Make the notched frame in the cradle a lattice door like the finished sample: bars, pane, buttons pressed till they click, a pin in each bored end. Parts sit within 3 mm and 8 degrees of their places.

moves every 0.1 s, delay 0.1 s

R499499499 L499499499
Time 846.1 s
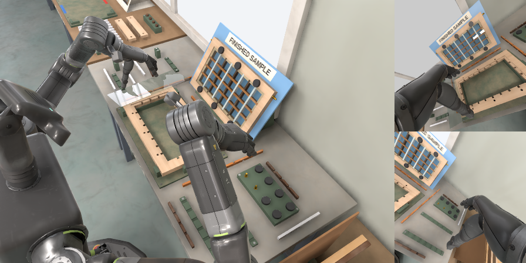C549 R515652360500600500583500556096t515488623i521606624m504606625r487607622l472604602e515652288 L450665451500600500417500444096t515512623i521394624m504394625r487393622l472396602e382670468

hold
Ri501500500r500489501l500498501
Ri502500500m501500500r500458494l502476507
Rm502500500r502436467l506446496
Rr503448447l507438468
Ri501500500r502476456l504462454
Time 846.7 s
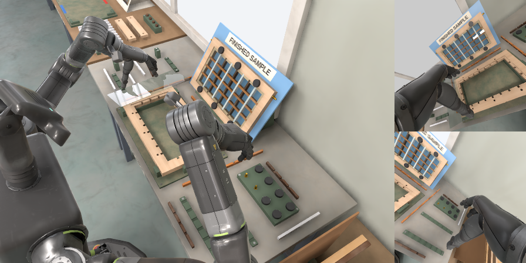C549 R515652360500600500583500556096t515488623i523605624m505606625r488564614l474578609e515652288 L450665451500600500417500444096t515512623i521394624m504394625r487393622l472396602e382670468

Rl502488462
Rl500500484
Rr500501495l501500495
Rr500500498
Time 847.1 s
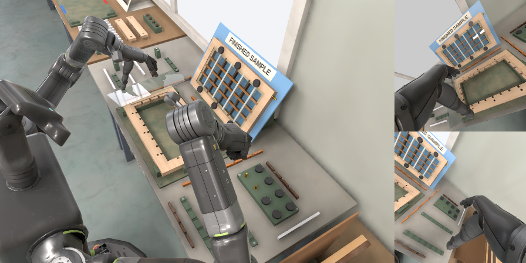C549 R515652360500600500583500556096t515488623i524605624m506606625r490540570l479539562e515652288 L450665451500600500417500444096t515512623i521394624m504394625r487393622l472396602e382670468

Rr500500498 Li501500500r500511501l500502501
Rr500500498l500500499 Li502500500m501500500r500542494l502524507
Rr500500498 Lm502500500r502564467l506554496
Li502500500r503552448l507562468
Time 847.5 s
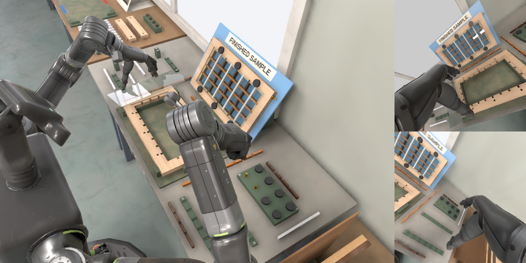C549 R515652360500600500583500556096t515488623i524605624m506606625r490540567l479539560e515652288 L450665451500600500417500444096t515512623i522395624m504394625r487409622l472402605e382670468

Lr502525456l504538454
Ll502512462
Lr500500495l500500484
Ri500498501 Li500502501r500499495l501500494
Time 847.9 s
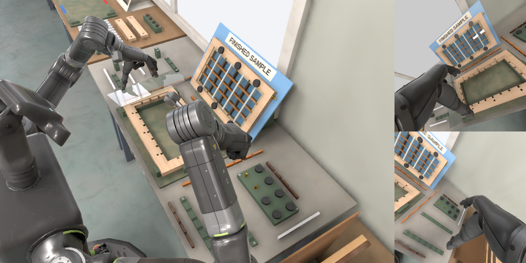C549 R515652360500600500583500556096t515488623i524605624m506606625r490540566l479539559e515652288 L450665451500600500417500444096t515512623i524395624m506394625r490461571l478461565e382670468

R505500503t500506501i500491501m500494500e500498499 L496497508t500494501i500509501m500506500e489496501
R513502508t500511501i500486501m500488500e499495498 L490495522t500489501i500514501m500512500e472490502
R520505513500501500500t500511501i500488500m500488500e498492497 L483496539t500489501i500512500m500512500e453487502
R523509516t500513500i500490499m500488500e498491497 L477502552t500487500i500510499m500512500e445488498
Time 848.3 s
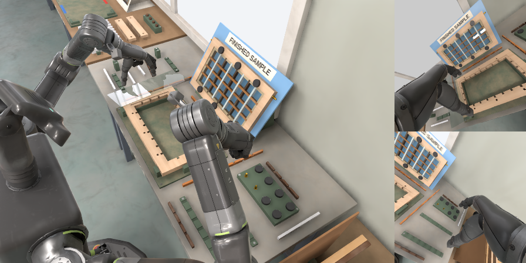C549 R517653362500600500583500555090t515493624i524596626m506600625r490540566l479539559e515651288 L449664455500600500417500444090t515507624i524404626m506400625r490460567l479461559e377668469

R527513519500502500500t500513500i500489500m500488500e498491498 L473508560t500487500i500511500m500512500
R530517520t500513500i500488500m500488500e500498505 L473511561t500487500i500512500m500512500
R533521521501501499500t500513500i500487500m501488500e502506509 L474514560t500487500i500513500m500512500
R533523521501501499500t500511500i500488500m501488500e503511513 L475515559t500489500i500512500m500512500
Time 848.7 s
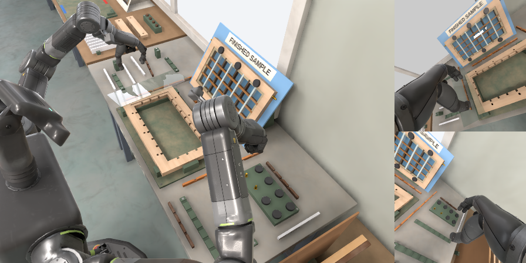C549 R528658370499600499584501554059t515509624i524582625m506585625r490540566l479539559e515648288 L439667478500600499417499445059t515491624i524418625m506415625r490460567l479461559e357667468

R531524520t500510500i500488500m500488500 L475519557t500490500i500512500m500512500
R530526520501501499500t500509500i500488500m500488500 L476523554t500491500i500512500m500512500
R530527520501502499500t500509500i500495500m500488500 L481524542t500491500i500505500m500512500
R529528519t500510500i500495500m500495500 L488522527t500490500i500505500m500505500
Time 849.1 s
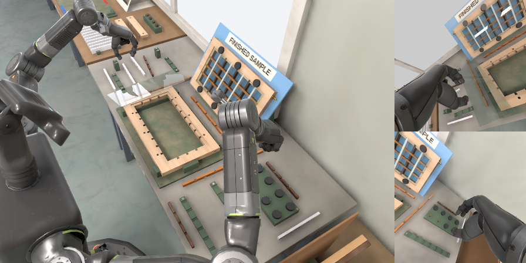C549 R542668379500600500585500553032t515522624i524567625m506570625r490540566l479539559e516653293 L429676503500600499417499445032t515478624i524433625m506430625r490460567l479461559e347668465

R528529518500501500500t500503500i500499500m500498500 L494515512t500497500i500503500m500505500
R528529517t501508498i499492499m500495498r500500499l500501499 L498506503t500496500
R526530517501501499500t500501500i500498500m500497500r500501500l500501500 Lt500497499i500502499m500503499
R525533517501502499500t500506499i500497499m500497499 Lt501488496i499506498m500506497r500500497l500499499
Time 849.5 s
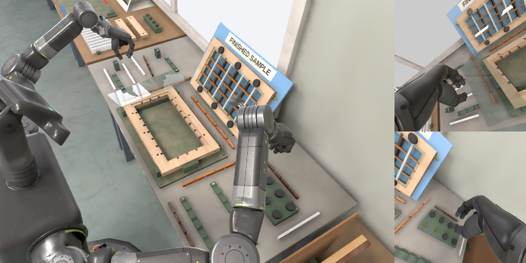C549 R554680387499600499586501551018t515530624i523562625m506563625r490540566l478539559e516658301 L425683511500600499417500444018t515471624i524438625m506438626r490460567l479461559e344669464

R523535516t501516495i499493497m499493497r500501498l501500498 Lt500499500i500501500m500501500r500500499l500500501
R521536514t500501500i500500499m500499500r500499500l501499500 Lt500494498i499503499m500503499r500500499l500500499
R520536513t501506498i500498499m500496499r500500498l501500499 Lt501490497i499505498m500505498r500500497l500500497
R518538512500501499500t499491503i501506502m500505502r500500501l500500502 Lt500503501i500497501m500498501r500500501l500500501
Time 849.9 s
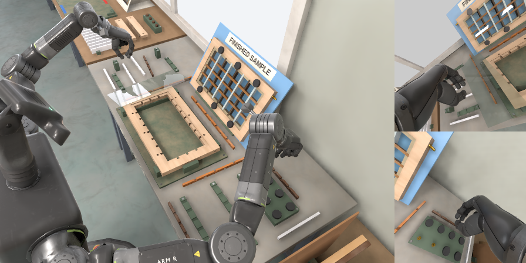C549 R564694394500600500587501550000t516541621i523555623m506557623r490541565l479539558e516664309 L426683510500600500417500444009t515465623i523441625m506441624r490460565l479461559e344669464

R514537509 Ll500500502
R509534506501501500500r500500501 Lt499509503r500500502l500500502
R506529503501501500500
R504525502
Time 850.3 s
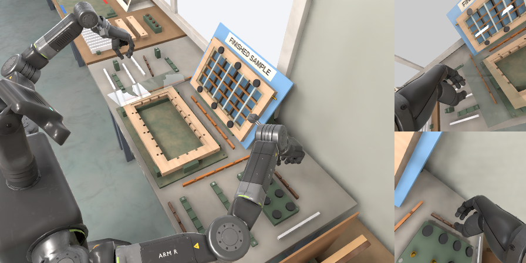C549 R570710398500600499587501549013t515533624i524561625m506561625r490540566l479539560e514671315 L426683510500600500417500444013t515467624i523439625m506439625r490460566l478461560e344669464

R502521501
R500517500
R499511499
hold
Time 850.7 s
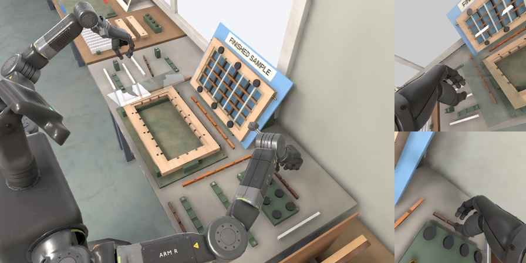C549 R571719399500600500588500548014t515533624i524561625m506562625r490540566l479539560e513676317 L426683510500600500417500444014t515468624i523439626m506439625r490460566l478461559e344668464

R500499498
R500499498
hold
hold
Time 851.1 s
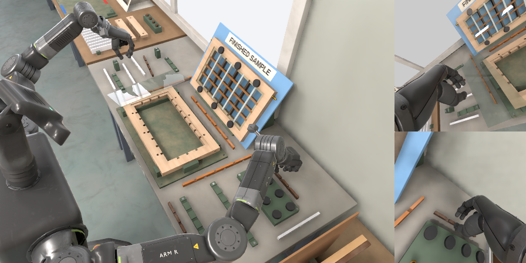C549 R571721399500600500588500548014t515533624i524561625m506562625r490540566l479539560e513677316 L426683510500600500417500444014t515468624i523439626m506439625r490460566l478461559e344668464

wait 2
R499498498 L500497498
L500497497
hold
L499498498
hold
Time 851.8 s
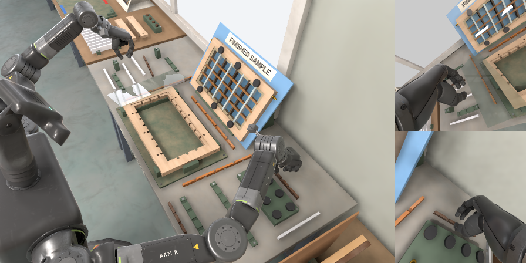C549 R571720399500600500588500548014t515533624i524561625m506562625r490540566l479539560e513677316 L426682510500600500417500444014t515468624i523439626m506439625r490460566l478461559e344668464

hold
R500507499500499500500
R501516499501498500500e500505501
R501520499
R501516498
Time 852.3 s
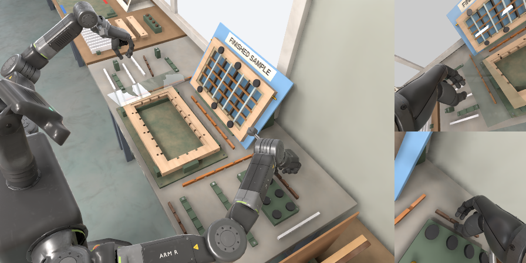C549 R571725399500600500587500550014t515533624i524561625m506562625r490540566l479539560e513678316 L426682510500600500417500444014t515468624i523439626m506439625r490460566l478461559e344668464

R499511499
R499507499
R499503499
hold
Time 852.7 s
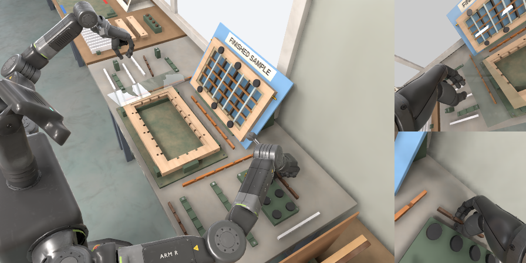C549 R571730399500600501587500550014t515533624i524561625m506562625r490540566l479539560e513680316 L426682510500600500417500444014t515468624i523439626m506439625r490460566l478461559e344669464

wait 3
R500500499
R500501499
hold
hold
R499498499t500505500i500496500m500496500
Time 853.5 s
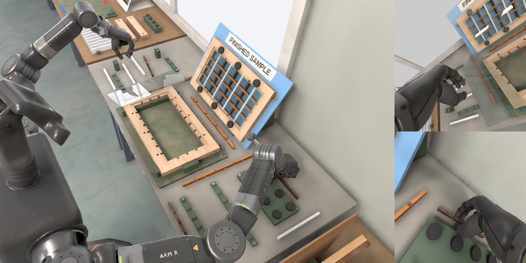C549 R571730399500600501587500550014t515533624i524561625m506562625r490540566l479539560e513681316 L426682510500600500417500444014t515468624i523439626m506439625r490460566l478461559e344669464

R499497499
R500496498t500505500i500496500m500496500
Rt500504500i500495500m500496500
Rt500499500m500495500
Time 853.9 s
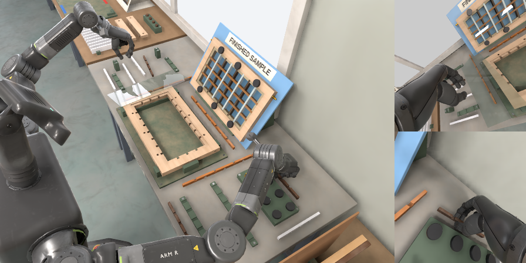C549 R571729399500600500587500550006t515536625i524558625m506558625r490540566l479539560e513680316 L426682510500600500417500444014t515468624i523439626m506439625r490460566l478461559e344669464

Rt500502499i500499499m500499499
Rt501508498i499499499m500499499r500500498l500500498
R499497499t501510497r500500497l501500497
R499487499i499498499m500498499
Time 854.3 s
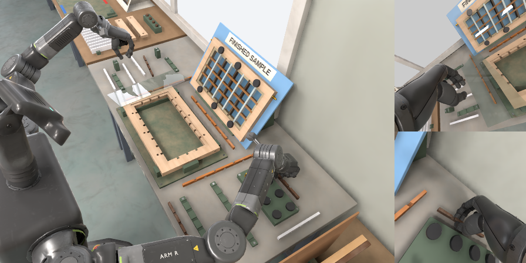C549 R571729399500600501587500550005t515537624i524557625m506557625r490540565l478539559e513680316 L426682510500600500417500444014t515468624i523439626m506439625r490460566l478461559e344669464

R497475500500498500500i499496499m500496498r500500497l501501497
R486465504499490500500r500500497
R471461509498481500500l500500498
R455466515497475500500r500500497l500500498
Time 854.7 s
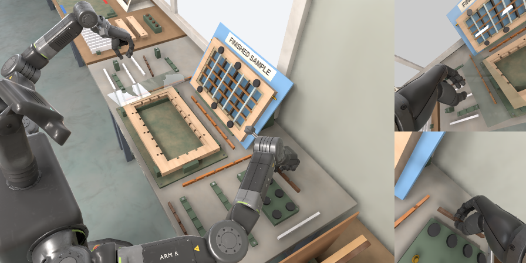C549 R568719400500600499582500557004t515538624i523557626m506557625r490540561l479540555e514677315 L426682510500600500417500444014t515468624i523439626m506439625r490460566l478461559e344669464

R444474519497472501500e501489498
R438482521497471501500
R437486520497471501500r500501498l500501498
R435490521497471501500
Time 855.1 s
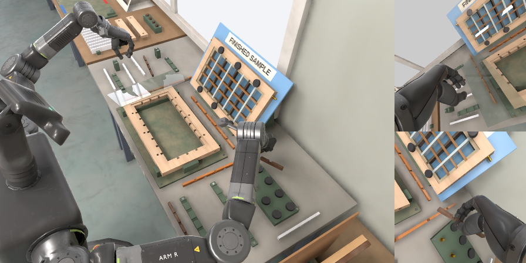C549 R545709408501600495554503584004t515538624i523557626m506557625r490540559l479540554e514673313 L426682510500600500417500444014t515468624i523439626m506439625r490460566l478461559e344668464

R436492522497471501500
R436494521497471501500r500502499
R435497521497471501500e492498525
R436499521497472501500
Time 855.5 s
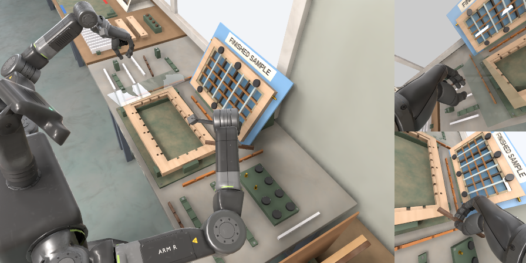C549 R518706417503600491515508599004t515538624i523557626m506557625r490542557l478541552e513673320 L426682510500600500417500444014t515468624i523439626m506439625r490460566l478461559e344668464

R437500521497472501500
R436502521497473501500
R436505520497473501500
R442509518498475501500
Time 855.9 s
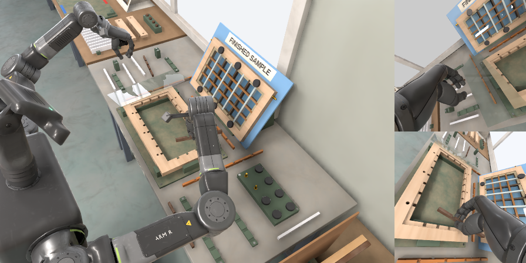C549 R492707426507599489475513596004t515538624i523557626m506557625r490543557l478541552e508673332 L426682510500600500417500444014t515468624i523439626m506439625r490460566l478461559e344668464

R453513515498479501500
R471514509499487501500
R487514503e494505507
R498510499500499500500
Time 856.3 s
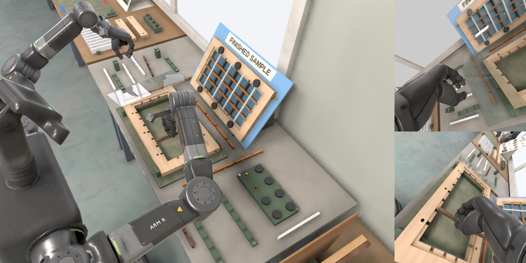C549 R476713432509599488452515586004t515538624i523557626m506557625r490543557l478541552e500676343 L426682510500600500417500444014t515468624i523439626m506439625r490460566l478461559e344668464

R500506498
hold
R499500499
hold
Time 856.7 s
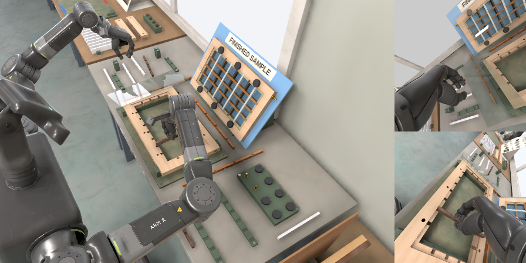C549 R475716432509599488452515586004t515538624i523557626m506557625r490543557l478541552e500677343 L426682510500600500417500444014t515468624i523439626m506439625r490460566l478461559e344668464

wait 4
R500499499
hold
hold
hold
R501502498501500501500
R501505498502500502500t500506499
R501506498
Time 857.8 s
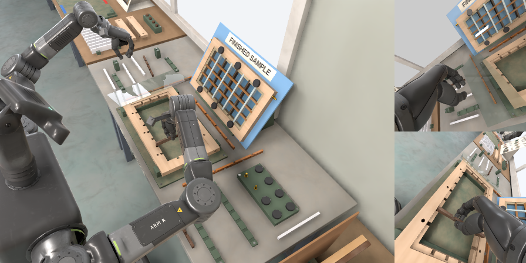C549 R476717432508599488451514586004t515538624i523557626m506557625r490543557l478541552e500677343 L426682510500600500417500444014t515468624i523439626m506439625r490460566l478461559e344668464

R500504498
R499502498499500501500
R497501498
R497501499500500501500
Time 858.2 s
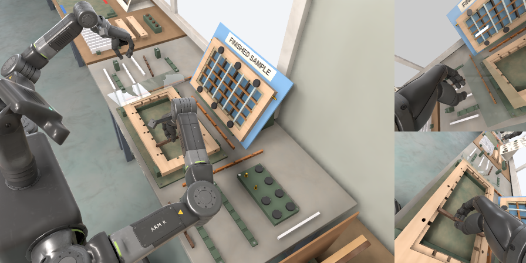C549 R475718432506599489451513586004t514537625i523556625m506557625r490543557l478541552e500679342 L426682510500600500417500444014t515468624i523439626m506439625r490460566l478461559e344668464

R498501499501500501500
R498500500504500502500
R499500500506500504500
R500500498509501505500
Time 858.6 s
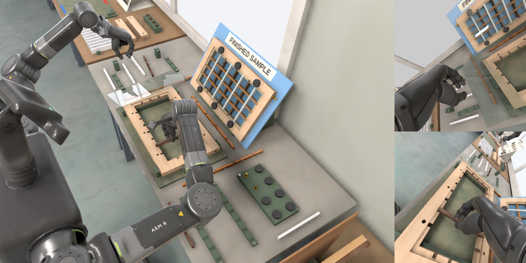C549 R475719432504600492451509587004t514537625i523556625m506556625r490543557l478541552e500680341 L426682510500600500417500444014t515468624i523439626m506439625r490460566l478461559e344668464

R501500496510500505500
R502500496507500504500t502508497i500498499m500498500
R502500497504500503500
R501500498
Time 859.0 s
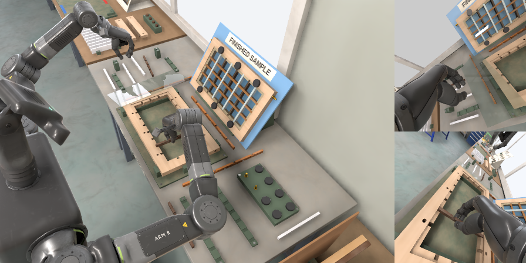C549 R475719432498600502451497587004t515537625i523557625m506557625r490543557l478541552e503686336 L426682510500600500417500444014t515468624i523439626m506439625r490460566l478461559e344668464

hold
hold
hold
hold
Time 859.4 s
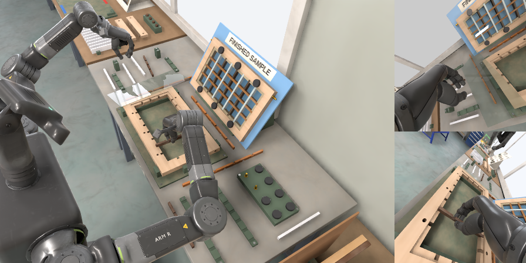C549 R475720432497600503451496587004t515538624i524557625m506557626r490543557l478541552e503687335 L426682510500600500417500444014t515468624i523439626m506439625r490460566l478461559e344668464

R502499500t501511497i499494498m499494497
R504499501501500499500t502515495i499492497m499492496
R503499501501501499500
R502500500501502499500r499500499l500501499
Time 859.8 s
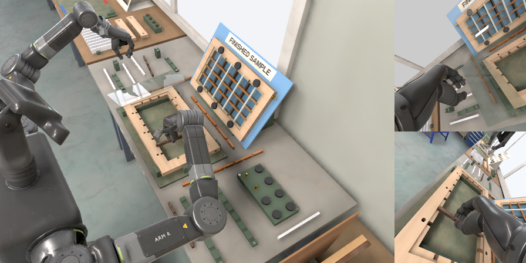C549 R476720432497600504451496587003t516538624i524556625m506557625r490543557l478541552e503687335 L426682510500600500417500444014t515468624i523439626m506439625r490460566l478461559e344668464

R501500500501501499500t500515495
R501500499501500499500
R501500498501499499500
R502500497500498499500
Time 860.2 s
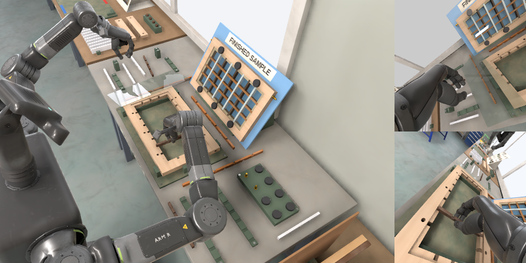C549 R476720432499600505452495588003t516538624i525556625m506557625r490543556l478542551e503687335 L426682510500600500417500444014t515468624i523439626m506439625r490460566l478461559e344668464

R502500497500498499500
R501499498
R499500497
R498500497500501499500t499514494
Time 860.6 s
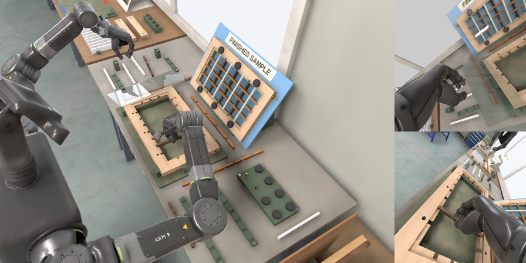C549 R476720432499600505450495586003t516539624i525557625m506557625r490543556l478542551e503687334 L426682510500600500417500444014t515468624i523439626m506439625r490460566l478461559e344668464

R499500499
R502499500
R502499500501501500500
hold
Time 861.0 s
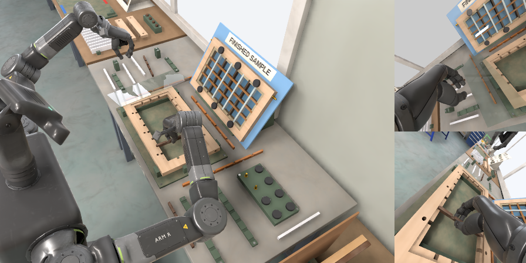C549 R476720432500600505451496587003t516539624i525557625m506557625r490543556l478542551e503687334 L426682510500600500417500444014t515468624i523439626m506439625r490460566l478461559e344668464

R500500498
R499500498500500499500
R499499498
hold
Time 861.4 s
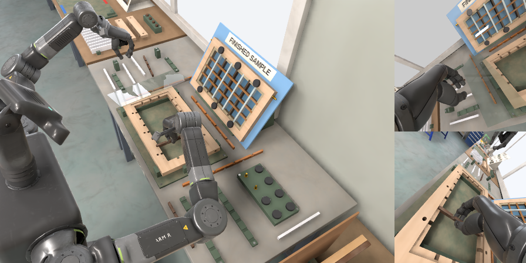C549 R476721432501600505451496587003t516539624i525557625m506557625r490543556l478542551e503687334 L426682510500600500417500444014t515468624i523439626m506439625r490460566l478461559e344668464

R499499498
hold
hold
hold
R499501499500500497500
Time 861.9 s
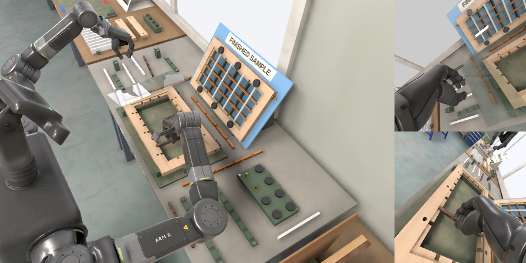C549 R476721432501600505451496587003t516539624i524557625m506557625r490543556l478542551e503687334 L426682510500600500417500444014t515468624i523439626m506439625r490460566l478461559e344668464

R499503499499500495500
R499502499499500495500t499514495
R499500499500500498500
R500500498
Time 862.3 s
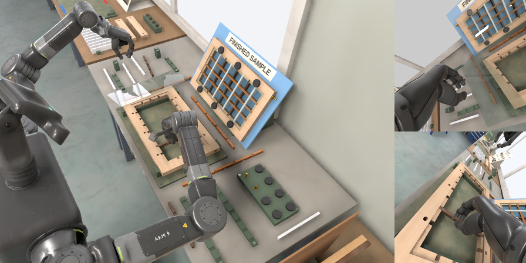C549 R476722432506600504451499587003t516538624i524556625m506557625r490543556l478542551e503686335 L426682510500600500417500444014t515468624i523439626m506439625r490460566l478461559e344668464

hold
hold
hold
hold
Rt499507498i499496499m500496498 L492489488
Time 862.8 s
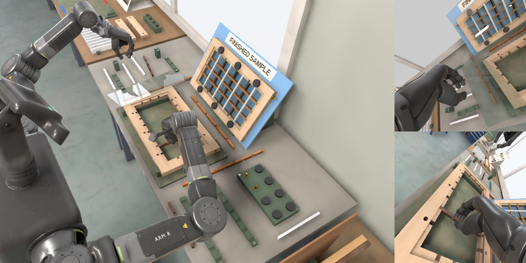C549 R476722432506600505451499587003t515538624i524556625m506557625r490543556l478542551e503687335 L426682510500600500417500444014t515468624i523439626m506439625r490460566l478461559e344668464

R500499499t500499500i500499500m500499500 L486480475
Ri500501500m500501500 L485476457501501500500
R500497499t500499500i500502500m500502500 L491479444
R500487498t500499500i500503500m500503500 L498484435500501500500
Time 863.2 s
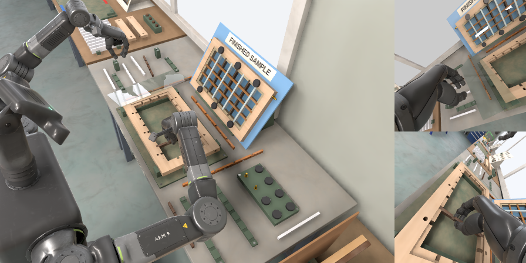C549 R476722432506600505451499587006t515536624i525557625m506557625r490543556l478542551e503687335 L421676501500600500417500445014t515468624i523438626m506439625r490460566l478461559e339666462

R500473498500501500500t500498500i500503500m500503500e503483503 L505490433499501500500
R502457494500506500500t500497500 L510495432
R506445488500512501500r500499502l501498502 L512497432499501500500
R512442475501517501500t500498500i499501500r500498506l500499503 L515500433
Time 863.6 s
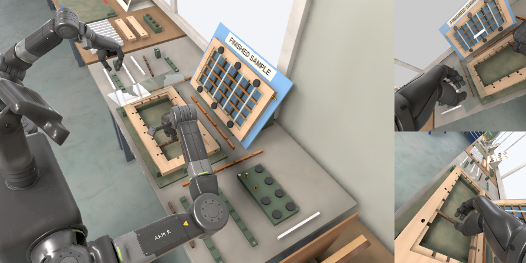C549 R476712431506600504454499589011t515535624i525560625m506561625r490543556l478542551e505681335 L423672474500600501416501446014t515468624i523438626m506439625r490460566l478461559e335665460

R518444464500520501500r500500505l501498506 L517502433499501500500
R523450454500522501500r500499503l500500504 L519504433
R526456449500523501500r500500502l500500502e517474458 L520504434499502500500e558500515
R528463445500524502500r500500502l500500502e515477452 L522506434e560487512
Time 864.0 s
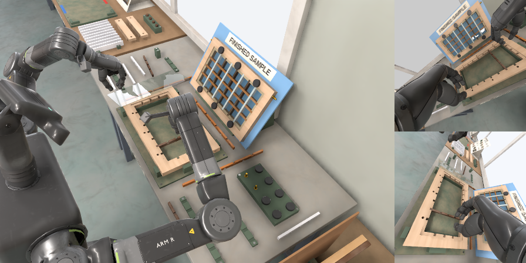C549 R483690418506600503480498598013t515533624i524561625m506561625r490542562l478540556e511670324 L429673448500600501416501446014t515468624i523438626m506439625r490460566l478461559e349667466

R528469442499524502500r500500502 L522507436e559472506
R529473440499524502500r500500502 L522509436e559461500
R530477438499524501500r500500502l501500501 L523510436500501500500e561452492
R531480438500524501500r500500502 L524511437
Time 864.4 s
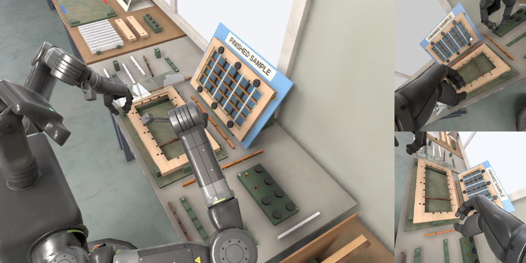C549 R495677395504600502514497599013t515533624i524561625m506561625r490541564l478540558e516662303 L438677422500600500415500448014t515468624i523438626m506439625r490460566l478461559e374657469

R532484437499524501500 L525513439e564450474
R533487437499524502500r500499501l500499501 L527514440499501500500e562452465
R531490436499523502500 L526514442e560459457
R531494437499523501500 L527517442499501500500e564478453
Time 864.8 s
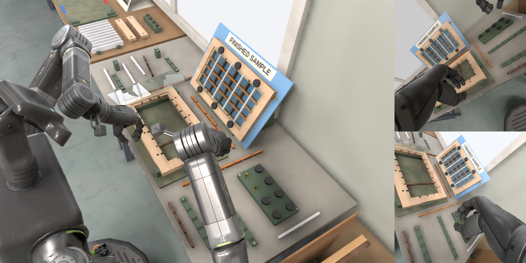C549 R508670369503600501547498588013t515533624i524561625m506561625r490541566l479540559e515659280 L449682397500600501414500449014t515468624i523438626m506439625r490460566l478461559e402636458

R532497437500523501500 L529519443e562489450
R531505439500523501500 L530522445
R528511444499521501500 L531523447499501499500
R518516461499515501500 L532526450
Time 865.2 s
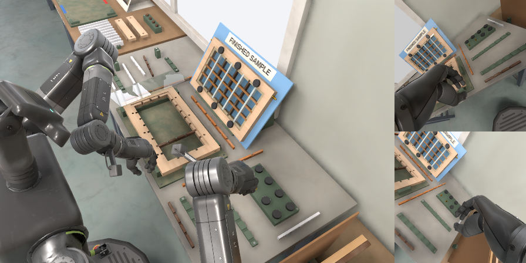C549 R521670343501600501573499568013t515533624i524561625m506561625r490540566l478539560e508661258 L461691373499600501414500449014t515468624i523438626m506439625r490460566l478461559e427630437

R509517478499510501500 L534529454
R503511492 L536534461500501499500e533528458
L538537468500502499500e529540467
R499499501 L534536481e521547482
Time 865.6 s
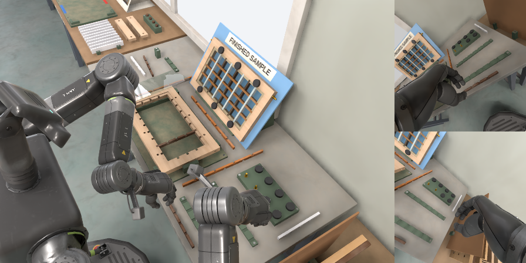C549 R527676331499600500583500555013t515533624i524561625m506561625r490540566l478539560e502663248 L476703354500600501413500450014t515468624i523438626m506439625r490460566l478461559e444638418

L527533493e513548495
L516527500e507544501
L507521503e503537504
L502511503e501522503
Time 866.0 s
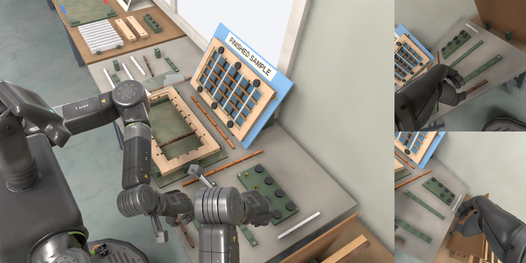C549 R527676331500600500583500556013t515533624i524561625m506561625r490540566l478539560e502663248 L487717348500600501413500451014t515468624i523438626m506439625r490460566l478461559e450657413

L500504502
L499500501
hold
hold
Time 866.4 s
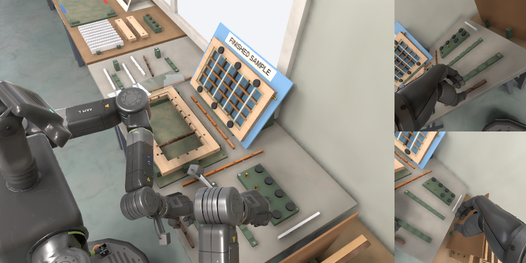C549 R527676331500600500583500556013t515533624i524561625m506561625r490540566l478539560e502663248 L488721349500600500413500451014t515468624i523438626m506439625r490460566l478461559e451662413

hold
hold
R498499502 L498499502
hold
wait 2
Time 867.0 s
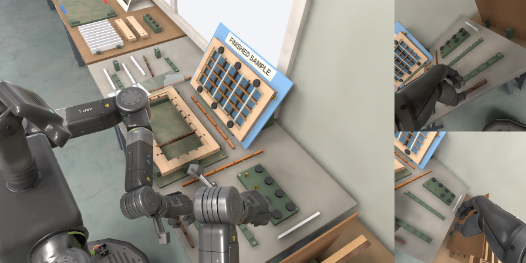C549 R527676332500600500583500556013t515533624i524561625m506561625r490540566l478539560e503663248 L488720349500600500413500451014t515468624i523438626m506439625r490460566l478461559e450662414

L500509501e500513501
L500518501499500501500e500527501
L500522501e499533502
L499518500e498529500
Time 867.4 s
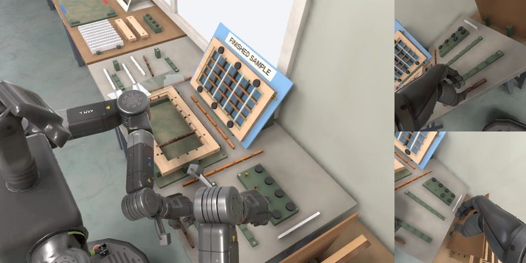C549 R527676332500600500583500556013t515533624i524561625m506561625r490540566l478539560e503663248 L488724349500600500413500451014t515468624i523438626m506439625r490460566l478461559e450667415

L498510500500501499500e498518499
L498503500
hold
hold
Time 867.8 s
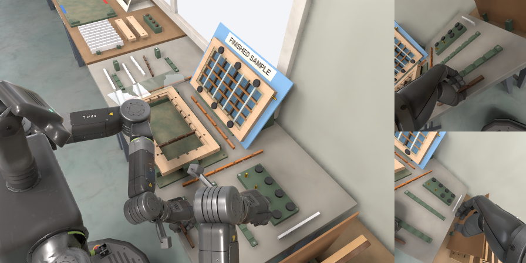C549 R527676332500600500583500556013t515533624i524561625m506561625r490540566l478539560e503663248 L488729349500600500412500452014t515468624i523438626m506439625r490460566l478461559e450675415

hold
Lt500495500i500505500m500505500
hold
Lt500495500i500506500m500505500
Lt500496500i500506500m500505500
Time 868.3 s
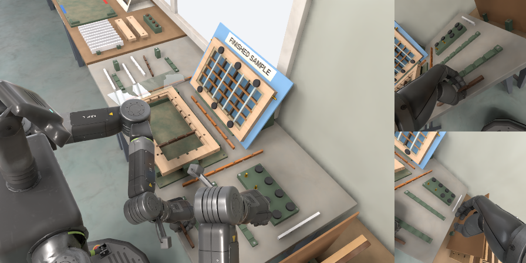C549 R527676332500600500583500556013t515533624i524561625m506561625r490540566l478539560e503663248 L488729349500600500412500452008t515465624i524442626m506442626r490460566l478461559e449675415

Lt500499500i500503500m500501500
Lt500495498i500502498m500502498
Lt501491497i499503498m500503498r500500497l501500497
Lm500503498
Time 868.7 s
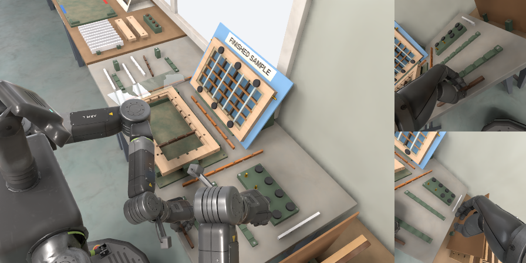C549 R527676332500600500583500556013t515533624i524561625m506561625r490540566l478539560e503663248 L488729349500600500412500452006t515465625i524445626m506444626r490460566l478461559e450675415

L499492500i499504499m500505499r500500497
L498481500i499505499m500505498r500500497l501499498
L488471501500504499500l501499498
L470466502500512498500r500500497l500500498
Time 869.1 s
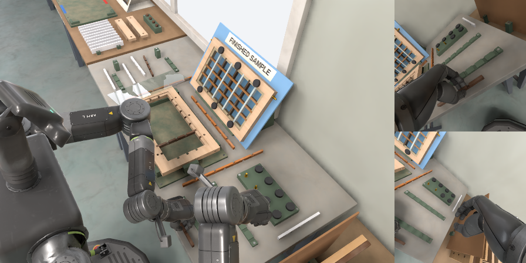C549 R527676332500600500583500556013t515533624i524561625m506561625r490540566l478539560e503663248 L488726349500600500412500452004t515463624i524444626m506444626r490460562l479461556e450674415

L457466513500520497500r500499497l500500498
L454470531499525497500e472481554
L459477548499527497500e453485573
L465483556499527497500r500499499l500499499e434492580
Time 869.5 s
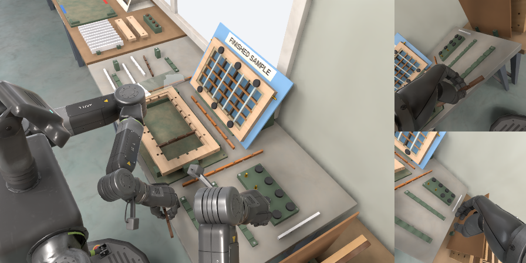C549 R527676332500600500583500556013t515533624i524561625m506561625r490540566l478539560e503663248 L474713355504600499403503475004t515464624i524445626m506445625r490460559l479460553e444667429

L471487558499526497500e417499576
L477490558499525497500e403503567
L481493558500525497500r499499499e395504553
L484496556500524497500e398500534
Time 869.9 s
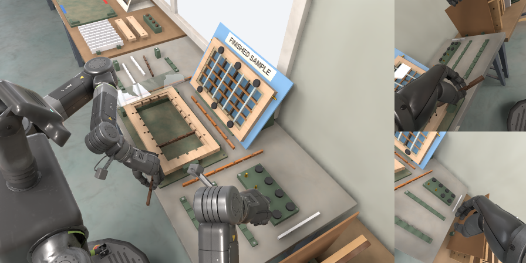C549 R527676332500600500583501556013t515533624i524561625m506561625r490540566l478539560e502663248 L462708378507600496401508512004t515464624i524445626m506445625r490459558l478459553e411665460

R499499500 L487497555499522497500e407497519
L490498554499521497500e423498507
L493499554499521497500
L495499553499521497500
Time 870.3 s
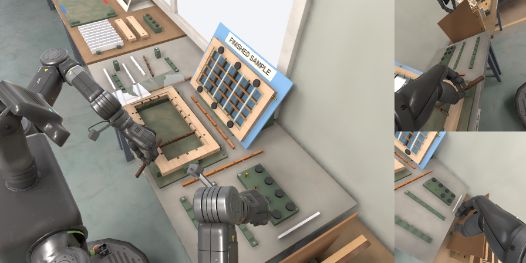C549 R527676332500600500583500556013t515533624i524561625m506561625r490540566l478539560e502664248 L457707401510599492410512542004t515464624i524445626m506445625r490458557l478459553e374665469

L498501555499521496500e472514497
L500503557500522496500e487517498
L504506560500523497500
L511507561500524497500
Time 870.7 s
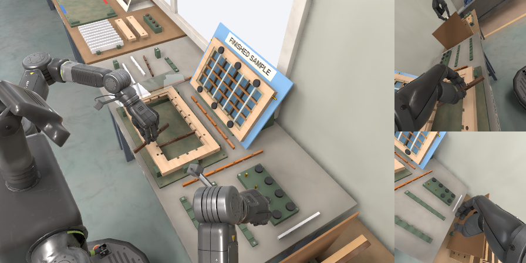C549 R527676332500600500583500556013t515533624i524561625m506561625r490540566l478539560e503664248 L456707424512599488427517566004t515464624i524445626m506445625r490458557l478459553e360670468

L517510554500521497500
L521511542500516497500
L518511525500510499500
L511511511
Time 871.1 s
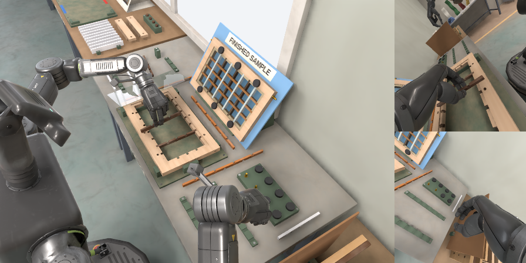C549 R527676332500600500583500556013t515533624i524561625m506561625r490540566l478539560e503664248 L462711446512598483449521584004t515464624i524445626m506445625r490458557l478459553e371675469

L505509504
L501506501
L500503500
L500501500501500500500
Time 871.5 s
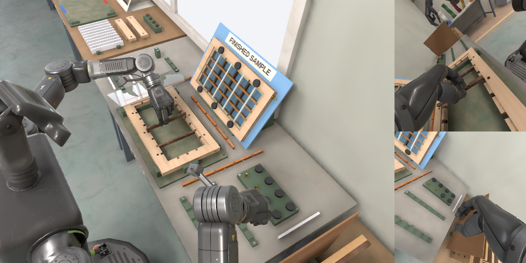C549 R527676332500600500583500556013t515533624i524561625m506561625r490540566l478539560e502663248 L465715449511598483452521586004t515464624i524445626m506445625r490458557l478459553e376677468

hold
hold
hold
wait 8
L500499499
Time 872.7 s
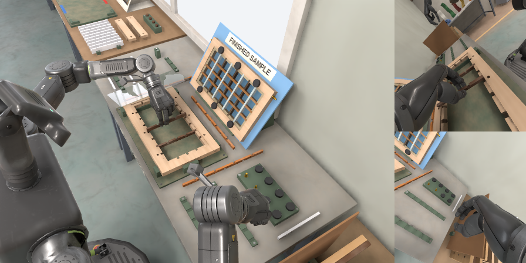C549 R527676332500600500583500556013t515533624i524561625m506561625r490540566l478539560e502663248 L466716449511598484452520586004t515464624i524445626m506445625r490458557l478459553e376677468

hold
hold
L499500499
L500502499
L502505500501501501500
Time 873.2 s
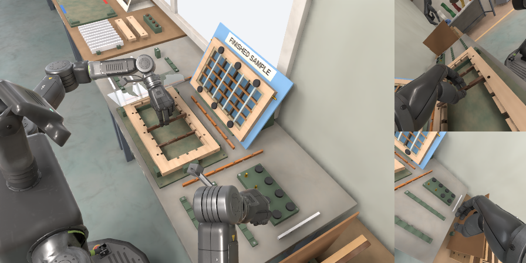C549 R527676332500600500583500556013t515533624i524561625m506561625r490540566l478539560e502663248 L466716449511598484452520586004t515464624i524445626m506445625r490458557l478459553e376677468

L502506501
L500505500500501501500
L497502499499500501500
L496502498
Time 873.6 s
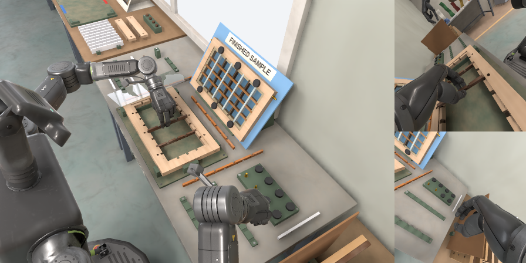C549 R527676332500600500583500556013t515533624i524561625m506561625r490540566l478539560e502663248 L467718450510598484453519586004t515463624i524445626m506445625r490458557l478459553e378678468

L496502499500500501500
L497501500501500502500
L498501501504500503500
L498501501506500504500t503492498i499505498m500503499r500499500
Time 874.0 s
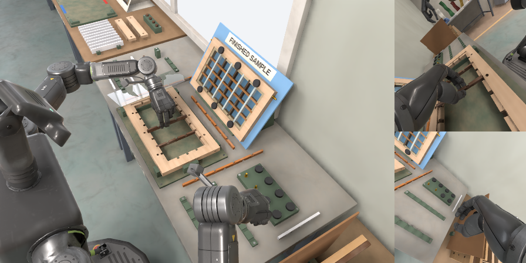C549 R527676332500600500583500556013t515533624i524561625m506561625r490540566l478539560e502663248 L466718450508598484452517586004t515463624i524445626m506445625r490458557l478459553e378678468

L499501499509500505500e506490501
L500501497510500505500
L501500497507500504500
L501500497504500502500
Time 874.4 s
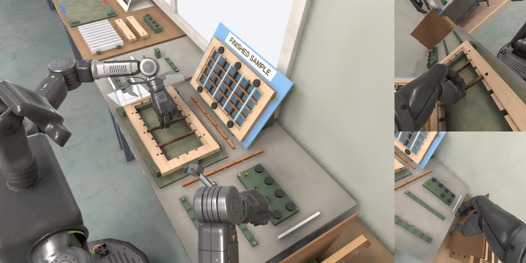C549 R527676332500600500583501556013t515533624i524561625m506561625r490540566l478539560e503664248 L466719450501600496452504588004t515464624i524444626m507444626r490457557l478459553e380674468

hold
L500499499
hold
hold
hold
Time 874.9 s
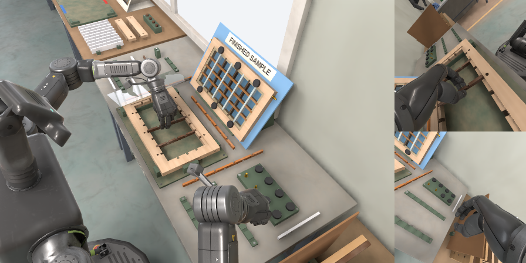C549 R527676332500600500583500556013t515533624i524561625m506561625r490540566l478539560e503664248 L466719449500600498452501588004t516464625i524445626m507444626r490457557l478459553e381674468

L501499500502500501500t502488496i499506498m499506498
L503499500504501501500t503483494i498508497m499508496l500500499
L502500500r500500499
L500500501502502499500t502483494i498509497l500499499
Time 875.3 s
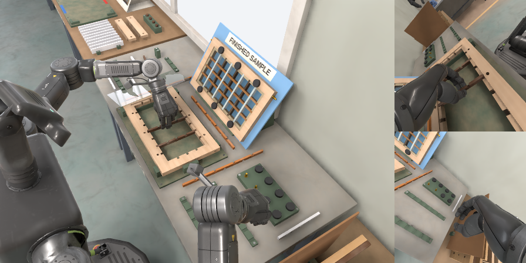C549 R527676332500600500583500556013t515533624i524561625m506561625r490540566l478539560e503664248 L467720449499600502453498588003t517463624i524445626m506445626r490457557l478459552e382673468

Lt501483494
L500500500r500499499
L500499499500498499500
L500499498500497499500
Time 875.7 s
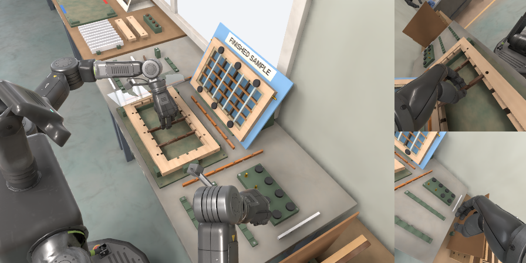C549 R527676332500600500583500556013t515533624i524561625m506561625r490540566l478539560e503664248 L467720450499600503454497589003t517463624i524445626m506445625r490457556l478458551e383674468

L500499498500497499500
L500499498500499499500
L498499498500501499500
L497499498
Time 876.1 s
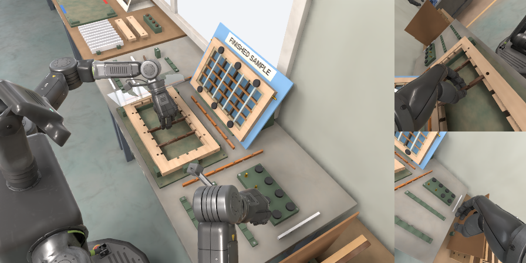C549 R527676332500600500583500556013t515533624i524561625m506561625r490540566l478539560e503664248 L467720449500600503451498587003t517463625i524446626m506445625r490457556l478458551e381674468

L499499499500501499500
L501499500t500483494i499508497m499507497
L502499500
L501500500501500500500
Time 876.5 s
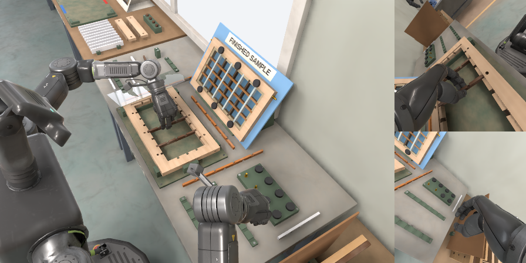C549 R527676332500600500583500556013t515533624i524561625m506561625r490540566l478539560e503664248 L467720449501600503452498588003t516463625i524446626m506445625r490457556l478458551e381674468

L499500499
L498499498
L497499498500500499500
hold
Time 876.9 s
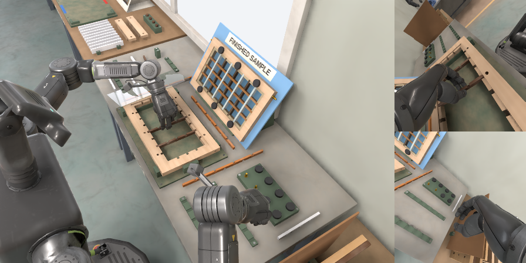C549 R527676332500600500583500556013t515533624i524561625m506561625r490540566l478539560e503664248 L467720449501600504452497588003t516464625i525446626m506446625r490457556l478458551e381674468

L499499499
hold
L499499499
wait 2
Lt500491498i499504499m500503499
Lt501500500i500501500m500501500
Lt500501500i500499500m500499500
Lt500501500i500498500m500498500
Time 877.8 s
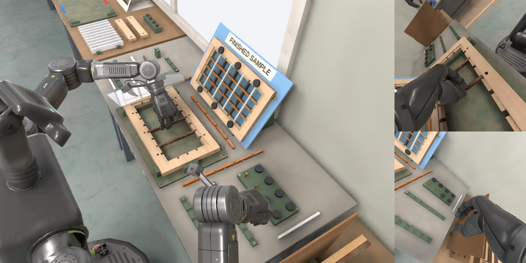C549 R527676332500600500583500556013t515533624i524561625m506561625r490540566l478539560e503664248 L466720449502600504452498588004t516464625i525445626m506445626r490457556l478458551e380674468

Lt500501499i500497499m500497499
Lt500502500i500497500m500497500
Lt500504499i500494500m500495500r500502503l501502502
Lt500503500i499496500r500501503l500501503
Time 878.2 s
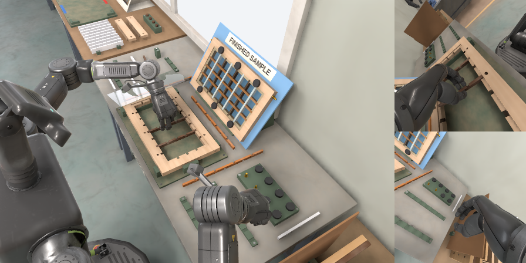C549 R527676332500600500583500556013t515533624i524561625m506561625r490540566l478539560e503664248 L466721449502600504452498588009t516467625i525442625m506442625r490457556l478458551e380674468

Lt499500500r500502506l501502505
Ll500501503
Ll500500502
Lr500500502l500500502
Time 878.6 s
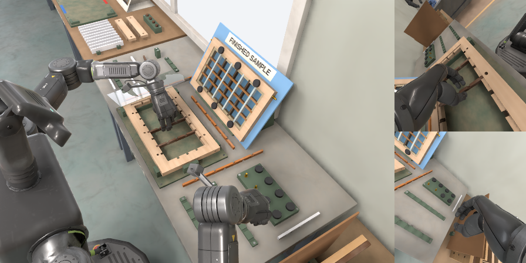C549 R527676332500600500583500556013t515533624i524561625m506561625r490540566l478539560e503664248 L466721449502600504452498588015t515468625i524439625m506438626r490459562l478460556e380674468

Lr500500502
Lr500500502
Lr500500502l501500502
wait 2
Lr500501501l500501501
L499498500
L499496500
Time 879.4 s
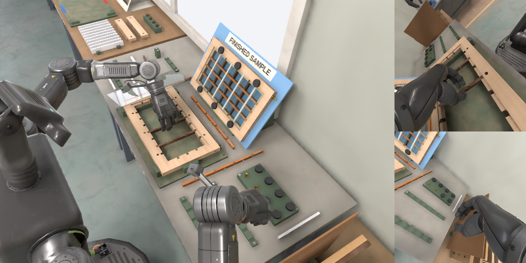C549 R527676332500600500583500556013t515533624i524561625m506561625r490540566l478539560e503664248 L466721449502600504452498588014t515468625i524439625m506438626r490460566l479461560e380674468

L499488500
L499477500500499500500
L496463501500491500500
L493454504500481500500e482480502
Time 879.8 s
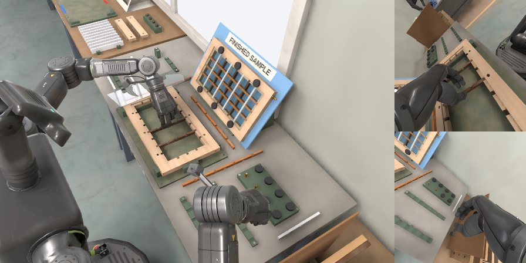C549 R527676332500600500583501556013t515533624i524561625m506561625r490540566l478539560e503664248 L466714449502600504451498587014t515468625i524439625m506438626r490460566l478461560e380673469

L487453509499473500500e472479501
L481455513499469500500e467482500
L477460515499468499500e463486498
L476465517499468499500e463488496
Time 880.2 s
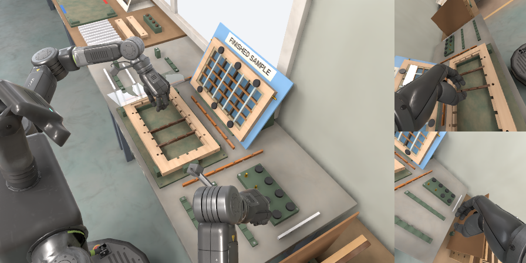C549 R527676332500600500583500556013t515533624i524561625m506561625r490540566l478539560e502663248 L460696453501600503422498562014t515468625i524439625m506438626r490460566l478461560e370665469

L474467518499467499500
L473471519499467500500
L471474519499468500500
L471475521499468500500
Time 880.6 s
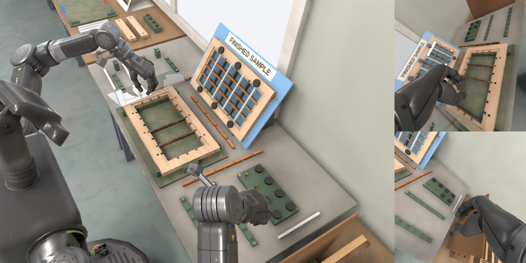C549 R527676332500600500583500556013t515533624i524561625m506561625r490540566l478539560e502663248 L450683461500600502402500520014t515468625i524439625m506438626r490460566l478461560e355661467

L469476521499467500500
L469478522499467500500
L468480522499468500500
L469483521499470500500
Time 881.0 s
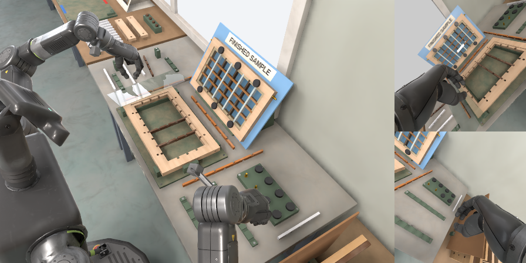C549 R527676332500600500583500556013t515533624i524561625m506561625r490540566l478539560e502663248 L437674470500600501404501473014t515468625i524439625m506438626r490460566l478461560e345660464

L476488517500476500500
L483493511500483501500
L492497505500492501500
L497499501500497500500
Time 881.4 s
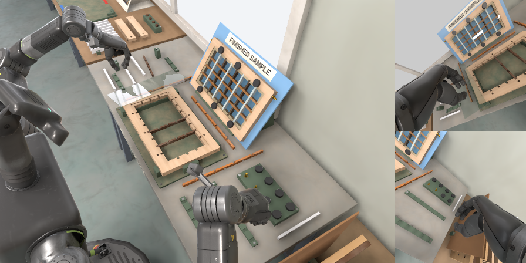C549 R527676332500600500583500556013t515533624i524561625m506561625r490540566l478539560e502663248 L428670476500600500416500445014t515468625i524439625m506438626r490460566l478461560e340660462

hold
L500499499
hold
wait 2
B501506500
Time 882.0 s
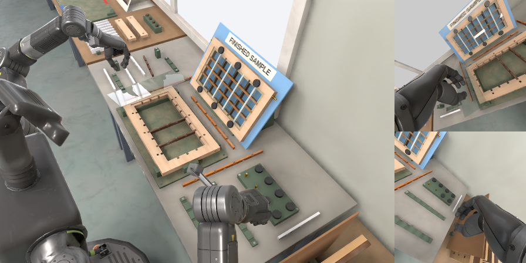C549 R527676332500600500583500556013t515533624i524561625m506561625r490540566l478539560e502663248 L428670477500600500417500444014t515468625i524439625m506438626r490460566l478461560e339660462

B502516499
B504527498
B505537497
B506546497
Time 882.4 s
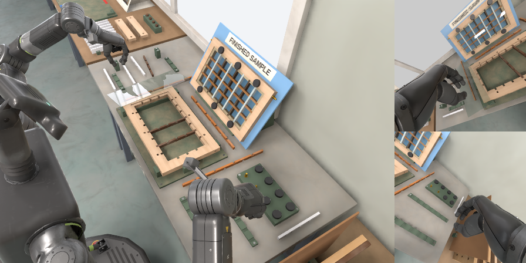C549 R523676338499600500583500555013t515533624i524561625m506561625r490540566l478539560e500663253 L425670483500600500417501445014t515468625i524439625m506438626r490460566l478461560e337660467

B507554497
B508560496
B509563496
B509564496
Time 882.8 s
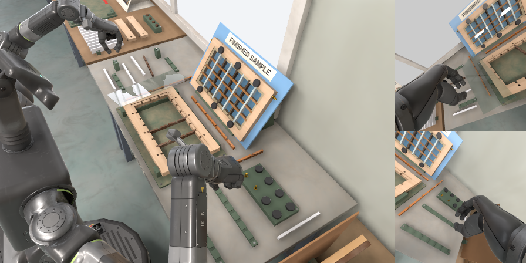C549 R513676359500600500584500554013t515533624i524561625m506561625r490540566l478539560e489663272 L416670505500600500416500446014t515468625i524439625m506438626r490460566l478461560e328660488

B509563496
B508560496
L500498498 B508557496
B507551496
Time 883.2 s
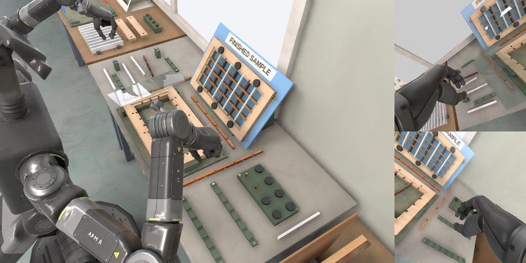C549 R501676382500600500585501553013t515533624i524561625m506561625r490540566l478539560e476663296 L407670529500600500415500447014t515468625i524439625m506438626r490460566l478461560e319660513

B506542497
B504532498
B503521499
B501511499
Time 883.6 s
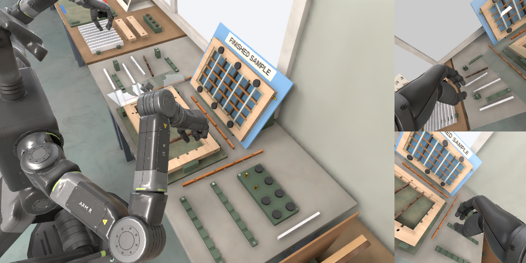C549 R494676397500600499585501553013t515533624i524561625m506561625r490540566l478539560e467663312 L401671545500600500415500447014t515468625i524439625m506438626r490460566l478461560e312660531

hold
hold
hold
hold
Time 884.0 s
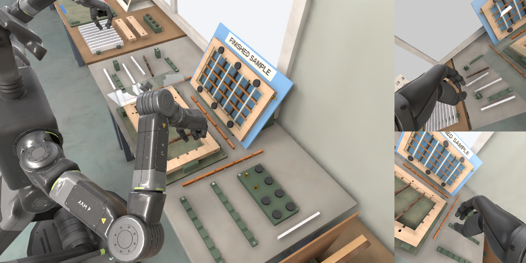C549 R494676397500600500585500552013t515533624i524561625m506561625r490540566l478539560e466663314 L400670545500600500415500448014t515468625i524439625m506438626r490460566l478461560e311660534

R499499501 L499500501
R500503500e502507502 L500503500e502504501
R501511499e505521505 L501511499e505515503
R502521500499500501500e509533508 L502520500500500501500e508528505
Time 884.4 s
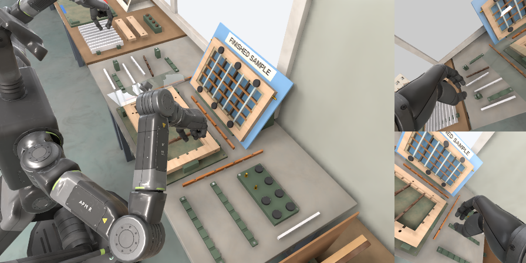C549 R494677398500600500585500553013t515533624i524561625m506561625r490540566l478539560e466664314 L400671546500600500415500448014t515468625i524439625m506438626r490460566l478461560e311661534

R502528500e509536507 L502527501e506531504
R501528501e509536506 L501528501e504531504
R500524500e510536507 L500524500500500500500e504531504
R499521499e510535508 L499521499e505530504
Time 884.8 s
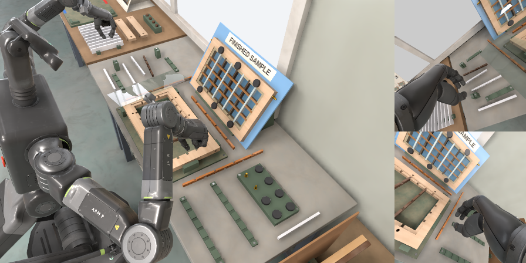C549 R494689398499600499585502552013t515533624i524561625m506561625r490540566l478539560e470678317 L401683546499600500415499448014t515468625i524439625m506438626r490460566l478461560e313673535

R499519499e509531507 L499518499e505528504
R498517498e509529507 L498517498e505526504
R498512498e511527509 L497513498e506526504
R498506498501500500500e513525512 L497506498500500499500e510525506
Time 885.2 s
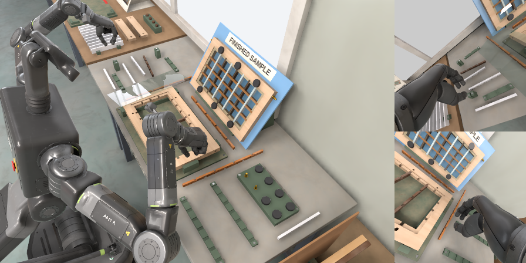C549 R494697398499600499585501552013t515533624i524561625m506561625r490540566l478539560e474691320 L401691546499600500415499448014t515468625i524439625m506438626r490460566l478461560e315684537

R497500499501500499500e509515509 L498499498e508516505
Le506506503
hold
L498501499
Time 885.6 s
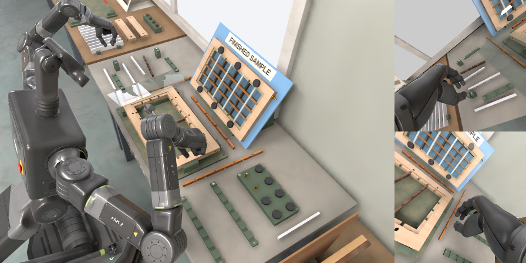C549 R494697398500600500585500552013t515533624i524561625m506561625r490540566l478539560e477698323 L401691546501600500415501448014t515468625i524439625m506438626r490460566l478461560e318691539

hold
R501500500 L502501500
L512500502500502500500
L524501506500503500500
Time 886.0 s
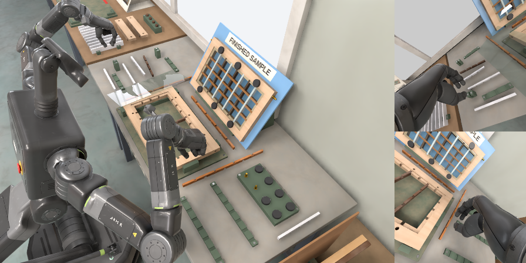C549 R494698397500600500585500552013t515533624i524561625m506561625r490540566l478539560e477698323 L401691546500600500415500448014t515468625i524439625m506438626r490460566l478461560e318691539

L537508510500504500500
L547516512501505500500
L551523513501506500500
L551527513501506500500
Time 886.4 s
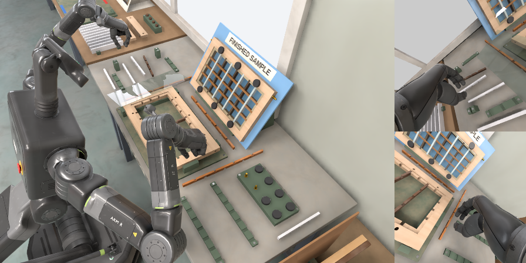C549 R494698398500600500585500552013t515533624i524561625m506561625r490540566l478539560e477698323 L417696550500600500411500453014t515468625i524439625m506438626r490460566l478461560e333696543

L548532512501506500500
L543536511501506500500
L533537508500504499500
L521534506500503499500
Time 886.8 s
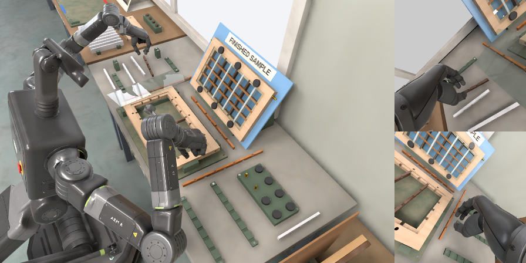C549 R494698397500600500585500552013t515533624i524561625m506561625r490540566l478539560e477698323 L437710555499600500408499461014t515468625i524439625m506438626r490460566l478461560e348703544

L510528503
L503521501
L500512500
hold
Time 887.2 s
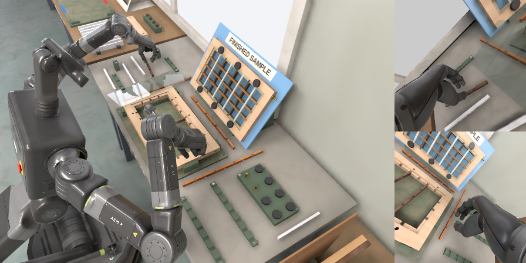C549 R494698397500600500585500552013t515533624i524561625m506561625r490540566l478539560e477698323 L441721556500600500407499463014t515468625i524439625m506438626r490460566l478461560e350708544

L499500499
hold
hold
hold
L499508498500501500500
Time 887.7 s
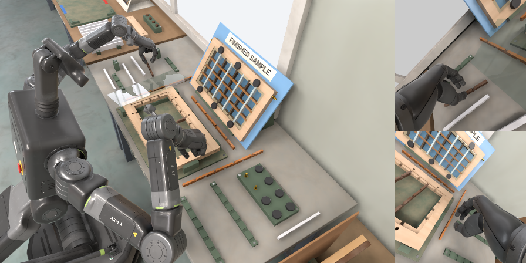C549 R494698397500600500585500552013t515533624i524561625m506561625r490540566l478539560e477698323 L441721556500600500407500463014t515468625i524439625m506438626r490460566l478461560e349709543

R499499499 L498516497
L498519497500501500500
L498516499
L498509499
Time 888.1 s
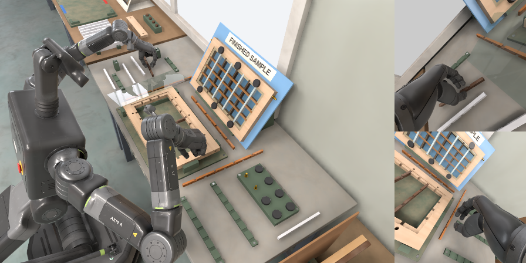C549 R494698397500600500585500552013t515533624i524561625m506561625r490540566l478539560e477698323 L440728556500600500407500464014t515468625i524439625m506438626r490460566l478461560e347711543

hold
hold
L500499500
hold
hold
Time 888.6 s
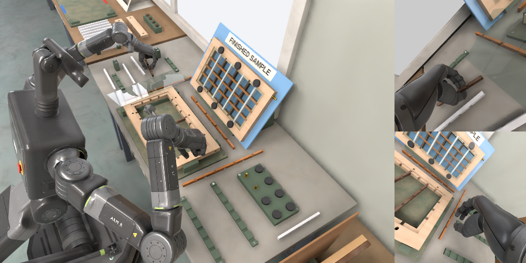C549 R494698397500600500585500552013t515533624i524561625m506561625r490540566l478539560e477698323 L440729556500600500407500464014t515468625i524439625m506438626r490460566l478461560e346712543

hold
Lt500494500i500505500m501506500
hold
Lt500494500i500506500m500506500
Lt500496500i500506500m500504500
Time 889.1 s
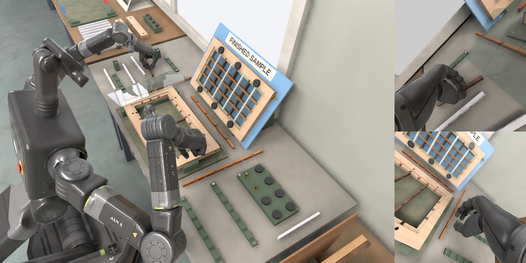C549 R494698397500600500585500552013t515533624i524561625m506561625r490540566l478539560e477698323 L440729556500600500407500464007t515464625i524442626m507442626r490460566l478461560e346712543

Lt500496499i499502500m500503499
Lt501491497i499503498m500504497r500500498l501499498
L499493499t501490496r500500497
L499481499t501488497i499505498m499506498l501499497
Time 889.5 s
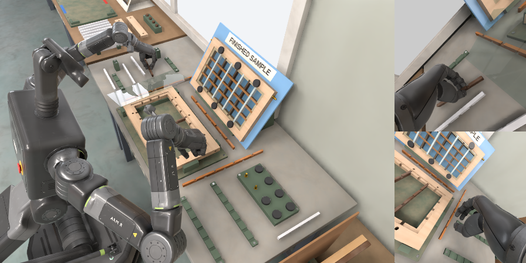C549 R494698397500600500585500552013t515533624i524561625m506561625r490540566l478539560e477698323 L440729556500600500407500464005t515464625i524444626m507444626r490460566l478461560e346712543

L501468491500506498500t501490497r500500497
L503460476500516497500r500500497l500500498e511488503
L506461459500524496500r500500497l500500498e514490502
L509469445499528496500e518496501
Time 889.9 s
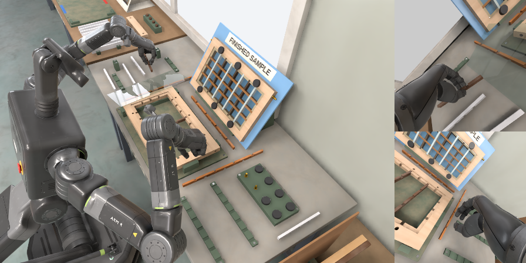C549 R494698397500600500585500552013t515533624i524561625m506561625r490540566l478539560e477698323 L441719551502600500404502473004t515463625i524444626m506444626r490460562l479460556e348709544

L510478437499530496500r500499497l500499498
L510485434499530496500
L511489433498530496500
L511492433498530496500r500499499l500499498
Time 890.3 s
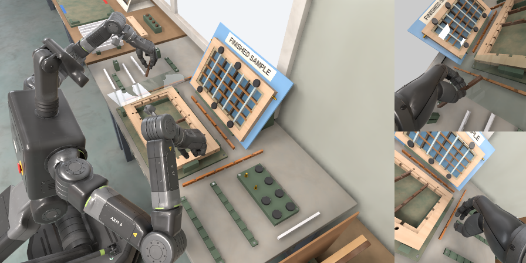C549 R494698397500600500585500552013t515533624i524561625m506561625r490540566l478539560e477698323 L445709527507600497401507514004t515463625i524444626m506444626r490459559l478459554e357708543

L511495432498530495500
L511498432498530495500
L511501433498529496500
L511503433498528496500
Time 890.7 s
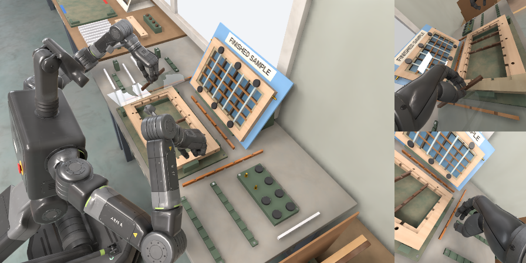C549 R494698397500600500585500552013t515533624i524561625m506561625r490540566l478539560e477698323 L450707499511599492417514554004t515463625i524444626m506444626r490458558l478459552e371712540

L510507437498527496500
L509512443498526496500
L507515459499519497500
L499499502500500500500
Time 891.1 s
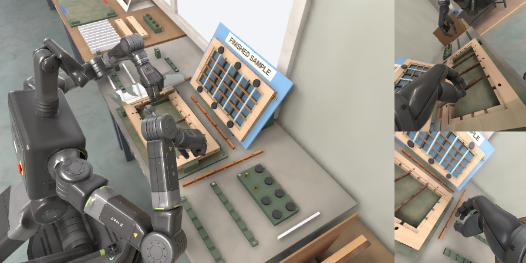C549 R494698397500600500585500552013t515533624i524561625m506561625r490540566l478539560e477698323 L455709474511598486442518580004t515463625i524444626m506444626r490458558l478459552e387715533

L499498500
hold
hold
hold
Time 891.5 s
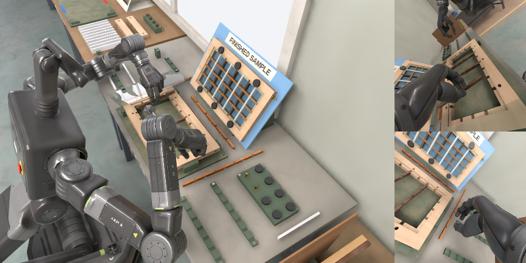C549 R494698397500600500585500552013t515533624i524561625m506561625r490540566l478539560e477698323 L455709475511598486442518580004t515463625i524444626m506444626r490458558l478459552e387715533

hold
L499500498500501499500
L500504487499505499500
L502509476499510498500
L503518478499509499500
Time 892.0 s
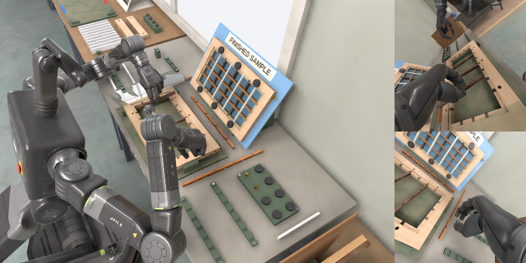C549 R493697397500600500585500552013t515533624i524561625m506561625r490540566l478539560e477698323 L455709472512598486446519582004t515463625i524444626m506444626r490458558l478459552e388716532

R501499502 L501500503500500500500 B500500500
L500499502
Lt500490497m500506497r500499499
hold
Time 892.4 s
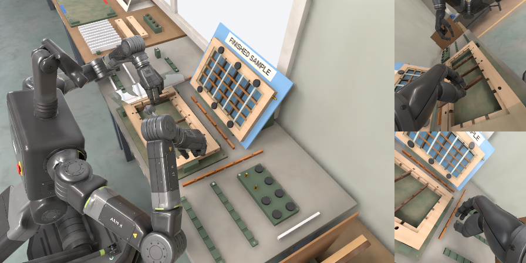C549 R494698397500600500585500552013t515533624i524561625m506561625r490540566l478539560e477698323 L455709472512598486446519582004t515463625i524444626m506444626r490458558l478459552e388716532

hold
Le498496501
Le492485508
Le486473515
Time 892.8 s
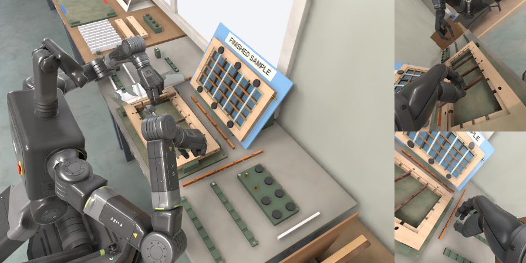C549 R494698397500600500585500552013t515533624i524561625m506561625r490540566l478539560e477698323 L455710472512598485446519582004t515463625i524444626m507445626r490458557l478458552e388716532

R497498499 Le484467516
Le484467514
Le485467511
Le486468509
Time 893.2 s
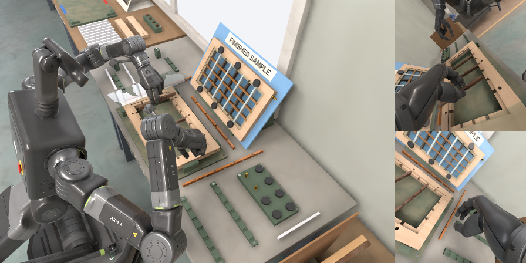C549 R494697397500600500585500552013t515533624i524561625m506561625r490540566l478539560e477697323 L455709472512598486446518582004t515463625i524444626m507445626r490458557l478458552e382703538

Le487469507
Le489469505
Le490469503
Le491469501
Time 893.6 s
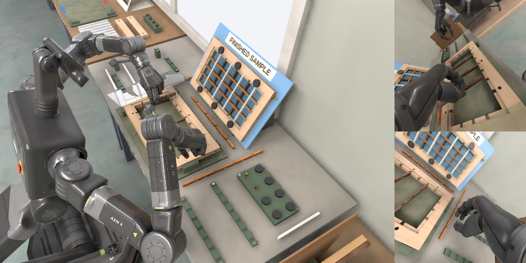C549 R494697397500600500585500552013t515533624i524561625m506561625r490540566l478539560e477698323 L455709472512598486446519582004t515463625i524444626m507445626r490458557l478458552e377690541

Le492470499
Le494474498
hold
hold
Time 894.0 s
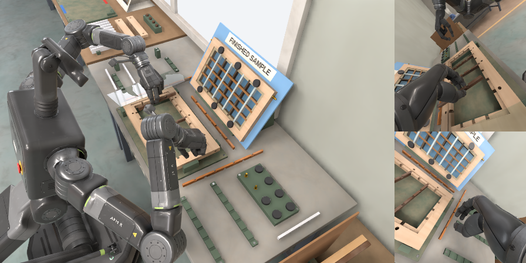C549 R494697397500600500585500552013t515533624i524561625m506561625r490540566l478539560e477697323 L455709472512598486446519582004t515463625i524444626m507445626r490458557l478458552e373678541

hold
hold
hold
L500505491499503500500
L501511484499506499500
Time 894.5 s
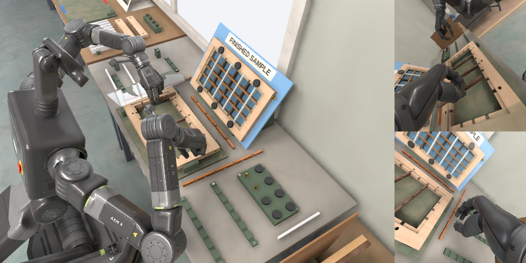C549 R494697397500600500585500552013t515533624i524561625m506561625r490540566l478539560e477698323 L455709472512598485446519582004t515463625i524444626m507445626r490458557l478458552e373677541

L501514486499506499500
L500512492
L499508497500502500500
L499504499
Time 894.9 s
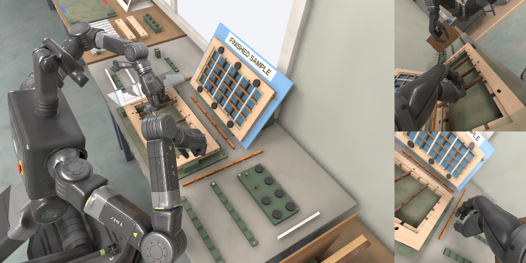C549 R494698397500600500585500552013t515533624i524561625m506561625r490540566l478539560e477698323 L456715467512598483452520585004t515463625i524444626m507445626r490458557l478458552e377680540

L499502500
hold
Le499497500
L499499500
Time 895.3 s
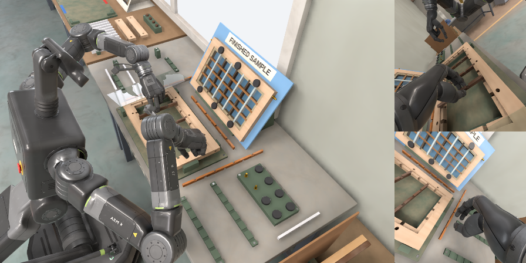C549 R494697397500600500585500552013t515533624i524561625m506561625r490540566l478539560e477698323 L456716467511598484453520586004t515463625i524444626m507445626r490458557l478458552e378681540

hold
hold
hold
L500501500502501499500
L500503501504502499500
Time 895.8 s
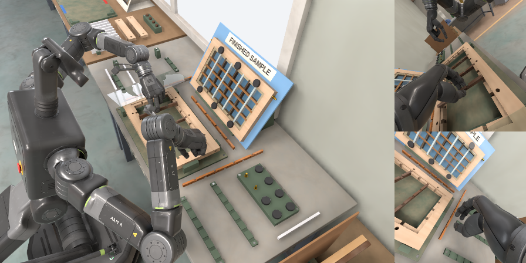C549 R494697397500600500585500552013t515533624i524561625m506561625r490540566l478539560e477697323 L456716467511598484452520586004t515463625i524444626m507445626r490458557l478458552e377680540

L500504501
L499503500
L497503499
L496502499500500501500
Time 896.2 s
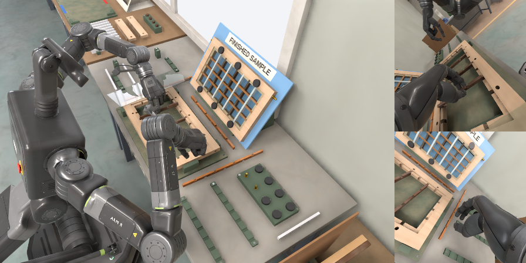C549 R494697397500600500585500552013t515533624i524561625m506561625r490540566l478539560e477697323 L456718467512598487454517587004t515463625i524444626m507445626r490458557l478458552e378680540

L496501500
L497501501501500501500
L497501501503501502500
L498501501506501504500
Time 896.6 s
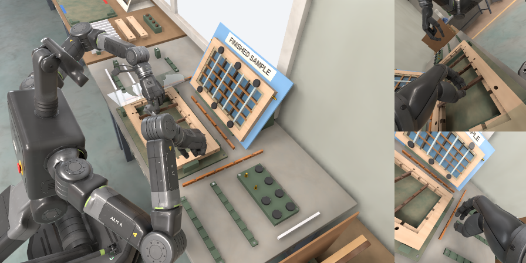C549 R494697397500600500585500552013t515533624i524561625m506561625r490540566l478539560e477698323 L456718467511599487454517587004t514463625i524444626m507445626r490458557l478458552e378680540

L499501499509500505500
L499501498510500506500
L500501498508500504500
L501501499504500502500
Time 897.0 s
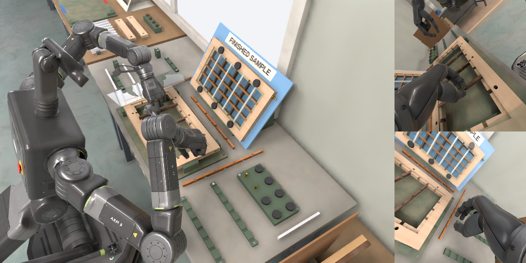C549 R494697397500600500585500552013t515533624i524561625m506561625r490540566l478539560e477697323 L456719467505600498454504589004t514463625i524444626m507444626r490458557l478458552e383675537

hold
hold
hold
hold
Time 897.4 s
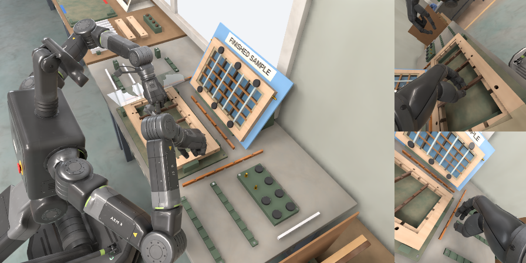C549 R494697397500600500585500553013t515533624i524561625m506561625r490540566l478539560e477697323 L456719467503600501454500589004t514463625i524444626m507444626r490458557l478458552e384674536

hold
L499501500t502485495i499506498m499509496
L499502500t502481494i499508498m499511495
L499503500t502481493i499509497r499500499
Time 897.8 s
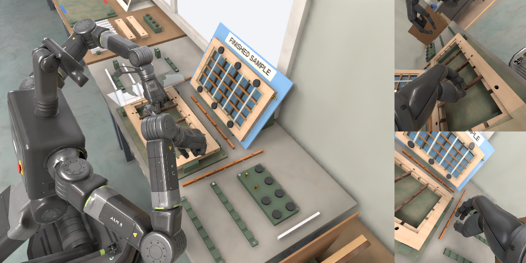C549 R494697397500600500585500552013t515533624i524561625m506561625r490540566l478539560e477697323 L456720467503600501454500589003t515463625i524444626m507445626r490458557l478458552e384674536

L499503500l500500499
L499503500i498508497r500499499
hold
L498500500
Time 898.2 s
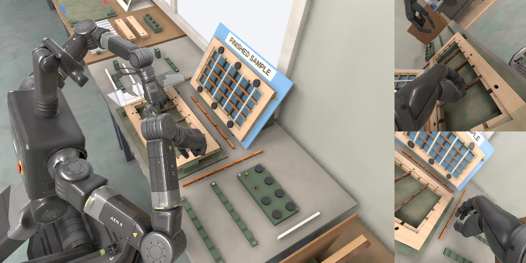C549 R494697397500600500585500552013t515533624i524561625m506561625r490540566l478539560e477697323 L456721467503600501454500589003t515463625i525445626m508445626r490457556l478458551e385675536

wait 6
L499499501
hold
hold
hold
Lt501490497i499504498m499505497
Lt499500500i500501500m500501500
Lt500501500i500499500m500499500
Lt500502500i500498500m500498500
Lt500502500i500498500
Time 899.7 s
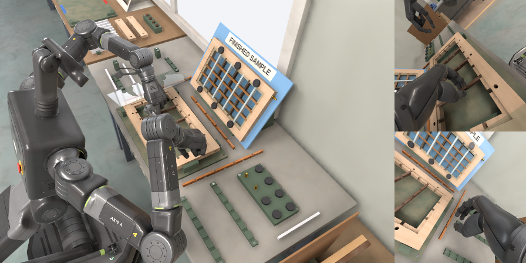C549 R494697397500600500585500552013t515533624i524561625m506561625r490540566l478539560e477697323 L456721467503600501454500589006t515464625i525443626m508444627r490457556l478458551e385675536

Lt500502500i500497500m500497500
Lt500507499i500493499m500492499r500502503l500501503
Lt500511499i499488499m499488499r500501503
Lt500515499i499485499m499485499r500502507l501502506
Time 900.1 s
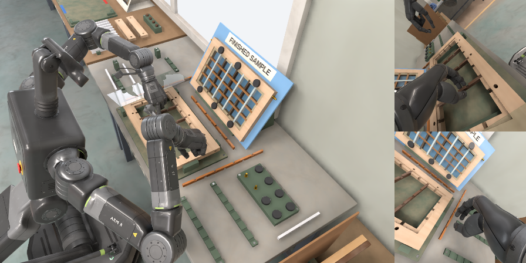C549 R494697397500600500585500552013t515533624i524561625m506561625r490540566l478539560e477697323 L456721467503600501454500589012t515467625i524440626m508440626r490457557l478459552e385675536

Lt500517500i500483500m499483500
Lt500516500i500484500m500484500r500500504l500500503
Lt500511500m500489500r500500502l500500502
Lr500500502
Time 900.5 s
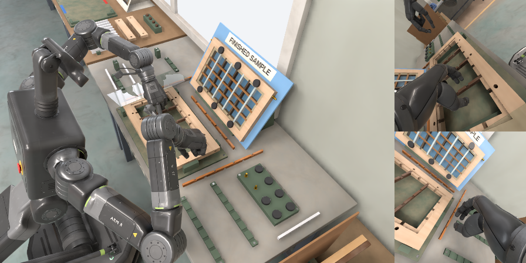C549 R494697397500600500585500552013t515533624i524561625m506561625r490540566l478539560e477697323 L456721467503600501454500589051t515486625i524420625m507420625r490459563l478461557e385675536

hold
Lr500501501l501500501
Lr500501501
hold
L498498500
L498492500e500492498
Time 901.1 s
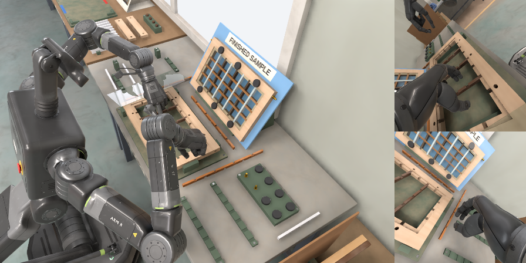C549 R494697397500600500585500552013t515533624i524561625m506561625r490540566l478539560e477697323 L456721467503600501454500589062t515492624i524415625m507415625r490460566l479461559e385675536

L499481500e500488497
L503476511
L509478530
L516485549
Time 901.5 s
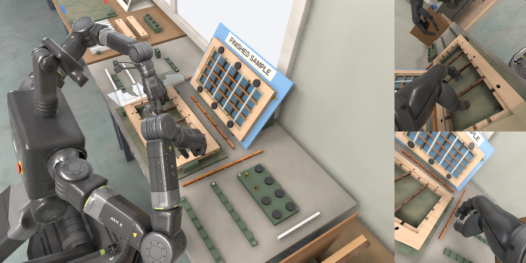C549 R494697397500600500585500552013t515533624i524561625m506561625r490540566l478539560e477697323 L457714470503600501454500589062t515492624i524415625m507415625r490460566l479461559e384672536

L520491560
L521496563500498499500e497508503
L520498564499496497500e497508503
L519499564497494493500e497510504
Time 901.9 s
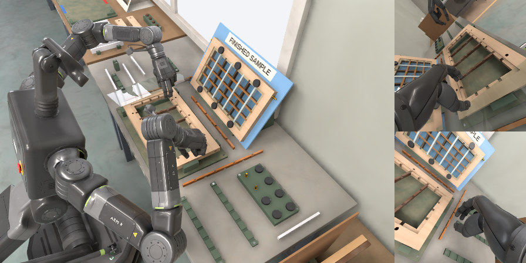C549 R494698397500600500585500552013t515533624i524561625m506561625r490540566l478539560e477698323 L466711494504600500452502588062t515492624i524415625m507415625r490460566l479461559e382675538

L520501565495492490500
L520502566494490488500
L519504565494489487500
L517505560494489487500
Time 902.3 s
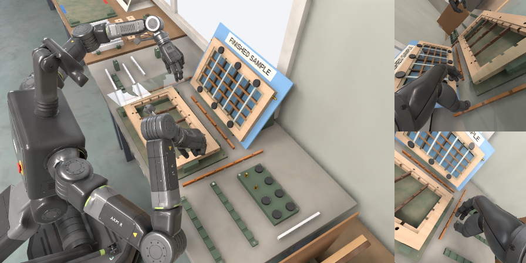C549 R494697397500600500585500552013t515533624i524561625m506561625r490540566l478539560e477697323 L475712520518598494443515581062t515492624i524415625m507415625r490460566l479461559e380681539

L514505551495490488500e501514500
L510507535496492491500e502510500
L505509519498495494500
L502510507499498497500
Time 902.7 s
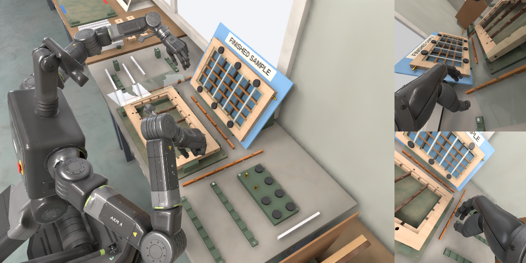C549 R494697397500600500585500552013t515533624i524561625m506561625r490540566l478539560e477697323 L481715539533594490437530572062t515492624i524415625m507415625r490460566l479461559e380687540

L500505502
L500502500500499499500
hold
L499500500
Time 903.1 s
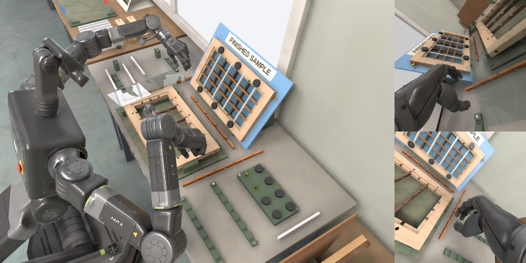C549 R494697397500600500585500552013t515533624i524561625m506561625r490540566l478539560e477698323 L481717540535593490437532570062t515492624i524415625m507415625r490460566l479461559e379690540

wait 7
L499499499
hold
L499499499
hold
hold
L503508498
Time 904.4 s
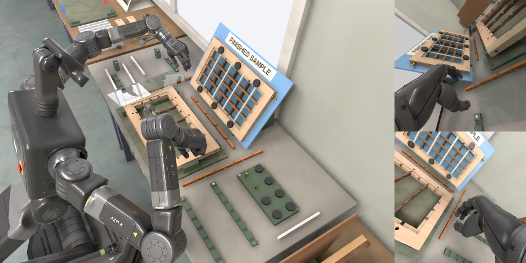C549 R494697397500600500585500552013t515533624i524561625m506561625r490540566l478539560e477698323 L481718540535593490436532570062t515492624i524415625m507415625r490460566l479461559e379690540

L506516497
L505519496499500500500
L501513496
L496507495
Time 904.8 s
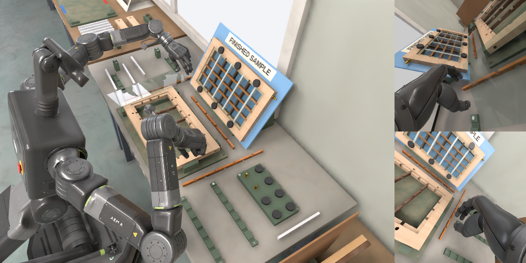C549 R494698397500600500585500552013t515533624i524561625m506561625r490540566l478539560e477698323 L483723539535593489436532570062t515492624i524415625m507415625r490460566l479461559e381693540

L492501494
L488499492
L484499489e482498506
L480499488500501499500t501500500
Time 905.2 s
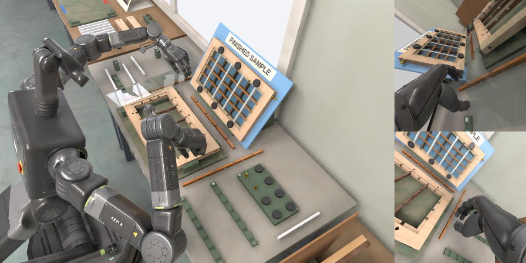C549 R494697397500600500585500552013t515533624i524561625m506561625r490540566l478539560e477698323 L481725537535593489436532570062t514492624i524415625m507415625r490460566l479461559e377694541

L478498487
L477499486500501500500
L477499486i500500501
L477499486500501500500
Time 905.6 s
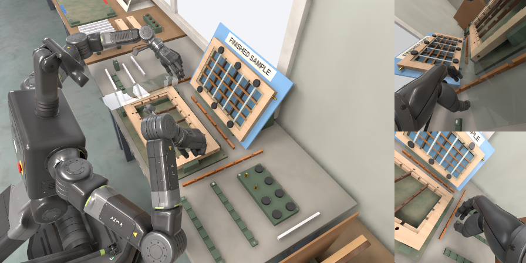C549 R494697397500600500585500552013t515533624i524561625m506561625r490540566l478539560e477698323 L473725532536593489437533571062t515492624i524415625m507415625r490460566l479461559e367694544

L478498486
L478499486500501500500e480497502
L480499487i501501500
L483498489500501500500
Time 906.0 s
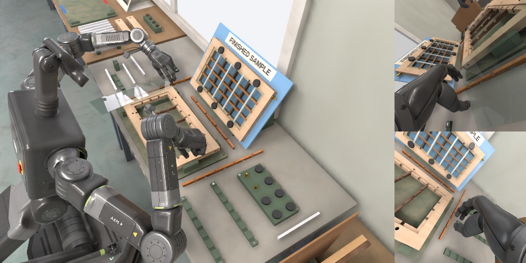C549 R494697398500600500585500552013t515533624i524561625m506561625r490540566l478539560e477698323 L464725526536593489438532571062t515492624i523414626m507415625r490460566l479461559e357694545

L487499492500501500500
L490499494
L491499494500501500500i500500499
hold
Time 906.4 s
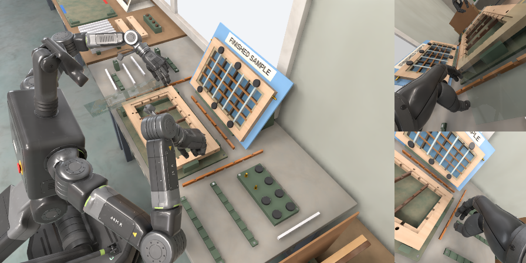C549 R494697397500600500585500552013t515533624i524561625m506561625r490540566l478539560e477698323 L459725522536593489439532572062t515491624i524415626m507415625r490460566l479461559e352693545

L497499498
hold
hold
L499498500
Li500500501
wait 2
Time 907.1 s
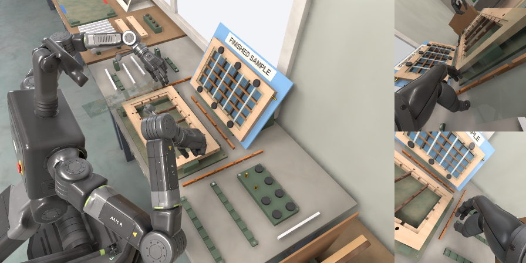C549 R494697397500600500585500552013t515533624i524561625m506561625r490540566l478539560e477697323 L457725522536593489439532572062t515491624i524414625m507415625r490460566l479461559e350693545

hold
R500487495e500491499 L502493501t500494500i500504500m500506500
R502475490e497481493 L504487502501500501500t500489500i500510499m500511500
R505467478e489475483 L506485502502502503500t500488500i500510499m500512500
R507468470e485479480 L506488500503504506500t500489500i500511500m500512500
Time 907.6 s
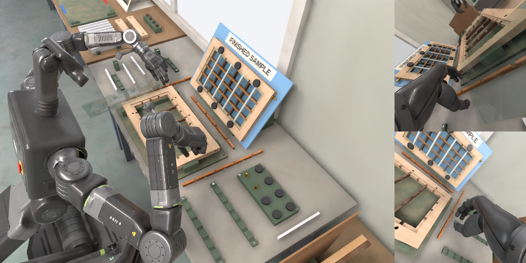C549 R494693396500600500585500553013t515533624i524561625m506561625r490540566l478539560e477694322 L458723522535593489439532572052t515487624i524419626m507420625r490460566l479461559e352692545

R506477470 L507491498504506510500t500490500i500512500m500512500
R505487478 L507492497506508513500t500491500i500511500m500511500
R502495489 L507494496507509515500t500491500i500506500m500505500
R501497496 L507496496507509515500t500496500i500505500m500503500
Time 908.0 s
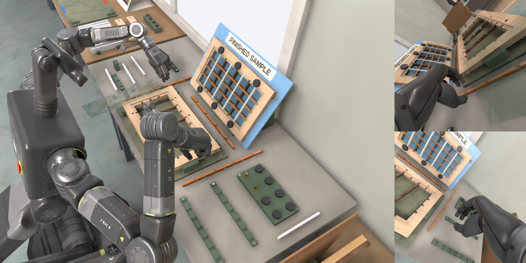C549 R497683385500600500585500553013t515533624i524561625m506561625r490540566l478539560e471688315 L460719522522597492442520579025t515474625i524433625m507435625r490460566l479461559e362688544

L506498496506508513500i500501500
L504501496504506510500t501488496i499507498m499508497r500500499l500500499e526489491
L502504497503504506500t500498500i500502500m500501500r499500500l500500501
R498499500 L500506499502502503500t501493498i499504499m500503499r500500499l500500499
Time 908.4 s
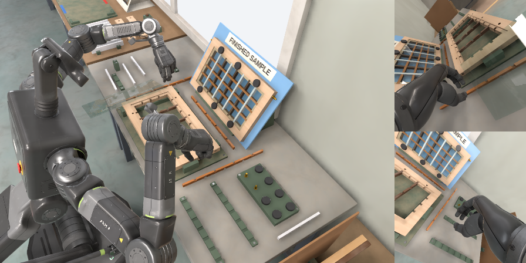C549 R498683384500600500585500553013t515533624i524561625m506561625r490540566l478539560e471688314 L463719521503600498449503586014t515468624i524438625m506439625r490460566l479461559e376683541

Lt501489496i499506498m500505498r500500497l500500498
Lt500503501i500499501m500498501r500500501l500500501
L499499500r500500501l500500501
hold
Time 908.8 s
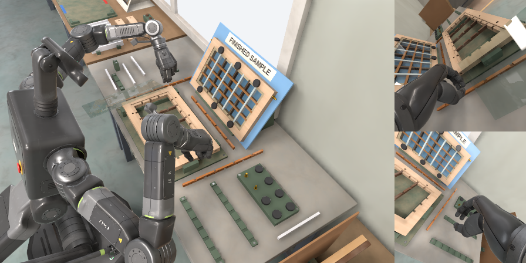C549 R497683384500600500585500552013t515533624i524561625m506561625r490540566l478539560e470688314 L463721520500600500451500587000t516458621i523443624m506444623r490460564l479461558e378682540

hold
L499509499
L499518498500501501500
L498521498
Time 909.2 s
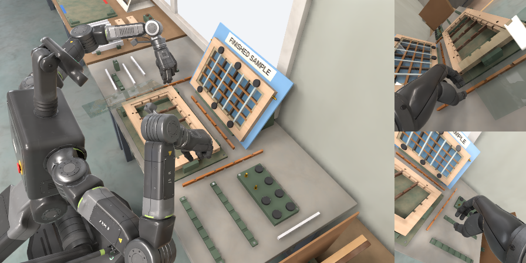C549 R497683384500600500585500552013t515533624i524561625m506561625r490540566l478539560e470688314 L463722520500600500451500587013t515467624i524439626m506439626r490460566l479461559e377683540

L499517499
L499509500
Lm500499500
L499499500
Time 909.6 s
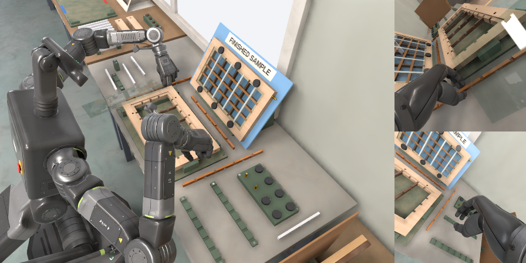C549 R497683384500600500585500552013t515533624i524561625m506561625r490540566l478539560e470688314 L463729520499600500451500587013t515467624i524439626m506439625r490460566l479461559e378687541

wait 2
Lt500495500i500506500m500505500
hold
Lt500495500i500507500m500505500
Lt500499500i500506500m500505500
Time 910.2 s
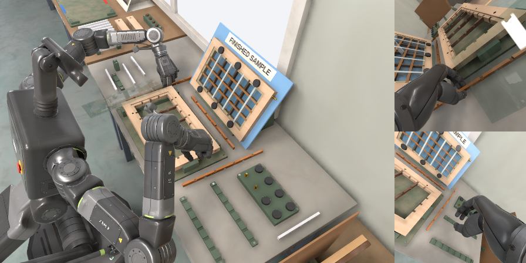C549 R497683384500600500585500552013t515533624i524561625m506561625r490540566l478539560e470688314 L463729520499600500451500587007t515464625i524443626m506443625r490460566l479461559e378687541

L501497501t500497499i500503499m500501499
L505493504500499500500t500492497i499504497m500502498r500499499l500500499
L513491510500498499500t501488496i498505497m499503498r500500497l501500497
L522493518500496499500i499503497e523495491
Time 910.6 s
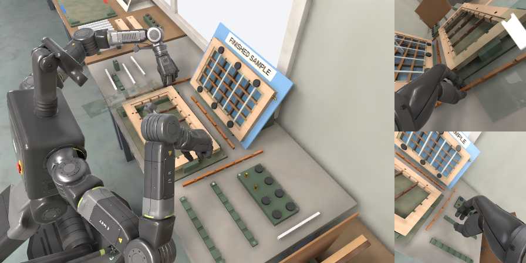C549 R497683384500600500585500552013t515533624i524561625m506561625r490540566l478539560e470688314 L464728521499600500451500587005t515465625i524446627m507444625r490460566l478461559e379686540

L526495525500494500500i499505498m499505498r500500497
L526496530500491500500i499507498r500500497l501500498
L522496533500488500500m500505498l500500498
L517496536500485500500r500500497l500500498
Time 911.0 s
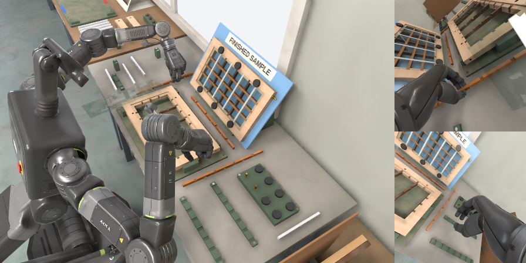C549 R498683384500600500585500552013t515533624i524561625m506561625r490540566l478539560e471688314 L474726530500600499444500583004t515463624i524445626m506444625r490460562l479461556e389685536

L512496538501482499500r500500497l500500498
L507496539501479499500
L502496540501477500500r500499498l500499498
L496496539500474500500
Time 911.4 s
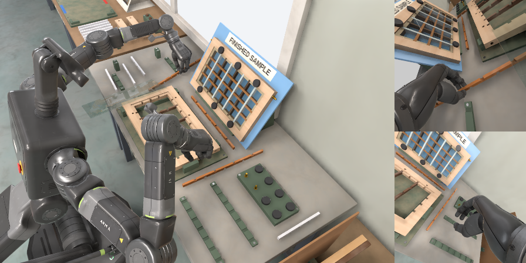C549 R497683384500600500585500552013t515533624i524561625m506561625r490540566l478539560e471688314 L480725546500600499425500566004t515463624i524445626m506444625r490460559l479461553e395684532

L493497535501475500500e485495508
L491497528501479499500r499499499l500499499e483495510
L493491517500486499500e489494505
L496481508500493500500
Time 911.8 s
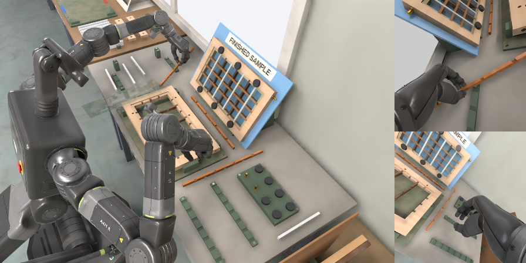C549 R497683384500600500585500552013t515533624i524561625m506561625r490540566l478539560e471688314 L478724560500600500407500538004t515463624i524445626m506444625r490459557l479459552e390683535

L498471493501496499500r500499499l500499499
L498466476500492498500
L497466461500488497500
L497474447499486496500e469480509
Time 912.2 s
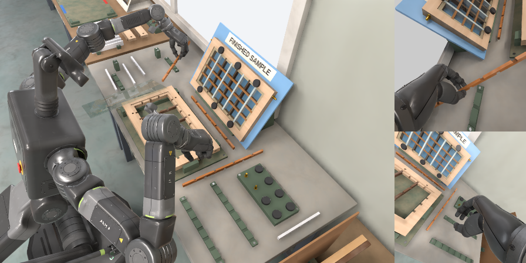C549 R497683384500600500585500552013t515533624i524561625m506561625r490540566l478539560e470688314 L477715558501600500404501527004t515463624i524445626m506444625r490458556l478458551e384678537

L497482437499486496500e473479505
L496488432499485496500e480479501
L497490432498485496500e489478497
L497492432498485496500e498475492
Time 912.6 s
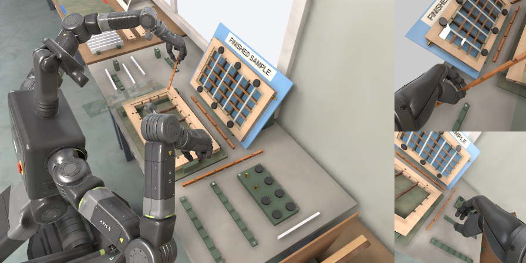C549 R497683384500600500585500552013t515533624i524561625m506561625r490540566l478539560e471688314 L477707534506600501400506507004t515463624i524445626m506444625r490458556l478458551e372669539

L496496432498485496500
L497499431498485497500
L498498433498485496500
L497500432499484496500e530474475
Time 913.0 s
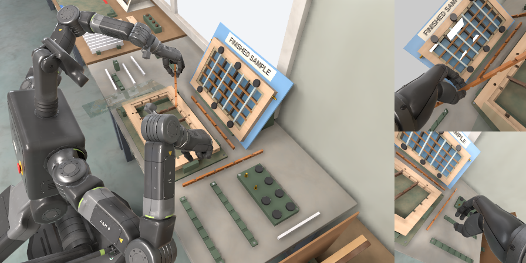C549 R497683384500600500585500552013t515533624i524561625m506561625r490540566l478539560e471688314 L476705506512599501402512486004t515463624i524445626m506444625r490458556l478458551e374659535

L496503433499484496500e536474469
L497505434499485497500e541478464
L497508437499486497500t502490497r500499499e544484460
L497513444499487497500e542490460
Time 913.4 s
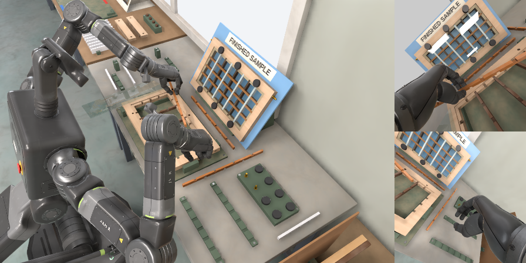C549 R497683384500600500585500552013t515533624i524561625m506561625r490540566l478539560e471688314 L475706479517598503408517465004t515463624i524445626m506444625r490458556l478458551e387649523

L498515458499490497500e534495465
L498516477
L498513493499498500500
L498508500
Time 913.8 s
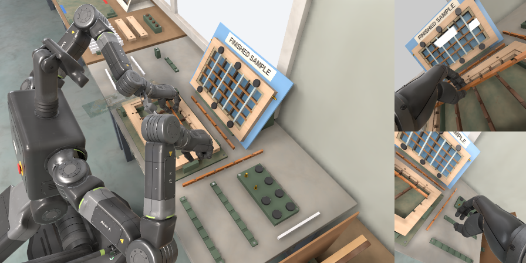C549 R497683384500600500585500552013t515533624i524561625m506561625r490540566l478539560e471688315 L475712461520598505414520453004t515464624i524445626m506444625r490457555l478458551e401646510

L499504500
L499501499
hold
hold
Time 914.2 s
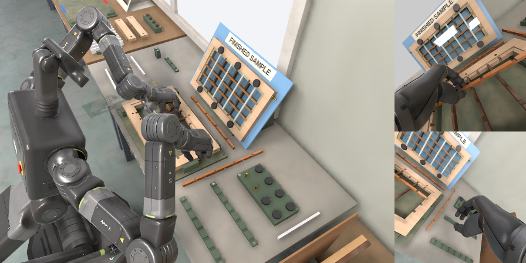C549 R497683384500600500585500552013t515533624i524561625m506561625r490540566l478539560e471688315 L475715460519598505414519452004t515464624i524445626m506444625r490457555l478458551e402648510

L499499501
hold
hold
Li498507497
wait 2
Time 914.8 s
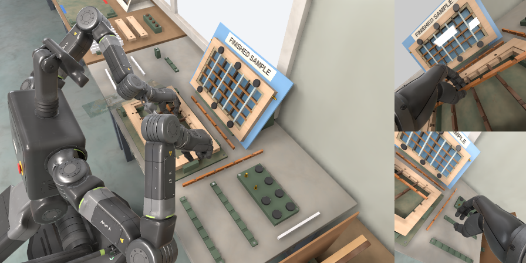C549 R497683384500600500585500552013t515533624i524561625m506561625r490540566l478539560e471688315 L475715460519598505414519452004t515464624i524446626m506444625r490457555l478458551e402648510

hold
hold
L498499501
hold
hold
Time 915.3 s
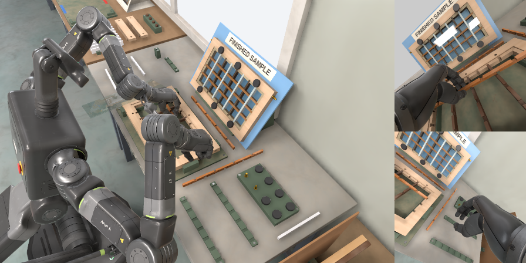C549 R497683384500600500585500552013t515533624i524561625m506561625r490540566l478539560e471688315 L475715461519598505414519452004t515464624i524446626m506444625r490457555l478458551e402648510

hold
L501499502502498505500
L502499503504496510500
L502500502505495504500
L499502500505496496500
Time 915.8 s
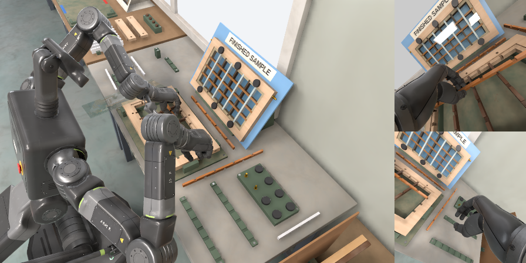C549 R497683384500600500585500552013t515533624i524561625m506561625r490540566l478539560e471688315 L475715462513599508414515450004t515464624i524446626m506444625r490457555l478458551e404647508

L497504501503498495500
L498505502502499497500
L498506502
L499505500500500500500e503501497
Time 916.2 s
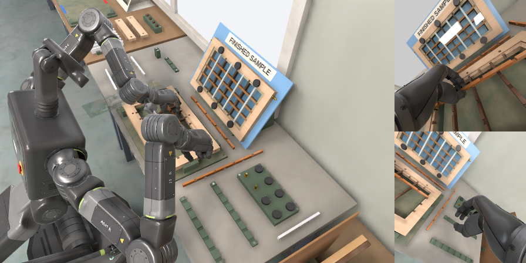C549 R497683384500600500585500552013t515533624i524561625m506561625r490540566l478539560e471688315 L475717462516598513417521448004t515464624i524446626m506444625r490457555l478458551e406647505

L500502498e502500498
L500501497499500500500e503501497
L499502497e503502498
L498501498499500501500
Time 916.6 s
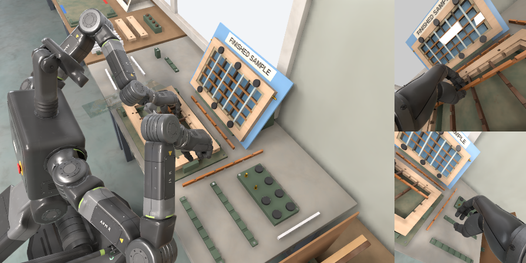C549 R497683384500600500585500552013t515533624i524561625m506561625r490540566l478539560e471688315 L476718461516598513417521448004t515464624i524446626m506444625r490457555l478458551e406647504

L497501499498500504500
L498501500496500506500
L499500501495500508500
L500500501494501509500
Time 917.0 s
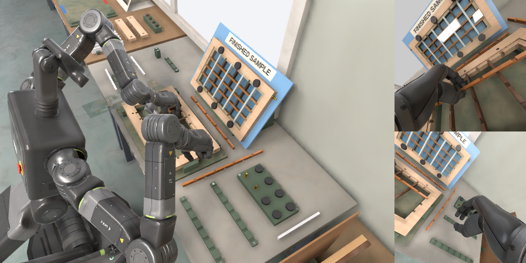C549 R497683384500600500585500552013t515533624i524561625m506561625r490540566l478539560e471688315 L475719461512599510417516447004t515464624i524445626m506444625r490457555l478458551e406648505

L500500503495501508500
L500500505
L499499503499500502500
L499499500
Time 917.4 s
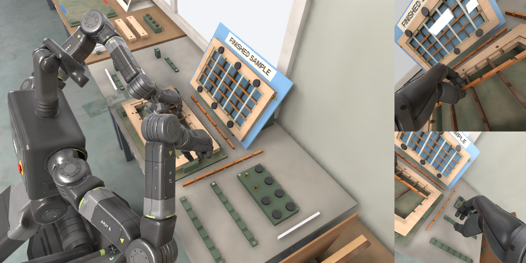C549 R497683384500600500585500552013t515533624i524561625m506561625r490540566l478539560e471688315 L476719462502600504415504447004t516464624i524446626m506444625r490457555l478458551e406650508

hold
L499500500
hold
hold
hold
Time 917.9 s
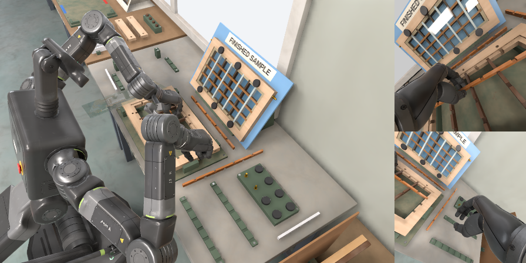C549 R497683384500600500585500552013t515533624i524561625m506561625r490540566l478539560e471688315 L476719462501600504415503447004t516464624i524446626m506445625r490457555l478458551e406650508

L499499499500500499500t502485495i498509497m500507497r500500501
L500499499499500499500t503483494i498510496m500508496
L500499499
L499499500t503482494m499507497
L498500501t503483494r500500499
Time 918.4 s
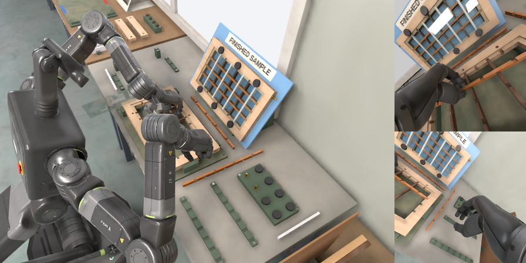C549 R497683384500600500585500552013t515533624i524561625m506561625r490540566l478539560e471688315 L476720462502600503415503447003t516464624i524446625m507445625r490457556l478458551e406651508

L497500503
hold
L498499502
L499499500
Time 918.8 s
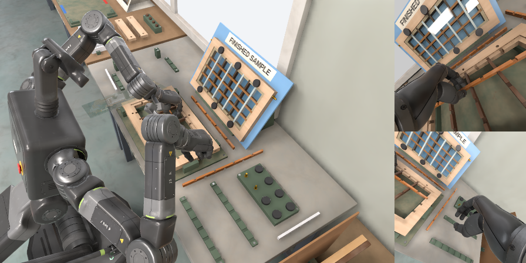C549 R497683384500600500585500552013t515533624i524561625m506561625r490540566l478539560e471688315 L476720462502600503415503447003t516464624i525446626m506445625r490457556l478458551e406651508

L500500498
Le503498494
hold
L498499501
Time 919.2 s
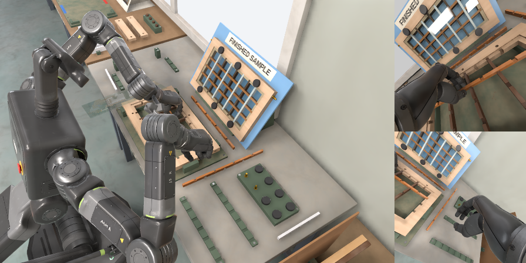C549 R497683384500600500585500553013t515533624i524561625m506561625r490540566l478539560e471688315 L476720462502600503415503447003t516464624i525446625m506445625r490457556l478458551e407651508

L497500503
hold
hold
L499500500
L500500498
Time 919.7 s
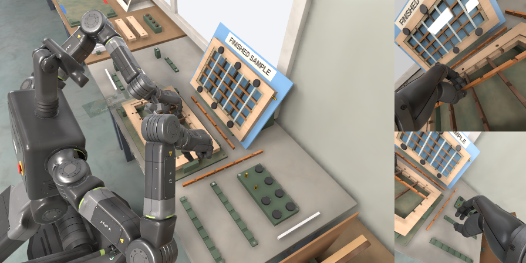C549 R497683384500600500585500552013t515533624i524561625m506561625r490540566l478539560e471688315 L476721462502600503415503447003t516464624i525446626m506445625r490457556l478458551e406650508

L500501498
L499501499
L499501501
L498501501
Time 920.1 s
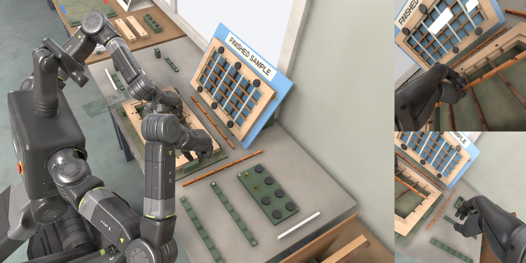C549 R497683384500600500585500553013t515533624i524561625m506561625r490540566l478539560e471688315 L476721462502600503415503447003t516463624i525446625m506445625r490457556l478458551e407651507

hold
Lt501483494
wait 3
Lt501491497i498505498m500504498
Lt501500500i500501500m500501500
L499499501t500501500i500499500m500499500
Lt500502500i500498500m500498500
Lt500502500i500498500m500498500
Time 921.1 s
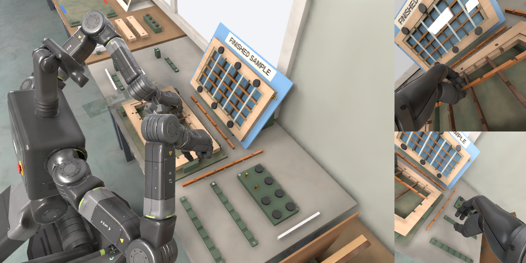C549 R497683384500600500585500552013t515533624i524561625m506561625r490540566l478539560e471688315 L476722462502600503415503447006t516465625i525445626m506444626r490457556l478458551e407651508

Lt500502500i500497500m500497500
Lt500502500m500497500
Lt499500500i500496500r500502503l500501501
Lr500502506l501502505
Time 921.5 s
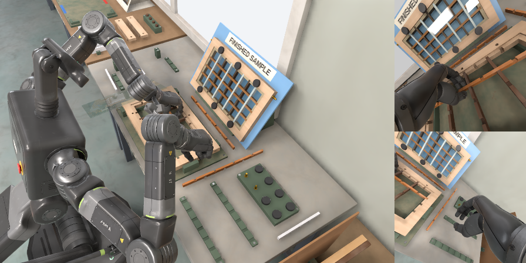C549 R497683384500600500585500552013t515533624i524561625m506561625r490540566l478539560e471688315 L476722462502600503415503447011t516467625i525442626m506441626r490457556l478458551e407651508

Li499498500r500501504l500502504
Lr499499505l501502506
Lr500500505
L499493500r500501505l501501504
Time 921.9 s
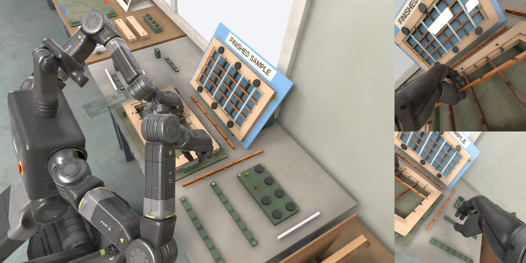C549 R497683384500600500585500552013t515533624i524561625m506561625r490540566l478539560e471688315 L476722462502600503415503447012t515467625i524439626m506440626r490459561l478460555e407651508

L499483500
L506476500501500499500
L518474500501501497500
L535479499502501495500e510498485
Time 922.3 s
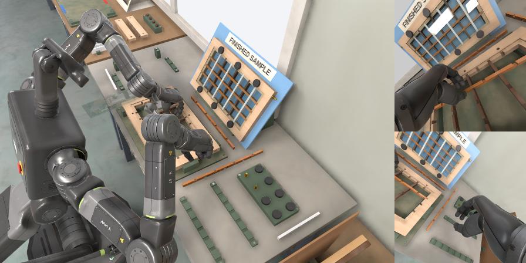C549 R497683384500600500585500552013t515533624i524561625m506561625r490540566l478539560e471688315 L477716462502600503415504447012t515467625i524439626m506440626r490460566l479461559e406649507

L549488499503502493500e519505478
L556498499504502492500e525514476
L558505500504502492500e528525478
Re500501500 L554510500503502493500e530538483
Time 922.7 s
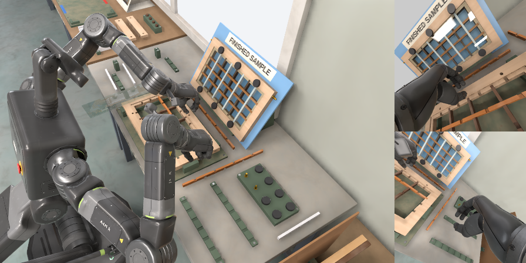C549 R497683384500600500585500552013t515533624i524561625m506561625r490540566l478539560e471688315 L495711461510599507415512449012t515467625i524439626m506440626r490460566l479461559e412651500

L545515500503502493500e528545487
L531518500e520543493
L515519500e512533498
Re497498497 L504514501501500498500e506522501
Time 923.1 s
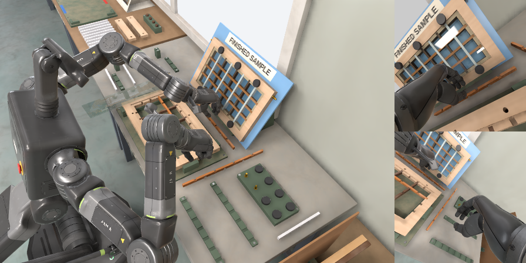C549 R497683384500600500585500552013t515533624i524561625m506561625r490540566l478539560e471689315 L515717461518598511415521452012t515467625i524439626m506440626r490460566l479461559e422666494

L499507500
hold
hold
hold
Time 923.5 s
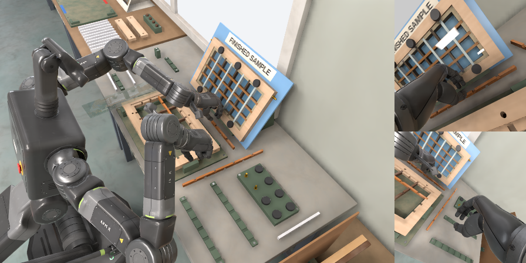C549 R497683384500600500585500552013t515533624i524561625m506561625r490540566l478539560e471688314 L516721461519597512415522452012t515467625i524439626m506440626r490460566l479461559e424672495

hold
hold
hold
L499507500499501500500e502512502
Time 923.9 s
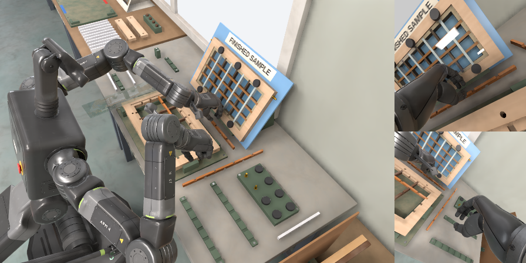C549 R497683384500600500585500552013t515533624i524561625m506561625r490540566l478539560e471688314 L516721461519597511415522452012t515467625i524439626m506440626r490460566l479461559e424672495

L500516500e503522504
L499520500e504527503
L499516500500500499500e503524502
L499508500e502515501
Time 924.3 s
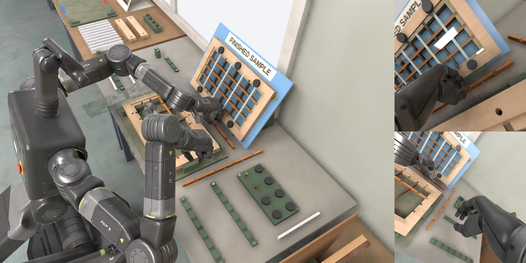C549 R497683384500600500585500552013t515533624i524561625m506561625r490540566l478539560e471688314 L516727461519598510415522453012t515467625i524439626m506442625r490460566l479461559e425679496

L499505501m500497501
Lm500496501
Lm500495502
Lm500494502
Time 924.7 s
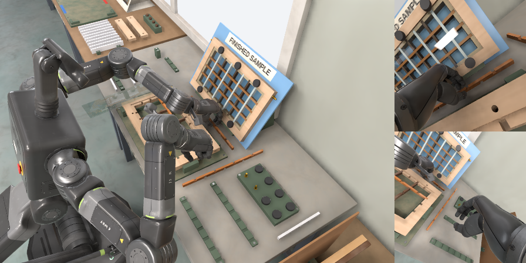C549 R497683384500600500585500552013t515533624i524561625m506561625r490540566l478539560e471688315 L516729461520597511415523453011t515467625i524439626m506443624r490460566l479461559e425682497

Lm500493503
hold
Lm501492503
hold
L499500502m501491503
L497500500e500505500
L495501499m500491502e500509501
L496502499e500510501
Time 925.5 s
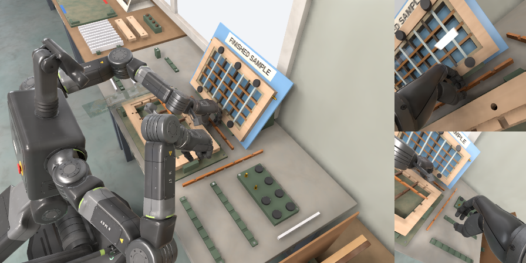C549 R497683384500600500585500552013t515533624i524561625m506561625r490540566l478539560e471688315 L516729460520597511415523453013t515467625i524439626m507440626r490460566l479461559e425683497

L497502500m500494501e501508500
Lm500496501
Lm500498501
Lm500499500
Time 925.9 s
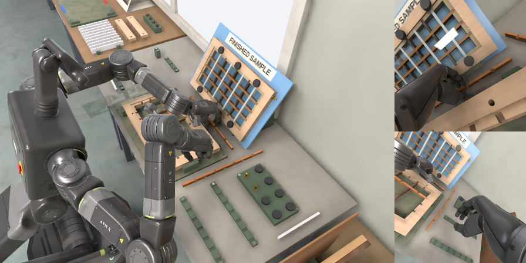C549 R497683384500600500585500552013t515533624i524561625m506561625r490540566l478539560e471688314 L515729460520597511415523453013t515466624i524439626m506436626r490460566l479461559e425685498

hold
Lt501502500m501500500
Lm500501500
Lt500498500i500504500m500503500
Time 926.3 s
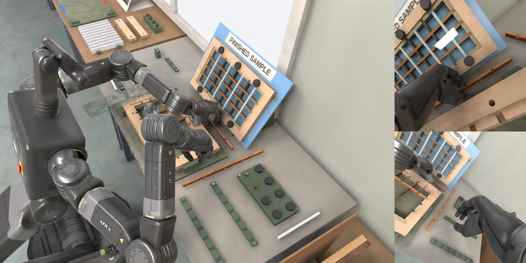C549 R497683384500600500585500552013t515533624i524561625m506561625r490540566l478539560e471688314 L515729460520597511415523453013t515466624i524439626m507437626r490460566l479461559e425685498

Lt500496500i500506499m499506499
L500500501i500506499m500506499
Lt500496500i500506500m500506500
Lt500501500i500501500m500505500
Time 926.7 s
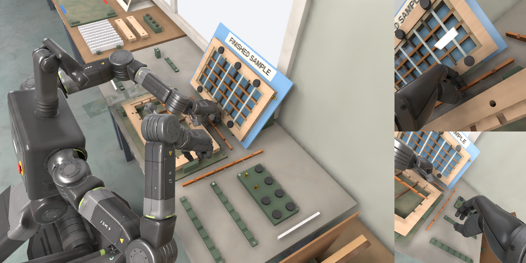C549 R497683384500600500585500552013t515533624i524561625m506561625r490540566l478539560e471688314 L515729460520597511415523453006t515464624i524444626m506442625r490460566l479461559e425685498

Lt500499500i500501500m500501500
Lt500494498i499503498m500502498r500500499
Lt501490497i499505498m500503498r500500497l500500498
L498499500l501500497
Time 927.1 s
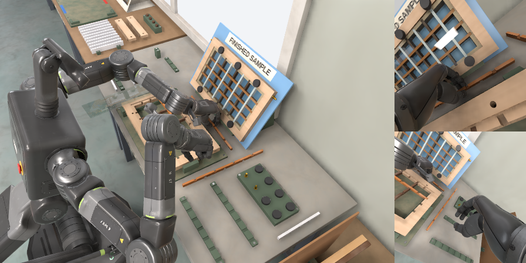C549 R497683384500600500585500552013t515533624i524561625m506561625r490540566l478539560e471688314 L515729460520597511415523453005t515464624i524444626m507444625r490460565l479461559e425685498

L497490499i499505498m499504498r500500497
L496480499r500500497l501499497
L494469498r500500497
L490465497r500500497l500500498
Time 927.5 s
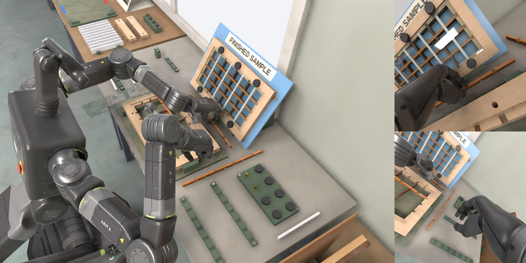C549 R497683384500600500585500552013t515533624i524561625m506561625r490540566l478539560e471688314 L514725460520597510415523453004t515463624i524445625m506444625r490460561l479461555e425684498

L479462494500500501500r500500497l500500498e495478503
L467465490501499501500e493476505
L455476485502499502500e493481506
L447490481502499503500r500499498l500499499e494488506
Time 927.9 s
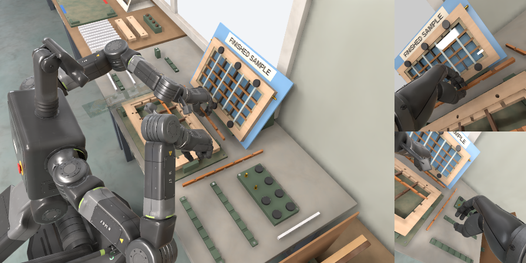C549 R497683384500600500585500552013t515533624i524561625m506561625r490540566l478539560e471688314 L505710457519597512415523453004t515463624i524445625m506444625r490460559l479461553e422675500

L443497480502499503500e496492504
L444499480502499503500e496485499
L453503483502499503500r499499499l500499499e496482497
L463505488502499503500e496480495
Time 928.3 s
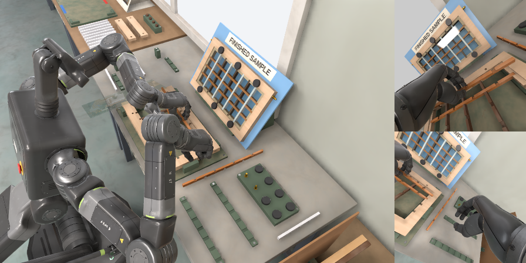C549 R497683384500600500585500553013t515533624i524561625m506561625r490540566l478539560e471688314 L482709449516598515415521452004t515463624i524445625m506444625r490459557l479460552e420670502

L476510493e498488496
L486511497r500498499l500499499e498492499
L493509500e499496499
L496505501
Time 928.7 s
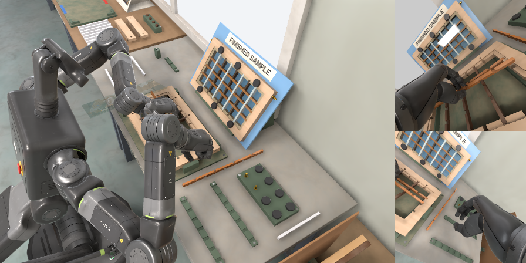C549 R497683384500600500585500552013t515533624i524561625m506561625r490540566l478539560e471688314 L474713446514598516415520452004t515463624i524445625m506444625r490458556l478458551e418664501

L497501500
hold
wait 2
L499499500
hold
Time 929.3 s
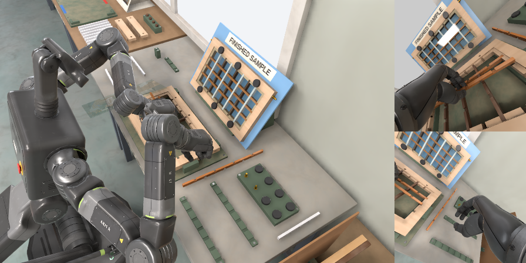C549 R497683384500600500585500552013t515533624i524561625m506561625r490540566l478539560e471688314 L473715446514598516415520452004t515463624i524445625m506444625r490457556l478458551e418664501

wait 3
L499502502496499501500
L499505503493498503500
L498506504494498503500
L498506502
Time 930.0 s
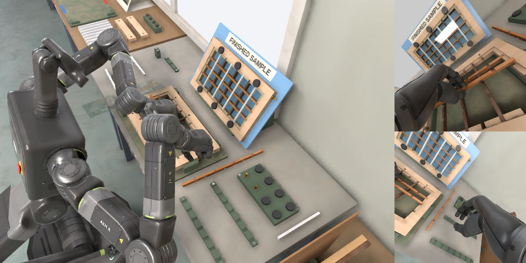C549 R497683384500600500585500552013t515533624i524561625m506561625r490540566l478539560e471688314 L473716447511599510415515449004t515463624i524445625m506444625r490457556l478458551e418666503

L498505501
L498504500
L499502499
L500502498
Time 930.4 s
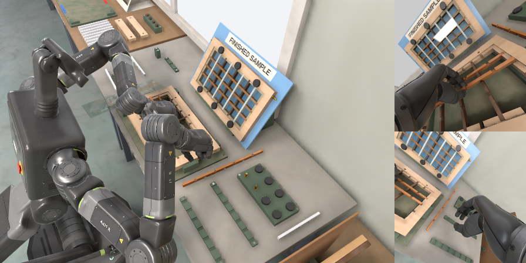C549 R497683384500600500585500552013t515533624i524561625m506561625r490540566l478539560e471688314 L473718447510599509415514449004t515463624i524445625m506444625r490457556l478458551e418667504

L499502497499500500500
L498501498499500501500
L498501499497500503500
L498501499496500506500
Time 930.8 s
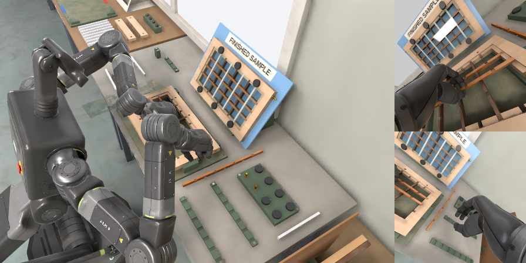C549 R497683384500600500585500553013t515533624i524561625m506561625r490540566l478539560e471688314 L473719446509599508415512449004t515463624i524445625m506444625r490457556l478458551e418668503

L499500500495500508500
R498498500 L500500501495500509500
L501500503496500507500
L500500504497500504500
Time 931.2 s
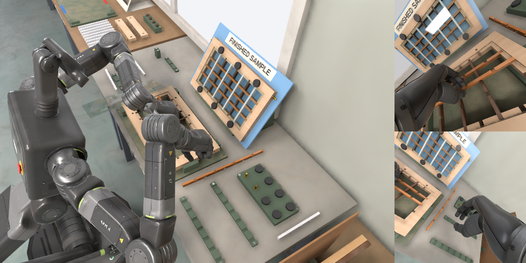C549 R497683384500600500585500552013t515533624i524561625m506561625r490540566l478539560e471688314 L473719446498600502415499448004t515463624i524444625m506443625r490457556l478458551e418670504

L500499503499500502500
L500499500
hold
hold
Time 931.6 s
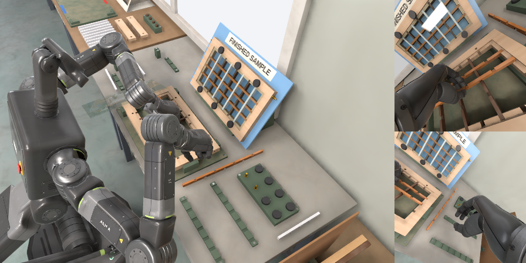C549 R497683384500600500585500552013t515533624i524561625m506561625r490540566l478539560e471688314 L473720447495600500415496448004t515463624i524444625m506444625r490457556l478458551e418671505

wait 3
L499500499t501487496i498508498m500506498
L500500498501500500500t501485495i498509497m500507497
hold
L499500499t502484495
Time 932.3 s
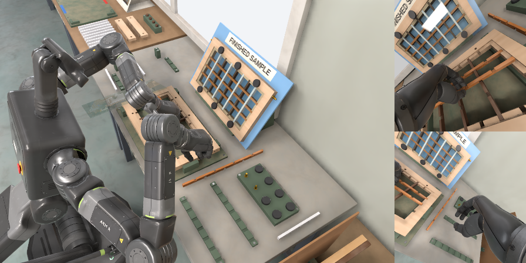C549 R497683384500600500585500553013t515533624i524561625m506561625r490540566l478539560e471688314 L473720446495600501415496448003t515463624i524445626m506444625r490457556l478458551e419671504

L498500501
L497500503
L497501503
hold
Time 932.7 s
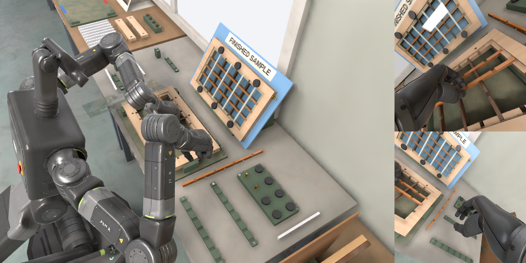C549 R497683384500600500585500552013t515533624i524561625m506561625r490540566l478539560e471688314 L473720447495600501415497448003t515463624i524445626m506444625r490457556l478458551e419671504

L499500500
L501499498
hold
L500499499
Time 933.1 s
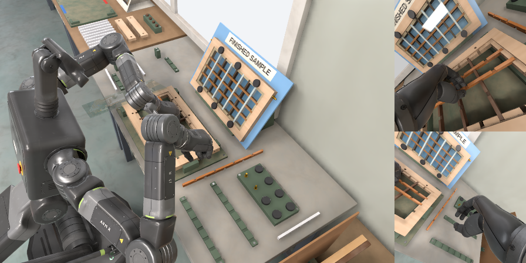C549 R497683384500600500585500552013t515533624i524561625m506561625r490540566l478539560e471688314 L473721446495600501415497448003t515463625i524445626m506444625r490457556l478458551e419671504

L498500501
L497500503
hold
hold
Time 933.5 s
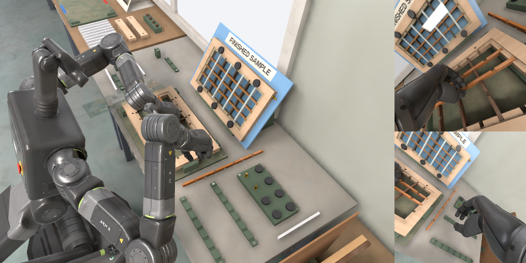C549 R497683384500600500585500553013t515533624i524561625m506561625r490540566l478539560e471688314 L473721447495600501415497448003t515463625i524445626m506444625r490457556l478458551e419671505

L499500500
L500500498
L500501498
L499501499
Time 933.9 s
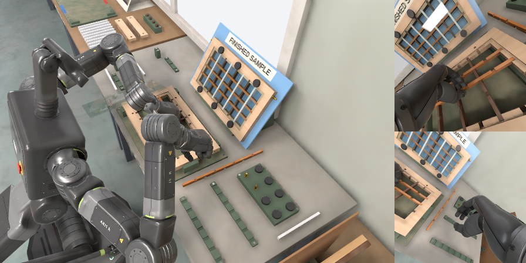C549 R497683384500600500585500552013t515533624i524561625m506561625r490540566l478539560e471688314 L473721446495600501415497448003t515463625i524445626m506444625r490457556l478458551e419672504

L499501501
L498501501
hold
hold
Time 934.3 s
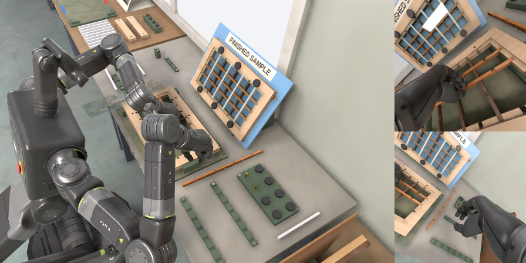C549 R497683384500600500585500552013t515533624i524561625m506561625r490540566l478539560e471688314 L473722446495600501415497448003t515463625i524445626m506444625r490457556l478458551e419672504

hold
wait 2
R505498505500509500500 Lt501492497i499505498m500503498
R511499511500520500500e513493516 L499500501t499500500i500501500m500501500
R519505518500529500500e515487521 Lt500501500i500499500m500499500e500497499
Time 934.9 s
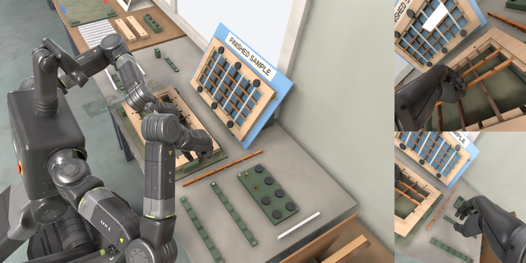C549 R498683384500600500587500549013t515533624i524561625m506561625r490540566l478539560e472688316 L473722446495600501415497448003t515463625i524445626m506444625r490457556l478458551e419672504

R523510521500533499500e515484523 L499497501t500501500i500498500m500498500
R525515523500534499500e515482526 L498487500t500501500i500497500m500497500
R525517523500535500500e513478526 L497475501t500502500i500497500m500497500
R525519522500535500500e510471526 L492463509t500504500i500496500m500497500
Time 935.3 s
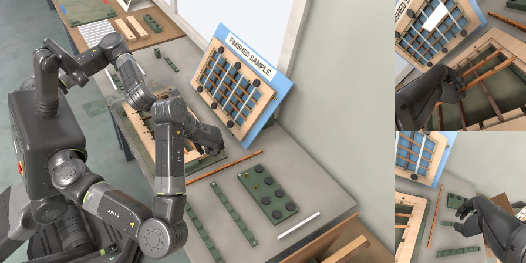C549 R508687393499600500600501507013t515533624i524561625m506561625r490540566l478539560e478682325 L473720447495600501415497448008t514465625i524443626m507442625r490457556l478458551e419670504

R524520521499535499500e508470529 L486455519t500503500r500502504l500502504e479471515
R523523520499535499500e508473533 L476457532l500501503e468469526
R523525520500535499500 L469461542500500499500t501500500r500502507l501502506
R522528520500535499500e510485542 L464468548i499500500r500500504e476494523
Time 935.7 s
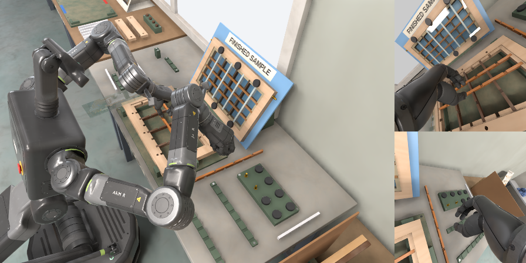C549 R518696401499600500591501458013t515533624i524561625m506561625r490540566l478539560e482670338 L468704454496600501415497448014t514468625i524439626m507439625r490459559l478460553e410660510

R520533519500534500500e510488544 L462474551499500499500r500500504l500500503e452498540
R518536515500533499500e506490543 L461478553499500499500r500500502l500500502e444498541
R513538512500530499500e505495539 L459478554r500500502l500500502e440500537
R507532507500519499500e503496526 L460481552500500500500r500500502l501501502
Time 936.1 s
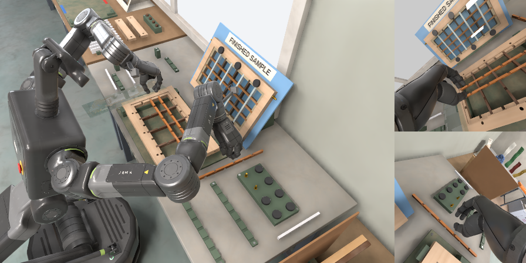C549 R527710409499600500560501420013t515533624i524561625m506561625r490540566l478539560e486665355 L453693475498600501415498448014t515468625i523439626m507439625r490459564l478460557e390657527

R502525502e502499513 L461483552500500499500
R500513500500502500500e501500505 L460485553r500501501
R499504500e501501503 L460487554
R499499500e500500501 L461489553500499500500
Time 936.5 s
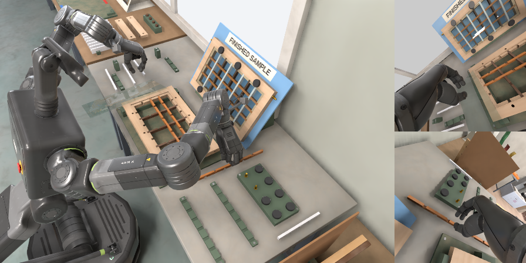C549 R529721410500600500545500411013t515533624i524561625m506561625r490540566l478539560e486664361 L437686496499600500415500448014t515468625i523439626m507439625r490459566l479461559e365662539

L463490549
L470494538
L480498526500500500500
L491500513
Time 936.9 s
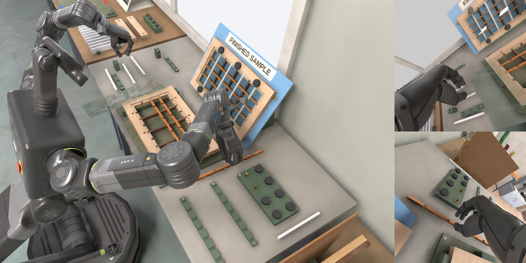C549 R529721411500600500545500411013t515533624i524561625m506561625r490540566l478539560e486664362 L422683516500600500415500447014t515468625i523439626m507439625r490460566l479461559e343671543

hold
hold
hold
hold
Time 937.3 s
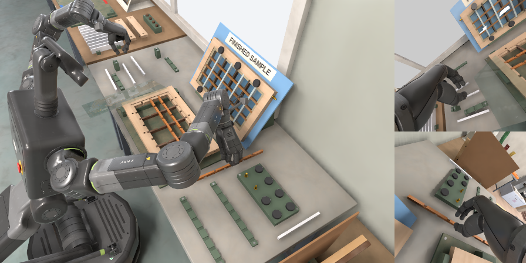C549 R529721411500600500545500411013t515533624i524561625m506561625r490540566l478539560e486664362 L420683520500600500415500447014t515468625i523439626m507439625r490460566l479461559e340673543

hold
hold
R500499498 L500498498
hold
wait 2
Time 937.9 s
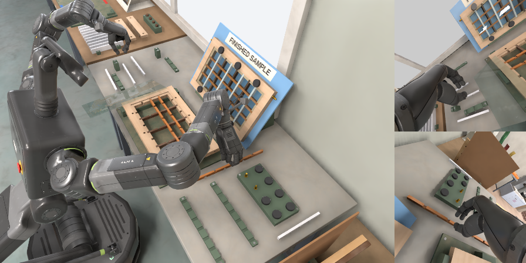C549 R529721410500600500545500411013t515533624i524561625m506561625r490540566l478539560e486664361 L420683520500600500415500447014t515468625i523439626m507439625r490460566l479461559e340672543

R499508499501499499500
R499517499
R500520498
R500516499
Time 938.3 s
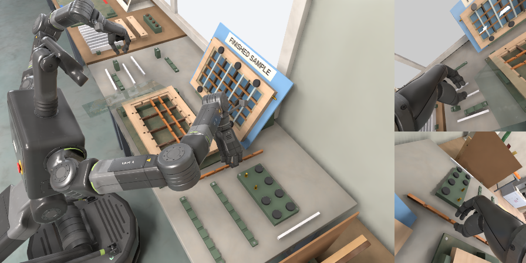C549 R529725410500600500546500411013t515533624i524561625m506561625r490540566l478539560e487666361 L420683520500600500415500447014t515468625i523439626m507439625r490460566l479461559e340672543

R499510499
L499499499
hold
hold
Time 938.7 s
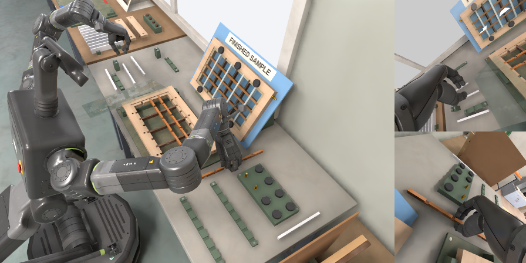C549 R529729410500600500546500411013t515533624i524561625m506561625r490540566l478539560e487668361 L420683520500600500415500447014t515468625i523439626m507439625r490460566l479461559e340672543

hold
Rt500505500i500495500m500495500
hold
Rt500505500i500495500m500495500
Ri500495500m500495500
Rt500502499i500499499m500499499
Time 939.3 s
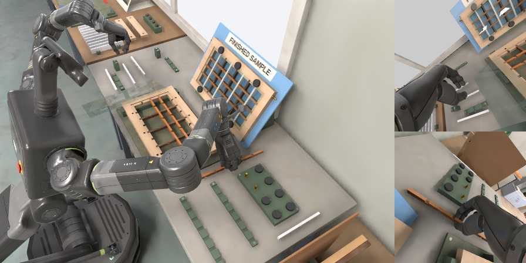C549 R529729410500600500546500411006t515536625i524557626m506557626r490540566l478539560e487668361 L420683520500600500415500447014t515468625i523439626m507439625r490460566l479461559e340672543

Rt500507498i499498499m500498498r500500499l501500499
Rt501511496i499497498m500497497r500500497l501500497
Rt501510497m500496498
R499492499r500500497
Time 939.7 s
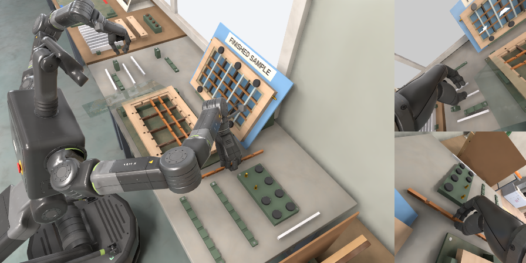C549 R529729410500600500546500411004t515537624i524557625m506557625r490540565l479539559e487668361 L420683520500600500415500447014t515468625i523439626m507439625r490460566l479461559e340672543

R499480499t501508498i499495499r500500497l501501497
R499463500e494480503 Le500500500
R497449502r500500497e488467505
R491438505i499496498r500501497l500500498e483459508
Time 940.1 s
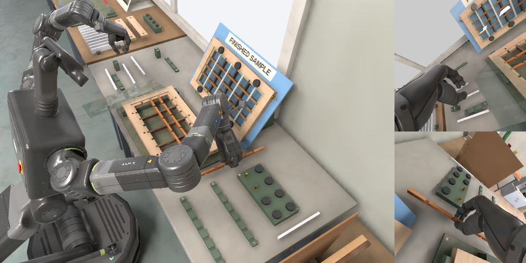C549 R529722410500600501546500411004t515537624i524556626m506557625r490540561l479540555e486664361 L421683519500600500415500447014t515468625i523439626m507439625r490460566l479461559e340672543

R483435509e481460511
R474438514r500501497l500500498e482466514
R464446520e480467517
R455457526500497501500e477467519
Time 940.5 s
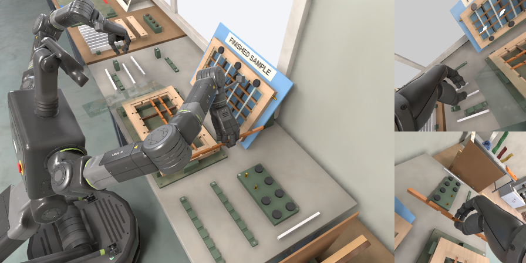C549 R523697414501600501546500411004t515537624i523556625m506556625r490541558l479540553e479648364 L420683520500600500415500447014t515468625i523439626m507439625r490460566l479461559e340672543

R448470530500492501500r500501499l500501499e477470518
R445484531499484502500e482479514
R447495530499474503500e488487508
R452504527499468505500r499501499l500501499e494494503
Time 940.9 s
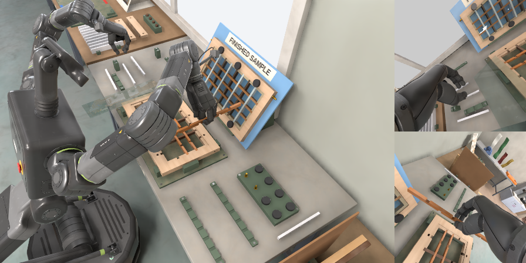C549 R503684426500600500556500417004t515537624i523556625m506556625r490542557l478541551e470636371 L420683520500600500415500447014t515468625i523439626m507439625r490460566l479461559e341672543

R456509525500465505500e498498501
R460512523500465505500e501500501
R462515522500465505500e503503502
R463518521500465505500e507507504
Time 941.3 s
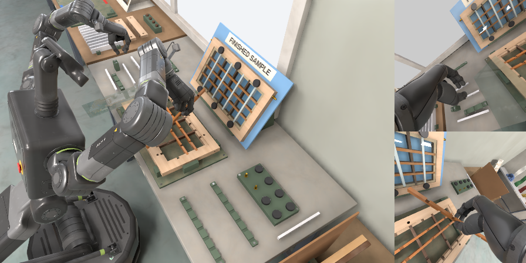C549 R484687437494600497588503452004t515537624i523556625m506556625r490542556l478542551e468634372 L420683520500600500415500447014t515468625i523439626m507439625r490460566l479461559e341672543

R466522520500465504500e512514505
R468524519500466504500
R469528517500465505500
R473531515500466505500
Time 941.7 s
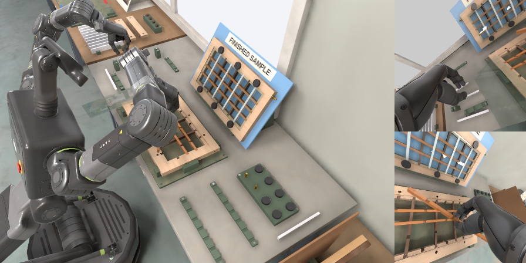C549 R470696446491599492600509500004t515537624i523556625m506556625r489542556l478542551e472638374 L420683520500600500415500447014t515468625i523439626m507439625r490460566l479461559e341672543

R478535512500468504500
R485533508500475503500e512517503
R493525503501486502500e508513502
R498516500501494501500
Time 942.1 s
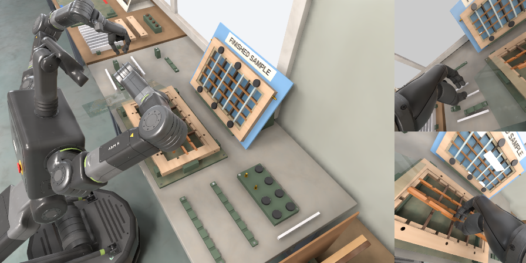C549 R460710451491599487589514543004t515537624i523556625m506556625r489542556l478542551e477646376 L420683520500600500415500447014t515468625i523439626m507439625r490460566l479461559e341672543

R500509499
R500504498500499500500
R500501499
hold
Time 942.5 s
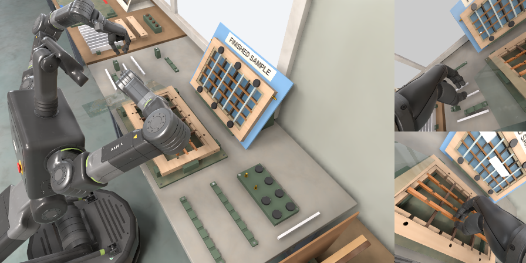C549 R460715451491599487587515548004t515537624i523556625m506556625r489542556l478542551e479648376 L420683520500600500415500447014t515468625i523439626m507439625r490460566l479461559e340672543

hold
hold
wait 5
R499501500502499504500
R498503501503499507500
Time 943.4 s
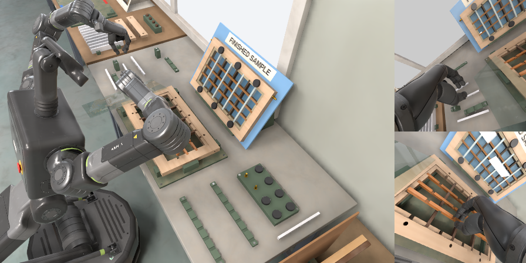C549 R460715452490599487586515548004t515537624i523556625m506556625r489542556l478542551e479648376 L420683520500600500415500447014t515468625i523439626m507439625r490460566l479461559e340672543

R499505500
R500505498
R499505498
R499504499
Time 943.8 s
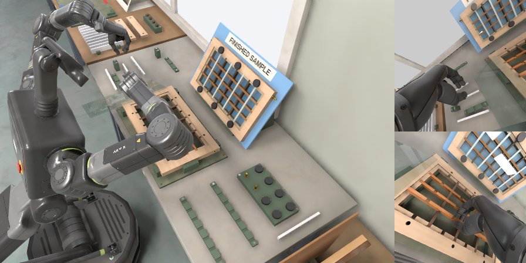C549 R459717452485598489585519549004t515537624i523556625m506556625r489542556l478542551e481651375 L420683520500600500415500447014t515468625i523439626m507439625r490460566l479461559e340672543

R499503501500500501500
R499502502
R499501501501500500500
R500501500501500499500
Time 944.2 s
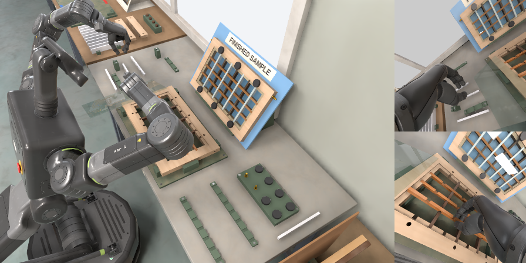C549 R459719453484598489585520549004t515537624i523556625m506556625r489542556l478542551e481652375 L420683520500600500415500447014t515468625i523439626m507439625r490460566l479461559e340672543

R501500500502500496500
R500500500504500494500
R498500498505500491500
R497500497506500490500
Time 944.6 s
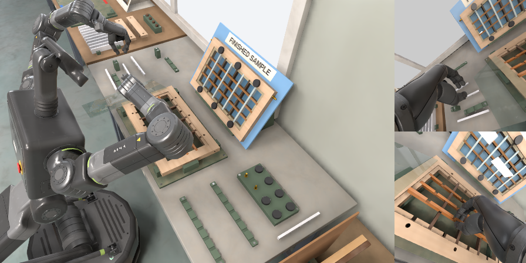C549 R459719453490599493586513550004t515537625i523556625m506556625r489542556l478542551e481652376 L420683520500600500415500447014t515468625i523439626m507439625r490460566l479461559e340672543

R498501495504500493500
R498500494502500496500
R499499496501500498500e498496499
R499499499
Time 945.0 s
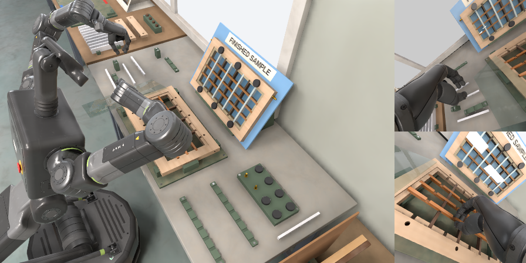C549 R459719452499600498587502550004t516537625i523557625m506556625r489542556l478542551e480650376 L420683520500600500415500447014t515468625i523439626m507439625r490460566l479461559e340672543

hold
R499500499
hold
hold
hold
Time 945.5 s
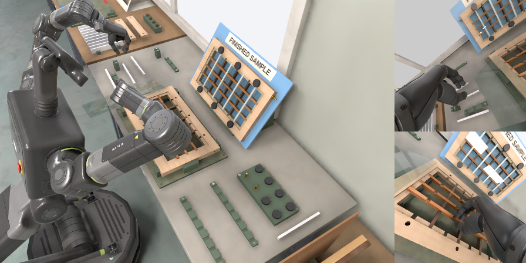C549 R459720452499600498587502550004t515537625i523557625m506556625r489542556l478542551e479649376 L420683520500600500415500447014t515468625i523439626m507439625r490460566l479461559e340672543

Rt501509497i500497499r500501500
Rt501511496i500496499
R499499500t501515494i499494498m499493497l500500501
R498500501499500499500t501515494i499493498
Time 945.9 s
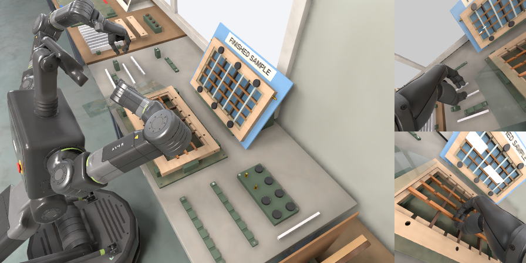C549 R459720452499600498587502550004t515538624i524557625m506557625r490543556l478542551e479649376 L420683520500600500415500447014t515468625i523439626m507439625r490460566l479461559e340672543

R498500501m499492497
R499500500l501500500
R501500498
R501500496
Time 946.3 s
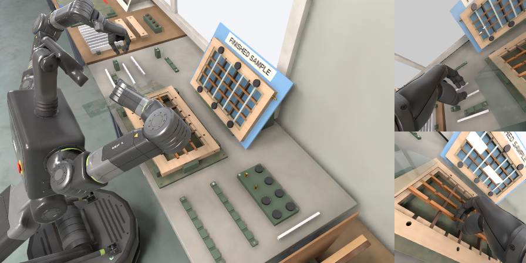C549 R459720453500600497587502550003t514539624i524557625m505557625r490543556l478542551e479649378 L420683520500600500415500447014t515468625i523439626m507439625r490460566l479461559e340672543

R501500496
hold
R499500499
R498500501
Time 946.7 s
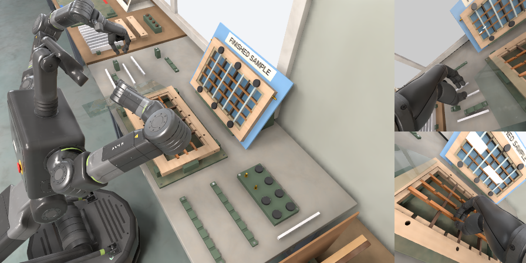C549 R459720452500600497587502550003t515538624i525557626m505556625r490543556l478542551e479649377 L420683520500600500415500447014t515468625i523439626m507439625r490460566l479461559e340672543

R498501502t502515495i498492497
R499501500
R500500498
R501500496
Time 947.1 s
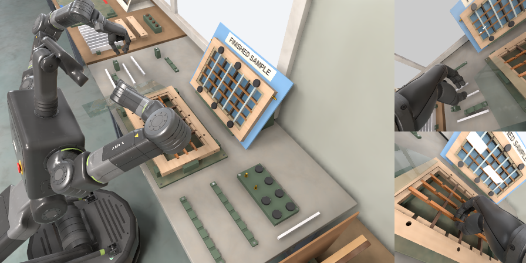C549 R459720453500600497587502550003t515538624i524556625m505556625r490543556l478542551e479649378 L420683520500600500415500447014t515468625i523439626m507439625r490460566l479461559e341672543

R501500496
hold
R499500500
R498500501
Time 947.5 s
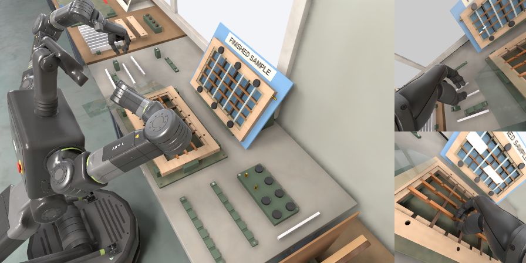C549 R459721452500600497587502550003t515538624i524556625m505556625r490543556l478542551e480650377 L420683520500600500415500447014t515468625i523439626m507439625r490460566l479461559e340672543

R499501501
R499501499
R500501498
R500501498
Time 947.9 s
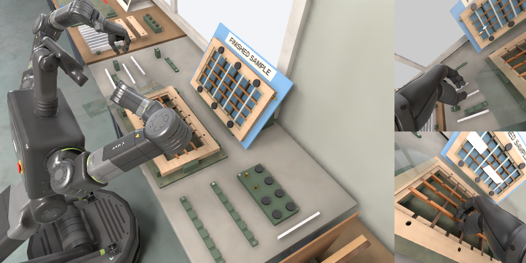C549 R459721452500600497587502550003t515538624i524556625m505556625r490543556l478542551e480650378 L420683520500600500415500447014t515468625i523439626m507439625r490460566l479461559e340672543

hold
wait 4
Rt501508498i499496499m500496499
Rt500499500i500499500m500499500
Ri500501500m500501500
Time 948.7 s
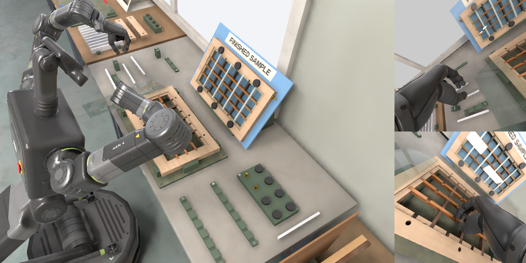C549 R459722452500600497587502550004t515538624i524557626m506556626r490543556l478542551e480650378 L420683520500600500415500447014t515468625i523439626m507439625r490460566l479461559e340672543

Rt500499500i500502500m500502500
Rt500499500i500503500m500503500
Rt500498500i500503500m500503500
Rt500497500i500503500m500503500
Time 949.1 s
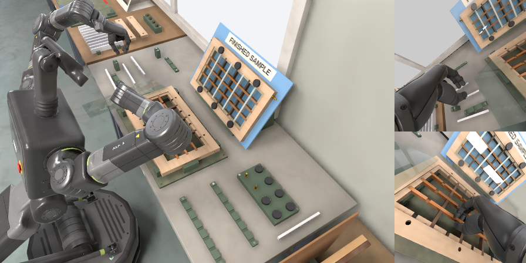C549 R459722452500600497587502550008t515536625i524559626m506559626r490543556l478542551e480650378 L420683520500600500415500447014t515468625i523439626m507439625r490460566l479461559e340672543

Rt500497500r500498503l501498502
Rl501498503
Rm500501500r500498503
Rr500500502
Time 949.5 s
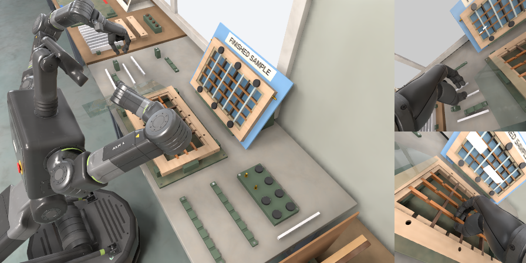C549 R459722452500600497587502550013t515533625i524562626m506561626r490541559l479540553e480650378 L420683520500600500415500447014t515468625i523439626m507439625r490460566l479461559e340672543

R500498499m501502500r500500502l500500502
R500493499
R500485499
R500477499r500500502l500500502
R500471498i499500500m500499500r500499503e493487490
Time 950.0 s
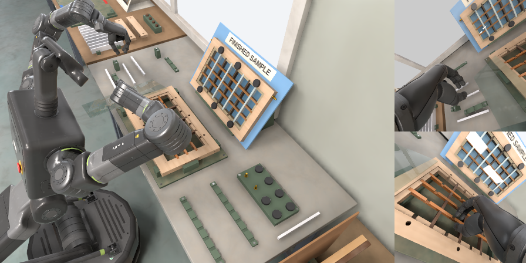C549 R459719452500600497587502550014t515533625i524562626m506562626r490541561l478540555e479649377 L420683520500600500415500447014t515468625i523439626m507439625r490460566l479461559e340672543

R500471498l501499502e492487491
R499475499r500500502l500500502
R499483499r500500502
R500492499r500500502l500500502
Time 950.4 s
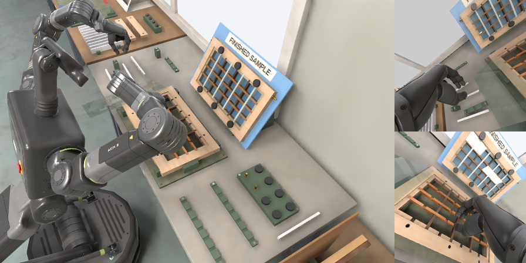C549 R459709452500600497587502550014t515533625i524562626m506561626r490540564l479539558e477645374 L420683520500600500415500447014t515468625i523439626m507439625r490460566l479461559e341672543

hold
hold
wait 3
Rt500495501i500506502m499497497
Rt499482502i498521503m499486485
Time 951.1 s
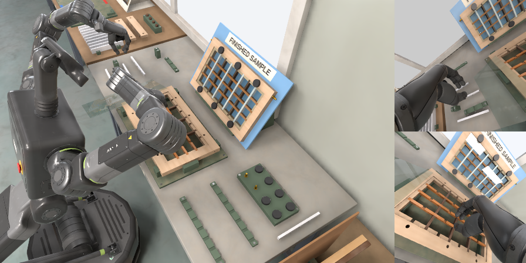C549 R459707452500600497587502550014t515533625i524562626m506561626r490540566l478539560e476644373 L420683520500600500415500447014t515468625i523439626m507439625r490460566l479461559e341672543

Rt500467501i495534501m499480466
Rt501464498i496535496m500486458
Rt501471496i495524495m501495469
Ri495511496m501500485
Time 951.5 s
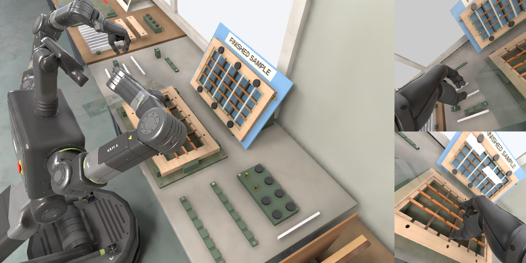C549 R459707452500600497587502550049t515503626i520594627m505542592r490540566l478539560e476644373 L420683520500600500415500447014t515468625i523439626m507439625r490460566l479461559e341672543

Rm501500495
Ri498502499m500501496
Rm500502497
hold
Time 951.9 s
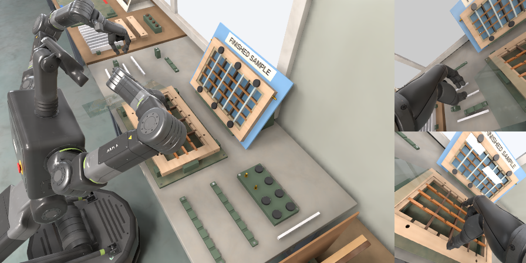C549 R459707452500600497587502550071t515488623i515605624m506542576r490540566l478539560e476644373 L420683520500600500415500447014t515468625i523439626m507439625r490460566l479461559e341672543

hold
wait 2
R511495489500506500500t500507502i500493502
R523493478500513500500t500512502i500487502
R536493466501517500500t500516501i500484501e503505465
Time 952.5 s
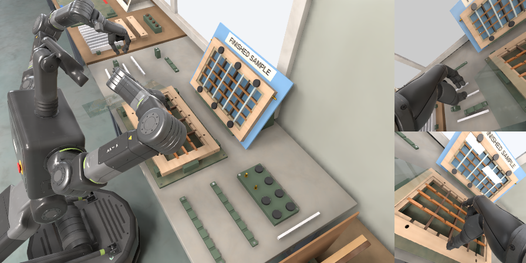C549 R460706451500600497588502548071t515488623i515604624m506544575r490540566l478539560e476644372 L420683520500600500415500447014t515468625i523439626m507439625r490460566l479461559e341672543

R545496459500518500500t500512500i500488500e503509458
R549498456500519500500t500510500i500490500e503513456
R549500456500519499500t500511500i500488500e502516459
R549501456500519499500t500513500i500488500e500516461
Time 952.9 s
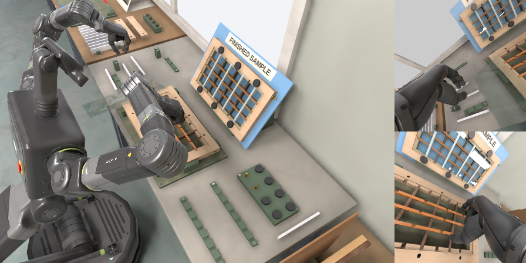C549 R477705436498600498597502524045t515505624i515587625m506544575r490540566l478539560e478648355 L420683519500600500415500447014t515468625i523439626m507439625r490460566l479461559e341672543

R550502455500519499500t500511500i500489500e498517464
R550501455500520499500t500509500i500488500e498518468
R550502455500520499500t500509500i500488500e498519472
R549502456500519499500t500509500i500489500e497516477
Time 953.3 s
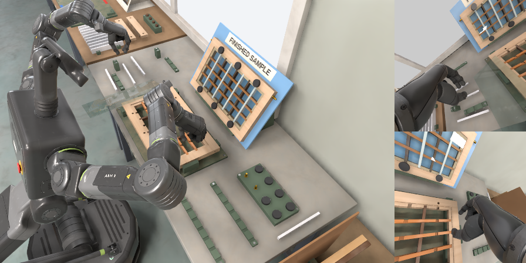C549 R498706418499600499600501497024t515519625i515572626m506544575r490540566l478539560e477655340 L420683520500600500415500447014t515468625i523439626m507439625r490460566l479461559e340672543

R548503457499519499500t500511500i500494500e497513482
R549503457500520499500t500504499i500494499m500500499e498512486
R550504456500520499500t501515496i503484495m500500497r500500498l501500498e499511489
R549504456500519499500t500503500i500499500m500499500r500500501l501500500e500509493
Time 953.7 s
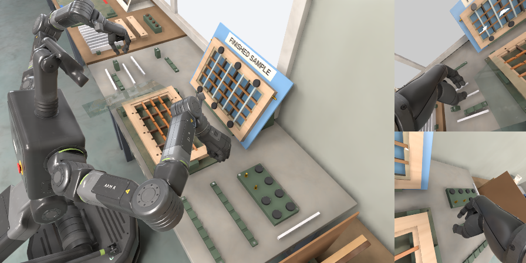C549 R519707400498600499595501469008t515529625i515562626m506544574r490540566l478539560e476661331 L420683520500600500415500447014t515468625i523439626m507439625r490460566l479461559e341672543

R549504456499519499500t500507498i501495498m500500499r500500499l501500499e502508498
R550504457499519498500t499495502i498509503m500500502r500500501l500500501e504506503
R549505457500519498500t500497501i499506501e505504506
R549506457500519499500m500500501
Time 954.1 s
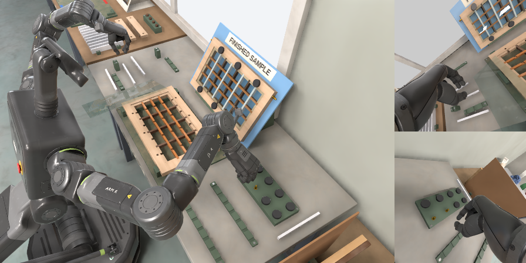C549 R539709382498600499583501444000t515536623i517555624m506543573r490540565l479539559e476665329 L421683519500600500415500447014t515468625i523439626m507439625r490460566l479461559e340672543

R549505457500518499500
R549507458500518498500
R548508459500518498500
R542509465499516498500
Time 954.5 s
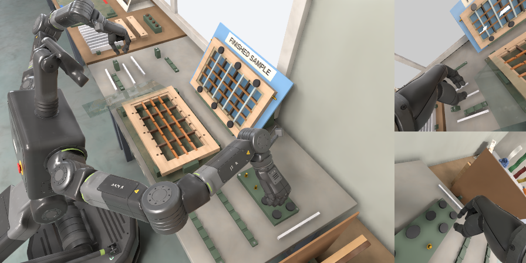C549 R560713363498600500565501424005t515532624i516561625m506544575r490540566l479539560e480667334 L421683519500600500415500447014t515468625i523439626m507439625r490460566l479461559e340672543

R536509471499514498500e518510541
R524512481500509499500
R512514491500504498500
R504512498
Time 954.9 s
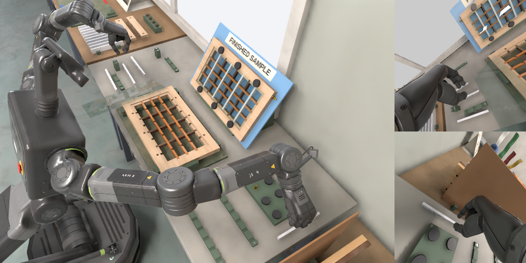C549 R575718350499600500549501413005t515532624i516561625m506544575r490540566l479539560e486671348 L421683519500600500415500447014t515468625i523439626m507439625r490460566l479461559e340672543

hold
hold
R499499502
hold
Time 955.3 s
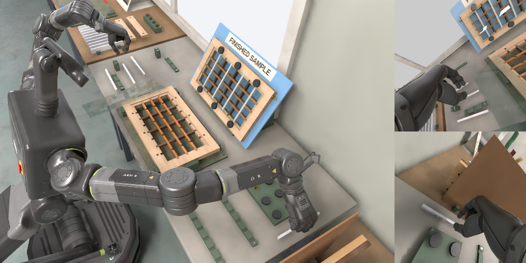C549 R576721350500600500549500413005t515532624i516561625m506544575r490540566l479539560e487673348 L421683519500600500415500447014t515468625i523439626m507439625r490460566l479461559e340672543

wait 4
R498498500
hold
R498498500
hold
hold
R499507500
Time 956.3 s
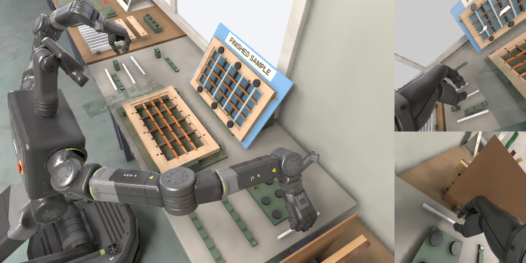C549 R576721350500600500549500413005t515532624i516561625m506544575r490540566l479539560e487673348 L421683519500600500415500447014t515468625i523439626m507439625r490460566l479461559e340672543

R500516499
R500520499500500501500
R500516500
R499509501
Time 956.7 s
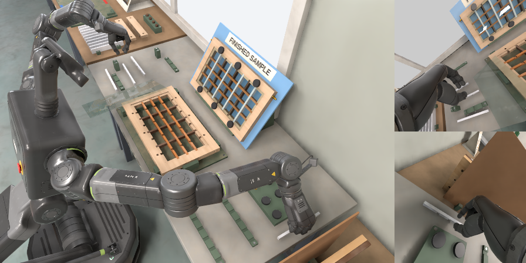C549 R576727350500600500549500413005t515532624i516561625m506544575r490540566l479539560e487676348 L421683519500600500415500447014t515468625i523439626m507439625r490460566l479461559e340672543

hold
hold
hold
hold
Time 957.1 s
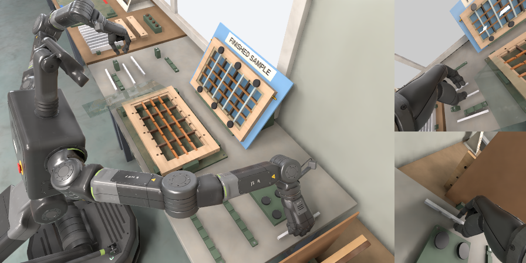C549 R576729350499600500549500413005t515532624i516561625m506544575r490540566l479539560e487677348 L421683519500600500415500447014t515468625i523439626m507439625r490460566l479461559e340672543

Rt499505500i500496500
hold
Rt500505500
Rt500505500i500496500
Rt500501500i500496500
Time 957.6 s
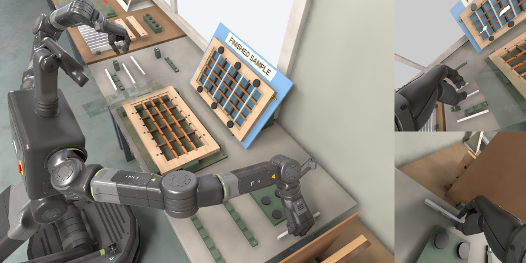C549 R576729350499600500549500413000t515537625i516558625m506543574r490540566l479539560e487677348 L421683519500600500415500447014t515468625i523439626m507439625r490460566l479461559e340672543

Rt500503499i500497499
Rt501507497i501494497m500500497r500500497l500500498
Rl501500497
R499492500t501509498i501493498m500500497r500500497
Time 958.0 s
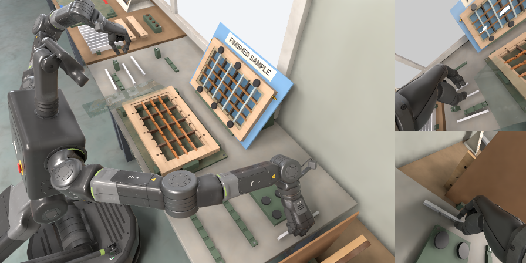C549 R576729350499600500549500413000t515538624i516557625m506544573r490540565l478539559e487677348 L421683519500600500415500447014t515468625i523439626m507439625r490460566l479461559e340672543

R498481500t501508498m500500497r500500497l501501497
R495471503500493500500t501507498m500500497r500500497
R488467509500481501500m500500497l500500498e488479475
R480470516499471502500m500500497r500500497l500500498
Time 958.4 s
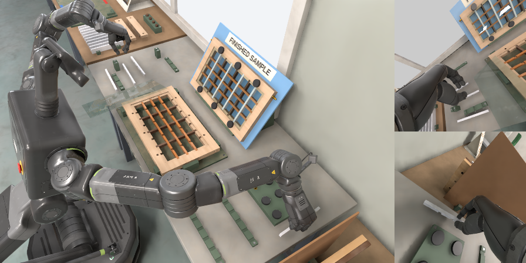C549 R575722351499600500555500416000t515538624i516557626m506544569r490540561l479540555e487674347 L421683519500600500415500447014t515468625i523439626m507439625r490460566l479461559e340672543

R472476523499467502500
R468482527499467502500m500500497r500501498l500501498
R466485529500467503500
R466488530500467503500
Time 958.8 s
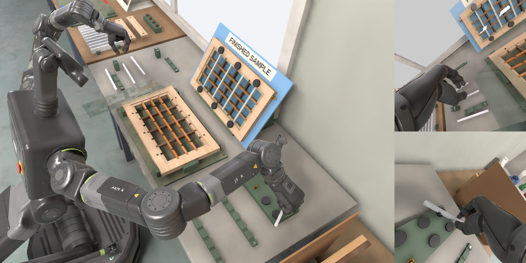C549 R564713361497600497586501449000t515538624i516557625m506544566r490541558l479540553e479669331 L420683519500600500415500447014t515468625i523439626m507439625r490460566l479461559e340672543

R466489531500466503500m500501499r500501499l500501499e487502479
R465491531500466503500e488502482
R465492530500466503500
R465494530499467503500
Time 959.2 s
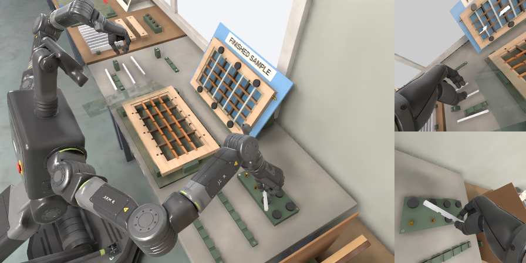C549 R550709373496600494600504495000t515538624i516557625m507545565r490542557l478541552e473670321 L421683519500600500415500447014t515468625i523439626m507439625r490460566l479461559e340672543

R465495530499466503500
R465495530500466503500
R466496530500467503500
R465497531500467503500e500498501
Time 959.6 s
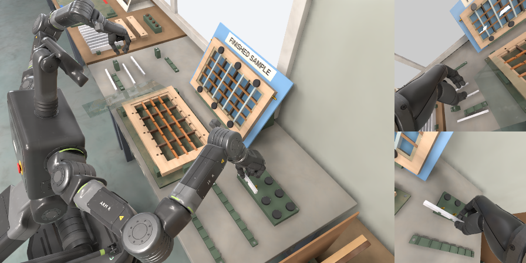C549 R536707385496599490590508542000t515538624i516557625m507545565r490542557l478541552e470673317 L421683519500600500415500447014t515468625i523439626m507439625r490460566l479461559e340672543

R465498530500467504500e502496504
R465498530499466504500e503496505
R465498531499466503500e506495509
R465500531500467503500
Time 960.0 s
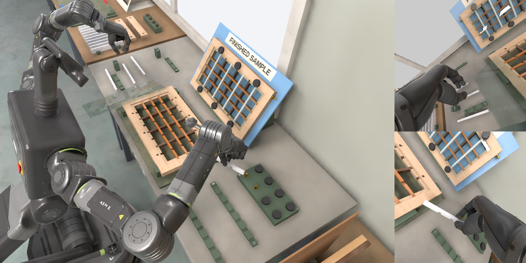C549 R522706398498599487561512579000t515538624i516557625m507545565r490542557l478541552e471672318 L421683519500600500415500447014t515468625i523439626m507439625r490460566l479461559e341672543

R464500531500467503500
R464501531500467503500
R463502532499466503500
R463503532499466504500e513491525
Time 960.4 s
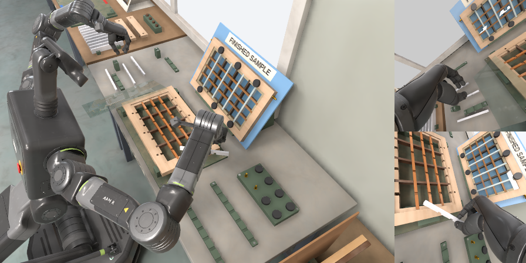C549 R507707410501599485517514597000t515538624i516557625m507545565r490542557l478541552e474670323 L421683519500600500415500447014t515468625i523439626m507439625r490460566l479461559e340672543

R463505532500467504500
R465506530500468503500
R468510526500469503500
R477512519500477502500
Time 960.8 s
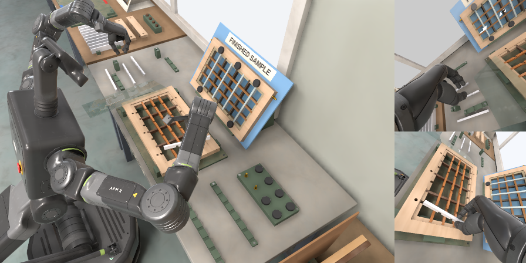C549 R493710423504599485470515594000t515538624i516557625m507545565r490542557l478541552e479668333 L420683520500600500415500447014t515468625i523439626m507439625r490460566l479461559e340672543

R488514510500489501500
R495512503
R498508500e500500501
R499504499
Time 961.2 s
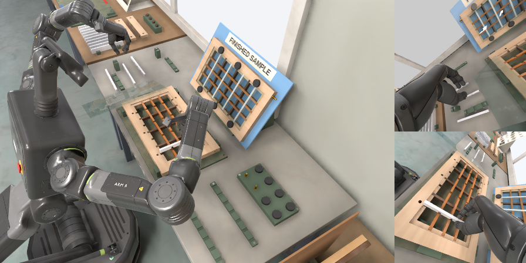C549 R488715427505599486456515588000t515538624i516557625m507545565r490542557l478541552e483669339 L420683520500600500415500447014t515468625i523439626m507439625r490460566l479461559e340672543

hold
hold
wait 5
R499499500500499500500
hold
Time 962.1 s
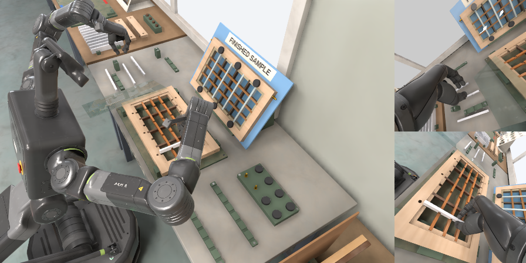C549 R488716427505599486456515589000t515538624i516557625m507545565r490542557l478541552e482669339 L420683520500600500415500447014t515468625i523439626m507439625r490460566l479461559e341672543

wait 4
R500500498
hold
hold
hold
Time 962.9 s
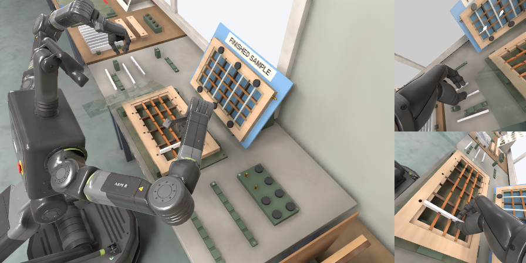C549 R488716427505599486456515588000t515538624i516557625m507545565r490542557l478541552e482669339 L420683520500600500415500447014t515468625i523439626m507439625r490460566l479461559e341672543

R501501500
R502504500501499499500
R501505500
R499504500
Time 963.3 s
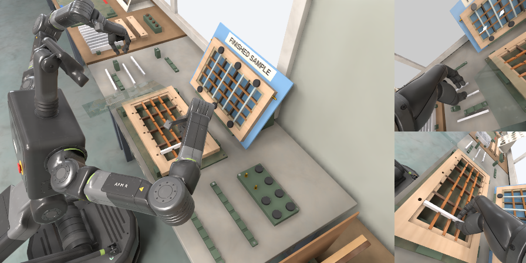C549 R489718427506599486455515588000t515538624i516557625m507545565r490542557l478541552e483670339 L420683520500600500415500447014t515468625i523439626m507439625r490460566l479461559e341672543

R497502499500500501500
R497503498
R497502499
R497502500500500501500
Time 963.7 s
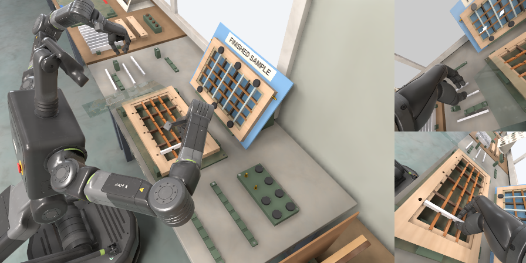C549 R488718427505599487455514588000t515538624i516556625m507545565r490542557l478541552e483670339 L420683520500600500415500447014t515468625i523439626m507439625r490460566l479461559e341672543

R497501500503500503500
R499500499506501504500
R500500498509501505500
R501500497510500505500
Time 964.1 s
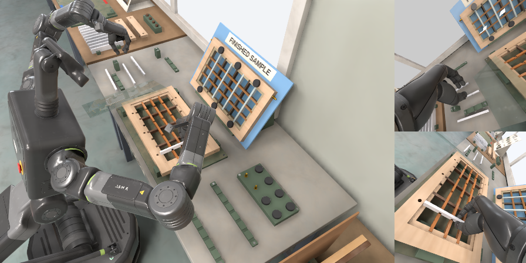C549 R488719428501600492455508589000t514538624i516557625m507545565r490542557l478541552e483672337 L420683520500600500415500447014t515468625i523439626m507439625r490460566l479461559e341673543

R503500497507500504500
R504500498504500502500
R502500499
R499500499
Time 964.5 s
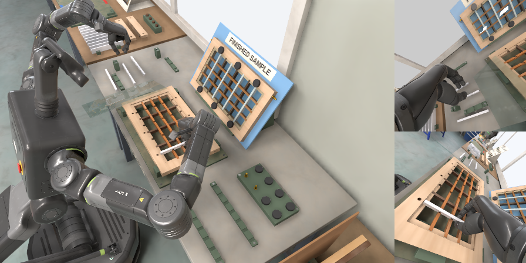C549 R489719427496600501455498589000t515538624i516557625m507545565r490542557l478541552e482676333 L420683520500600500415500447014t515468625i523439626m507439625r490460566l479461559e341672543

R499500499500500500500
hold
hold
hold
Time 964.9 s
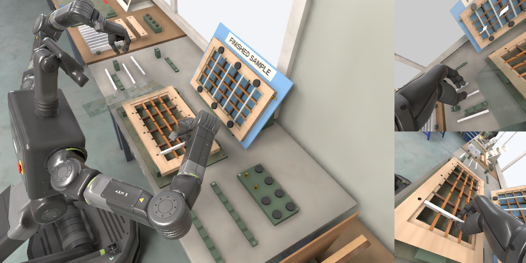C549 R489720427496600501455498589000t515538624i516557625m507545565r490542557l478541552e482676333 L420683520500600500415500447014t515468625i523439626m507439625r490460566l479461559e341672543

hold
R498499498t501511497i502488496
R497500498t502515495i503484494m500500499r499501499
R498500498
Ri503483493m500500498l500500499
R501500500r500501499
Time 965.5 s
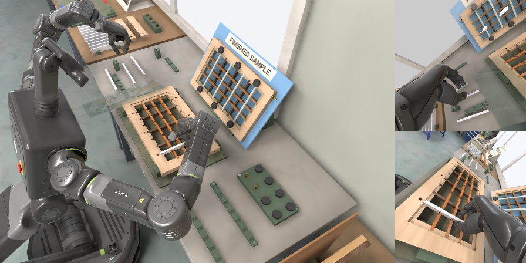C549 R488720427496600501455498589000t515539624i517556626m507545564r490542557l478541552e482676333 L421683520500600500415500447014t515468625i523439626m507439625r490460566l479461559e341672543

R503500501
hold
R501500500
R499500498500500500500
R497500497
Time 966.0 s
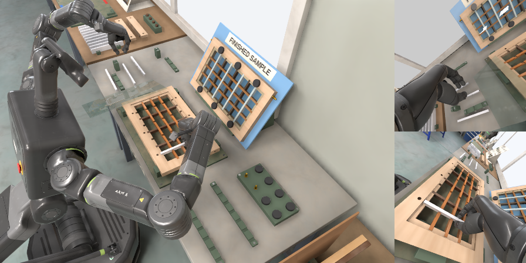C549 R489720427496600501455498589000t516539624i516556625m507545563r490543556l478541551e482677333 L420683519500600500415500447014t515468625i523439626m507439625r490460566l479461559e341672543

R497501497
Re499497499
R501500500
R503500501
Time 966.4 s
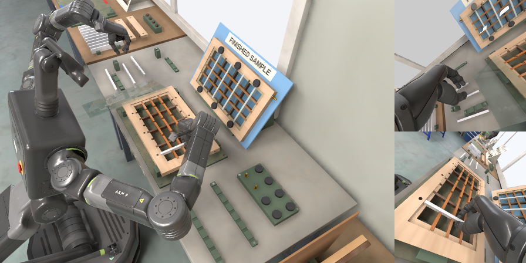C549 R488721427496600501455497589000t515539624i516556625m507545563r490543556l478541551e482676333 L421683520500600500415500447014t515468625i523439626m507439625r490460566l479461559e341672543

hold
R501500500
R499500498
R497501498
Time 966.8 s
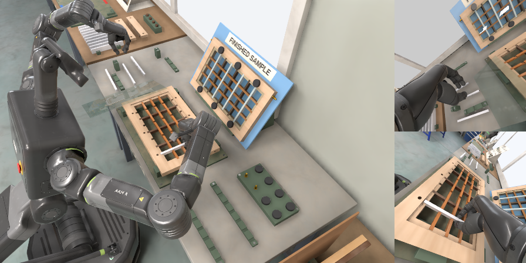C549 R489721427496600501454498589000t516539624i516556625m507545563r490543556l478541551e482676333 L420683520500600500415500447014t515468625i523439626m507439625r490460566l479461559e341672543

R498501498
R499501498
R500501499
hold
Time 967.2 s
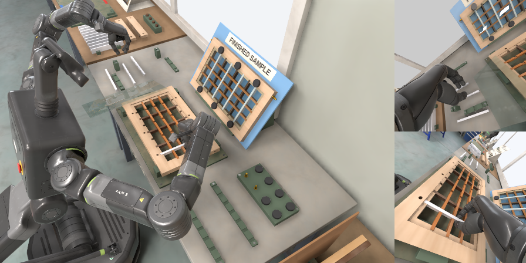C549 R488721427496600501455498589000t515539624i516556625m507545563r490543556l478541551e482676333 L420683520500600500415500447014t515468625i523439626m507439625r490460566l479461559e341672543

hold
R500500499
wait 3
Rt501508498i501492497
R500499499t499500500i500499500
Rt500499500i500501500
Rt500498500i500501500
Rt500498500i500501500
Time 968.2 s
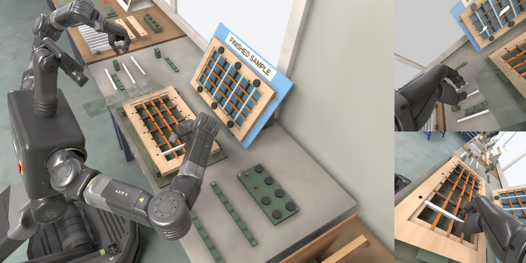C549 R488722427496600501455498589000t515538625i516558626m507545563r490543556l478541551e482677333 L420683520500600500415500447014t515468625i523439626m507439625r490460566l479461559e341672543

Rt500497500i500502500
Rt500497500i499503499
hold
Rt501498500i500501500m500500502r500499502l500499501
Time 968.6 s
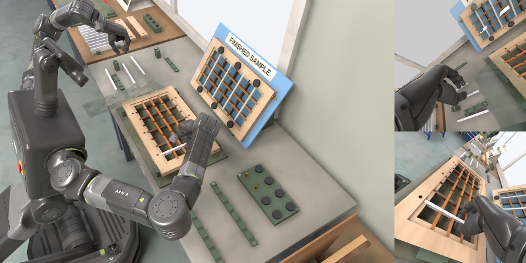C549 R489722427496600501455498589003t515534625i516560625m507545563r490543556l478541551e482677333 L420683519500600500415500447014t515468625i523439626m507439625r490460566l479461559e341672543

Rt500498500m500499505r500498503l501499504
Rm500497506r500497505l500499503
Rm500499506r500499506l501499505
R499494500m500501504r500500504
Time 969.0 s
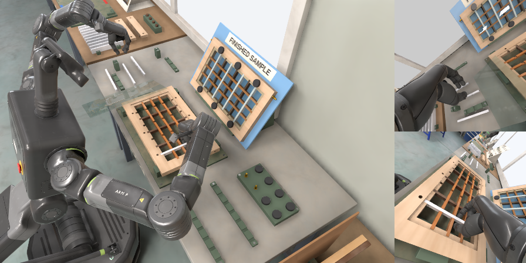C549 R489722427496600501455498589005t515532625i516561626m507543568r490540560l478540554e482677333 L420683519500600500415500447014t515468625i523439626m507439625r490460566l479461559e341672543

R499485500m500501504r500501504l500500503
R500476500r500500502l500500502
R500471499r500500502
R499471499m499500502l501500501e500489504
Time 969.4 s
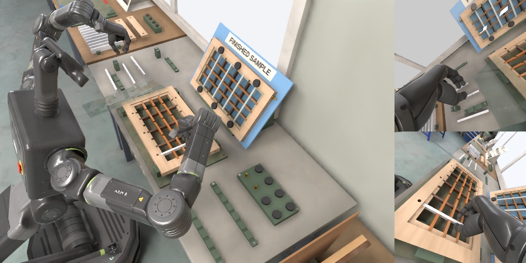C549 R489715427496600501455497589005t515532625i516561626m507544572r490541565l478540558e482675333 L420683519500600500415500447014t515468625i523439626m507439625r490460566l479461559e341672543

R499475500r500499501l501500501e499490503
R499483500e499492503
R500492499
hold
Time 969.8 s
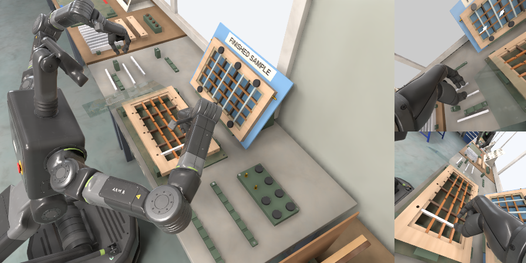C549 R489707427496600501455498589005t515532625i516561626m506544574r490540566l479540559e481671334 L420683519500600500415500447014t515468625i523439626m507439625r490460566l479461559e340672543

hold
hold
R498497500 L499497499
R498491499e502505502 L498492499500500499500e502498500
R498484499e502505503 L497485498e502494500
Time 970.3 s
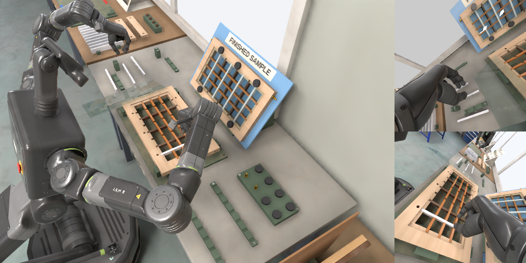C549 R489707427496600501455498589005t515532625i516561626m506544574r490540566l479540559e481671334 L420683519500600500415500447014t515468625i523439626m507439625r490460566l479461559e341672543

R499479498501500499500e500500503 L497479498501500499500e502487498
R498475499e498492504 L498475498e502481497
R498473499e498490506 L498472499e504480496
R499472500e498488507 L500471499e504480496
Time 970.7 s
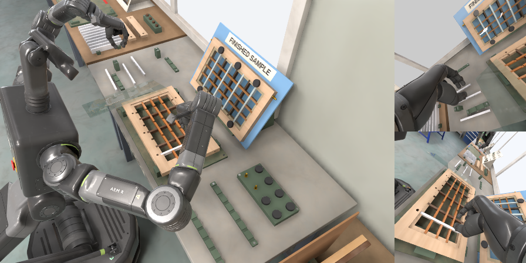C549 R488698427497600502454497589005t515532625i516561626m506544574r490540566l479540559e481671335 L420674519501600501415501447014t515468625i523439626m507439625r490460566l479461559e341667542

R500475500e497487506 L500475500e502480496
R500477500e496485505 L500478499e499480496
R500476499e496483505 L499476500e499479496
R499479499e496485504 L499478499e499482496
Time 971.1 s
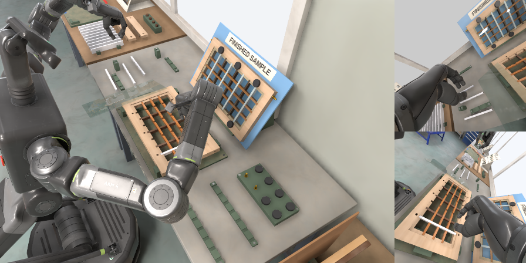C549 R488688427497600501454497589005t515532625i516561626m506544574r490540566l479540559e480665337 L420664519501600501415501447014t515468625i523439626m507439625r490460566l479461559e342659540

R499480500e496486504 L499479500e499482496
R500480500e496485504 L500480500e499482496
R499480500e496485504 L500481499e499483496
R499480500e496485504 L500480499e500482496
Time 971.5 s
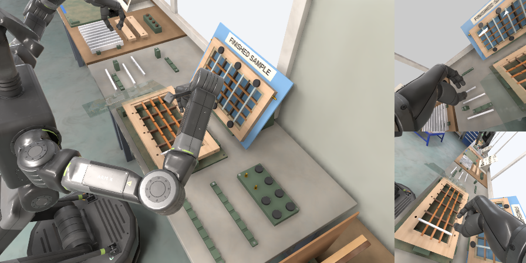C549 R488679427497600502454497589005t515532625i516561626m506544574r490540566l479540559e478659339 L420655519501600501415501447014t515468625i523439626m507439625r490460566l479461559e341651539

R500479499e496486505 L500478499e500482496
R500479499e496485505 L500479500e500482496
R500478500e496485506 L500479500e500482496
R500478500e496485507 L500478500e501481496
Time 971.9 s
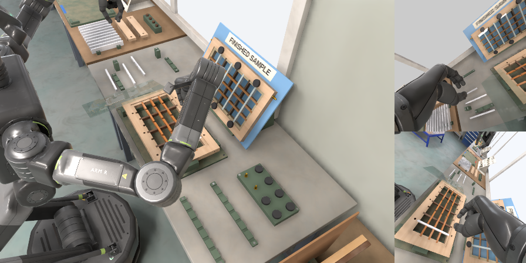C549 R488671427497600502454497589005t515532625i516561626m506544574r490540566l479540559e476652341 L420647519501600501415501447014t515468625i523439626m507439625r490460566l479461559e341643537

R499478500e496485507 L500477500500500500500e502481496
R500478499e496486507 L500478500e502482497
R500481500500500501500e496488507 L500481499e502484497
R500486500e497492507 L500485499500500500500e502488498
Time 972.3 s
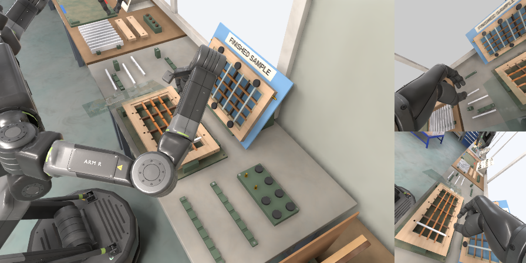C549 R488662427497600501454497589005t515532625i516561626m506544574r490540566l479540559e474646343 L420638519500600500415501447014t515468625i523439626m507439625r490460566l479461559e342635536

R500492500e498500507 L500492500e504496498
Re499505506 Le505502500
R499499500
L499499499500500500500
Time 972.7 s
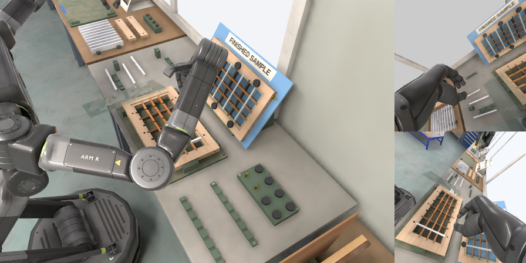C549 R489658427496600501454497589005t515532625i516561626m506544574r490540566l479540559e473646346 L421635520500600500415500447014t515468625i523439626m507439625r490460566l479461559e343633535

hold
hold
hold
L499498499 B496506500
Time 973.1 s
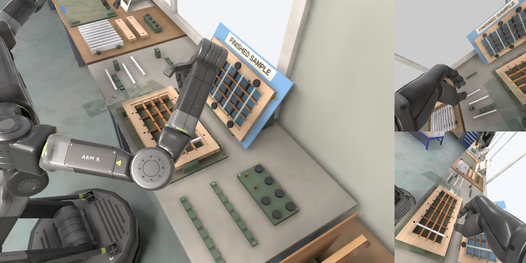C549 R489659427496600501454497589005t515532625i516561626m506544574r490540566l479540559e474646346 L421635520500600500415500447014t515468625i523439626m507439625r490460566l479461559e343633535

B488516500
B481525500
R492495502499500499500 B480525500
B487516500
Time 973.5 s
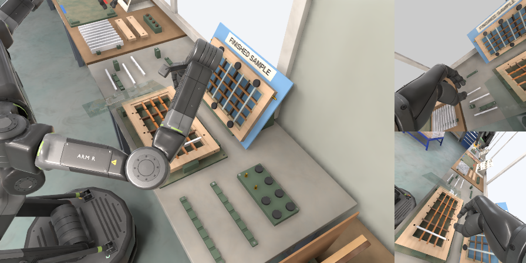C549 R483659429495600501454496589005t515532625i516561626m506544574r490540566l479540559e467646348 L415635522500600500415500447014t515468625i523439626m507439625r490460566l479461559e336633538

hold
hold
hold
hold
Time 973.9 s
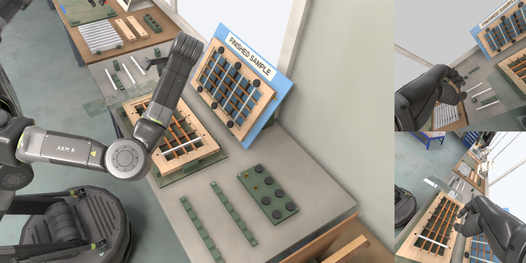C549 R476658432496600501454498589005t515532625i516561626m506544574r490540566l479540559e462646350 L408635524501600500415501447014t515468625i523439626m507439625r490460566l479461559e332633539

hold
hold
hold
hold
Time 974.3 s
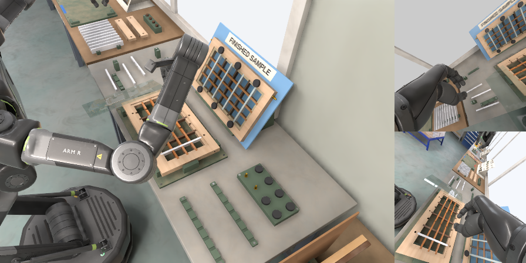C549 R477658432496600501454498589005t515532625i516561626m506544574r490540566l479540559e462646350 L409635524500600500415500447014t515468625i523439626m507439625r490460566l479461559e332633539

hold
hold
Li501499500
Lt499505501i500492502m499504497
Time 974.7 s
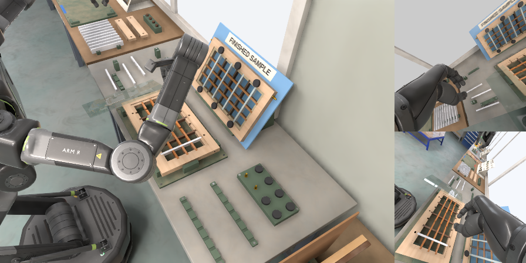C549 R477659432496600501454498589005t515532625i516561626m506544574r490540566l479540559e462646351 L409635524500600500415500447014t515468625i523439626m507439625r490460566l479461559e332633539

Lt499519502i498477503m498515484
Lt500534500i496466500m499519465
Lt501537497i493465496m501512462
Lt501527496m501503471
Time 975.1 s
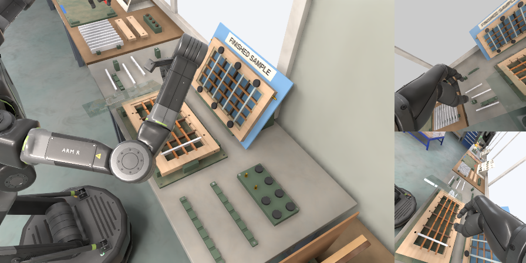C549 R477658432496600501455498589005t515532625i516561626m506544574r490540566l479540559e462646350 L409635524500600500415500447034t514485627i522417628m505454608r490460566l479461559e332633539

Li495489497m500500485
hold
Lm500499495
hold
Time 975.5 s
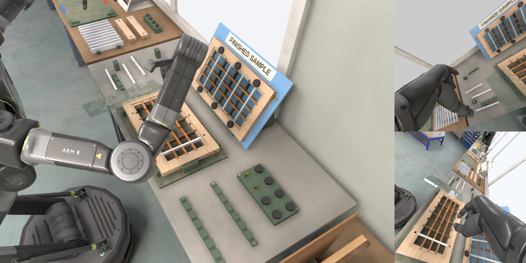C549 R477658432496600501454498589005t515532625i516561626m506544574r490540566l479540559e462646350 L409635524500600500415500447071t515511623i515394624m506458578r490460566l479461559e332633539

hold
hold
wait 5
R500499498500502500500 L499500499t500498501
R503498490500510500500 L496507501t500488502i500506502
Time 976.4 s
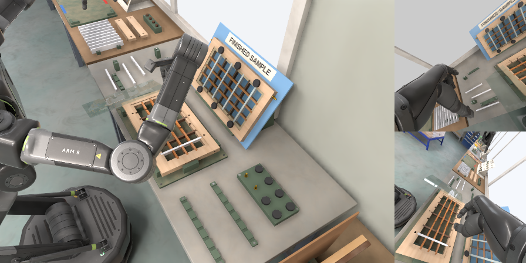C549 R477658432496600501455498589005t515532625i516561626m506544574r490540566l479540559e462646350 L409635524500600500415500447072t515512623i515395624m506456574r490460566l479461559e332633539

R507497480500519499500 L494516502500501500500t500483502i500511502
R512500468500527499500 L492524502i500512501
R515505460499532499500 L492529502500502500500t500491500i500511500
R516511457499534500500 L492534503t500491499i500510499
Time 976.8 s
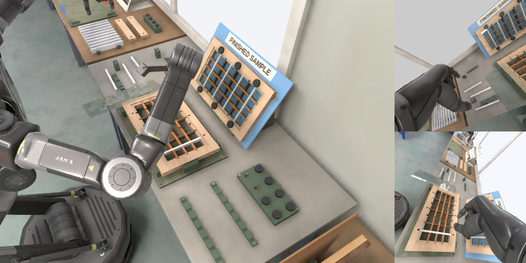C549 R481659422497600501483498598005t515532625i516561626m506544574r490540566l479540559e460646340 L407642525500600500414500448049t515496625i515407626m506456574r490460566l479461559e327637540

R516513458499534499500 L492539503500501500500t500490499i500511500
R516515460499534499500 L493542503500501500500t500489500i500512500
R516515461499534499500 L493542503500501500500t500489500i500512500
R516518460499534499500 L493541503500501500500t500491500i500512500
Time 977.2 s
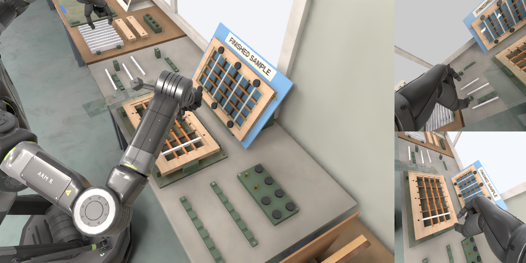C549 R488665405498600501531500595005t515532625i516561626m506544574r490540566l479540559e451646320 L404659526500600500413500450031t515484624i515421625m506456574r490460566l479461559e317643539

R515521460499534499500 L493542503500501500500t500492500i500512500
R515526461499534499500 L494542503500502499500t500491500i500512500
R514529465499533499500 L495543502t500490500i500508500
R510528475500525499500 L495542502500501500500t500494500i500506500
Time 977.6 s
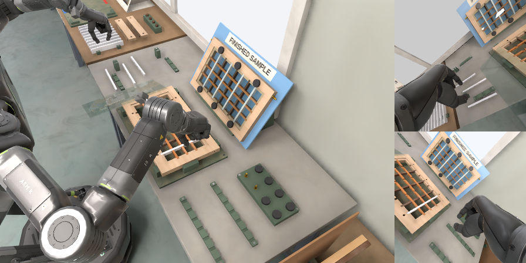C549 R495675389500600500572500569005t515532625i516561626m506544574r490540566l479540559e441643307 L402677527500600500412500452013t515474625i515435626m506456574r490460566l479461559e307647538

R506523486500516500500 L496542502500501500500t500496500
R502514494499508500500 L497543503t500498499i500504499e489503497
L497543502500501500500t501489497i502512497m500500498r500500498l500500498
R500500500 L497542502t500498499i501503499m501500500r500499500l500499500
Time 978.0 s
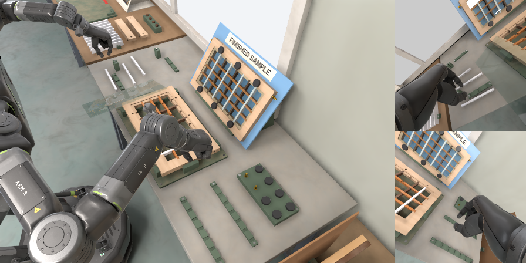C549 R497683383500600500585500553005t515532625i516561626m506544574r490540566l479540559e437642303 L400695528500600500412500453004t516468624i516440625m506456574r490460566l479461559e302649536

R500499501500500500500 L498542501500501500500t500494498i501506498m500500498r500500499l500500499
L498536500t499504502i499493502m500500501r500500501l500500501
R500499500 L499530500
L499524501
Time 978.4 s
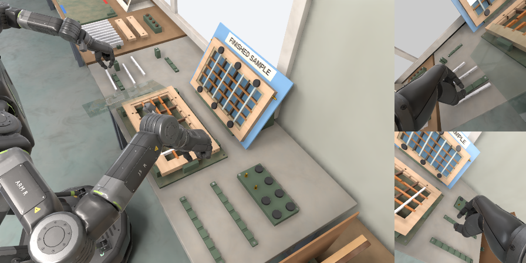C549 R497683384500600500585500553005t515532625i516561626m506544574r490540566l479540559e437643303 L399711528500600500411500454000t515464624i516443625m506456573r490460565l479461559e301653535

L500521501
L500517500
L500514499
L500508500
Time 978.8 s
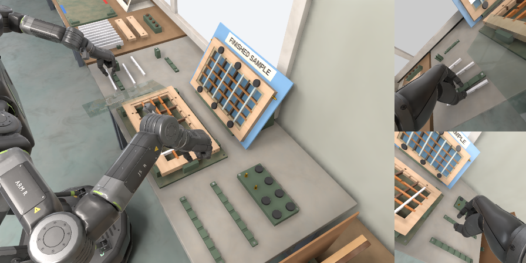C549 R497683383500600500585500553005t515532625i516561626m506544574r490540566l479540559e437643303 L399719529500600500411500454004t515467625i516440626m506456574r490460566l478461559e301656534

hold
hold
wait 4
R500500501 L500500502
R500500502
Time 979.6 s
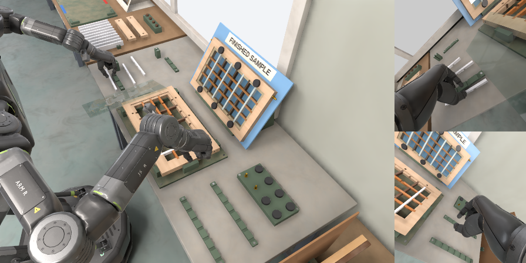C549 R497683383500600500585500553005t515532625i516561626m506544574r490540566l479540559e437643303 L399721529500600500411500454004t515467625i516440626m506456574r490460566l478461559e302657534

hold
hold
hold
L500508499500501500500
L500517498
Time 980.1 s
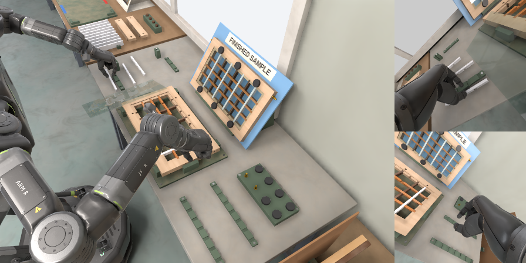C549 R497683384500600500585500553005t515532625i516561626m506544574r490540566l479540559e437643303 L399721529500600500411500454004t515467625i516440626m506456574r490460566l478461559e302657534

L500520498
R500499500 L500516500
L500509500
L500503500500500499500
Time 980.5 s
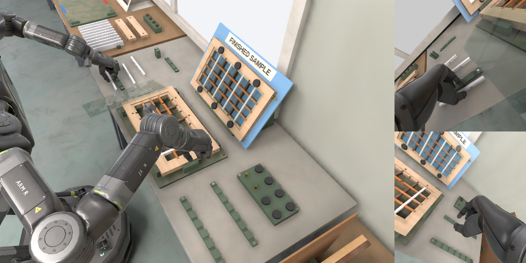C549 R497683384500600500585500553005t515532625i516561626m506544574r490540566l479540559e437643303 L400728528500600500411500455004t515467625i516440626m506456574r490460566l478461559e303660534

hold
Li499498500
hold
hold
hold
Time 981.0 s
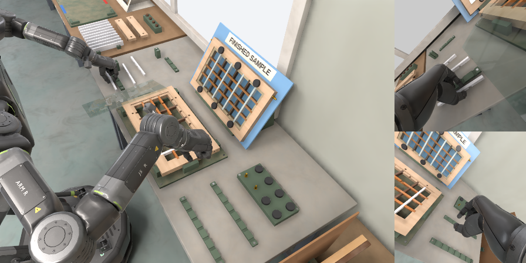C549 R497683384500600500585500553005t515532625i516561626m506544574r490540566l479540559e437643303 L400729528501600500411501455003t515467625i516441625m506456574r490460566l478461559e302661533

L499501501t500496500i500500501
L500502501t500493500i500503501
Li500503501
Lt500497499i500501500
Lt501494498i501504498m500500499
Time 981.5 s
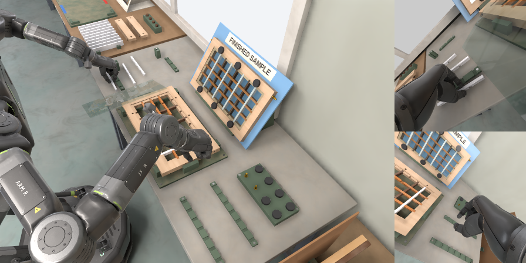C549 R497683384500600500585500553005t515532625i516561626m506544574r490540566l479540559e437643303 L400729528501600500411501455000t515463625i516443626m506456574r490460566l478461559e302661533

Lt501492497i501507497m500500497r500500497l501500497
hold
L500498500t501491497i501507498m500500497r500500497
L499489500m500500497r500500497l500500498
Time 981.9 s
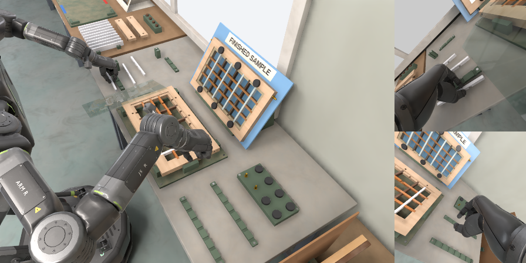C549 R497683384500600500585500553005t515532625i516561626m506544574r490540566l479540559e437643303 L400729529501600500411501455000t515462625i516444625m506456572r490460564l479461557e302661533

L501477499500502500500m500500497l500500498
L507466493500510499500
L516460484500519497500t500493498m500500497r500499497l501499498
L526464473499526496500
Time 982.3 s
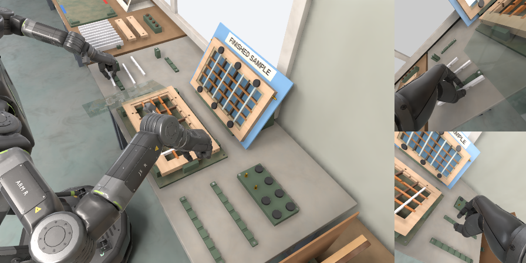C549 R497683384500600500585500553005t515532625i516561626m506544574r490540566l479540559e437643303 L401721527501600500409501460000t515462624i516443626m506456569r490460561l479461555e302658534

L533473465499530496500e524502505
L538481461499531495500t501492498i501508497m500500497r499499498l500499499e533506505
L540486460500532495500
L539491460500531495500
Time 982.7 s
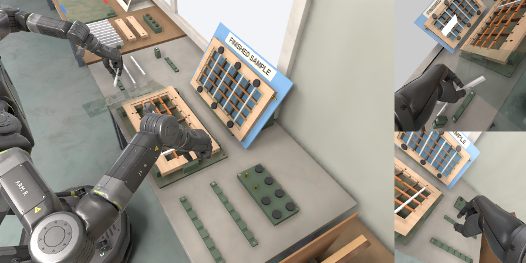C549 R497683384500600500585500553005t515532625i516561626m506544574r490540566l479540559e437643303 L413709514506600498400506499000t514462625i516443626m506456566r490459558l479460553e311658536

L539493460499531495500
L539496459499531495500
L540498459500531495500
L540502458500531494500
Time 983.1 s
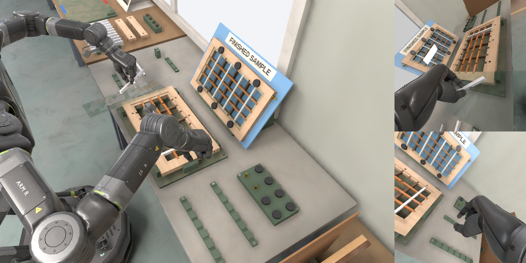C549 R497683384500600500585500553005t515532625i516561626m506544574r490540566l479540559e437643303 L430707497511599493410513542000t514462625i516444625m506456564r490459558l479459552e330663535

L540506458499531494500
L536510463500529495500
L530514469500525496500
L517516482500515497500
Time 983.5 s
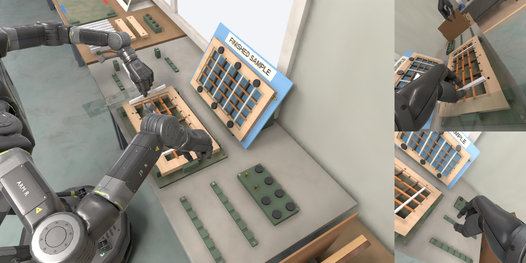C549 R497683384500600500585500553005t515532625i516561626m506544574r490540566l479540559e437643303 L447709480513598487437518575000t514462625i516444625m506456564r490459558l479459552e353669527

L505515494
L499510500
L498505501
hold
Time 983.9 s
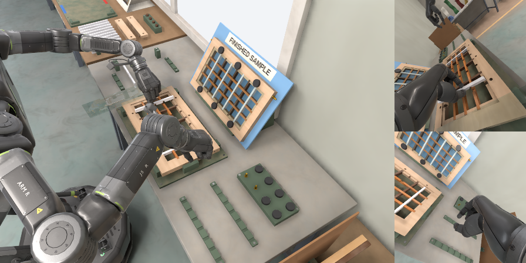C549 R497683384500600500585500553005t515532625i516561626m506544574r490540566l479540559e437643303 L452715475514598485448520583000t514462625i516444625m506456564r490459558l479459552e360673521

L499501500
hold
Lt502492498i501507498r500499500
hold
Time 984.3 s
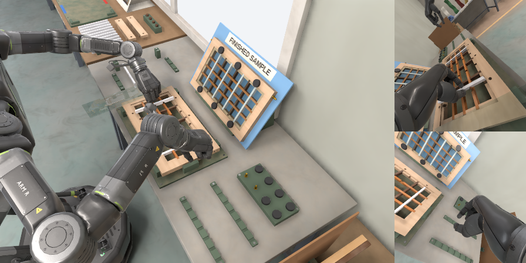C549 R497683384500600500585500553005t515532625i516561626m506544574r490540566l479540559e437643303 L452716475514598485448520583000t514462625i516444625m506456564r490459558l479459552e360673521

hold
hold
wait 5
L498498501
hold
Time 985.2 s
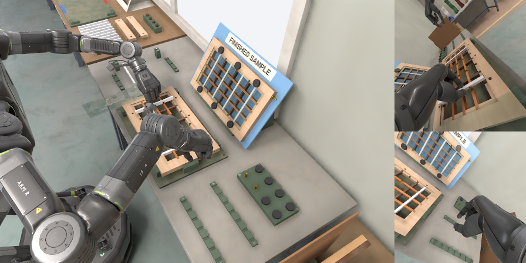C549 R497683384500600500585500553005t515532625i516561626m506544574r490540566l479540559e437643303 L452716475514598485448520583000t515462625i516443626m506456564r490458558l479459552e360673521

hold
L499499500
hold
L499499501500501500500
L499499504
L500500505500501501500
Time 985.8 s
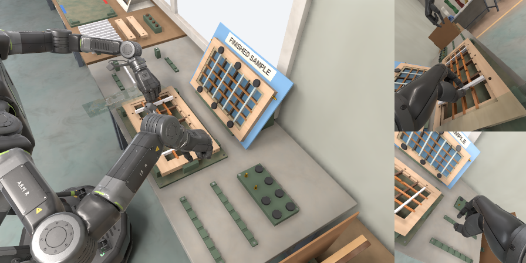C549 R497683384500600500585500553005t515532625i516561626m506544574r490540566l479540559e437643303 L451716475514598485448520583000t515462625i516443626m506456564r490458558l479459552e360673521

L500503504e503497499
L500504501500501500500
L499504500
L498504499
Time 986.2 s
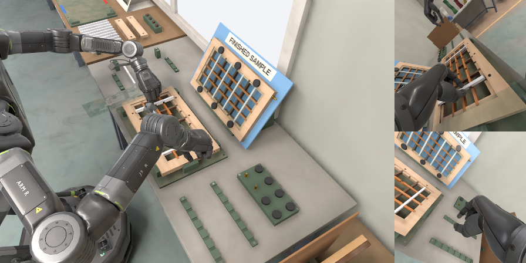C549 R497683384500600500585500553005t515532625i516561626m506544574r490540566l479540559e437643303 L452717476513598485449519584000t515462625i516443626m506456564r490458558l479459552e361673521

L497502499500500501500
L496502499
L496502500
L496502501502500502500
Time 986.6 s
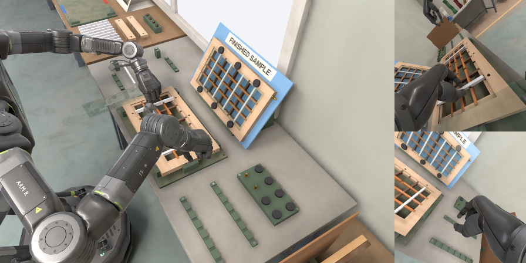C549 R497683384500600500585500553005t515532625i516561626m506544574r490540566l479540559e437643303 L451718476512598485449519584000t515462625i516443626m506456564r490458558l479459552e360673521

L497501501505500503500
L498501500508500504500
L500501499509500505500
L501501499508500505500
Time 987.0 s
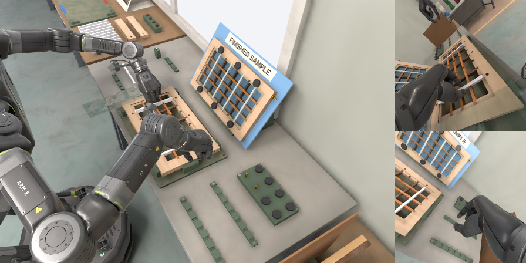C549 R497683384500600500585500553005t515532625i516561626m506544574r490540566l479540559e437643303 L451718476509599491448512585000t515462625i516443626m506456564r490458558l479459552e362671521

L503500499506500503500
L502499499
L500499499501500500500
hold
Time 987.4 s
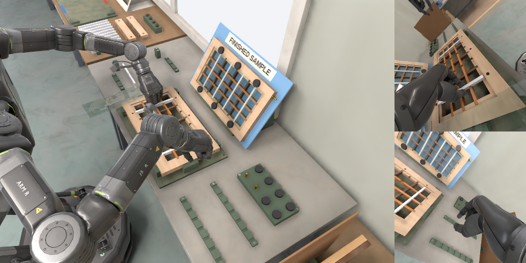C549 R497683384500600500585500553005t515532625i516561626m506544574r490540566l479540559e437643303 L452719476504600499448502586000t515462625i516443626m506456564r490458558l479459552e366669520

L499499500500500500500
hold
hold
hold
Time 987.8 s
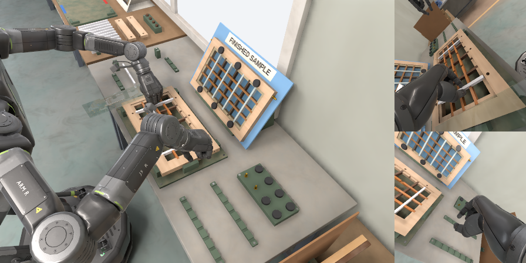C549 R497683384500600500585500553005t515532625i516561626m506544574r490540566l479540559e437643303 L452719476503600500448502585000t515462625i516443626m506456564r490458558l479459552e366669520

hold
L497499499t501488496i502512496
L496499499501500499500t502484494i503516494r500499499l500500499
Li503517493m500499499
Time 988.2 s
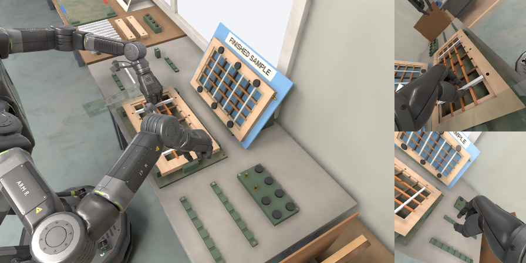C549 R497683384500600500585500553005t515532625i516561626m506544574r490540566l479540559e437643303 L451719476504600500448502585000t515461625i516443626m506456564r490458558l479459552e366669520

Lt503484494i503518493r500499498l500499499
L500500501
L502500502
hold
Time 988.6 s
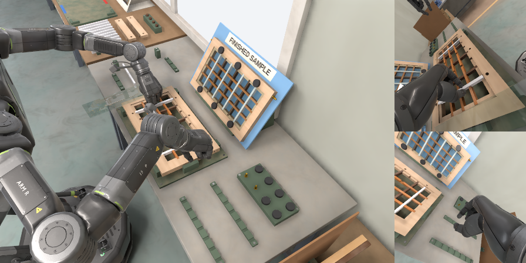C549 R497683384500600500585500553005t515532625i516561626m506544574r490540566l479540559e437643303 L451720476504600500448502586000t515461625i516444626m506455563r490457556l478458551e365669520

hold
L498500500
L496500499
L496500499
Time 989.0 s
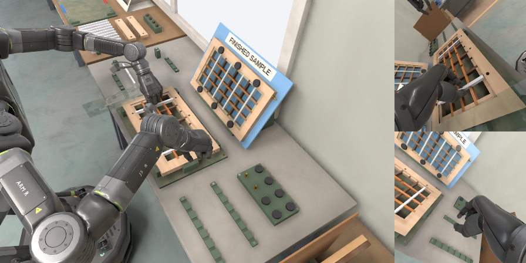C549 R497683384500600500585500553005t515532625i516561626m506544574r490540566l479540559e437643303 L452720476504600500448502585000t515462625i516444626m506455563r490457556l478458551e366669520

L498500500
L500500501
L502500502
hold
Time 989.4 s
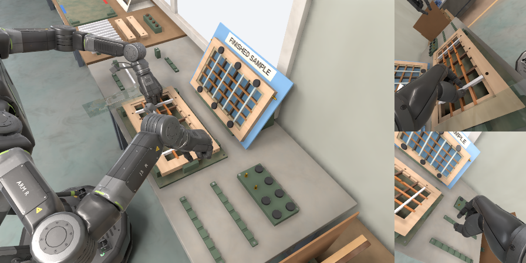C549 R497683384500600500585500553005t515532625i516561626m506544574r490540566l479540559e437643303 L451720476504600500448502586000t515461625i516444626m506455563r490457556l478458551e365669520

L500499501
L498500500
L496500499
L497501499
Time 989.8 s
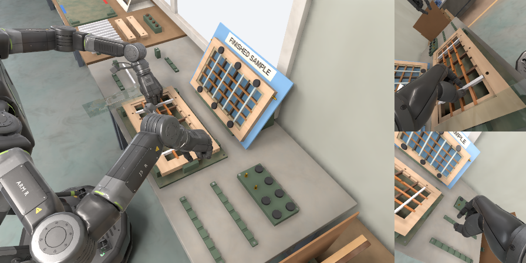C549 R497683384500600500585500553005t515532625i516561626m506544574r490540566l479540559e437643303 L452721476504600500448502585000t515462625i516444626m506455563r490457556l478458551e366669519

L498501500
L499501500
L499501501
hold
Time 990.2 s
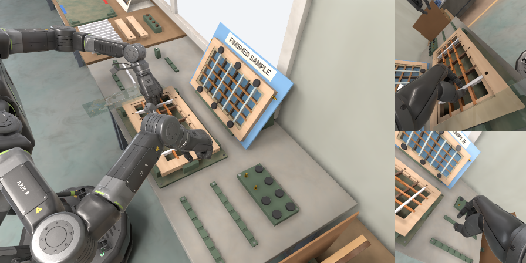C549 R497683384500600500585500553005t515532625i516561626m506544574r490540566l479540559e437643303 L451721476504600500448502585000t515461625i516444626m506455563r490457556l478458551e365670519

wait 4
Lt501491497i501509497
Lt499500500i500501500
L499499500t500501500i500499500
Lt500502500i500499500
Li500498500
Lt500503500i499497500
Lt500505499i499495499m500502503r500502503l500502502
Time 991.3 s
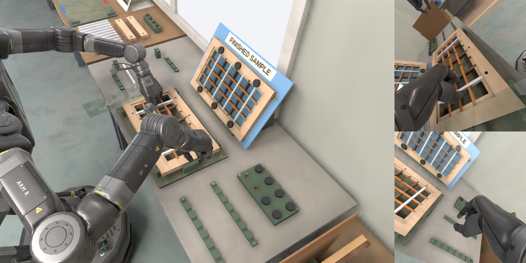C549 R497683384500600500585500553005t515532625i516561626m506544574r490540566l479540559e437643303 L451721476504600501448502585001t515464625i516441626m506455563r490457556l478458551e365670519

Lt500504500i499497500m500500504r500501503l500501503
Li500499500m500501507r500502507l501502505
Lm500500504r500500504l500500504
Lr500501502l500501502
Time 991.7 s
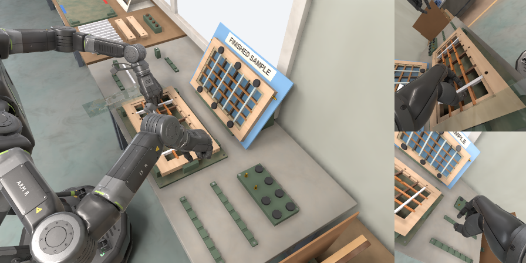C549 R497683384500600500585500553005t515532625i516561626m506544574r490540566l479540559e437643303 L451721476504600500448502585006t515468625i515438626m507456569r490459561l478460555e365670519

L499498501t500499500m500500502r500500502l500500502
L499492501
L499483501m500500502r500500502
L496474506499494500500m500500502r500500502l501500501e495486511
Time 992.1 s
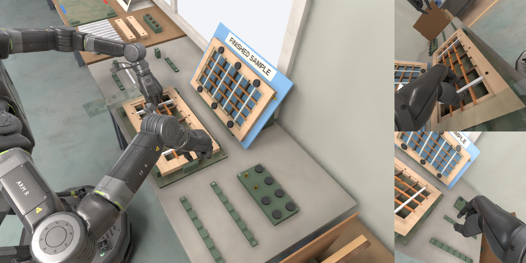C549 R497683384500600500585500553005t515532625i516561626m506544574r490540566l479540559e437643303 L451720476504600500448502585005t515468625i516439626m507456571r490459564l478460558e365669519

L491469516499484500500m500500502
L484471529499476500500l500500501
L478480540499471500500m500500502r500501501l500501501
L475489547499468501500
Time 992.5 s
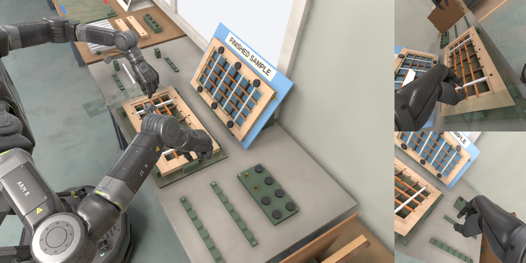C549 R497683384500600500585500553005t515532625i516561626m506544574r490540566l479540559e437643303 L447709484504600501429502570005t515468625i516439626m507456573r490459565l479460559e359663526

L474494549499468501500
L475498548499469501500
L475501548499468501500
L475503548499468501500e464492508
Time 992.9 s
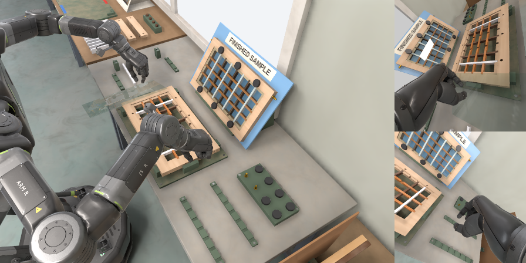C549 R497683384500600500585500553005t515532625i516561626m506544574r490540566l479540559e437643303 L437707504502600501405502532005t515468625i516439626m507456575r490460566l479461559e341660534

L475504548500468501500
L474507549500468501500
L474511549499468501500
L476515546499470501500
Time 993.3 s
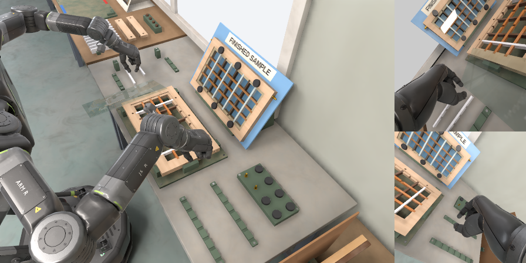C549 R497683384500600500585500553005t515532625i516561626m506544574r490540566l479540559e437642303 L427709524501600501401501486005t515468625i516439626m507456575r490460566l479461559e327658537

L479519541500472501500
L485522530500479501500
L492521515500489500500
L497516504
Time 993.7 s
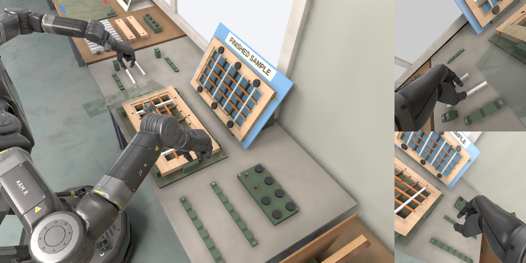C549 R497683384500600500585500553005t515532625i516561626m506544574r490540566l479540559e437643303 L419718539500600500412500453005t515468625i516439626m507456575r490460566l479461559e319660536

hold
L500501499
hold
hold
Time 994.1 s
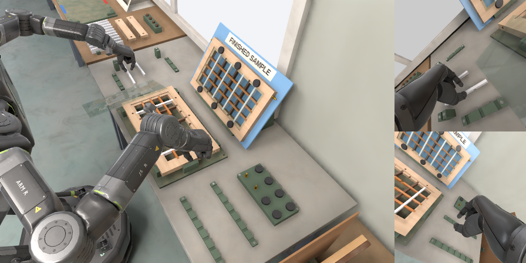C549 R497683384500600500585500553005t515532625i516561626m506544574r490540566l479540559e437643303 L419721540500600500412500452005t515468625i516439626m507456575r490460566l479461559e319661536

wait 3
L500500500
hold
hold
L500499500
hold
hold
L499508500500501500500
L499517501500502500500
L499521501
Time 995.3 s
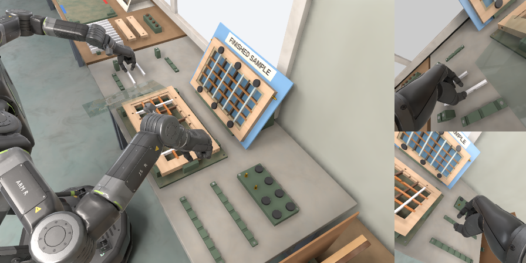C549 R497683384500600500585500553005t515532625i516561626m506544574r490540566l479540559e437643303 L419722539500600500412500453005t515468625i516439626m507456575r490460566l479461559e320662536

L499517501e502504499
L499510500
hold
hold
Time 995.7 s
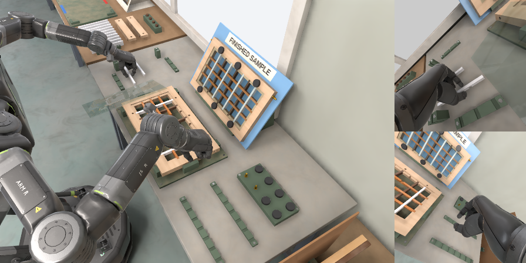C549 R497683384500600500585500553005t515532625i516561626m506544574r490540566l479540559e437643303 L419729540500600500411500454005t515468625i516439626m507456575r490460566l479461559e320664535

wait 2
Lt500494500i500506500
L500500500
Lt500494500i501507500
Li501506499
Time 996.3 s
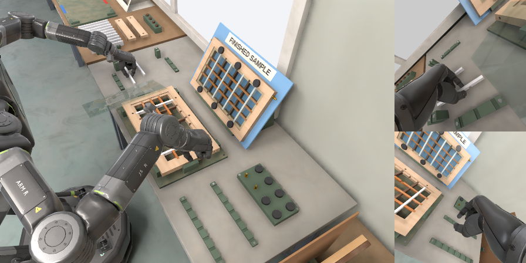C549 R497683384500600500585500553005t515532625i516561626m506544574r490540566l479540559e437643303 L419729540500600500411500454000t515464625i516442626m507456575r490460566l479461559e320664535

L499492500t501494498i501506498m500500499r500500499
L499481500t501491497i501509497m500500497r500500497l501500498
L504468492500506499500i501508497
L511460478500517498500t501489497i502510497m500500497r500500497l501499497
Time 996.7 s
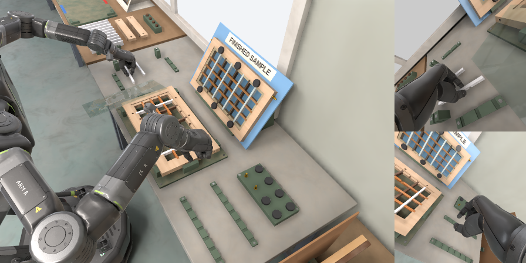C549 R497683384500600500585500553005t515532625i516561626m506544574r490540566l479540559e437643303 L419726539500600500411500454000t515463625i516444626m507456574r490460565l479461559e320663535

L518462462500525496500t501490497m500500497r500500497
L525470450499529495500m500500497r500500497l500500497
L528480443499531496500e526499500
L530485440499531495500m500500497r500500497l500500498e532501498
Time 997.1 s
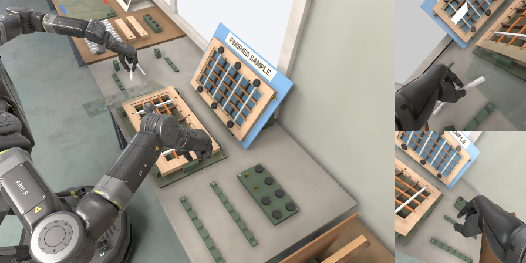C549 R497683384500600500585500553005t515532625i516561626m506544574r490540566l479540559e437643303 L426712526505600499402504483000t515462625i517444626m507456570r490460561l479460556e323659536

L531489439499531495500e536504495
L530492439499531495500e541507492
L530495440500531495500m500500497r500499499l500499499e544509488
L530497439500531495500e547509484
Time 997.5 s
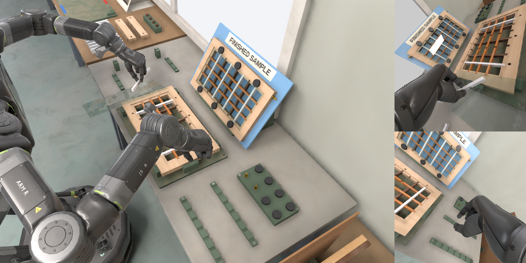C549 R497683384500600500585500553005t515532625i516561626m506544574r490540566l479540559e437643303 L439707500510599495404511527000t515462625i517444626m507456567r490460559l479460554e338661535

L531500438499531495500e550510479
L530504440499530495500t502490497m500499499r499499499l500499499e550512473
L529507442499529495500e549514468
L526511448499527495500e545513465
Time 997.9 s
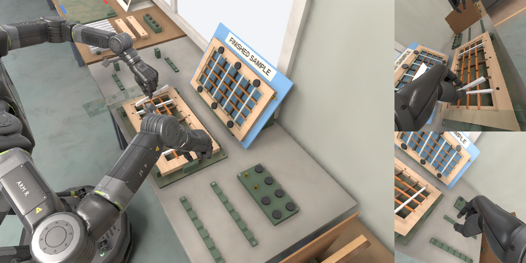C549 R497683384500600500585500553005t515532625i516561626m506544574r490540566l479540559e437643303 L452708475513599489426516565000t515462625i517444626m507456564r490459558l478459553e358665526

L518515462500520496500
L509516480500511497500
L502513495
L499508500
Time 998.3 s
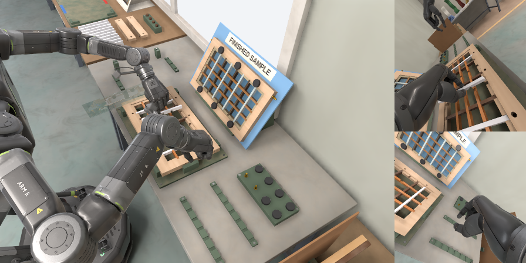C549 R497683383500600500585500553005t515532625i516561626m506544574r490540566l479540559e437643303 L461713458514598485448520583000t515462625i517444626m507455564r490459557l478459552e372670514

L499503500
L499501499
hold
hold
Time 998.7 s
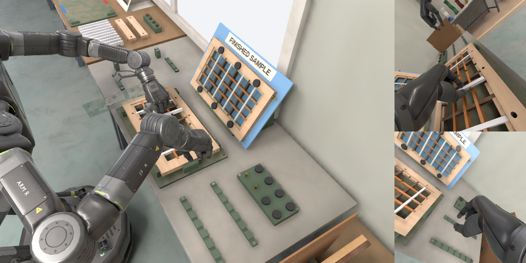C549 R497683384500600500585500553005t515532625i516561626m506544574r490540566l479540559e437643303 L461716458514598485449520583000t515462625i517444626m507455564r490459557l478459552e372671514

hold
L498499501
hold
hold
hold
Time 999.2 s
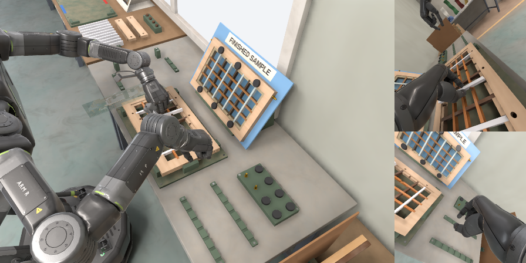C549 R497683384500600500585500553005t515532625i516561626m506544574r490540566l479540559e437643303 L461716458514598485449520583000t515462625i517444626m507455564r490459557l478459552e372671514

hold
hold
Lt503490497r500499500
hold
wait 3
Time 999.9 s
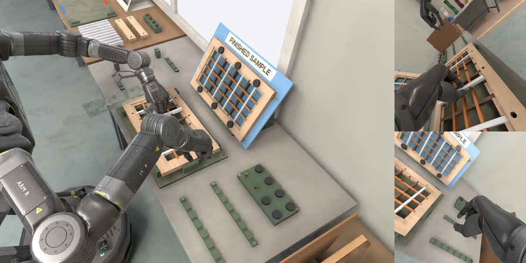C549 R497683384500600500585500553005t515532625i516561626m506544574r490540566l479540559e437643303 L461716458514598485449520583000t516462625i517444626m507455564r490458557l478459552e372671514

hold
hold
L499502503500501498500
L500504504499501497500
L500505503499501498500
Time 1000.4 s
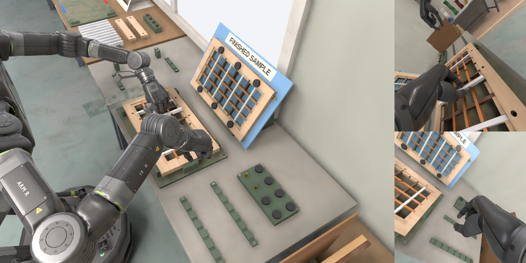C549 R497683384500600500585500553005t515532625i516561626m506544574r490540566l479540559e437643303 L461717458515598485450521584000t516462625i517444626m507455564r490458557l478459552e372672514

L499503501
L497502500
L496502499499500501500
L496502500
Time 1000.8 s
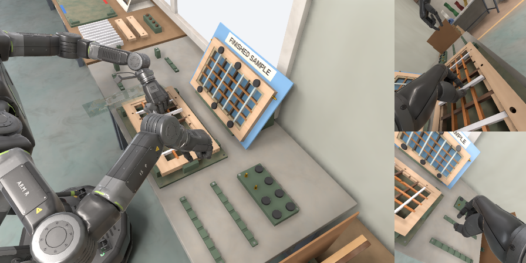C549 R497683384500600500585500553005t515532625i516561626m506544574r490540566l479540559e437643303 L461718459516597484451522584000t516462625i517444626m507455564r490458557l478459552e371673513

L497501501501500501500
L497501501504500502500
L497501501506500504500
L499500500509500505500
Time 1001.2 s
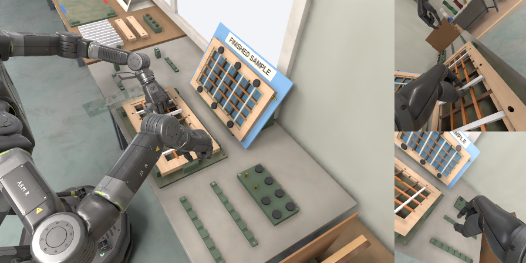C549 R497683384500600500585500553005t515532625i516561626m506544574r490540566l479540559e437643303 L461719459514598486450519584000t515462625i517444626m507455564r490458557l478459552e371673513

L500501499510500506500
L502501499508500504500t502492498
L503500499504500502500
L501499499
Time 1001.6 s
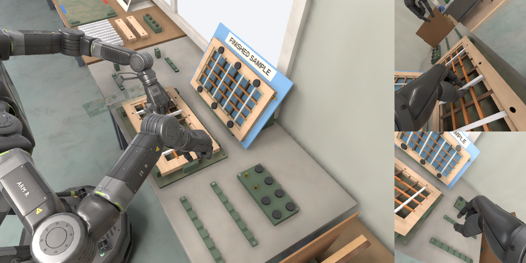C549 R497683383500600500585500553005t515532625i516561626m506544574r490540566l479540559e437643303 L461719459508600497449506586000t516462625i517443627m507455564r490458557l478459552e376668512

L498499500
hold
hold
hold
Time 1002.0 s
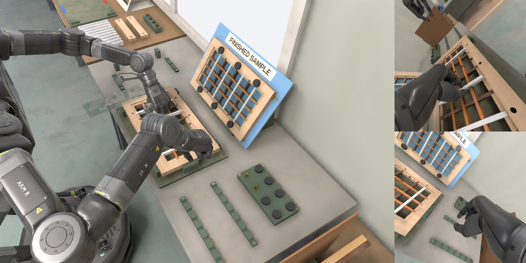C549 R497683384500600500585500553005t515532625i516561626m506544574r490540566l479540559e437643303 L461719459508600498449506586000t516462625i517444626m507455564r490458557l478459552e376668511

hold
hold
L497499499501500499500t502486495i502514495m500500501
L496499499502500498500t502482494i502518493m499500500
L496499499t502482493m500500499r500499499l500500499
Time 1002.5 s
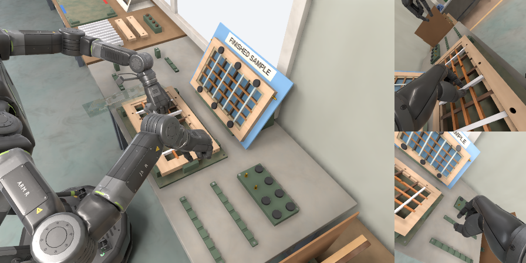C549 R497683384500600500585500553005t515532625i516561626m506544574r490540566l479540559e437643303 L461719458508600499449505586000t516462625i517444626m507455564r490458557l478459552e376668511

Li503519492
L500500501
L502500502
hold
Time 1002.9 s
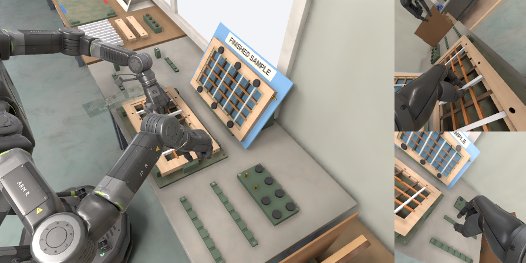C549 R497683384500600500585500553005t515532625i516561626m506544574r490540566l479540559e437643303 L461720458509600500449505586000t515461625i516444626m507455563r490457557l478459551e376668512

hold
L498499500
L496500499
hold
hold
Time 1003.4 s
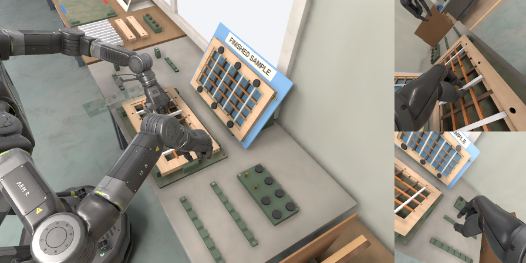C549 R497683384500600500585500553005t515532625i516561626m506544574r490540566l479540559e437643303 L461720458509600500449505586000t515462625i516444626m507455563r490457557l478459551e376668512

L500500501
L502500502
hold
L500499501
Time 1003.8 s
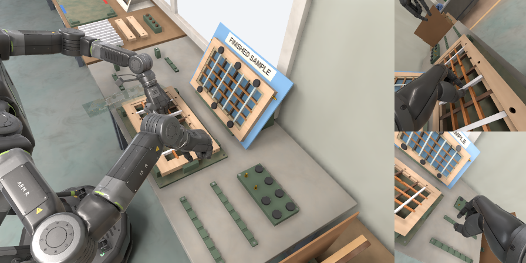C549 R497683384500600500585500553005t515532625i516561626m506544574r490540566l479540559e437643303 L461720459509600500449505586000t516462625i516444626m507455563r490457557l478459551e376668511

L498500500
L496500499
L497501499
L498501500
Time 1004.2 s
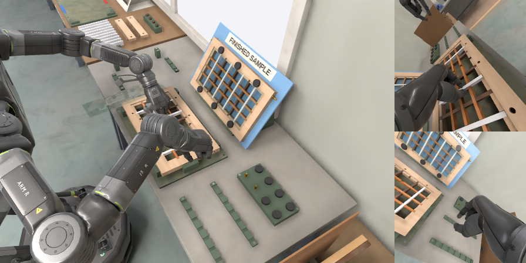C549 R497683384500600500585500553005t515532625i516561626m506544574r490540566l479540559e437643303 L461721458509600500449505586000t516462625i516444626m507455563r490457557l478459551e376669511

L499501501
L499501501
hold
hold
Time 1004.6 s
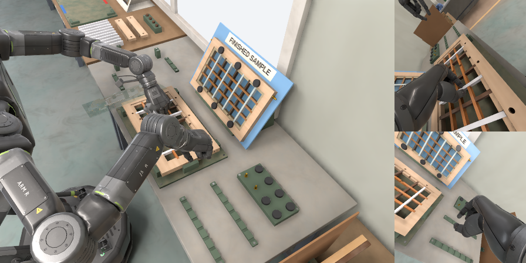C549 R497683384500600500585500553005t515532625i516561626m506544574r490540566l479540559e437643303 L461721458509600500449505586000t515462625i516444626m507455563r490457557l478459551e376669511

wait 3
L499499501t501491497i501510497
Lt499500500i500501500
Lt500501500i500499500
Lt500502500i500499500
Lt500502500i500498500
Lt500503500i500498500
L499498500t500505500i499495499m500502503r500501502l500501501
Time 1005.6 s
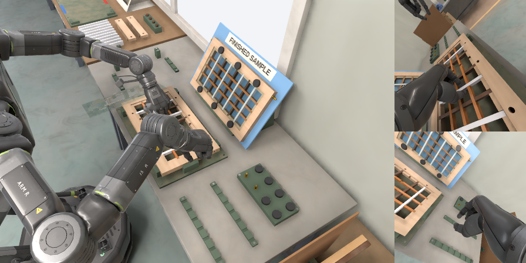C549 R497683384500600500585500553005t515532625i516561626m506544574r490540566l479540559e437643303 L461721459509600500449505586000t515464625i516441627m507455563r490457557l478459551e376669511

Lt500504500i499497499m500502504r500502506l501502505
Li500498499m500501507r500501505
Lr500501502
Lt500500499r500500502l500500502
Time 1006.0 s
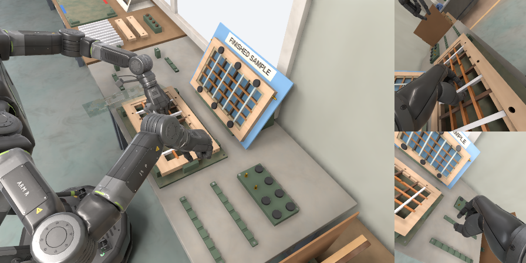C549 R497683384500600500585500553005t515532625i516561626m506544574r490540566l479540559e437643303 L461721459509600500449505586006t515468625i515438626m507457567r490459561l478461555e376669511

Lm499500502r500500502l500500502
L499493500m499500502r500500502
L499482500m500500502r500500502l501500502e502489504
L496472509499494500500m500500502e495484513
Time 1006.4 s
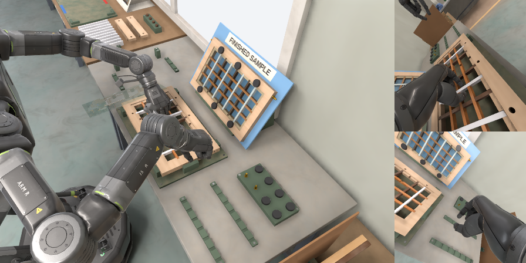C549 R497683384500600500585500553005t515532625i516561626m506544574r490540566l479540559e437643303 L461721458509600500449505586006t515468624i516438625m506457571r490459563l478461558e376669511

L491468525499485500500m500500502r500500502l500500502
L485472542499477501500r500501501l500500501
L480480555499473501500r500501501
L478489562499472502500
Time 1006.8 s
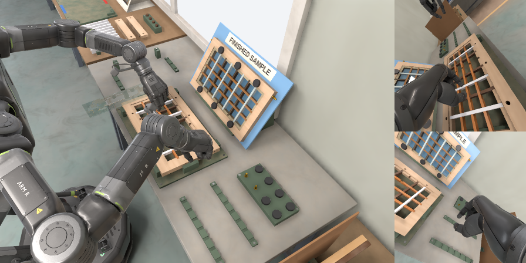C549 R497683384500600500585500553005t515532625i516561626m506544574r490540566l479540559e437643303 L458709467509600500434505575006t515468624i516438625m506457574r490459565l478461560e370662520

L478494564498472502500e458491526
L478497563498471502500e459491522
L478499564499471502500e461494517
L478501564499471502500e463495513
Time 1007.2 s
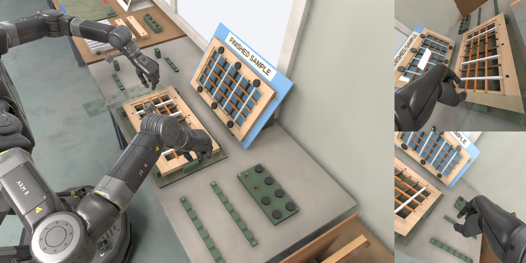C549 R497683384500600500585500553005t515532625i516561626m506544574r490540566l479540559e437643303 L449706494506600501410505543006t515468624i516438625m506457574r490460566l479461560e352658531

L477503565499471501500e466495511
L478504564499472501500e469494509
L478506563499472502500
L478507563499472502500
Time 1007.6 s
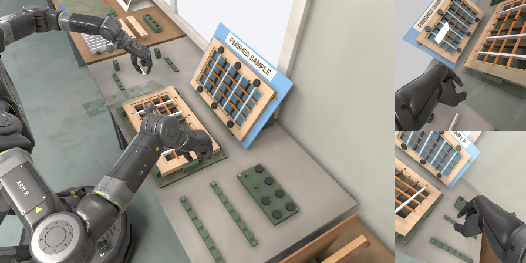C549 R497683384500600500585500553005t515532625i516561626m506544574r490540566l479540559e437643303 L440708520504600501400503503006t515468624i516438625m506457574r490460566l479461560e338656536

L478511563499473502500
L479514560500474501500
L482517552500476501500
L487520537500483501500
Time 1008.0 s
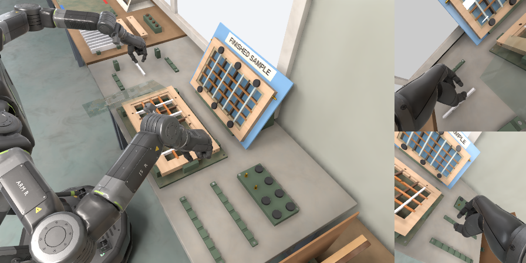C549 R497683384500600500585500553005t515532625i516561626m506544574r490540566l479540559e437643303 L432712546501600500407501464006t515468624i516438625m506457574r490460566l479461560e330657537

L493521519500491501500
L498517505
L500508500
hold
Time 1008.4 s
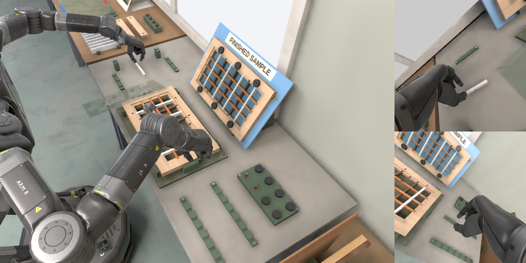C549 R497683384500600500585500553005t515532625i516561626m506544574r490540566l479540559e437643303 L428720556500600500414499449006t515468624i516438625m506457574r490460566l479461560e330659536

hold
hold
hold
L499508500500501499500
L498517499
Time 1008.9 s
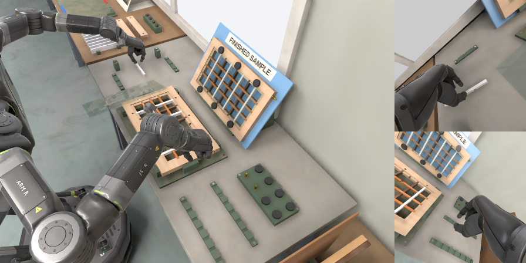C549 R497683384500600500585500553005t515532625i516561626m506544574r490540566l479540559e437643303 L428721556500600500414500450006t515468624i516438625m506457574r490460566l479461560e330660536

L498521499e502505498
L499518500
L500509500
hold
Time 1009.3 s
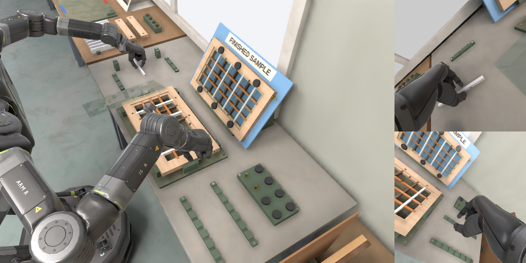C549 R497683384500600500585500553005t515532625i516561626m506544574r490540566l479540559e437643303 L428729556500600500413500450006t515468624i516438625m506457574r490460566l479461560e330662535

hold
L499499500
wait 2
Lt500497500i500505500
hold
Lt500497500i500505500
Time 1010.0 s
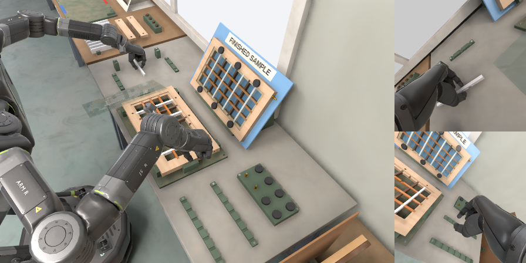C549 R497683384500600500585500553005t515532625i516561626m506544574r490540566l479540559e437643303 L428729556500600500413500450005t515468624i516439626m506457574r490460566l479461560e330662535

Lt500497500i501505500
Lt500497500i501505500
Lt500497500i500503500
L499492500i500504498
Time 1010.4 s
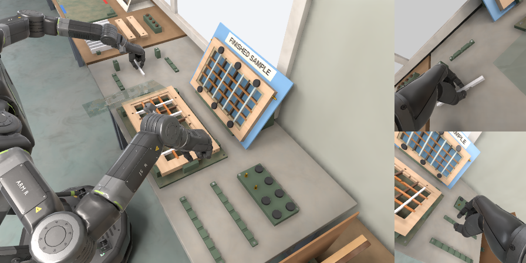C549 R497683384500600500585500553005t515532625i516561626m506544574r490540566l479540559e437643303 L428729556500600500413500450000t515465624i516444626m506457574r490460566l479461560e330662535

L499480500500501500500t501494498i501507497m500500497r500500497l501500497
L503468491500506499500
L509463474500514498500t501492498i501508498m500500497r500500497
L515465457500520497500m500500497r500500497l500500497
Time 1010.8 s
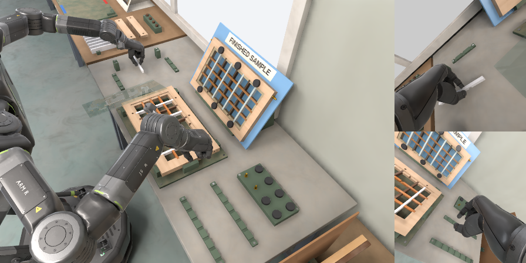C549 R497683384500600500585500553005t515532625i516561626m506544574r490540566l479540559e437643303 L428723555501600500412501453000t515464624i516445625m506457572r490460564l479461557e329660536

L519473445500523497500m500500497
L522480438499524497500m500500497r500500497e514498499
L523485435499525496500m500500497r500499497l500499498e520499498
L523489435499525496500e523501496
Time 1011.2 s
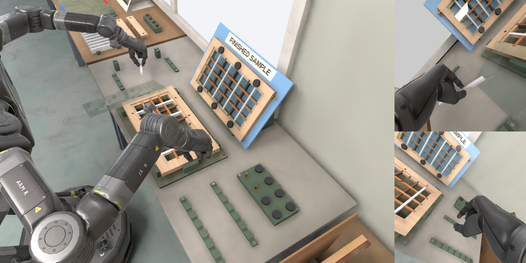C549 R497683384500600500585500553005t515532625i516561626m506544574r490540566l479540559e437643303 L436711533505600499402505482000t515464624i516446626m506457568r490460561l479461555e332657536

L523491434499525496500m500499498
L523493435500524496500m500499498r500499499l500499499
L523495434500524496500
L523496435499524497500
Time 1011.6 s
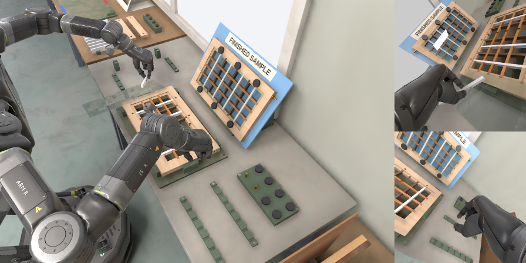C549 R497683384500600500585500553005t515532625i516561626m506544574r490540566l479540559e437643303 L446707506510599496402510518000t515464625i516446626m506456566r490459558l478460553e343659534

L523497436499525497500e540505483
L523498435499525496500e542505479
L523500435500524496500e542507474
L523502434500523496500e543509469
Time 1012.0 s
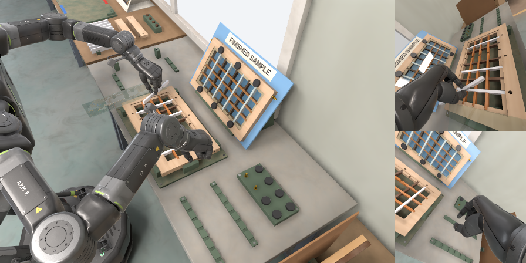C549 R497683384500600500585500553005t515532625i516561626m506544574r490540566l479540559e437643303 L456707479512599492415514550000t515464625i516446626m506456565r490458558l478459552e359661527

L523504435499523496500e542510464
L521507439499522496500e540510460
L520510444500521496500
L514514459500516497500
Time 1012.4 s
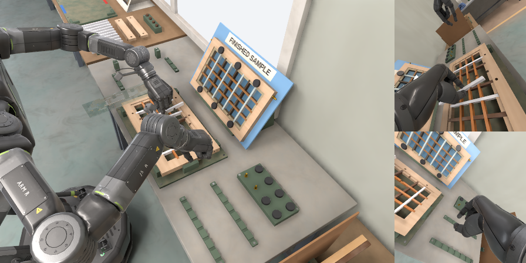C549 R497683384500600500585500553005t515532625i516561626m506544574r490540566l479540559e437643303 L467709452513598487437518575000t515464625i516446626m506456565r490458558l478459552e377665512

L506515478
L501512494500502499500
L499508500
L499503500
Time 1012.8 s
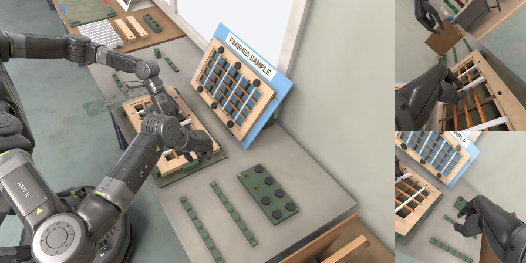C549 R497683384500600500585500553005t515532625i516561626m506544574r490540566l479540559e437643303 L471715441513598485449519584000t515464625i516446626m506456565r490458558l478459552e384669502

hold
hold
L499499500
hold
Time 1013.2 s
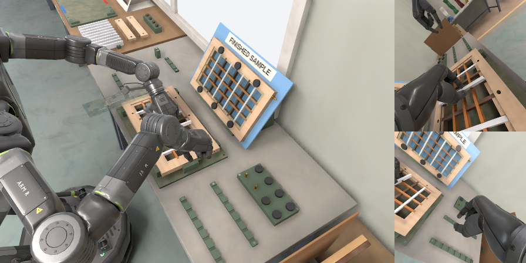C549 R497683384500600500585500553005t515532625i516561626m506544574r490540566l479540559e437643303 L471716440514598485449520584000t515464625i516446626m506456565r490458558l478459552e384670501

hold
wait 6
L500501502500500498500
L501504502500500496500
L500505502
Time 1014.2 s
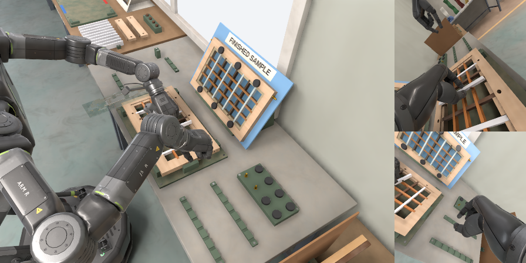C549 R497683384500600500585500553005t515532625i516561626m506544574r490540566l479540559e437643303 L471717441515598485449520584000t515464625i516446626m506456565r490458558l478459552e383670501

L498504500
L497502500
L496501499500500501500
L496501500
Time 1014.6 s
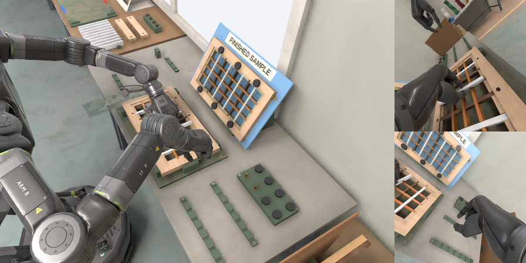C549 R497683384500600500585500553005t515532625i516561626m506544574r490540566l479540559e437643303 L471718441517597485449522583000t515464624i516446626m506456565r490458558l478459552e383672501

L497501501501500502500
L498500501503500502500
L498499500506500503500
L499500500509500505500
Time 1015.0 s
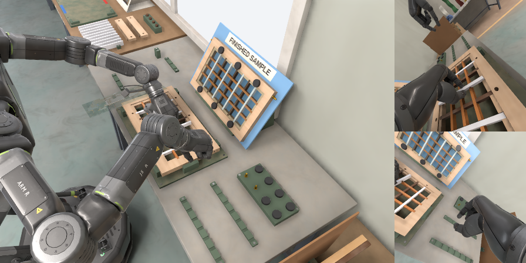C549 R497683384500600500585500553005t515532625i516561626m506544574r490540566l479540559e437643303 L470719441514598488449518584000t515464624i516445626m506456565r490458558l478459552e383671501

L501500499510500506500
L502500499507500504500
L503500499504500502500
hold
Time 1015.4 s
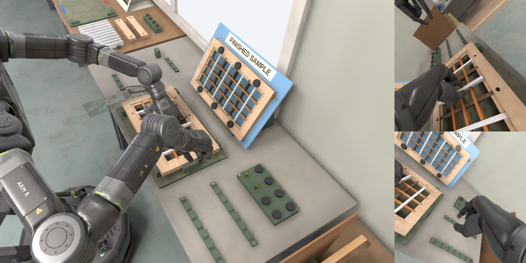C549 R497683383500600500585500553005t515532625i516561626m506544574r490540566l479540559e437643303 L471719441508600499448505585000t515463624i516445626m506456565r490458558l478459552e388666498

L499499500
hold
hold
hold
hold
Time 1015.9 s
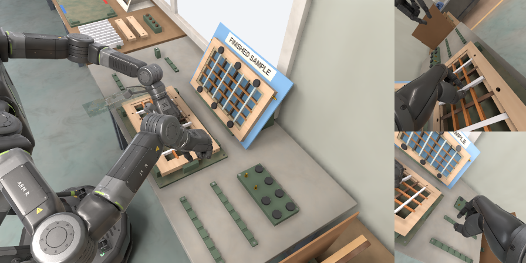C549 R497683384500600500585500553005t515532625i516561626m506544574r490540566l479540559e437643303 L471719441507600500448504585000t515464625i516445626m506456565r490458558l478459552e388666497

hold
L498499500t501488496i502511496
L497499499t502484494i503515494m500500499r499499499
L497499499i503516494l500499499
Lt502483494i503517494m500499498r500499498
L500499501i502517493
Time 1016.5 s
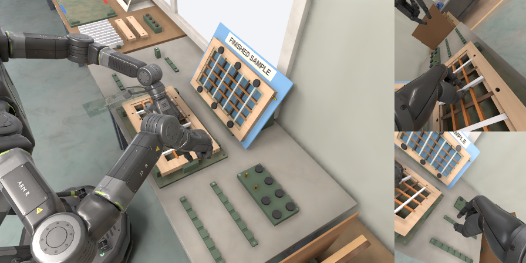C549 R497683384500600500585500553005t515532625i516561626m506544574r490540566l479540559e437643303 L471719441508600500448504585000t515463624i517446626m506456564r490458557l478459552e388666498

L501500502
L501500501
hold
L498500500
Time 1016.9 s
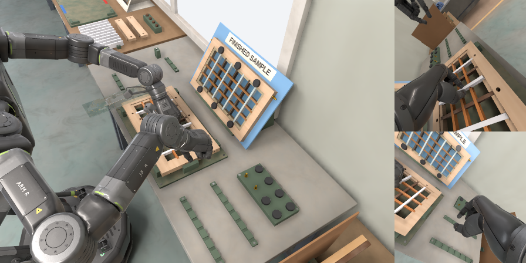C549 R497683384500600500585500553005t515532625i516561626m506544574r490540566l479540559e437643303 L471720441507600500448504585000t515463624i516446626m506455563r490457556l478458551e388666497

L496500499
hold
L498500500
L500500501
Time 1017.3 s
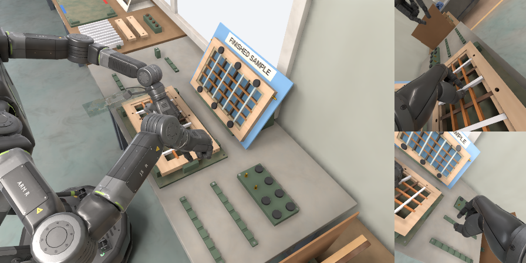C549 R497683384500600500585500553005t515532625i516561626m506544574r490540566l479540559e437643303 L471720440508600500448504585000t515463624i516445626m506455563r490457556l478458551e388666497

L502499502
L502499502
L500499501
L498500500e501497501
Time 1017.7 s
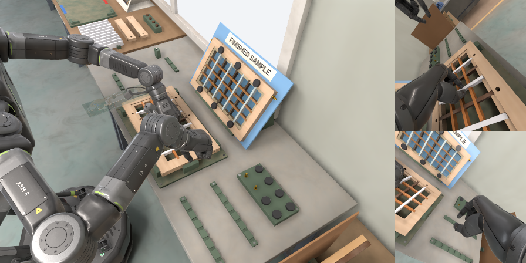C549 R497683384500600500585500553005t515532625i516561626m506544574r490540566l479540559e437643303 L471720441507600500448504585000t515463624i516446626m506455563r490457556l478458551e388666497

L496500499
L497500499
L498501500
L499501500
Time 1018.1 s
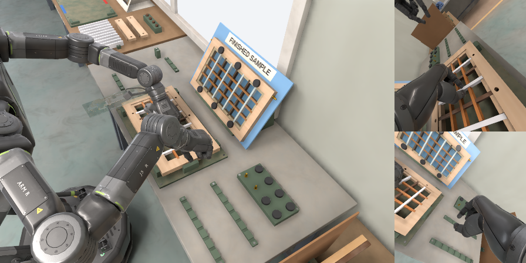C549 R497683384500600500585500553005t515532625i516561626m506544574r490540566l479540559e437643303 L471721441508600500448504585000t515463624i516446626m506455563r490457556l478458551e388666497

L499501500
hold
hold
L499499501
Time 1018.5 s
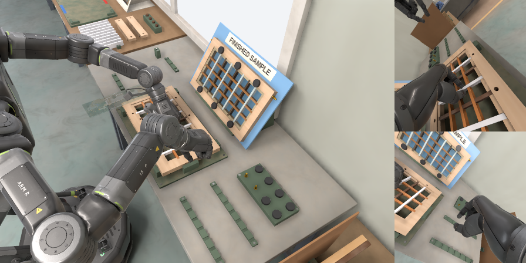C549 R497683384500600500585500553005t515532625i516561626m506544574r490540566l479540559e437643303 L471721441507600500448504585000t515463624i516446626m506455563r490457556l478458551e388666497

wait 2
Rt500499500i499503501m500500501
Rt500490502i500514503m500501510
Rt500474502i500528502m499514535
Rt500463500i504532500m498537547 L499499500
Rt500466496i507529496m499558538
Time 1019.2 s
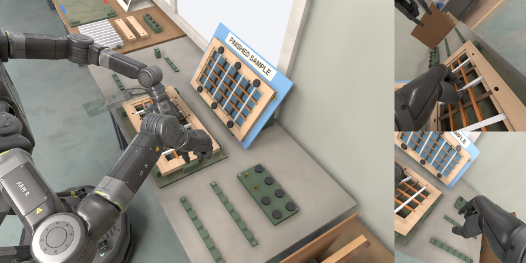C549 R497683384500600500585500553034t515516627i516581629m505548598r490540566l479540559e437643303 L471721441507600500448504585000t515463624i516446626m506455563r490457556l478458551e388666497

Rt500478496i506519496m502549517
Ri505510498m502526502
Rm502511499
hold
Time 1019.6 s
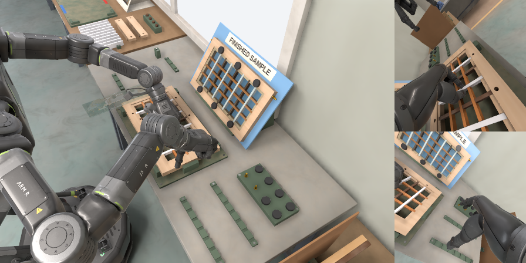C549 R497683384500600500585500553096t515488623i523605624m506603625r490540566l479540559e437643303 L471721441507600500448504585000t515463624i516446626m506455563r490457556l478458551e388666497

Rm500503500 Lt504484494l500500499
R496497504502497501500t500506501i500491501m500492500 Lt502492497i502509497
R491496510505491502500t500511501i500485501m500488500 Lt499500500i500501500l500500501
R484495518509486503500t500512501i500485501m500488500 Lt500501500i500499500l500500501
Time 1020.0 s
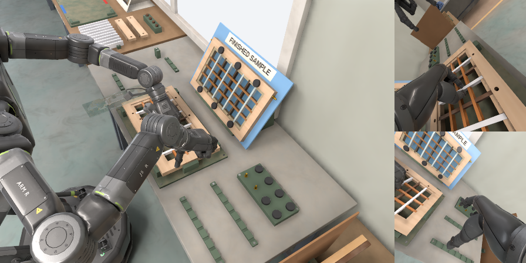C549 R496683385499600502583500555095t515491624i524600625m506602625r490540566l479540559e437643303 L471721441507600500448504585000t515463624i517445626m506455563r490457556l478458551e388666497

R479497525511483503500t500513500i500488500m500488500 Lt499501500i499498500
R475499531512480504500t500513500i500488500m500488500 L499493501t500501500i499498500
R473502534512479504500t500513500i500488500m500488500 L499482501t500502500i499497500
R473504535512479504500t500513500i500488500m500488500e506505506 L494472507499494500500t500508500i499491499m500502503r500501504l501502502
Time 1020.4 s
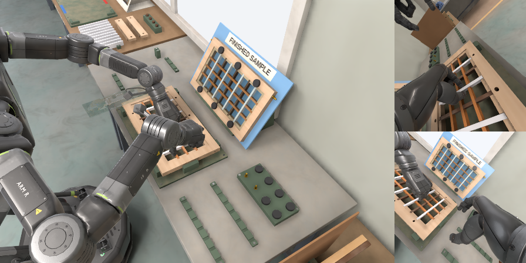C549 R488682396492598516567494574062t515507624i524583625m506586625r490540566l479540559e437643303 L471720441507600500448504585002t515465624i516443626m506455563r490457556l477458552e388666497

R472505536513479505500t500512500i500488500m500488500 L484468519497485501500t500513500i499486499m500501504l501501503
R472505537513478505500t500510500i500488500m500488500 L472472533496477502500t500517500i499483499m500501507r500503504l501502505
R472507537513478505500t500509500i500495500m500488500 L463480543495473502500t501518500i500482500r500501505
R473507536513479505500t500509500i500495500m500495500 L457489548494471502500t500518500i500482500m500500502r500501505l500500503e450494548
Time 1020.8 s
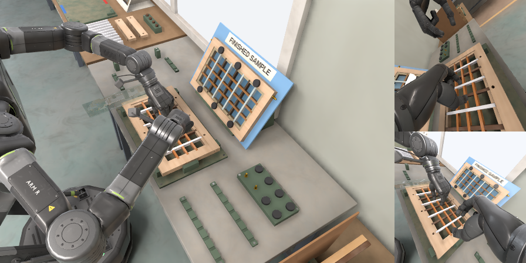C549 R476685411479594528542483589034t515521624i524568626m506571625r490540566l479540559e440647307 L464708450506600498430506571023t515480625i515428625m506456568r490459560l478460556e382661509

R473508535513479505500t500504500m500495500 L456494550494470502500t500518500i500482500m500500505l500500502
R473509535513478504500t500503500 L456498550494470503500t500517500i500484500
R473510536513478504500i500498500m500498500 L456501550494471503500t500510500r500500502l500500501
R473510536513479504500t501510497i499494498m500495498r500501498l500500499 L456502550494471503500l501500501
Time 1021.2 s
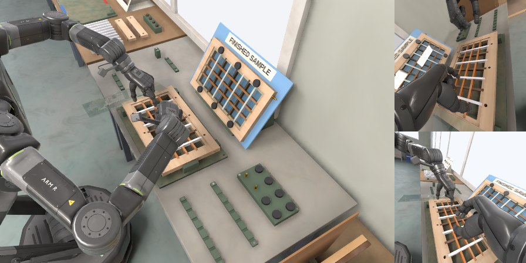C549 R465688426463586536515468593023t515527624i524565626m506565625r490540566l479540559e446658316 L446707470506599492407508535056t515502625i515405626m506456574r490460565l478460558e359660527

R473511537513479505500t500501500i500499500m500499500r500501500l500499501 L455503551495470503500
R473512537512479505500t501507499i499497499m500496499r500500499l500500499 L456505550495471503500e443496514
R472512539513478504500t500497502i500503501m500502501r500500501l500500501 L456507550495471503500l500501501e444494510
R472514539513478504500t500498501 L457510550495471503500e446492506
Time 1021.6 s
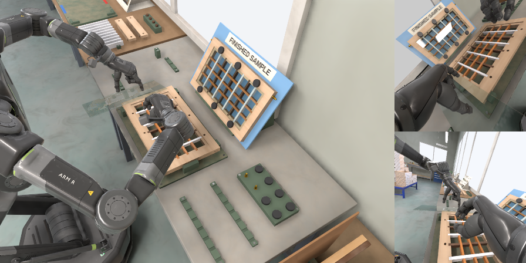C549 R454693442446576536490451587014t515532623i523561625m506562625r490540565l479539559e449672333 L428708491507599487400506493060t515504625i515403625m506456574r490460566l479460559e335660535

R473516538512479504500r500500501 L457513549495472502500
R475518534511481504500 L460516545495474502500
R479518529509485503500e495513549 L466520538496477502500
R483517524507488502500e495508541 L476520526497483502500
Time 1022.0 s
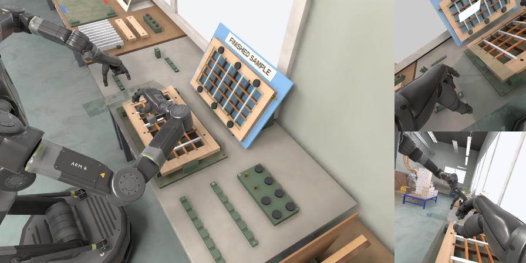C549 R442700457432566531470436571020t515529625i523564625m506564625r490540566l478539560e449683357 L411714511510598483410502456060t515504625i515403625m506456574r490460566l479461560e313657536

R487516518505492501500e495505532 L488518512499491501500
R491514513503495501500e495505523 L497513503
R494511509 L500508499
R496507507 L500504498
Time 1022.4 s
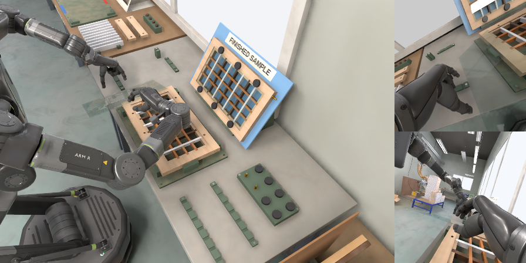C549 R437706464427563527465431564020t515529625i523564625m506564625r490540566l478539560e446686371 L407721516511598483416500445060t515504625i515403625m506456574r490460566l479461560e307657535

R497503504
R498502501 L499499499
hold
L500499499
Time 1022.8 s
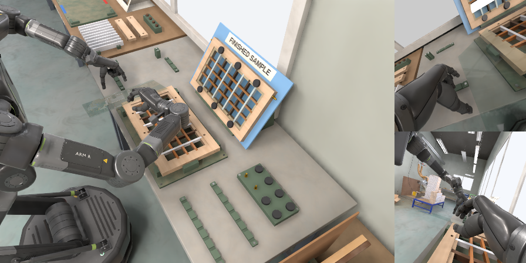C549 R436708466427563527464432564020t515529625i523564625m506564625r490540566l478539560e446686374 L406722516511598483416500445060t515504625i515403625m506456574r490460566l479461560e307658535

hold
R500499499
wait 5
R500498497 L500498497
hold
hold
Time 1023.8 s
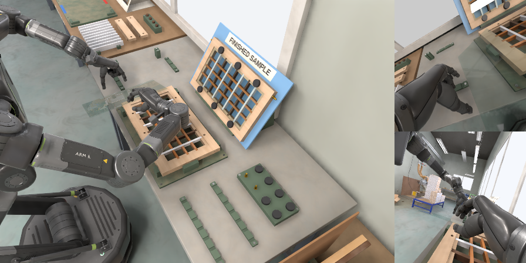C549 R436708466427563527464432564020t515529625i523564625m506564625r490540566l478539560e446687374 L407722516511598483416500445060t515504625i515403625m506456574r490460566l479461560e307658535

L500499499
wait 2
L502506498500502500500
L505513498500504500500
L505515498500504500500
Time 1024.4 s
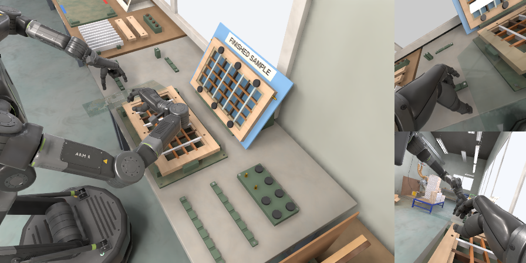C549 R436708466427563527464432564020t515529625i523564625m506564625r490540566l478539560e446687373 L407724515511598482415500447060t515504625i515403625m506456574r490460566l479461560e308659535

L503512498
L501509498
L500506499
L500503499
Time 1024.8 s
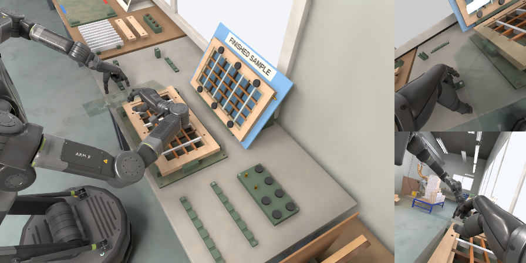C549 R437708466427563527464432564020t515529625i523564625m506564625r490540566l478539560e446687373 L409729515510598482414500449060t515504625i515403625m506456574r490460566l479461560e310661535

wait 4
L500499499
hold
L501500497
L502499494
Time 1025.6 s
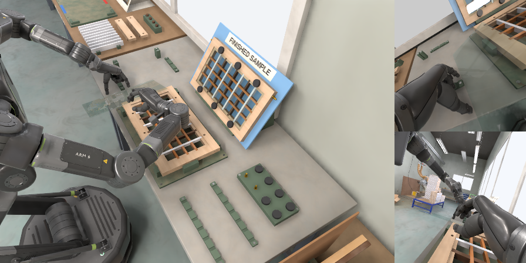C549 R436708466427563527464432564020t515529625i523564625m506564625r490540566l478539560e446687373 L409730515510598482414500449060t515504625i515403625m506456574r490460566l479461560e310662535

L503499492500501500500
L504499491
L505499490i501501500
L505499489500501500500t501495501i501506501m500500499r500500499l500500499
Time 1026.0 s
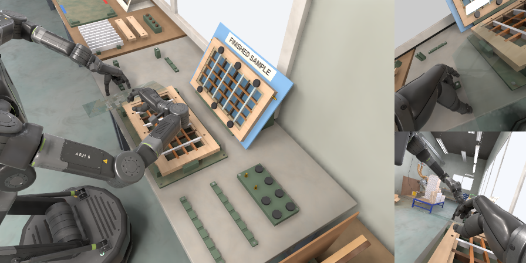C549 R436708466427563527464432564020t515529625i523564625m506564625r490540566l478539560e446687373 L410730513510598482413500450060t514504625i515403625m506456574r490460566l479461560e311663535

L505499488t501490501i501510501m500500497r500500497l501500497
L505499488e508502500
L505500489500501500500t501494501i500505501m500500497r500500497l501499497
L505500490t501499500i500499500m500500497r500500497l501500497
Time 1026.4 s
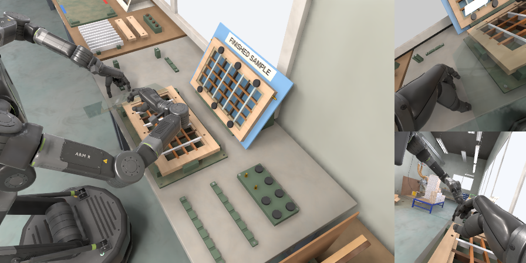C549 R436708466427563527464432564020t515529625i523564625m506564625r490540566l478539560e446686373 L412730509510598482413500451049t514497625i515411626m506456571r490460564l479461557e314665534

L503500493t501502500i500496500m500500497l500500498
Lt501503499m500500497r500499498l500499499
Lt501504500i501496500m500500499
L500500498t501504499i501496499m500500501r499499501l500499501
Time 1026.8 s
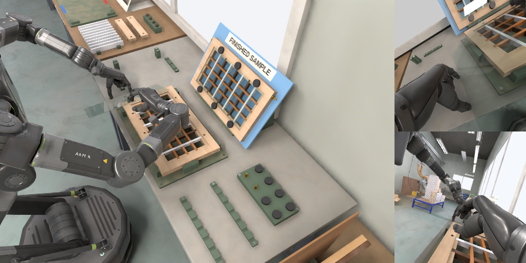C549 R436708466427563527464432564020t515529625i523564625m506564625r490540566l478539560e445686373 L414730507510598481413500451051t514498625i514408626m506456568r491460561l479460555e316665534

Lm500500503l500500502
Lr500500502
hold
Lt501501500m500500501r500500501l500501501
Lr500500501
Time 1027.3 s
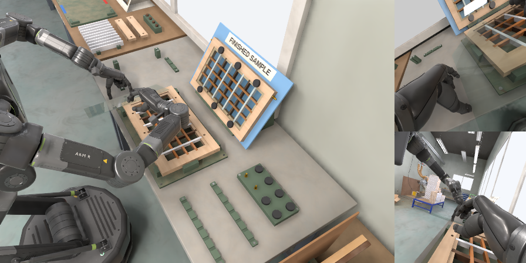C549 R436708466427563527464432564020t515529625i523564625m506564625r490540566l478539560e445686373 L414730507510598481413500451055t514501624i515406625m506456571r490459563l479460557e316666534

R498501503 Lt501501500m500500501
R496506510 Li501498500m500500501r500500501l501500501
R494508515 Lt501501500
R493508515500499499500 Lm500500501
R493506512 Li500499500r500500501
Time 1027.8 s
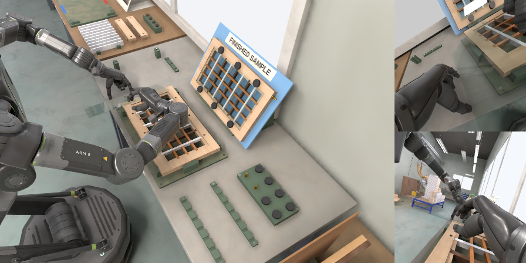C549 R435710470427563527464432564020t515529625i523564625m506564625r490540566l478539560e444687377 L414730507510598481413500451056t515501625i515405625m506456572r490459564l479461558e316666534

R494506510 Lt500501500
R495504506 Ll500500501
Lm500500501
R499499500
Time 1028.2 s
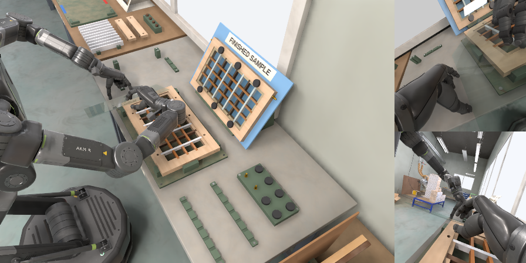C549 R433713474427564526463432563020t515529625i523564625m506564625r490540566l478539560e443687383 L414730507510598481413500451057t515502625i515404626m506456572r490459565l479461558e316666534

R500499499
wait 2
Rt500506500i500495500m500495500
hold
Rt500506500i500494500m500495500
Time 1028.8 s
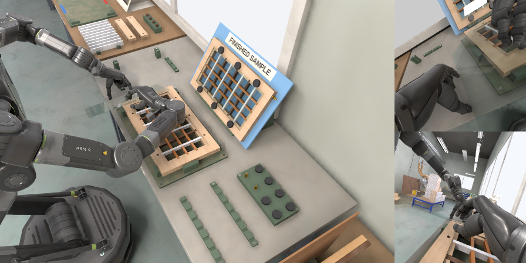C549 R433713475428564526463432563015t515532625i523562626m506562625r490540566l478539560e442687383 L414730507510598481413500451057t514502625i514404626m506456573r490459565l479461559e316666534

Rt500505500i500494500m500495500
Rt500505500i500494500m500495500
Rt500505500i500494500m500495500
Rt500500499i500495500m500495500
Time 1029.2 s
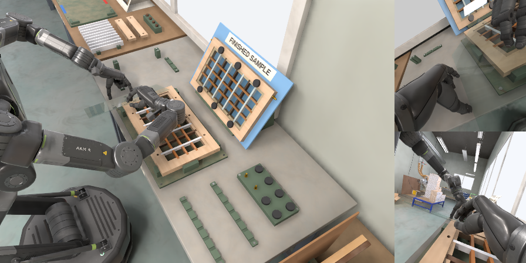C549 R433713474428564526463432564003t515537625i523555626m506556626r490540566l478539560e442687383 L414730507510598481413500451057t514502625i514404626m506456573r490459565l479461559e316666534

Rt500505498i500498499m500498499
Rt501514495i499495497m499495497r500500498l501500498
Rt502522492i498493496m499492495r500500497
Rt503523491i498492496m499491495l501500497
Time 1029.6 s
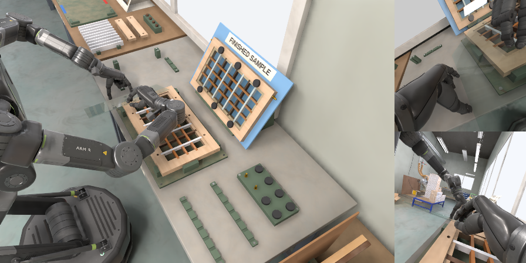C549 R433713475428564526463432563000t515538624i524552625m506554625r490540565l479539559e442687383 L414730507510598481413500451057t514503625i515404626m506456573r490459565l479461559e316666534

Rr500500497
Rm499490495r500500497l501500498
Rl500500498
Rr500500497l500500498
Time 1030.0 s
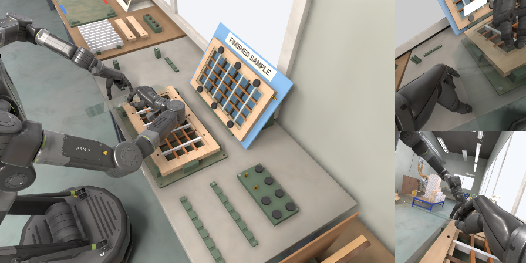C549 R433713475428564527463432563000t515539624i524551625m506554625r490540562l479539556e442687383 L414730507510598481413500451057t514503625i515404626m506456573r490459565l479461559e316666534

L499498499t501496500i501506500
Rr500501497l500501498 L497492504t501484501i501517501m500500498r500500499l500500499
R500498499499500500500 L495484510t502470499i502530499m500500497r500500497l500500497
R498493502498501499500 L492474519t502461495i503537494m500500497
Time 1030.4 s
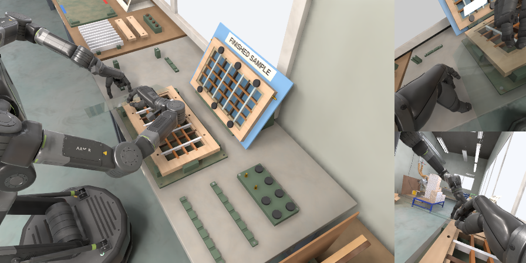C549 R433713475427564527463432563000t514539624i524551625m506554625r490541559l479540553e442687383 L413729508510598481413499451043t515493625i515415626m506456572r490459565l479461558e315665534

R496487506496501498500r500501498l500501498 L491468525t499506499i499499499m500501500r500501500l501500500
R496489505 L493476519t499513500i498495501m500500504r500501503l500500503
R498495502498500499500 Lt499512501i498496502
R500499499r499501499l500501499 Lt500494500i500511500l500500502
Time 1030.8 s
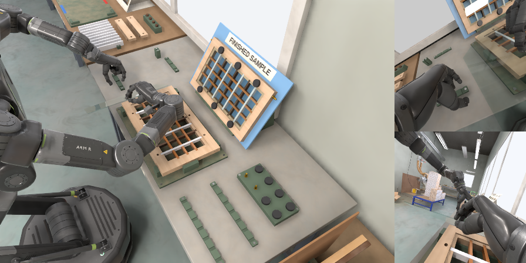C549 R431710476429566525463435566000t515539624i524552625m506554625r490542557l478541551e444686383 L410719516510598481413500451029t515486624i515427625m506457573r490460565l479461558e309657536

Lt500485500i501512500
Lt500485500i500505500
Lt500487500i500504500
R499499499 Lt501490497i502512496m500500499l500500499
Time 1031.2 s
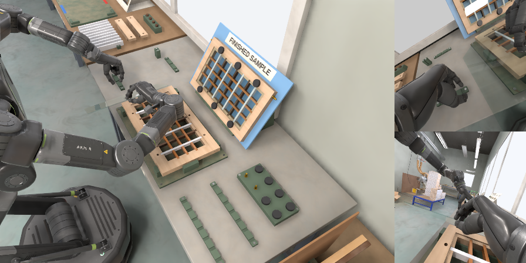C549 R432710477429566524463435567000t515539624i524552625m506554625r490542556l478542551e444686383 L410719516510598481413500451009t515471624i516439625m506456574r490460566l479461559e309657536

Lt502479492i504526490m500500497r500500498l500500497
L499498500t500499500i500499500m500501500r500500501l500500501
R496491504497500498500 L497489508t500496499i499501500m500500499r500499500l501500500
R493482511494500496500 L494477520t499507502i497490503m500500502r500499501l500500502
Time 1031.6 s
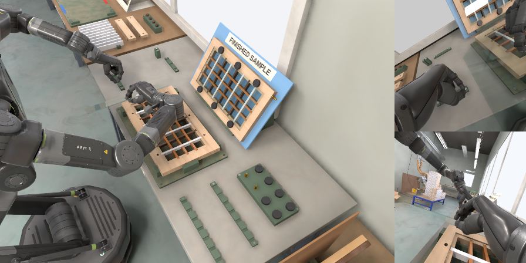C549 R432710477429566524463436567000t515539624i524552625m506554625r490542556l478542551e444686383 L410719516510598481413499452000t516462623i518448623m506457573r490460565l479461559e309657536

R490476517491499494500 L492464533502500501500t500502501i499497501
R488476520489499493500 L493456542504500502500t501493498i501506498m500500499r500500498l500500499
R487476522487500493500 L498453546508500504500t500501501i500498501m499500500r500500501l501500500
R486478523486500492500 L502455544512500506500t499502501i499495501m500500501
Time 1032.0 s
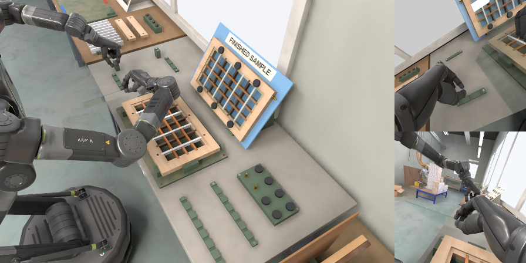C549 R427701484435575513457449575000t515540624i524552625m505554625r490542556l478542551e446680388 L407704531508599485413500451000t516461623i517448623m506456573r490460565l479461559e304650537

R485480525486501492500t503520492i497490496m500490495r500501500 L504462536512500506500m500500501l500500501
R485482526486501491500e500467533 L503473525509500505500
R484483526485500491500e495465537 L502485513505500503500
R484482526485500491500e490462540 L500493504
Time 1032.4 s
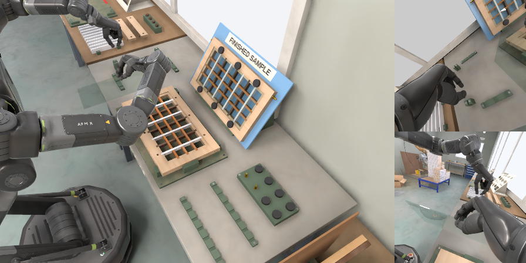C549 R422694494444583497453471583000t515541624i523553625m506554625r490543556l478542551e448668399 L408691546500600499413500451001t515465624i516441625m506456574r490460566l479461560e307646538

R485483523487500492500e487463537
R488483519491500494500
R493479511495500496500
R497473504
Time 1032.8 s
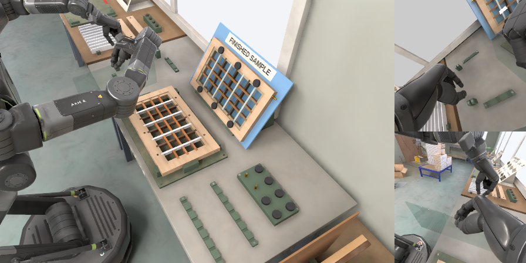C549 R416688503452586482451490586000t516541624i523554626m506553625r490543556l478542551e443654414 L408690546500600500413500451001t515465624i516441625m506456574r490460566l479461560e308646538

R501468499500502500500
R503468496500505500500
R513472489500511500500
R524479482500518500500t502518493i498488495m499490494
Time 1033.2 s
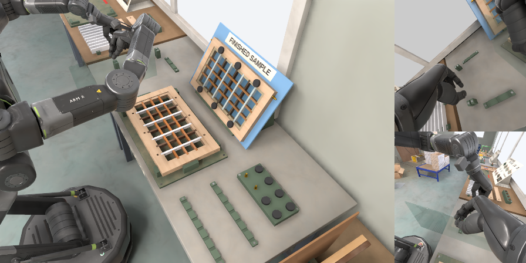C549 R417676503452586484455491589000t516541624i523554626m506553625r490543556l478542551e444648415 L408690546500600500413500451001t515465624i516441625m506456574r490460566l479461560e308646538

R533486476500523500500e530497452
R535489473500524501500e528494450
R536492472500524501500
R535494473500523500500
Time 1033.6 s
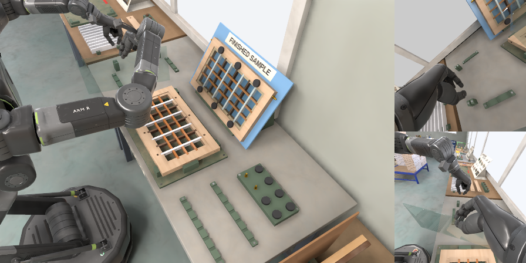C549 R431671494449586500485492599000t516541624i524553625m507553625r490543556l478542551e455646397 L408690546500600500413500451001t515465624i516441625m506456574r490460566l479461560e308646538

R536494474500523500500
R535495474500523500500
R535496474500523500500e508489459
R535497473499523500500e505488461
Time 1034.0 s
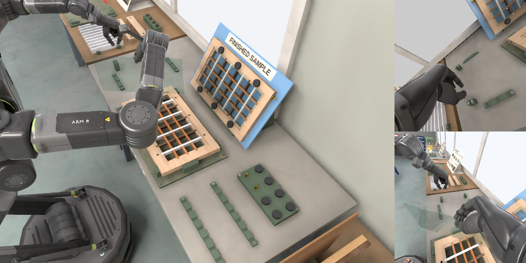C549 R445670485452586516518492598000t516541624i524553625m507553625r490543556l478542551e462643378 L408690546500600500413500451001t515465624i516441625m506456574r490460566l479461560e308646538

R535497474499523500500e503488464
R534498474500524500500e501488465
R535499474500524500500
R536498474500524500500
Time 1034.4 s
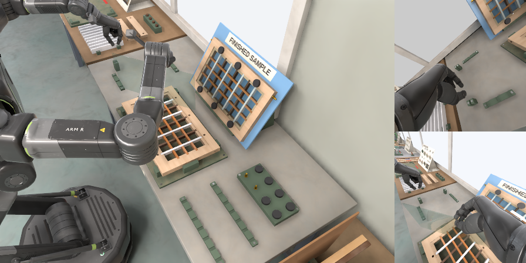C549 R460669475460586531550492586000t516541624i524553625m507553625r490543556l478542551e463639362 L408690546500600500413500451001t515465624i516441625m506456574r490460566l479461560e308646538

R536499473499523500500
R536499473499523500500
R535500474500523500500
R532502476500522500500e497497483
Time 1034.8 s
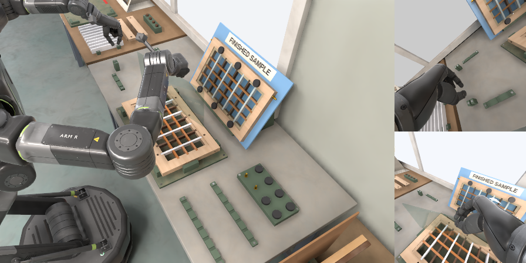C549 R476670465472586542576493565000t515541624i524553625m507553625r490543556l478542551e462636351 L408690546500600500413500451001t515465624i516441625m506456574r490460566l479461560e308646538

R522505482500515500500
R512508490500508500500
R504509496500503500500
R502505498
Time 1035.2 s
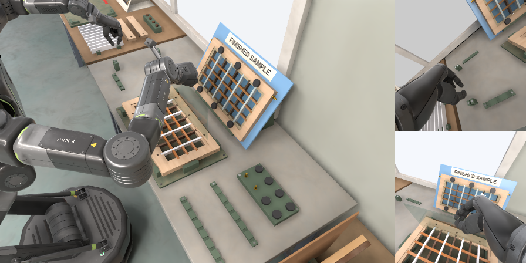C549 R484673459480586547586493550000t516541624i524553625m507553625r490543556l478542551e461636346 L408690546500600500413500451001t515465624i516441625m506456574r490460566l479461560e308645538

R501501498500501500500
hold
hold
hold
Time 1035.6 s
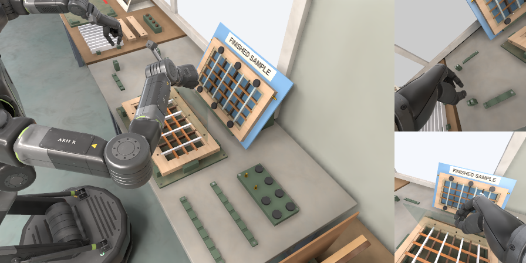C549 R485674459481586547587493549000t516541624i524553625m507553625r490543556l478542551e461637345 L408690546500600500413500451001t515465624i516441625m506456574r490460566l479461560e308645538

hold
hold
hold
R498505498501502500500 L505498495
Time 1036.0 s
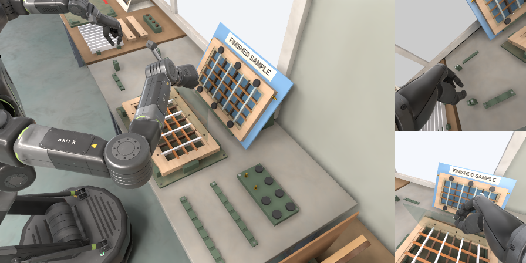C549 R485674459481586547587493549000t515541624i524553625m507553625r490543556l478542551e461637345 L408690546500600500413500451001t515465624i516441625m506456574r490460566l479461560e308645538

R497511497501505500500 L510497492
R497513497501505500500 L513496489
R499510498 L513496489
R499508498500501500500 L516497487
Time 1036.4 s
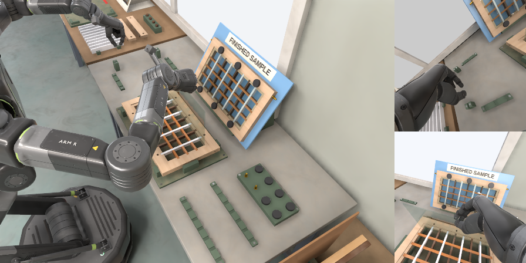C549 R484678458483586549589492544000t515541624i524553625m507553625r490543556l478542551e461639345 L412690543500600500413500451001t515465624i516441625m506456574r490460566l479461560e311646538

R499507498 L518499485
R499504496501500499500 L521500483
R498501494501500498500 L522501483
R496501493501500497500 L523502482e526503500
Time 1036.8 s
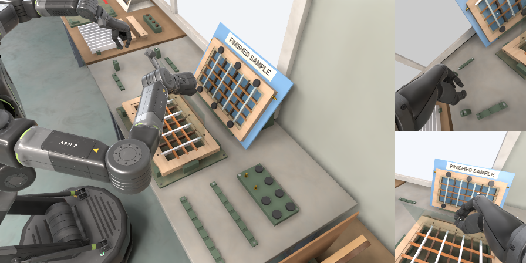C549 R484681458484586549590491544000t516541624i524553625m507553625r490543556l478542551e461641344 L420690538500600500413500451001t515465624i516441625m506456574r490460566l479461560e320648539

R493502494502500496500e498502492 L522503482
R491502498502500497500 L522503482
R491501501501501497500 L523503482
R490502501502500497500 L522505483
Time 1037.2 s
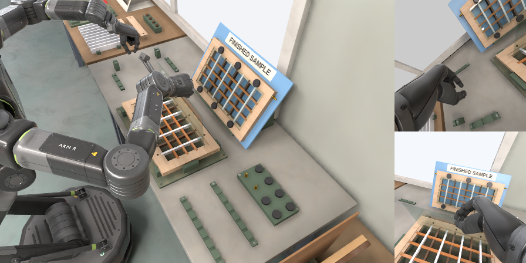C549 R482681456488585551589486543000t516541624i524553625m507553625r490543556l478542551e460642342 L430691530500600500413500451001t515465624i516441625m506456574r490460566l479461560e330650538

R490502498502500497500 L521505484
R491503494502500496500 L520506484
R490503492502500495500 L519506484
R485506489504500493500 L518506485
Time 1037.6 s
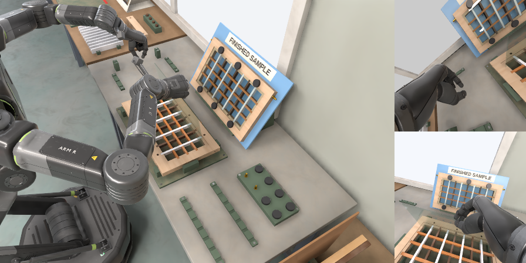C549 R479681455493584554588480542000t516541624i524553625m507554625r490543556l478542551e460644340 L439694524500600500413500451001t515465624i516441625m506456574r490460566l479461560e341653536

R480509486506500491500 L517506487
R476511485507500489500 L513506490
R476513485507499488500 L508506493
R477515486506499488500e489521484 L506505495
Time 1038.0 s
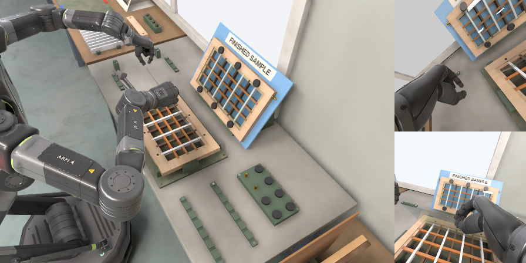C549 R471684451504579561584464540000t516540624i524552625m507554625r490543556l478542551e456651333 L445697519500600500413500451001t515465624i516441625m506456574r490460566l479461560e349655533

R477517486506499487500e488521485 L505505495
R477518488506498487500e487522487 L503503497
R478519488506498487500e486523488
R480520489506498488500e486522490
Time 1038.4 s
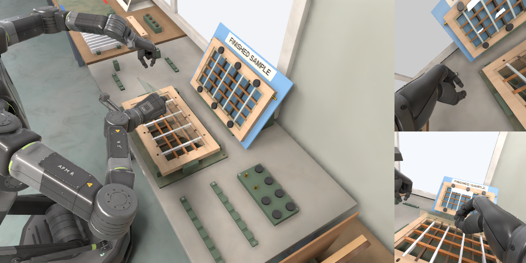C549 R463691445517572568575446538000t515540624i524552625m507554625r490543556l478542551e451659327 L447699518500600500413500451001t515465624i516441625m506456574r490460566l479461560e351656532

R481520490505498488500
R483519492504499489500
R486517494504499491500
R491510496
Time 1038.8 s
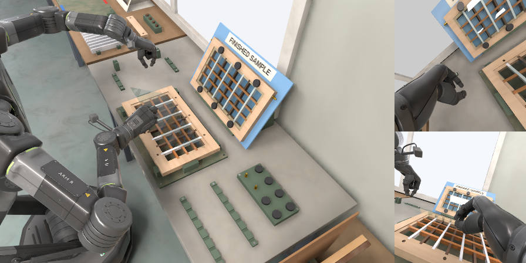C549 R456699442527564572565432536000t515539624i524551625m507554625r490543556l478542551e446668323 L447699518500600500413500451001t515465624i516441625m506456574r490460566l479461560e351656532

hold
hold
hold
Rt504520491i497491496
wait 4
L499499500
hold
hold
R501499503500499500500
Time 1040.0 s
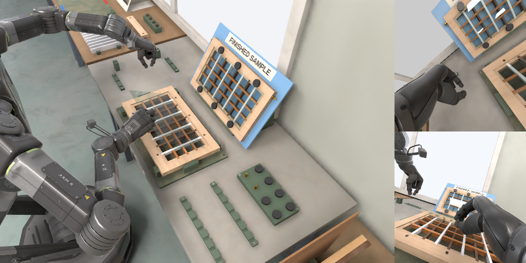C549 R455701441528562574563430535000t515539624i523551625m507553624r490543556l478542551e444671323 L447699518500600500413500451001t515465624i516441625m506456574r490460566l479461560e351656532

R502500506500498500500
R504502506500498499500 L499499500
R504504505500499498500
R503503503
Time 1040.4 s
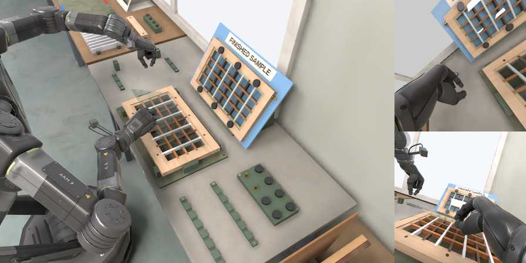C549 R456702443527561574561429536000t515538624i523551625m507553624r490543556l478542551e445671324 L447699518500600500413500451001t515465624i516441625m506456574r490460566l479461560e351656532

Rt504521492i498492497
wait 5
R500499501
hold
hold
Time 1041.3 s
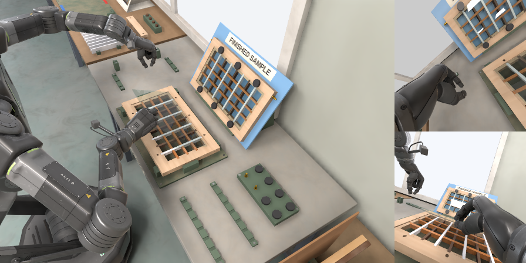C549 R457702444528561574560429536000t515538624i523551625m507553624r490543556l478542551e445672325 L447699518500600500413500451001t515465624i516441625m506456574r490460566l479461560e351656532

hold
R497500501
R496500501
R495499500501499500500
R495499500
R497499500500499500500
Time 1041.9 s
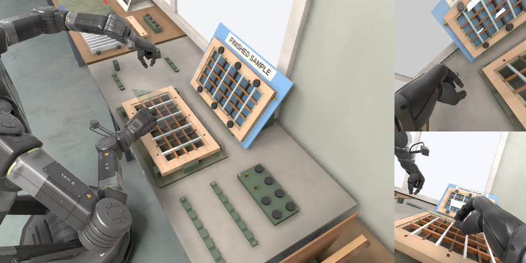C549 R456702444527561575560429536000t515538624i523551625m507553624r490543556l478542551e445672325 L447699518500600500413500451001t515465624i516441625m506456574r490460566l479461560e351656532

hold
hold
hold
hold
R503501499500501500500t504520493i499493497m499492496 L508501487
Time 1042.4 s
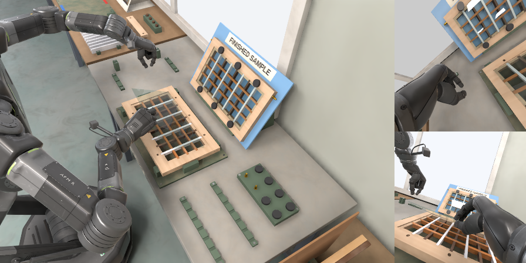C549 R455702444527561575560429536000t515538624i523551625m507553624r490543556l478542551e445672325 L447699518500600500413500451001t515465624i516441625m506456574r490460566l479461560e351656532

R506505499501502499500t503518493i499494497m499493496 L518504474e524502489
R505509498502502497500 L527508460e536504482
R501512498503501495500t503517494i498495498 L532509454e541506476
R497515498504501494500t504516494 L535510449e544508470
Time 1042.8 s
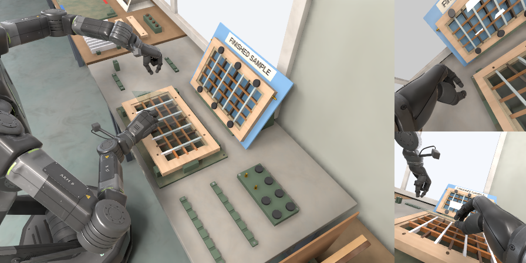C549 R457705444530558575558426534000t515539624i523551625m506554624r490543556l478542551e444673325 L456702506500600500413500451001t515465624i516441625m506456574r490460566l479461560e359657528

R495518497504501493500i499496498e495512505 L535509451e543506466
R496519497503500493500 L532510454e538505466
R497515498503500494500t503516494m499492496 L528511460
R498510499502500497500i499497499 L518515473
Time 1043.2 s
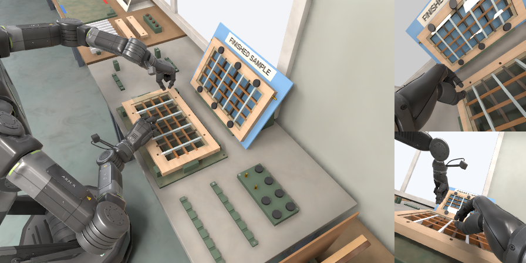C549 R455712443536551578551419530000t515538625i523551624m507554624r490543556l478542551e442678326 L470706486499600500413500451001t515465624i516441625m506456574r490460566l479461560e377660515

Rm499492497 L509518487
L502520496
L500518500
L499514501
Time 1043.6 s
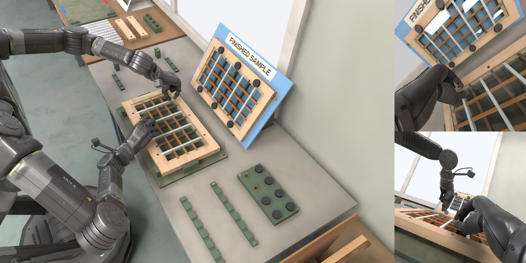C549 R455714442537549579549417528000t514538624i523551625m506555625r490543556l478542551e441680327 L474714481500600500413500451001t515465624i516441625m506456574r490460566l479461560e382663507

L499509500
hold
hold
Lt501501501
hold
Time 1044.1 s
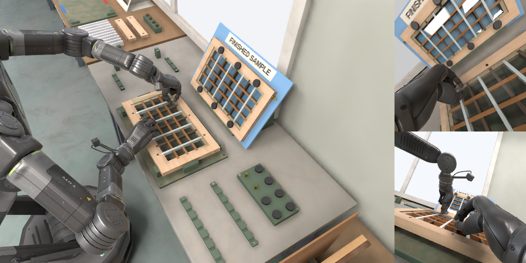C549 R455714442537549579549417528000t514538625i523551625m506555625r490543556l478542551e441680327 L474716481500600500413500451001t514464624i516441625m506456574r490460566l479461560e382665507

hold
R501500501499500502500t502508497i500499499m500496498
R501500500498500504500t500501500i500500501m500499500 Lt502502500
R501500500497500505500t500499500i500501500m500501500
R500500500496500506500i500502500m500502500
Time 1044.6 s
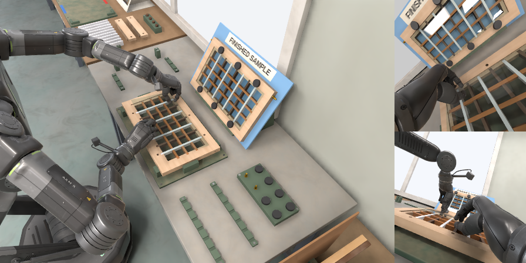C549 R455714442535551578551420530003t514535625i523551625m507555625r490543556l478542551e441680327 L474717481500600500413500451001t514465624i516441625m506456574r490460566l479461560e382665507

R497499498497500505500t500500499i500503499m500503500
R493498496497500504500i500503500 Lt502501501
R491499495497500504500
R490499496498500504500m500499500
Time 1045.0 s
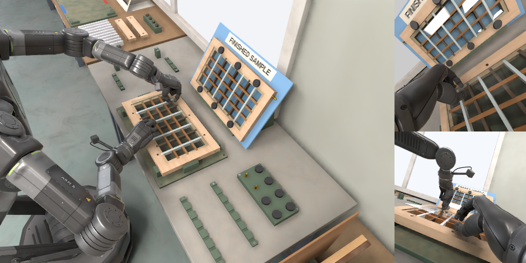C549 R454715441532557576557425533009t514532625i523554624m506558625r490543556l478542551e441678325 L474717481500600500413500451002t515466624i516441625m506456574r490460566l479461560e382666507

R491499496498500504500m500499500
R492499497498500503500t501503499
R494499498i500502500m500501500r500499502l500499501 Lt499499500
Ri501503500r500500504l501497503
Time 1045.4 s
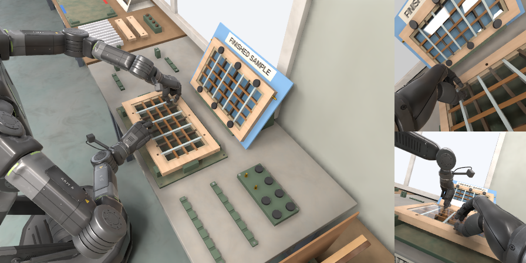C549 R451715439529561574561428535006t514535624i523554625m506557625r490543556l478542551e441677324 L474717481500600500413500451003t516466625i516441625m506456574r490460566l479461560e382666507

Ri501503501r500499504l501498506
Rt500500501r500498506l501499503
Rr500498505l500500502
Rm500500501r500500503l500500502
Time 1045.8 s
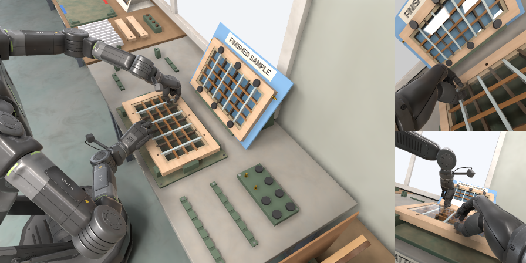C549 R450715439529561574561429535008t515535624i524558625m506558625r490541562l479540555e441677324 L474717481500600500413500451002t515465625i516441625m506456574r490460566l479461560e382666507

Rr500500502
R498499501r500500502
Ri500501500l500500502
hold
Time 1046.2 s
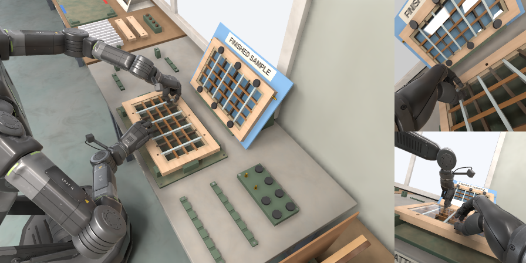C549 R450715439529561574561429535008t515535625i524558626m507558626r490541565l478540557e441677324 L474717481500600500413500451002t515465625i516441625m506456574r490460566l479461560e382666507

hold
R500501500l501500501 L499492501
R501503501 L499485500
R503503502 L499482500
R505500503 L498486500
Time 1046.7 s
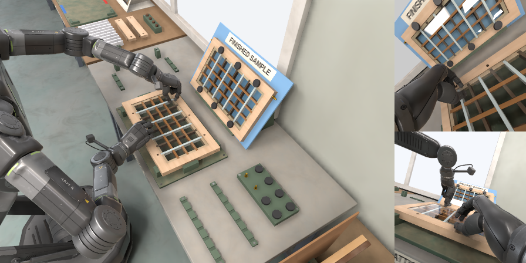C549 R451716439529561574561429535008t515535625i524559626m506558626r490541566l479540559e440678324 L474715481500600500413500451002t515465625i516441625m506456574r490460566l479461560e382665507

L498491501
R501499502t500499500
hold
hold
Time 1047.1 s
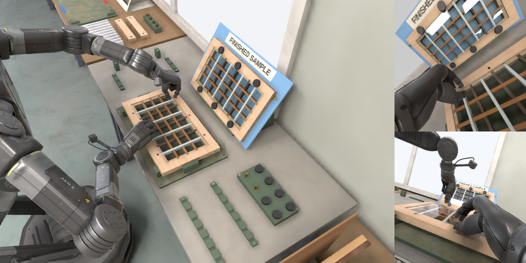C549 R452716440528561574561429535008t515536625i524559626m506558626r490541566l479540559e441678324 L474711481500600500413500451002t515465625i516441625m506456574r490460566l479461560e382663508

L499499500
R497493499 L498490501e501493503
R493483497 L497474503e501485507
R495468495498501501500 L489458510e495479515
R501454494494502504500 L478449520
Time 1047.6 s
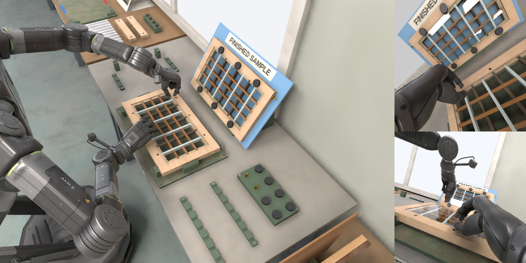C549 R452713440529561574561429535008t515535625i524559626m506558626r490541566l479540559e441677324 L473707481500600500413500451002t515465625i516441625m506456574r490460566l479461560e382660509

R512448494489503506500e515461491 L470449530
R525450492485503507500e516453492 L465457535
R537454491483504508500e515450492 L463464537
R544461489483504509500e510454494 L462469538
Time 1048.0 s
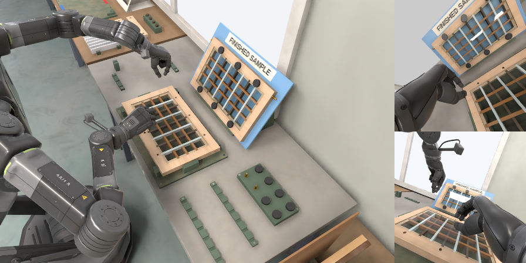C549 R457695437527572564567439542008t515535625i524559626m506558626r490541566l479540559e446662320 L463687492501600500413501451002t515465625i516441625m506456574r490460566l479461560e373652520

R548465489483505509500e509459498 L460471539
R554467488482505510500e509463504 L457472542
R558469488481505510500e511466512 L454473545
R562471488481505510500e513472519 L452473547
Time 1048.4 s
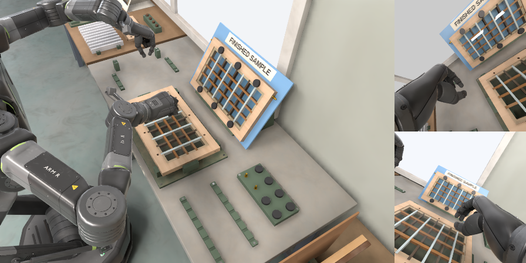C549 R477681431520588542576459550008t515535625i524559626m506558626r490541566l479540559e450645319 L447676508500600500413501451002t515465625i516441625m506456574r490460566l479461560e357647532

R562474489481505510500 L452474547
R563477489481505510500 L451477548
R560481489482505510500 L452479547
R549487491485504508500 L451479548
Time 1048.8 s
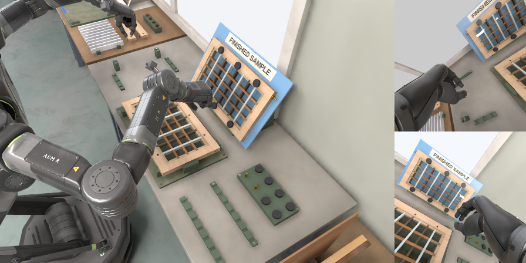C549 R503671425508598516584484552008t515535625i524559626m506558626r490541566l479540559e456635329 L427665527500600500413501451002t515465625i516441625m506456574r490460566l479461560e334643539

R535493493489503505500 L451479548e448489500
R518498495 L450481548
L451482547
L450484547
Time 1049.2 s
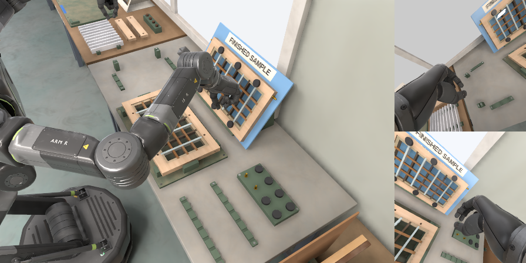C549 R518667422500600500587500549008t515535625i524559626m506558626r490541566l479540559e460630341 L408657548500600500413500451002t515465625i516441625m506456574r490460566l479461560e313639539

L452483547
R500500500500500500500 L452485548
L453488546
L462491537
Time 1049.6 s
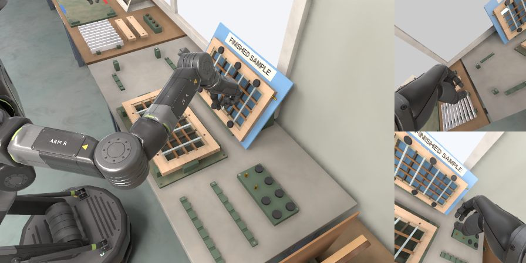C549 R518667422500600500587500549008t515535625i524559626m506558626r490541566l479540559e460631341 L387651567500600500413500451002t515465625i516441625m506456574r490460566l479461560e299637536

L473495525
L486497512
R500499498
L500498499
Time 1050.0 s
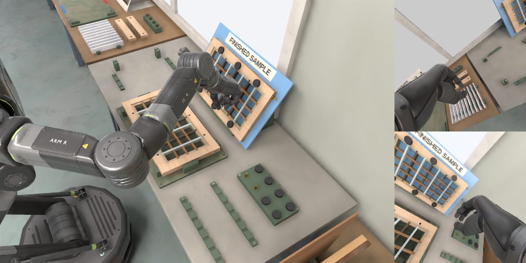C549 R518667422500600500587500549008t515535625i524559626m506558626r490541566l479540559e460631341 L375649580500600500413500451002t515465625i516441625m506456574r490460566l479461560e294636534

hold
hold
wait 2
R500499497 L500499498
hold
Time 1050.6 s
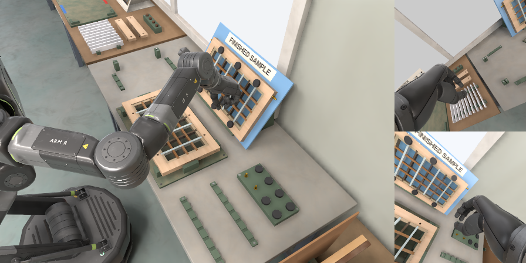C549 R518667422500600500587500549008t515535625i524559626m506558626r490541566l479540559e460631341 L375649580500600500413500451002t515465625i516441625m506456574r490460566l479461560e294636534

L500498498
hold
hold
hold
B500497500
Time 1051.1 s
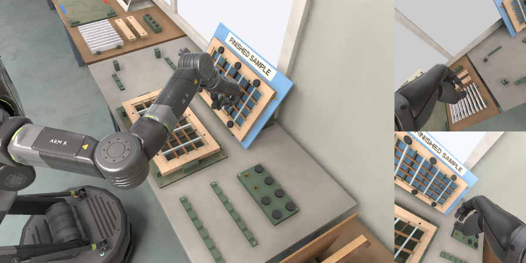C549 R518667422500600500587500549008t515535625i524559626m506558626r490541566l479540559e460631340 L376649579500600500413500451002t515465625i516441625m506456574r490460566l479461560e294636535

B501488500
L500498497 B503475500
B505461500
B506450500
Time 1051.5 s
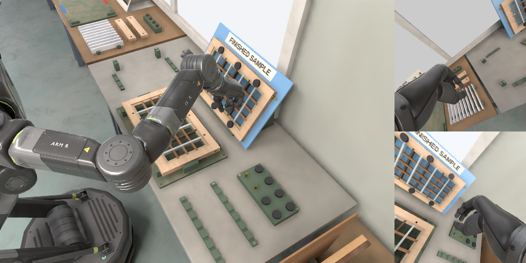C549 R522667417500600500587500549008t515535625i524559626m506558626r490541566l479540559e463631336 L379650575500600500413500451002t515465625i516441625m506456574r490460566l479461560e297636531

B507443500
B507440500
B507440500
B506445500
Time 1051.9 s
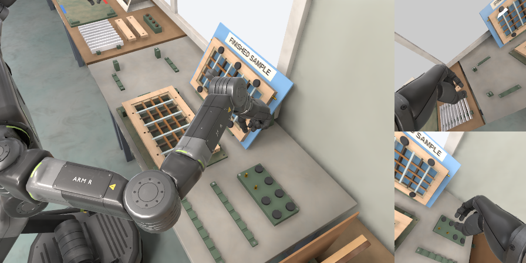C549 R539668396500600500587500549008t515535625i524559626m506558626r490541566l479540559e478631318 L396649554500600500413500451002t515465625i516441625m506456574r490460566l479461560e312636512

B505454500
B504464500
B503477500
hold
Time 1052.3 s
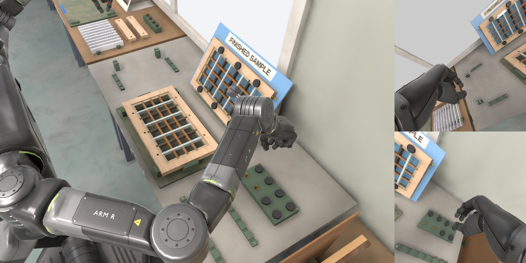C549 R551668381500600501587500549008t515535625i524559626m506558626r490541566l479540559e491631302 L408648539500600500413500451002t515465625i516441625m506456574r490460566l479461560e324636496

hold
hold
hold
L502497496
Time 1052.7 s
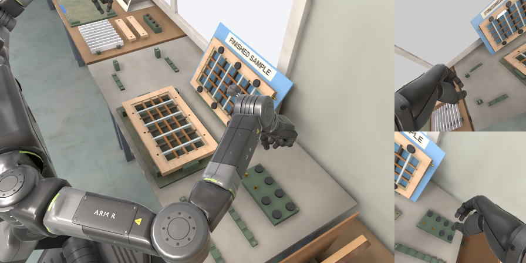C549 R550667382500600500587500549008t515535625i524559626m506558626r490541566l479540559e492630300 L407650540500600500413500451002t515465625i516441625m506456574r490460566l479461560e326636494

hold
hold
hold
hold
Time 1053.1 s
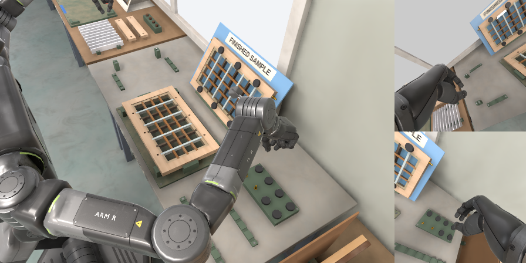C549 R551667381500600500587500549008t515535625i524559626m506558626r490541566l479540559e492631300 L408649539500600500413500451002t515465625i516441625m506456574r490460566l479461560e326636494

R499499499
R500504499e501512501 L500503499e501506501
R500512498e503527502 L501510498e503515501
R500521499e504538503 L501519498e503523502
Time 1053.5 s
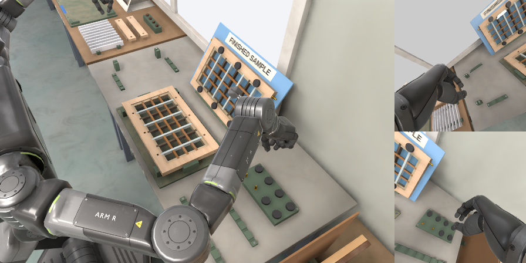C549 R550669381500600500587500549008t515535625i524559626m506558626r490541566l479540559e492632300 L407650539500600500413500451002t515465625i516441625m506456574r490460566l479461560e326636494

R501525499500500501500e504541503 L501524499e501525501
R500527500e504540503 L500526500500500501500e500525501
R500523499e504535503 L500522499e501523502
R500521499e504532502 L499520499e501522501
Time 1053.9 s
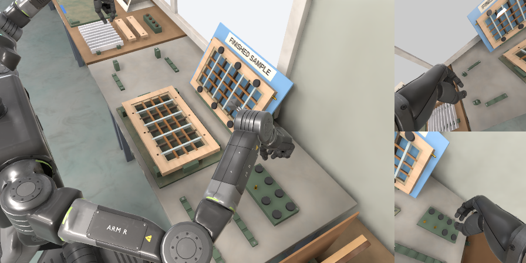C549 R551680382499600500587501549008t515535625i524559626m506558626r490541566l479540559e494648301 L408661539499600500413499451002t515465625i516441625m506456574r490460566l479461560e326646495

R500518499e504529502 L499518499e501521501
R500517499e504528502 L500517499e501520502
R499518499e505529502 L500518498e500519501
R499521499e505532502 L500520498e500521501
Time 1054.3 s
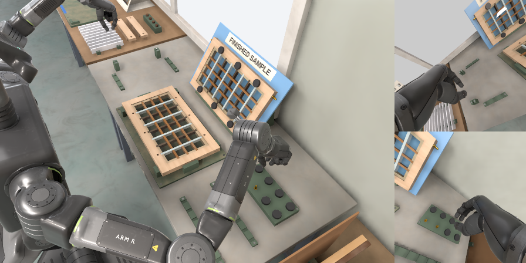C549 R551688382499600500587501549008t515535625i524559626m506558626r490541566l479540559e495661302 L408669539499600500413499451002t515465625i516441625m506456574r490460566l479461560e327655495

R500521498e505532502 L499519499e500521501
R500519498e505532503 L499518499e500520501
R499517499e505531503 L499516498e499518501
R499517499e506532504 L499517498e498517500
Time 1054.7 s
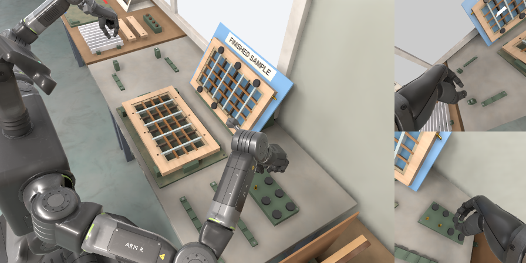C549 R551697381499600500587501549008t515535625i524559626m506558626r490541566l479540559e497674303 L408678539499600500413499451002t515465625i516441625m506456574r490460566l479461560e326663496

R499514499e507533505 L498514498500500499500e499518501
R498508498500500499500e506529506 L498508498e501517501
R498500498e503518506
R499496498 L498497498
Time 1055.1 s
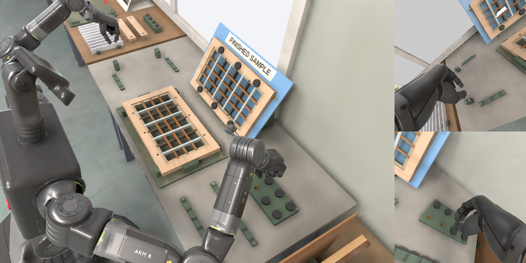C549 R551702381500600500587500549008t515535625i524559626m506558626r490541566l479540559e500687304 L408683539500600500413500451002t515465625i516441625m506456574r490460566l479461560e326671496

hold
L499500499
hold
hold
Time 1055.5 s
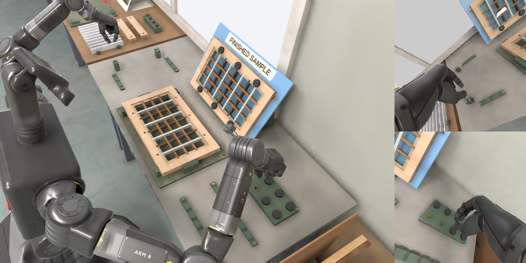C549 R550701381500600500587500549008t515535625i524559626m506558626r490541566l479540559e500689305 L407683539500600500413500451002t515465625i516441625m506456574r490460566l479461560e325670495

Rt500498500i500503501m500500499
Rt499488502i499515503m499492491
Rt500471502i498531502m499483473
Rt500462500i495539499m499485458
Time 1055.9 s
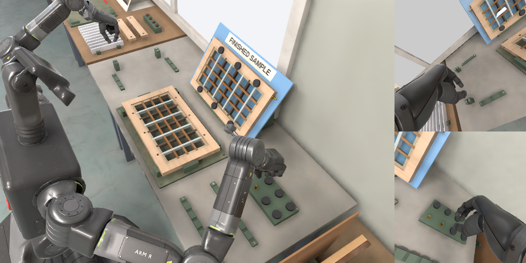C549 R550701381500600500587500549017t514529626i524568628m506553620r490541566l479540559e500689305 L407683539500600500413500451002t515465625i516441625m506456574r490460566l479461560e326671496

Rt501464496i493532495m501493463
Rm501502476
Ri496507498
hold
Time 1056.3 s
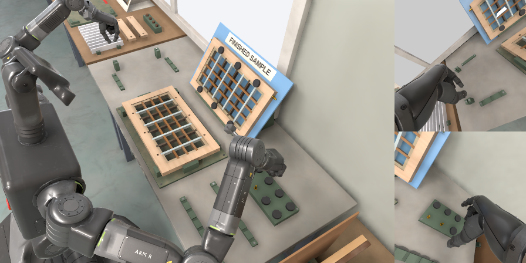C549 R551701381500600500587500549069t515490623i517605624m506542576r490541566l479540559e500689305 L407683539500600500413500451002t515465625i516441625m506456574r490460566l479461560e326671496

Rt500499500
hold
hold
R500500500500499500500t500503501
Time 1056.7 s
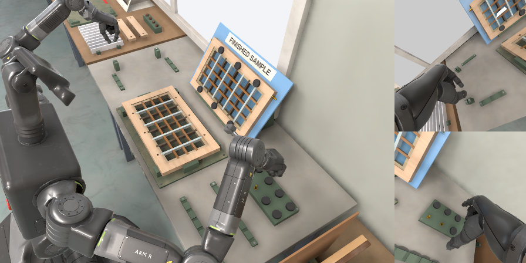C549 R551701381500600500587500549072t515487623i515606624m506543575r490541566l479540559e500689305 L407683539500600500413500451002t515465625i516441625m506456574r490460566l479461560e326671496

R501500505500494500500t500511502i500494502
R502502512500489500500t500516501i500489502
R503505517501485500500t500514498i500489501
R503509519500482500500t500510494i500488497
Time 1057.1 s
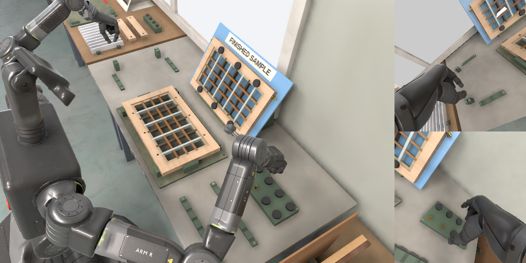C549 R551702385500600500582500558055t515500625i516597626m506543575r490541566l479540559e500689307 L407683539500600500413500451002t515465625i516441625m506456574r490460566l479461560e326671496

R503512521500480500500t500509488i500490492
R504514523500480500500t501510485i500488485
R504518523501479500500t501510488i501489485
R504520522501479500500t500506493i501490490
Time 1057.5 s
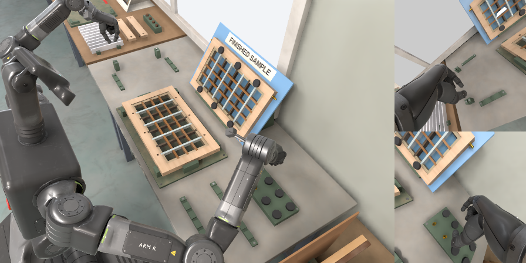C549 R553707394500600499562501578034t516514611i516581614m506543575r490541566l479540559e501691313 L408683539500600500413500451002t515465625i516441625m506456574r490460566l479461560e326671496

R503522518501481500500i500497496
R502522514500483500500t500504499i500497499
R502522510500486500500i500498499
R501520507500489500500t501508498i501493498m500500497r500500498l500500498
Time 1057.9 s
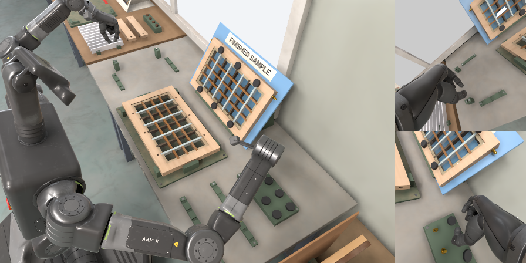C549 R554717402499600500539501592025t516519607i516575608m506543575r490541566l479540559e502694321 L408683539500600500413500451002t515465625i516441625m506456574r490460566l479461560e326671496

R500516503t500499500i500499500m500500499r500499500l500499500
R500511500t501504499i501494499m500500498r500500499l500500499
R500506499t500497501i500502501m500500502r500500501l500500501
R500503499t500501500i500498500m500500501
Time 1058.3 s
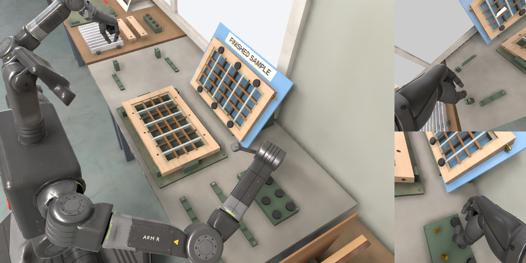C549 R555723403499600500532501595018t517523606i517569606m506543573r490540565l479539558e501696323 L408683539500600500413500451002t515465625i516441625m506456574r490460566l479461560e326671496

Rt500498500i500503501r500500501
Rt500499500i500502501
hold
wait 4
R499506497501499499500
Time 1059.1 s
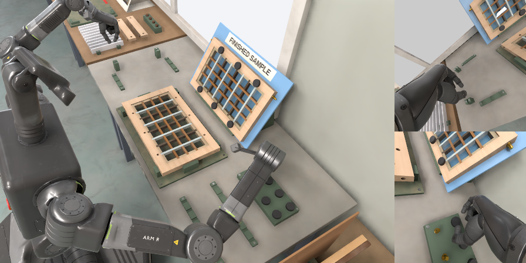C549 R555724403499600500532501595021t517522606i517572608m506543574r490540566l478539559e501697323 L407683539500600500413500451002t515465625i516441625m506456574r490460566l479461560e326671496

R499512496
R500514496
R500510498
R500507499
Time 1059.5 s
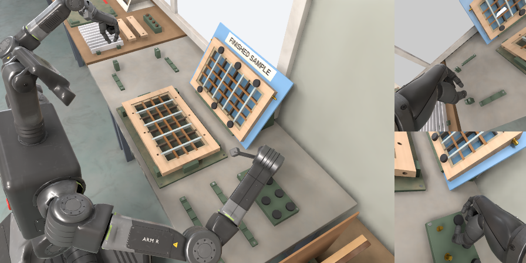C549 R555728403500600500532500595021t517522606i517572608m506543574r490540566l478539559e500699322 L408683539500600500413500451002t515465625i516441625m506456574r490460566l479461560e326671496

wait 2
Ri499501500
hold
Rt500505500i500495500
hold
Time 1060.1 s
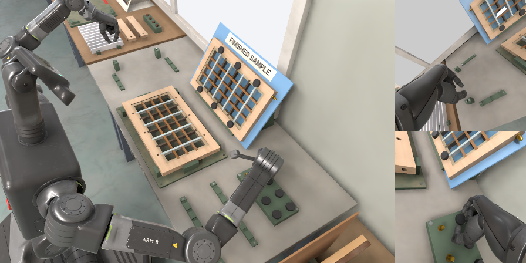C549 R555730403500600500532500595021t517522606i517572607m506543574r490540566l478539559e500700322 L407683539500600500413500451002t515465625i516441625m506456574r490460566l479461560e326671496

hold
Ri501495500
Rt500499500i500498500
Rt501502499i501496498m500500498r500500498l501500498
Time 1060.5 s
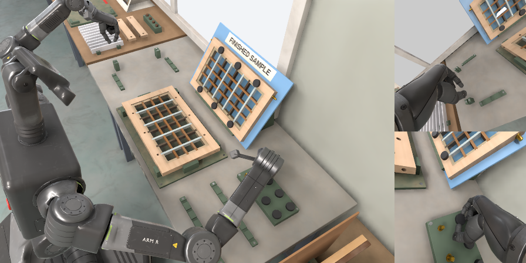C549 R555730403500600500532500595015t517525606i517567608m506543574r490540566l478539559e500700322 L407683539500600500413500451002t515465625i516441625m506456574r490460566l479461560e326671496

Rt501506498i501494497m500500497r500500497
Rm500500497l501500497
Rt500508498i501492498m500500497r500500497
Rm500500497r500500497l501500498
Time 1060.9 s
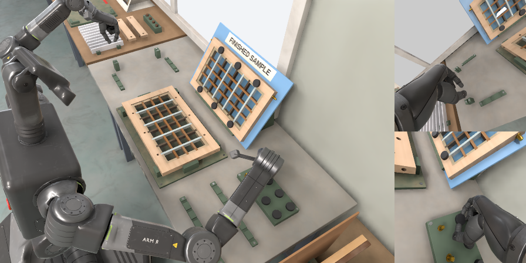C549 R555730403500600500532500595014t517526606i518566607m506543571r490540563l479539557e500700322 L408683539500600500413500451002t515465625i516441625m506456574r490460566l479461560e326671496

R499492499m500500497l500500498
R499481499t501507497m500500497r500500497l500500498
R490472506500500500500
R475470517m500500497r500501497l500501498
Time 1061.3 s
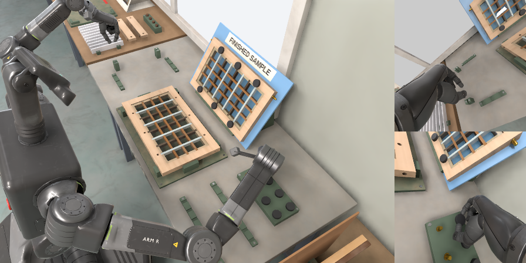C549 R554725403500600500532500595013t517526607i517566608m506543567r490540560l479539554e500698322 L408683539500600500413500451002t515465625i516441625m506456574r490460566l479461560e326671496

R460474528499500500500e503493509
R452481534e503495513
R449486537499500501500m500501498r500501498l500501498
R449490536499500501500
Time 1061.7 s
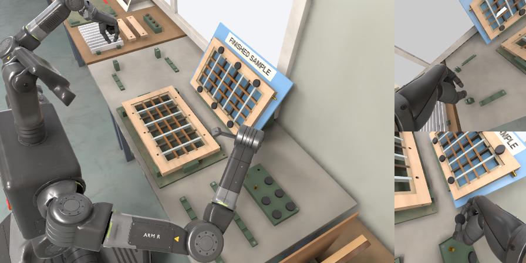C549 R538716415500600499532501595013t517527606i517566608m506543565r490541558l479540552e502696325 L407683539500600500413500451002t515465625i516441625m506456574r490460566l479461560e326671496

R448492536499500501500
R447494536499500501500m500501499r499501499l500501500
R452496533
R460498528
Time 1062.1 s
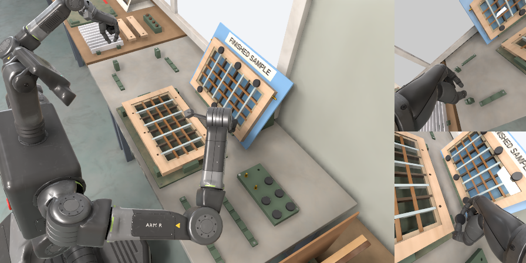C549 R517713430499600497532503595014t517527606i517566608m506545563r490542556l478542551e501696336 L407683539500600500413500451002t515465625i516441625m506456574r490460566l479461560e326671496

R473503519
R485507509
R494509502500500501500
R498506500
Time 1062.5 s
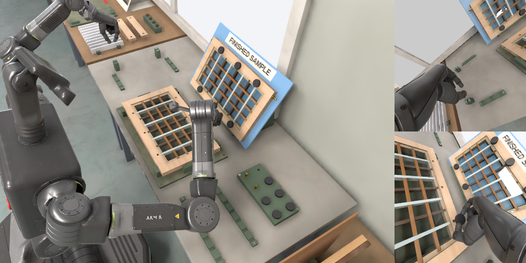C549 R507715437499600497532503595014t517527606i517566608m506545563r490542556l478542551e500698344 L407683539500600500413500451002t515465625i516441625m506456574r490460566l479461560e326671496

R499503500
hold
hold
hold
hold
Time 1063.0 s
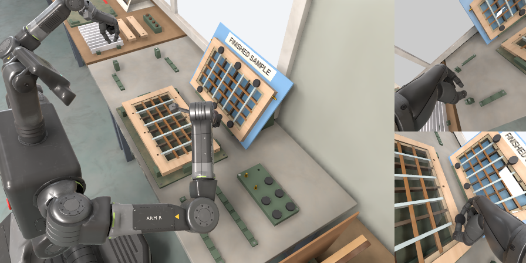C549 R506717438498600497532503595014t517527606i517566608m506545563r490542556l478542551e499699344 L407683539500600500413500451002t515465625i516441625m506456574r490460566l479461560e326671496

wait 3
R500500498
R500502497
R500504498
R499504498
R499503499t500506498i502491496r500501500
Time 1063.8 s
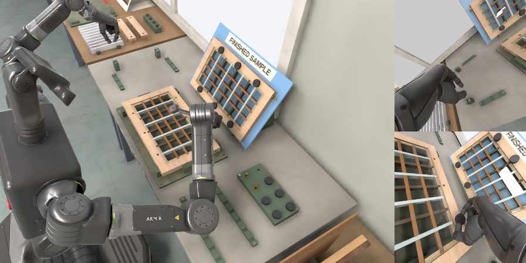C549 R506718437498600497532503595014t517527606i517566608m506545563r490542556l478542551e499699343 L407683539500600500413500451002t515465625i516441625m506456574r490460566l479461560e326671496

R500502499
R500501499
hold
hold
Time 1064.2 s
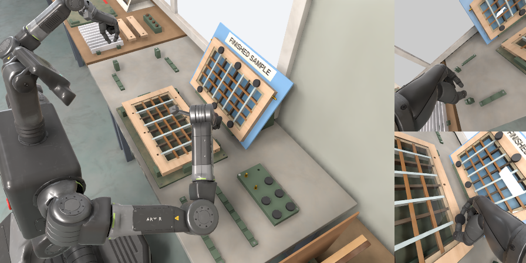C549 R506719437498600497532503595014t517527606i518566608m506545563r490543556l478542551e499700343 L407683539500600500413500451002t515465625i516441625m506456574r490460566l479461560e326671496

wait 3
R499501498
R499502499
hold
R500502498
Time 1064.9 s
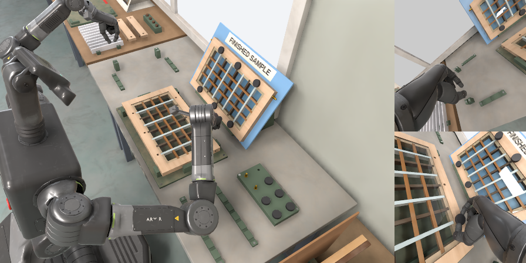C549 R506719437498600497532503595014t517527606i518567608m506545563r490543556l478542551e499700343 L407683539500600500413500451002t515465625i516441625m506456574r490460566l479461560e326671496

R500500498
R500501498
R500502498
R500502498
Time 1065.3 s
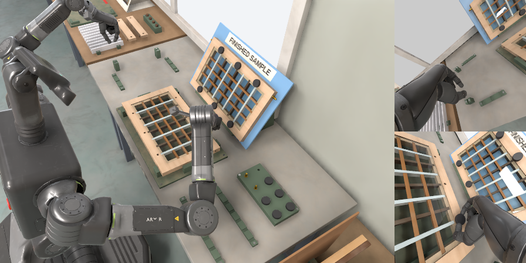C549 R506720437498600497532503595014t517527606i518567608m506545563r490543556l478542551e499701343 L407683539500600500413500451002t515465625i516441625m506456574r490460566l479461560e326671496

R499502499
R499502499
R499502499
R500501498
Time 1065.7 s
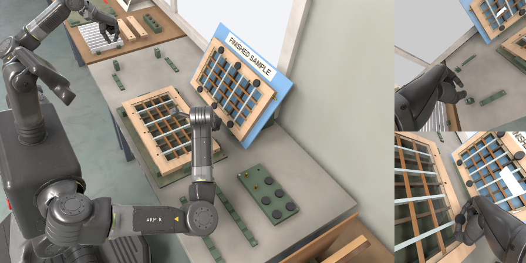C549 R506722437498600497532503595014t517527607i518567608m506545563r490543556l478542551e498701342 L407683539500600500413500451002t515465625i516441625m506456574r490460566l479461560e326671496

R499502498
hold
R499503498 L500499498
R500503499
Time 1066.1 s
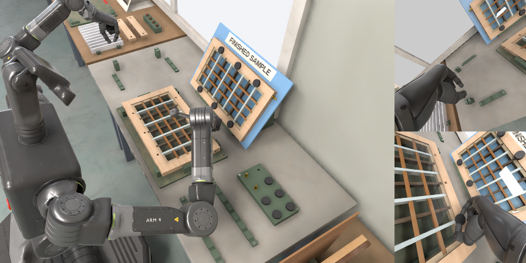C549 R506722437498600497532503595014t517527606i518567608m506545563r490543556l478542551e498702342 L407683539500600500413500451002t515465625i516441625m506456574r490460566l479461560e326671496

hold
R500503498
hold
R500504498500500501500
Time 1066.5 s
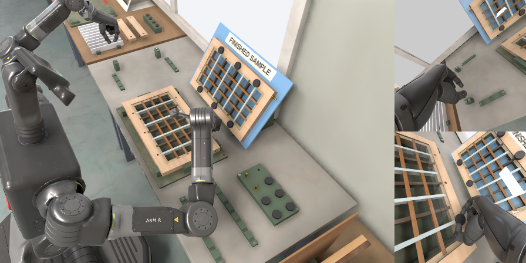C549 R507722437498600498532503595014t517527606i518567607m506545563r490543556l478542551e498702342 L407683539500600500413500451002t515465625i516441625m506456574r490460566l479461560e326671496

hold
R500499499500500500500
hold
hold
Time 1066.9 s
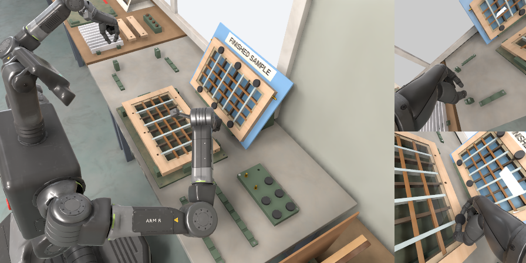C549 R507722437498600498532503595014t517527606i518566608m506545563r490543556l478542551e498702342 L407683539500600500413500451002t515465625i516441625m506456574r490460566l479461560e326671496

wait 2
Rt500504499i500495498
Rt500501500i500499500
Rt500499500i500501500
R500499499t500498500i500502500
Rt500497500i500502500
Rt500497500i500503500
Rt500496500i500504500
Ri500505500
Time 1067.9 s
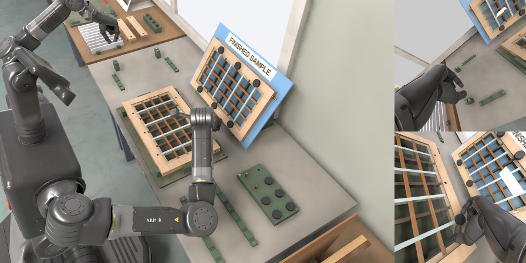C549 R507722438498600498532503595019t517523607i518569607m506545563r490543556l478542551e498702342 L408683539500600500413500451002t515465625i516441625m506456574r490460566l479461560e326671496

hold
Rt499500500
R500494499
R500484498
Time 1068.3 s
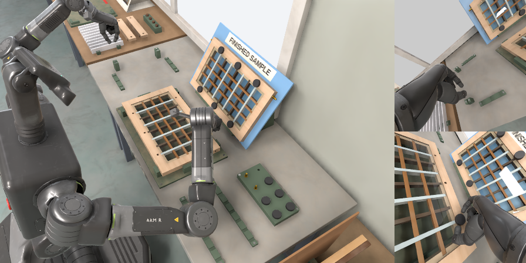C549 R507722437498600498532503595024t516521607i518573607m506545563r490543556l478542551e498702342 L408683539500600500413500451002t515465625i516441625m506456574r490460566l479461560e326671496

R507477492i499500500m500499503r500499502l500499502
R522480479500500499500i499499500m500498507r500497504l500499503
R537488467m500498507r500498506l501498505
R545495460501500500500t501500500m500499507r500499503l501499503
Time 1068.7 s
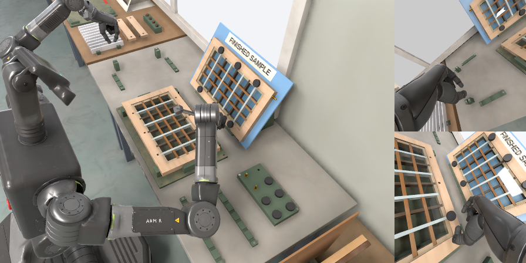C549 R512715432499600498532503595022t516521607i517573607m506544567r490541559l478541553e500698340 L407683539500600500413500451002t515465625i516441625m506456574r490460566l479461560e326671496

R547499458501500500500m500500505r500500502
R548501458r500500502l500500502
R547501459501500499500m500501502
R547503459r500500502
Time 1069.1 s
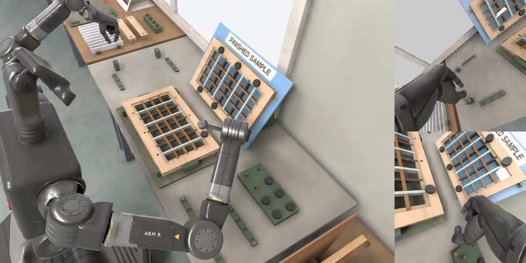C549 R532714416499600499532502595022t517521607i517573607m506543573r490540563l478540557e501697328 L408683539500600500413500451002t515465625i516441625m506456574r490460566l479461560e326671496

R547505458r500500502l500500502
R547506458500500499500r500500502
R544508460r500500502e500493487
R537508466501500499500l501499501
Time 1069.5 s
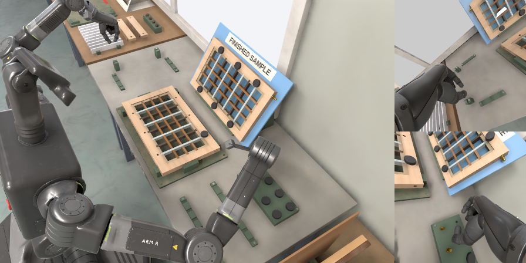C549 R552717399500600499532501595022t517521607i517573607m506544574r490540565l478540559e501696320 L408683539500600500413500451002t515465625i516441625m506456574r490460566l479461560e326671496

R527509475
R514511486
R505511495
R502507498
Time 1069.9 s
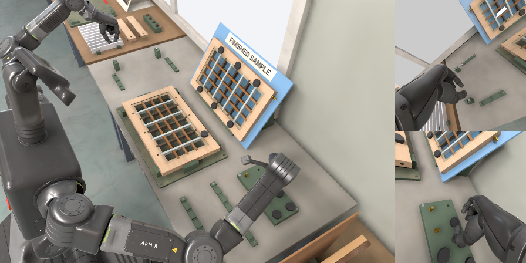C549 R561722391500600500532500595022t517521607i517573607m506544574r490540566l479539560e501695317 L408683539500600500413500451002t515465625i516441625m506456574r490460566l479461560e326671496

R500504499
hold
hold
hold
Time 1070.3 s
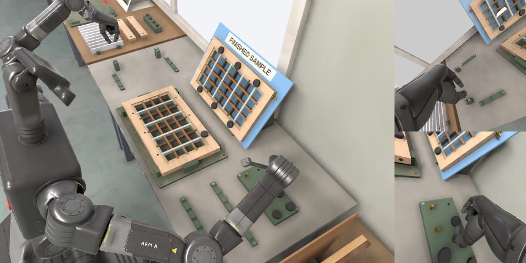C549 R562723390501600500532500595022t517521607i517573607m506544574r490540566l479539560e501696317 L408683539500600500413500451002t515465625i516441625m506456574r490460566l479461560e326671496

R500499499
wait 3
R499506498
R500512498
R500514498
R500511499
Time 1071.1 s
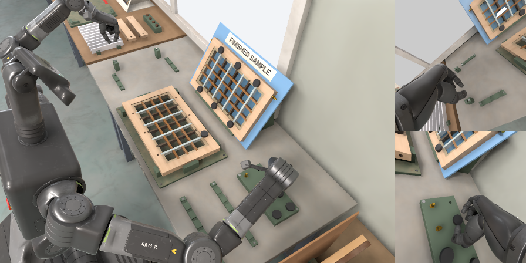C549 R562727390500600500532500595022t517521607i517573607m506544574r490540566l479539560e500697317 L408683539500600500413500451002t515465625i516441625m506456574r490460566l479461560e326671496

R499507499
hold
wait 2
Rt500505500i500495501
hold
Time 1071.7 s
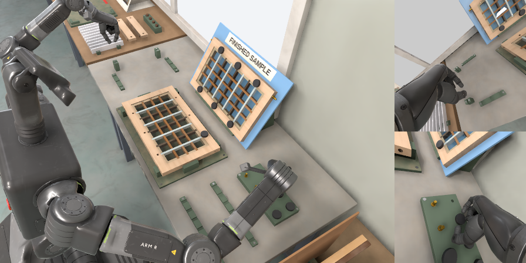C549 R561729390500600500532500595022t517521607i517573607m506544574r490540566l479539560e500698317 L408683539500600500413500451002t515465625i516441625m506456574r490460566l479461560e326671496

Ri500495500
Rt500502500i501495500
R500499499t500497499i500499499
Rt500500499i501497498m500500499r500500499l500500499
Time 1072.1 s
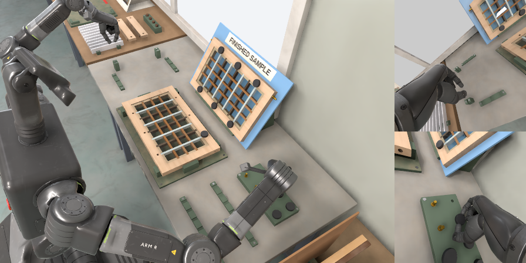C549 R562729390501600500532500595015t517525607i517568608m506544574r490540566l479539560e500698317 L408683539500600500413500451002t515465625i516441625m506456574r490460566l479461560e326671496

Rt500504498i501494497m500500497r500500497l500500497
Rt500507498i501493497l501500497
Rm500500497r500500497
Rt501507498i501492498m500500497r500500497l501501498
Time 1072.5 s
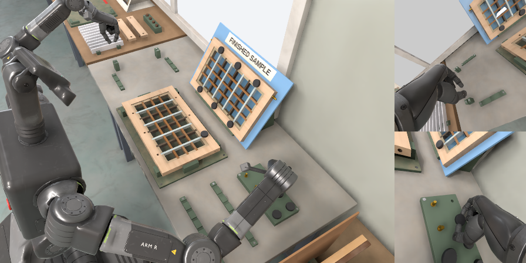C549 R562729390500600500532500595014t517525606i518566607m506544572r490540564l479539557e500698317 L408683539500600500413500451002t515465625i516441625m506456574r490460566l479461560e326671496

R499493499m500500497l501500498
R499481500m500500497r500500497l500500498
R491473508m500500497r500500497l500500498
R477472522
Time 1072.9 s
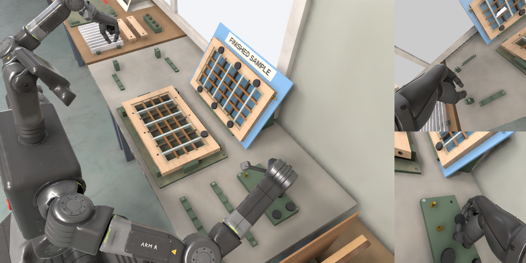C549 R562726390500600500532500595014t517526607i517566608m506544568r490540561l479539555e500697317 L408683539500600500413500451002t515465625i516441625m506456574r490460566l479461560e326671496

R464477536499500501500i502491496m500500497r500501497l500501498
R458482543
R456488545e502499520
R456491545m500501498r500501499l500501499
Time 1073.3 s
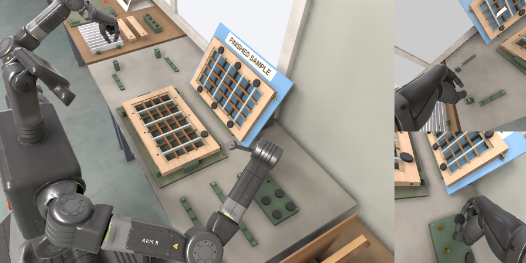C549 R549717403500600499532501595014t518526607i518566608m506544565r490541557l479540552e501696321 L407683539500600500413500451002t515465625i516441625m506456574r490460566l479461560e326671496

R456492545500500500500
R455493545
R455494545499500500500t500506497r499501499l500501499
R455495545
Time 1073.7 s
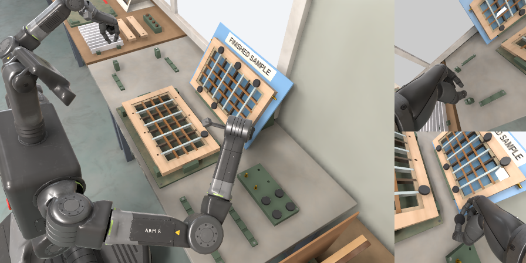C549 R531714423500600499532501595014t518526607i518566608m506545563r490542557l478541552e501696332 L408683539500600500413500451002t515465625i516441625m506456574r490460566l479461560e326671496

R455496545
R455497545
R455497546e490494543
R456498545500500500500e488492543
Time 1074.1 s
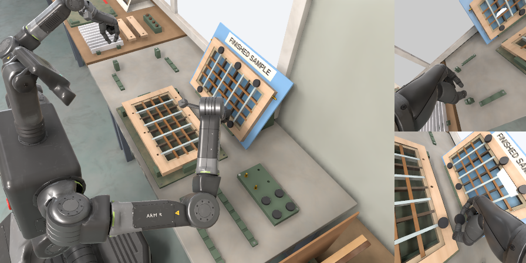C549 R512713442500600498532502595014t517526607i518566608m506545563r490542556l478542551e499696348 L408683539500600500413500451002t515465625i516441625m506456574r490460566l479461560e326671496

R460499541
R465500534500500500500
R475503524
R486507512
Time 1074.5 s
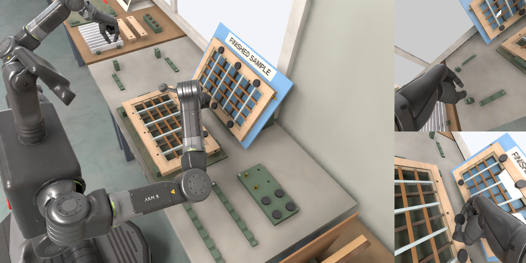C549 R496713459500600497532503595014t517526607i518566608m506545563r490542556l478542551e494693365 L407683539500600500413500451002t515465625i516441625m506456574r490460566l479461560e326671496

R495508504
R498506500
R499503500
hold
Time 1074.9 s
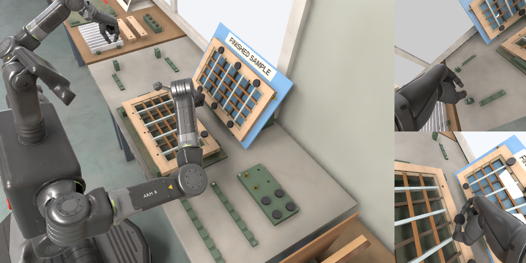C549 R492716463500600497532503595014t517526607i518566608m506545563r490542556l478542551e491694368 L408683539500600500413500451002t515465625i516441625m506456574r490460566l479461560e326671496

hold
hold
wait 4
R500501498
R500504498
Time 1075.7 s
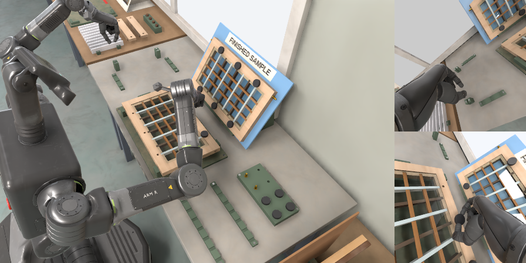C549 R492716463500600497532503595014t517526607i518566608m506545563r490542556l478542551e491695368 L407683539500600500413500451002t515465625i516441625m506456574r490460566l479461560e326671496

R500505499
R500504499
R500503499
R500503498
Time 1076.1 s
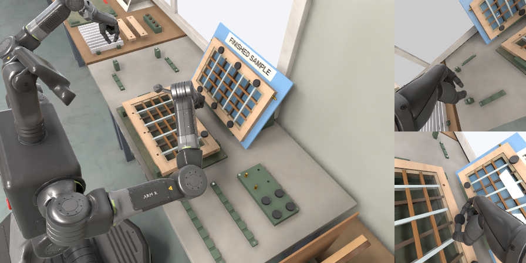C549 R492718463500600497532503595014t517526607i518566608m506545563r490542556l478542551e491696367 L408683539500600500413500451002t515465625i516441625m506456574r490460566l479461560e326671496

hold
hold
hold
R499502499
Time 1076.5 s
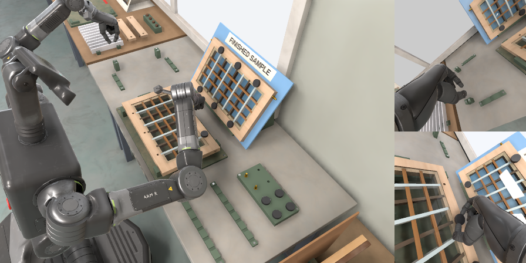C549 R492719463500600497532503595014t517526607i518566608m506545563r490542556l478542551e491696367 L407683539500600500413500451002t515465625i516441625m506456574r490460566l479461560e326671496

R499505499
R499506499
R500504499
R500502498
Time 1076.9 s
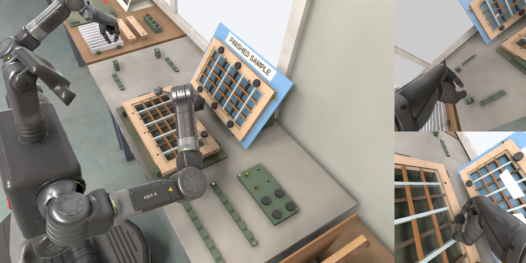C549 R492721464500600497532503595014t517526607i518566608m506545563r490542556l478542551e491698367 L408683539500600500413500451002t515465625i516441625m506456574r490460566l479461560e326671496

R499502498
hold
hold
hold
Re505489499
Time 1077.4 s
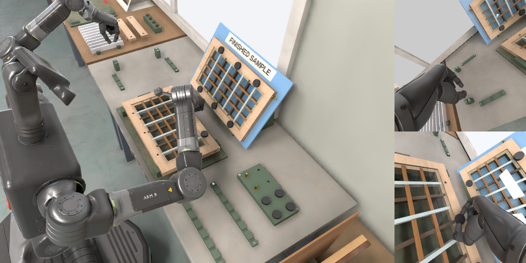C549 R492722463500600498532502595014t517527606i518567608m506545563r490542556l478542551e491698367 L407683539500600500413500451002t515465625i516441625m506456574r490460566l479461560e326671496

Re509479496
Re511474495
Re509474496
Re507475497
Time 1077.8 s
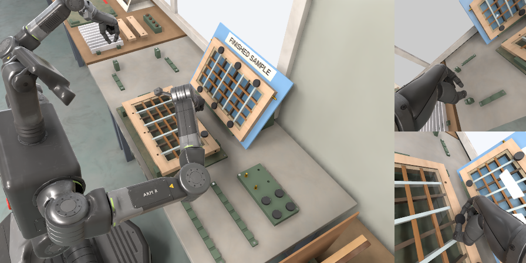C549 R492722463500600497532502595014t517527606i518567608m506545563r490542556l478542551e494691365 L408683539500600500413500451002t515465625i516441625m506456574r490460566l479461560e326671496

hold
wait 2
R500499499
hold
hold
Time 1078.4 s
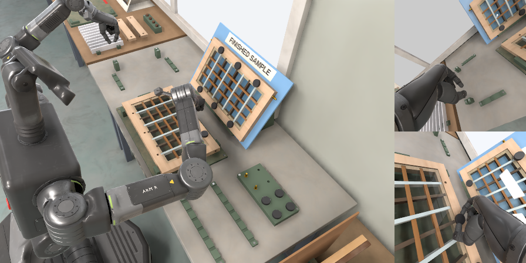C549 R492722464500600497532503595014t517527606i518567608m506545563r490542556l478542551e496685364 L407683539500600500413500451002t515465625i516441625m506456574r490460566l479461560e326671496

hold
Rt500503499i501494497r500501500
R499500498t500501500i500498500r500501500
R499501498500500500500t500499500i500501500r500499500
Rt500498500i500501500r500499500
Rt500497500i500502500
Rt500497500i500503500
Rt499496500i499505500
Ri499505501
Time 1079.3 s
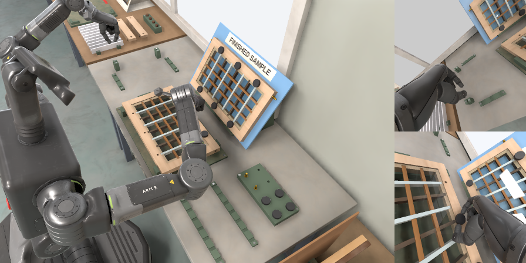C549 R492722463500600497532503595019t517523606i518569607m506545563r490542556l478542551e496685364 L408683539500600500413500451002t515465625i516441625m506456574r490460566l479461560e326671496

Ri499505501
hold
R501496499i500504502
R502485498
R506477490
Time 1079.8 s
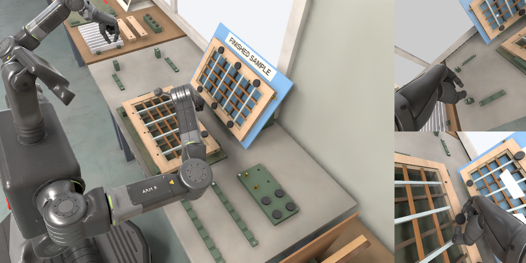C549 R492722463500600497532503595023t516521606i517573608m506545563r490542556l478542551e496685364 L407683539500600500413500451002t515465625i516441625m506456574r490460566l479461560e326671496

R518478471i499499499m500499505r500499502l501498503
R531486453i499498499m500499506r500499506l501497505
R539494444m500500506l500499503e517501447
R540497442501500500500m500500506l500499505e513501444
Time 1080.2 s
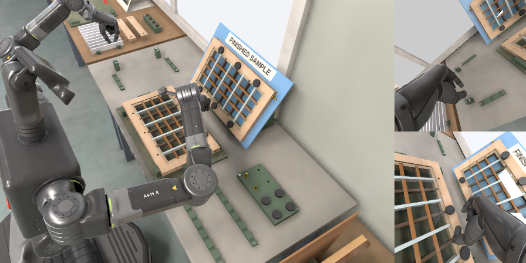C549 R499715453500600497532503595023t516521606i517574608m506544567r490541558l478540553e500682354 L407683539500600500413500451002t515465625i516441625m506456574r490460566l479461560e326670496

R540498442i500499500m500500505r500500502e509502444
R539499442m500499504r500500502l501499504e504503446
R539502442r500500502e501503448
R540501442m500500501r500500502e497501450
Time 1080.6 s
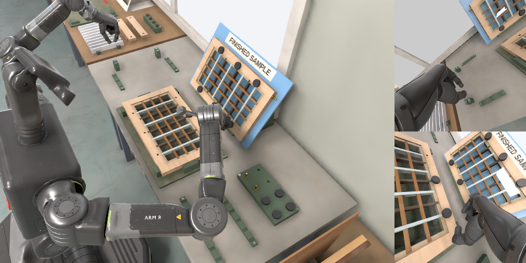C549 R515714430500600498532501595022t516521606i516573608m506544573r490541563l478539558e504683331 L408683539500600500413500451002t515465625i516441625m506456574r490460566l479461560e326671496

R540502442500500500500r500500502e494502454
R540502442501500500500r500500502e492501457
R539504442e491501460
R539505442e491499466
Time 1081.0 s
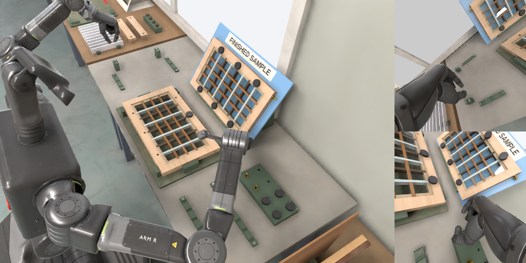C549 R532715406500600499532501595022t516521606i517573608m506544574r490540565l479539559e502684311 L408683539500600500413500451002t515465625i516441625m506456574r490460566l479461560e325670496

R540505442
R539505444
R533506450501500500500
R526508461
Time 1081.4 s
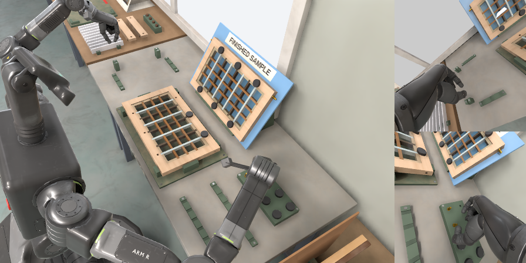C549 R548718383500600499532501595022t516521606i517573608m506544574r490541566l479539559e498684298 L408683539500600500413500451002t515465625i516441625m506456574r490460566l479461560e326670496

R515510477
R507511490
R502508496
R500504498
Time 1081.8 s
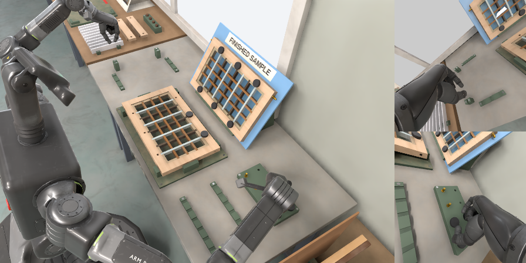C549 R556722372500600500532500595022t516521606i517573608m506544574r490541566l479539559e496685294 L408683539500600500413500451002t515465625i516441625m506456574r490460566l479461560e326670496

R500501498
hold
R500500499
R499500500
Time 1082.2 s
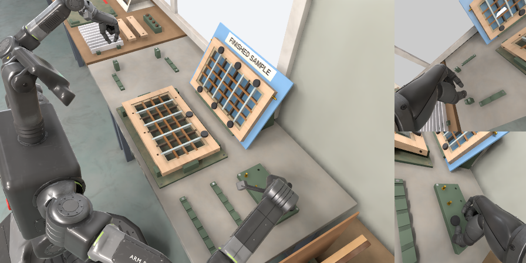C549 R556723371500600500532500595022t516521606i517573608m506544574r490541566l479539559e496686294 L408683539500600500413500451002t515465625i516441625m506456574r490460566l479461560e326670496

hold
hold
hold
R499505499
R498512500
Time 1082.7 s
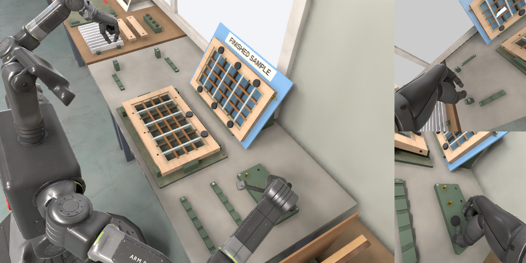C549 R556723371500600500532500595022t516521606i517573608m506544574r490541566l479539559e496686294 L408683539500600500413500451002t515465625i516441625m506456574r490460566l479461560e326670496

R498514500
R499511499
R500506499
hold
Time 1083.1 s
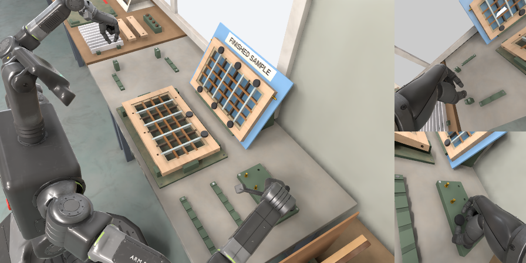C549 R556729371500600500532500595022t516521606i517573608m506544574r490541566l479539559e496688294 L408683539500600500413500451002t515465625i516441625m506456574r490460566l479461560e326670496

hold
hold
Rt501505500i501495500
hold
Ri501495500
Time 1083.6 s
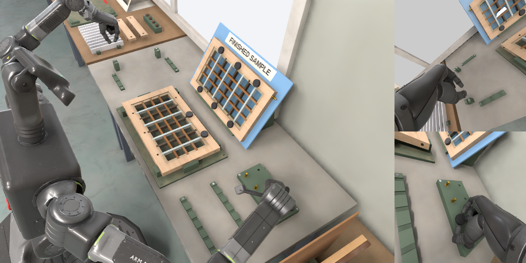C549 R556729371500600500532500595019t517523606i517570608m506544574r490541566l479539559e496688294 L408683539500600500413500451002t515465625i516441625m506456574r490460566l479461560e326670496

R499499499i500495500
Rt500497500i500499499
Rt500500499i500497498m500500499r500500499
Rt500504498i501495497m500500497r500500497l500500497
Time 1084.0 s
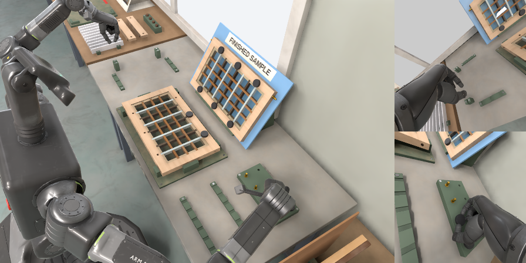C549 R556729371500600500532500595016t517524606i517567608m506544574r490541566l479539559e495688294 L408683539500600500413500451002t515465625i516441625m506456574r490460566l479461560e326670496

Rt500506498i501493497l501500497
Ri501494498m500500497r500500497
Rt500507499i501492498m500500497r500500497l501501497
R499493499t500505499i501493498m500500497
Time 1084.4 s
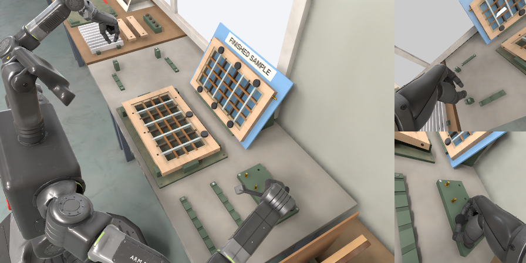C549 R556729371500600500532500595014t517526606i517566607m506544571r490540562l479539556e495688294 L408683539500600500413500451002t515465625i516441625m506456574r490460566l479461560e326670496

R499482500500499500500t500502499i501495498m500500497r500500497
R489473505500497500500i501496499m500500497r500501497l500500498e502488499
R470472513500494500500m500500497l500501498
R454477520499492500500
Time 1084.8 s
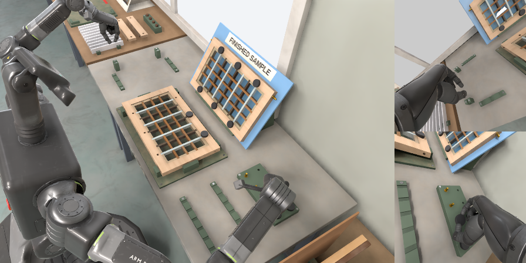C549 R553722373500600500529500596014t517526607i518566608m506544567r490541559l479540553e496686294 L408683539500600500413500451002t515465625i516441625m506456574r490460566l479461560e326671496

R445483524499491500500i500495498m500501499r500501499 L499499499
R443488526499492500500t500503499m500501499
R442491526500492501500t500504498i501493497m500501498r500501499l500501499
R441492526500491501500r499501498
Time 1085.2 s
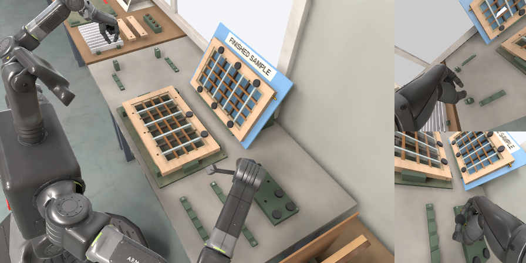C549 R531716383501600499518501598014t517526607i517566608m506545565r490542558l479541552e495683291 L407683539500600500413500451002t515465625i516441625m506456574r490460566l479461560e326671496

R440493526500491501500t500505498i501492497e505498510
R441494526500491501500t500506497e507498514
R441495527500491500500e509500520
R441497526499491500500e510502526
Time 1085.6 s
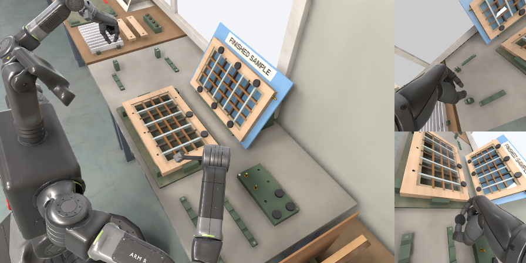C549 R506713394501600498505502600014t517526607i517566608m506545563r489543556l478542551e497683295 L407683539500600500413500451002t515465625i516441625m506456574r490460566l479461560e326671496

R442496526499491500500m500500499e511502531
R441497526500491501500e510502535
R442499525500492501500t500504498i501494497r500501499l500500499
R446499523500492501500t500501498i501496498r500501500
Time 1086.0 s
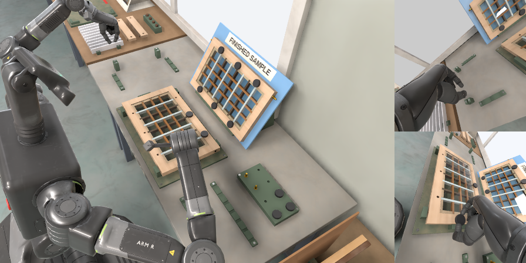C549 R482712406501600497493503600014t517526607i517566608m506545562r489543556l478542551e501684307 L408683539500600500413500451002t515465625i516441625m506456574r490460566l479461560e326671496

R453500520500493500500m500500501r500500501l500499501
R467503514500495500500m500500502
R481508507
R493509502
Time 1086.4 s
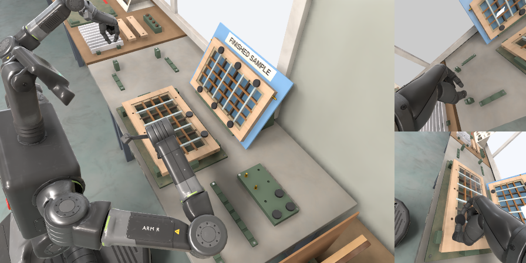C549 R465713413501600497484503599015t517526606i518566608m506545564r490543557l478541552e504685323 L407683539500600500413500451002t515465625i516441625m506456574r490460566l479461560e326670496

R498506499
R499502499
R499501499
hold
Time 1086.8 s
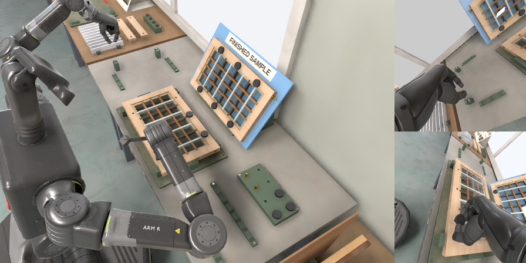C549 R464716414501600497484503599015t517526606i518566608m506545564r490543557l478541552e503687324 L408683539500600500413500451002t515465625i516441625m506456574r490460566l479461560e326670496

hold
R500499499
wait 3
R499501499
R499504499
R499505499
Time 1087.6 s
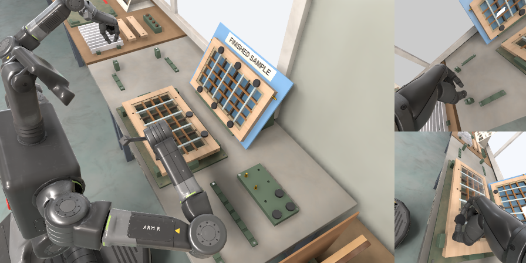C549 R464717414501600497484503599015t517526606i518566608m506545564r490543557l478541552e503687324 L408683539500600500413500451002t515465625i516441625m506456574r490460566l479461560e326670496

R499505499
R499504499
R500502499
R500500499
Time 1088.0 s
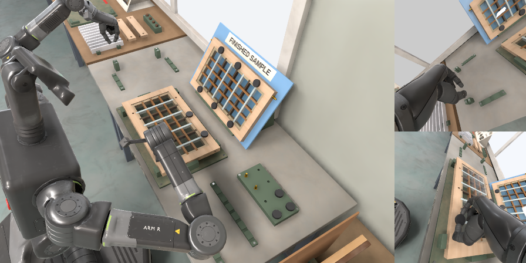C549 R464719414501600497484503599015t517526606i518566608m506545564r490543557l478541552e503689324 L408683539500600500413500451002t515465625i516441625m506456574r490460566l479461560e326670496

hold
hold
R500502499
R500505499
R500506498
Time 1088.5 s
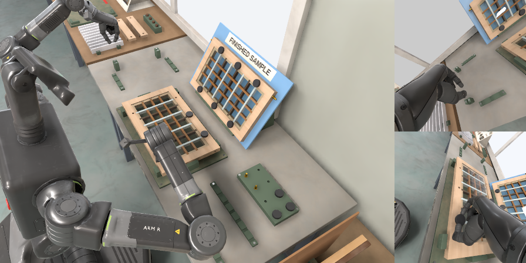C549 R464720414501600497484503599015t517526606i518566608m506545564r490543557l478541552e503689324 L407683539500600500413500451002t515465625i516441625m506456574r490460566l479461560e326670496

R500505498
R499503499
R500502499
Rt500502499i501495498
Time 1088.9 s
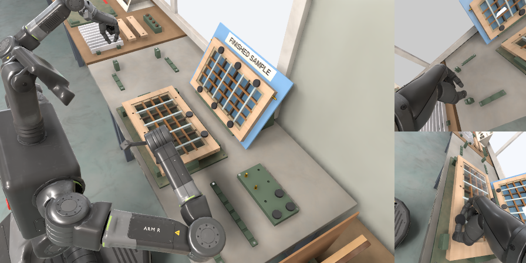C549 R464722414501600497484503599015t517526606i518566607m506545564r490543557l478541552e503690323 L407683539500600500413500451002t515465625i516441625m506456574r490460566l479461560e326670496

Rt500503500i501494498
Rt500504500i501493498m500500499r500500499l501501499
Rt500505499i501492497
hold
R500499499t500506498i501491497m500500499
hold
Rr500501499
hold
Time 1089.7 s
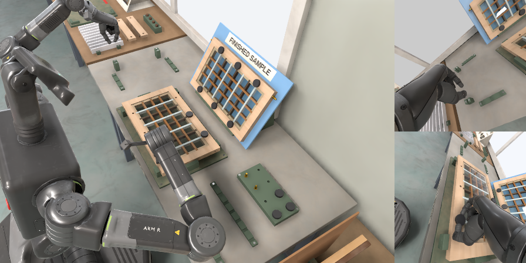C549 R464722414501600497484503599014t517526607i517566608m506545563r490543556l478542551e503690323 L407683539500600500413500451002t515465625i516441625m506456574r490460566l479461560e326671496

R500499499
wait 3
Rt500504498i501494497
R500500498t500501499i500498499
R500501498t500499500i500501500
Rt500498500i500501500
Rt500497500i500502500
Rt500497500i500503500
Rt499496500i499506500m500499502r500499502l500499501
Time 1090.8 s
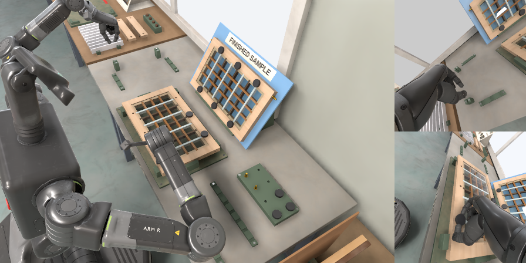C549 R464722414501600497484503599017t517524606i517568608m506545563r490543556l478542551e503690323 L407683539500600500413500451002t515465625i516441625m506456574r490460566l479461560e326670496

Rt499498500i499506500m500499506r500498503l500498504
Ri499506501r500498507l501497504
Ri499504501m500500506r500499504l501499505
R499497499m500500506
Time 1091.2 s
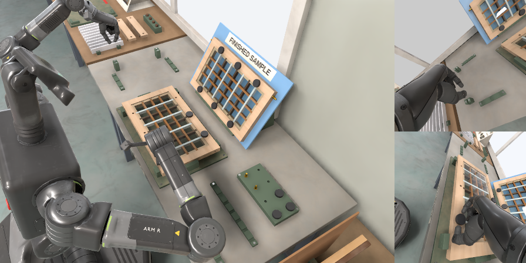C549 R464722414501600497484503599022t516521606i517572607m506544568r490541560l478540554e503691323 L408683539500600500413500451002t515465625i516441625m506456574r490460566l479461560e326670496

R499487499r500500502l500500503
R503475498m500500503
R516463494i500498500r500500502l500500502
R531460488m500500501r500500502
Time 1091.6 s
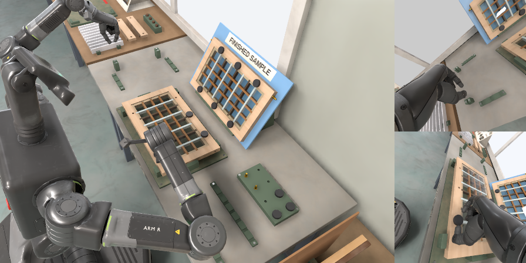C549 R464717414501600497484503599023t516521606i516575608m506544573r490541563l478539558e503688324 L408683539500600500413500451002t515465625i516441625m506456574r490460566l479461560e326670496

R547467483
R556477480i500499500
R561485478r500499501
R562490477
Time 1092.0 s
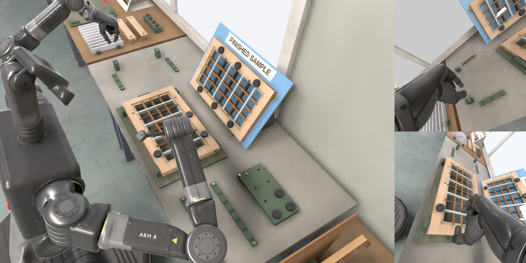C549 R482704408501600497484503599022t516521606i516573608m506544574r490541565l478539559e503682314 L407683539500600500413500451002t515465625i516441625m506456574r490460566l479461560e326670496

R562495477500502500500
R562498477500504500500
R562501478500507500500e497497488
R562503478501509499500e498496491
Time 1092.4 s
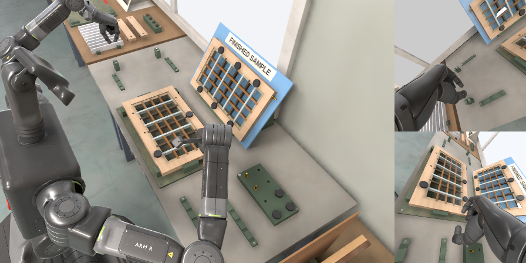C549 R507702399500600497487503599022t516521606i516573608m506544574r490540566l478540559e501681306 L408683539500600500413500451002t515465625i516441625m506456574r490460566l479461560e326670496

R562505478501511499500
R561507477501512499500
R561510478501513499500
R561513478501514499500
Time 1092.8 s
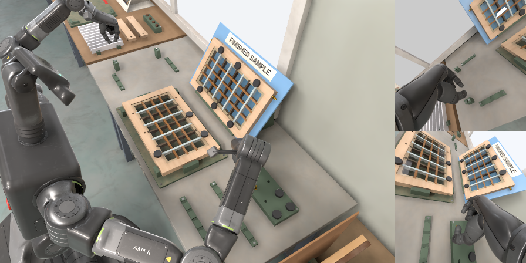C549 R533704390500600498501502600022t516521606i516573608m506544574r490540566l478540559e500681303 L408683539500600500413500451002t515465625i516441625m506456574r490460566l479461560e326670496

R560517479501514499500
R556520480500514499500
R548526483500513499500
R536529487501511499500
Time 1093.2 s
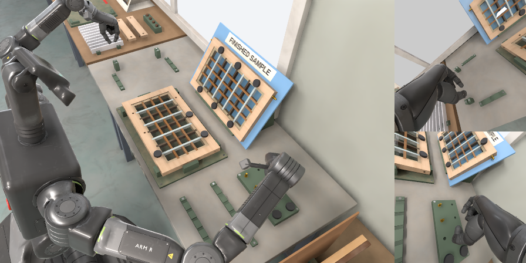C549 R558711381500600499521501598022t516521606i516573608m506544574r490540566l478540559e501682307 L408683539500600500413500451002t515465625i516441625m506456574r490460566l479461560e326670496

R520526493501507499500e500506505
R507519498500504499500
R501510500
R499507499
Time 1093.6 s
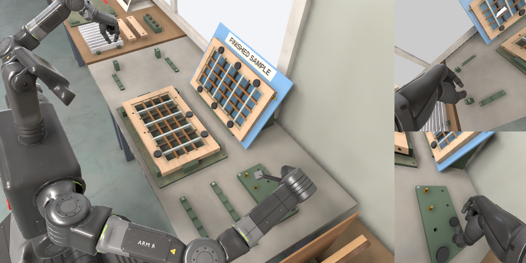C549 R568721378500600500532500595022t516521606i516573608m506544574r490540566l478540559e502684309 L408683539500600500413500451002t515465625i516441625m506456574r490460566l479461560e325670495

hold
hold
hold
hold
hold
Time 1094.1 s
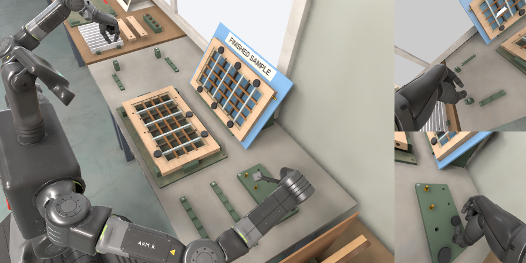C549 R568723378500600500532500595022t516521606i516573608m506544574r490540566l478540559e501685309 L408683539500600500413500451002t515465625i516441625m506456574r490460566l479461560e325670495

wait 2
R500506499
R500513500
R499516500
R499512499
R499506499
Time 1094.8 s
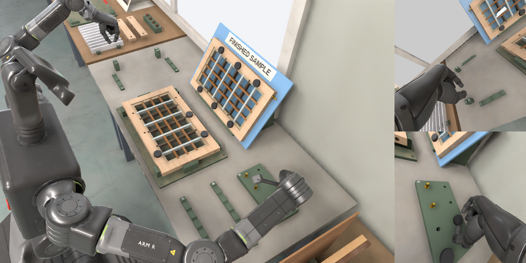C549 R568728378500600500532500595022t516521606i516573608m506544574r490540566l478540559e501687309 L408683539500600500413500451002t515465625i516441625m506456574r490460566l479461560e325670495

hold
hold
hold
Rt501505500i501495500
hold
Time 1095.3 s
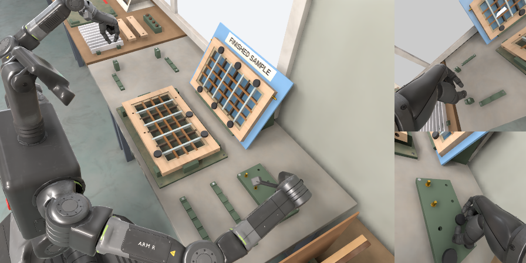C549 R568729378500600500532500595022t516521606i517573608m506544574r490540566l478540559e501688309 L408683539500600500413500451002t515465625i516441625m506456574r490460566l479461560e325670495

Ri501495500
R500499499i500495500
Rt500498500i500499500
Rt500501499i501496498m500500498r500500499l501500499
Rt500505498i501494497m500500497r500500497l501500497
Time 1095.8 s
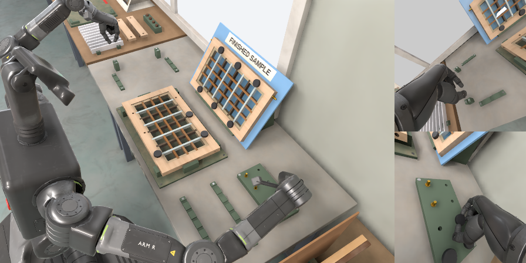C549 R568729378500600500532500595016t517524607i517567608m506544574r490540566l478540559e501688309 L408683539500600500413500451002t515465625i516441625m506456574r490460566l479461560e325670495

Rt500507498m500500497
Rt501508498i501492498m500500497r500500497
Rm500500497r500500497l500500498
R499492499m500500497l500500498
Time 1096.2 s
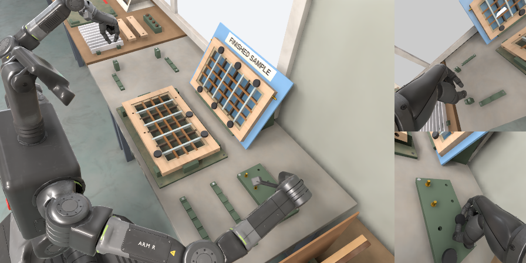C549 R568729378500600500532500595014t517526606i517566608m506544570r490540562l479540556e501688309 L408683539500600500413500451002t515465625i516441625m506456574r490460566l479461560e325670495

R499480499m500500497r500500497l500501498
R497463501t500508497m500500497r500501497l501501498
R494449502
R487442506m500500497r500501498l500501498
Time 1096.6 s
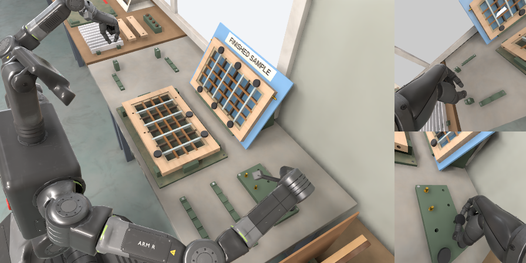C549 R568720379500600500532500595014t517526607i517566608m506544567r490540559l479541553e501685309 L408683539500600500413500451002t515465625i516441625m506456574r490460566l479461560e325670495

R477441511e503475498
R467446516
R458453520m500501498r499501498l500501499
R451463524499500501500
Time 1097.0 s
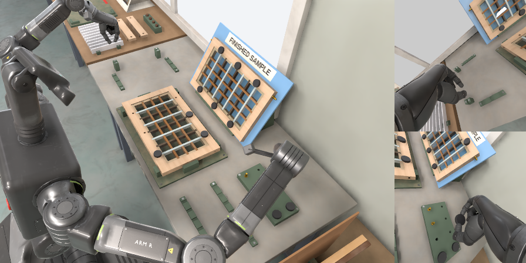C549 R557697384501600500532500595013t517526607i517566608m506544564r490541558l478541552e502676308 L408683539500600500413500451002t515465625i516441625m506456574r490460566l479461560e325670495

R447472526
R444479528t501507497r500502499
R442485529e501493505
R441490530e502492509
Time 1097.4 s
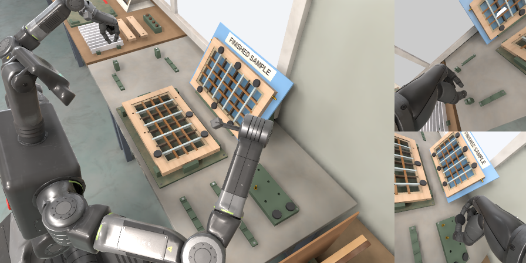C549 R535686395500600499532501595014t517526607i517566608m506545563r490543556l478542551e502673308 L408683539500600500413500451002t515465625i516441625m506456574r490460566l479461560e325670496

R440495530
R440500530
R441503529
R441506528499500501500
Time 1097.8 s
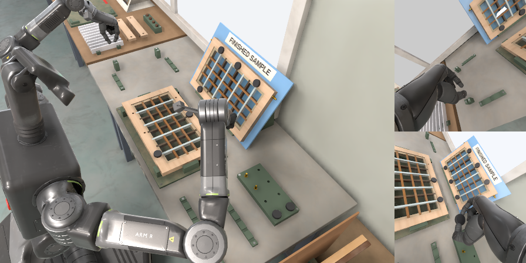C549 R511685408500600499532501595014t517526607i517566608m506545563r490543556l478542551e503670314 L407683539500600500413500451002t515465625i516441625m506456574r490460566l479461560e325670496

R441509528
R442512529
R443514528e500496540
R442517528
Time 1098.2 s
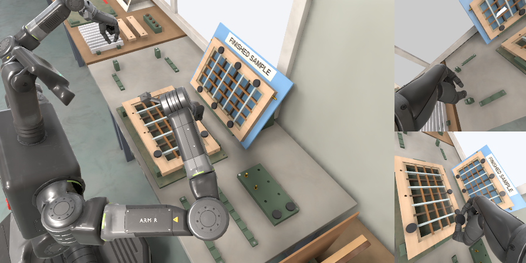C549 R486689421500600498532502595014t517526607i517566608m506545563r490543556l478542551e505670327 L407683539500600500413500451002t515465625i516441625m506456574r490460566l479461560e326670496

R444519527
R444524527
R447528526
R453533523
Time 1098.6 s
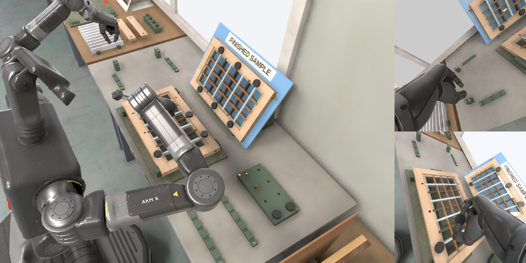C549 R463699432500600497532503595014t517526607i517566608m506545563r490543556l478542551e503670346 L407683539500600500413500451002t515465625i516441625m506456574r490460566l479461560e326671496

R462536518500500500500
R475532511
R489524504e495510510
R497515500e498506502
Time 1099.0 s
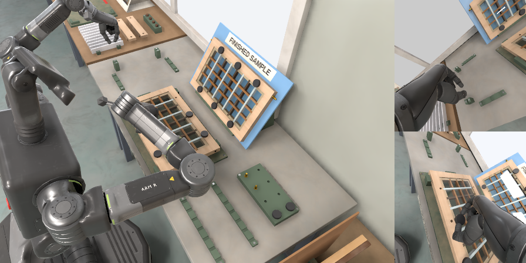C549 R450713440500600497532503595014t517526607i517566608m506545563r490543556l478542551e498676361 L407683539500600500413500451002t515465625i516441625m506456574r490460566l479461560e326671496

R500508498
R500503499
R500502499
hold
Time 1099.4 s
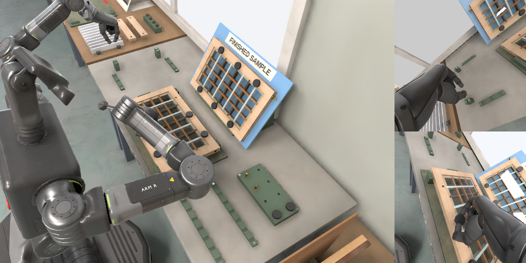C549 R449716440500600497532503595014t517526607i517566608m506545563r490543556l478542551e498678361 L408683539500600500413500451002t515465625i516441625m506456574r490460566l479461560e326670496

hold
R500498499500500500500
hold
hold
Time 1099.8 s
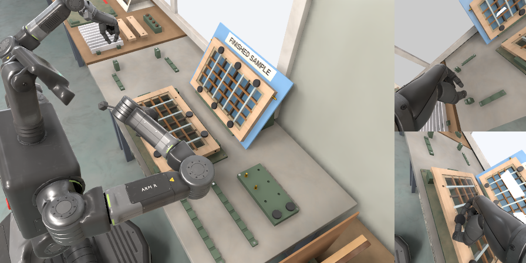C549 R449716440499600497532503595014t517526607i517566608m506545563r490543556l478542551e498678361 L407683539500600500413500451002t515465625i516441625m506456574r490460566l479461560e326670496

hold
R500501499
R499504499
R499505499
R499504499
R500503499
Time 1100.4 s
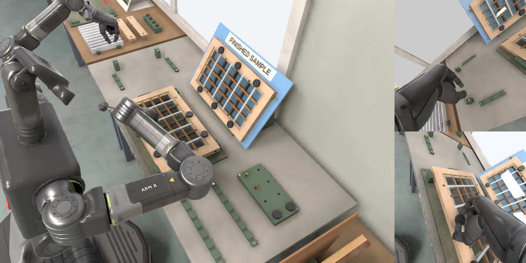C549 R449718440500600497532503595014t517526607i517566608m506545563r490543556l478542551e498679361 L407683539500600500413500451002t515465625i516441625m506456574r490460566l479461560e326670496

R500503499
hold
hold
hold
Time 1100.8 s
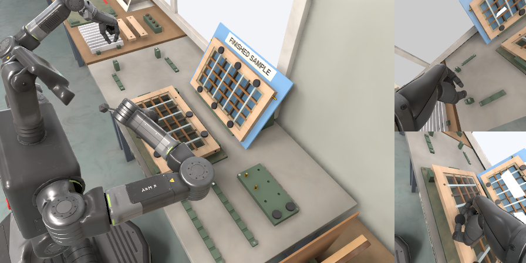C549 R449719440499600497532503595014t517526607i517566608m506545563r490543556l478542551e497680361 L408683539500600500413500451002t515465625i516441625m506456574r490460566l479461560e326670496

R500502499
R500505499
R500506499
R499504498
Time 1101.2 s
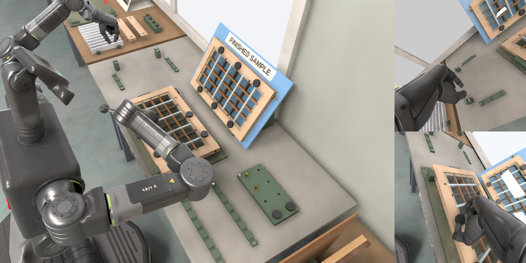C549 R449720440500600497532503595014t517526607i517566608m506545563r490543556l478542551e497681361 L407683539500600500413500451002t515465625i516441625m506456574r490460566l479461560e326670496

R499503498
hold
R500502499
hold
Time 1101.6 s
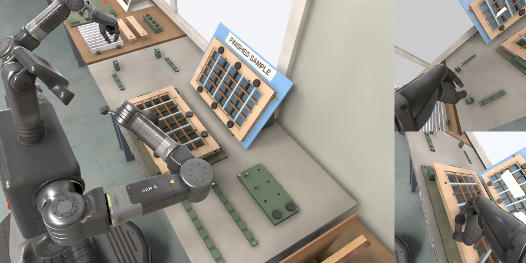C549 R449722440500600497532503595014t517526606i517566608m506545563r490543556l478542551e497682361 L407683539500600500413500451002t515465625i516441625m506456574r490460566l479461560e326670496

hold
R500499499
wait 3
Rt499506498i501492497
R499500499t500502499i501497499
Rt500499500i500501500
hold
Rt500498500i500502500
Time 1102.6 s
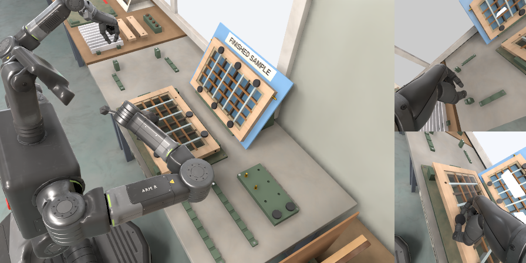C549 R449722440500600497532503595016t517526607i518567608m506545563r490543556l478542551e497682361 L408683539500600500413500451002t515465625i516441625m506456574r490460566l479461560e326670496

Rt500497500i500503500
Rt499495500i499506500m500500501
Ri499506500m500499505r500499502l500500503
R500500499t500498500m500498507r500498506l501498505
Rm500498508r500498504l501497506
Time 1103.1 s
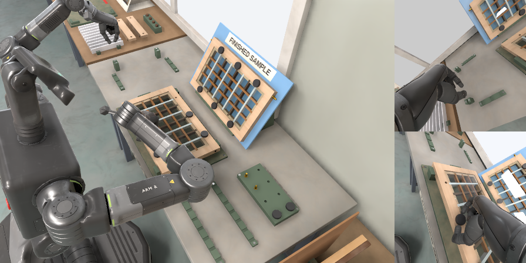C549 R449722440499600497532503595022t517521607i517572608m506544564r490543556l478542552e497682361 L407683539500600500413500451002t515465625i516441625m506456574r490460566l479461560e326670496

R500499498t500501500m500500506r500498506l500498503
R500490498i500500501m500501504r500499505l500500502
R501477498l500500502
R510465493i500499500m500500502
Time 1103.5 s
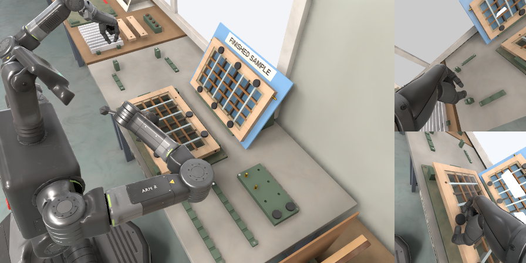C549 R449721440499600497532503595022t517521607i517574608m506543573r490540563l478540557e497682361 L407683539500600500413500451002t515465625i516441625m506456574r490460566l479461560e326670496

R523458485m500500501r500500501
R537459477r500500501l501500501
R546463472
R551469469l500499501e512487449
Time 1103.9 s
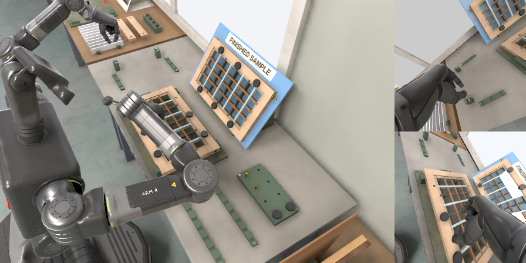C549 R458706435500600497532503595022t517521607i517573608m506544574r490540566l478540559e501674353 L407683539500600500413500451002t515465625i516441625m506456574r490460566l479461560e326670496

R552473468
R554476467
R554479467500500500500
R555482467
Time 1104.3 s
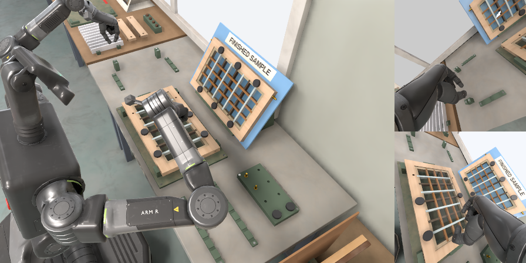C549 R480694422500600497532503595022t516522607i517573608m506544574r490540566l478539560e505670332 L408683539500600500413500451002t515465625i516441625m506456574r490460566l479461560e325670496

R556484466501500499500
R556486466
R556488465e495500469
R557490465e494498472
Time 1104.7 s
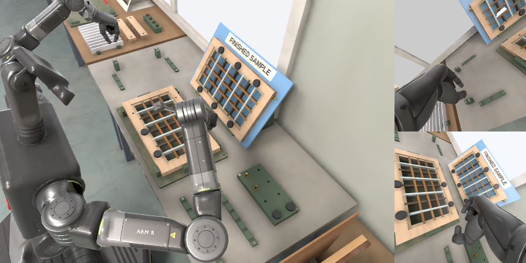C549 R503688409500600498532501595022t516522607i517573608m506544574r490540566l478539560e504671315 L408683539500600500413500451002t515465625i516441625m506456574r490460566l479461560e325670496

R557492465
R557495466
R557500465
R556503465501500500500
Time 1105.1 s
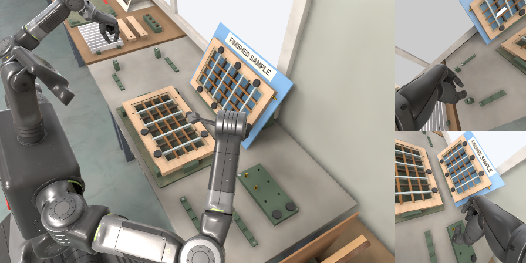C549 R526685395500600498532501595022t516522607i517573608m506544574r490540566l478539560e501671305 L407683539500600500413500451002t515465625i516441625m506456574r490460566l479461560e325670495

R556506465
R555512466
R555518467e501502504
R551526469e502504507
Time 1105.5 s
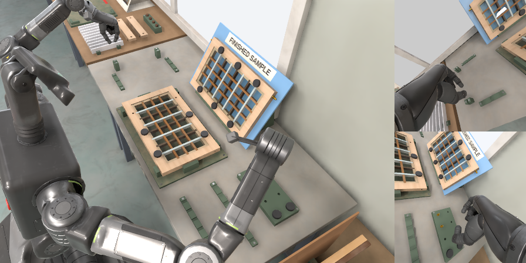C549 R550688381499600500532501595022t516522607i517573608m506544574r490540566l478539560e501673303 L408683539500600500413500451002t515465625i516441625m506456574r490460566l479461560e325670495

R547533471e502506509
R539543476
R530550481500500499500
R519548489
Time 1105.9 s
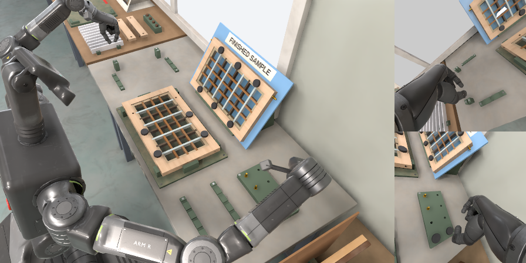C549 R570702369499600500532501595022t516522607i517573608m506544574r490540566l478539560e502675307 L408683539500600500413500451002t515465625i516441625m506456574r490460566l479461560e325670496

R510542494
R503530498
R500521498
R500512499
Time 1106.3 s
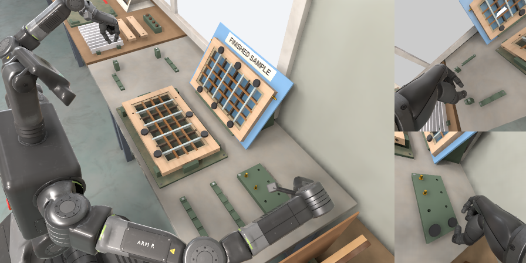C549 R575719366500600500532501595022t516522607i517573608m506544574r490540566l478539560e502682309 L408683539500600500413500451002t515465625i516441625m506456574r490460566l479461560e325670496

R499507499
R499502500
hold
R500500499
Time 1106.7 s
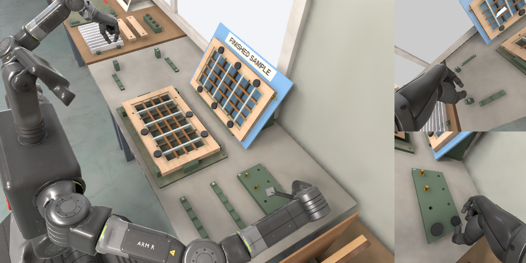C549 R575723366500600500532500595022t516522607i517573608m506544574r490540566l478539560e502684309 L408683539500600500413500451002t515465625i516441625m506456574r490460566l479461560e325670496

hold
hold
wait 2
R499505499501500499500
R499511499
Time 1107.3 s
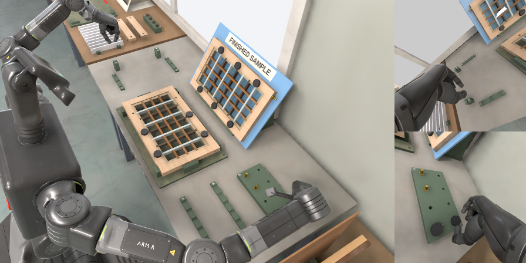C549 R575724366500600500532500595022t516522607i517573608m506544574r490540566l478539560e502684309 L408683539500600500413500451002t515465625i516441625m506456574r490460566l479461560e325670496

R499514499
R499511500
hold
R499502499
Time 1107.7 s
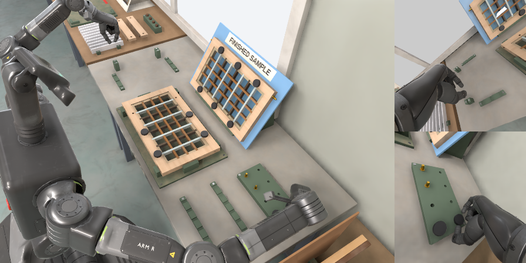C549 R575729366501600500532499595022t516522607i517573608m506544574r490540566l478539560e501687308 L408683539500600500413500451002t515465625i516441625m506456574r490460566l479461560e325670496

hold
hold
Rt501505500i501495500
hold
Ri501495500
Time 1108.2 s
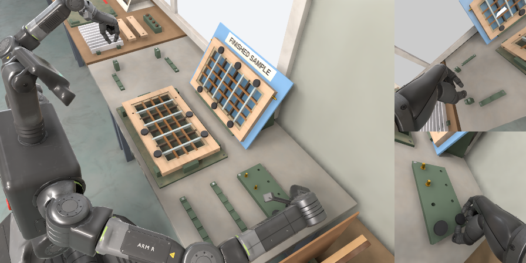C549 R575729366501600500532499595018t517524607i517571608m506544574r490540566l478539560e501687308 L408683539500600500413500451002t515465625i516441625m506456574r490460566l479461560e325670496

Ri500495500
Rt500498499i500499499
Rt499501498i500496498m500500498r500500498l501501498
Rt500505498i501494497m500500497r500500497
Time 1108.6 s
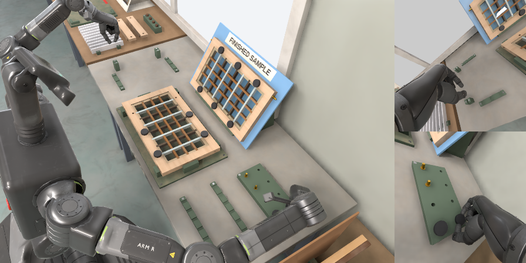C549 R575729366501600500532499595016t517525606i517567608m506544574r490540566l478539560e501687308 L408683539500600500413500451002t515465625i516441625m506456574r490460566l479461560e325670496

Rt500506498i501493497m500500497l501501497
Rt501507499i501492498m500500497r500500497
Rt501507498m500500497r500500497l501500498
R499492500m500500497r500500497l500500498
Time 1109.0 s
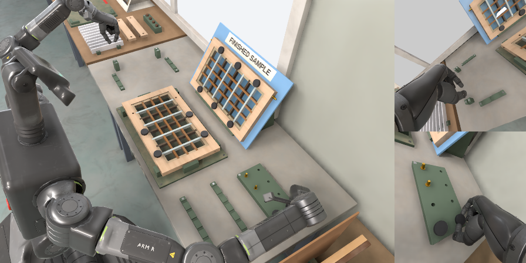C549 R575729366501600500532499595014t517526606i517566607m506544570r490540563l479540557e501687308 L408683539500600500413500451002t515465625i516441625m506456574r490460566l479461560e325670496

R498481501m500500497r500500497l500500498
R490474511m500500497l500500498e501488496
R477476527m500500497r500501497l500501498
R466481541
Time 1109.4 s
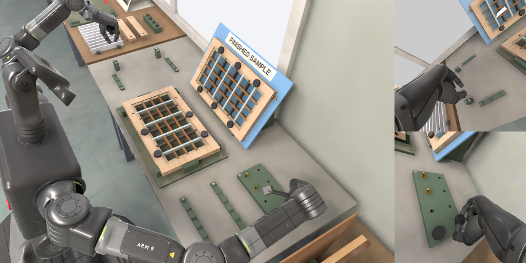C549 R573722369501600500532499595014t517526607i517566608m506544566r490540559l479540554e501684307 L408683539500600500413500451002t515465625i516441625m506456574r490460566l479461560e325670496

R461485548499500501500m500500497r500501498l500501498
R459489551
R459491551m500501498r500501498l500501498
R458493551e504498516
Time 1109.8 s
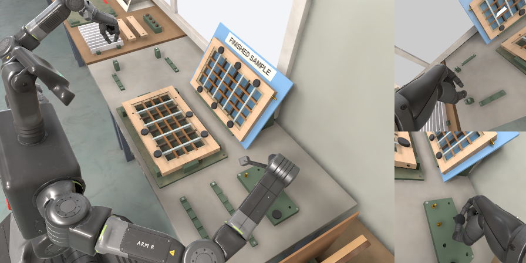C549 R557717389500600499532501595014t517526607i517566608m506544563r490541557l478541552e501684308 L408683539500600500413500451002t515465625i516441625m506456574r490460566l479461560e325670496

R459493550e505496521
R458494551t500507497r499501500e505497526
R458495551
R460495550
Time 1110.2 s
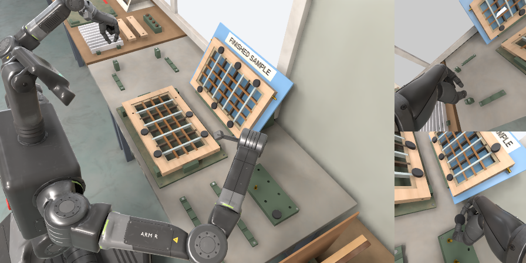C549 R540715411500600499532501595014t517526607i517566608m506545563r490542556l478542551e503683316 L408683539500600500413500451002t515465625i516441625m506456574r490460566l479461560e325670496

R459496550
R458496550500500500500
R458496550e498494545
R459496551500500500500
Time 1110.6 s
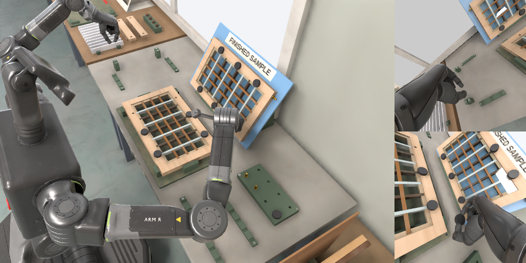C549 R523713432500600499532501595014t517526607i517566608m506545563r490543556l478542551e504683332 L408683539500600500413500451002t515465625i516441625m506456574r490460566l479461560e325670496

R459497551
R459498550500500500500
R459497550
R458498551500500500500e481492553
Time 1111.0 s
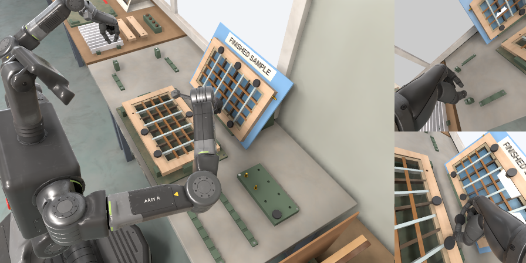C549 R506713453500600498532502595014t517526607i517566608m506545563r490543556l478542551e501681351 L408683539500600500413500451002t515465625i516441625m506456574r490460566l479461560e325670495

R458498550e477489553
R459498550500500500500
R459498549e467484551
R462500544500500500500e467477544
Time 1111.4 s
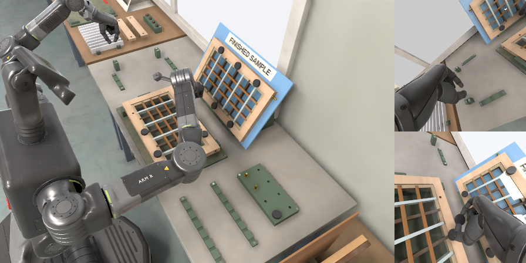C549 R489712475499600497532503595014t517526607i517566608m506545563r490543556l478542551e492677373 L408683539500600500413500451002t515465625i516441625m506456574r490460566l479461560e325670496

R470500536e469475536
R480503525e475485526
R490506513
R496508504
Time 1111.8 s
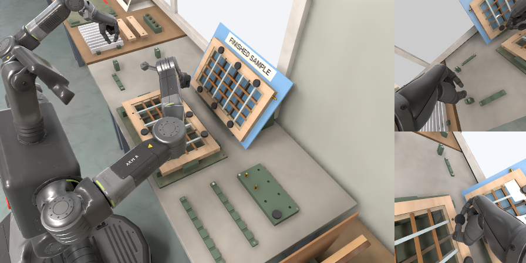C549 R477714489499600496532504595014t517526607i517566608m506545563r490543556l478542551e479669388 L407683539500600500413500451002t515465625i516441625m506456574r490460566l479461560e325670496

R499506500
R499502499
R499500499
hold
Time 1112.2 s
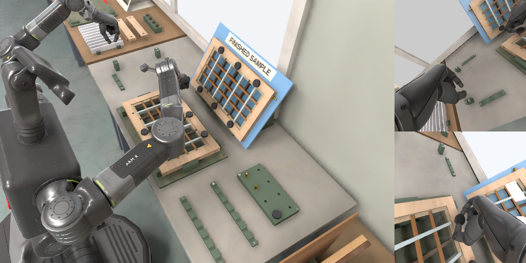C549 R477716490499600497532503595014t517526607i517566608m506545563r490543556l478542551e478670389 L408683539500600500413500451002t515465625i516441625m506456574r490460566l479461560e326670496

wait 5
R500502498
R500504498
R499505498
R499503498
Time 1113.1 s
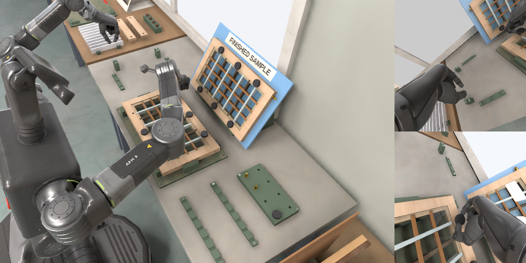C549 R477717490499600497532503595014t517526607i517566608m506545563r490543556l478542551e478671389 L407683539500600500413500451002t515465625i516441625m506456574r490460566l479461560e325670496

R500503498
R500502499
hold
hold
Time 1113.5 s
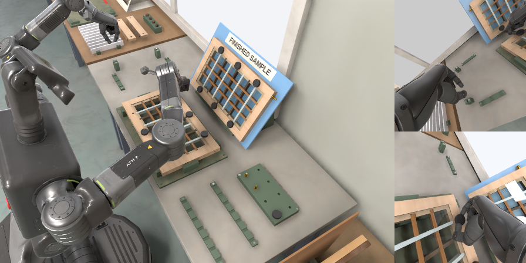C549 R477719490499600497532503595014t517526607i517566608m506545563r490543556l478542551e478672389 L408683539500600500413500451002t515465625i516441625m506456574r490460566l479461560e325670496

hold
R500502498
R500505498
R500506498
R499504499
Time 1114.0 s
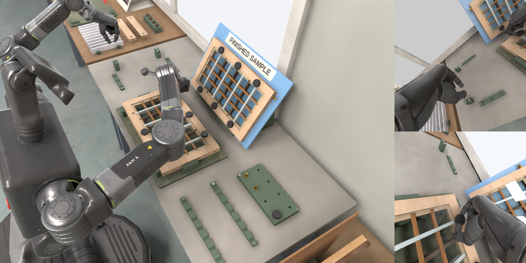C549 R477721490499600497532503595014t517526607i517566608m506545563r490543556l478542551e478673389 L407683539500600500413500451002t515465625i516441625m506456574r490460566l479461560e325670496

R499502499
R499502498
hold
hold
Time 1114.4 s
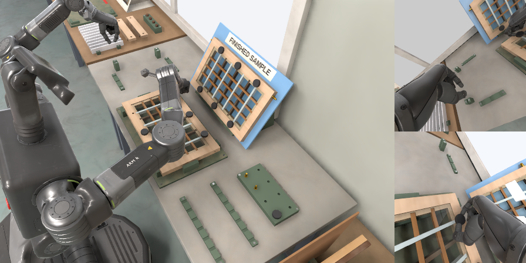C549 R477722490499600497532503595014t517527606i517567608m506545563r490543556l478542551e478673389 L407683539500600500413500451002t515465625i516441625m506456574r490460566l479461560e325670496

R500499499
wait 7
Rt500506498i502491496
Rt500503499i501496498
R499501498t500499500i500500501
Ri500501500
Rt500498500i500502500
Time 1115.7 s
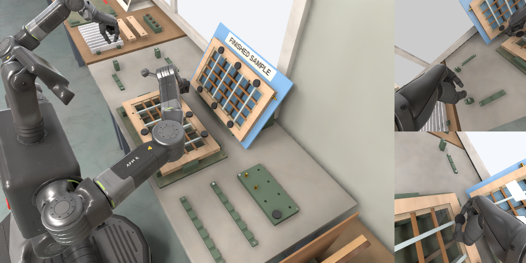C549 R477722490499600497532503595014t517526606i517567608m506545563r490543556l478542551e478673389 L407683539500600500413500451002t515465625i516441625m506456574r490460566l479461560e326670496

Rt499497500i499503500
Rt499496500i499504500
Ri499506500m500499505r500499504l500499501
Rt500498500m500499506l501498505
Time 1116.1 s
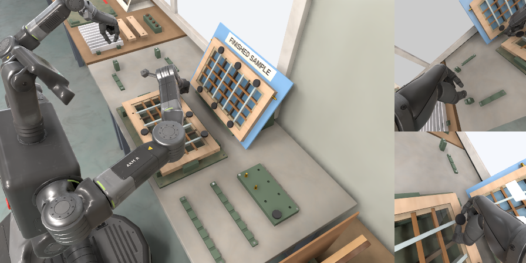C549 R477722490499600497532503595020t516522606i517569607m506545563r490543556l478542551e478674389 L407683539500600500413500451002t515465625i516441625m506456574r490460566l479461560e326670496

R500500499i499505501m500500507r501497505l500498504
Rm500500506r500499505l501498504
R500492498m500500505r500499505l501499504
R501481496500501500500m500500504r500501503l501500504
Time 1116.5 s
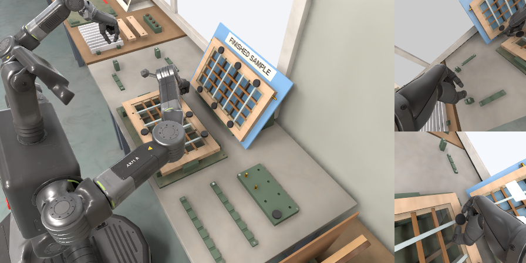C549 R477722490499600497532503595022t516521606i517573607m506544571r490540563l478539556e478674389 L407683539500600500413500451002t515465625i516441625m506456574r490460566l479461560e326670496

R510476483500504500500i500500501r500500502
R523482462500507500500i500498500r500500501
R535490446500509500500l500500501e538492455
R539495441500510500500e537494448
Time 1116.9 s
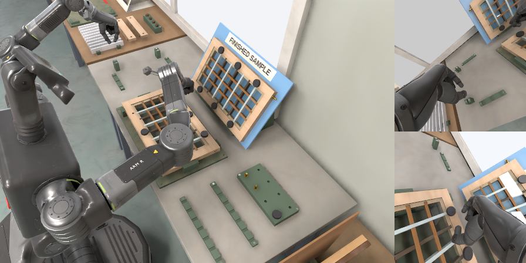C549 R483715480500600498538502592023t517521606i516574608m506544574r490540565l479539559e484670382 L407683539500600500413500451002t515465625i516441625m506456574r490460566l479461560e325670496

R538497441500510500500e531497448
R538499440500509500500e527500446
R538498440500509500500e522499445
R538500439499509500500e517500445
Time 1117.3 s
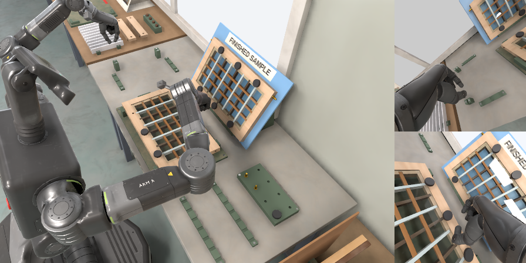C549 R499714456500600498550501586022t517521606i516573608m506544574r490540566l479539560e499669360 L408683539500600500413500451002t515465625i516441625m506456574r490460566l479461560e325670495

R538500441500509500500e512501447
R538500441500509500500e508502447
R539501440500510500500e505502446
R538501440500510500500e501502448
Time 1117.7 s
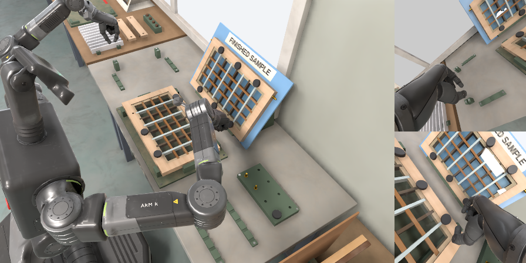C549 R515714432500600499562501579022t517521606i516573608m506544574r490540566l479539560e504669336 L408683539500600500413500451002t515465625i516441625m506456574r490460566l479461560e325670495

R538502441500509500500e498503450
R538501440500509500500e494502450
R538502440499509500500
R538501440500509500500
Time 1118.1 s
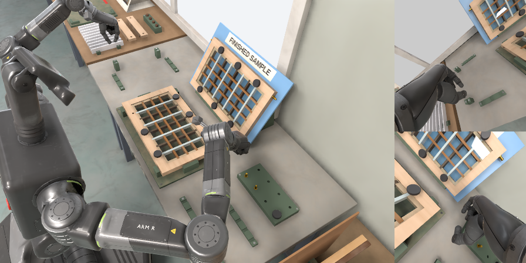C549 R531715407500600499572501570022t517521606i516573608m506544574r490540566l479539560e504670314 L408683539500600500413500451002t515465625i516441625m506456574r490460566l479461560e325670496

R538503441500509500500
R538503441500509499500
R538504441500509499500e486500467
R538505441500509500500e487499472
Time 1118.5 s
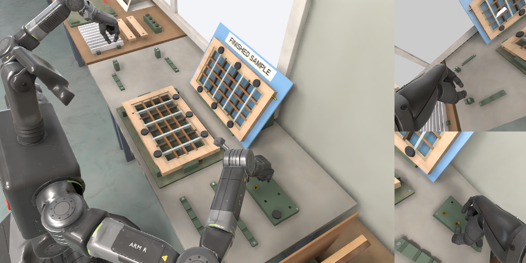C549 R547717383500600499580500560022t517521606i516573608m506544574r490540566l479539560e498672297 L408683539500600500413500451002t515465625i516441625m506456574r490460566l479461560e325670495

R535504444500509500500
R530505451500508500500
R522507464500505499500
R512510481500502499500
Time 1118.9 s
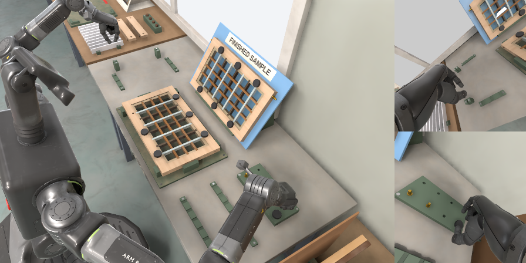C549 R561719362500600500587500550022t517521606i516573608m506544574r490540566l479539560e493672287 L408683539500600500413500451002t515465625i516441625m506456574r490460566l479461560e325670496

R504510493500501500500
R501507497
R500503499
hold
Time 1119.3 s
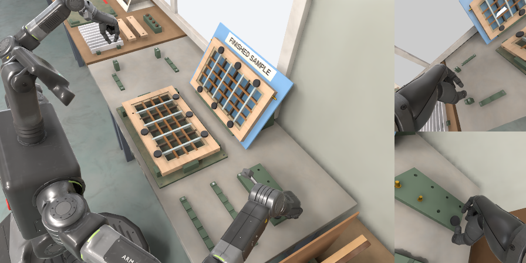C549 R563723359500600500587500549022t517521606i516573608m506544574r490540566l479539560e492674285 L408683539500600500413500451002t515465625i516441625m506456574r490460566l479461560e326670496

hold
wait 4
R499506500
R499513500
R499515500
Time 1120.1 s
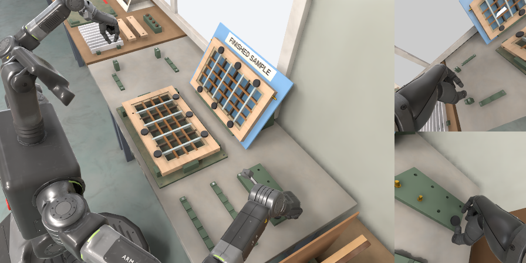C549 R563724359500600500587500549022t517521606i516573608m506544574r490540566l479539560e492674285 L408683539500600500413500451002t515465625i516441625m506456574r490460566l479461560e325670496

R500511499
R499506500
hold
hold
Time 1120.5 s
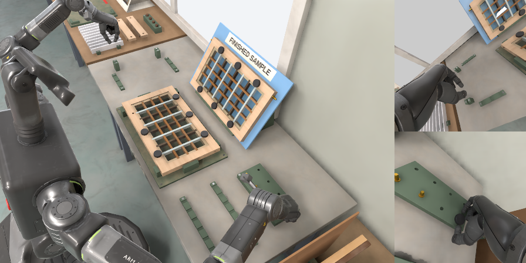C549 R563729359500600500587500549022t517521606i516573608m506544574r490540566l479539560e493676285 L408683539500600500413500451002t515465625i516441625m506456574r490460566l479461560e325670496

R500499499
hold
Rt501505500i501495500
hold
Ri501495500
Rt500502500i500495500
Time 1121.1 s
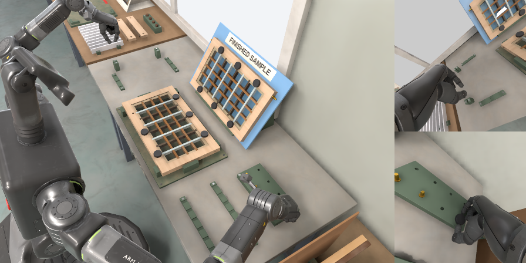C549 R563729359500600500587500549017t517524606i517569608m506544574r490540566l479539560e493676285 L408683539500600500413500451002t515465625i516441625m506456574r490460566l479461560e325670496

Rt499498500i500499500
Rt499501499i500497498m500500498r500500499l500500499
Rt500505498i501494497m500500497r500500497l500500497
Ri501493497m500500497l501500497
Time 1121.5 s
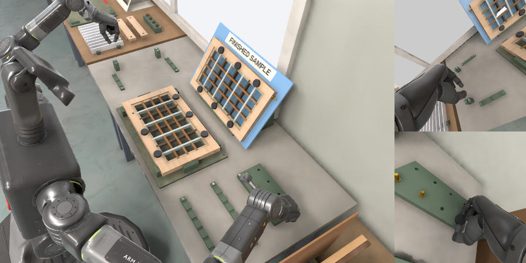C549 R563729359500600500587500549016t517525606i517567607m506544573r490540565l479539559e493676285 L408683539500600500413500451002t515465625i516441625m506456574r490460566l479461560e325670496

R499499499t501506498i501492498m500500497r500500497
Rt501507498m500500497r500500497l501501498
R499492500501499500500m500500497l501500498
R497480501501498500500i501491497m500500497r500500497l500500498
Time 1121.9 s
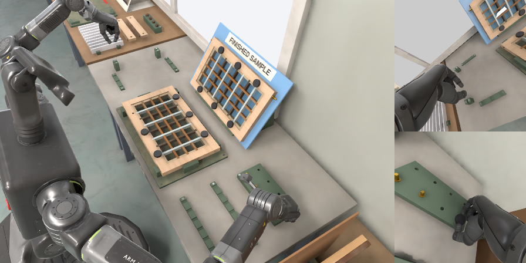C549 R563729359500600500587500549014t517526606i517566608m506544569r490540561l479540556e493676285 L408683539500600500413500451002t515465625i516441625m506456574r490460566l479461560e325670496

R487473510500495500500m500500497r500500497l500500498e499490498
R469475525499490500500e501490501
R455481537499486500500m500500497r500501498l500501498e502493503
R448486542500485500500e504496507
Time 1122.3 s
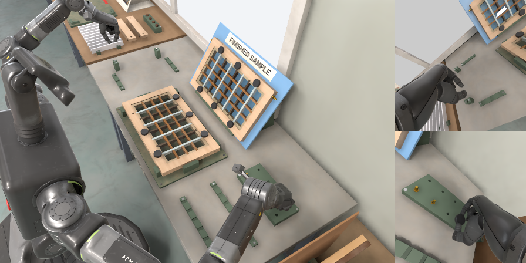C549 R554720366500600500582500558014t517526607i517566608m507544566r490540559l479540553e492673285 L408683539500600500413500451002t515465625i516441625m506456574r490460566l479461560e326670496

R448490543500486500500
R447492543500486501500m500501498r500501499l500501499
R447493543500486501500
R447494543500486501500e512496524
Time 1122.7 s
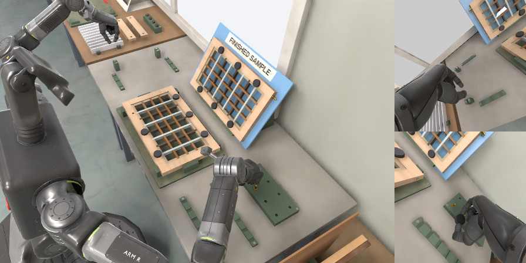C549 R533716384500600499568500573014t518526607i517566608m507545563r490541557l478541552e495672289 L408683539500600500413500451002t515465625i516441625m506456574r490460566l479461560e325670496

R447494544500485500500r499501499l500501499e513495529
R447494543500485500500e513495534
R446495543500485501500e513497539
R447496543500486501500e512497543
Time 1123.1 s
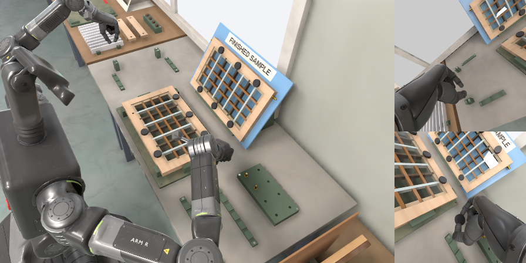C549 R511714402501600499551501586014t518526607i517566608m507545563r490542556l478542551e500670301 L408683539500600500413500451002t515465625i516441625m506456574r490460566l479461560e326670496

R447496543500485500500e510497547
R447496543500485500500e507496552
R447497543500485501500e504497555
R447497543500486501500e501497556
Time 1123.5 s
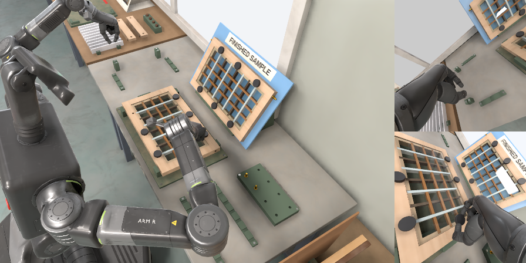C549 R489713421501600498532502595014t518526607i517566608m507545563r490542556l478542551e504669320 L408683539500600500413500451002t515465625i516441625m506456574r490460566l479461560e325670496

R446497543500486500500e497497558
R446498543500486500500e492497560
R447498543500486500500e488498559
R446498543500486501500e483499559
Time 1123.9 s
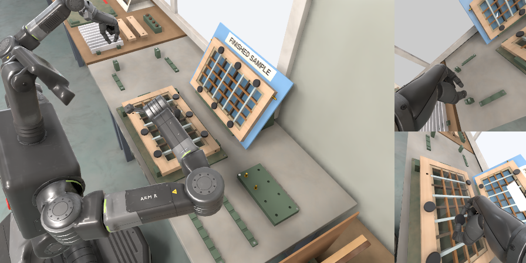C549 R467713439501600497513503599014t518526607i517566608m507545563r490542556l478542551e503667344 L408683539500600500413500451002t515465625i516441625m506456574r490460566l479461560e326670496

R447498543501487501500e479500556
R448499542501487500500e474501555
R452500538501488500500e473502549
R460501531501489500500e475503539
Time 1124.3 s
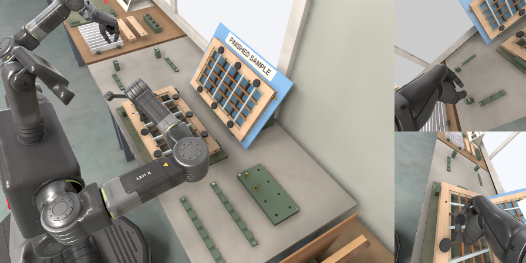C549 R445712457501600497493504600014t518526607i517566608m507545563r490542556l478542551e495667367 L407683539500600500413500451002t515465625i516441625m506456574r490460566l479461560e326670496

R473503521501492500500e481504527
R485507511
R494509504
R498506501
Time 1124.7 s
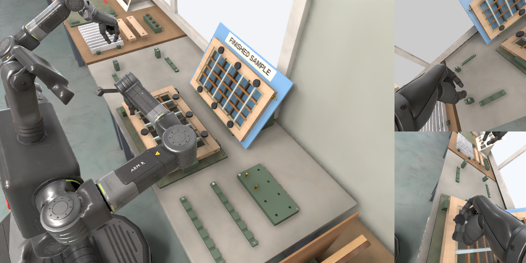C549 R435715465501600497484503599014t518526607i517566608m507545563r490542556l478542551e487668379 L407683539500600500413500451002t515465625i516441625m506456574r490460566l479461560e326670496

R499502500
hold
hold
Rt499507497r500501500
hold
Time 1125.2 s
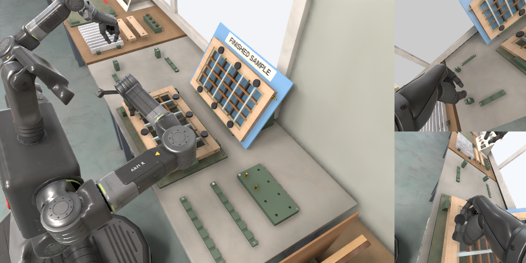C549 R435716466501600497484503599014t518526607i517566608m507545563r490542556l478542551e486669380 L407683539500600500413500451002t515465625i516441625m506456574r490460566l479461560e326670496

hold
hold
hold
R499502499
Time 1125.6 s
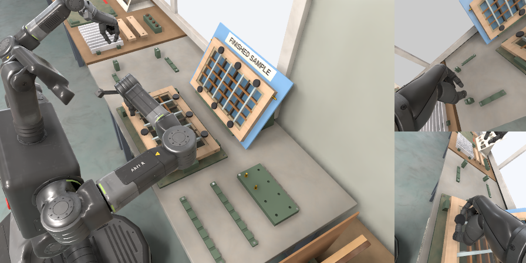C549 R435716466501600497484503599014t516526607i517566608m507545563r490543556l478542551e486669380 L407683539500600500413500451002t515465625i516441625m506456574r490460566l479461560e326670496

R499504500
R499505500
R499504499
R500504498
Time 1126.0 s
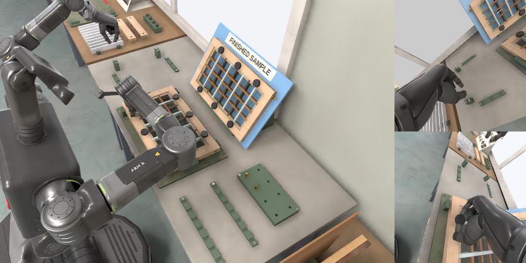C549 R435718466501600497484503599014t516526607i517566608m507545563r490543556l478542551e486670380 L407683539500600500413500451002t515465625i516441625m506456574r490460566l479461560e326670496

R500502498
R500501499
hold
hold
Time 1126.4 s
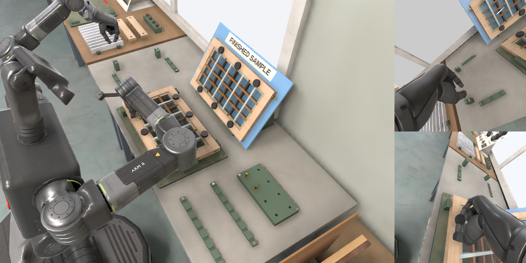C549 R435720466501600497484503599014t516526607i517566608m507545563r490543556l478542551e486671380 L407683539500600500413500451002t515465625i516441625m506456574r490460566l479461560e326670496

hold
R500501498
R500504498
R500506499
R499505499
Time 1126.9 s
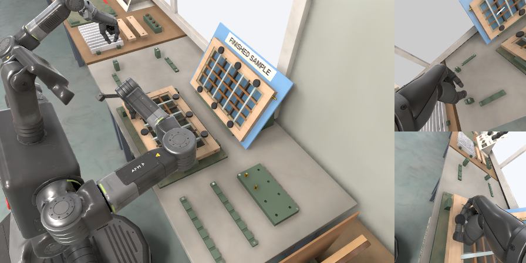C549 R435721466501600497484503599014t516526607i517566608m507545563r490543556l478542551e486672380 L407683539500600500413500451002t515465625i516441625m506456574r490460566l479461560e326670496

R499503499
R499502498
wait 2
R500499499
hold
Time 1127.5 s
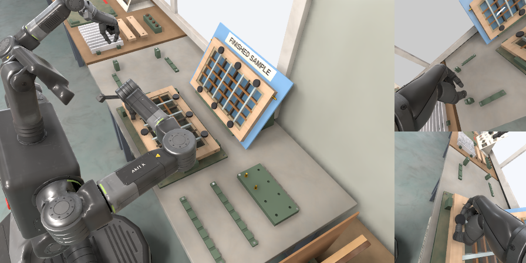C549 R435722466501600498485503599014t516526607i517566608m507545563r490543556l478542551e486673380 L408683539500600500413500451002t515465625i516441625m506456574r490460566l479461560e326670496

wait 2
Rt500504498i501495498
R500501499t500501500i500499500
Rt500499500i500501500
R499501498t500498500i500502500
Rt500497500i500502500
Rt499497500i499503500
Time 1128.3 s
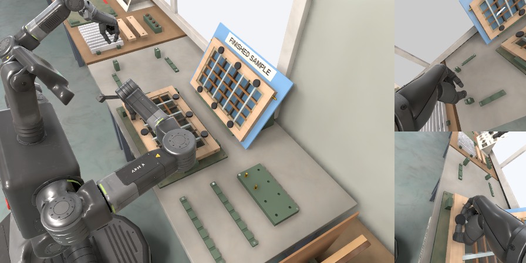C549 R435722466501600498484503599016t516525607i517567608m507545563r490543556l478542551e486673380 L407683539500600500413500451002t515465625i516441625m506456574r490460566l479461560e326670496

Rt499495500i499506500m500499503r500499502l500499502
Rt500498500i499507501m500499506r500497504l500499503
R500500499i499507501r500498506l501498506
Rm500500506r500499505l500499503
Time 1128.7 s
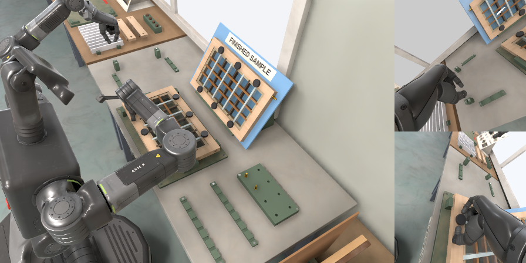C549 R434722466501600498484503599022t516521607i517572607m507544567r490541559l478541553e486673380 L407683539500600500413500451002t515465625i516441625m506456574r490460566l479461560e326670496

R500497499m500500506r500500504l501498503
R500488499r500500504l501499503
R500478499r500500502l501499503
R500470499i500498500m500500501r500500502
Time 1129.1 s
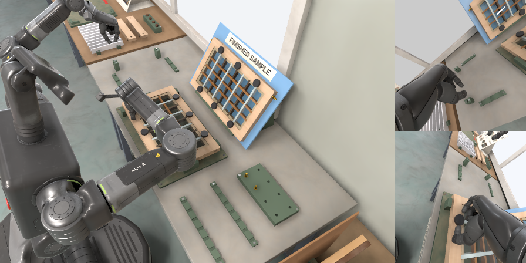C549 R435719466501600497484503599024t516521607i516576608m507544573r490540565l479539558e486672380 L408683539500600500413500451002t515465625i516441625m506456574r490460566l479461560e326670496

R499468498i500497500l500500501e497480502
R499472499e497474501
R500480499500499500500e497475500
R500490499
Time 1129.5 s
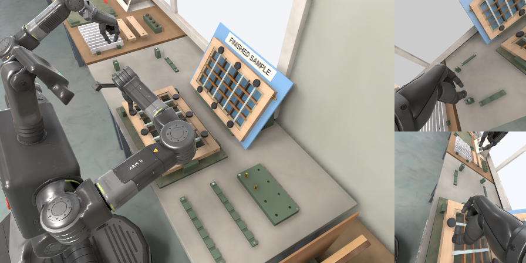C549 R434708466501600497484503599022t516521607i516573608m506544574r490540566l479539559e486664380 L407683539500600500413500451002t515465625i516441625m506456574r490460566l479461560e325670496

hold
hold
hold
R512496490499505497500t501504500i501495500
R525493480497511494500
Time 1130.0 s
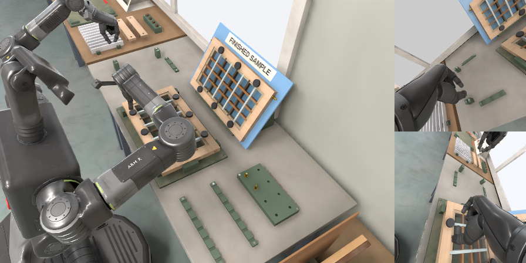C549 R435707466501600497484503599022t516521607i516573608m506544574r490540566l479539559e486661380 L408683539500600500413500451002t515465625i516441625m506456574r490460566l479461560e326670496

R540492469497514492500i501495500
R548496463496515492500t500502500i500495500e516483470
R552499460496515491500t500502500i500496500
R553500460496515491500t500502500
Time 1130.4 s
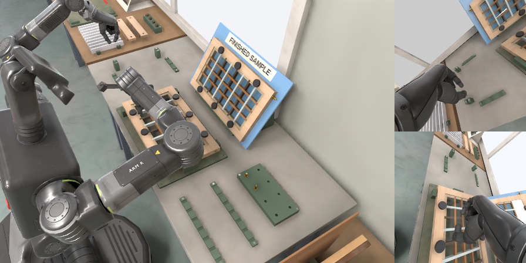C549 R450705455510599492502508600015t517525607i517567608m506544574r490540566l479539559e491655370 L408683539500600500413500451002t515465625i516441625m506456574r490460566l479461560e326670496

R553501460496515491500t500503500
R553502460495515490500t500504500e511491467
R553502460495516490500t501502498i501496498e508490469
R554502460495516490500t500501500i500499500e507492469
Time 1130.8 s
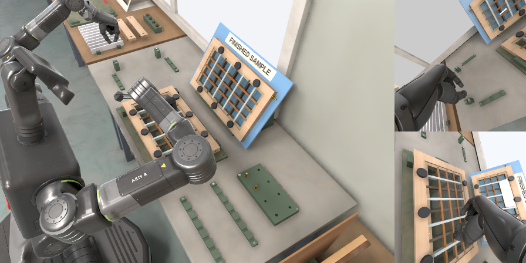C549 R472706439520597484524511596010t517529607i518564608m507544574r490540566l479539559e498651355 L408683539500600500413500451002t515465625i516441625m506456574r490460566l479461560e325670496

R553504461496516491500t500501499i500497499e507497469
R553504461496516491500t500501501i500501501e506500471
R554505460496516490500i500501500e505500471
R554505460495515490500e503500475
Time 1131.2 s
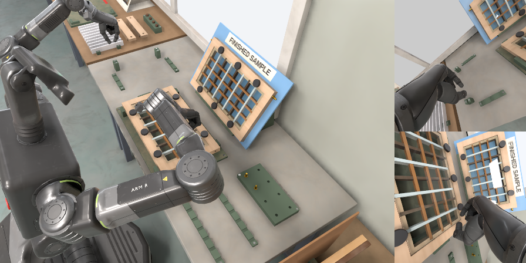C549 R494707423527592473547512587007t517531606i518562607m507544574r490540566l479539559e501650341 L407683539500600500413500451002t515465625i516441625m506456574r490460566l479461560e325670495

R553505461495515491500e503503476
R553505461496515491500e502504478
R553507461496515490500e502505479
R554508460496515490500e501505482
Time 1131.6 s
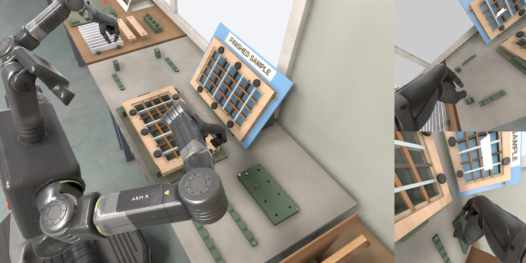C549 R517709406531586461566510574008t518531607i518563608m507544574r490540566l479539559e502651330 L408683539500600500413500451002t515465625i516441625m506456574r490460566l479461560e325670496

R553509461496515491500
R552509462497514491500
R546513465497513492500
R538513472497511493500e502509497
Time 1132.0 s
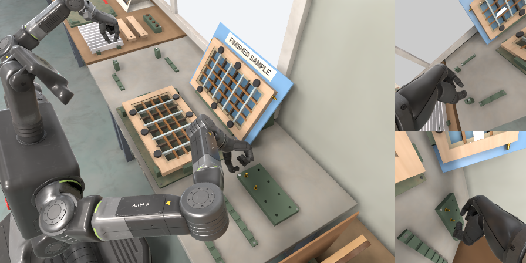C549 R539713390532580449581504558008t518531607i518563608m507544574r490540566l479539559e503654323 L407683539500600500413500451002t515465625i516441625m506456574r490460566l479461560e325670495

R523514483e501505501
R509512493499502498500e501505501
R502509497
R500507498
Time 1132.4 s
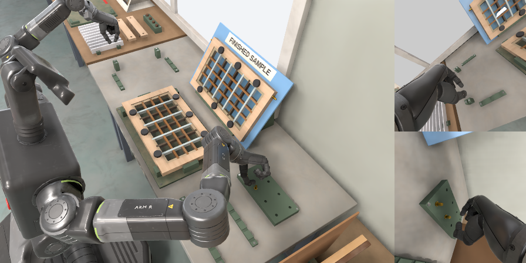C549 R550718382531576444587500549008t518531607i518563608m507544574r490540566l479539559e503657322 L408683539500600500413500451002t515465625i516441625m506456574r490460566l479461560e325669495

hold
R500501499
hold
hold
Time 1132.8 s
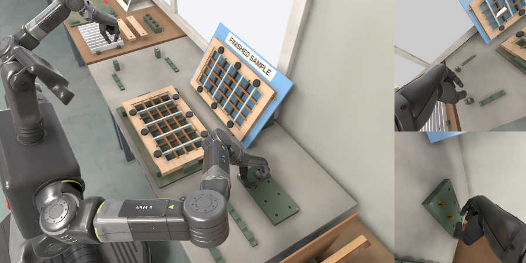C549 R550721382532576443587500549008t518531607i518563608m507544574r490540566l479539559e503658322 L408683539500600500413500451002t515465625i516441625m506456574r490460566l479461560e325670495

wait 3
R499506499
R498513499501500500500
R498516499
R499513498
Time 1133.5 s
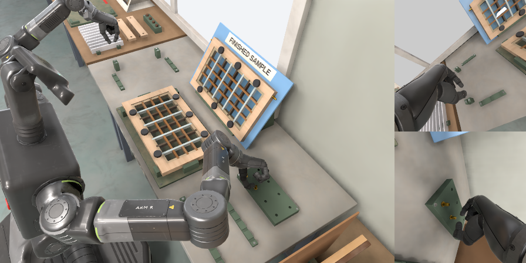C549 R550723382531576444587500549008t518531607i518563608m507544574r490540566l479539559e504660322 L407683539500600500413500451002t515465625i516441625m506456574r490460566l479461560e325670495

R500507498
R500502499
hold
hold
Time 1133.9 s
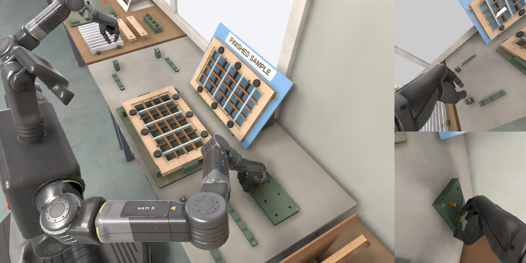C549 R550727382532577444587500549008t518531607i518563608m507544574r490540566l479539559e504662323 L408683539500600500413500451002t515465625i516441625m506456574r490460566l479461560e325670495

hold
Rt500505499i500495500
R499500499
Rt500504500
Rt500502500i501495500
Ri501495500
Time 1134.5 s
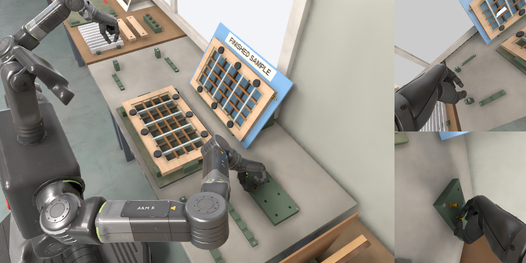C549 R550727382532577444587500549001t518535606i518559608m507544574r490540566l479539559e504662323 L408683539500600500413500451002t515465625i516441625m506456574r490460566l479461560e325670495

Rt500501500i501495500
R500499499t500502500i499500500
R500499499t500499499i500499499
Rt500501498i500497498m500500499r500500499l500500499
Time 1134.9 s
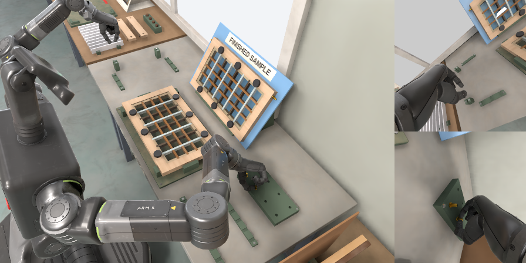C549 R550727382532577444587500549000t518536607i519556608m507544574r490540566l479539559e504662323 L408683539500600500413500451002t515465625i516441625m506456574r490460566l479461560e325670495

R500497499t500502498i501495497m500500497r500500497l501500497
R500490499t500502499i500497499
R499481499501500500500m500500497r500500497
R496475501507500504500m500500497r500500497l500501498
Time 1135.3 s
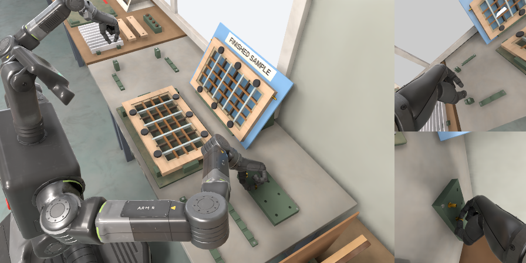C549 R550726382532577444587500549000t517536605i519555608m507544571r490540564l479539557e504661323 L408683539500600500413500451002t515465625i516441625m506456574r490460566l479461560e325670495

R493474505515500508500m500500497e496488480
R487479511523500513500t500502499i500498499m500500497r500501498l500501498
R482486515528500515500
R480492517530501517500i500497499r500501499
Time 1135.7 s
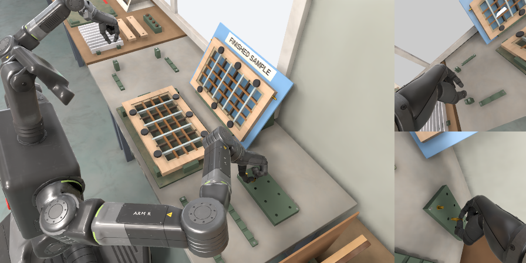C549 R547717385523589460587499549000t517536606i519554608m507544568r490540561l479540555e502657315 L407683539500600500413500451002t515465625i516441625m506456574r490460566l479461560e325670495

R480496518530501517500t501503499i501497498m500500499r500501498
R479499519531500517500t501504499i501496498m500500498l500501499e495513476
R479501519531500517500t501505498m500501497r500501498l500501498
R479503519531501517500i501495497r500501498
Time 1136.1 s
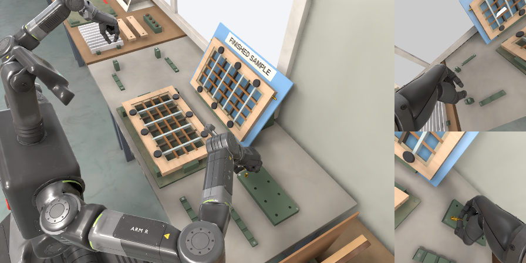C549 R537716395500600501588500548000t518536606i519554608m507544566r490542559l479540554e501662304 L408683539500600500413500451002t515465625i516441625m506456574r490460566l479461560e325670495

R479506518530501517500t501506498i501494497m500501498r500501498l500501498
R478509519531500517500
R478511519531500516500t500506497r499501498
R481514517527501515500e495522490
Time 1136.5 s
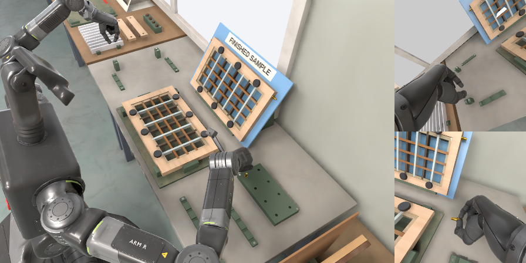C549 R528717405477588542588500548000t518536606i519554608m507545563r490543557l478542551e498671296 L408683539500600500413500451002t515465625i516441625m506456574r490460566l479461560e325670495

R484516514523500513500e497519496
R490516509514500508500
R494514505
R497508503
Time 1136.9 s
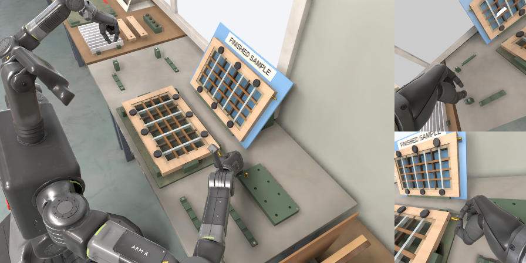C549 R521723412464566566588501547000t517537606i519554608m507545563r489543556l478542551e497679293 L408683539500600500413500451002t515465625i516441625m506456574r490460566l479461560e325670496

R498505501
hold
R500501499501500500500
hold
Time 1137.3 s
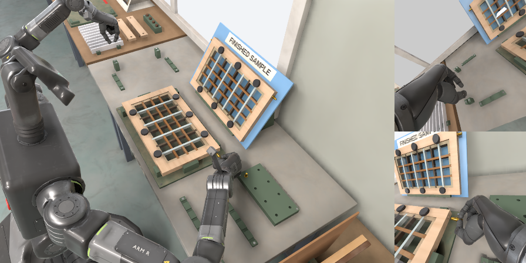C549 R520726413464565567588500547000t517537606i519554608m507545563r489543556l478542551e497681294 L408683539500600500413500451002t515465625i516441625m506456574r490460566l479461560e325670496

hold
hold
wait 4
R498498502
R497498504
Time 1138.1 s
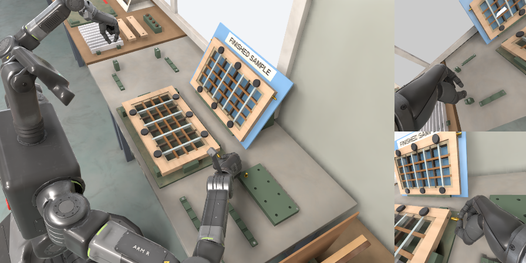C549 R520726413464564567588500547000t517537606i519554608m507545563r489543556l478542551e497681294 L408683539500600500413500451002t515465625i516441625m506456574r490460566l479461560e325670496

R496498505
R497499503
R498499502
R498499502
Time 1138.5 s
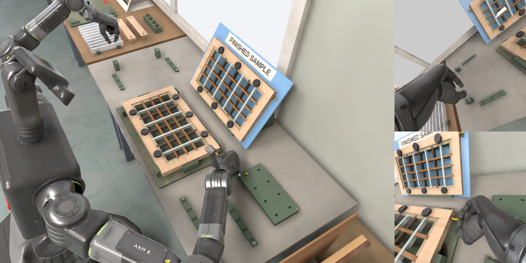C549 R519726415464564567588500547000t517537606i519554608m507545563r489543556l478542551e497682295 L408683539500600500413500451002t515465625i516441625m506456574r490460566l479461560e325670496

hold
R498499502
hold
hold
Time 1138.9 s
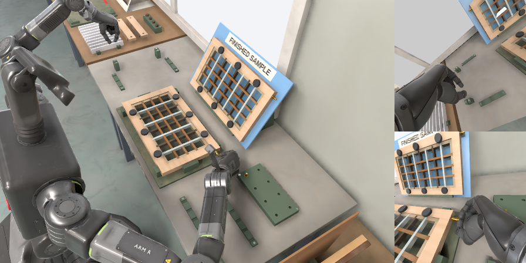C549 R519726416464564567588500547000t517537606i519554608m507545563r489543556l478542551e497682296 L408683539500600500413500451002t515465625i516441625m506456574r490460566l479461560e325670496

hold
hold
R500498497
R502498495
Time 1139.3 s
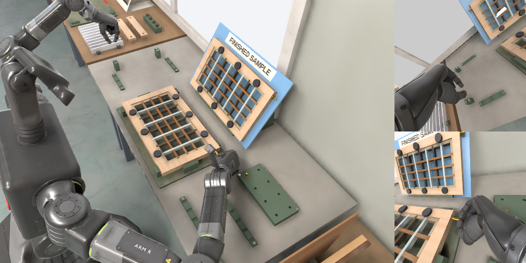C549 R519726416464564567588500547000t517537606i519554608m507545563r489543556l478542551e497683296 L408683539500600500413500451002t515465625i516441625m506456574r490460566l479461560e325670496

R502498495
R501497497
R500497499t502506498i501493496m500500499
R499498501
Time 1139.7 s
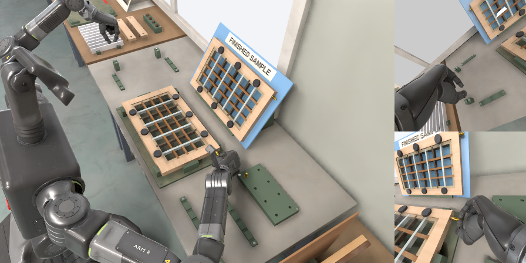C549 R519725415464564567588500547000t517537606i519554608m507545563r489543556l478542551e497682295 L407683539500600500413500451002t515465625i516441625m506456574r490460566l479461560e325670495

R498499502
R497499502
R498499501
hold
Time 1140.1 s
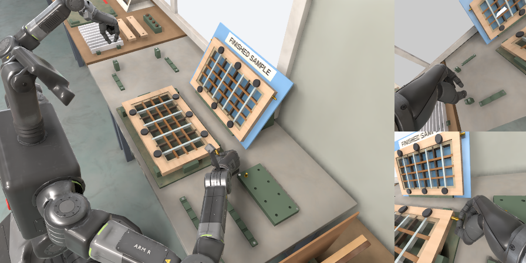C549 R519725416464565567588500547000t517536607i519554608m507545562r489543556l478542551e497682296 L408683539500600500413500451002t515465625i516441625m506456574r490460566l479461560e325670496

hold
hold
R500499498
R501499496
R502501496
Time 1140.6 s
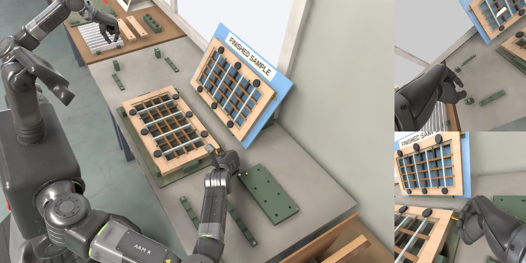C549 R519725416464564567588500547000t518536607i519554608m507545562r489543556l478542551e497682296 L408683539500600500413500451002t515465625i516441625m506456574r490460566l479461560e325670496

R501503497
R499503499
R498500501
R498499503
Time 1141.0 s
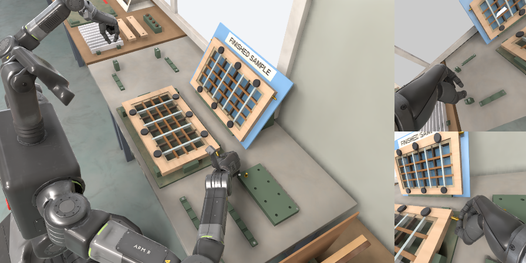C549 R519726415464564567588500547000t518536607i519554608m507545562r489543556l478542551e497683295 L407683539500600500413500451002t515465625i516441625m506456574r490460566l479461560e325670496

R498499502
R498499501
hold
hold
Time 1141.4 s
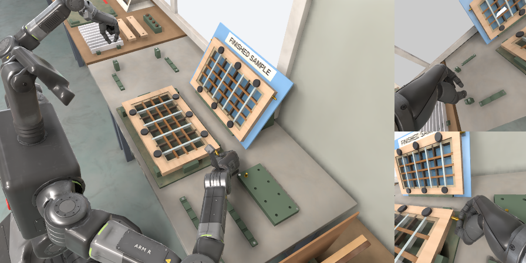C549 R519726416464564567588500547000t518536607i519554608m507545562r489543556l478542551e497683296 L408683539500600500413500451002t515465625i516441625m506456574r490460566l479461560e325670496

hold
R501499497
R502498495
R502498494
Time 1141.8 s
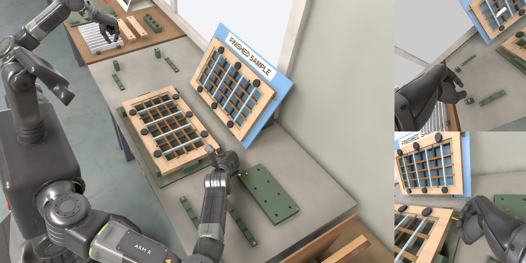C549 R519726416464564567588500547000t518536607i519554608m507545562r489543556l478542551e497683296 L408683539500600500413500451002t515465625i516441625m506456574r490460566l479461560e325670496

R499498496
R498498499
R498498501
R498499502
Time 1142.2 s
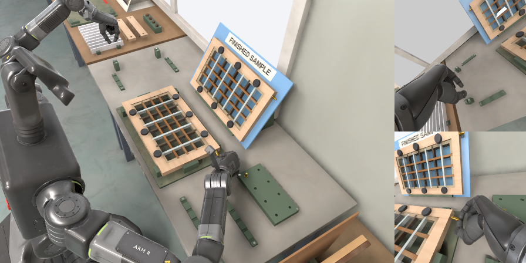C549 R519726415464564567588500547000t518536607i519554608m507545562r489543556l478542551e497683295 L407683539500600500413500451002t515465625i516441625m506456574r490460566l479461560e325670496

R498499502
R498499501
hold
hold
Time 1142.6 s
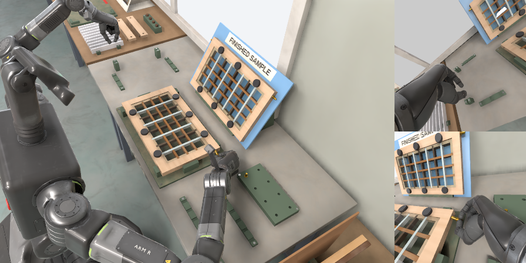C549 R518726416464564567588500547000t518536607i519554608m507545562r489543556l478542551e497683296 L408683539500600500413500451002t515465625i516441625m506456574r490460566l479461560e325670496

hold
R500498497
R502498495
R504499496e500495499
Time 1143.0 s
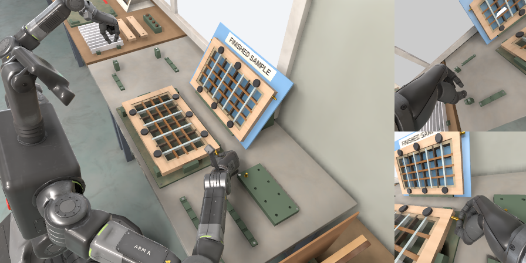C549 R518726416464564567588500547000t518536607i519554608m507545562r489543556l478542551e497683296 L408683539500600500413500451002t515465625i516441625m506456574r490460566l479461560e325670496

R504500499e501496502
R502499501e502498503
R499499502e502500504
R498499503
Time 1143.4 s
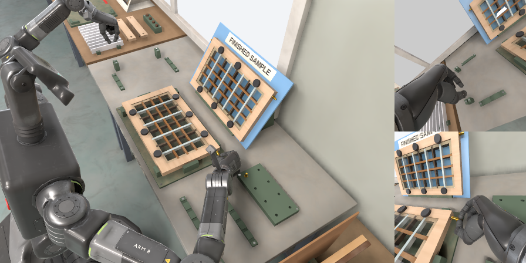C549 R520726416464564567588500547000t518536607i519554608m507545562r489543556l478542551e497682296 L407683539500600500413500451002t515465625i516441625m506456574r490460566l479461560e325670495

R498499502
R498499500
hold
hold
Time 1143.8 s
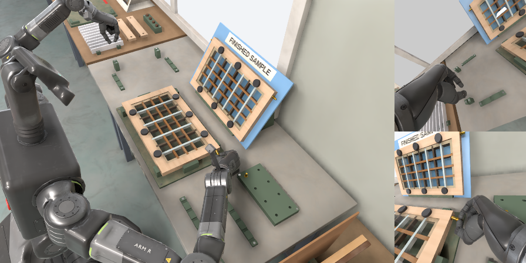C549 R519726416464564567588500547000t518536607i519554608m507545562r489543556l478542551e498682297 L408683539500600500413500451002t515465625i516441625m506456574r490460566l479461560e325670496

hold
R500499498
R502498495
R501497495
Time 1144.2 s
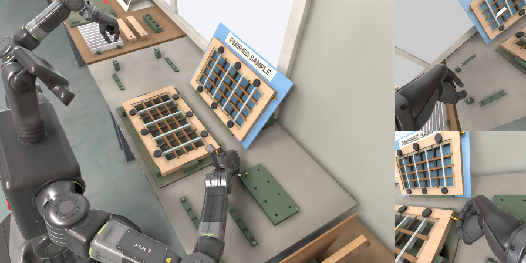C549 R519726416464564567588500547000t518536607i519554608m507545562r489543556l478542551e498682296 L408683539500600500413500451002t515465625i516441625m506456574r490460566l479461560e325670496

R500496496
R498497499
R498498501
R497499502
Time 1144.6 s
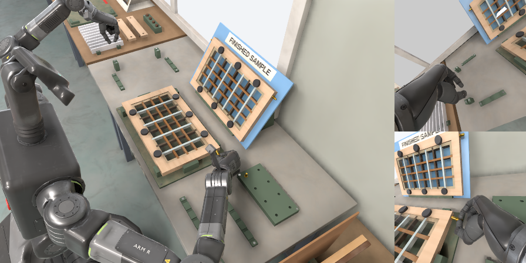C549 R519725415464564567588500547000t518536607i519554608m507545562r489543556l478542551e497681295 L407683539500600500413500451002t515465625i516441625m506456574r490460566l479461560e325670496

R498499502
hold
R499498501
hold
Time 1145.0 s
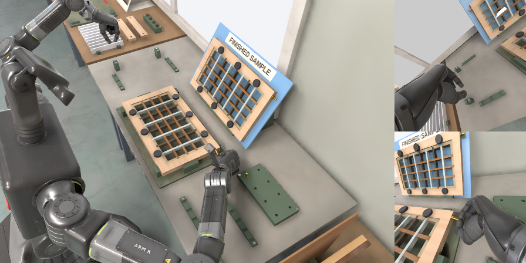C549 R519725416464564567588500547000t518536607i519554608m507545562r489543556l478542551e498682296 L408683539500600500413500451002t515465625i516441625m506456574r490460566l479461560e325670496

hold
R500498498
R501499495
R502503495
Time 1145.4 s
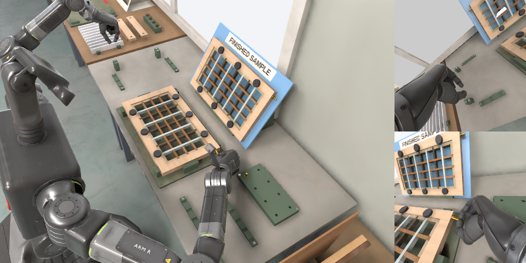C549 R519725416464564568588500547000t518536607i519554608m507545562r489543556l478542551e498681296 L408683539500600500413500451002t515465625i516441625m506456574r490460566l479461560e325670496

R501506497
R499505500
R498501502
R498499502
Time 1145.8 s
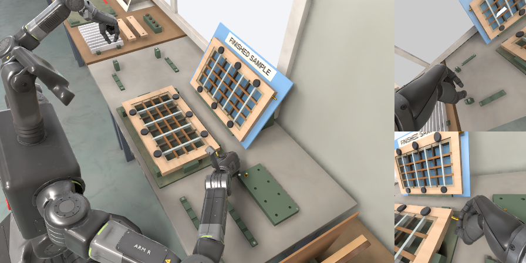C549 R519727415464564567588500547000t518536607i519554608m507545562r489543556l478542551e497682296 L408683539500600500413500451002t515465625i516441625m506456574r490460566l479461560e325670496

R498499502
hold
hold
hold
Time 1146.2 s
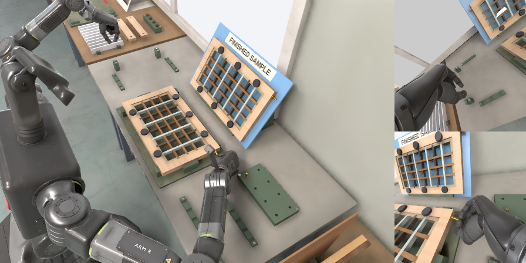C549 R518727416464564567588500547000t518536607i519554608m507545562r489543556l478542551e498683296 L408683539500600500413500451002t515465625i516441625m506456574r490460566l479461560e325670496

R498497501
R497496503
R496495505
R495496507
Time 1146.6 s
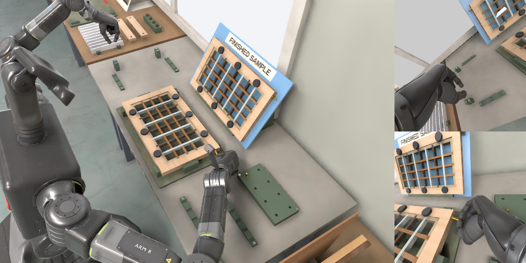C549 R518726417464565567588500547000t517536607i519554608m507545562r489543556l478542551e498683297 L408683539500600500413500451002t515465625i516441625m506456574r490460566l479461560e325670496

R494495508
R493495509
hold
hold
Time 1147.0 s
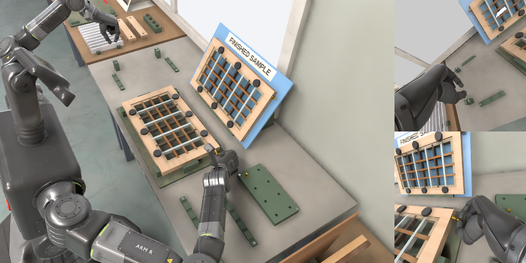C549 R518726418464564568588501547000t517536607i519554608m507545562r489543556l478542551e498684297 L408683538500600500413500451002t515465625i516441625m506456574r490460566l479461560e326670496

hold
hold
hold
R499499499500500500500
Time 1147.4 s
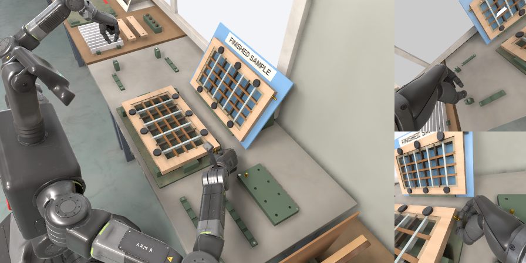C549 R517726419464564567588501547000t517536607i519554608m507545562r489543556l478542551e498684298 L408683539500600500413500451002t515465625i516441625m506456574r490460566l479461560e325670495

hold
R499498500
hold
hold
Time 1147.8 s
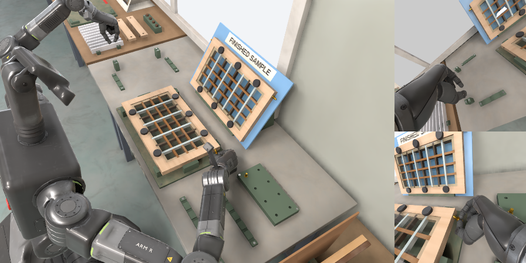C549 R517727418464565567589501546000t517536607i519554608m507545562r489543556l478542551e498684298 L408683539500600500413500451002t515465625i516441625m506456574r490460566l479461560e325670495

Rt502504497i501496497
Rt500501499i500499499
Rt500499500i500501500
Rt500498500i500502500
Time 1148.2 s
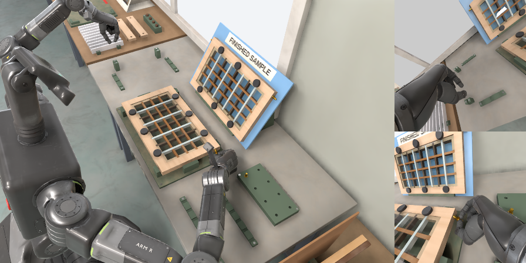C549 R517727418464565567589501546000t517536606i519554608m507545562r489543556l478542551e498684298 L408683539500600500413500451002t515465625i516441625m506456574r490460566l479461560e325670495

Rt501498500i500502500
Rt502498500i500502500
Rt503494501i499507500m500499502r500499502l500499501
Rm500498507r500498503l501498503
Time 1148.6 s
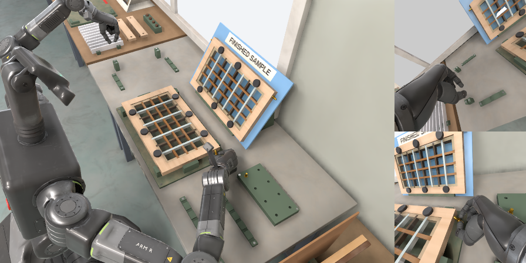C549 R517727419464565567588501547003t516533607i519557608m507545562r489543556l478542551e498684298 L408683539500600500413500451002t515465625i516441625m506456574r490460566l479461560e325670495

Rt501498500m500498507r500498507l501498506
Rt501502499m500499507r500500505l500499504
R500499498t500503499m499500505r500499503l500500502
R501497495m499501504r500500502l500500502
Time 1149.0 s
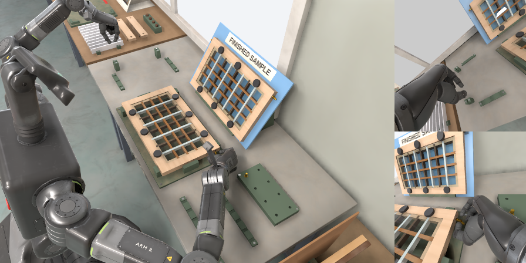C549 R517726419464565567588501547007t518530607i518563608m507543571r490541562l478540556e498684298 L408683539500600500413500451002t515465625i516441625m506456574r490460566l479461560e325670496

R502496492r500500502
R504497490r500500502
R504499489m500500501r500500502l501500501
R505499489i500499499l501500501
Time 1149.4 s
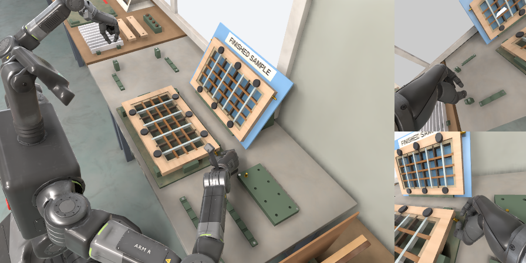C549 R518726416464565567588501547006t517532607i518563608m506544573r490541564l478540558e498683296 L408683539500600500413500451002t515465625i516441625m506456574r490460566l479461560e325670496

R504499490r500499501
R503499493l500499501
hold
hold
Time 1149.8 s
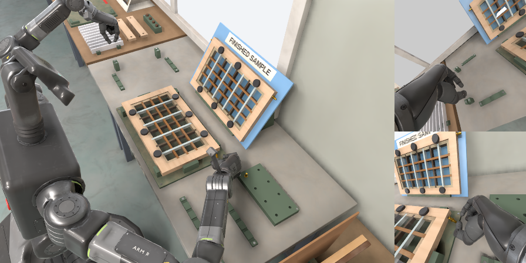C549 R520726413464565567588501547006t517532607i518562608m506543574r490540566l479539559e497682294 L408683539500600500413500451002t515465625i516441625m506456574r490460566l479461560e325670496

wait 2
Rt500503500i500497500
Rt500504500i500495500
Rt500504500
Rt500503500i501495500
Ri501495500
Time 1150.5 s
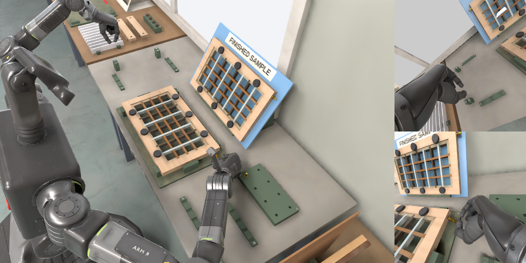C549 R520726413464565567588501547001t517535607i518559608m506543574r490540566l478539559e497682294 L408683539500600500413500451002t515465625i516441625m506456574r490460566l479461560e325670496

Ri501495500
Rt500502500i500495500
Rt500502500
Rt500504500
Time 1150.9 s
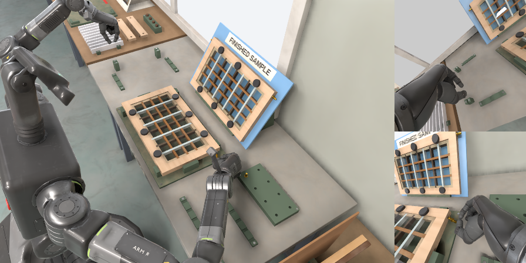C549 R520726413464565567588501547000t517537607i519553608m506543574r490540566l478539559e497682294 L408683539500600500413500451002t515465625i516441625m506456574r490460566l479461560e325670496

Rt500505500
Rt500500499i500499499
Rt501502498i501496498m500500499r500500499l501500499
Rt501503497i501495497m500500497r500500497l501500497
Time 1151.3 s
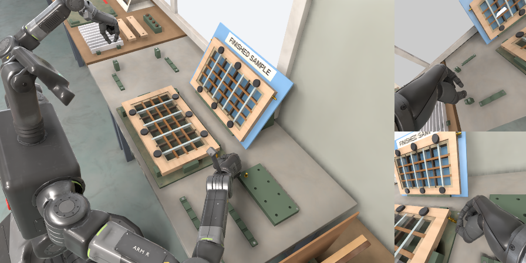C549 R520726413464565567588501547000t517540607i519552608m506543574r490540566l478539559e497682294 L408683539500600500413500451002t515465625i516441625m506456574r490460566l479461560e325670496

Rm500500497
R498499501m500500497r500500497l501500497
R497499503t500503499m500500497r500500497l500501498
R496499505m500500497l500501498
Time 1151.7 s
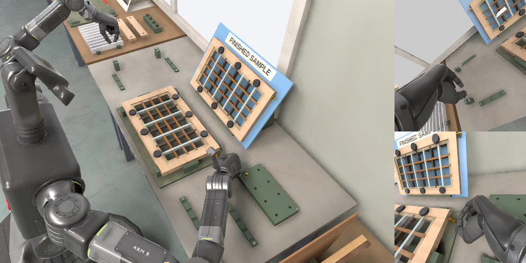C549 R519726414464565567588501547000t518540606i519551608m506543570r490540562l479539556e497682294 L408683539500600500413500451002t515465625i516441625m506456574r490460566l479461560e325670496

R496499505m500500497r500501498
R496499504m500501498l500501499
R497499503r500501499l500501499
R498499502r500501499
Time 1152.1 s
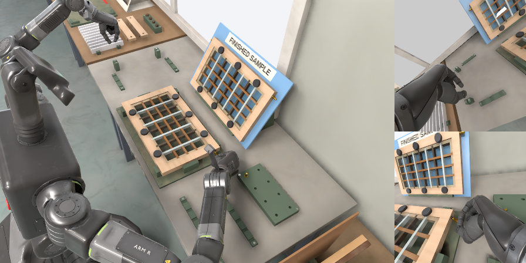C549 R518726416464565567588501547000t517540606i519551608m506544567r490541560l478540554e497683296 L408683539500600500413500451002t515465625i516441625m506456574r490460566l479461560e325670496

R499499501r500501499
R499499500
hold
hold
hold
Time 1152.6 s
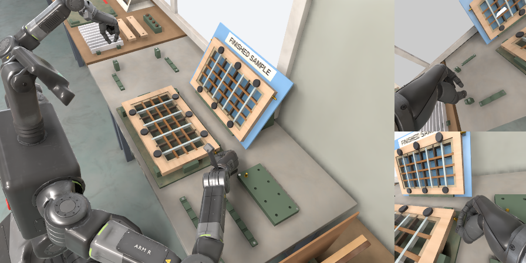C549 R518726417464565567588501547000t517540606i519551608m506544567r490542559l478541554e497683296 L408683539500600500413500451002t515465625i516441625m506456574r490460566l479461560e325670496

R499499500
hold
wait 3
R499499500
hold
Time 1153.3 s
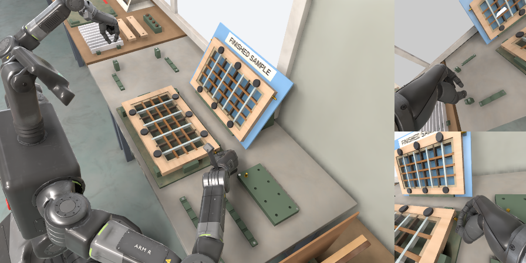C549 R518726417464565567588501547000t517540606i519551608m506544567r490542559l478541554e497683296 L408683539500600500413500451002t515465625i516441625m506456574r490460566l479461560e325670496

R499499500
hold
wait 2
R504495491t500502499i500498499
R509492484t500497500i499504500m500499503r500500502l501499502
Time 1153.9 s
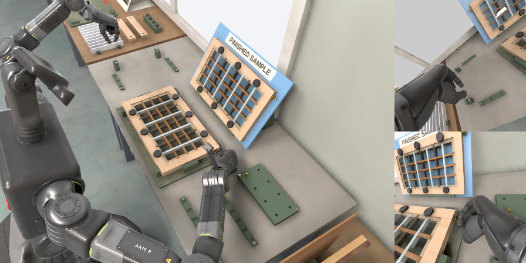C549 R517726417464565567588501547000t517540606i519551608m506544567r490542559l478541554e498684297 L408683539500600500413500451002t515465625i516441625m506456574r490460566l479461560e325670496

R511490480t500492501i499511500m500499505r500499505l501498503
R509492482t500491502i498512500m500501504l500499502e496488488
R505494489i499509500m500501503r500501503l500500502
Rt500497499m500500502r500500502l500500502
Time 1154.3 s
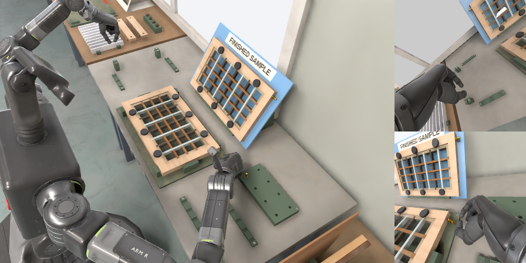C549 R521723411464565567589501547003t517534607i518560608m506544571r490541563l479539556e496680292 L408683539500600500413500451002t515465625i516441625m506456574r490460566l479461560e325670496

Ri500501500m500499503r500500502
Rm500500502l500500502
Rm500500501r500499501
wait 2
Lt500502500i500498501
Lt499511502i499486503
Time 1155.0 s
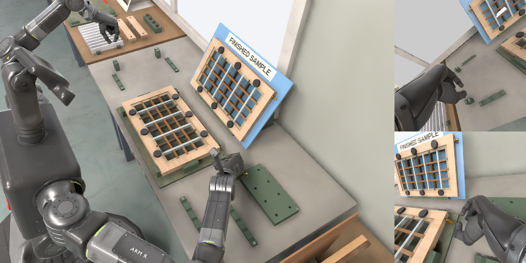C549 R522722410464565567588501547008t517531606i518564608m506544574r490540566l478539559e496679291 L408683539500600500413500451002t515465625i516441625m506456574r490460566l479461560e326671496

Lt499527502i498470502
Lt500539499i499460498
Lt500536496i500467496
hold
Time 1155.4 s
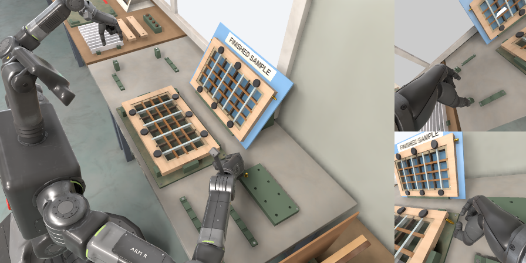C549 R522722410464565567588501547008t517531606i518564608m506544574r490540566l478539559e496679291 L408683539500600500413500451050t515496626i514406627m506456574r490460566l479461560e326671496

hold
hold
hold
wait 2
R502488495 L510496487501500501500t500492502i500507502
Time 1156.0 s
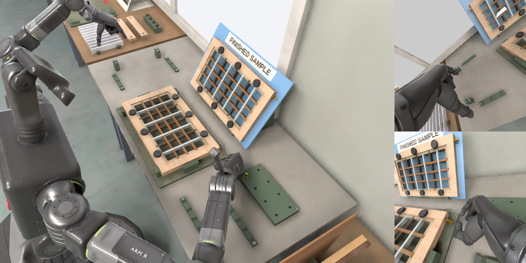C549 R522722410464565567588501547008t517531606i518564608m506544574r490540566l478539559e496679291 L408683539500600500413500451071t515512623i515395624m506456574r490460566l479461560e326671496

R505476490500500499500 L523495473503500501500t500486502i500513502
R511466478495500497500 L535497460504500502500t501485500i500516499
R517463467490499494500 L541500453504499502500t500488495i500512495
R523465455487499492500 L545503449504499502500t500490489i500510488
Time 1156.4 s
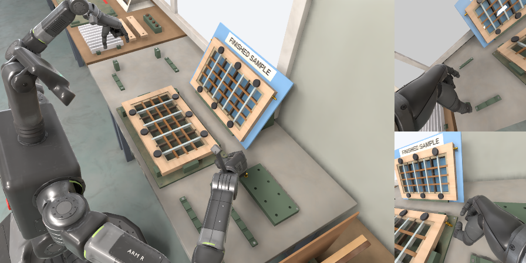C549 R524715406465567566588500547008t517531606i518564608m506544574r490540566l478539559e494675288 L415682530498600503413500451052t515499625i515408626m506456574r490460566l479461560e333676499

R526473448485499492500 L545505448504500502500t501489484i501511484
R527479444484499492500e486488481 L545505448504500502500t501491487i501510488e557512508
R528483444484499492500e488490484 L545506449503500502500t501489492i501510494e554500505
R528487445485499492500e489493487 L544507449503500502500t501489497i501509499e548487504
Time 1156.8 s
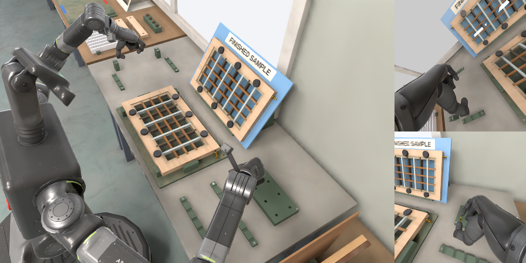C549 R535704385473582550588500548008t517531606i518564608m506544574r490540566l478539559e489670279 L434684509495600509413500450031t516485610i516423609m506456574r490460566l479461560e355684504

R526490447486499492500 L544508448504500502500t501490499i501511500e547478502
R520495459489499494500 L544508449504500502500t501491500i501506500e551477498
R514498472492500496500 L544509449504500502500t501494500i501505500e553474493
R507500486496500498500 L544511451503499502500t500499500i500501499e554470488
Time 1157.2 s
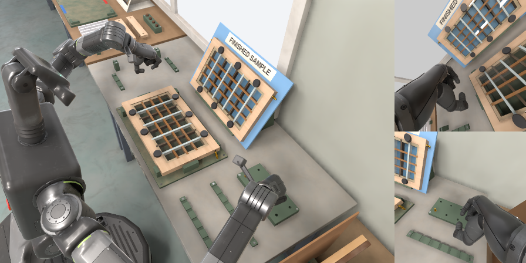C549 R546700364482593533587500549008t517531606i518564608m506544574r490540566l478539559e484668274 L453688488492599514413500450013t517474607i517434608m506456574r490460566l479461560e375677504

R501498495498500499500 L544510451503500501500t500502498i501507497m500500499r500500498l500500499e554468483
L543511451503500501500t500503500i500501500m500500501r499500500l501500500e556474477
L543512450504500501500t500499500i500501500m500500501e557476470
L543513451504499502500t501492498i501505498m500500499r500500499l500500499e557483464
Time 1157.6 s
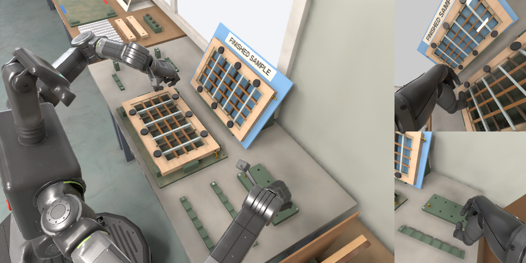C549 R547701360483594529587500549008t517531606i518564608m506544574r490540566l478539559e484668274 L472692468489598519414500450010t517473606i518439607m506457574r490460565l479461559e398665498

R499499500 L542512451504500502500t500498500i500499500m500499500r501500500l499500500e555491459
L543514451503500501500t500499500m500499500r501500500l500500501e553498454
L543515451503500501500m500500501r500500501l500500501e547494451
L543517452503500501500e544494445
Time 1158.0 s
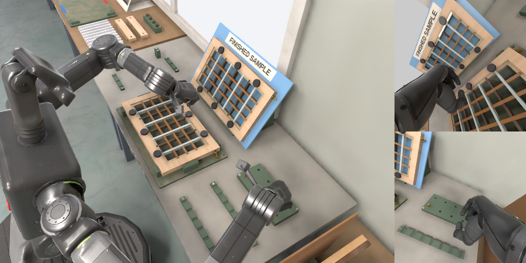C549 R548701360483594529587500549008t517531606i518564608m506544574r490540566l478539559e484667274 L490698448485596525414500449007t518469606i518438607m506456574r491460566l478461559e421660481

L542517452504500501500e540500441
L542520452504500501500e536509437
L540524455503500501500e531519436
L533528463502500501500e523524443
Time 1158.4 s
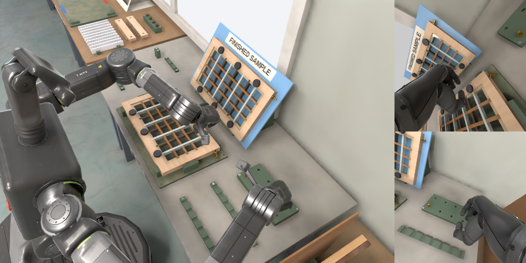C549 R548701360483594529587500549008t517531606i518564608m506544574r490540566l478539559e484667274 L508706428483594530414501448008t517469606i518437607m506456574r490460566l478461560e438660457

L524530474502500500500e514523455
L511526488
L502520499
L497512504
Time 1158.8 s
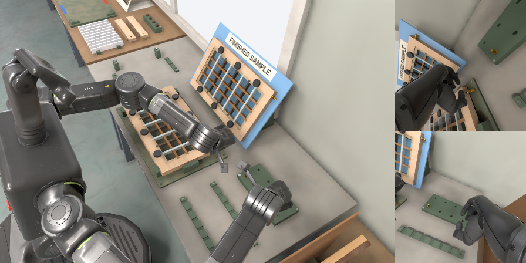C549 R548701360483594529587500549008t517531606i518564608m506544574r490540566l478539559e484667274 L519717416481592533415501448008t517469606i518437607m506456574r490460566l478461560e445668438

L497507503
hold
L499501501
hold
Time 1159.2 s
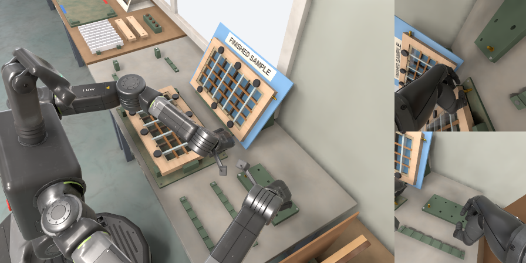C549 R548701360483594529587500549008t517531606i518564608m506544574r490540566l478539559e484667274 L518721417482593533415501448008t517469606i518437607m506456574r490460566l478461560e444670440

hold
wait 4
L498498501
R498498502 L497498502
R498498503 L497499502
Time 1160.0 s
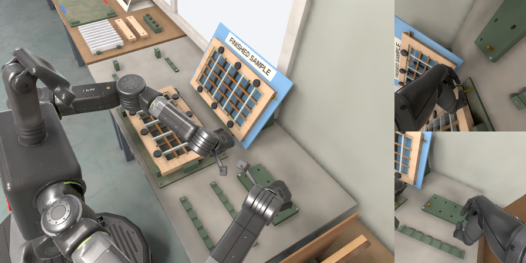C549 R548701360483594529587500549008t517531606i518564608m506544574r490540566l478539559e484667274 L518721417482593533415501448008t517469606i518437607m506456574r490460566l478461560e444670440

hold
hold
hold
L496506503
L494513506
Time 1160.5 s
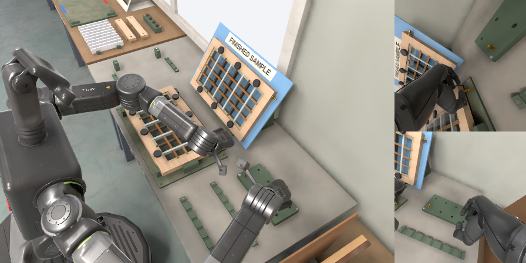C549 R547701360483594529587500549008t517531606i518564608m506544574r490540566l478539559e484667274 L518721418482593533415501448008t517469606i518437607m506456574r490460566l478461560e444670440

L494515507
L496511505
L497506502
L498501501
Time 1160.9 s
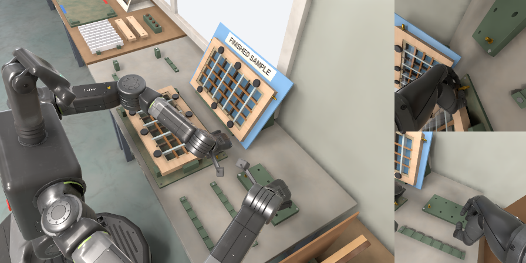C549 R547701361483594529587500549008t517531606i518564608m506544574r490540566l478539559e484667274 L516727420482593532415501448008t517469606i518437607m506456574r490460566l478461560e444674443

hold
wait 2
Lt500495500i500505500
hold
hold
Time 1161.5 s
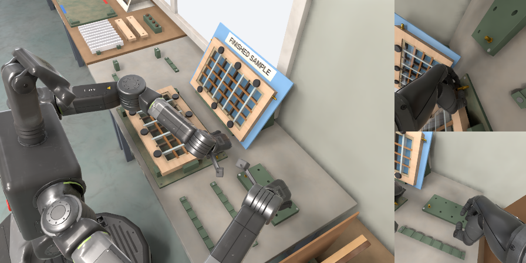C549 R547701360483594529587500549008t517531606i518564608m506544574r490540566l478539559e484667274 L517727420482593533414502448007t517469606i518437608m506456574r490460566l478461560e444674443

Li500502500
Lt500502499i500501499r500500499l501500499
Lt501499498i501504498m500500498r500500498l501500498
Lt501496497i501506497m500500497r500500497l501500497
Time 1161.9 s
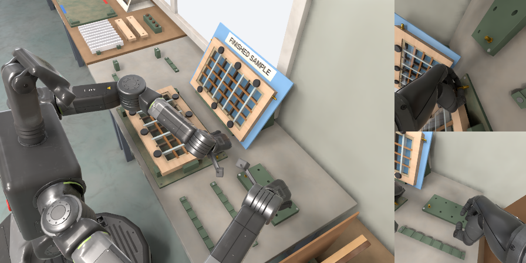C549 R547701360483594529587500549008t517531606i518564608m506544574r490540566l478539559e484667274 L517727420482593533414502448001t517465606i518441608m506456574r490460566l479461560e444674443

Lm500500497r500500497
Lt500496499i501504499m500500497r500500497l501500497
Lm500500497r500500497
Lm500500497r500500497l500500498
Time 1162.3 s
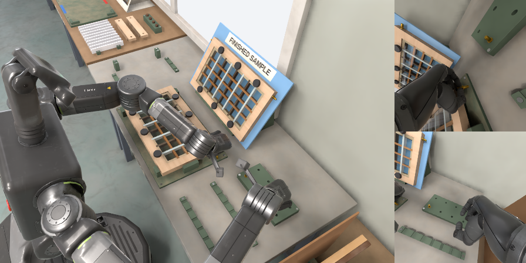C549 R547701360483594529587500549008t517531606i518564608m506544574r490540566l478539559e484667274 L516727420482593533414501448000t518464605i519444606m506456571r490460563l479461557e444674443

Li500504499m500500497r500500497l500500498
Lt500498499i500503499m500500497l500500498
Lt500499500i500502500m500500497r499499498l500499498
Li500501499m500500499r499498499l500499499
Lt500500501i500501500r500499500l500499500
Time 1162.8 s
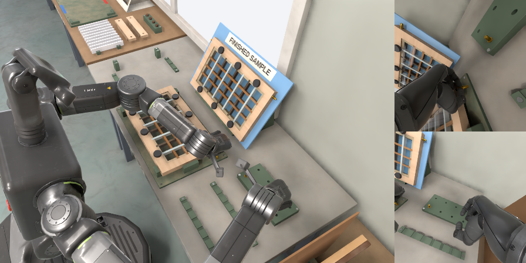C549 R547701360483594529587500549008t517531606i518564608m506544574r490540566l478539559e484667274 L516727420482593533415501448000t518463605i519445607m506456566r490460559l479461553e444674444

Lt500499500i500500499m500500501r500500501l500500501
Lt500501500i500499500l500501501
Li500498500r500501500
Lt500503500i500498500
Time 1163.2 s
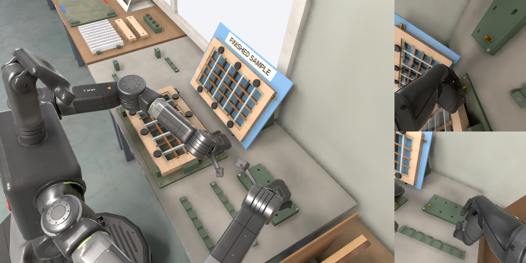C549 R547700360483594529587500549008t517531606i518564608m506544574r490540566l478539559e484667274 L516727420482593533415501448000t518463605i519445607m506456566r490459559l478460554e444674444

Lt500502500
Lt500500499
Lt500499500
L498500501501500501500
L499500500503501503500
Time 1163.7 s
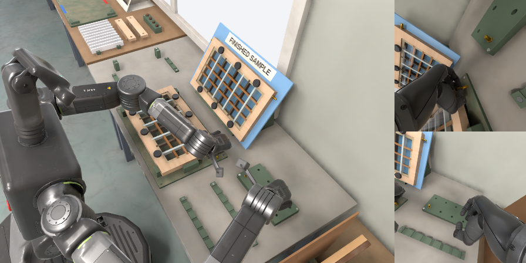C549 R547700360483594529587500549008t517531606i518564608m506544574r490540566l478539559e484667274 L516727420482593533415501448001t518465605i519443607m506456566r490460559l478461554e444674444

L499500500506503505500e503507487
L499500501506503504500
L498500502504502503500e501508493
hold
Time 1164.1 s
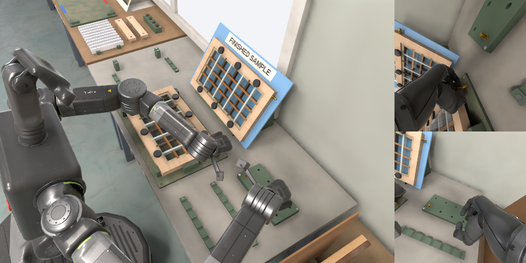C549 R548701360483594529587500549008t517531606i518564608m506544574r490540566l478539559e484667274 L516728420478589539413500451001t518465605i519443607m506456566r490460559l478461554e444675440

L497499501501500501500
L498499501
hold
hold
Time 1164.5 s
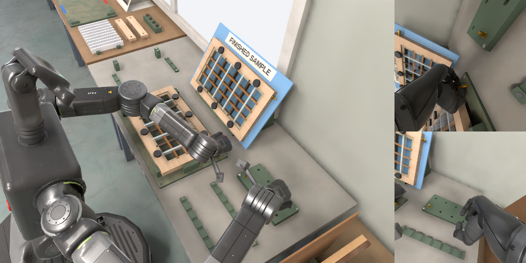C549 R548701360483594529587500549008t517531606i518564608m506544574r490540566l478539559e484667274 L516727421476588541413500451000t518465605i519443607m506456567r490460559l478461554e444676439

Lt499496501i500504501m500501508r500500507l501500506
hold
Li500504501
Lt500500499i500501499m500499502l500500501
Lt501498498i501503497m500499499r500499498l500500498
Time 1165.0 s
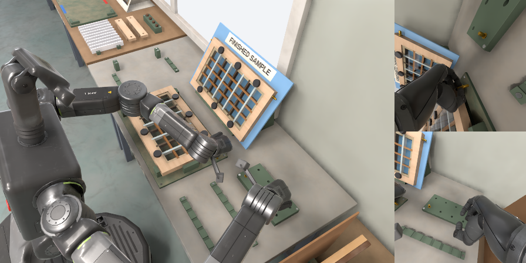C549 R547700360483594529587500549008t517531606i518564608m506544574r490540566l478539559e484667274 L516727420477588541413500451000t518463607i519444609m507457573r490460565l479461559e444676439

Lt501496497i501504496m500500497r500500497
Lm500500497l501500497
Lt500495498i500505498m500500497r500500497
Lm500500497r500500497l501499497
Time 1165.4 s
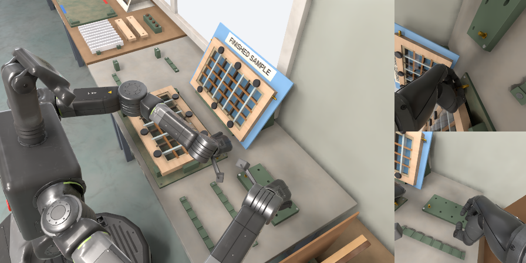C549 R548701360483594529587500549008t517531606i518564608m506544574r490540566l478539559e484667274 L516727421477588541413500451000t518463606i519445607m507456571r490460563l479461557e444676439

Lm500500497
Lm500500497r500500497l500500498
Li501505498m500500497l500500498
L498499500t500495497i501505497m500500497r500499497l500500498
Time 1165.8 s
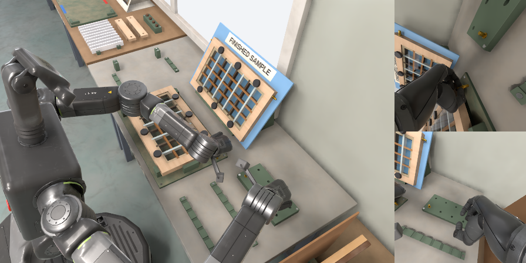C549 R547701360483594529587500549008t517531606i518564608m506544574r490540566l478539559e484667274 L516727421477588541413500451000t518462606i519445607m507456567r491460560l479460554e444676439

L499498499m500500497l500499498
L500495498m500499498
L501491496t501495498i501504498r499499499l500499499
L501485496t500497499i500502499l500499499
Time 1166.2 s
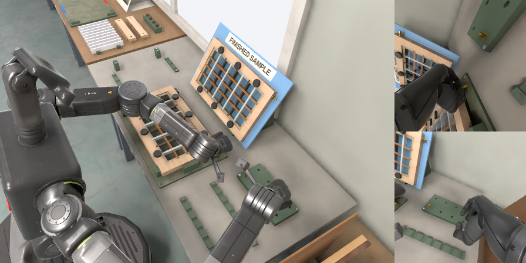C549 R547701361483594529587500549008t517531606i518564608m506544574r490540566l478539559e484667274 L516726420476588541413499451000t518462606i519445607m507456563r491459557l479459552e445676439

L500478497t500498499m500500501r499499500l500499500
L498473501498500498500m500500502r500499501l500500501
L495470507495500497500m500501503r500500502l500501502
L486472526490500495500e487485546
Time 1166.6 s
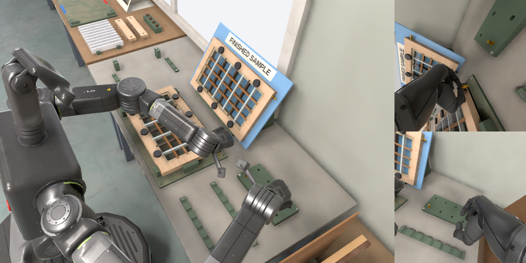C549 R548701360483594529587500549008t517531606i518564608m506544574r490540566l478539559e484667274 L517718419478589540413500451000t518463606i519445608m507455564r490458557l478459552e445672438

L475476544486501493500e474483572
L467483557483501491500e461491584
L465489559482501491500t501497499i501503499e452504579
L464495559482500492500t501496498i501504498m500499499r500499499l501499499e446517570
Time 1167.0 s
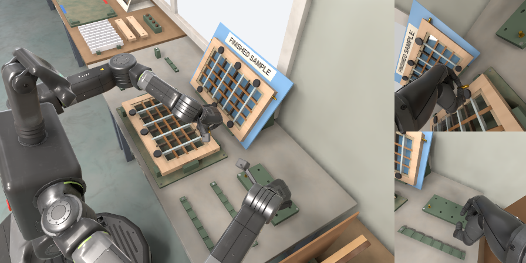C549 R547700361483594529587500549008t517531606i518564608m506544574r490540566l478539559e484667274 L507709436489597521412500452000t518463606i519445608m507456566r490458559l478460553e435667464

L465498559483500492500m500499498r500499498e440523562
L466500559483501492500t501495497i501505497l500499498
L465501561482501492500m500500498r500499498
L465502560482501491500
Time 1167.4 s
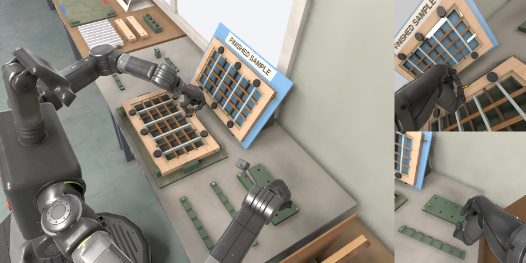C549 R547701360483594529587500549008t517531606i518564608m506544574r490540566l478539559e484667274 L494709460501600497411499453000t518462606i519445608m507455564r490457557l478458552e410675491

L465504560483501491500t500494498i500506497e426516527
L465505559483501491500e430512518
L466506559483500491500e435510511
L466509559483500491500e442510505
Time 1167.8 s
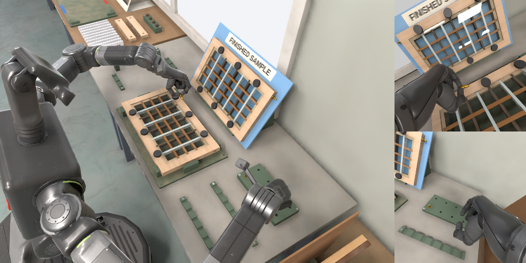C549 R547700361483594530587500549008t517531606i518564608m506544574r490540566l478539559e484667274 L481711483513595473411499455000t518462606i519445608m507456563r490457556l478458551e380681503

L466511559483501492500e451508501
L467514557484501492500e462508498
L469518554485500492500e473510497
L476520541488500493500e484511497
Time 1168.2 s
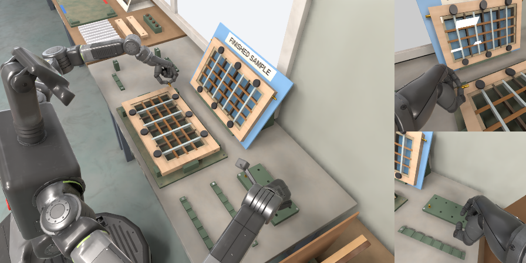C549 R547700361483594529587500549008t517531606i518564608m506544574r490540566l478539559e484667274 L467716506523584452410499456000t518462606i519445608m507456563r490457556l478458551e359685504

L484521527491500495500
L494517510495501497500
L499513500
L501508496500500500500t501495497i501505497m500499499
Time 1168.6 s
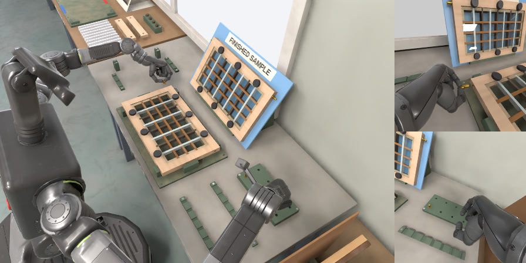C549 R547700361483594529587500549008t517531606i518564608m506544574r490540566l478539559e484667274 L462724516528577442410500456000t518462606i519445608m507456563r490457556l478458551e355689503

L500504497t501497498i501503498
L500502498t501498498m500500501r500501501l501500501
Lm500501503r500501502l501501502
Lt500498499
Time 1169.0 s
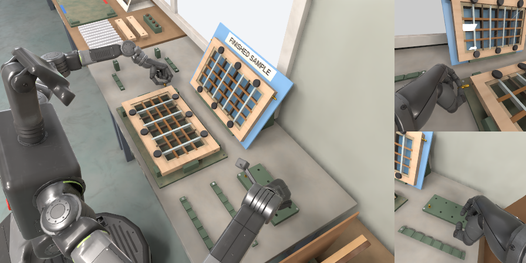C549 R547700361483594529587500549008t517531606i518564608m506544574r490540566l478539559e484667274 L463726515528577442410500456000t518463606i519445608m507455563r490457557l478458552e355690503

Lm500501503r500501502
hold
hold
hold
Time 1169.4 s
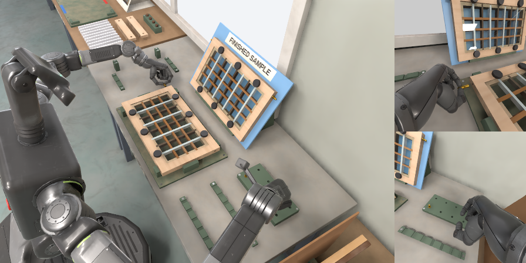C549 R547700361483594529587500549008t517531606i518564608m506544574r490540566l478539559e484667274 L463726515528577442410500456000t518463606i519445608m507456567r490459559l479459553e355690503

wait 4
L500499498
hold
hold
hold
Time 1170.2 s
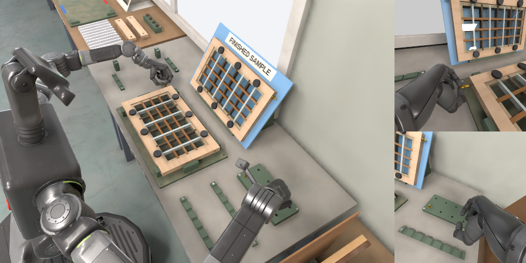C549 R547700361483594529587500549008t517531606i518564608m506544574r490540566l478539559e484667274 L463726515528577442410500456000t518463606i519445608m507456567r490459559l479459553e355690503

L499498499503499502500
L499498498506497503500
L500496497508495504500
L500497496508495504500
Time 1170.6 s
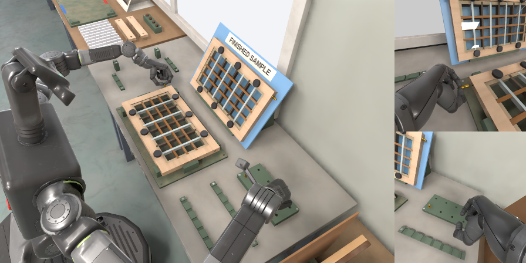C549 R547700361483594529587500549008t517531606i518564608m506544574r490540566l478539559e484667274 L463726514527581447411500454000t518463606i519445608m507456567r490459559l479459553e354689503

L500497496507496504500
L500498497506497504500
L500498498504497503500
L500498498503498501500
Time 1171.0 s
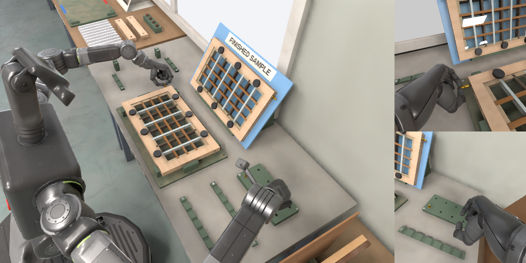C549 R547700361483594529587500549008t517531606i518564608m506544574r490540566l478539559e484667274 L463726514525587457414499449000t518463606i519445608m507456567r490459559l479459553e354687503

hold
hold
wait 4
L500500500
L500500499
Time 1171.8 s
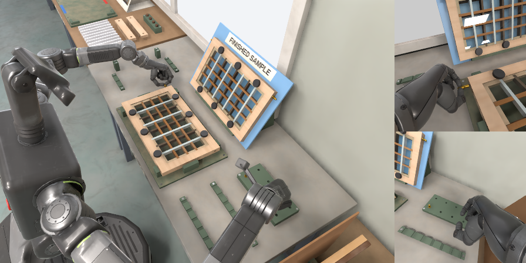C549 R547700361483594529587500549008t517531606i518564608m506544574r490540566l478539559e484667274 L463725513525587459415500447000t518463606i519445608m507456567r490459559l479459553e353686503

L501499497
hold
L501499497
L500499498
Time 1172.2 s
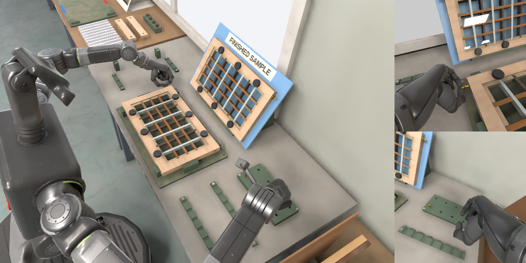C549 R547700361483594529587500549008t517531606i518564608m506544574r490540566l478539559e484667274 L464726513525587459415500447000t518463606i519445608m507456567r490459559l479459553e354687503

hold
hold
L500499499
L500499498
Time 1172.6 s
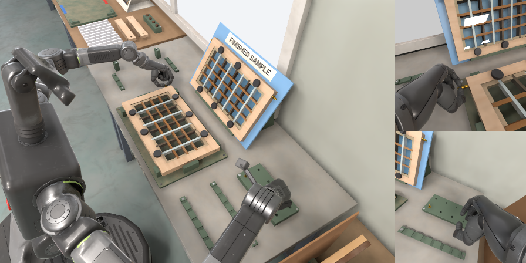C549 R547700361483594529587500549008t517531606i518564608m506544574r490540566l478539559e484667274 L464726512525587459415500448000t518463606i519445608m507456567r490459559l479459553e354687503

L500499497
L500499497
hold
hold
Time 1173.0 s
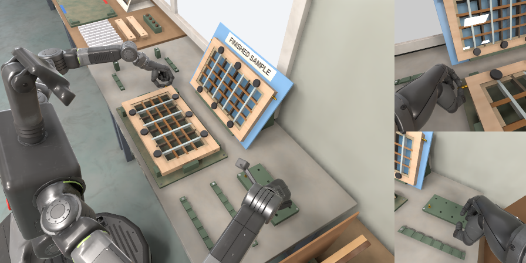C549 R547700361483594529587500549008t517531606i518564608m506544574r490540566l478539559e484667274 L464726512525587459415500447000t518463606i519445608m507456567r490459559l479459553e354687503

hold
L501498498
L501498496
L502498495
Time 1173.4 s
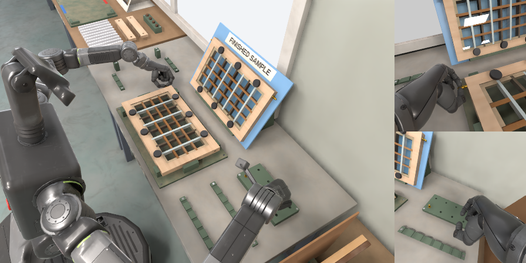C549 R547700361483594529587500549008t517531606i518564608m506544574r490540566l478539559e484667274 L465726511525587459415500447000t518463606i519445608m507456567r490459559l479459553e354687503

L502499495t501497499i500502499l500500501
L502499495
hold
L500499498
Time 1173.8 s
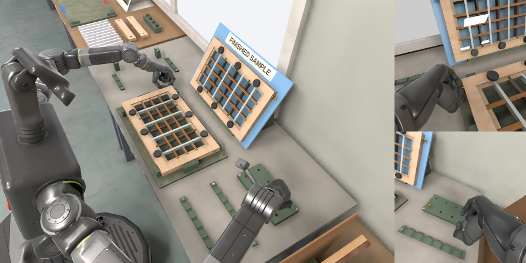C549 R547700361483594529587500549008t517531606i518564608m506544574r490540566l478539559e484667274 L466726509525587459415500447000t518463606i519445608m507456567r490459559l478459554e355687503

Lt501496498i500503498m500500499l500500499
L500499498t501497499i500503499
Lt502496498i501503498r500499499
Li501504498m500499499
Lt502495498m500499498r500499498l500499499
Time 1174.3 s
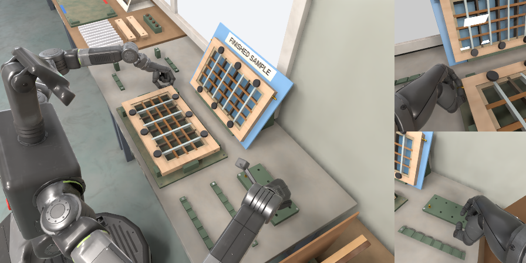C549 R547700361483594529587500549008t517531606i518564608m506544574r490540566l478539559e484667274 L466726509525587459415500447000t518462606i519445608m507456566r490458559l478459553e355687503

Lt502494497i501505497l500499498
R498498505496500497500 Lt501497499i500503499r500500499l500500499
R497498514489500493500 Lt500501500i500501500m500501501r500500501l500501501
R495500526481500490500 Li500499500
R493505536475500487500 L499499500t500502500i500498500
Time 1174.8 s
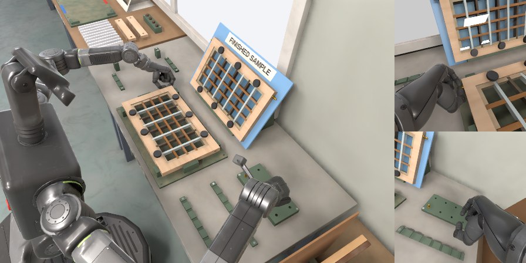C549 R547700363487597523587500549008t517531606i518564608m506544574r490540566l478539559e486666276 L466726509525587459415500447000t518462606i519445608m507456564r490458557l478459552e355687503

R492509542473500485500 L497495504t501503500i500497500
R492512543472500483500 L493489511t501504501i500496500
R492515541472500483500e524484565 L487477517502500501500t500506502i499493500m500500504r500501503l501500502
R492519540472500484500 L483463517505500503500t499504501m500500506r500502504
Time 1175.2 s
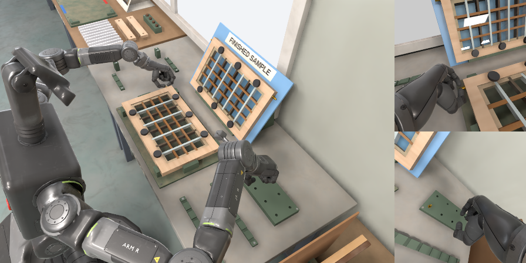C549 R545704377507599486587500549008t517531606i518564608m506544574r490540566l478539559e497661296 L465724511525587459415500448001t518465606i519442608m507456565r490458558l478460553e354686503

R493522537473500485500 L476452512509500505500t499503500m500500506r500500504
R494529532475500486500 L468447505512500507500m499500505r500500503l500500502
R495527522481499489500 L461447498514500509500r500500502
R497521510490499494500 L456449492515500510500r500500502
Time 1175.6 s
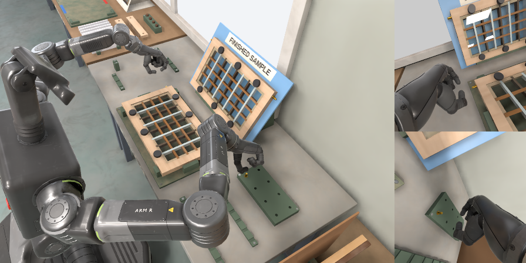C549 R544713392527583451587500548008t517531606i518564608m506544574r490540566l478539559e504659325 L455707517520593469415500447008t517470607i518436608m507457572r490459563l478460555e349679503

R499514501 L453453487516500510500m500500501r500500502l500500502
R500508498 L451459483515500510500
R500504499 L456468483513501509500r500501501
L467480486510501507500
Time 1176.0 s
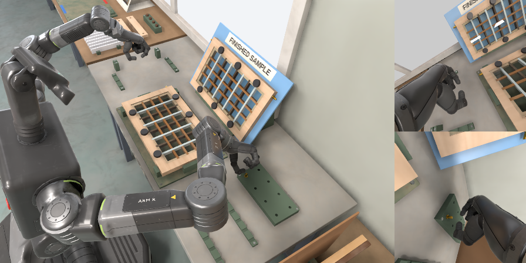C549 R543720394532576444587500549008t517531606i518564608m506544574r490540566l478539559e504662332 L436688514507599490415501447009t517470607i518436608m506457574r490459565l478460558e340672501

R500501500 L480490491506500505500l501501502
R500500499 L492495495
L498498498l500501501
hold
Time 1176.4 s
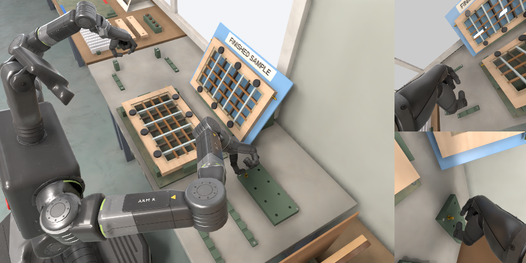C549 R543721395532576444587500549008t517531606i518564608m506544574r490540566l478539559e504662333 L426683511500600500415500447009t517470607i518436608m506457574r490460566l479461560e335670500

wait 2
Ll501500500
hold
R500500497 L500498498
L500498497
hold
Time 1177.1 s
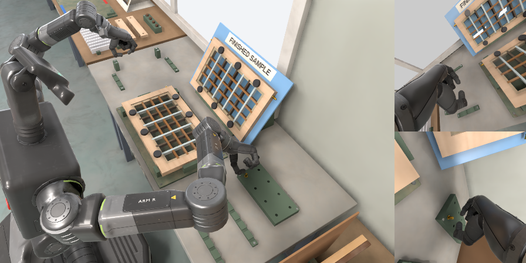C549 R543721394532576444587500549008t517531606i518564608m506544574r490540566l478539559e504662332 L426683511500600500415500447009t517470607i518436608m506457574r490460566l479461560e335671500

R500499499 L500499498
L500499499
hold
R500502499e500498503
R500509499 Le499498500
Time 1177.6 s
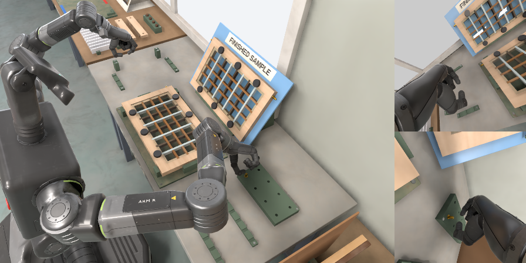C549 R543721394532576444587500549008t517531606i518564608m506544574r490540566l478539559e504662332 L426683510500600500415500447009t517470607i518436608m506457574r490460566l479461560e335671500

R500514499
R499515498
R499512498
R500505499
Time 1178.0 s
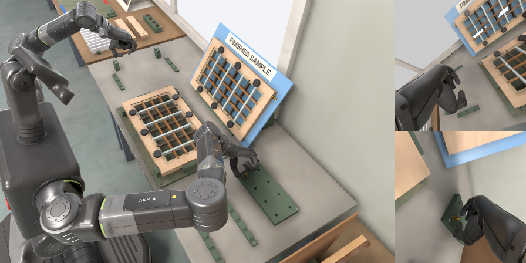C549 R543726394532576444587500549008t517531606i518564608m506544574r490540566l478539559e504664333 L426683510500600500415500447009t517470607i518436608m506457574r490460566l479461560e335670500

hold
hold
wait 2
Rt500505500i500495500
R499500498
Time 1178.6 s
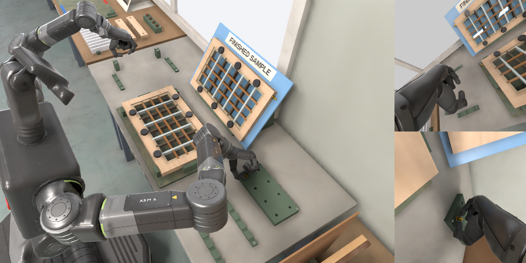C549 R543727394532576444587500549008t517531606i518564608m506544574r490540566l478539559e504665333 L426683510500600500415500447009t517470607i518436608m506457574r490460566l479461560e335670500

hold
Ri500495500
R500499499i500495500
Rt500501500i501495500
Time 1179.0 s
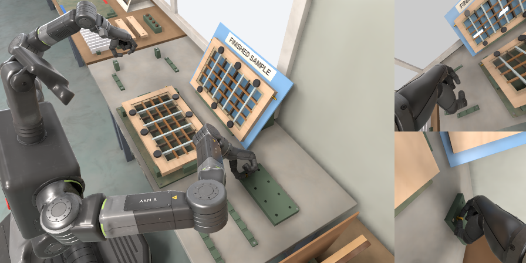C549 R543728394532576444587500549000t517536606i518558608m506544574r490540566l478539559e504665333 L426683510500600500415500447009t517470607i518436608m506457574r490460566l479461560e335670500

Rt500498500i500499499
Rt501501499i501498498r500500499
Rt501503498i501496497m500500497r500500497l501500498
Rt501505497i501495497
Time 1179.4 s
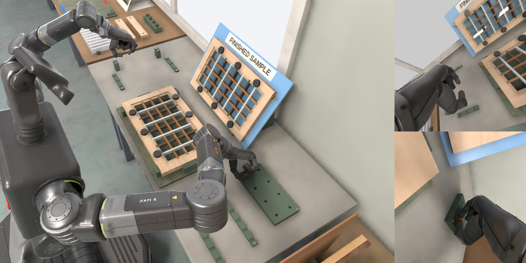C549 R543728394532576444587500549000t518535606i519556607m506544574r490540566l478539559e504665333 L426683510500600500415500447009t517470607i518436608m506457574r490460566l479461560e335670500

Rm500500497r500500497l501501497
Rt500505498i500495498m500500497r500500497
Rm500500497r500500497l500500498
Rm500500497r500500497l500500498
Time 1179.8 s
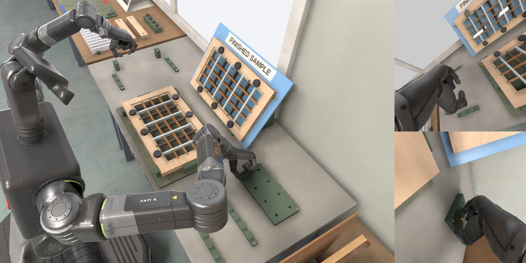C549 R543728394532576444587500549000t518536605i519555607m507544570r490540562l479540556e504665333 L426683510500600500415500447009t517470607i518436608m506457574r490460566l479461560e335670500

Rt501505498i501495498m500500497r500500497l500500498
R499494499m500500497l500501498
R499485499m500500497r500501498l500501498
R499479499504501502500
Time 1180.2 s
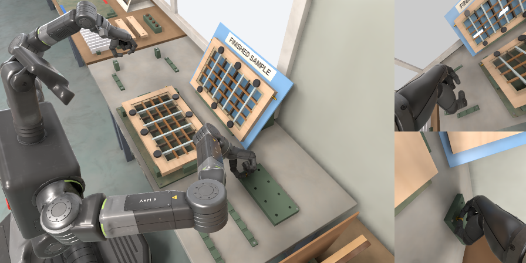C549 R543726394532576444587500549000t518536605i519555608m507544566r490540559l479541553e504664333 L426683510500600500415500447009t517470607i518436608m506457574r490460566l479461560e335670500

R497480500510501505500m500501498r500501498l500501498
R493484503517500510500
R488490506524500514500
R485495508529500516500t500506498i501494498m500500499r499501499e499507466
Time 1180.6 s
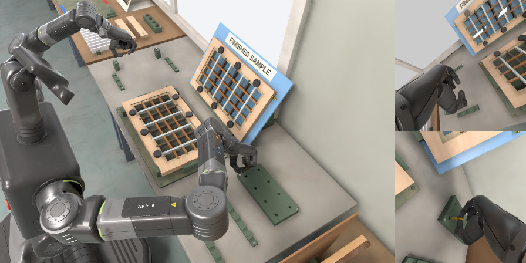C549 R541720396523588458587500549000t518536605i519554608m507545564r490541557l478542551e504662327 L426683510500600500415500447009t517470607i518436608m506457574r490460566l479461560e335670500

R485498509530500517500e497509463
R485499509530500517500
R485499509530500517500t501506497i501494496r500502500
R484502509531500517500
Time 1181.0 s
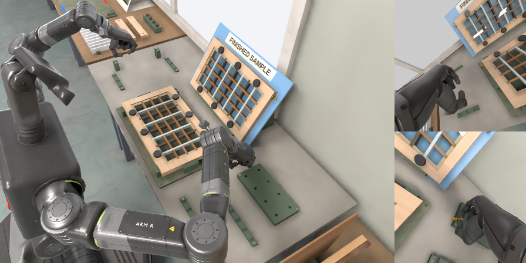C549 R534720402501600498587500549000t517537606i519554608m507545563r490542556l478542551e503666313 L426683510500600500415500447009t517470607i518436608m506457574r490460566l479461560e335670500

R485503509531500517500
R484505509531500517500e490520471
R484506510530500517500
R484507510529500516500
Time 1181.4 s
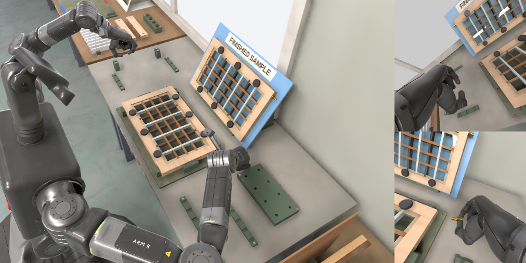C549 R526721407478589540587500549000t517537606i519554608m507545563r490543556l478542551e500675300 L426683510500600500415500447009t517470607i518436608m506457574r490460566l479461560e335670500

R486508509527500515500
R488510507521500512500
R493510504511500506500
R496509503
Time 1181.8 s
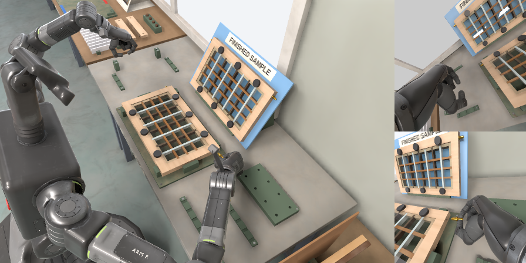C549 R521723412463566565587500549000t517537606i519554608m507545563r490543556l478542551e496683293 L426683510500600500415500447009t517470607i518436608m506457574r490460566l479461560e335670500

R498506502
R498504501
hold
hold
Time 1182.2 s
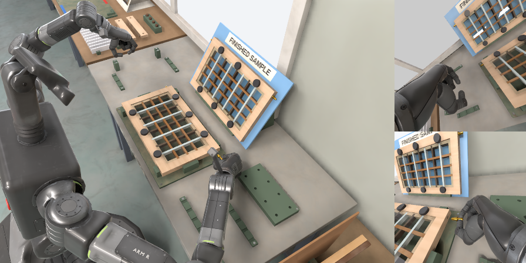C549 R520726413463565566587500549000t517537606i519554608m507545563r490543556l478542551e496685294 L426683510500600500415500447009t517470607i518436608m506457574r490460566l479461560e335670500

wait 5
R500499499
hold
hold
hold
R498499501502503501500
R497499503503505502500
R497499503503506502500
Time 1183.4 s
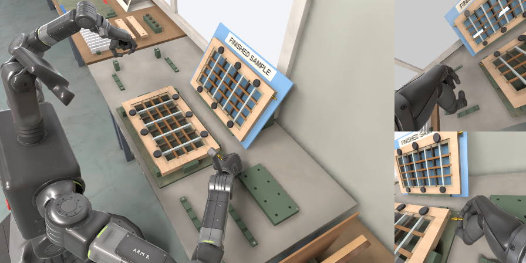C549 R520726413463564567588500548000t517537606i519554608m507545563r490543556l478542551e496685294 L426683510500600500415500447009t517470607i518436608m506457574r490460566l479461560e335670500

R498498503503505501500
R498498502503504501500
R498498501
R499499500501501500500
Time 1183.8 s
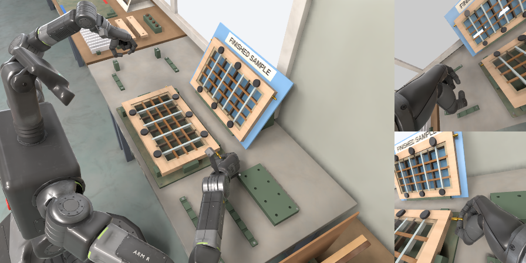C549 R519726415467561572591500542000t517537606i519554608m507545563r490543556l478542551e495689294 L426683510500600500415500447009t517470607i518436608m506457574r490460566l479461560e335670500

Re501498500
hold
hold
hold
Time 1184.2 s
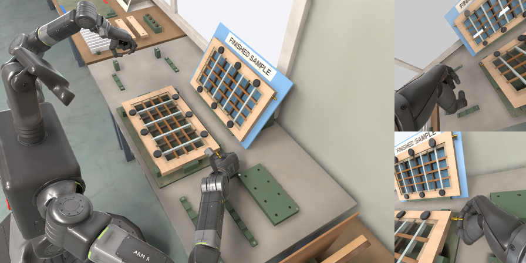C549 R519726415467560573591500541000t517537606i519554608m507545563r490543556l478542551e495689294 L426683510500600500415500447009t517470607i518436608m506457574r490460566l479461560e335670500

Rt502506497i501495497
R498499500
R498499501
R498499502
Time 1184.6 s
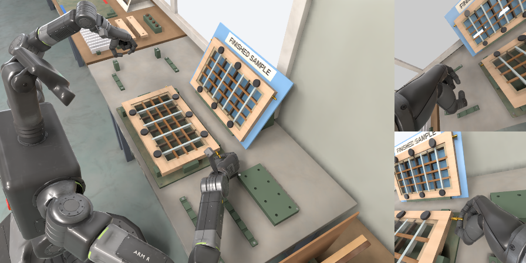C549 R519726415467560573591500541000t518537606i519554608m507545563r490543556l478542551e495689294 L426683510500600500415500447009t517470607i518436608m506457574r490460566l479461560e335670500

R498499502
R498499501
R498499501
hold
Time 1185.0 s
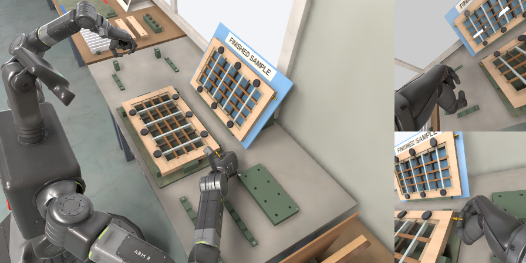C549 R518726416467560573591500541000t518537606i519554608m507545563r490543556l478542551e495690294 L426683510500600500415500447009t517470607i518436608m506457574r490460566l479461560e335670500

R499499500
R499498500
hold
hold
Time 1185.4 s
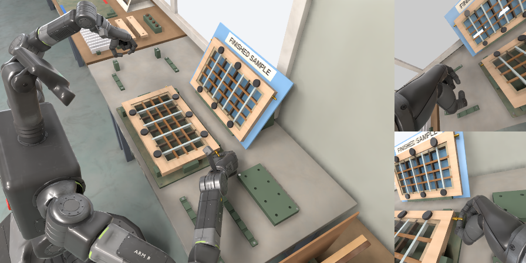C549 R518726417467560573591500541000t518537606i519554608m507545563r490543556l478542551e495690295 L426683510500600500415500447009t517470607i518436608m506457574r490460566l479461560e335670500

hold
R499499501
R497499503
R497499504
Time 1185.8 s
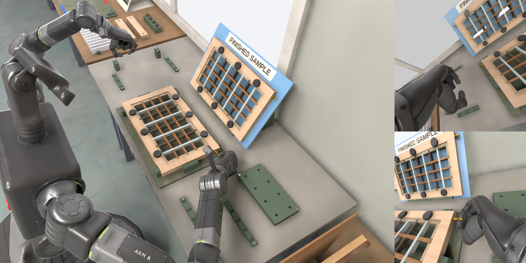C549 R518726417467560573591500541000t518537606i519554608m507545563r490543556l478542551e496690295 L426683510500600500415500447009t517470607i518436608m506457574r490460566l479461560e335670500

R496499504
R497499504
R497499503
hold
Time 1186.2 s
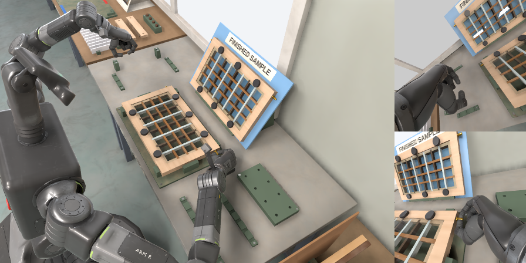C549 R517726419467560573591500541000t518537606i519554608m507545563r490543556l478542551e496691296 L426683510500600500415500447009t517470607i518436608m506457574r490460566l479461560e335670500

hold
hold
R499499501
R498499502
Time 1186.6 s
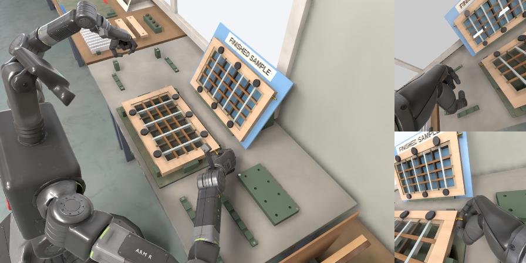C549 R517726419467560573591500541000t518537606i519554608m507545563r490543556l478542551e496691297 L426683510500600500415500447009t517470607i518436608m506457574r490460566l479461560e335670500

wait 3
Rt501503499i501497499
R499498500t500499500i500499500
Ri500501500
Rt500498500i499502500
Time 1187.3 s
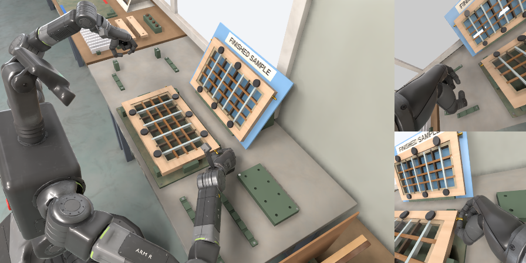C549 R517726420467560573591500541000t517536606i519555608m507545563r490543556l478542551e496692297 L426683510500600500415500447009t517470607i518436608m506457574r490460566l479461560e335670500

Rt500498501i499502500
Rt501497502i500503500
Rt500494500i499507499m500499504r500498503l501498502
Rt500495500m500498507r500499503l500499502
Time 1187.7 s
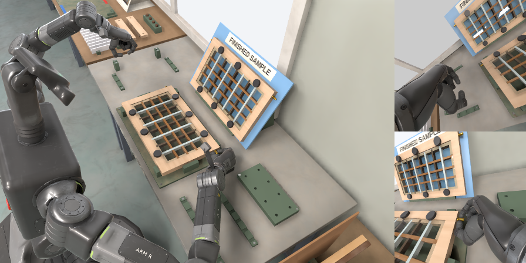C549 R516726420467560573591500541003t517534606i518558608m507545563r490543556l478542551e496692297 L426683510500600500415500447009t517470607i518436608m506457574r490460566l479461560e335670500

Rm500499509r500498506l501498506
Rt500500501l500499504
Rm500501504
Rm500500502r500500502l500500502
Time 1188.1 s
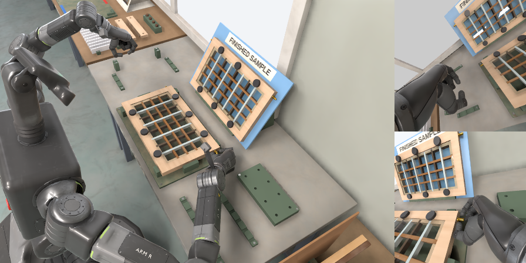C549 R516726420467560573591500541009t517530607i518564607m507543572r490541563l478540557e496692297 L426683510500600500415500447009t517470607i518436608m506457574r490460566l479461560e335670500

R502495495m500500502r500500502
R506489488r500500502
R507478485r500500502l500500502
R505466489
R502455494r500499501e502475496
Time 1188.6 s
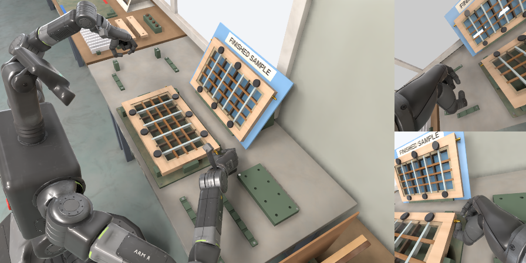C549 R518722417467560573591500541009t517530607i518564607m507543574r490541565l478539558e496688294 L426683510500600500415500447009t517470607i518436608m506457574r490460566l479461560e335670500

R500446498500500500500l501500500
R500448499
R499460499
R499475499
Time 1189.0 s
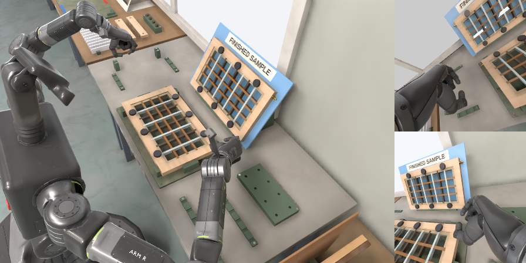C549 R519702415468560573592500540009t517530607i518564607m507543574r490540566l479539559e496679293 L426683510500600500415500447009t517470607i518436608m506457574r490460566l479461560e335670500

hold
R500497500
hold
hold
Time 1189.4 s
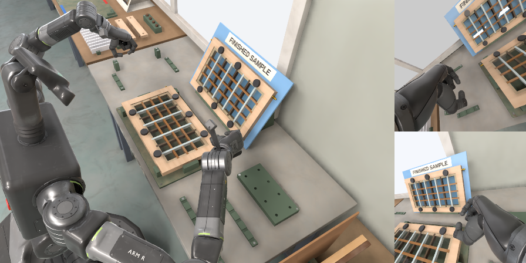C549 R519696415468560573591500540009t517530607i518564607m507543574r490540566l479539559e497677293 L426683510500600500415500447009t517470607i518436608m506457574r490460566l479461560e335670500

hold
hold
hold
hold
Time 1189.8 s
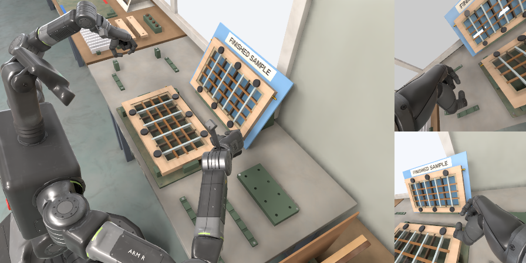C549 R519696415467560573591500541009t517530607i518564607m507543574r490540566l479539559e497677293 L426683510500600500415500447009t517470607i518436608m506457574r490460566l479461560e335670500

hold
hold
hold
hold
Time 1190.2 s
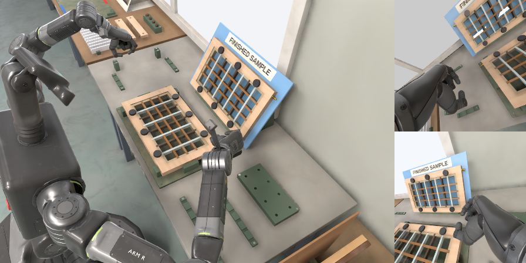C549 R519696415467560573591500541009t517530607i518564607m507543574r490540566l479539559e497677293 L426683510500600500415500447009t517470607i518436608m506457574r490460566l479461560e335670500

done
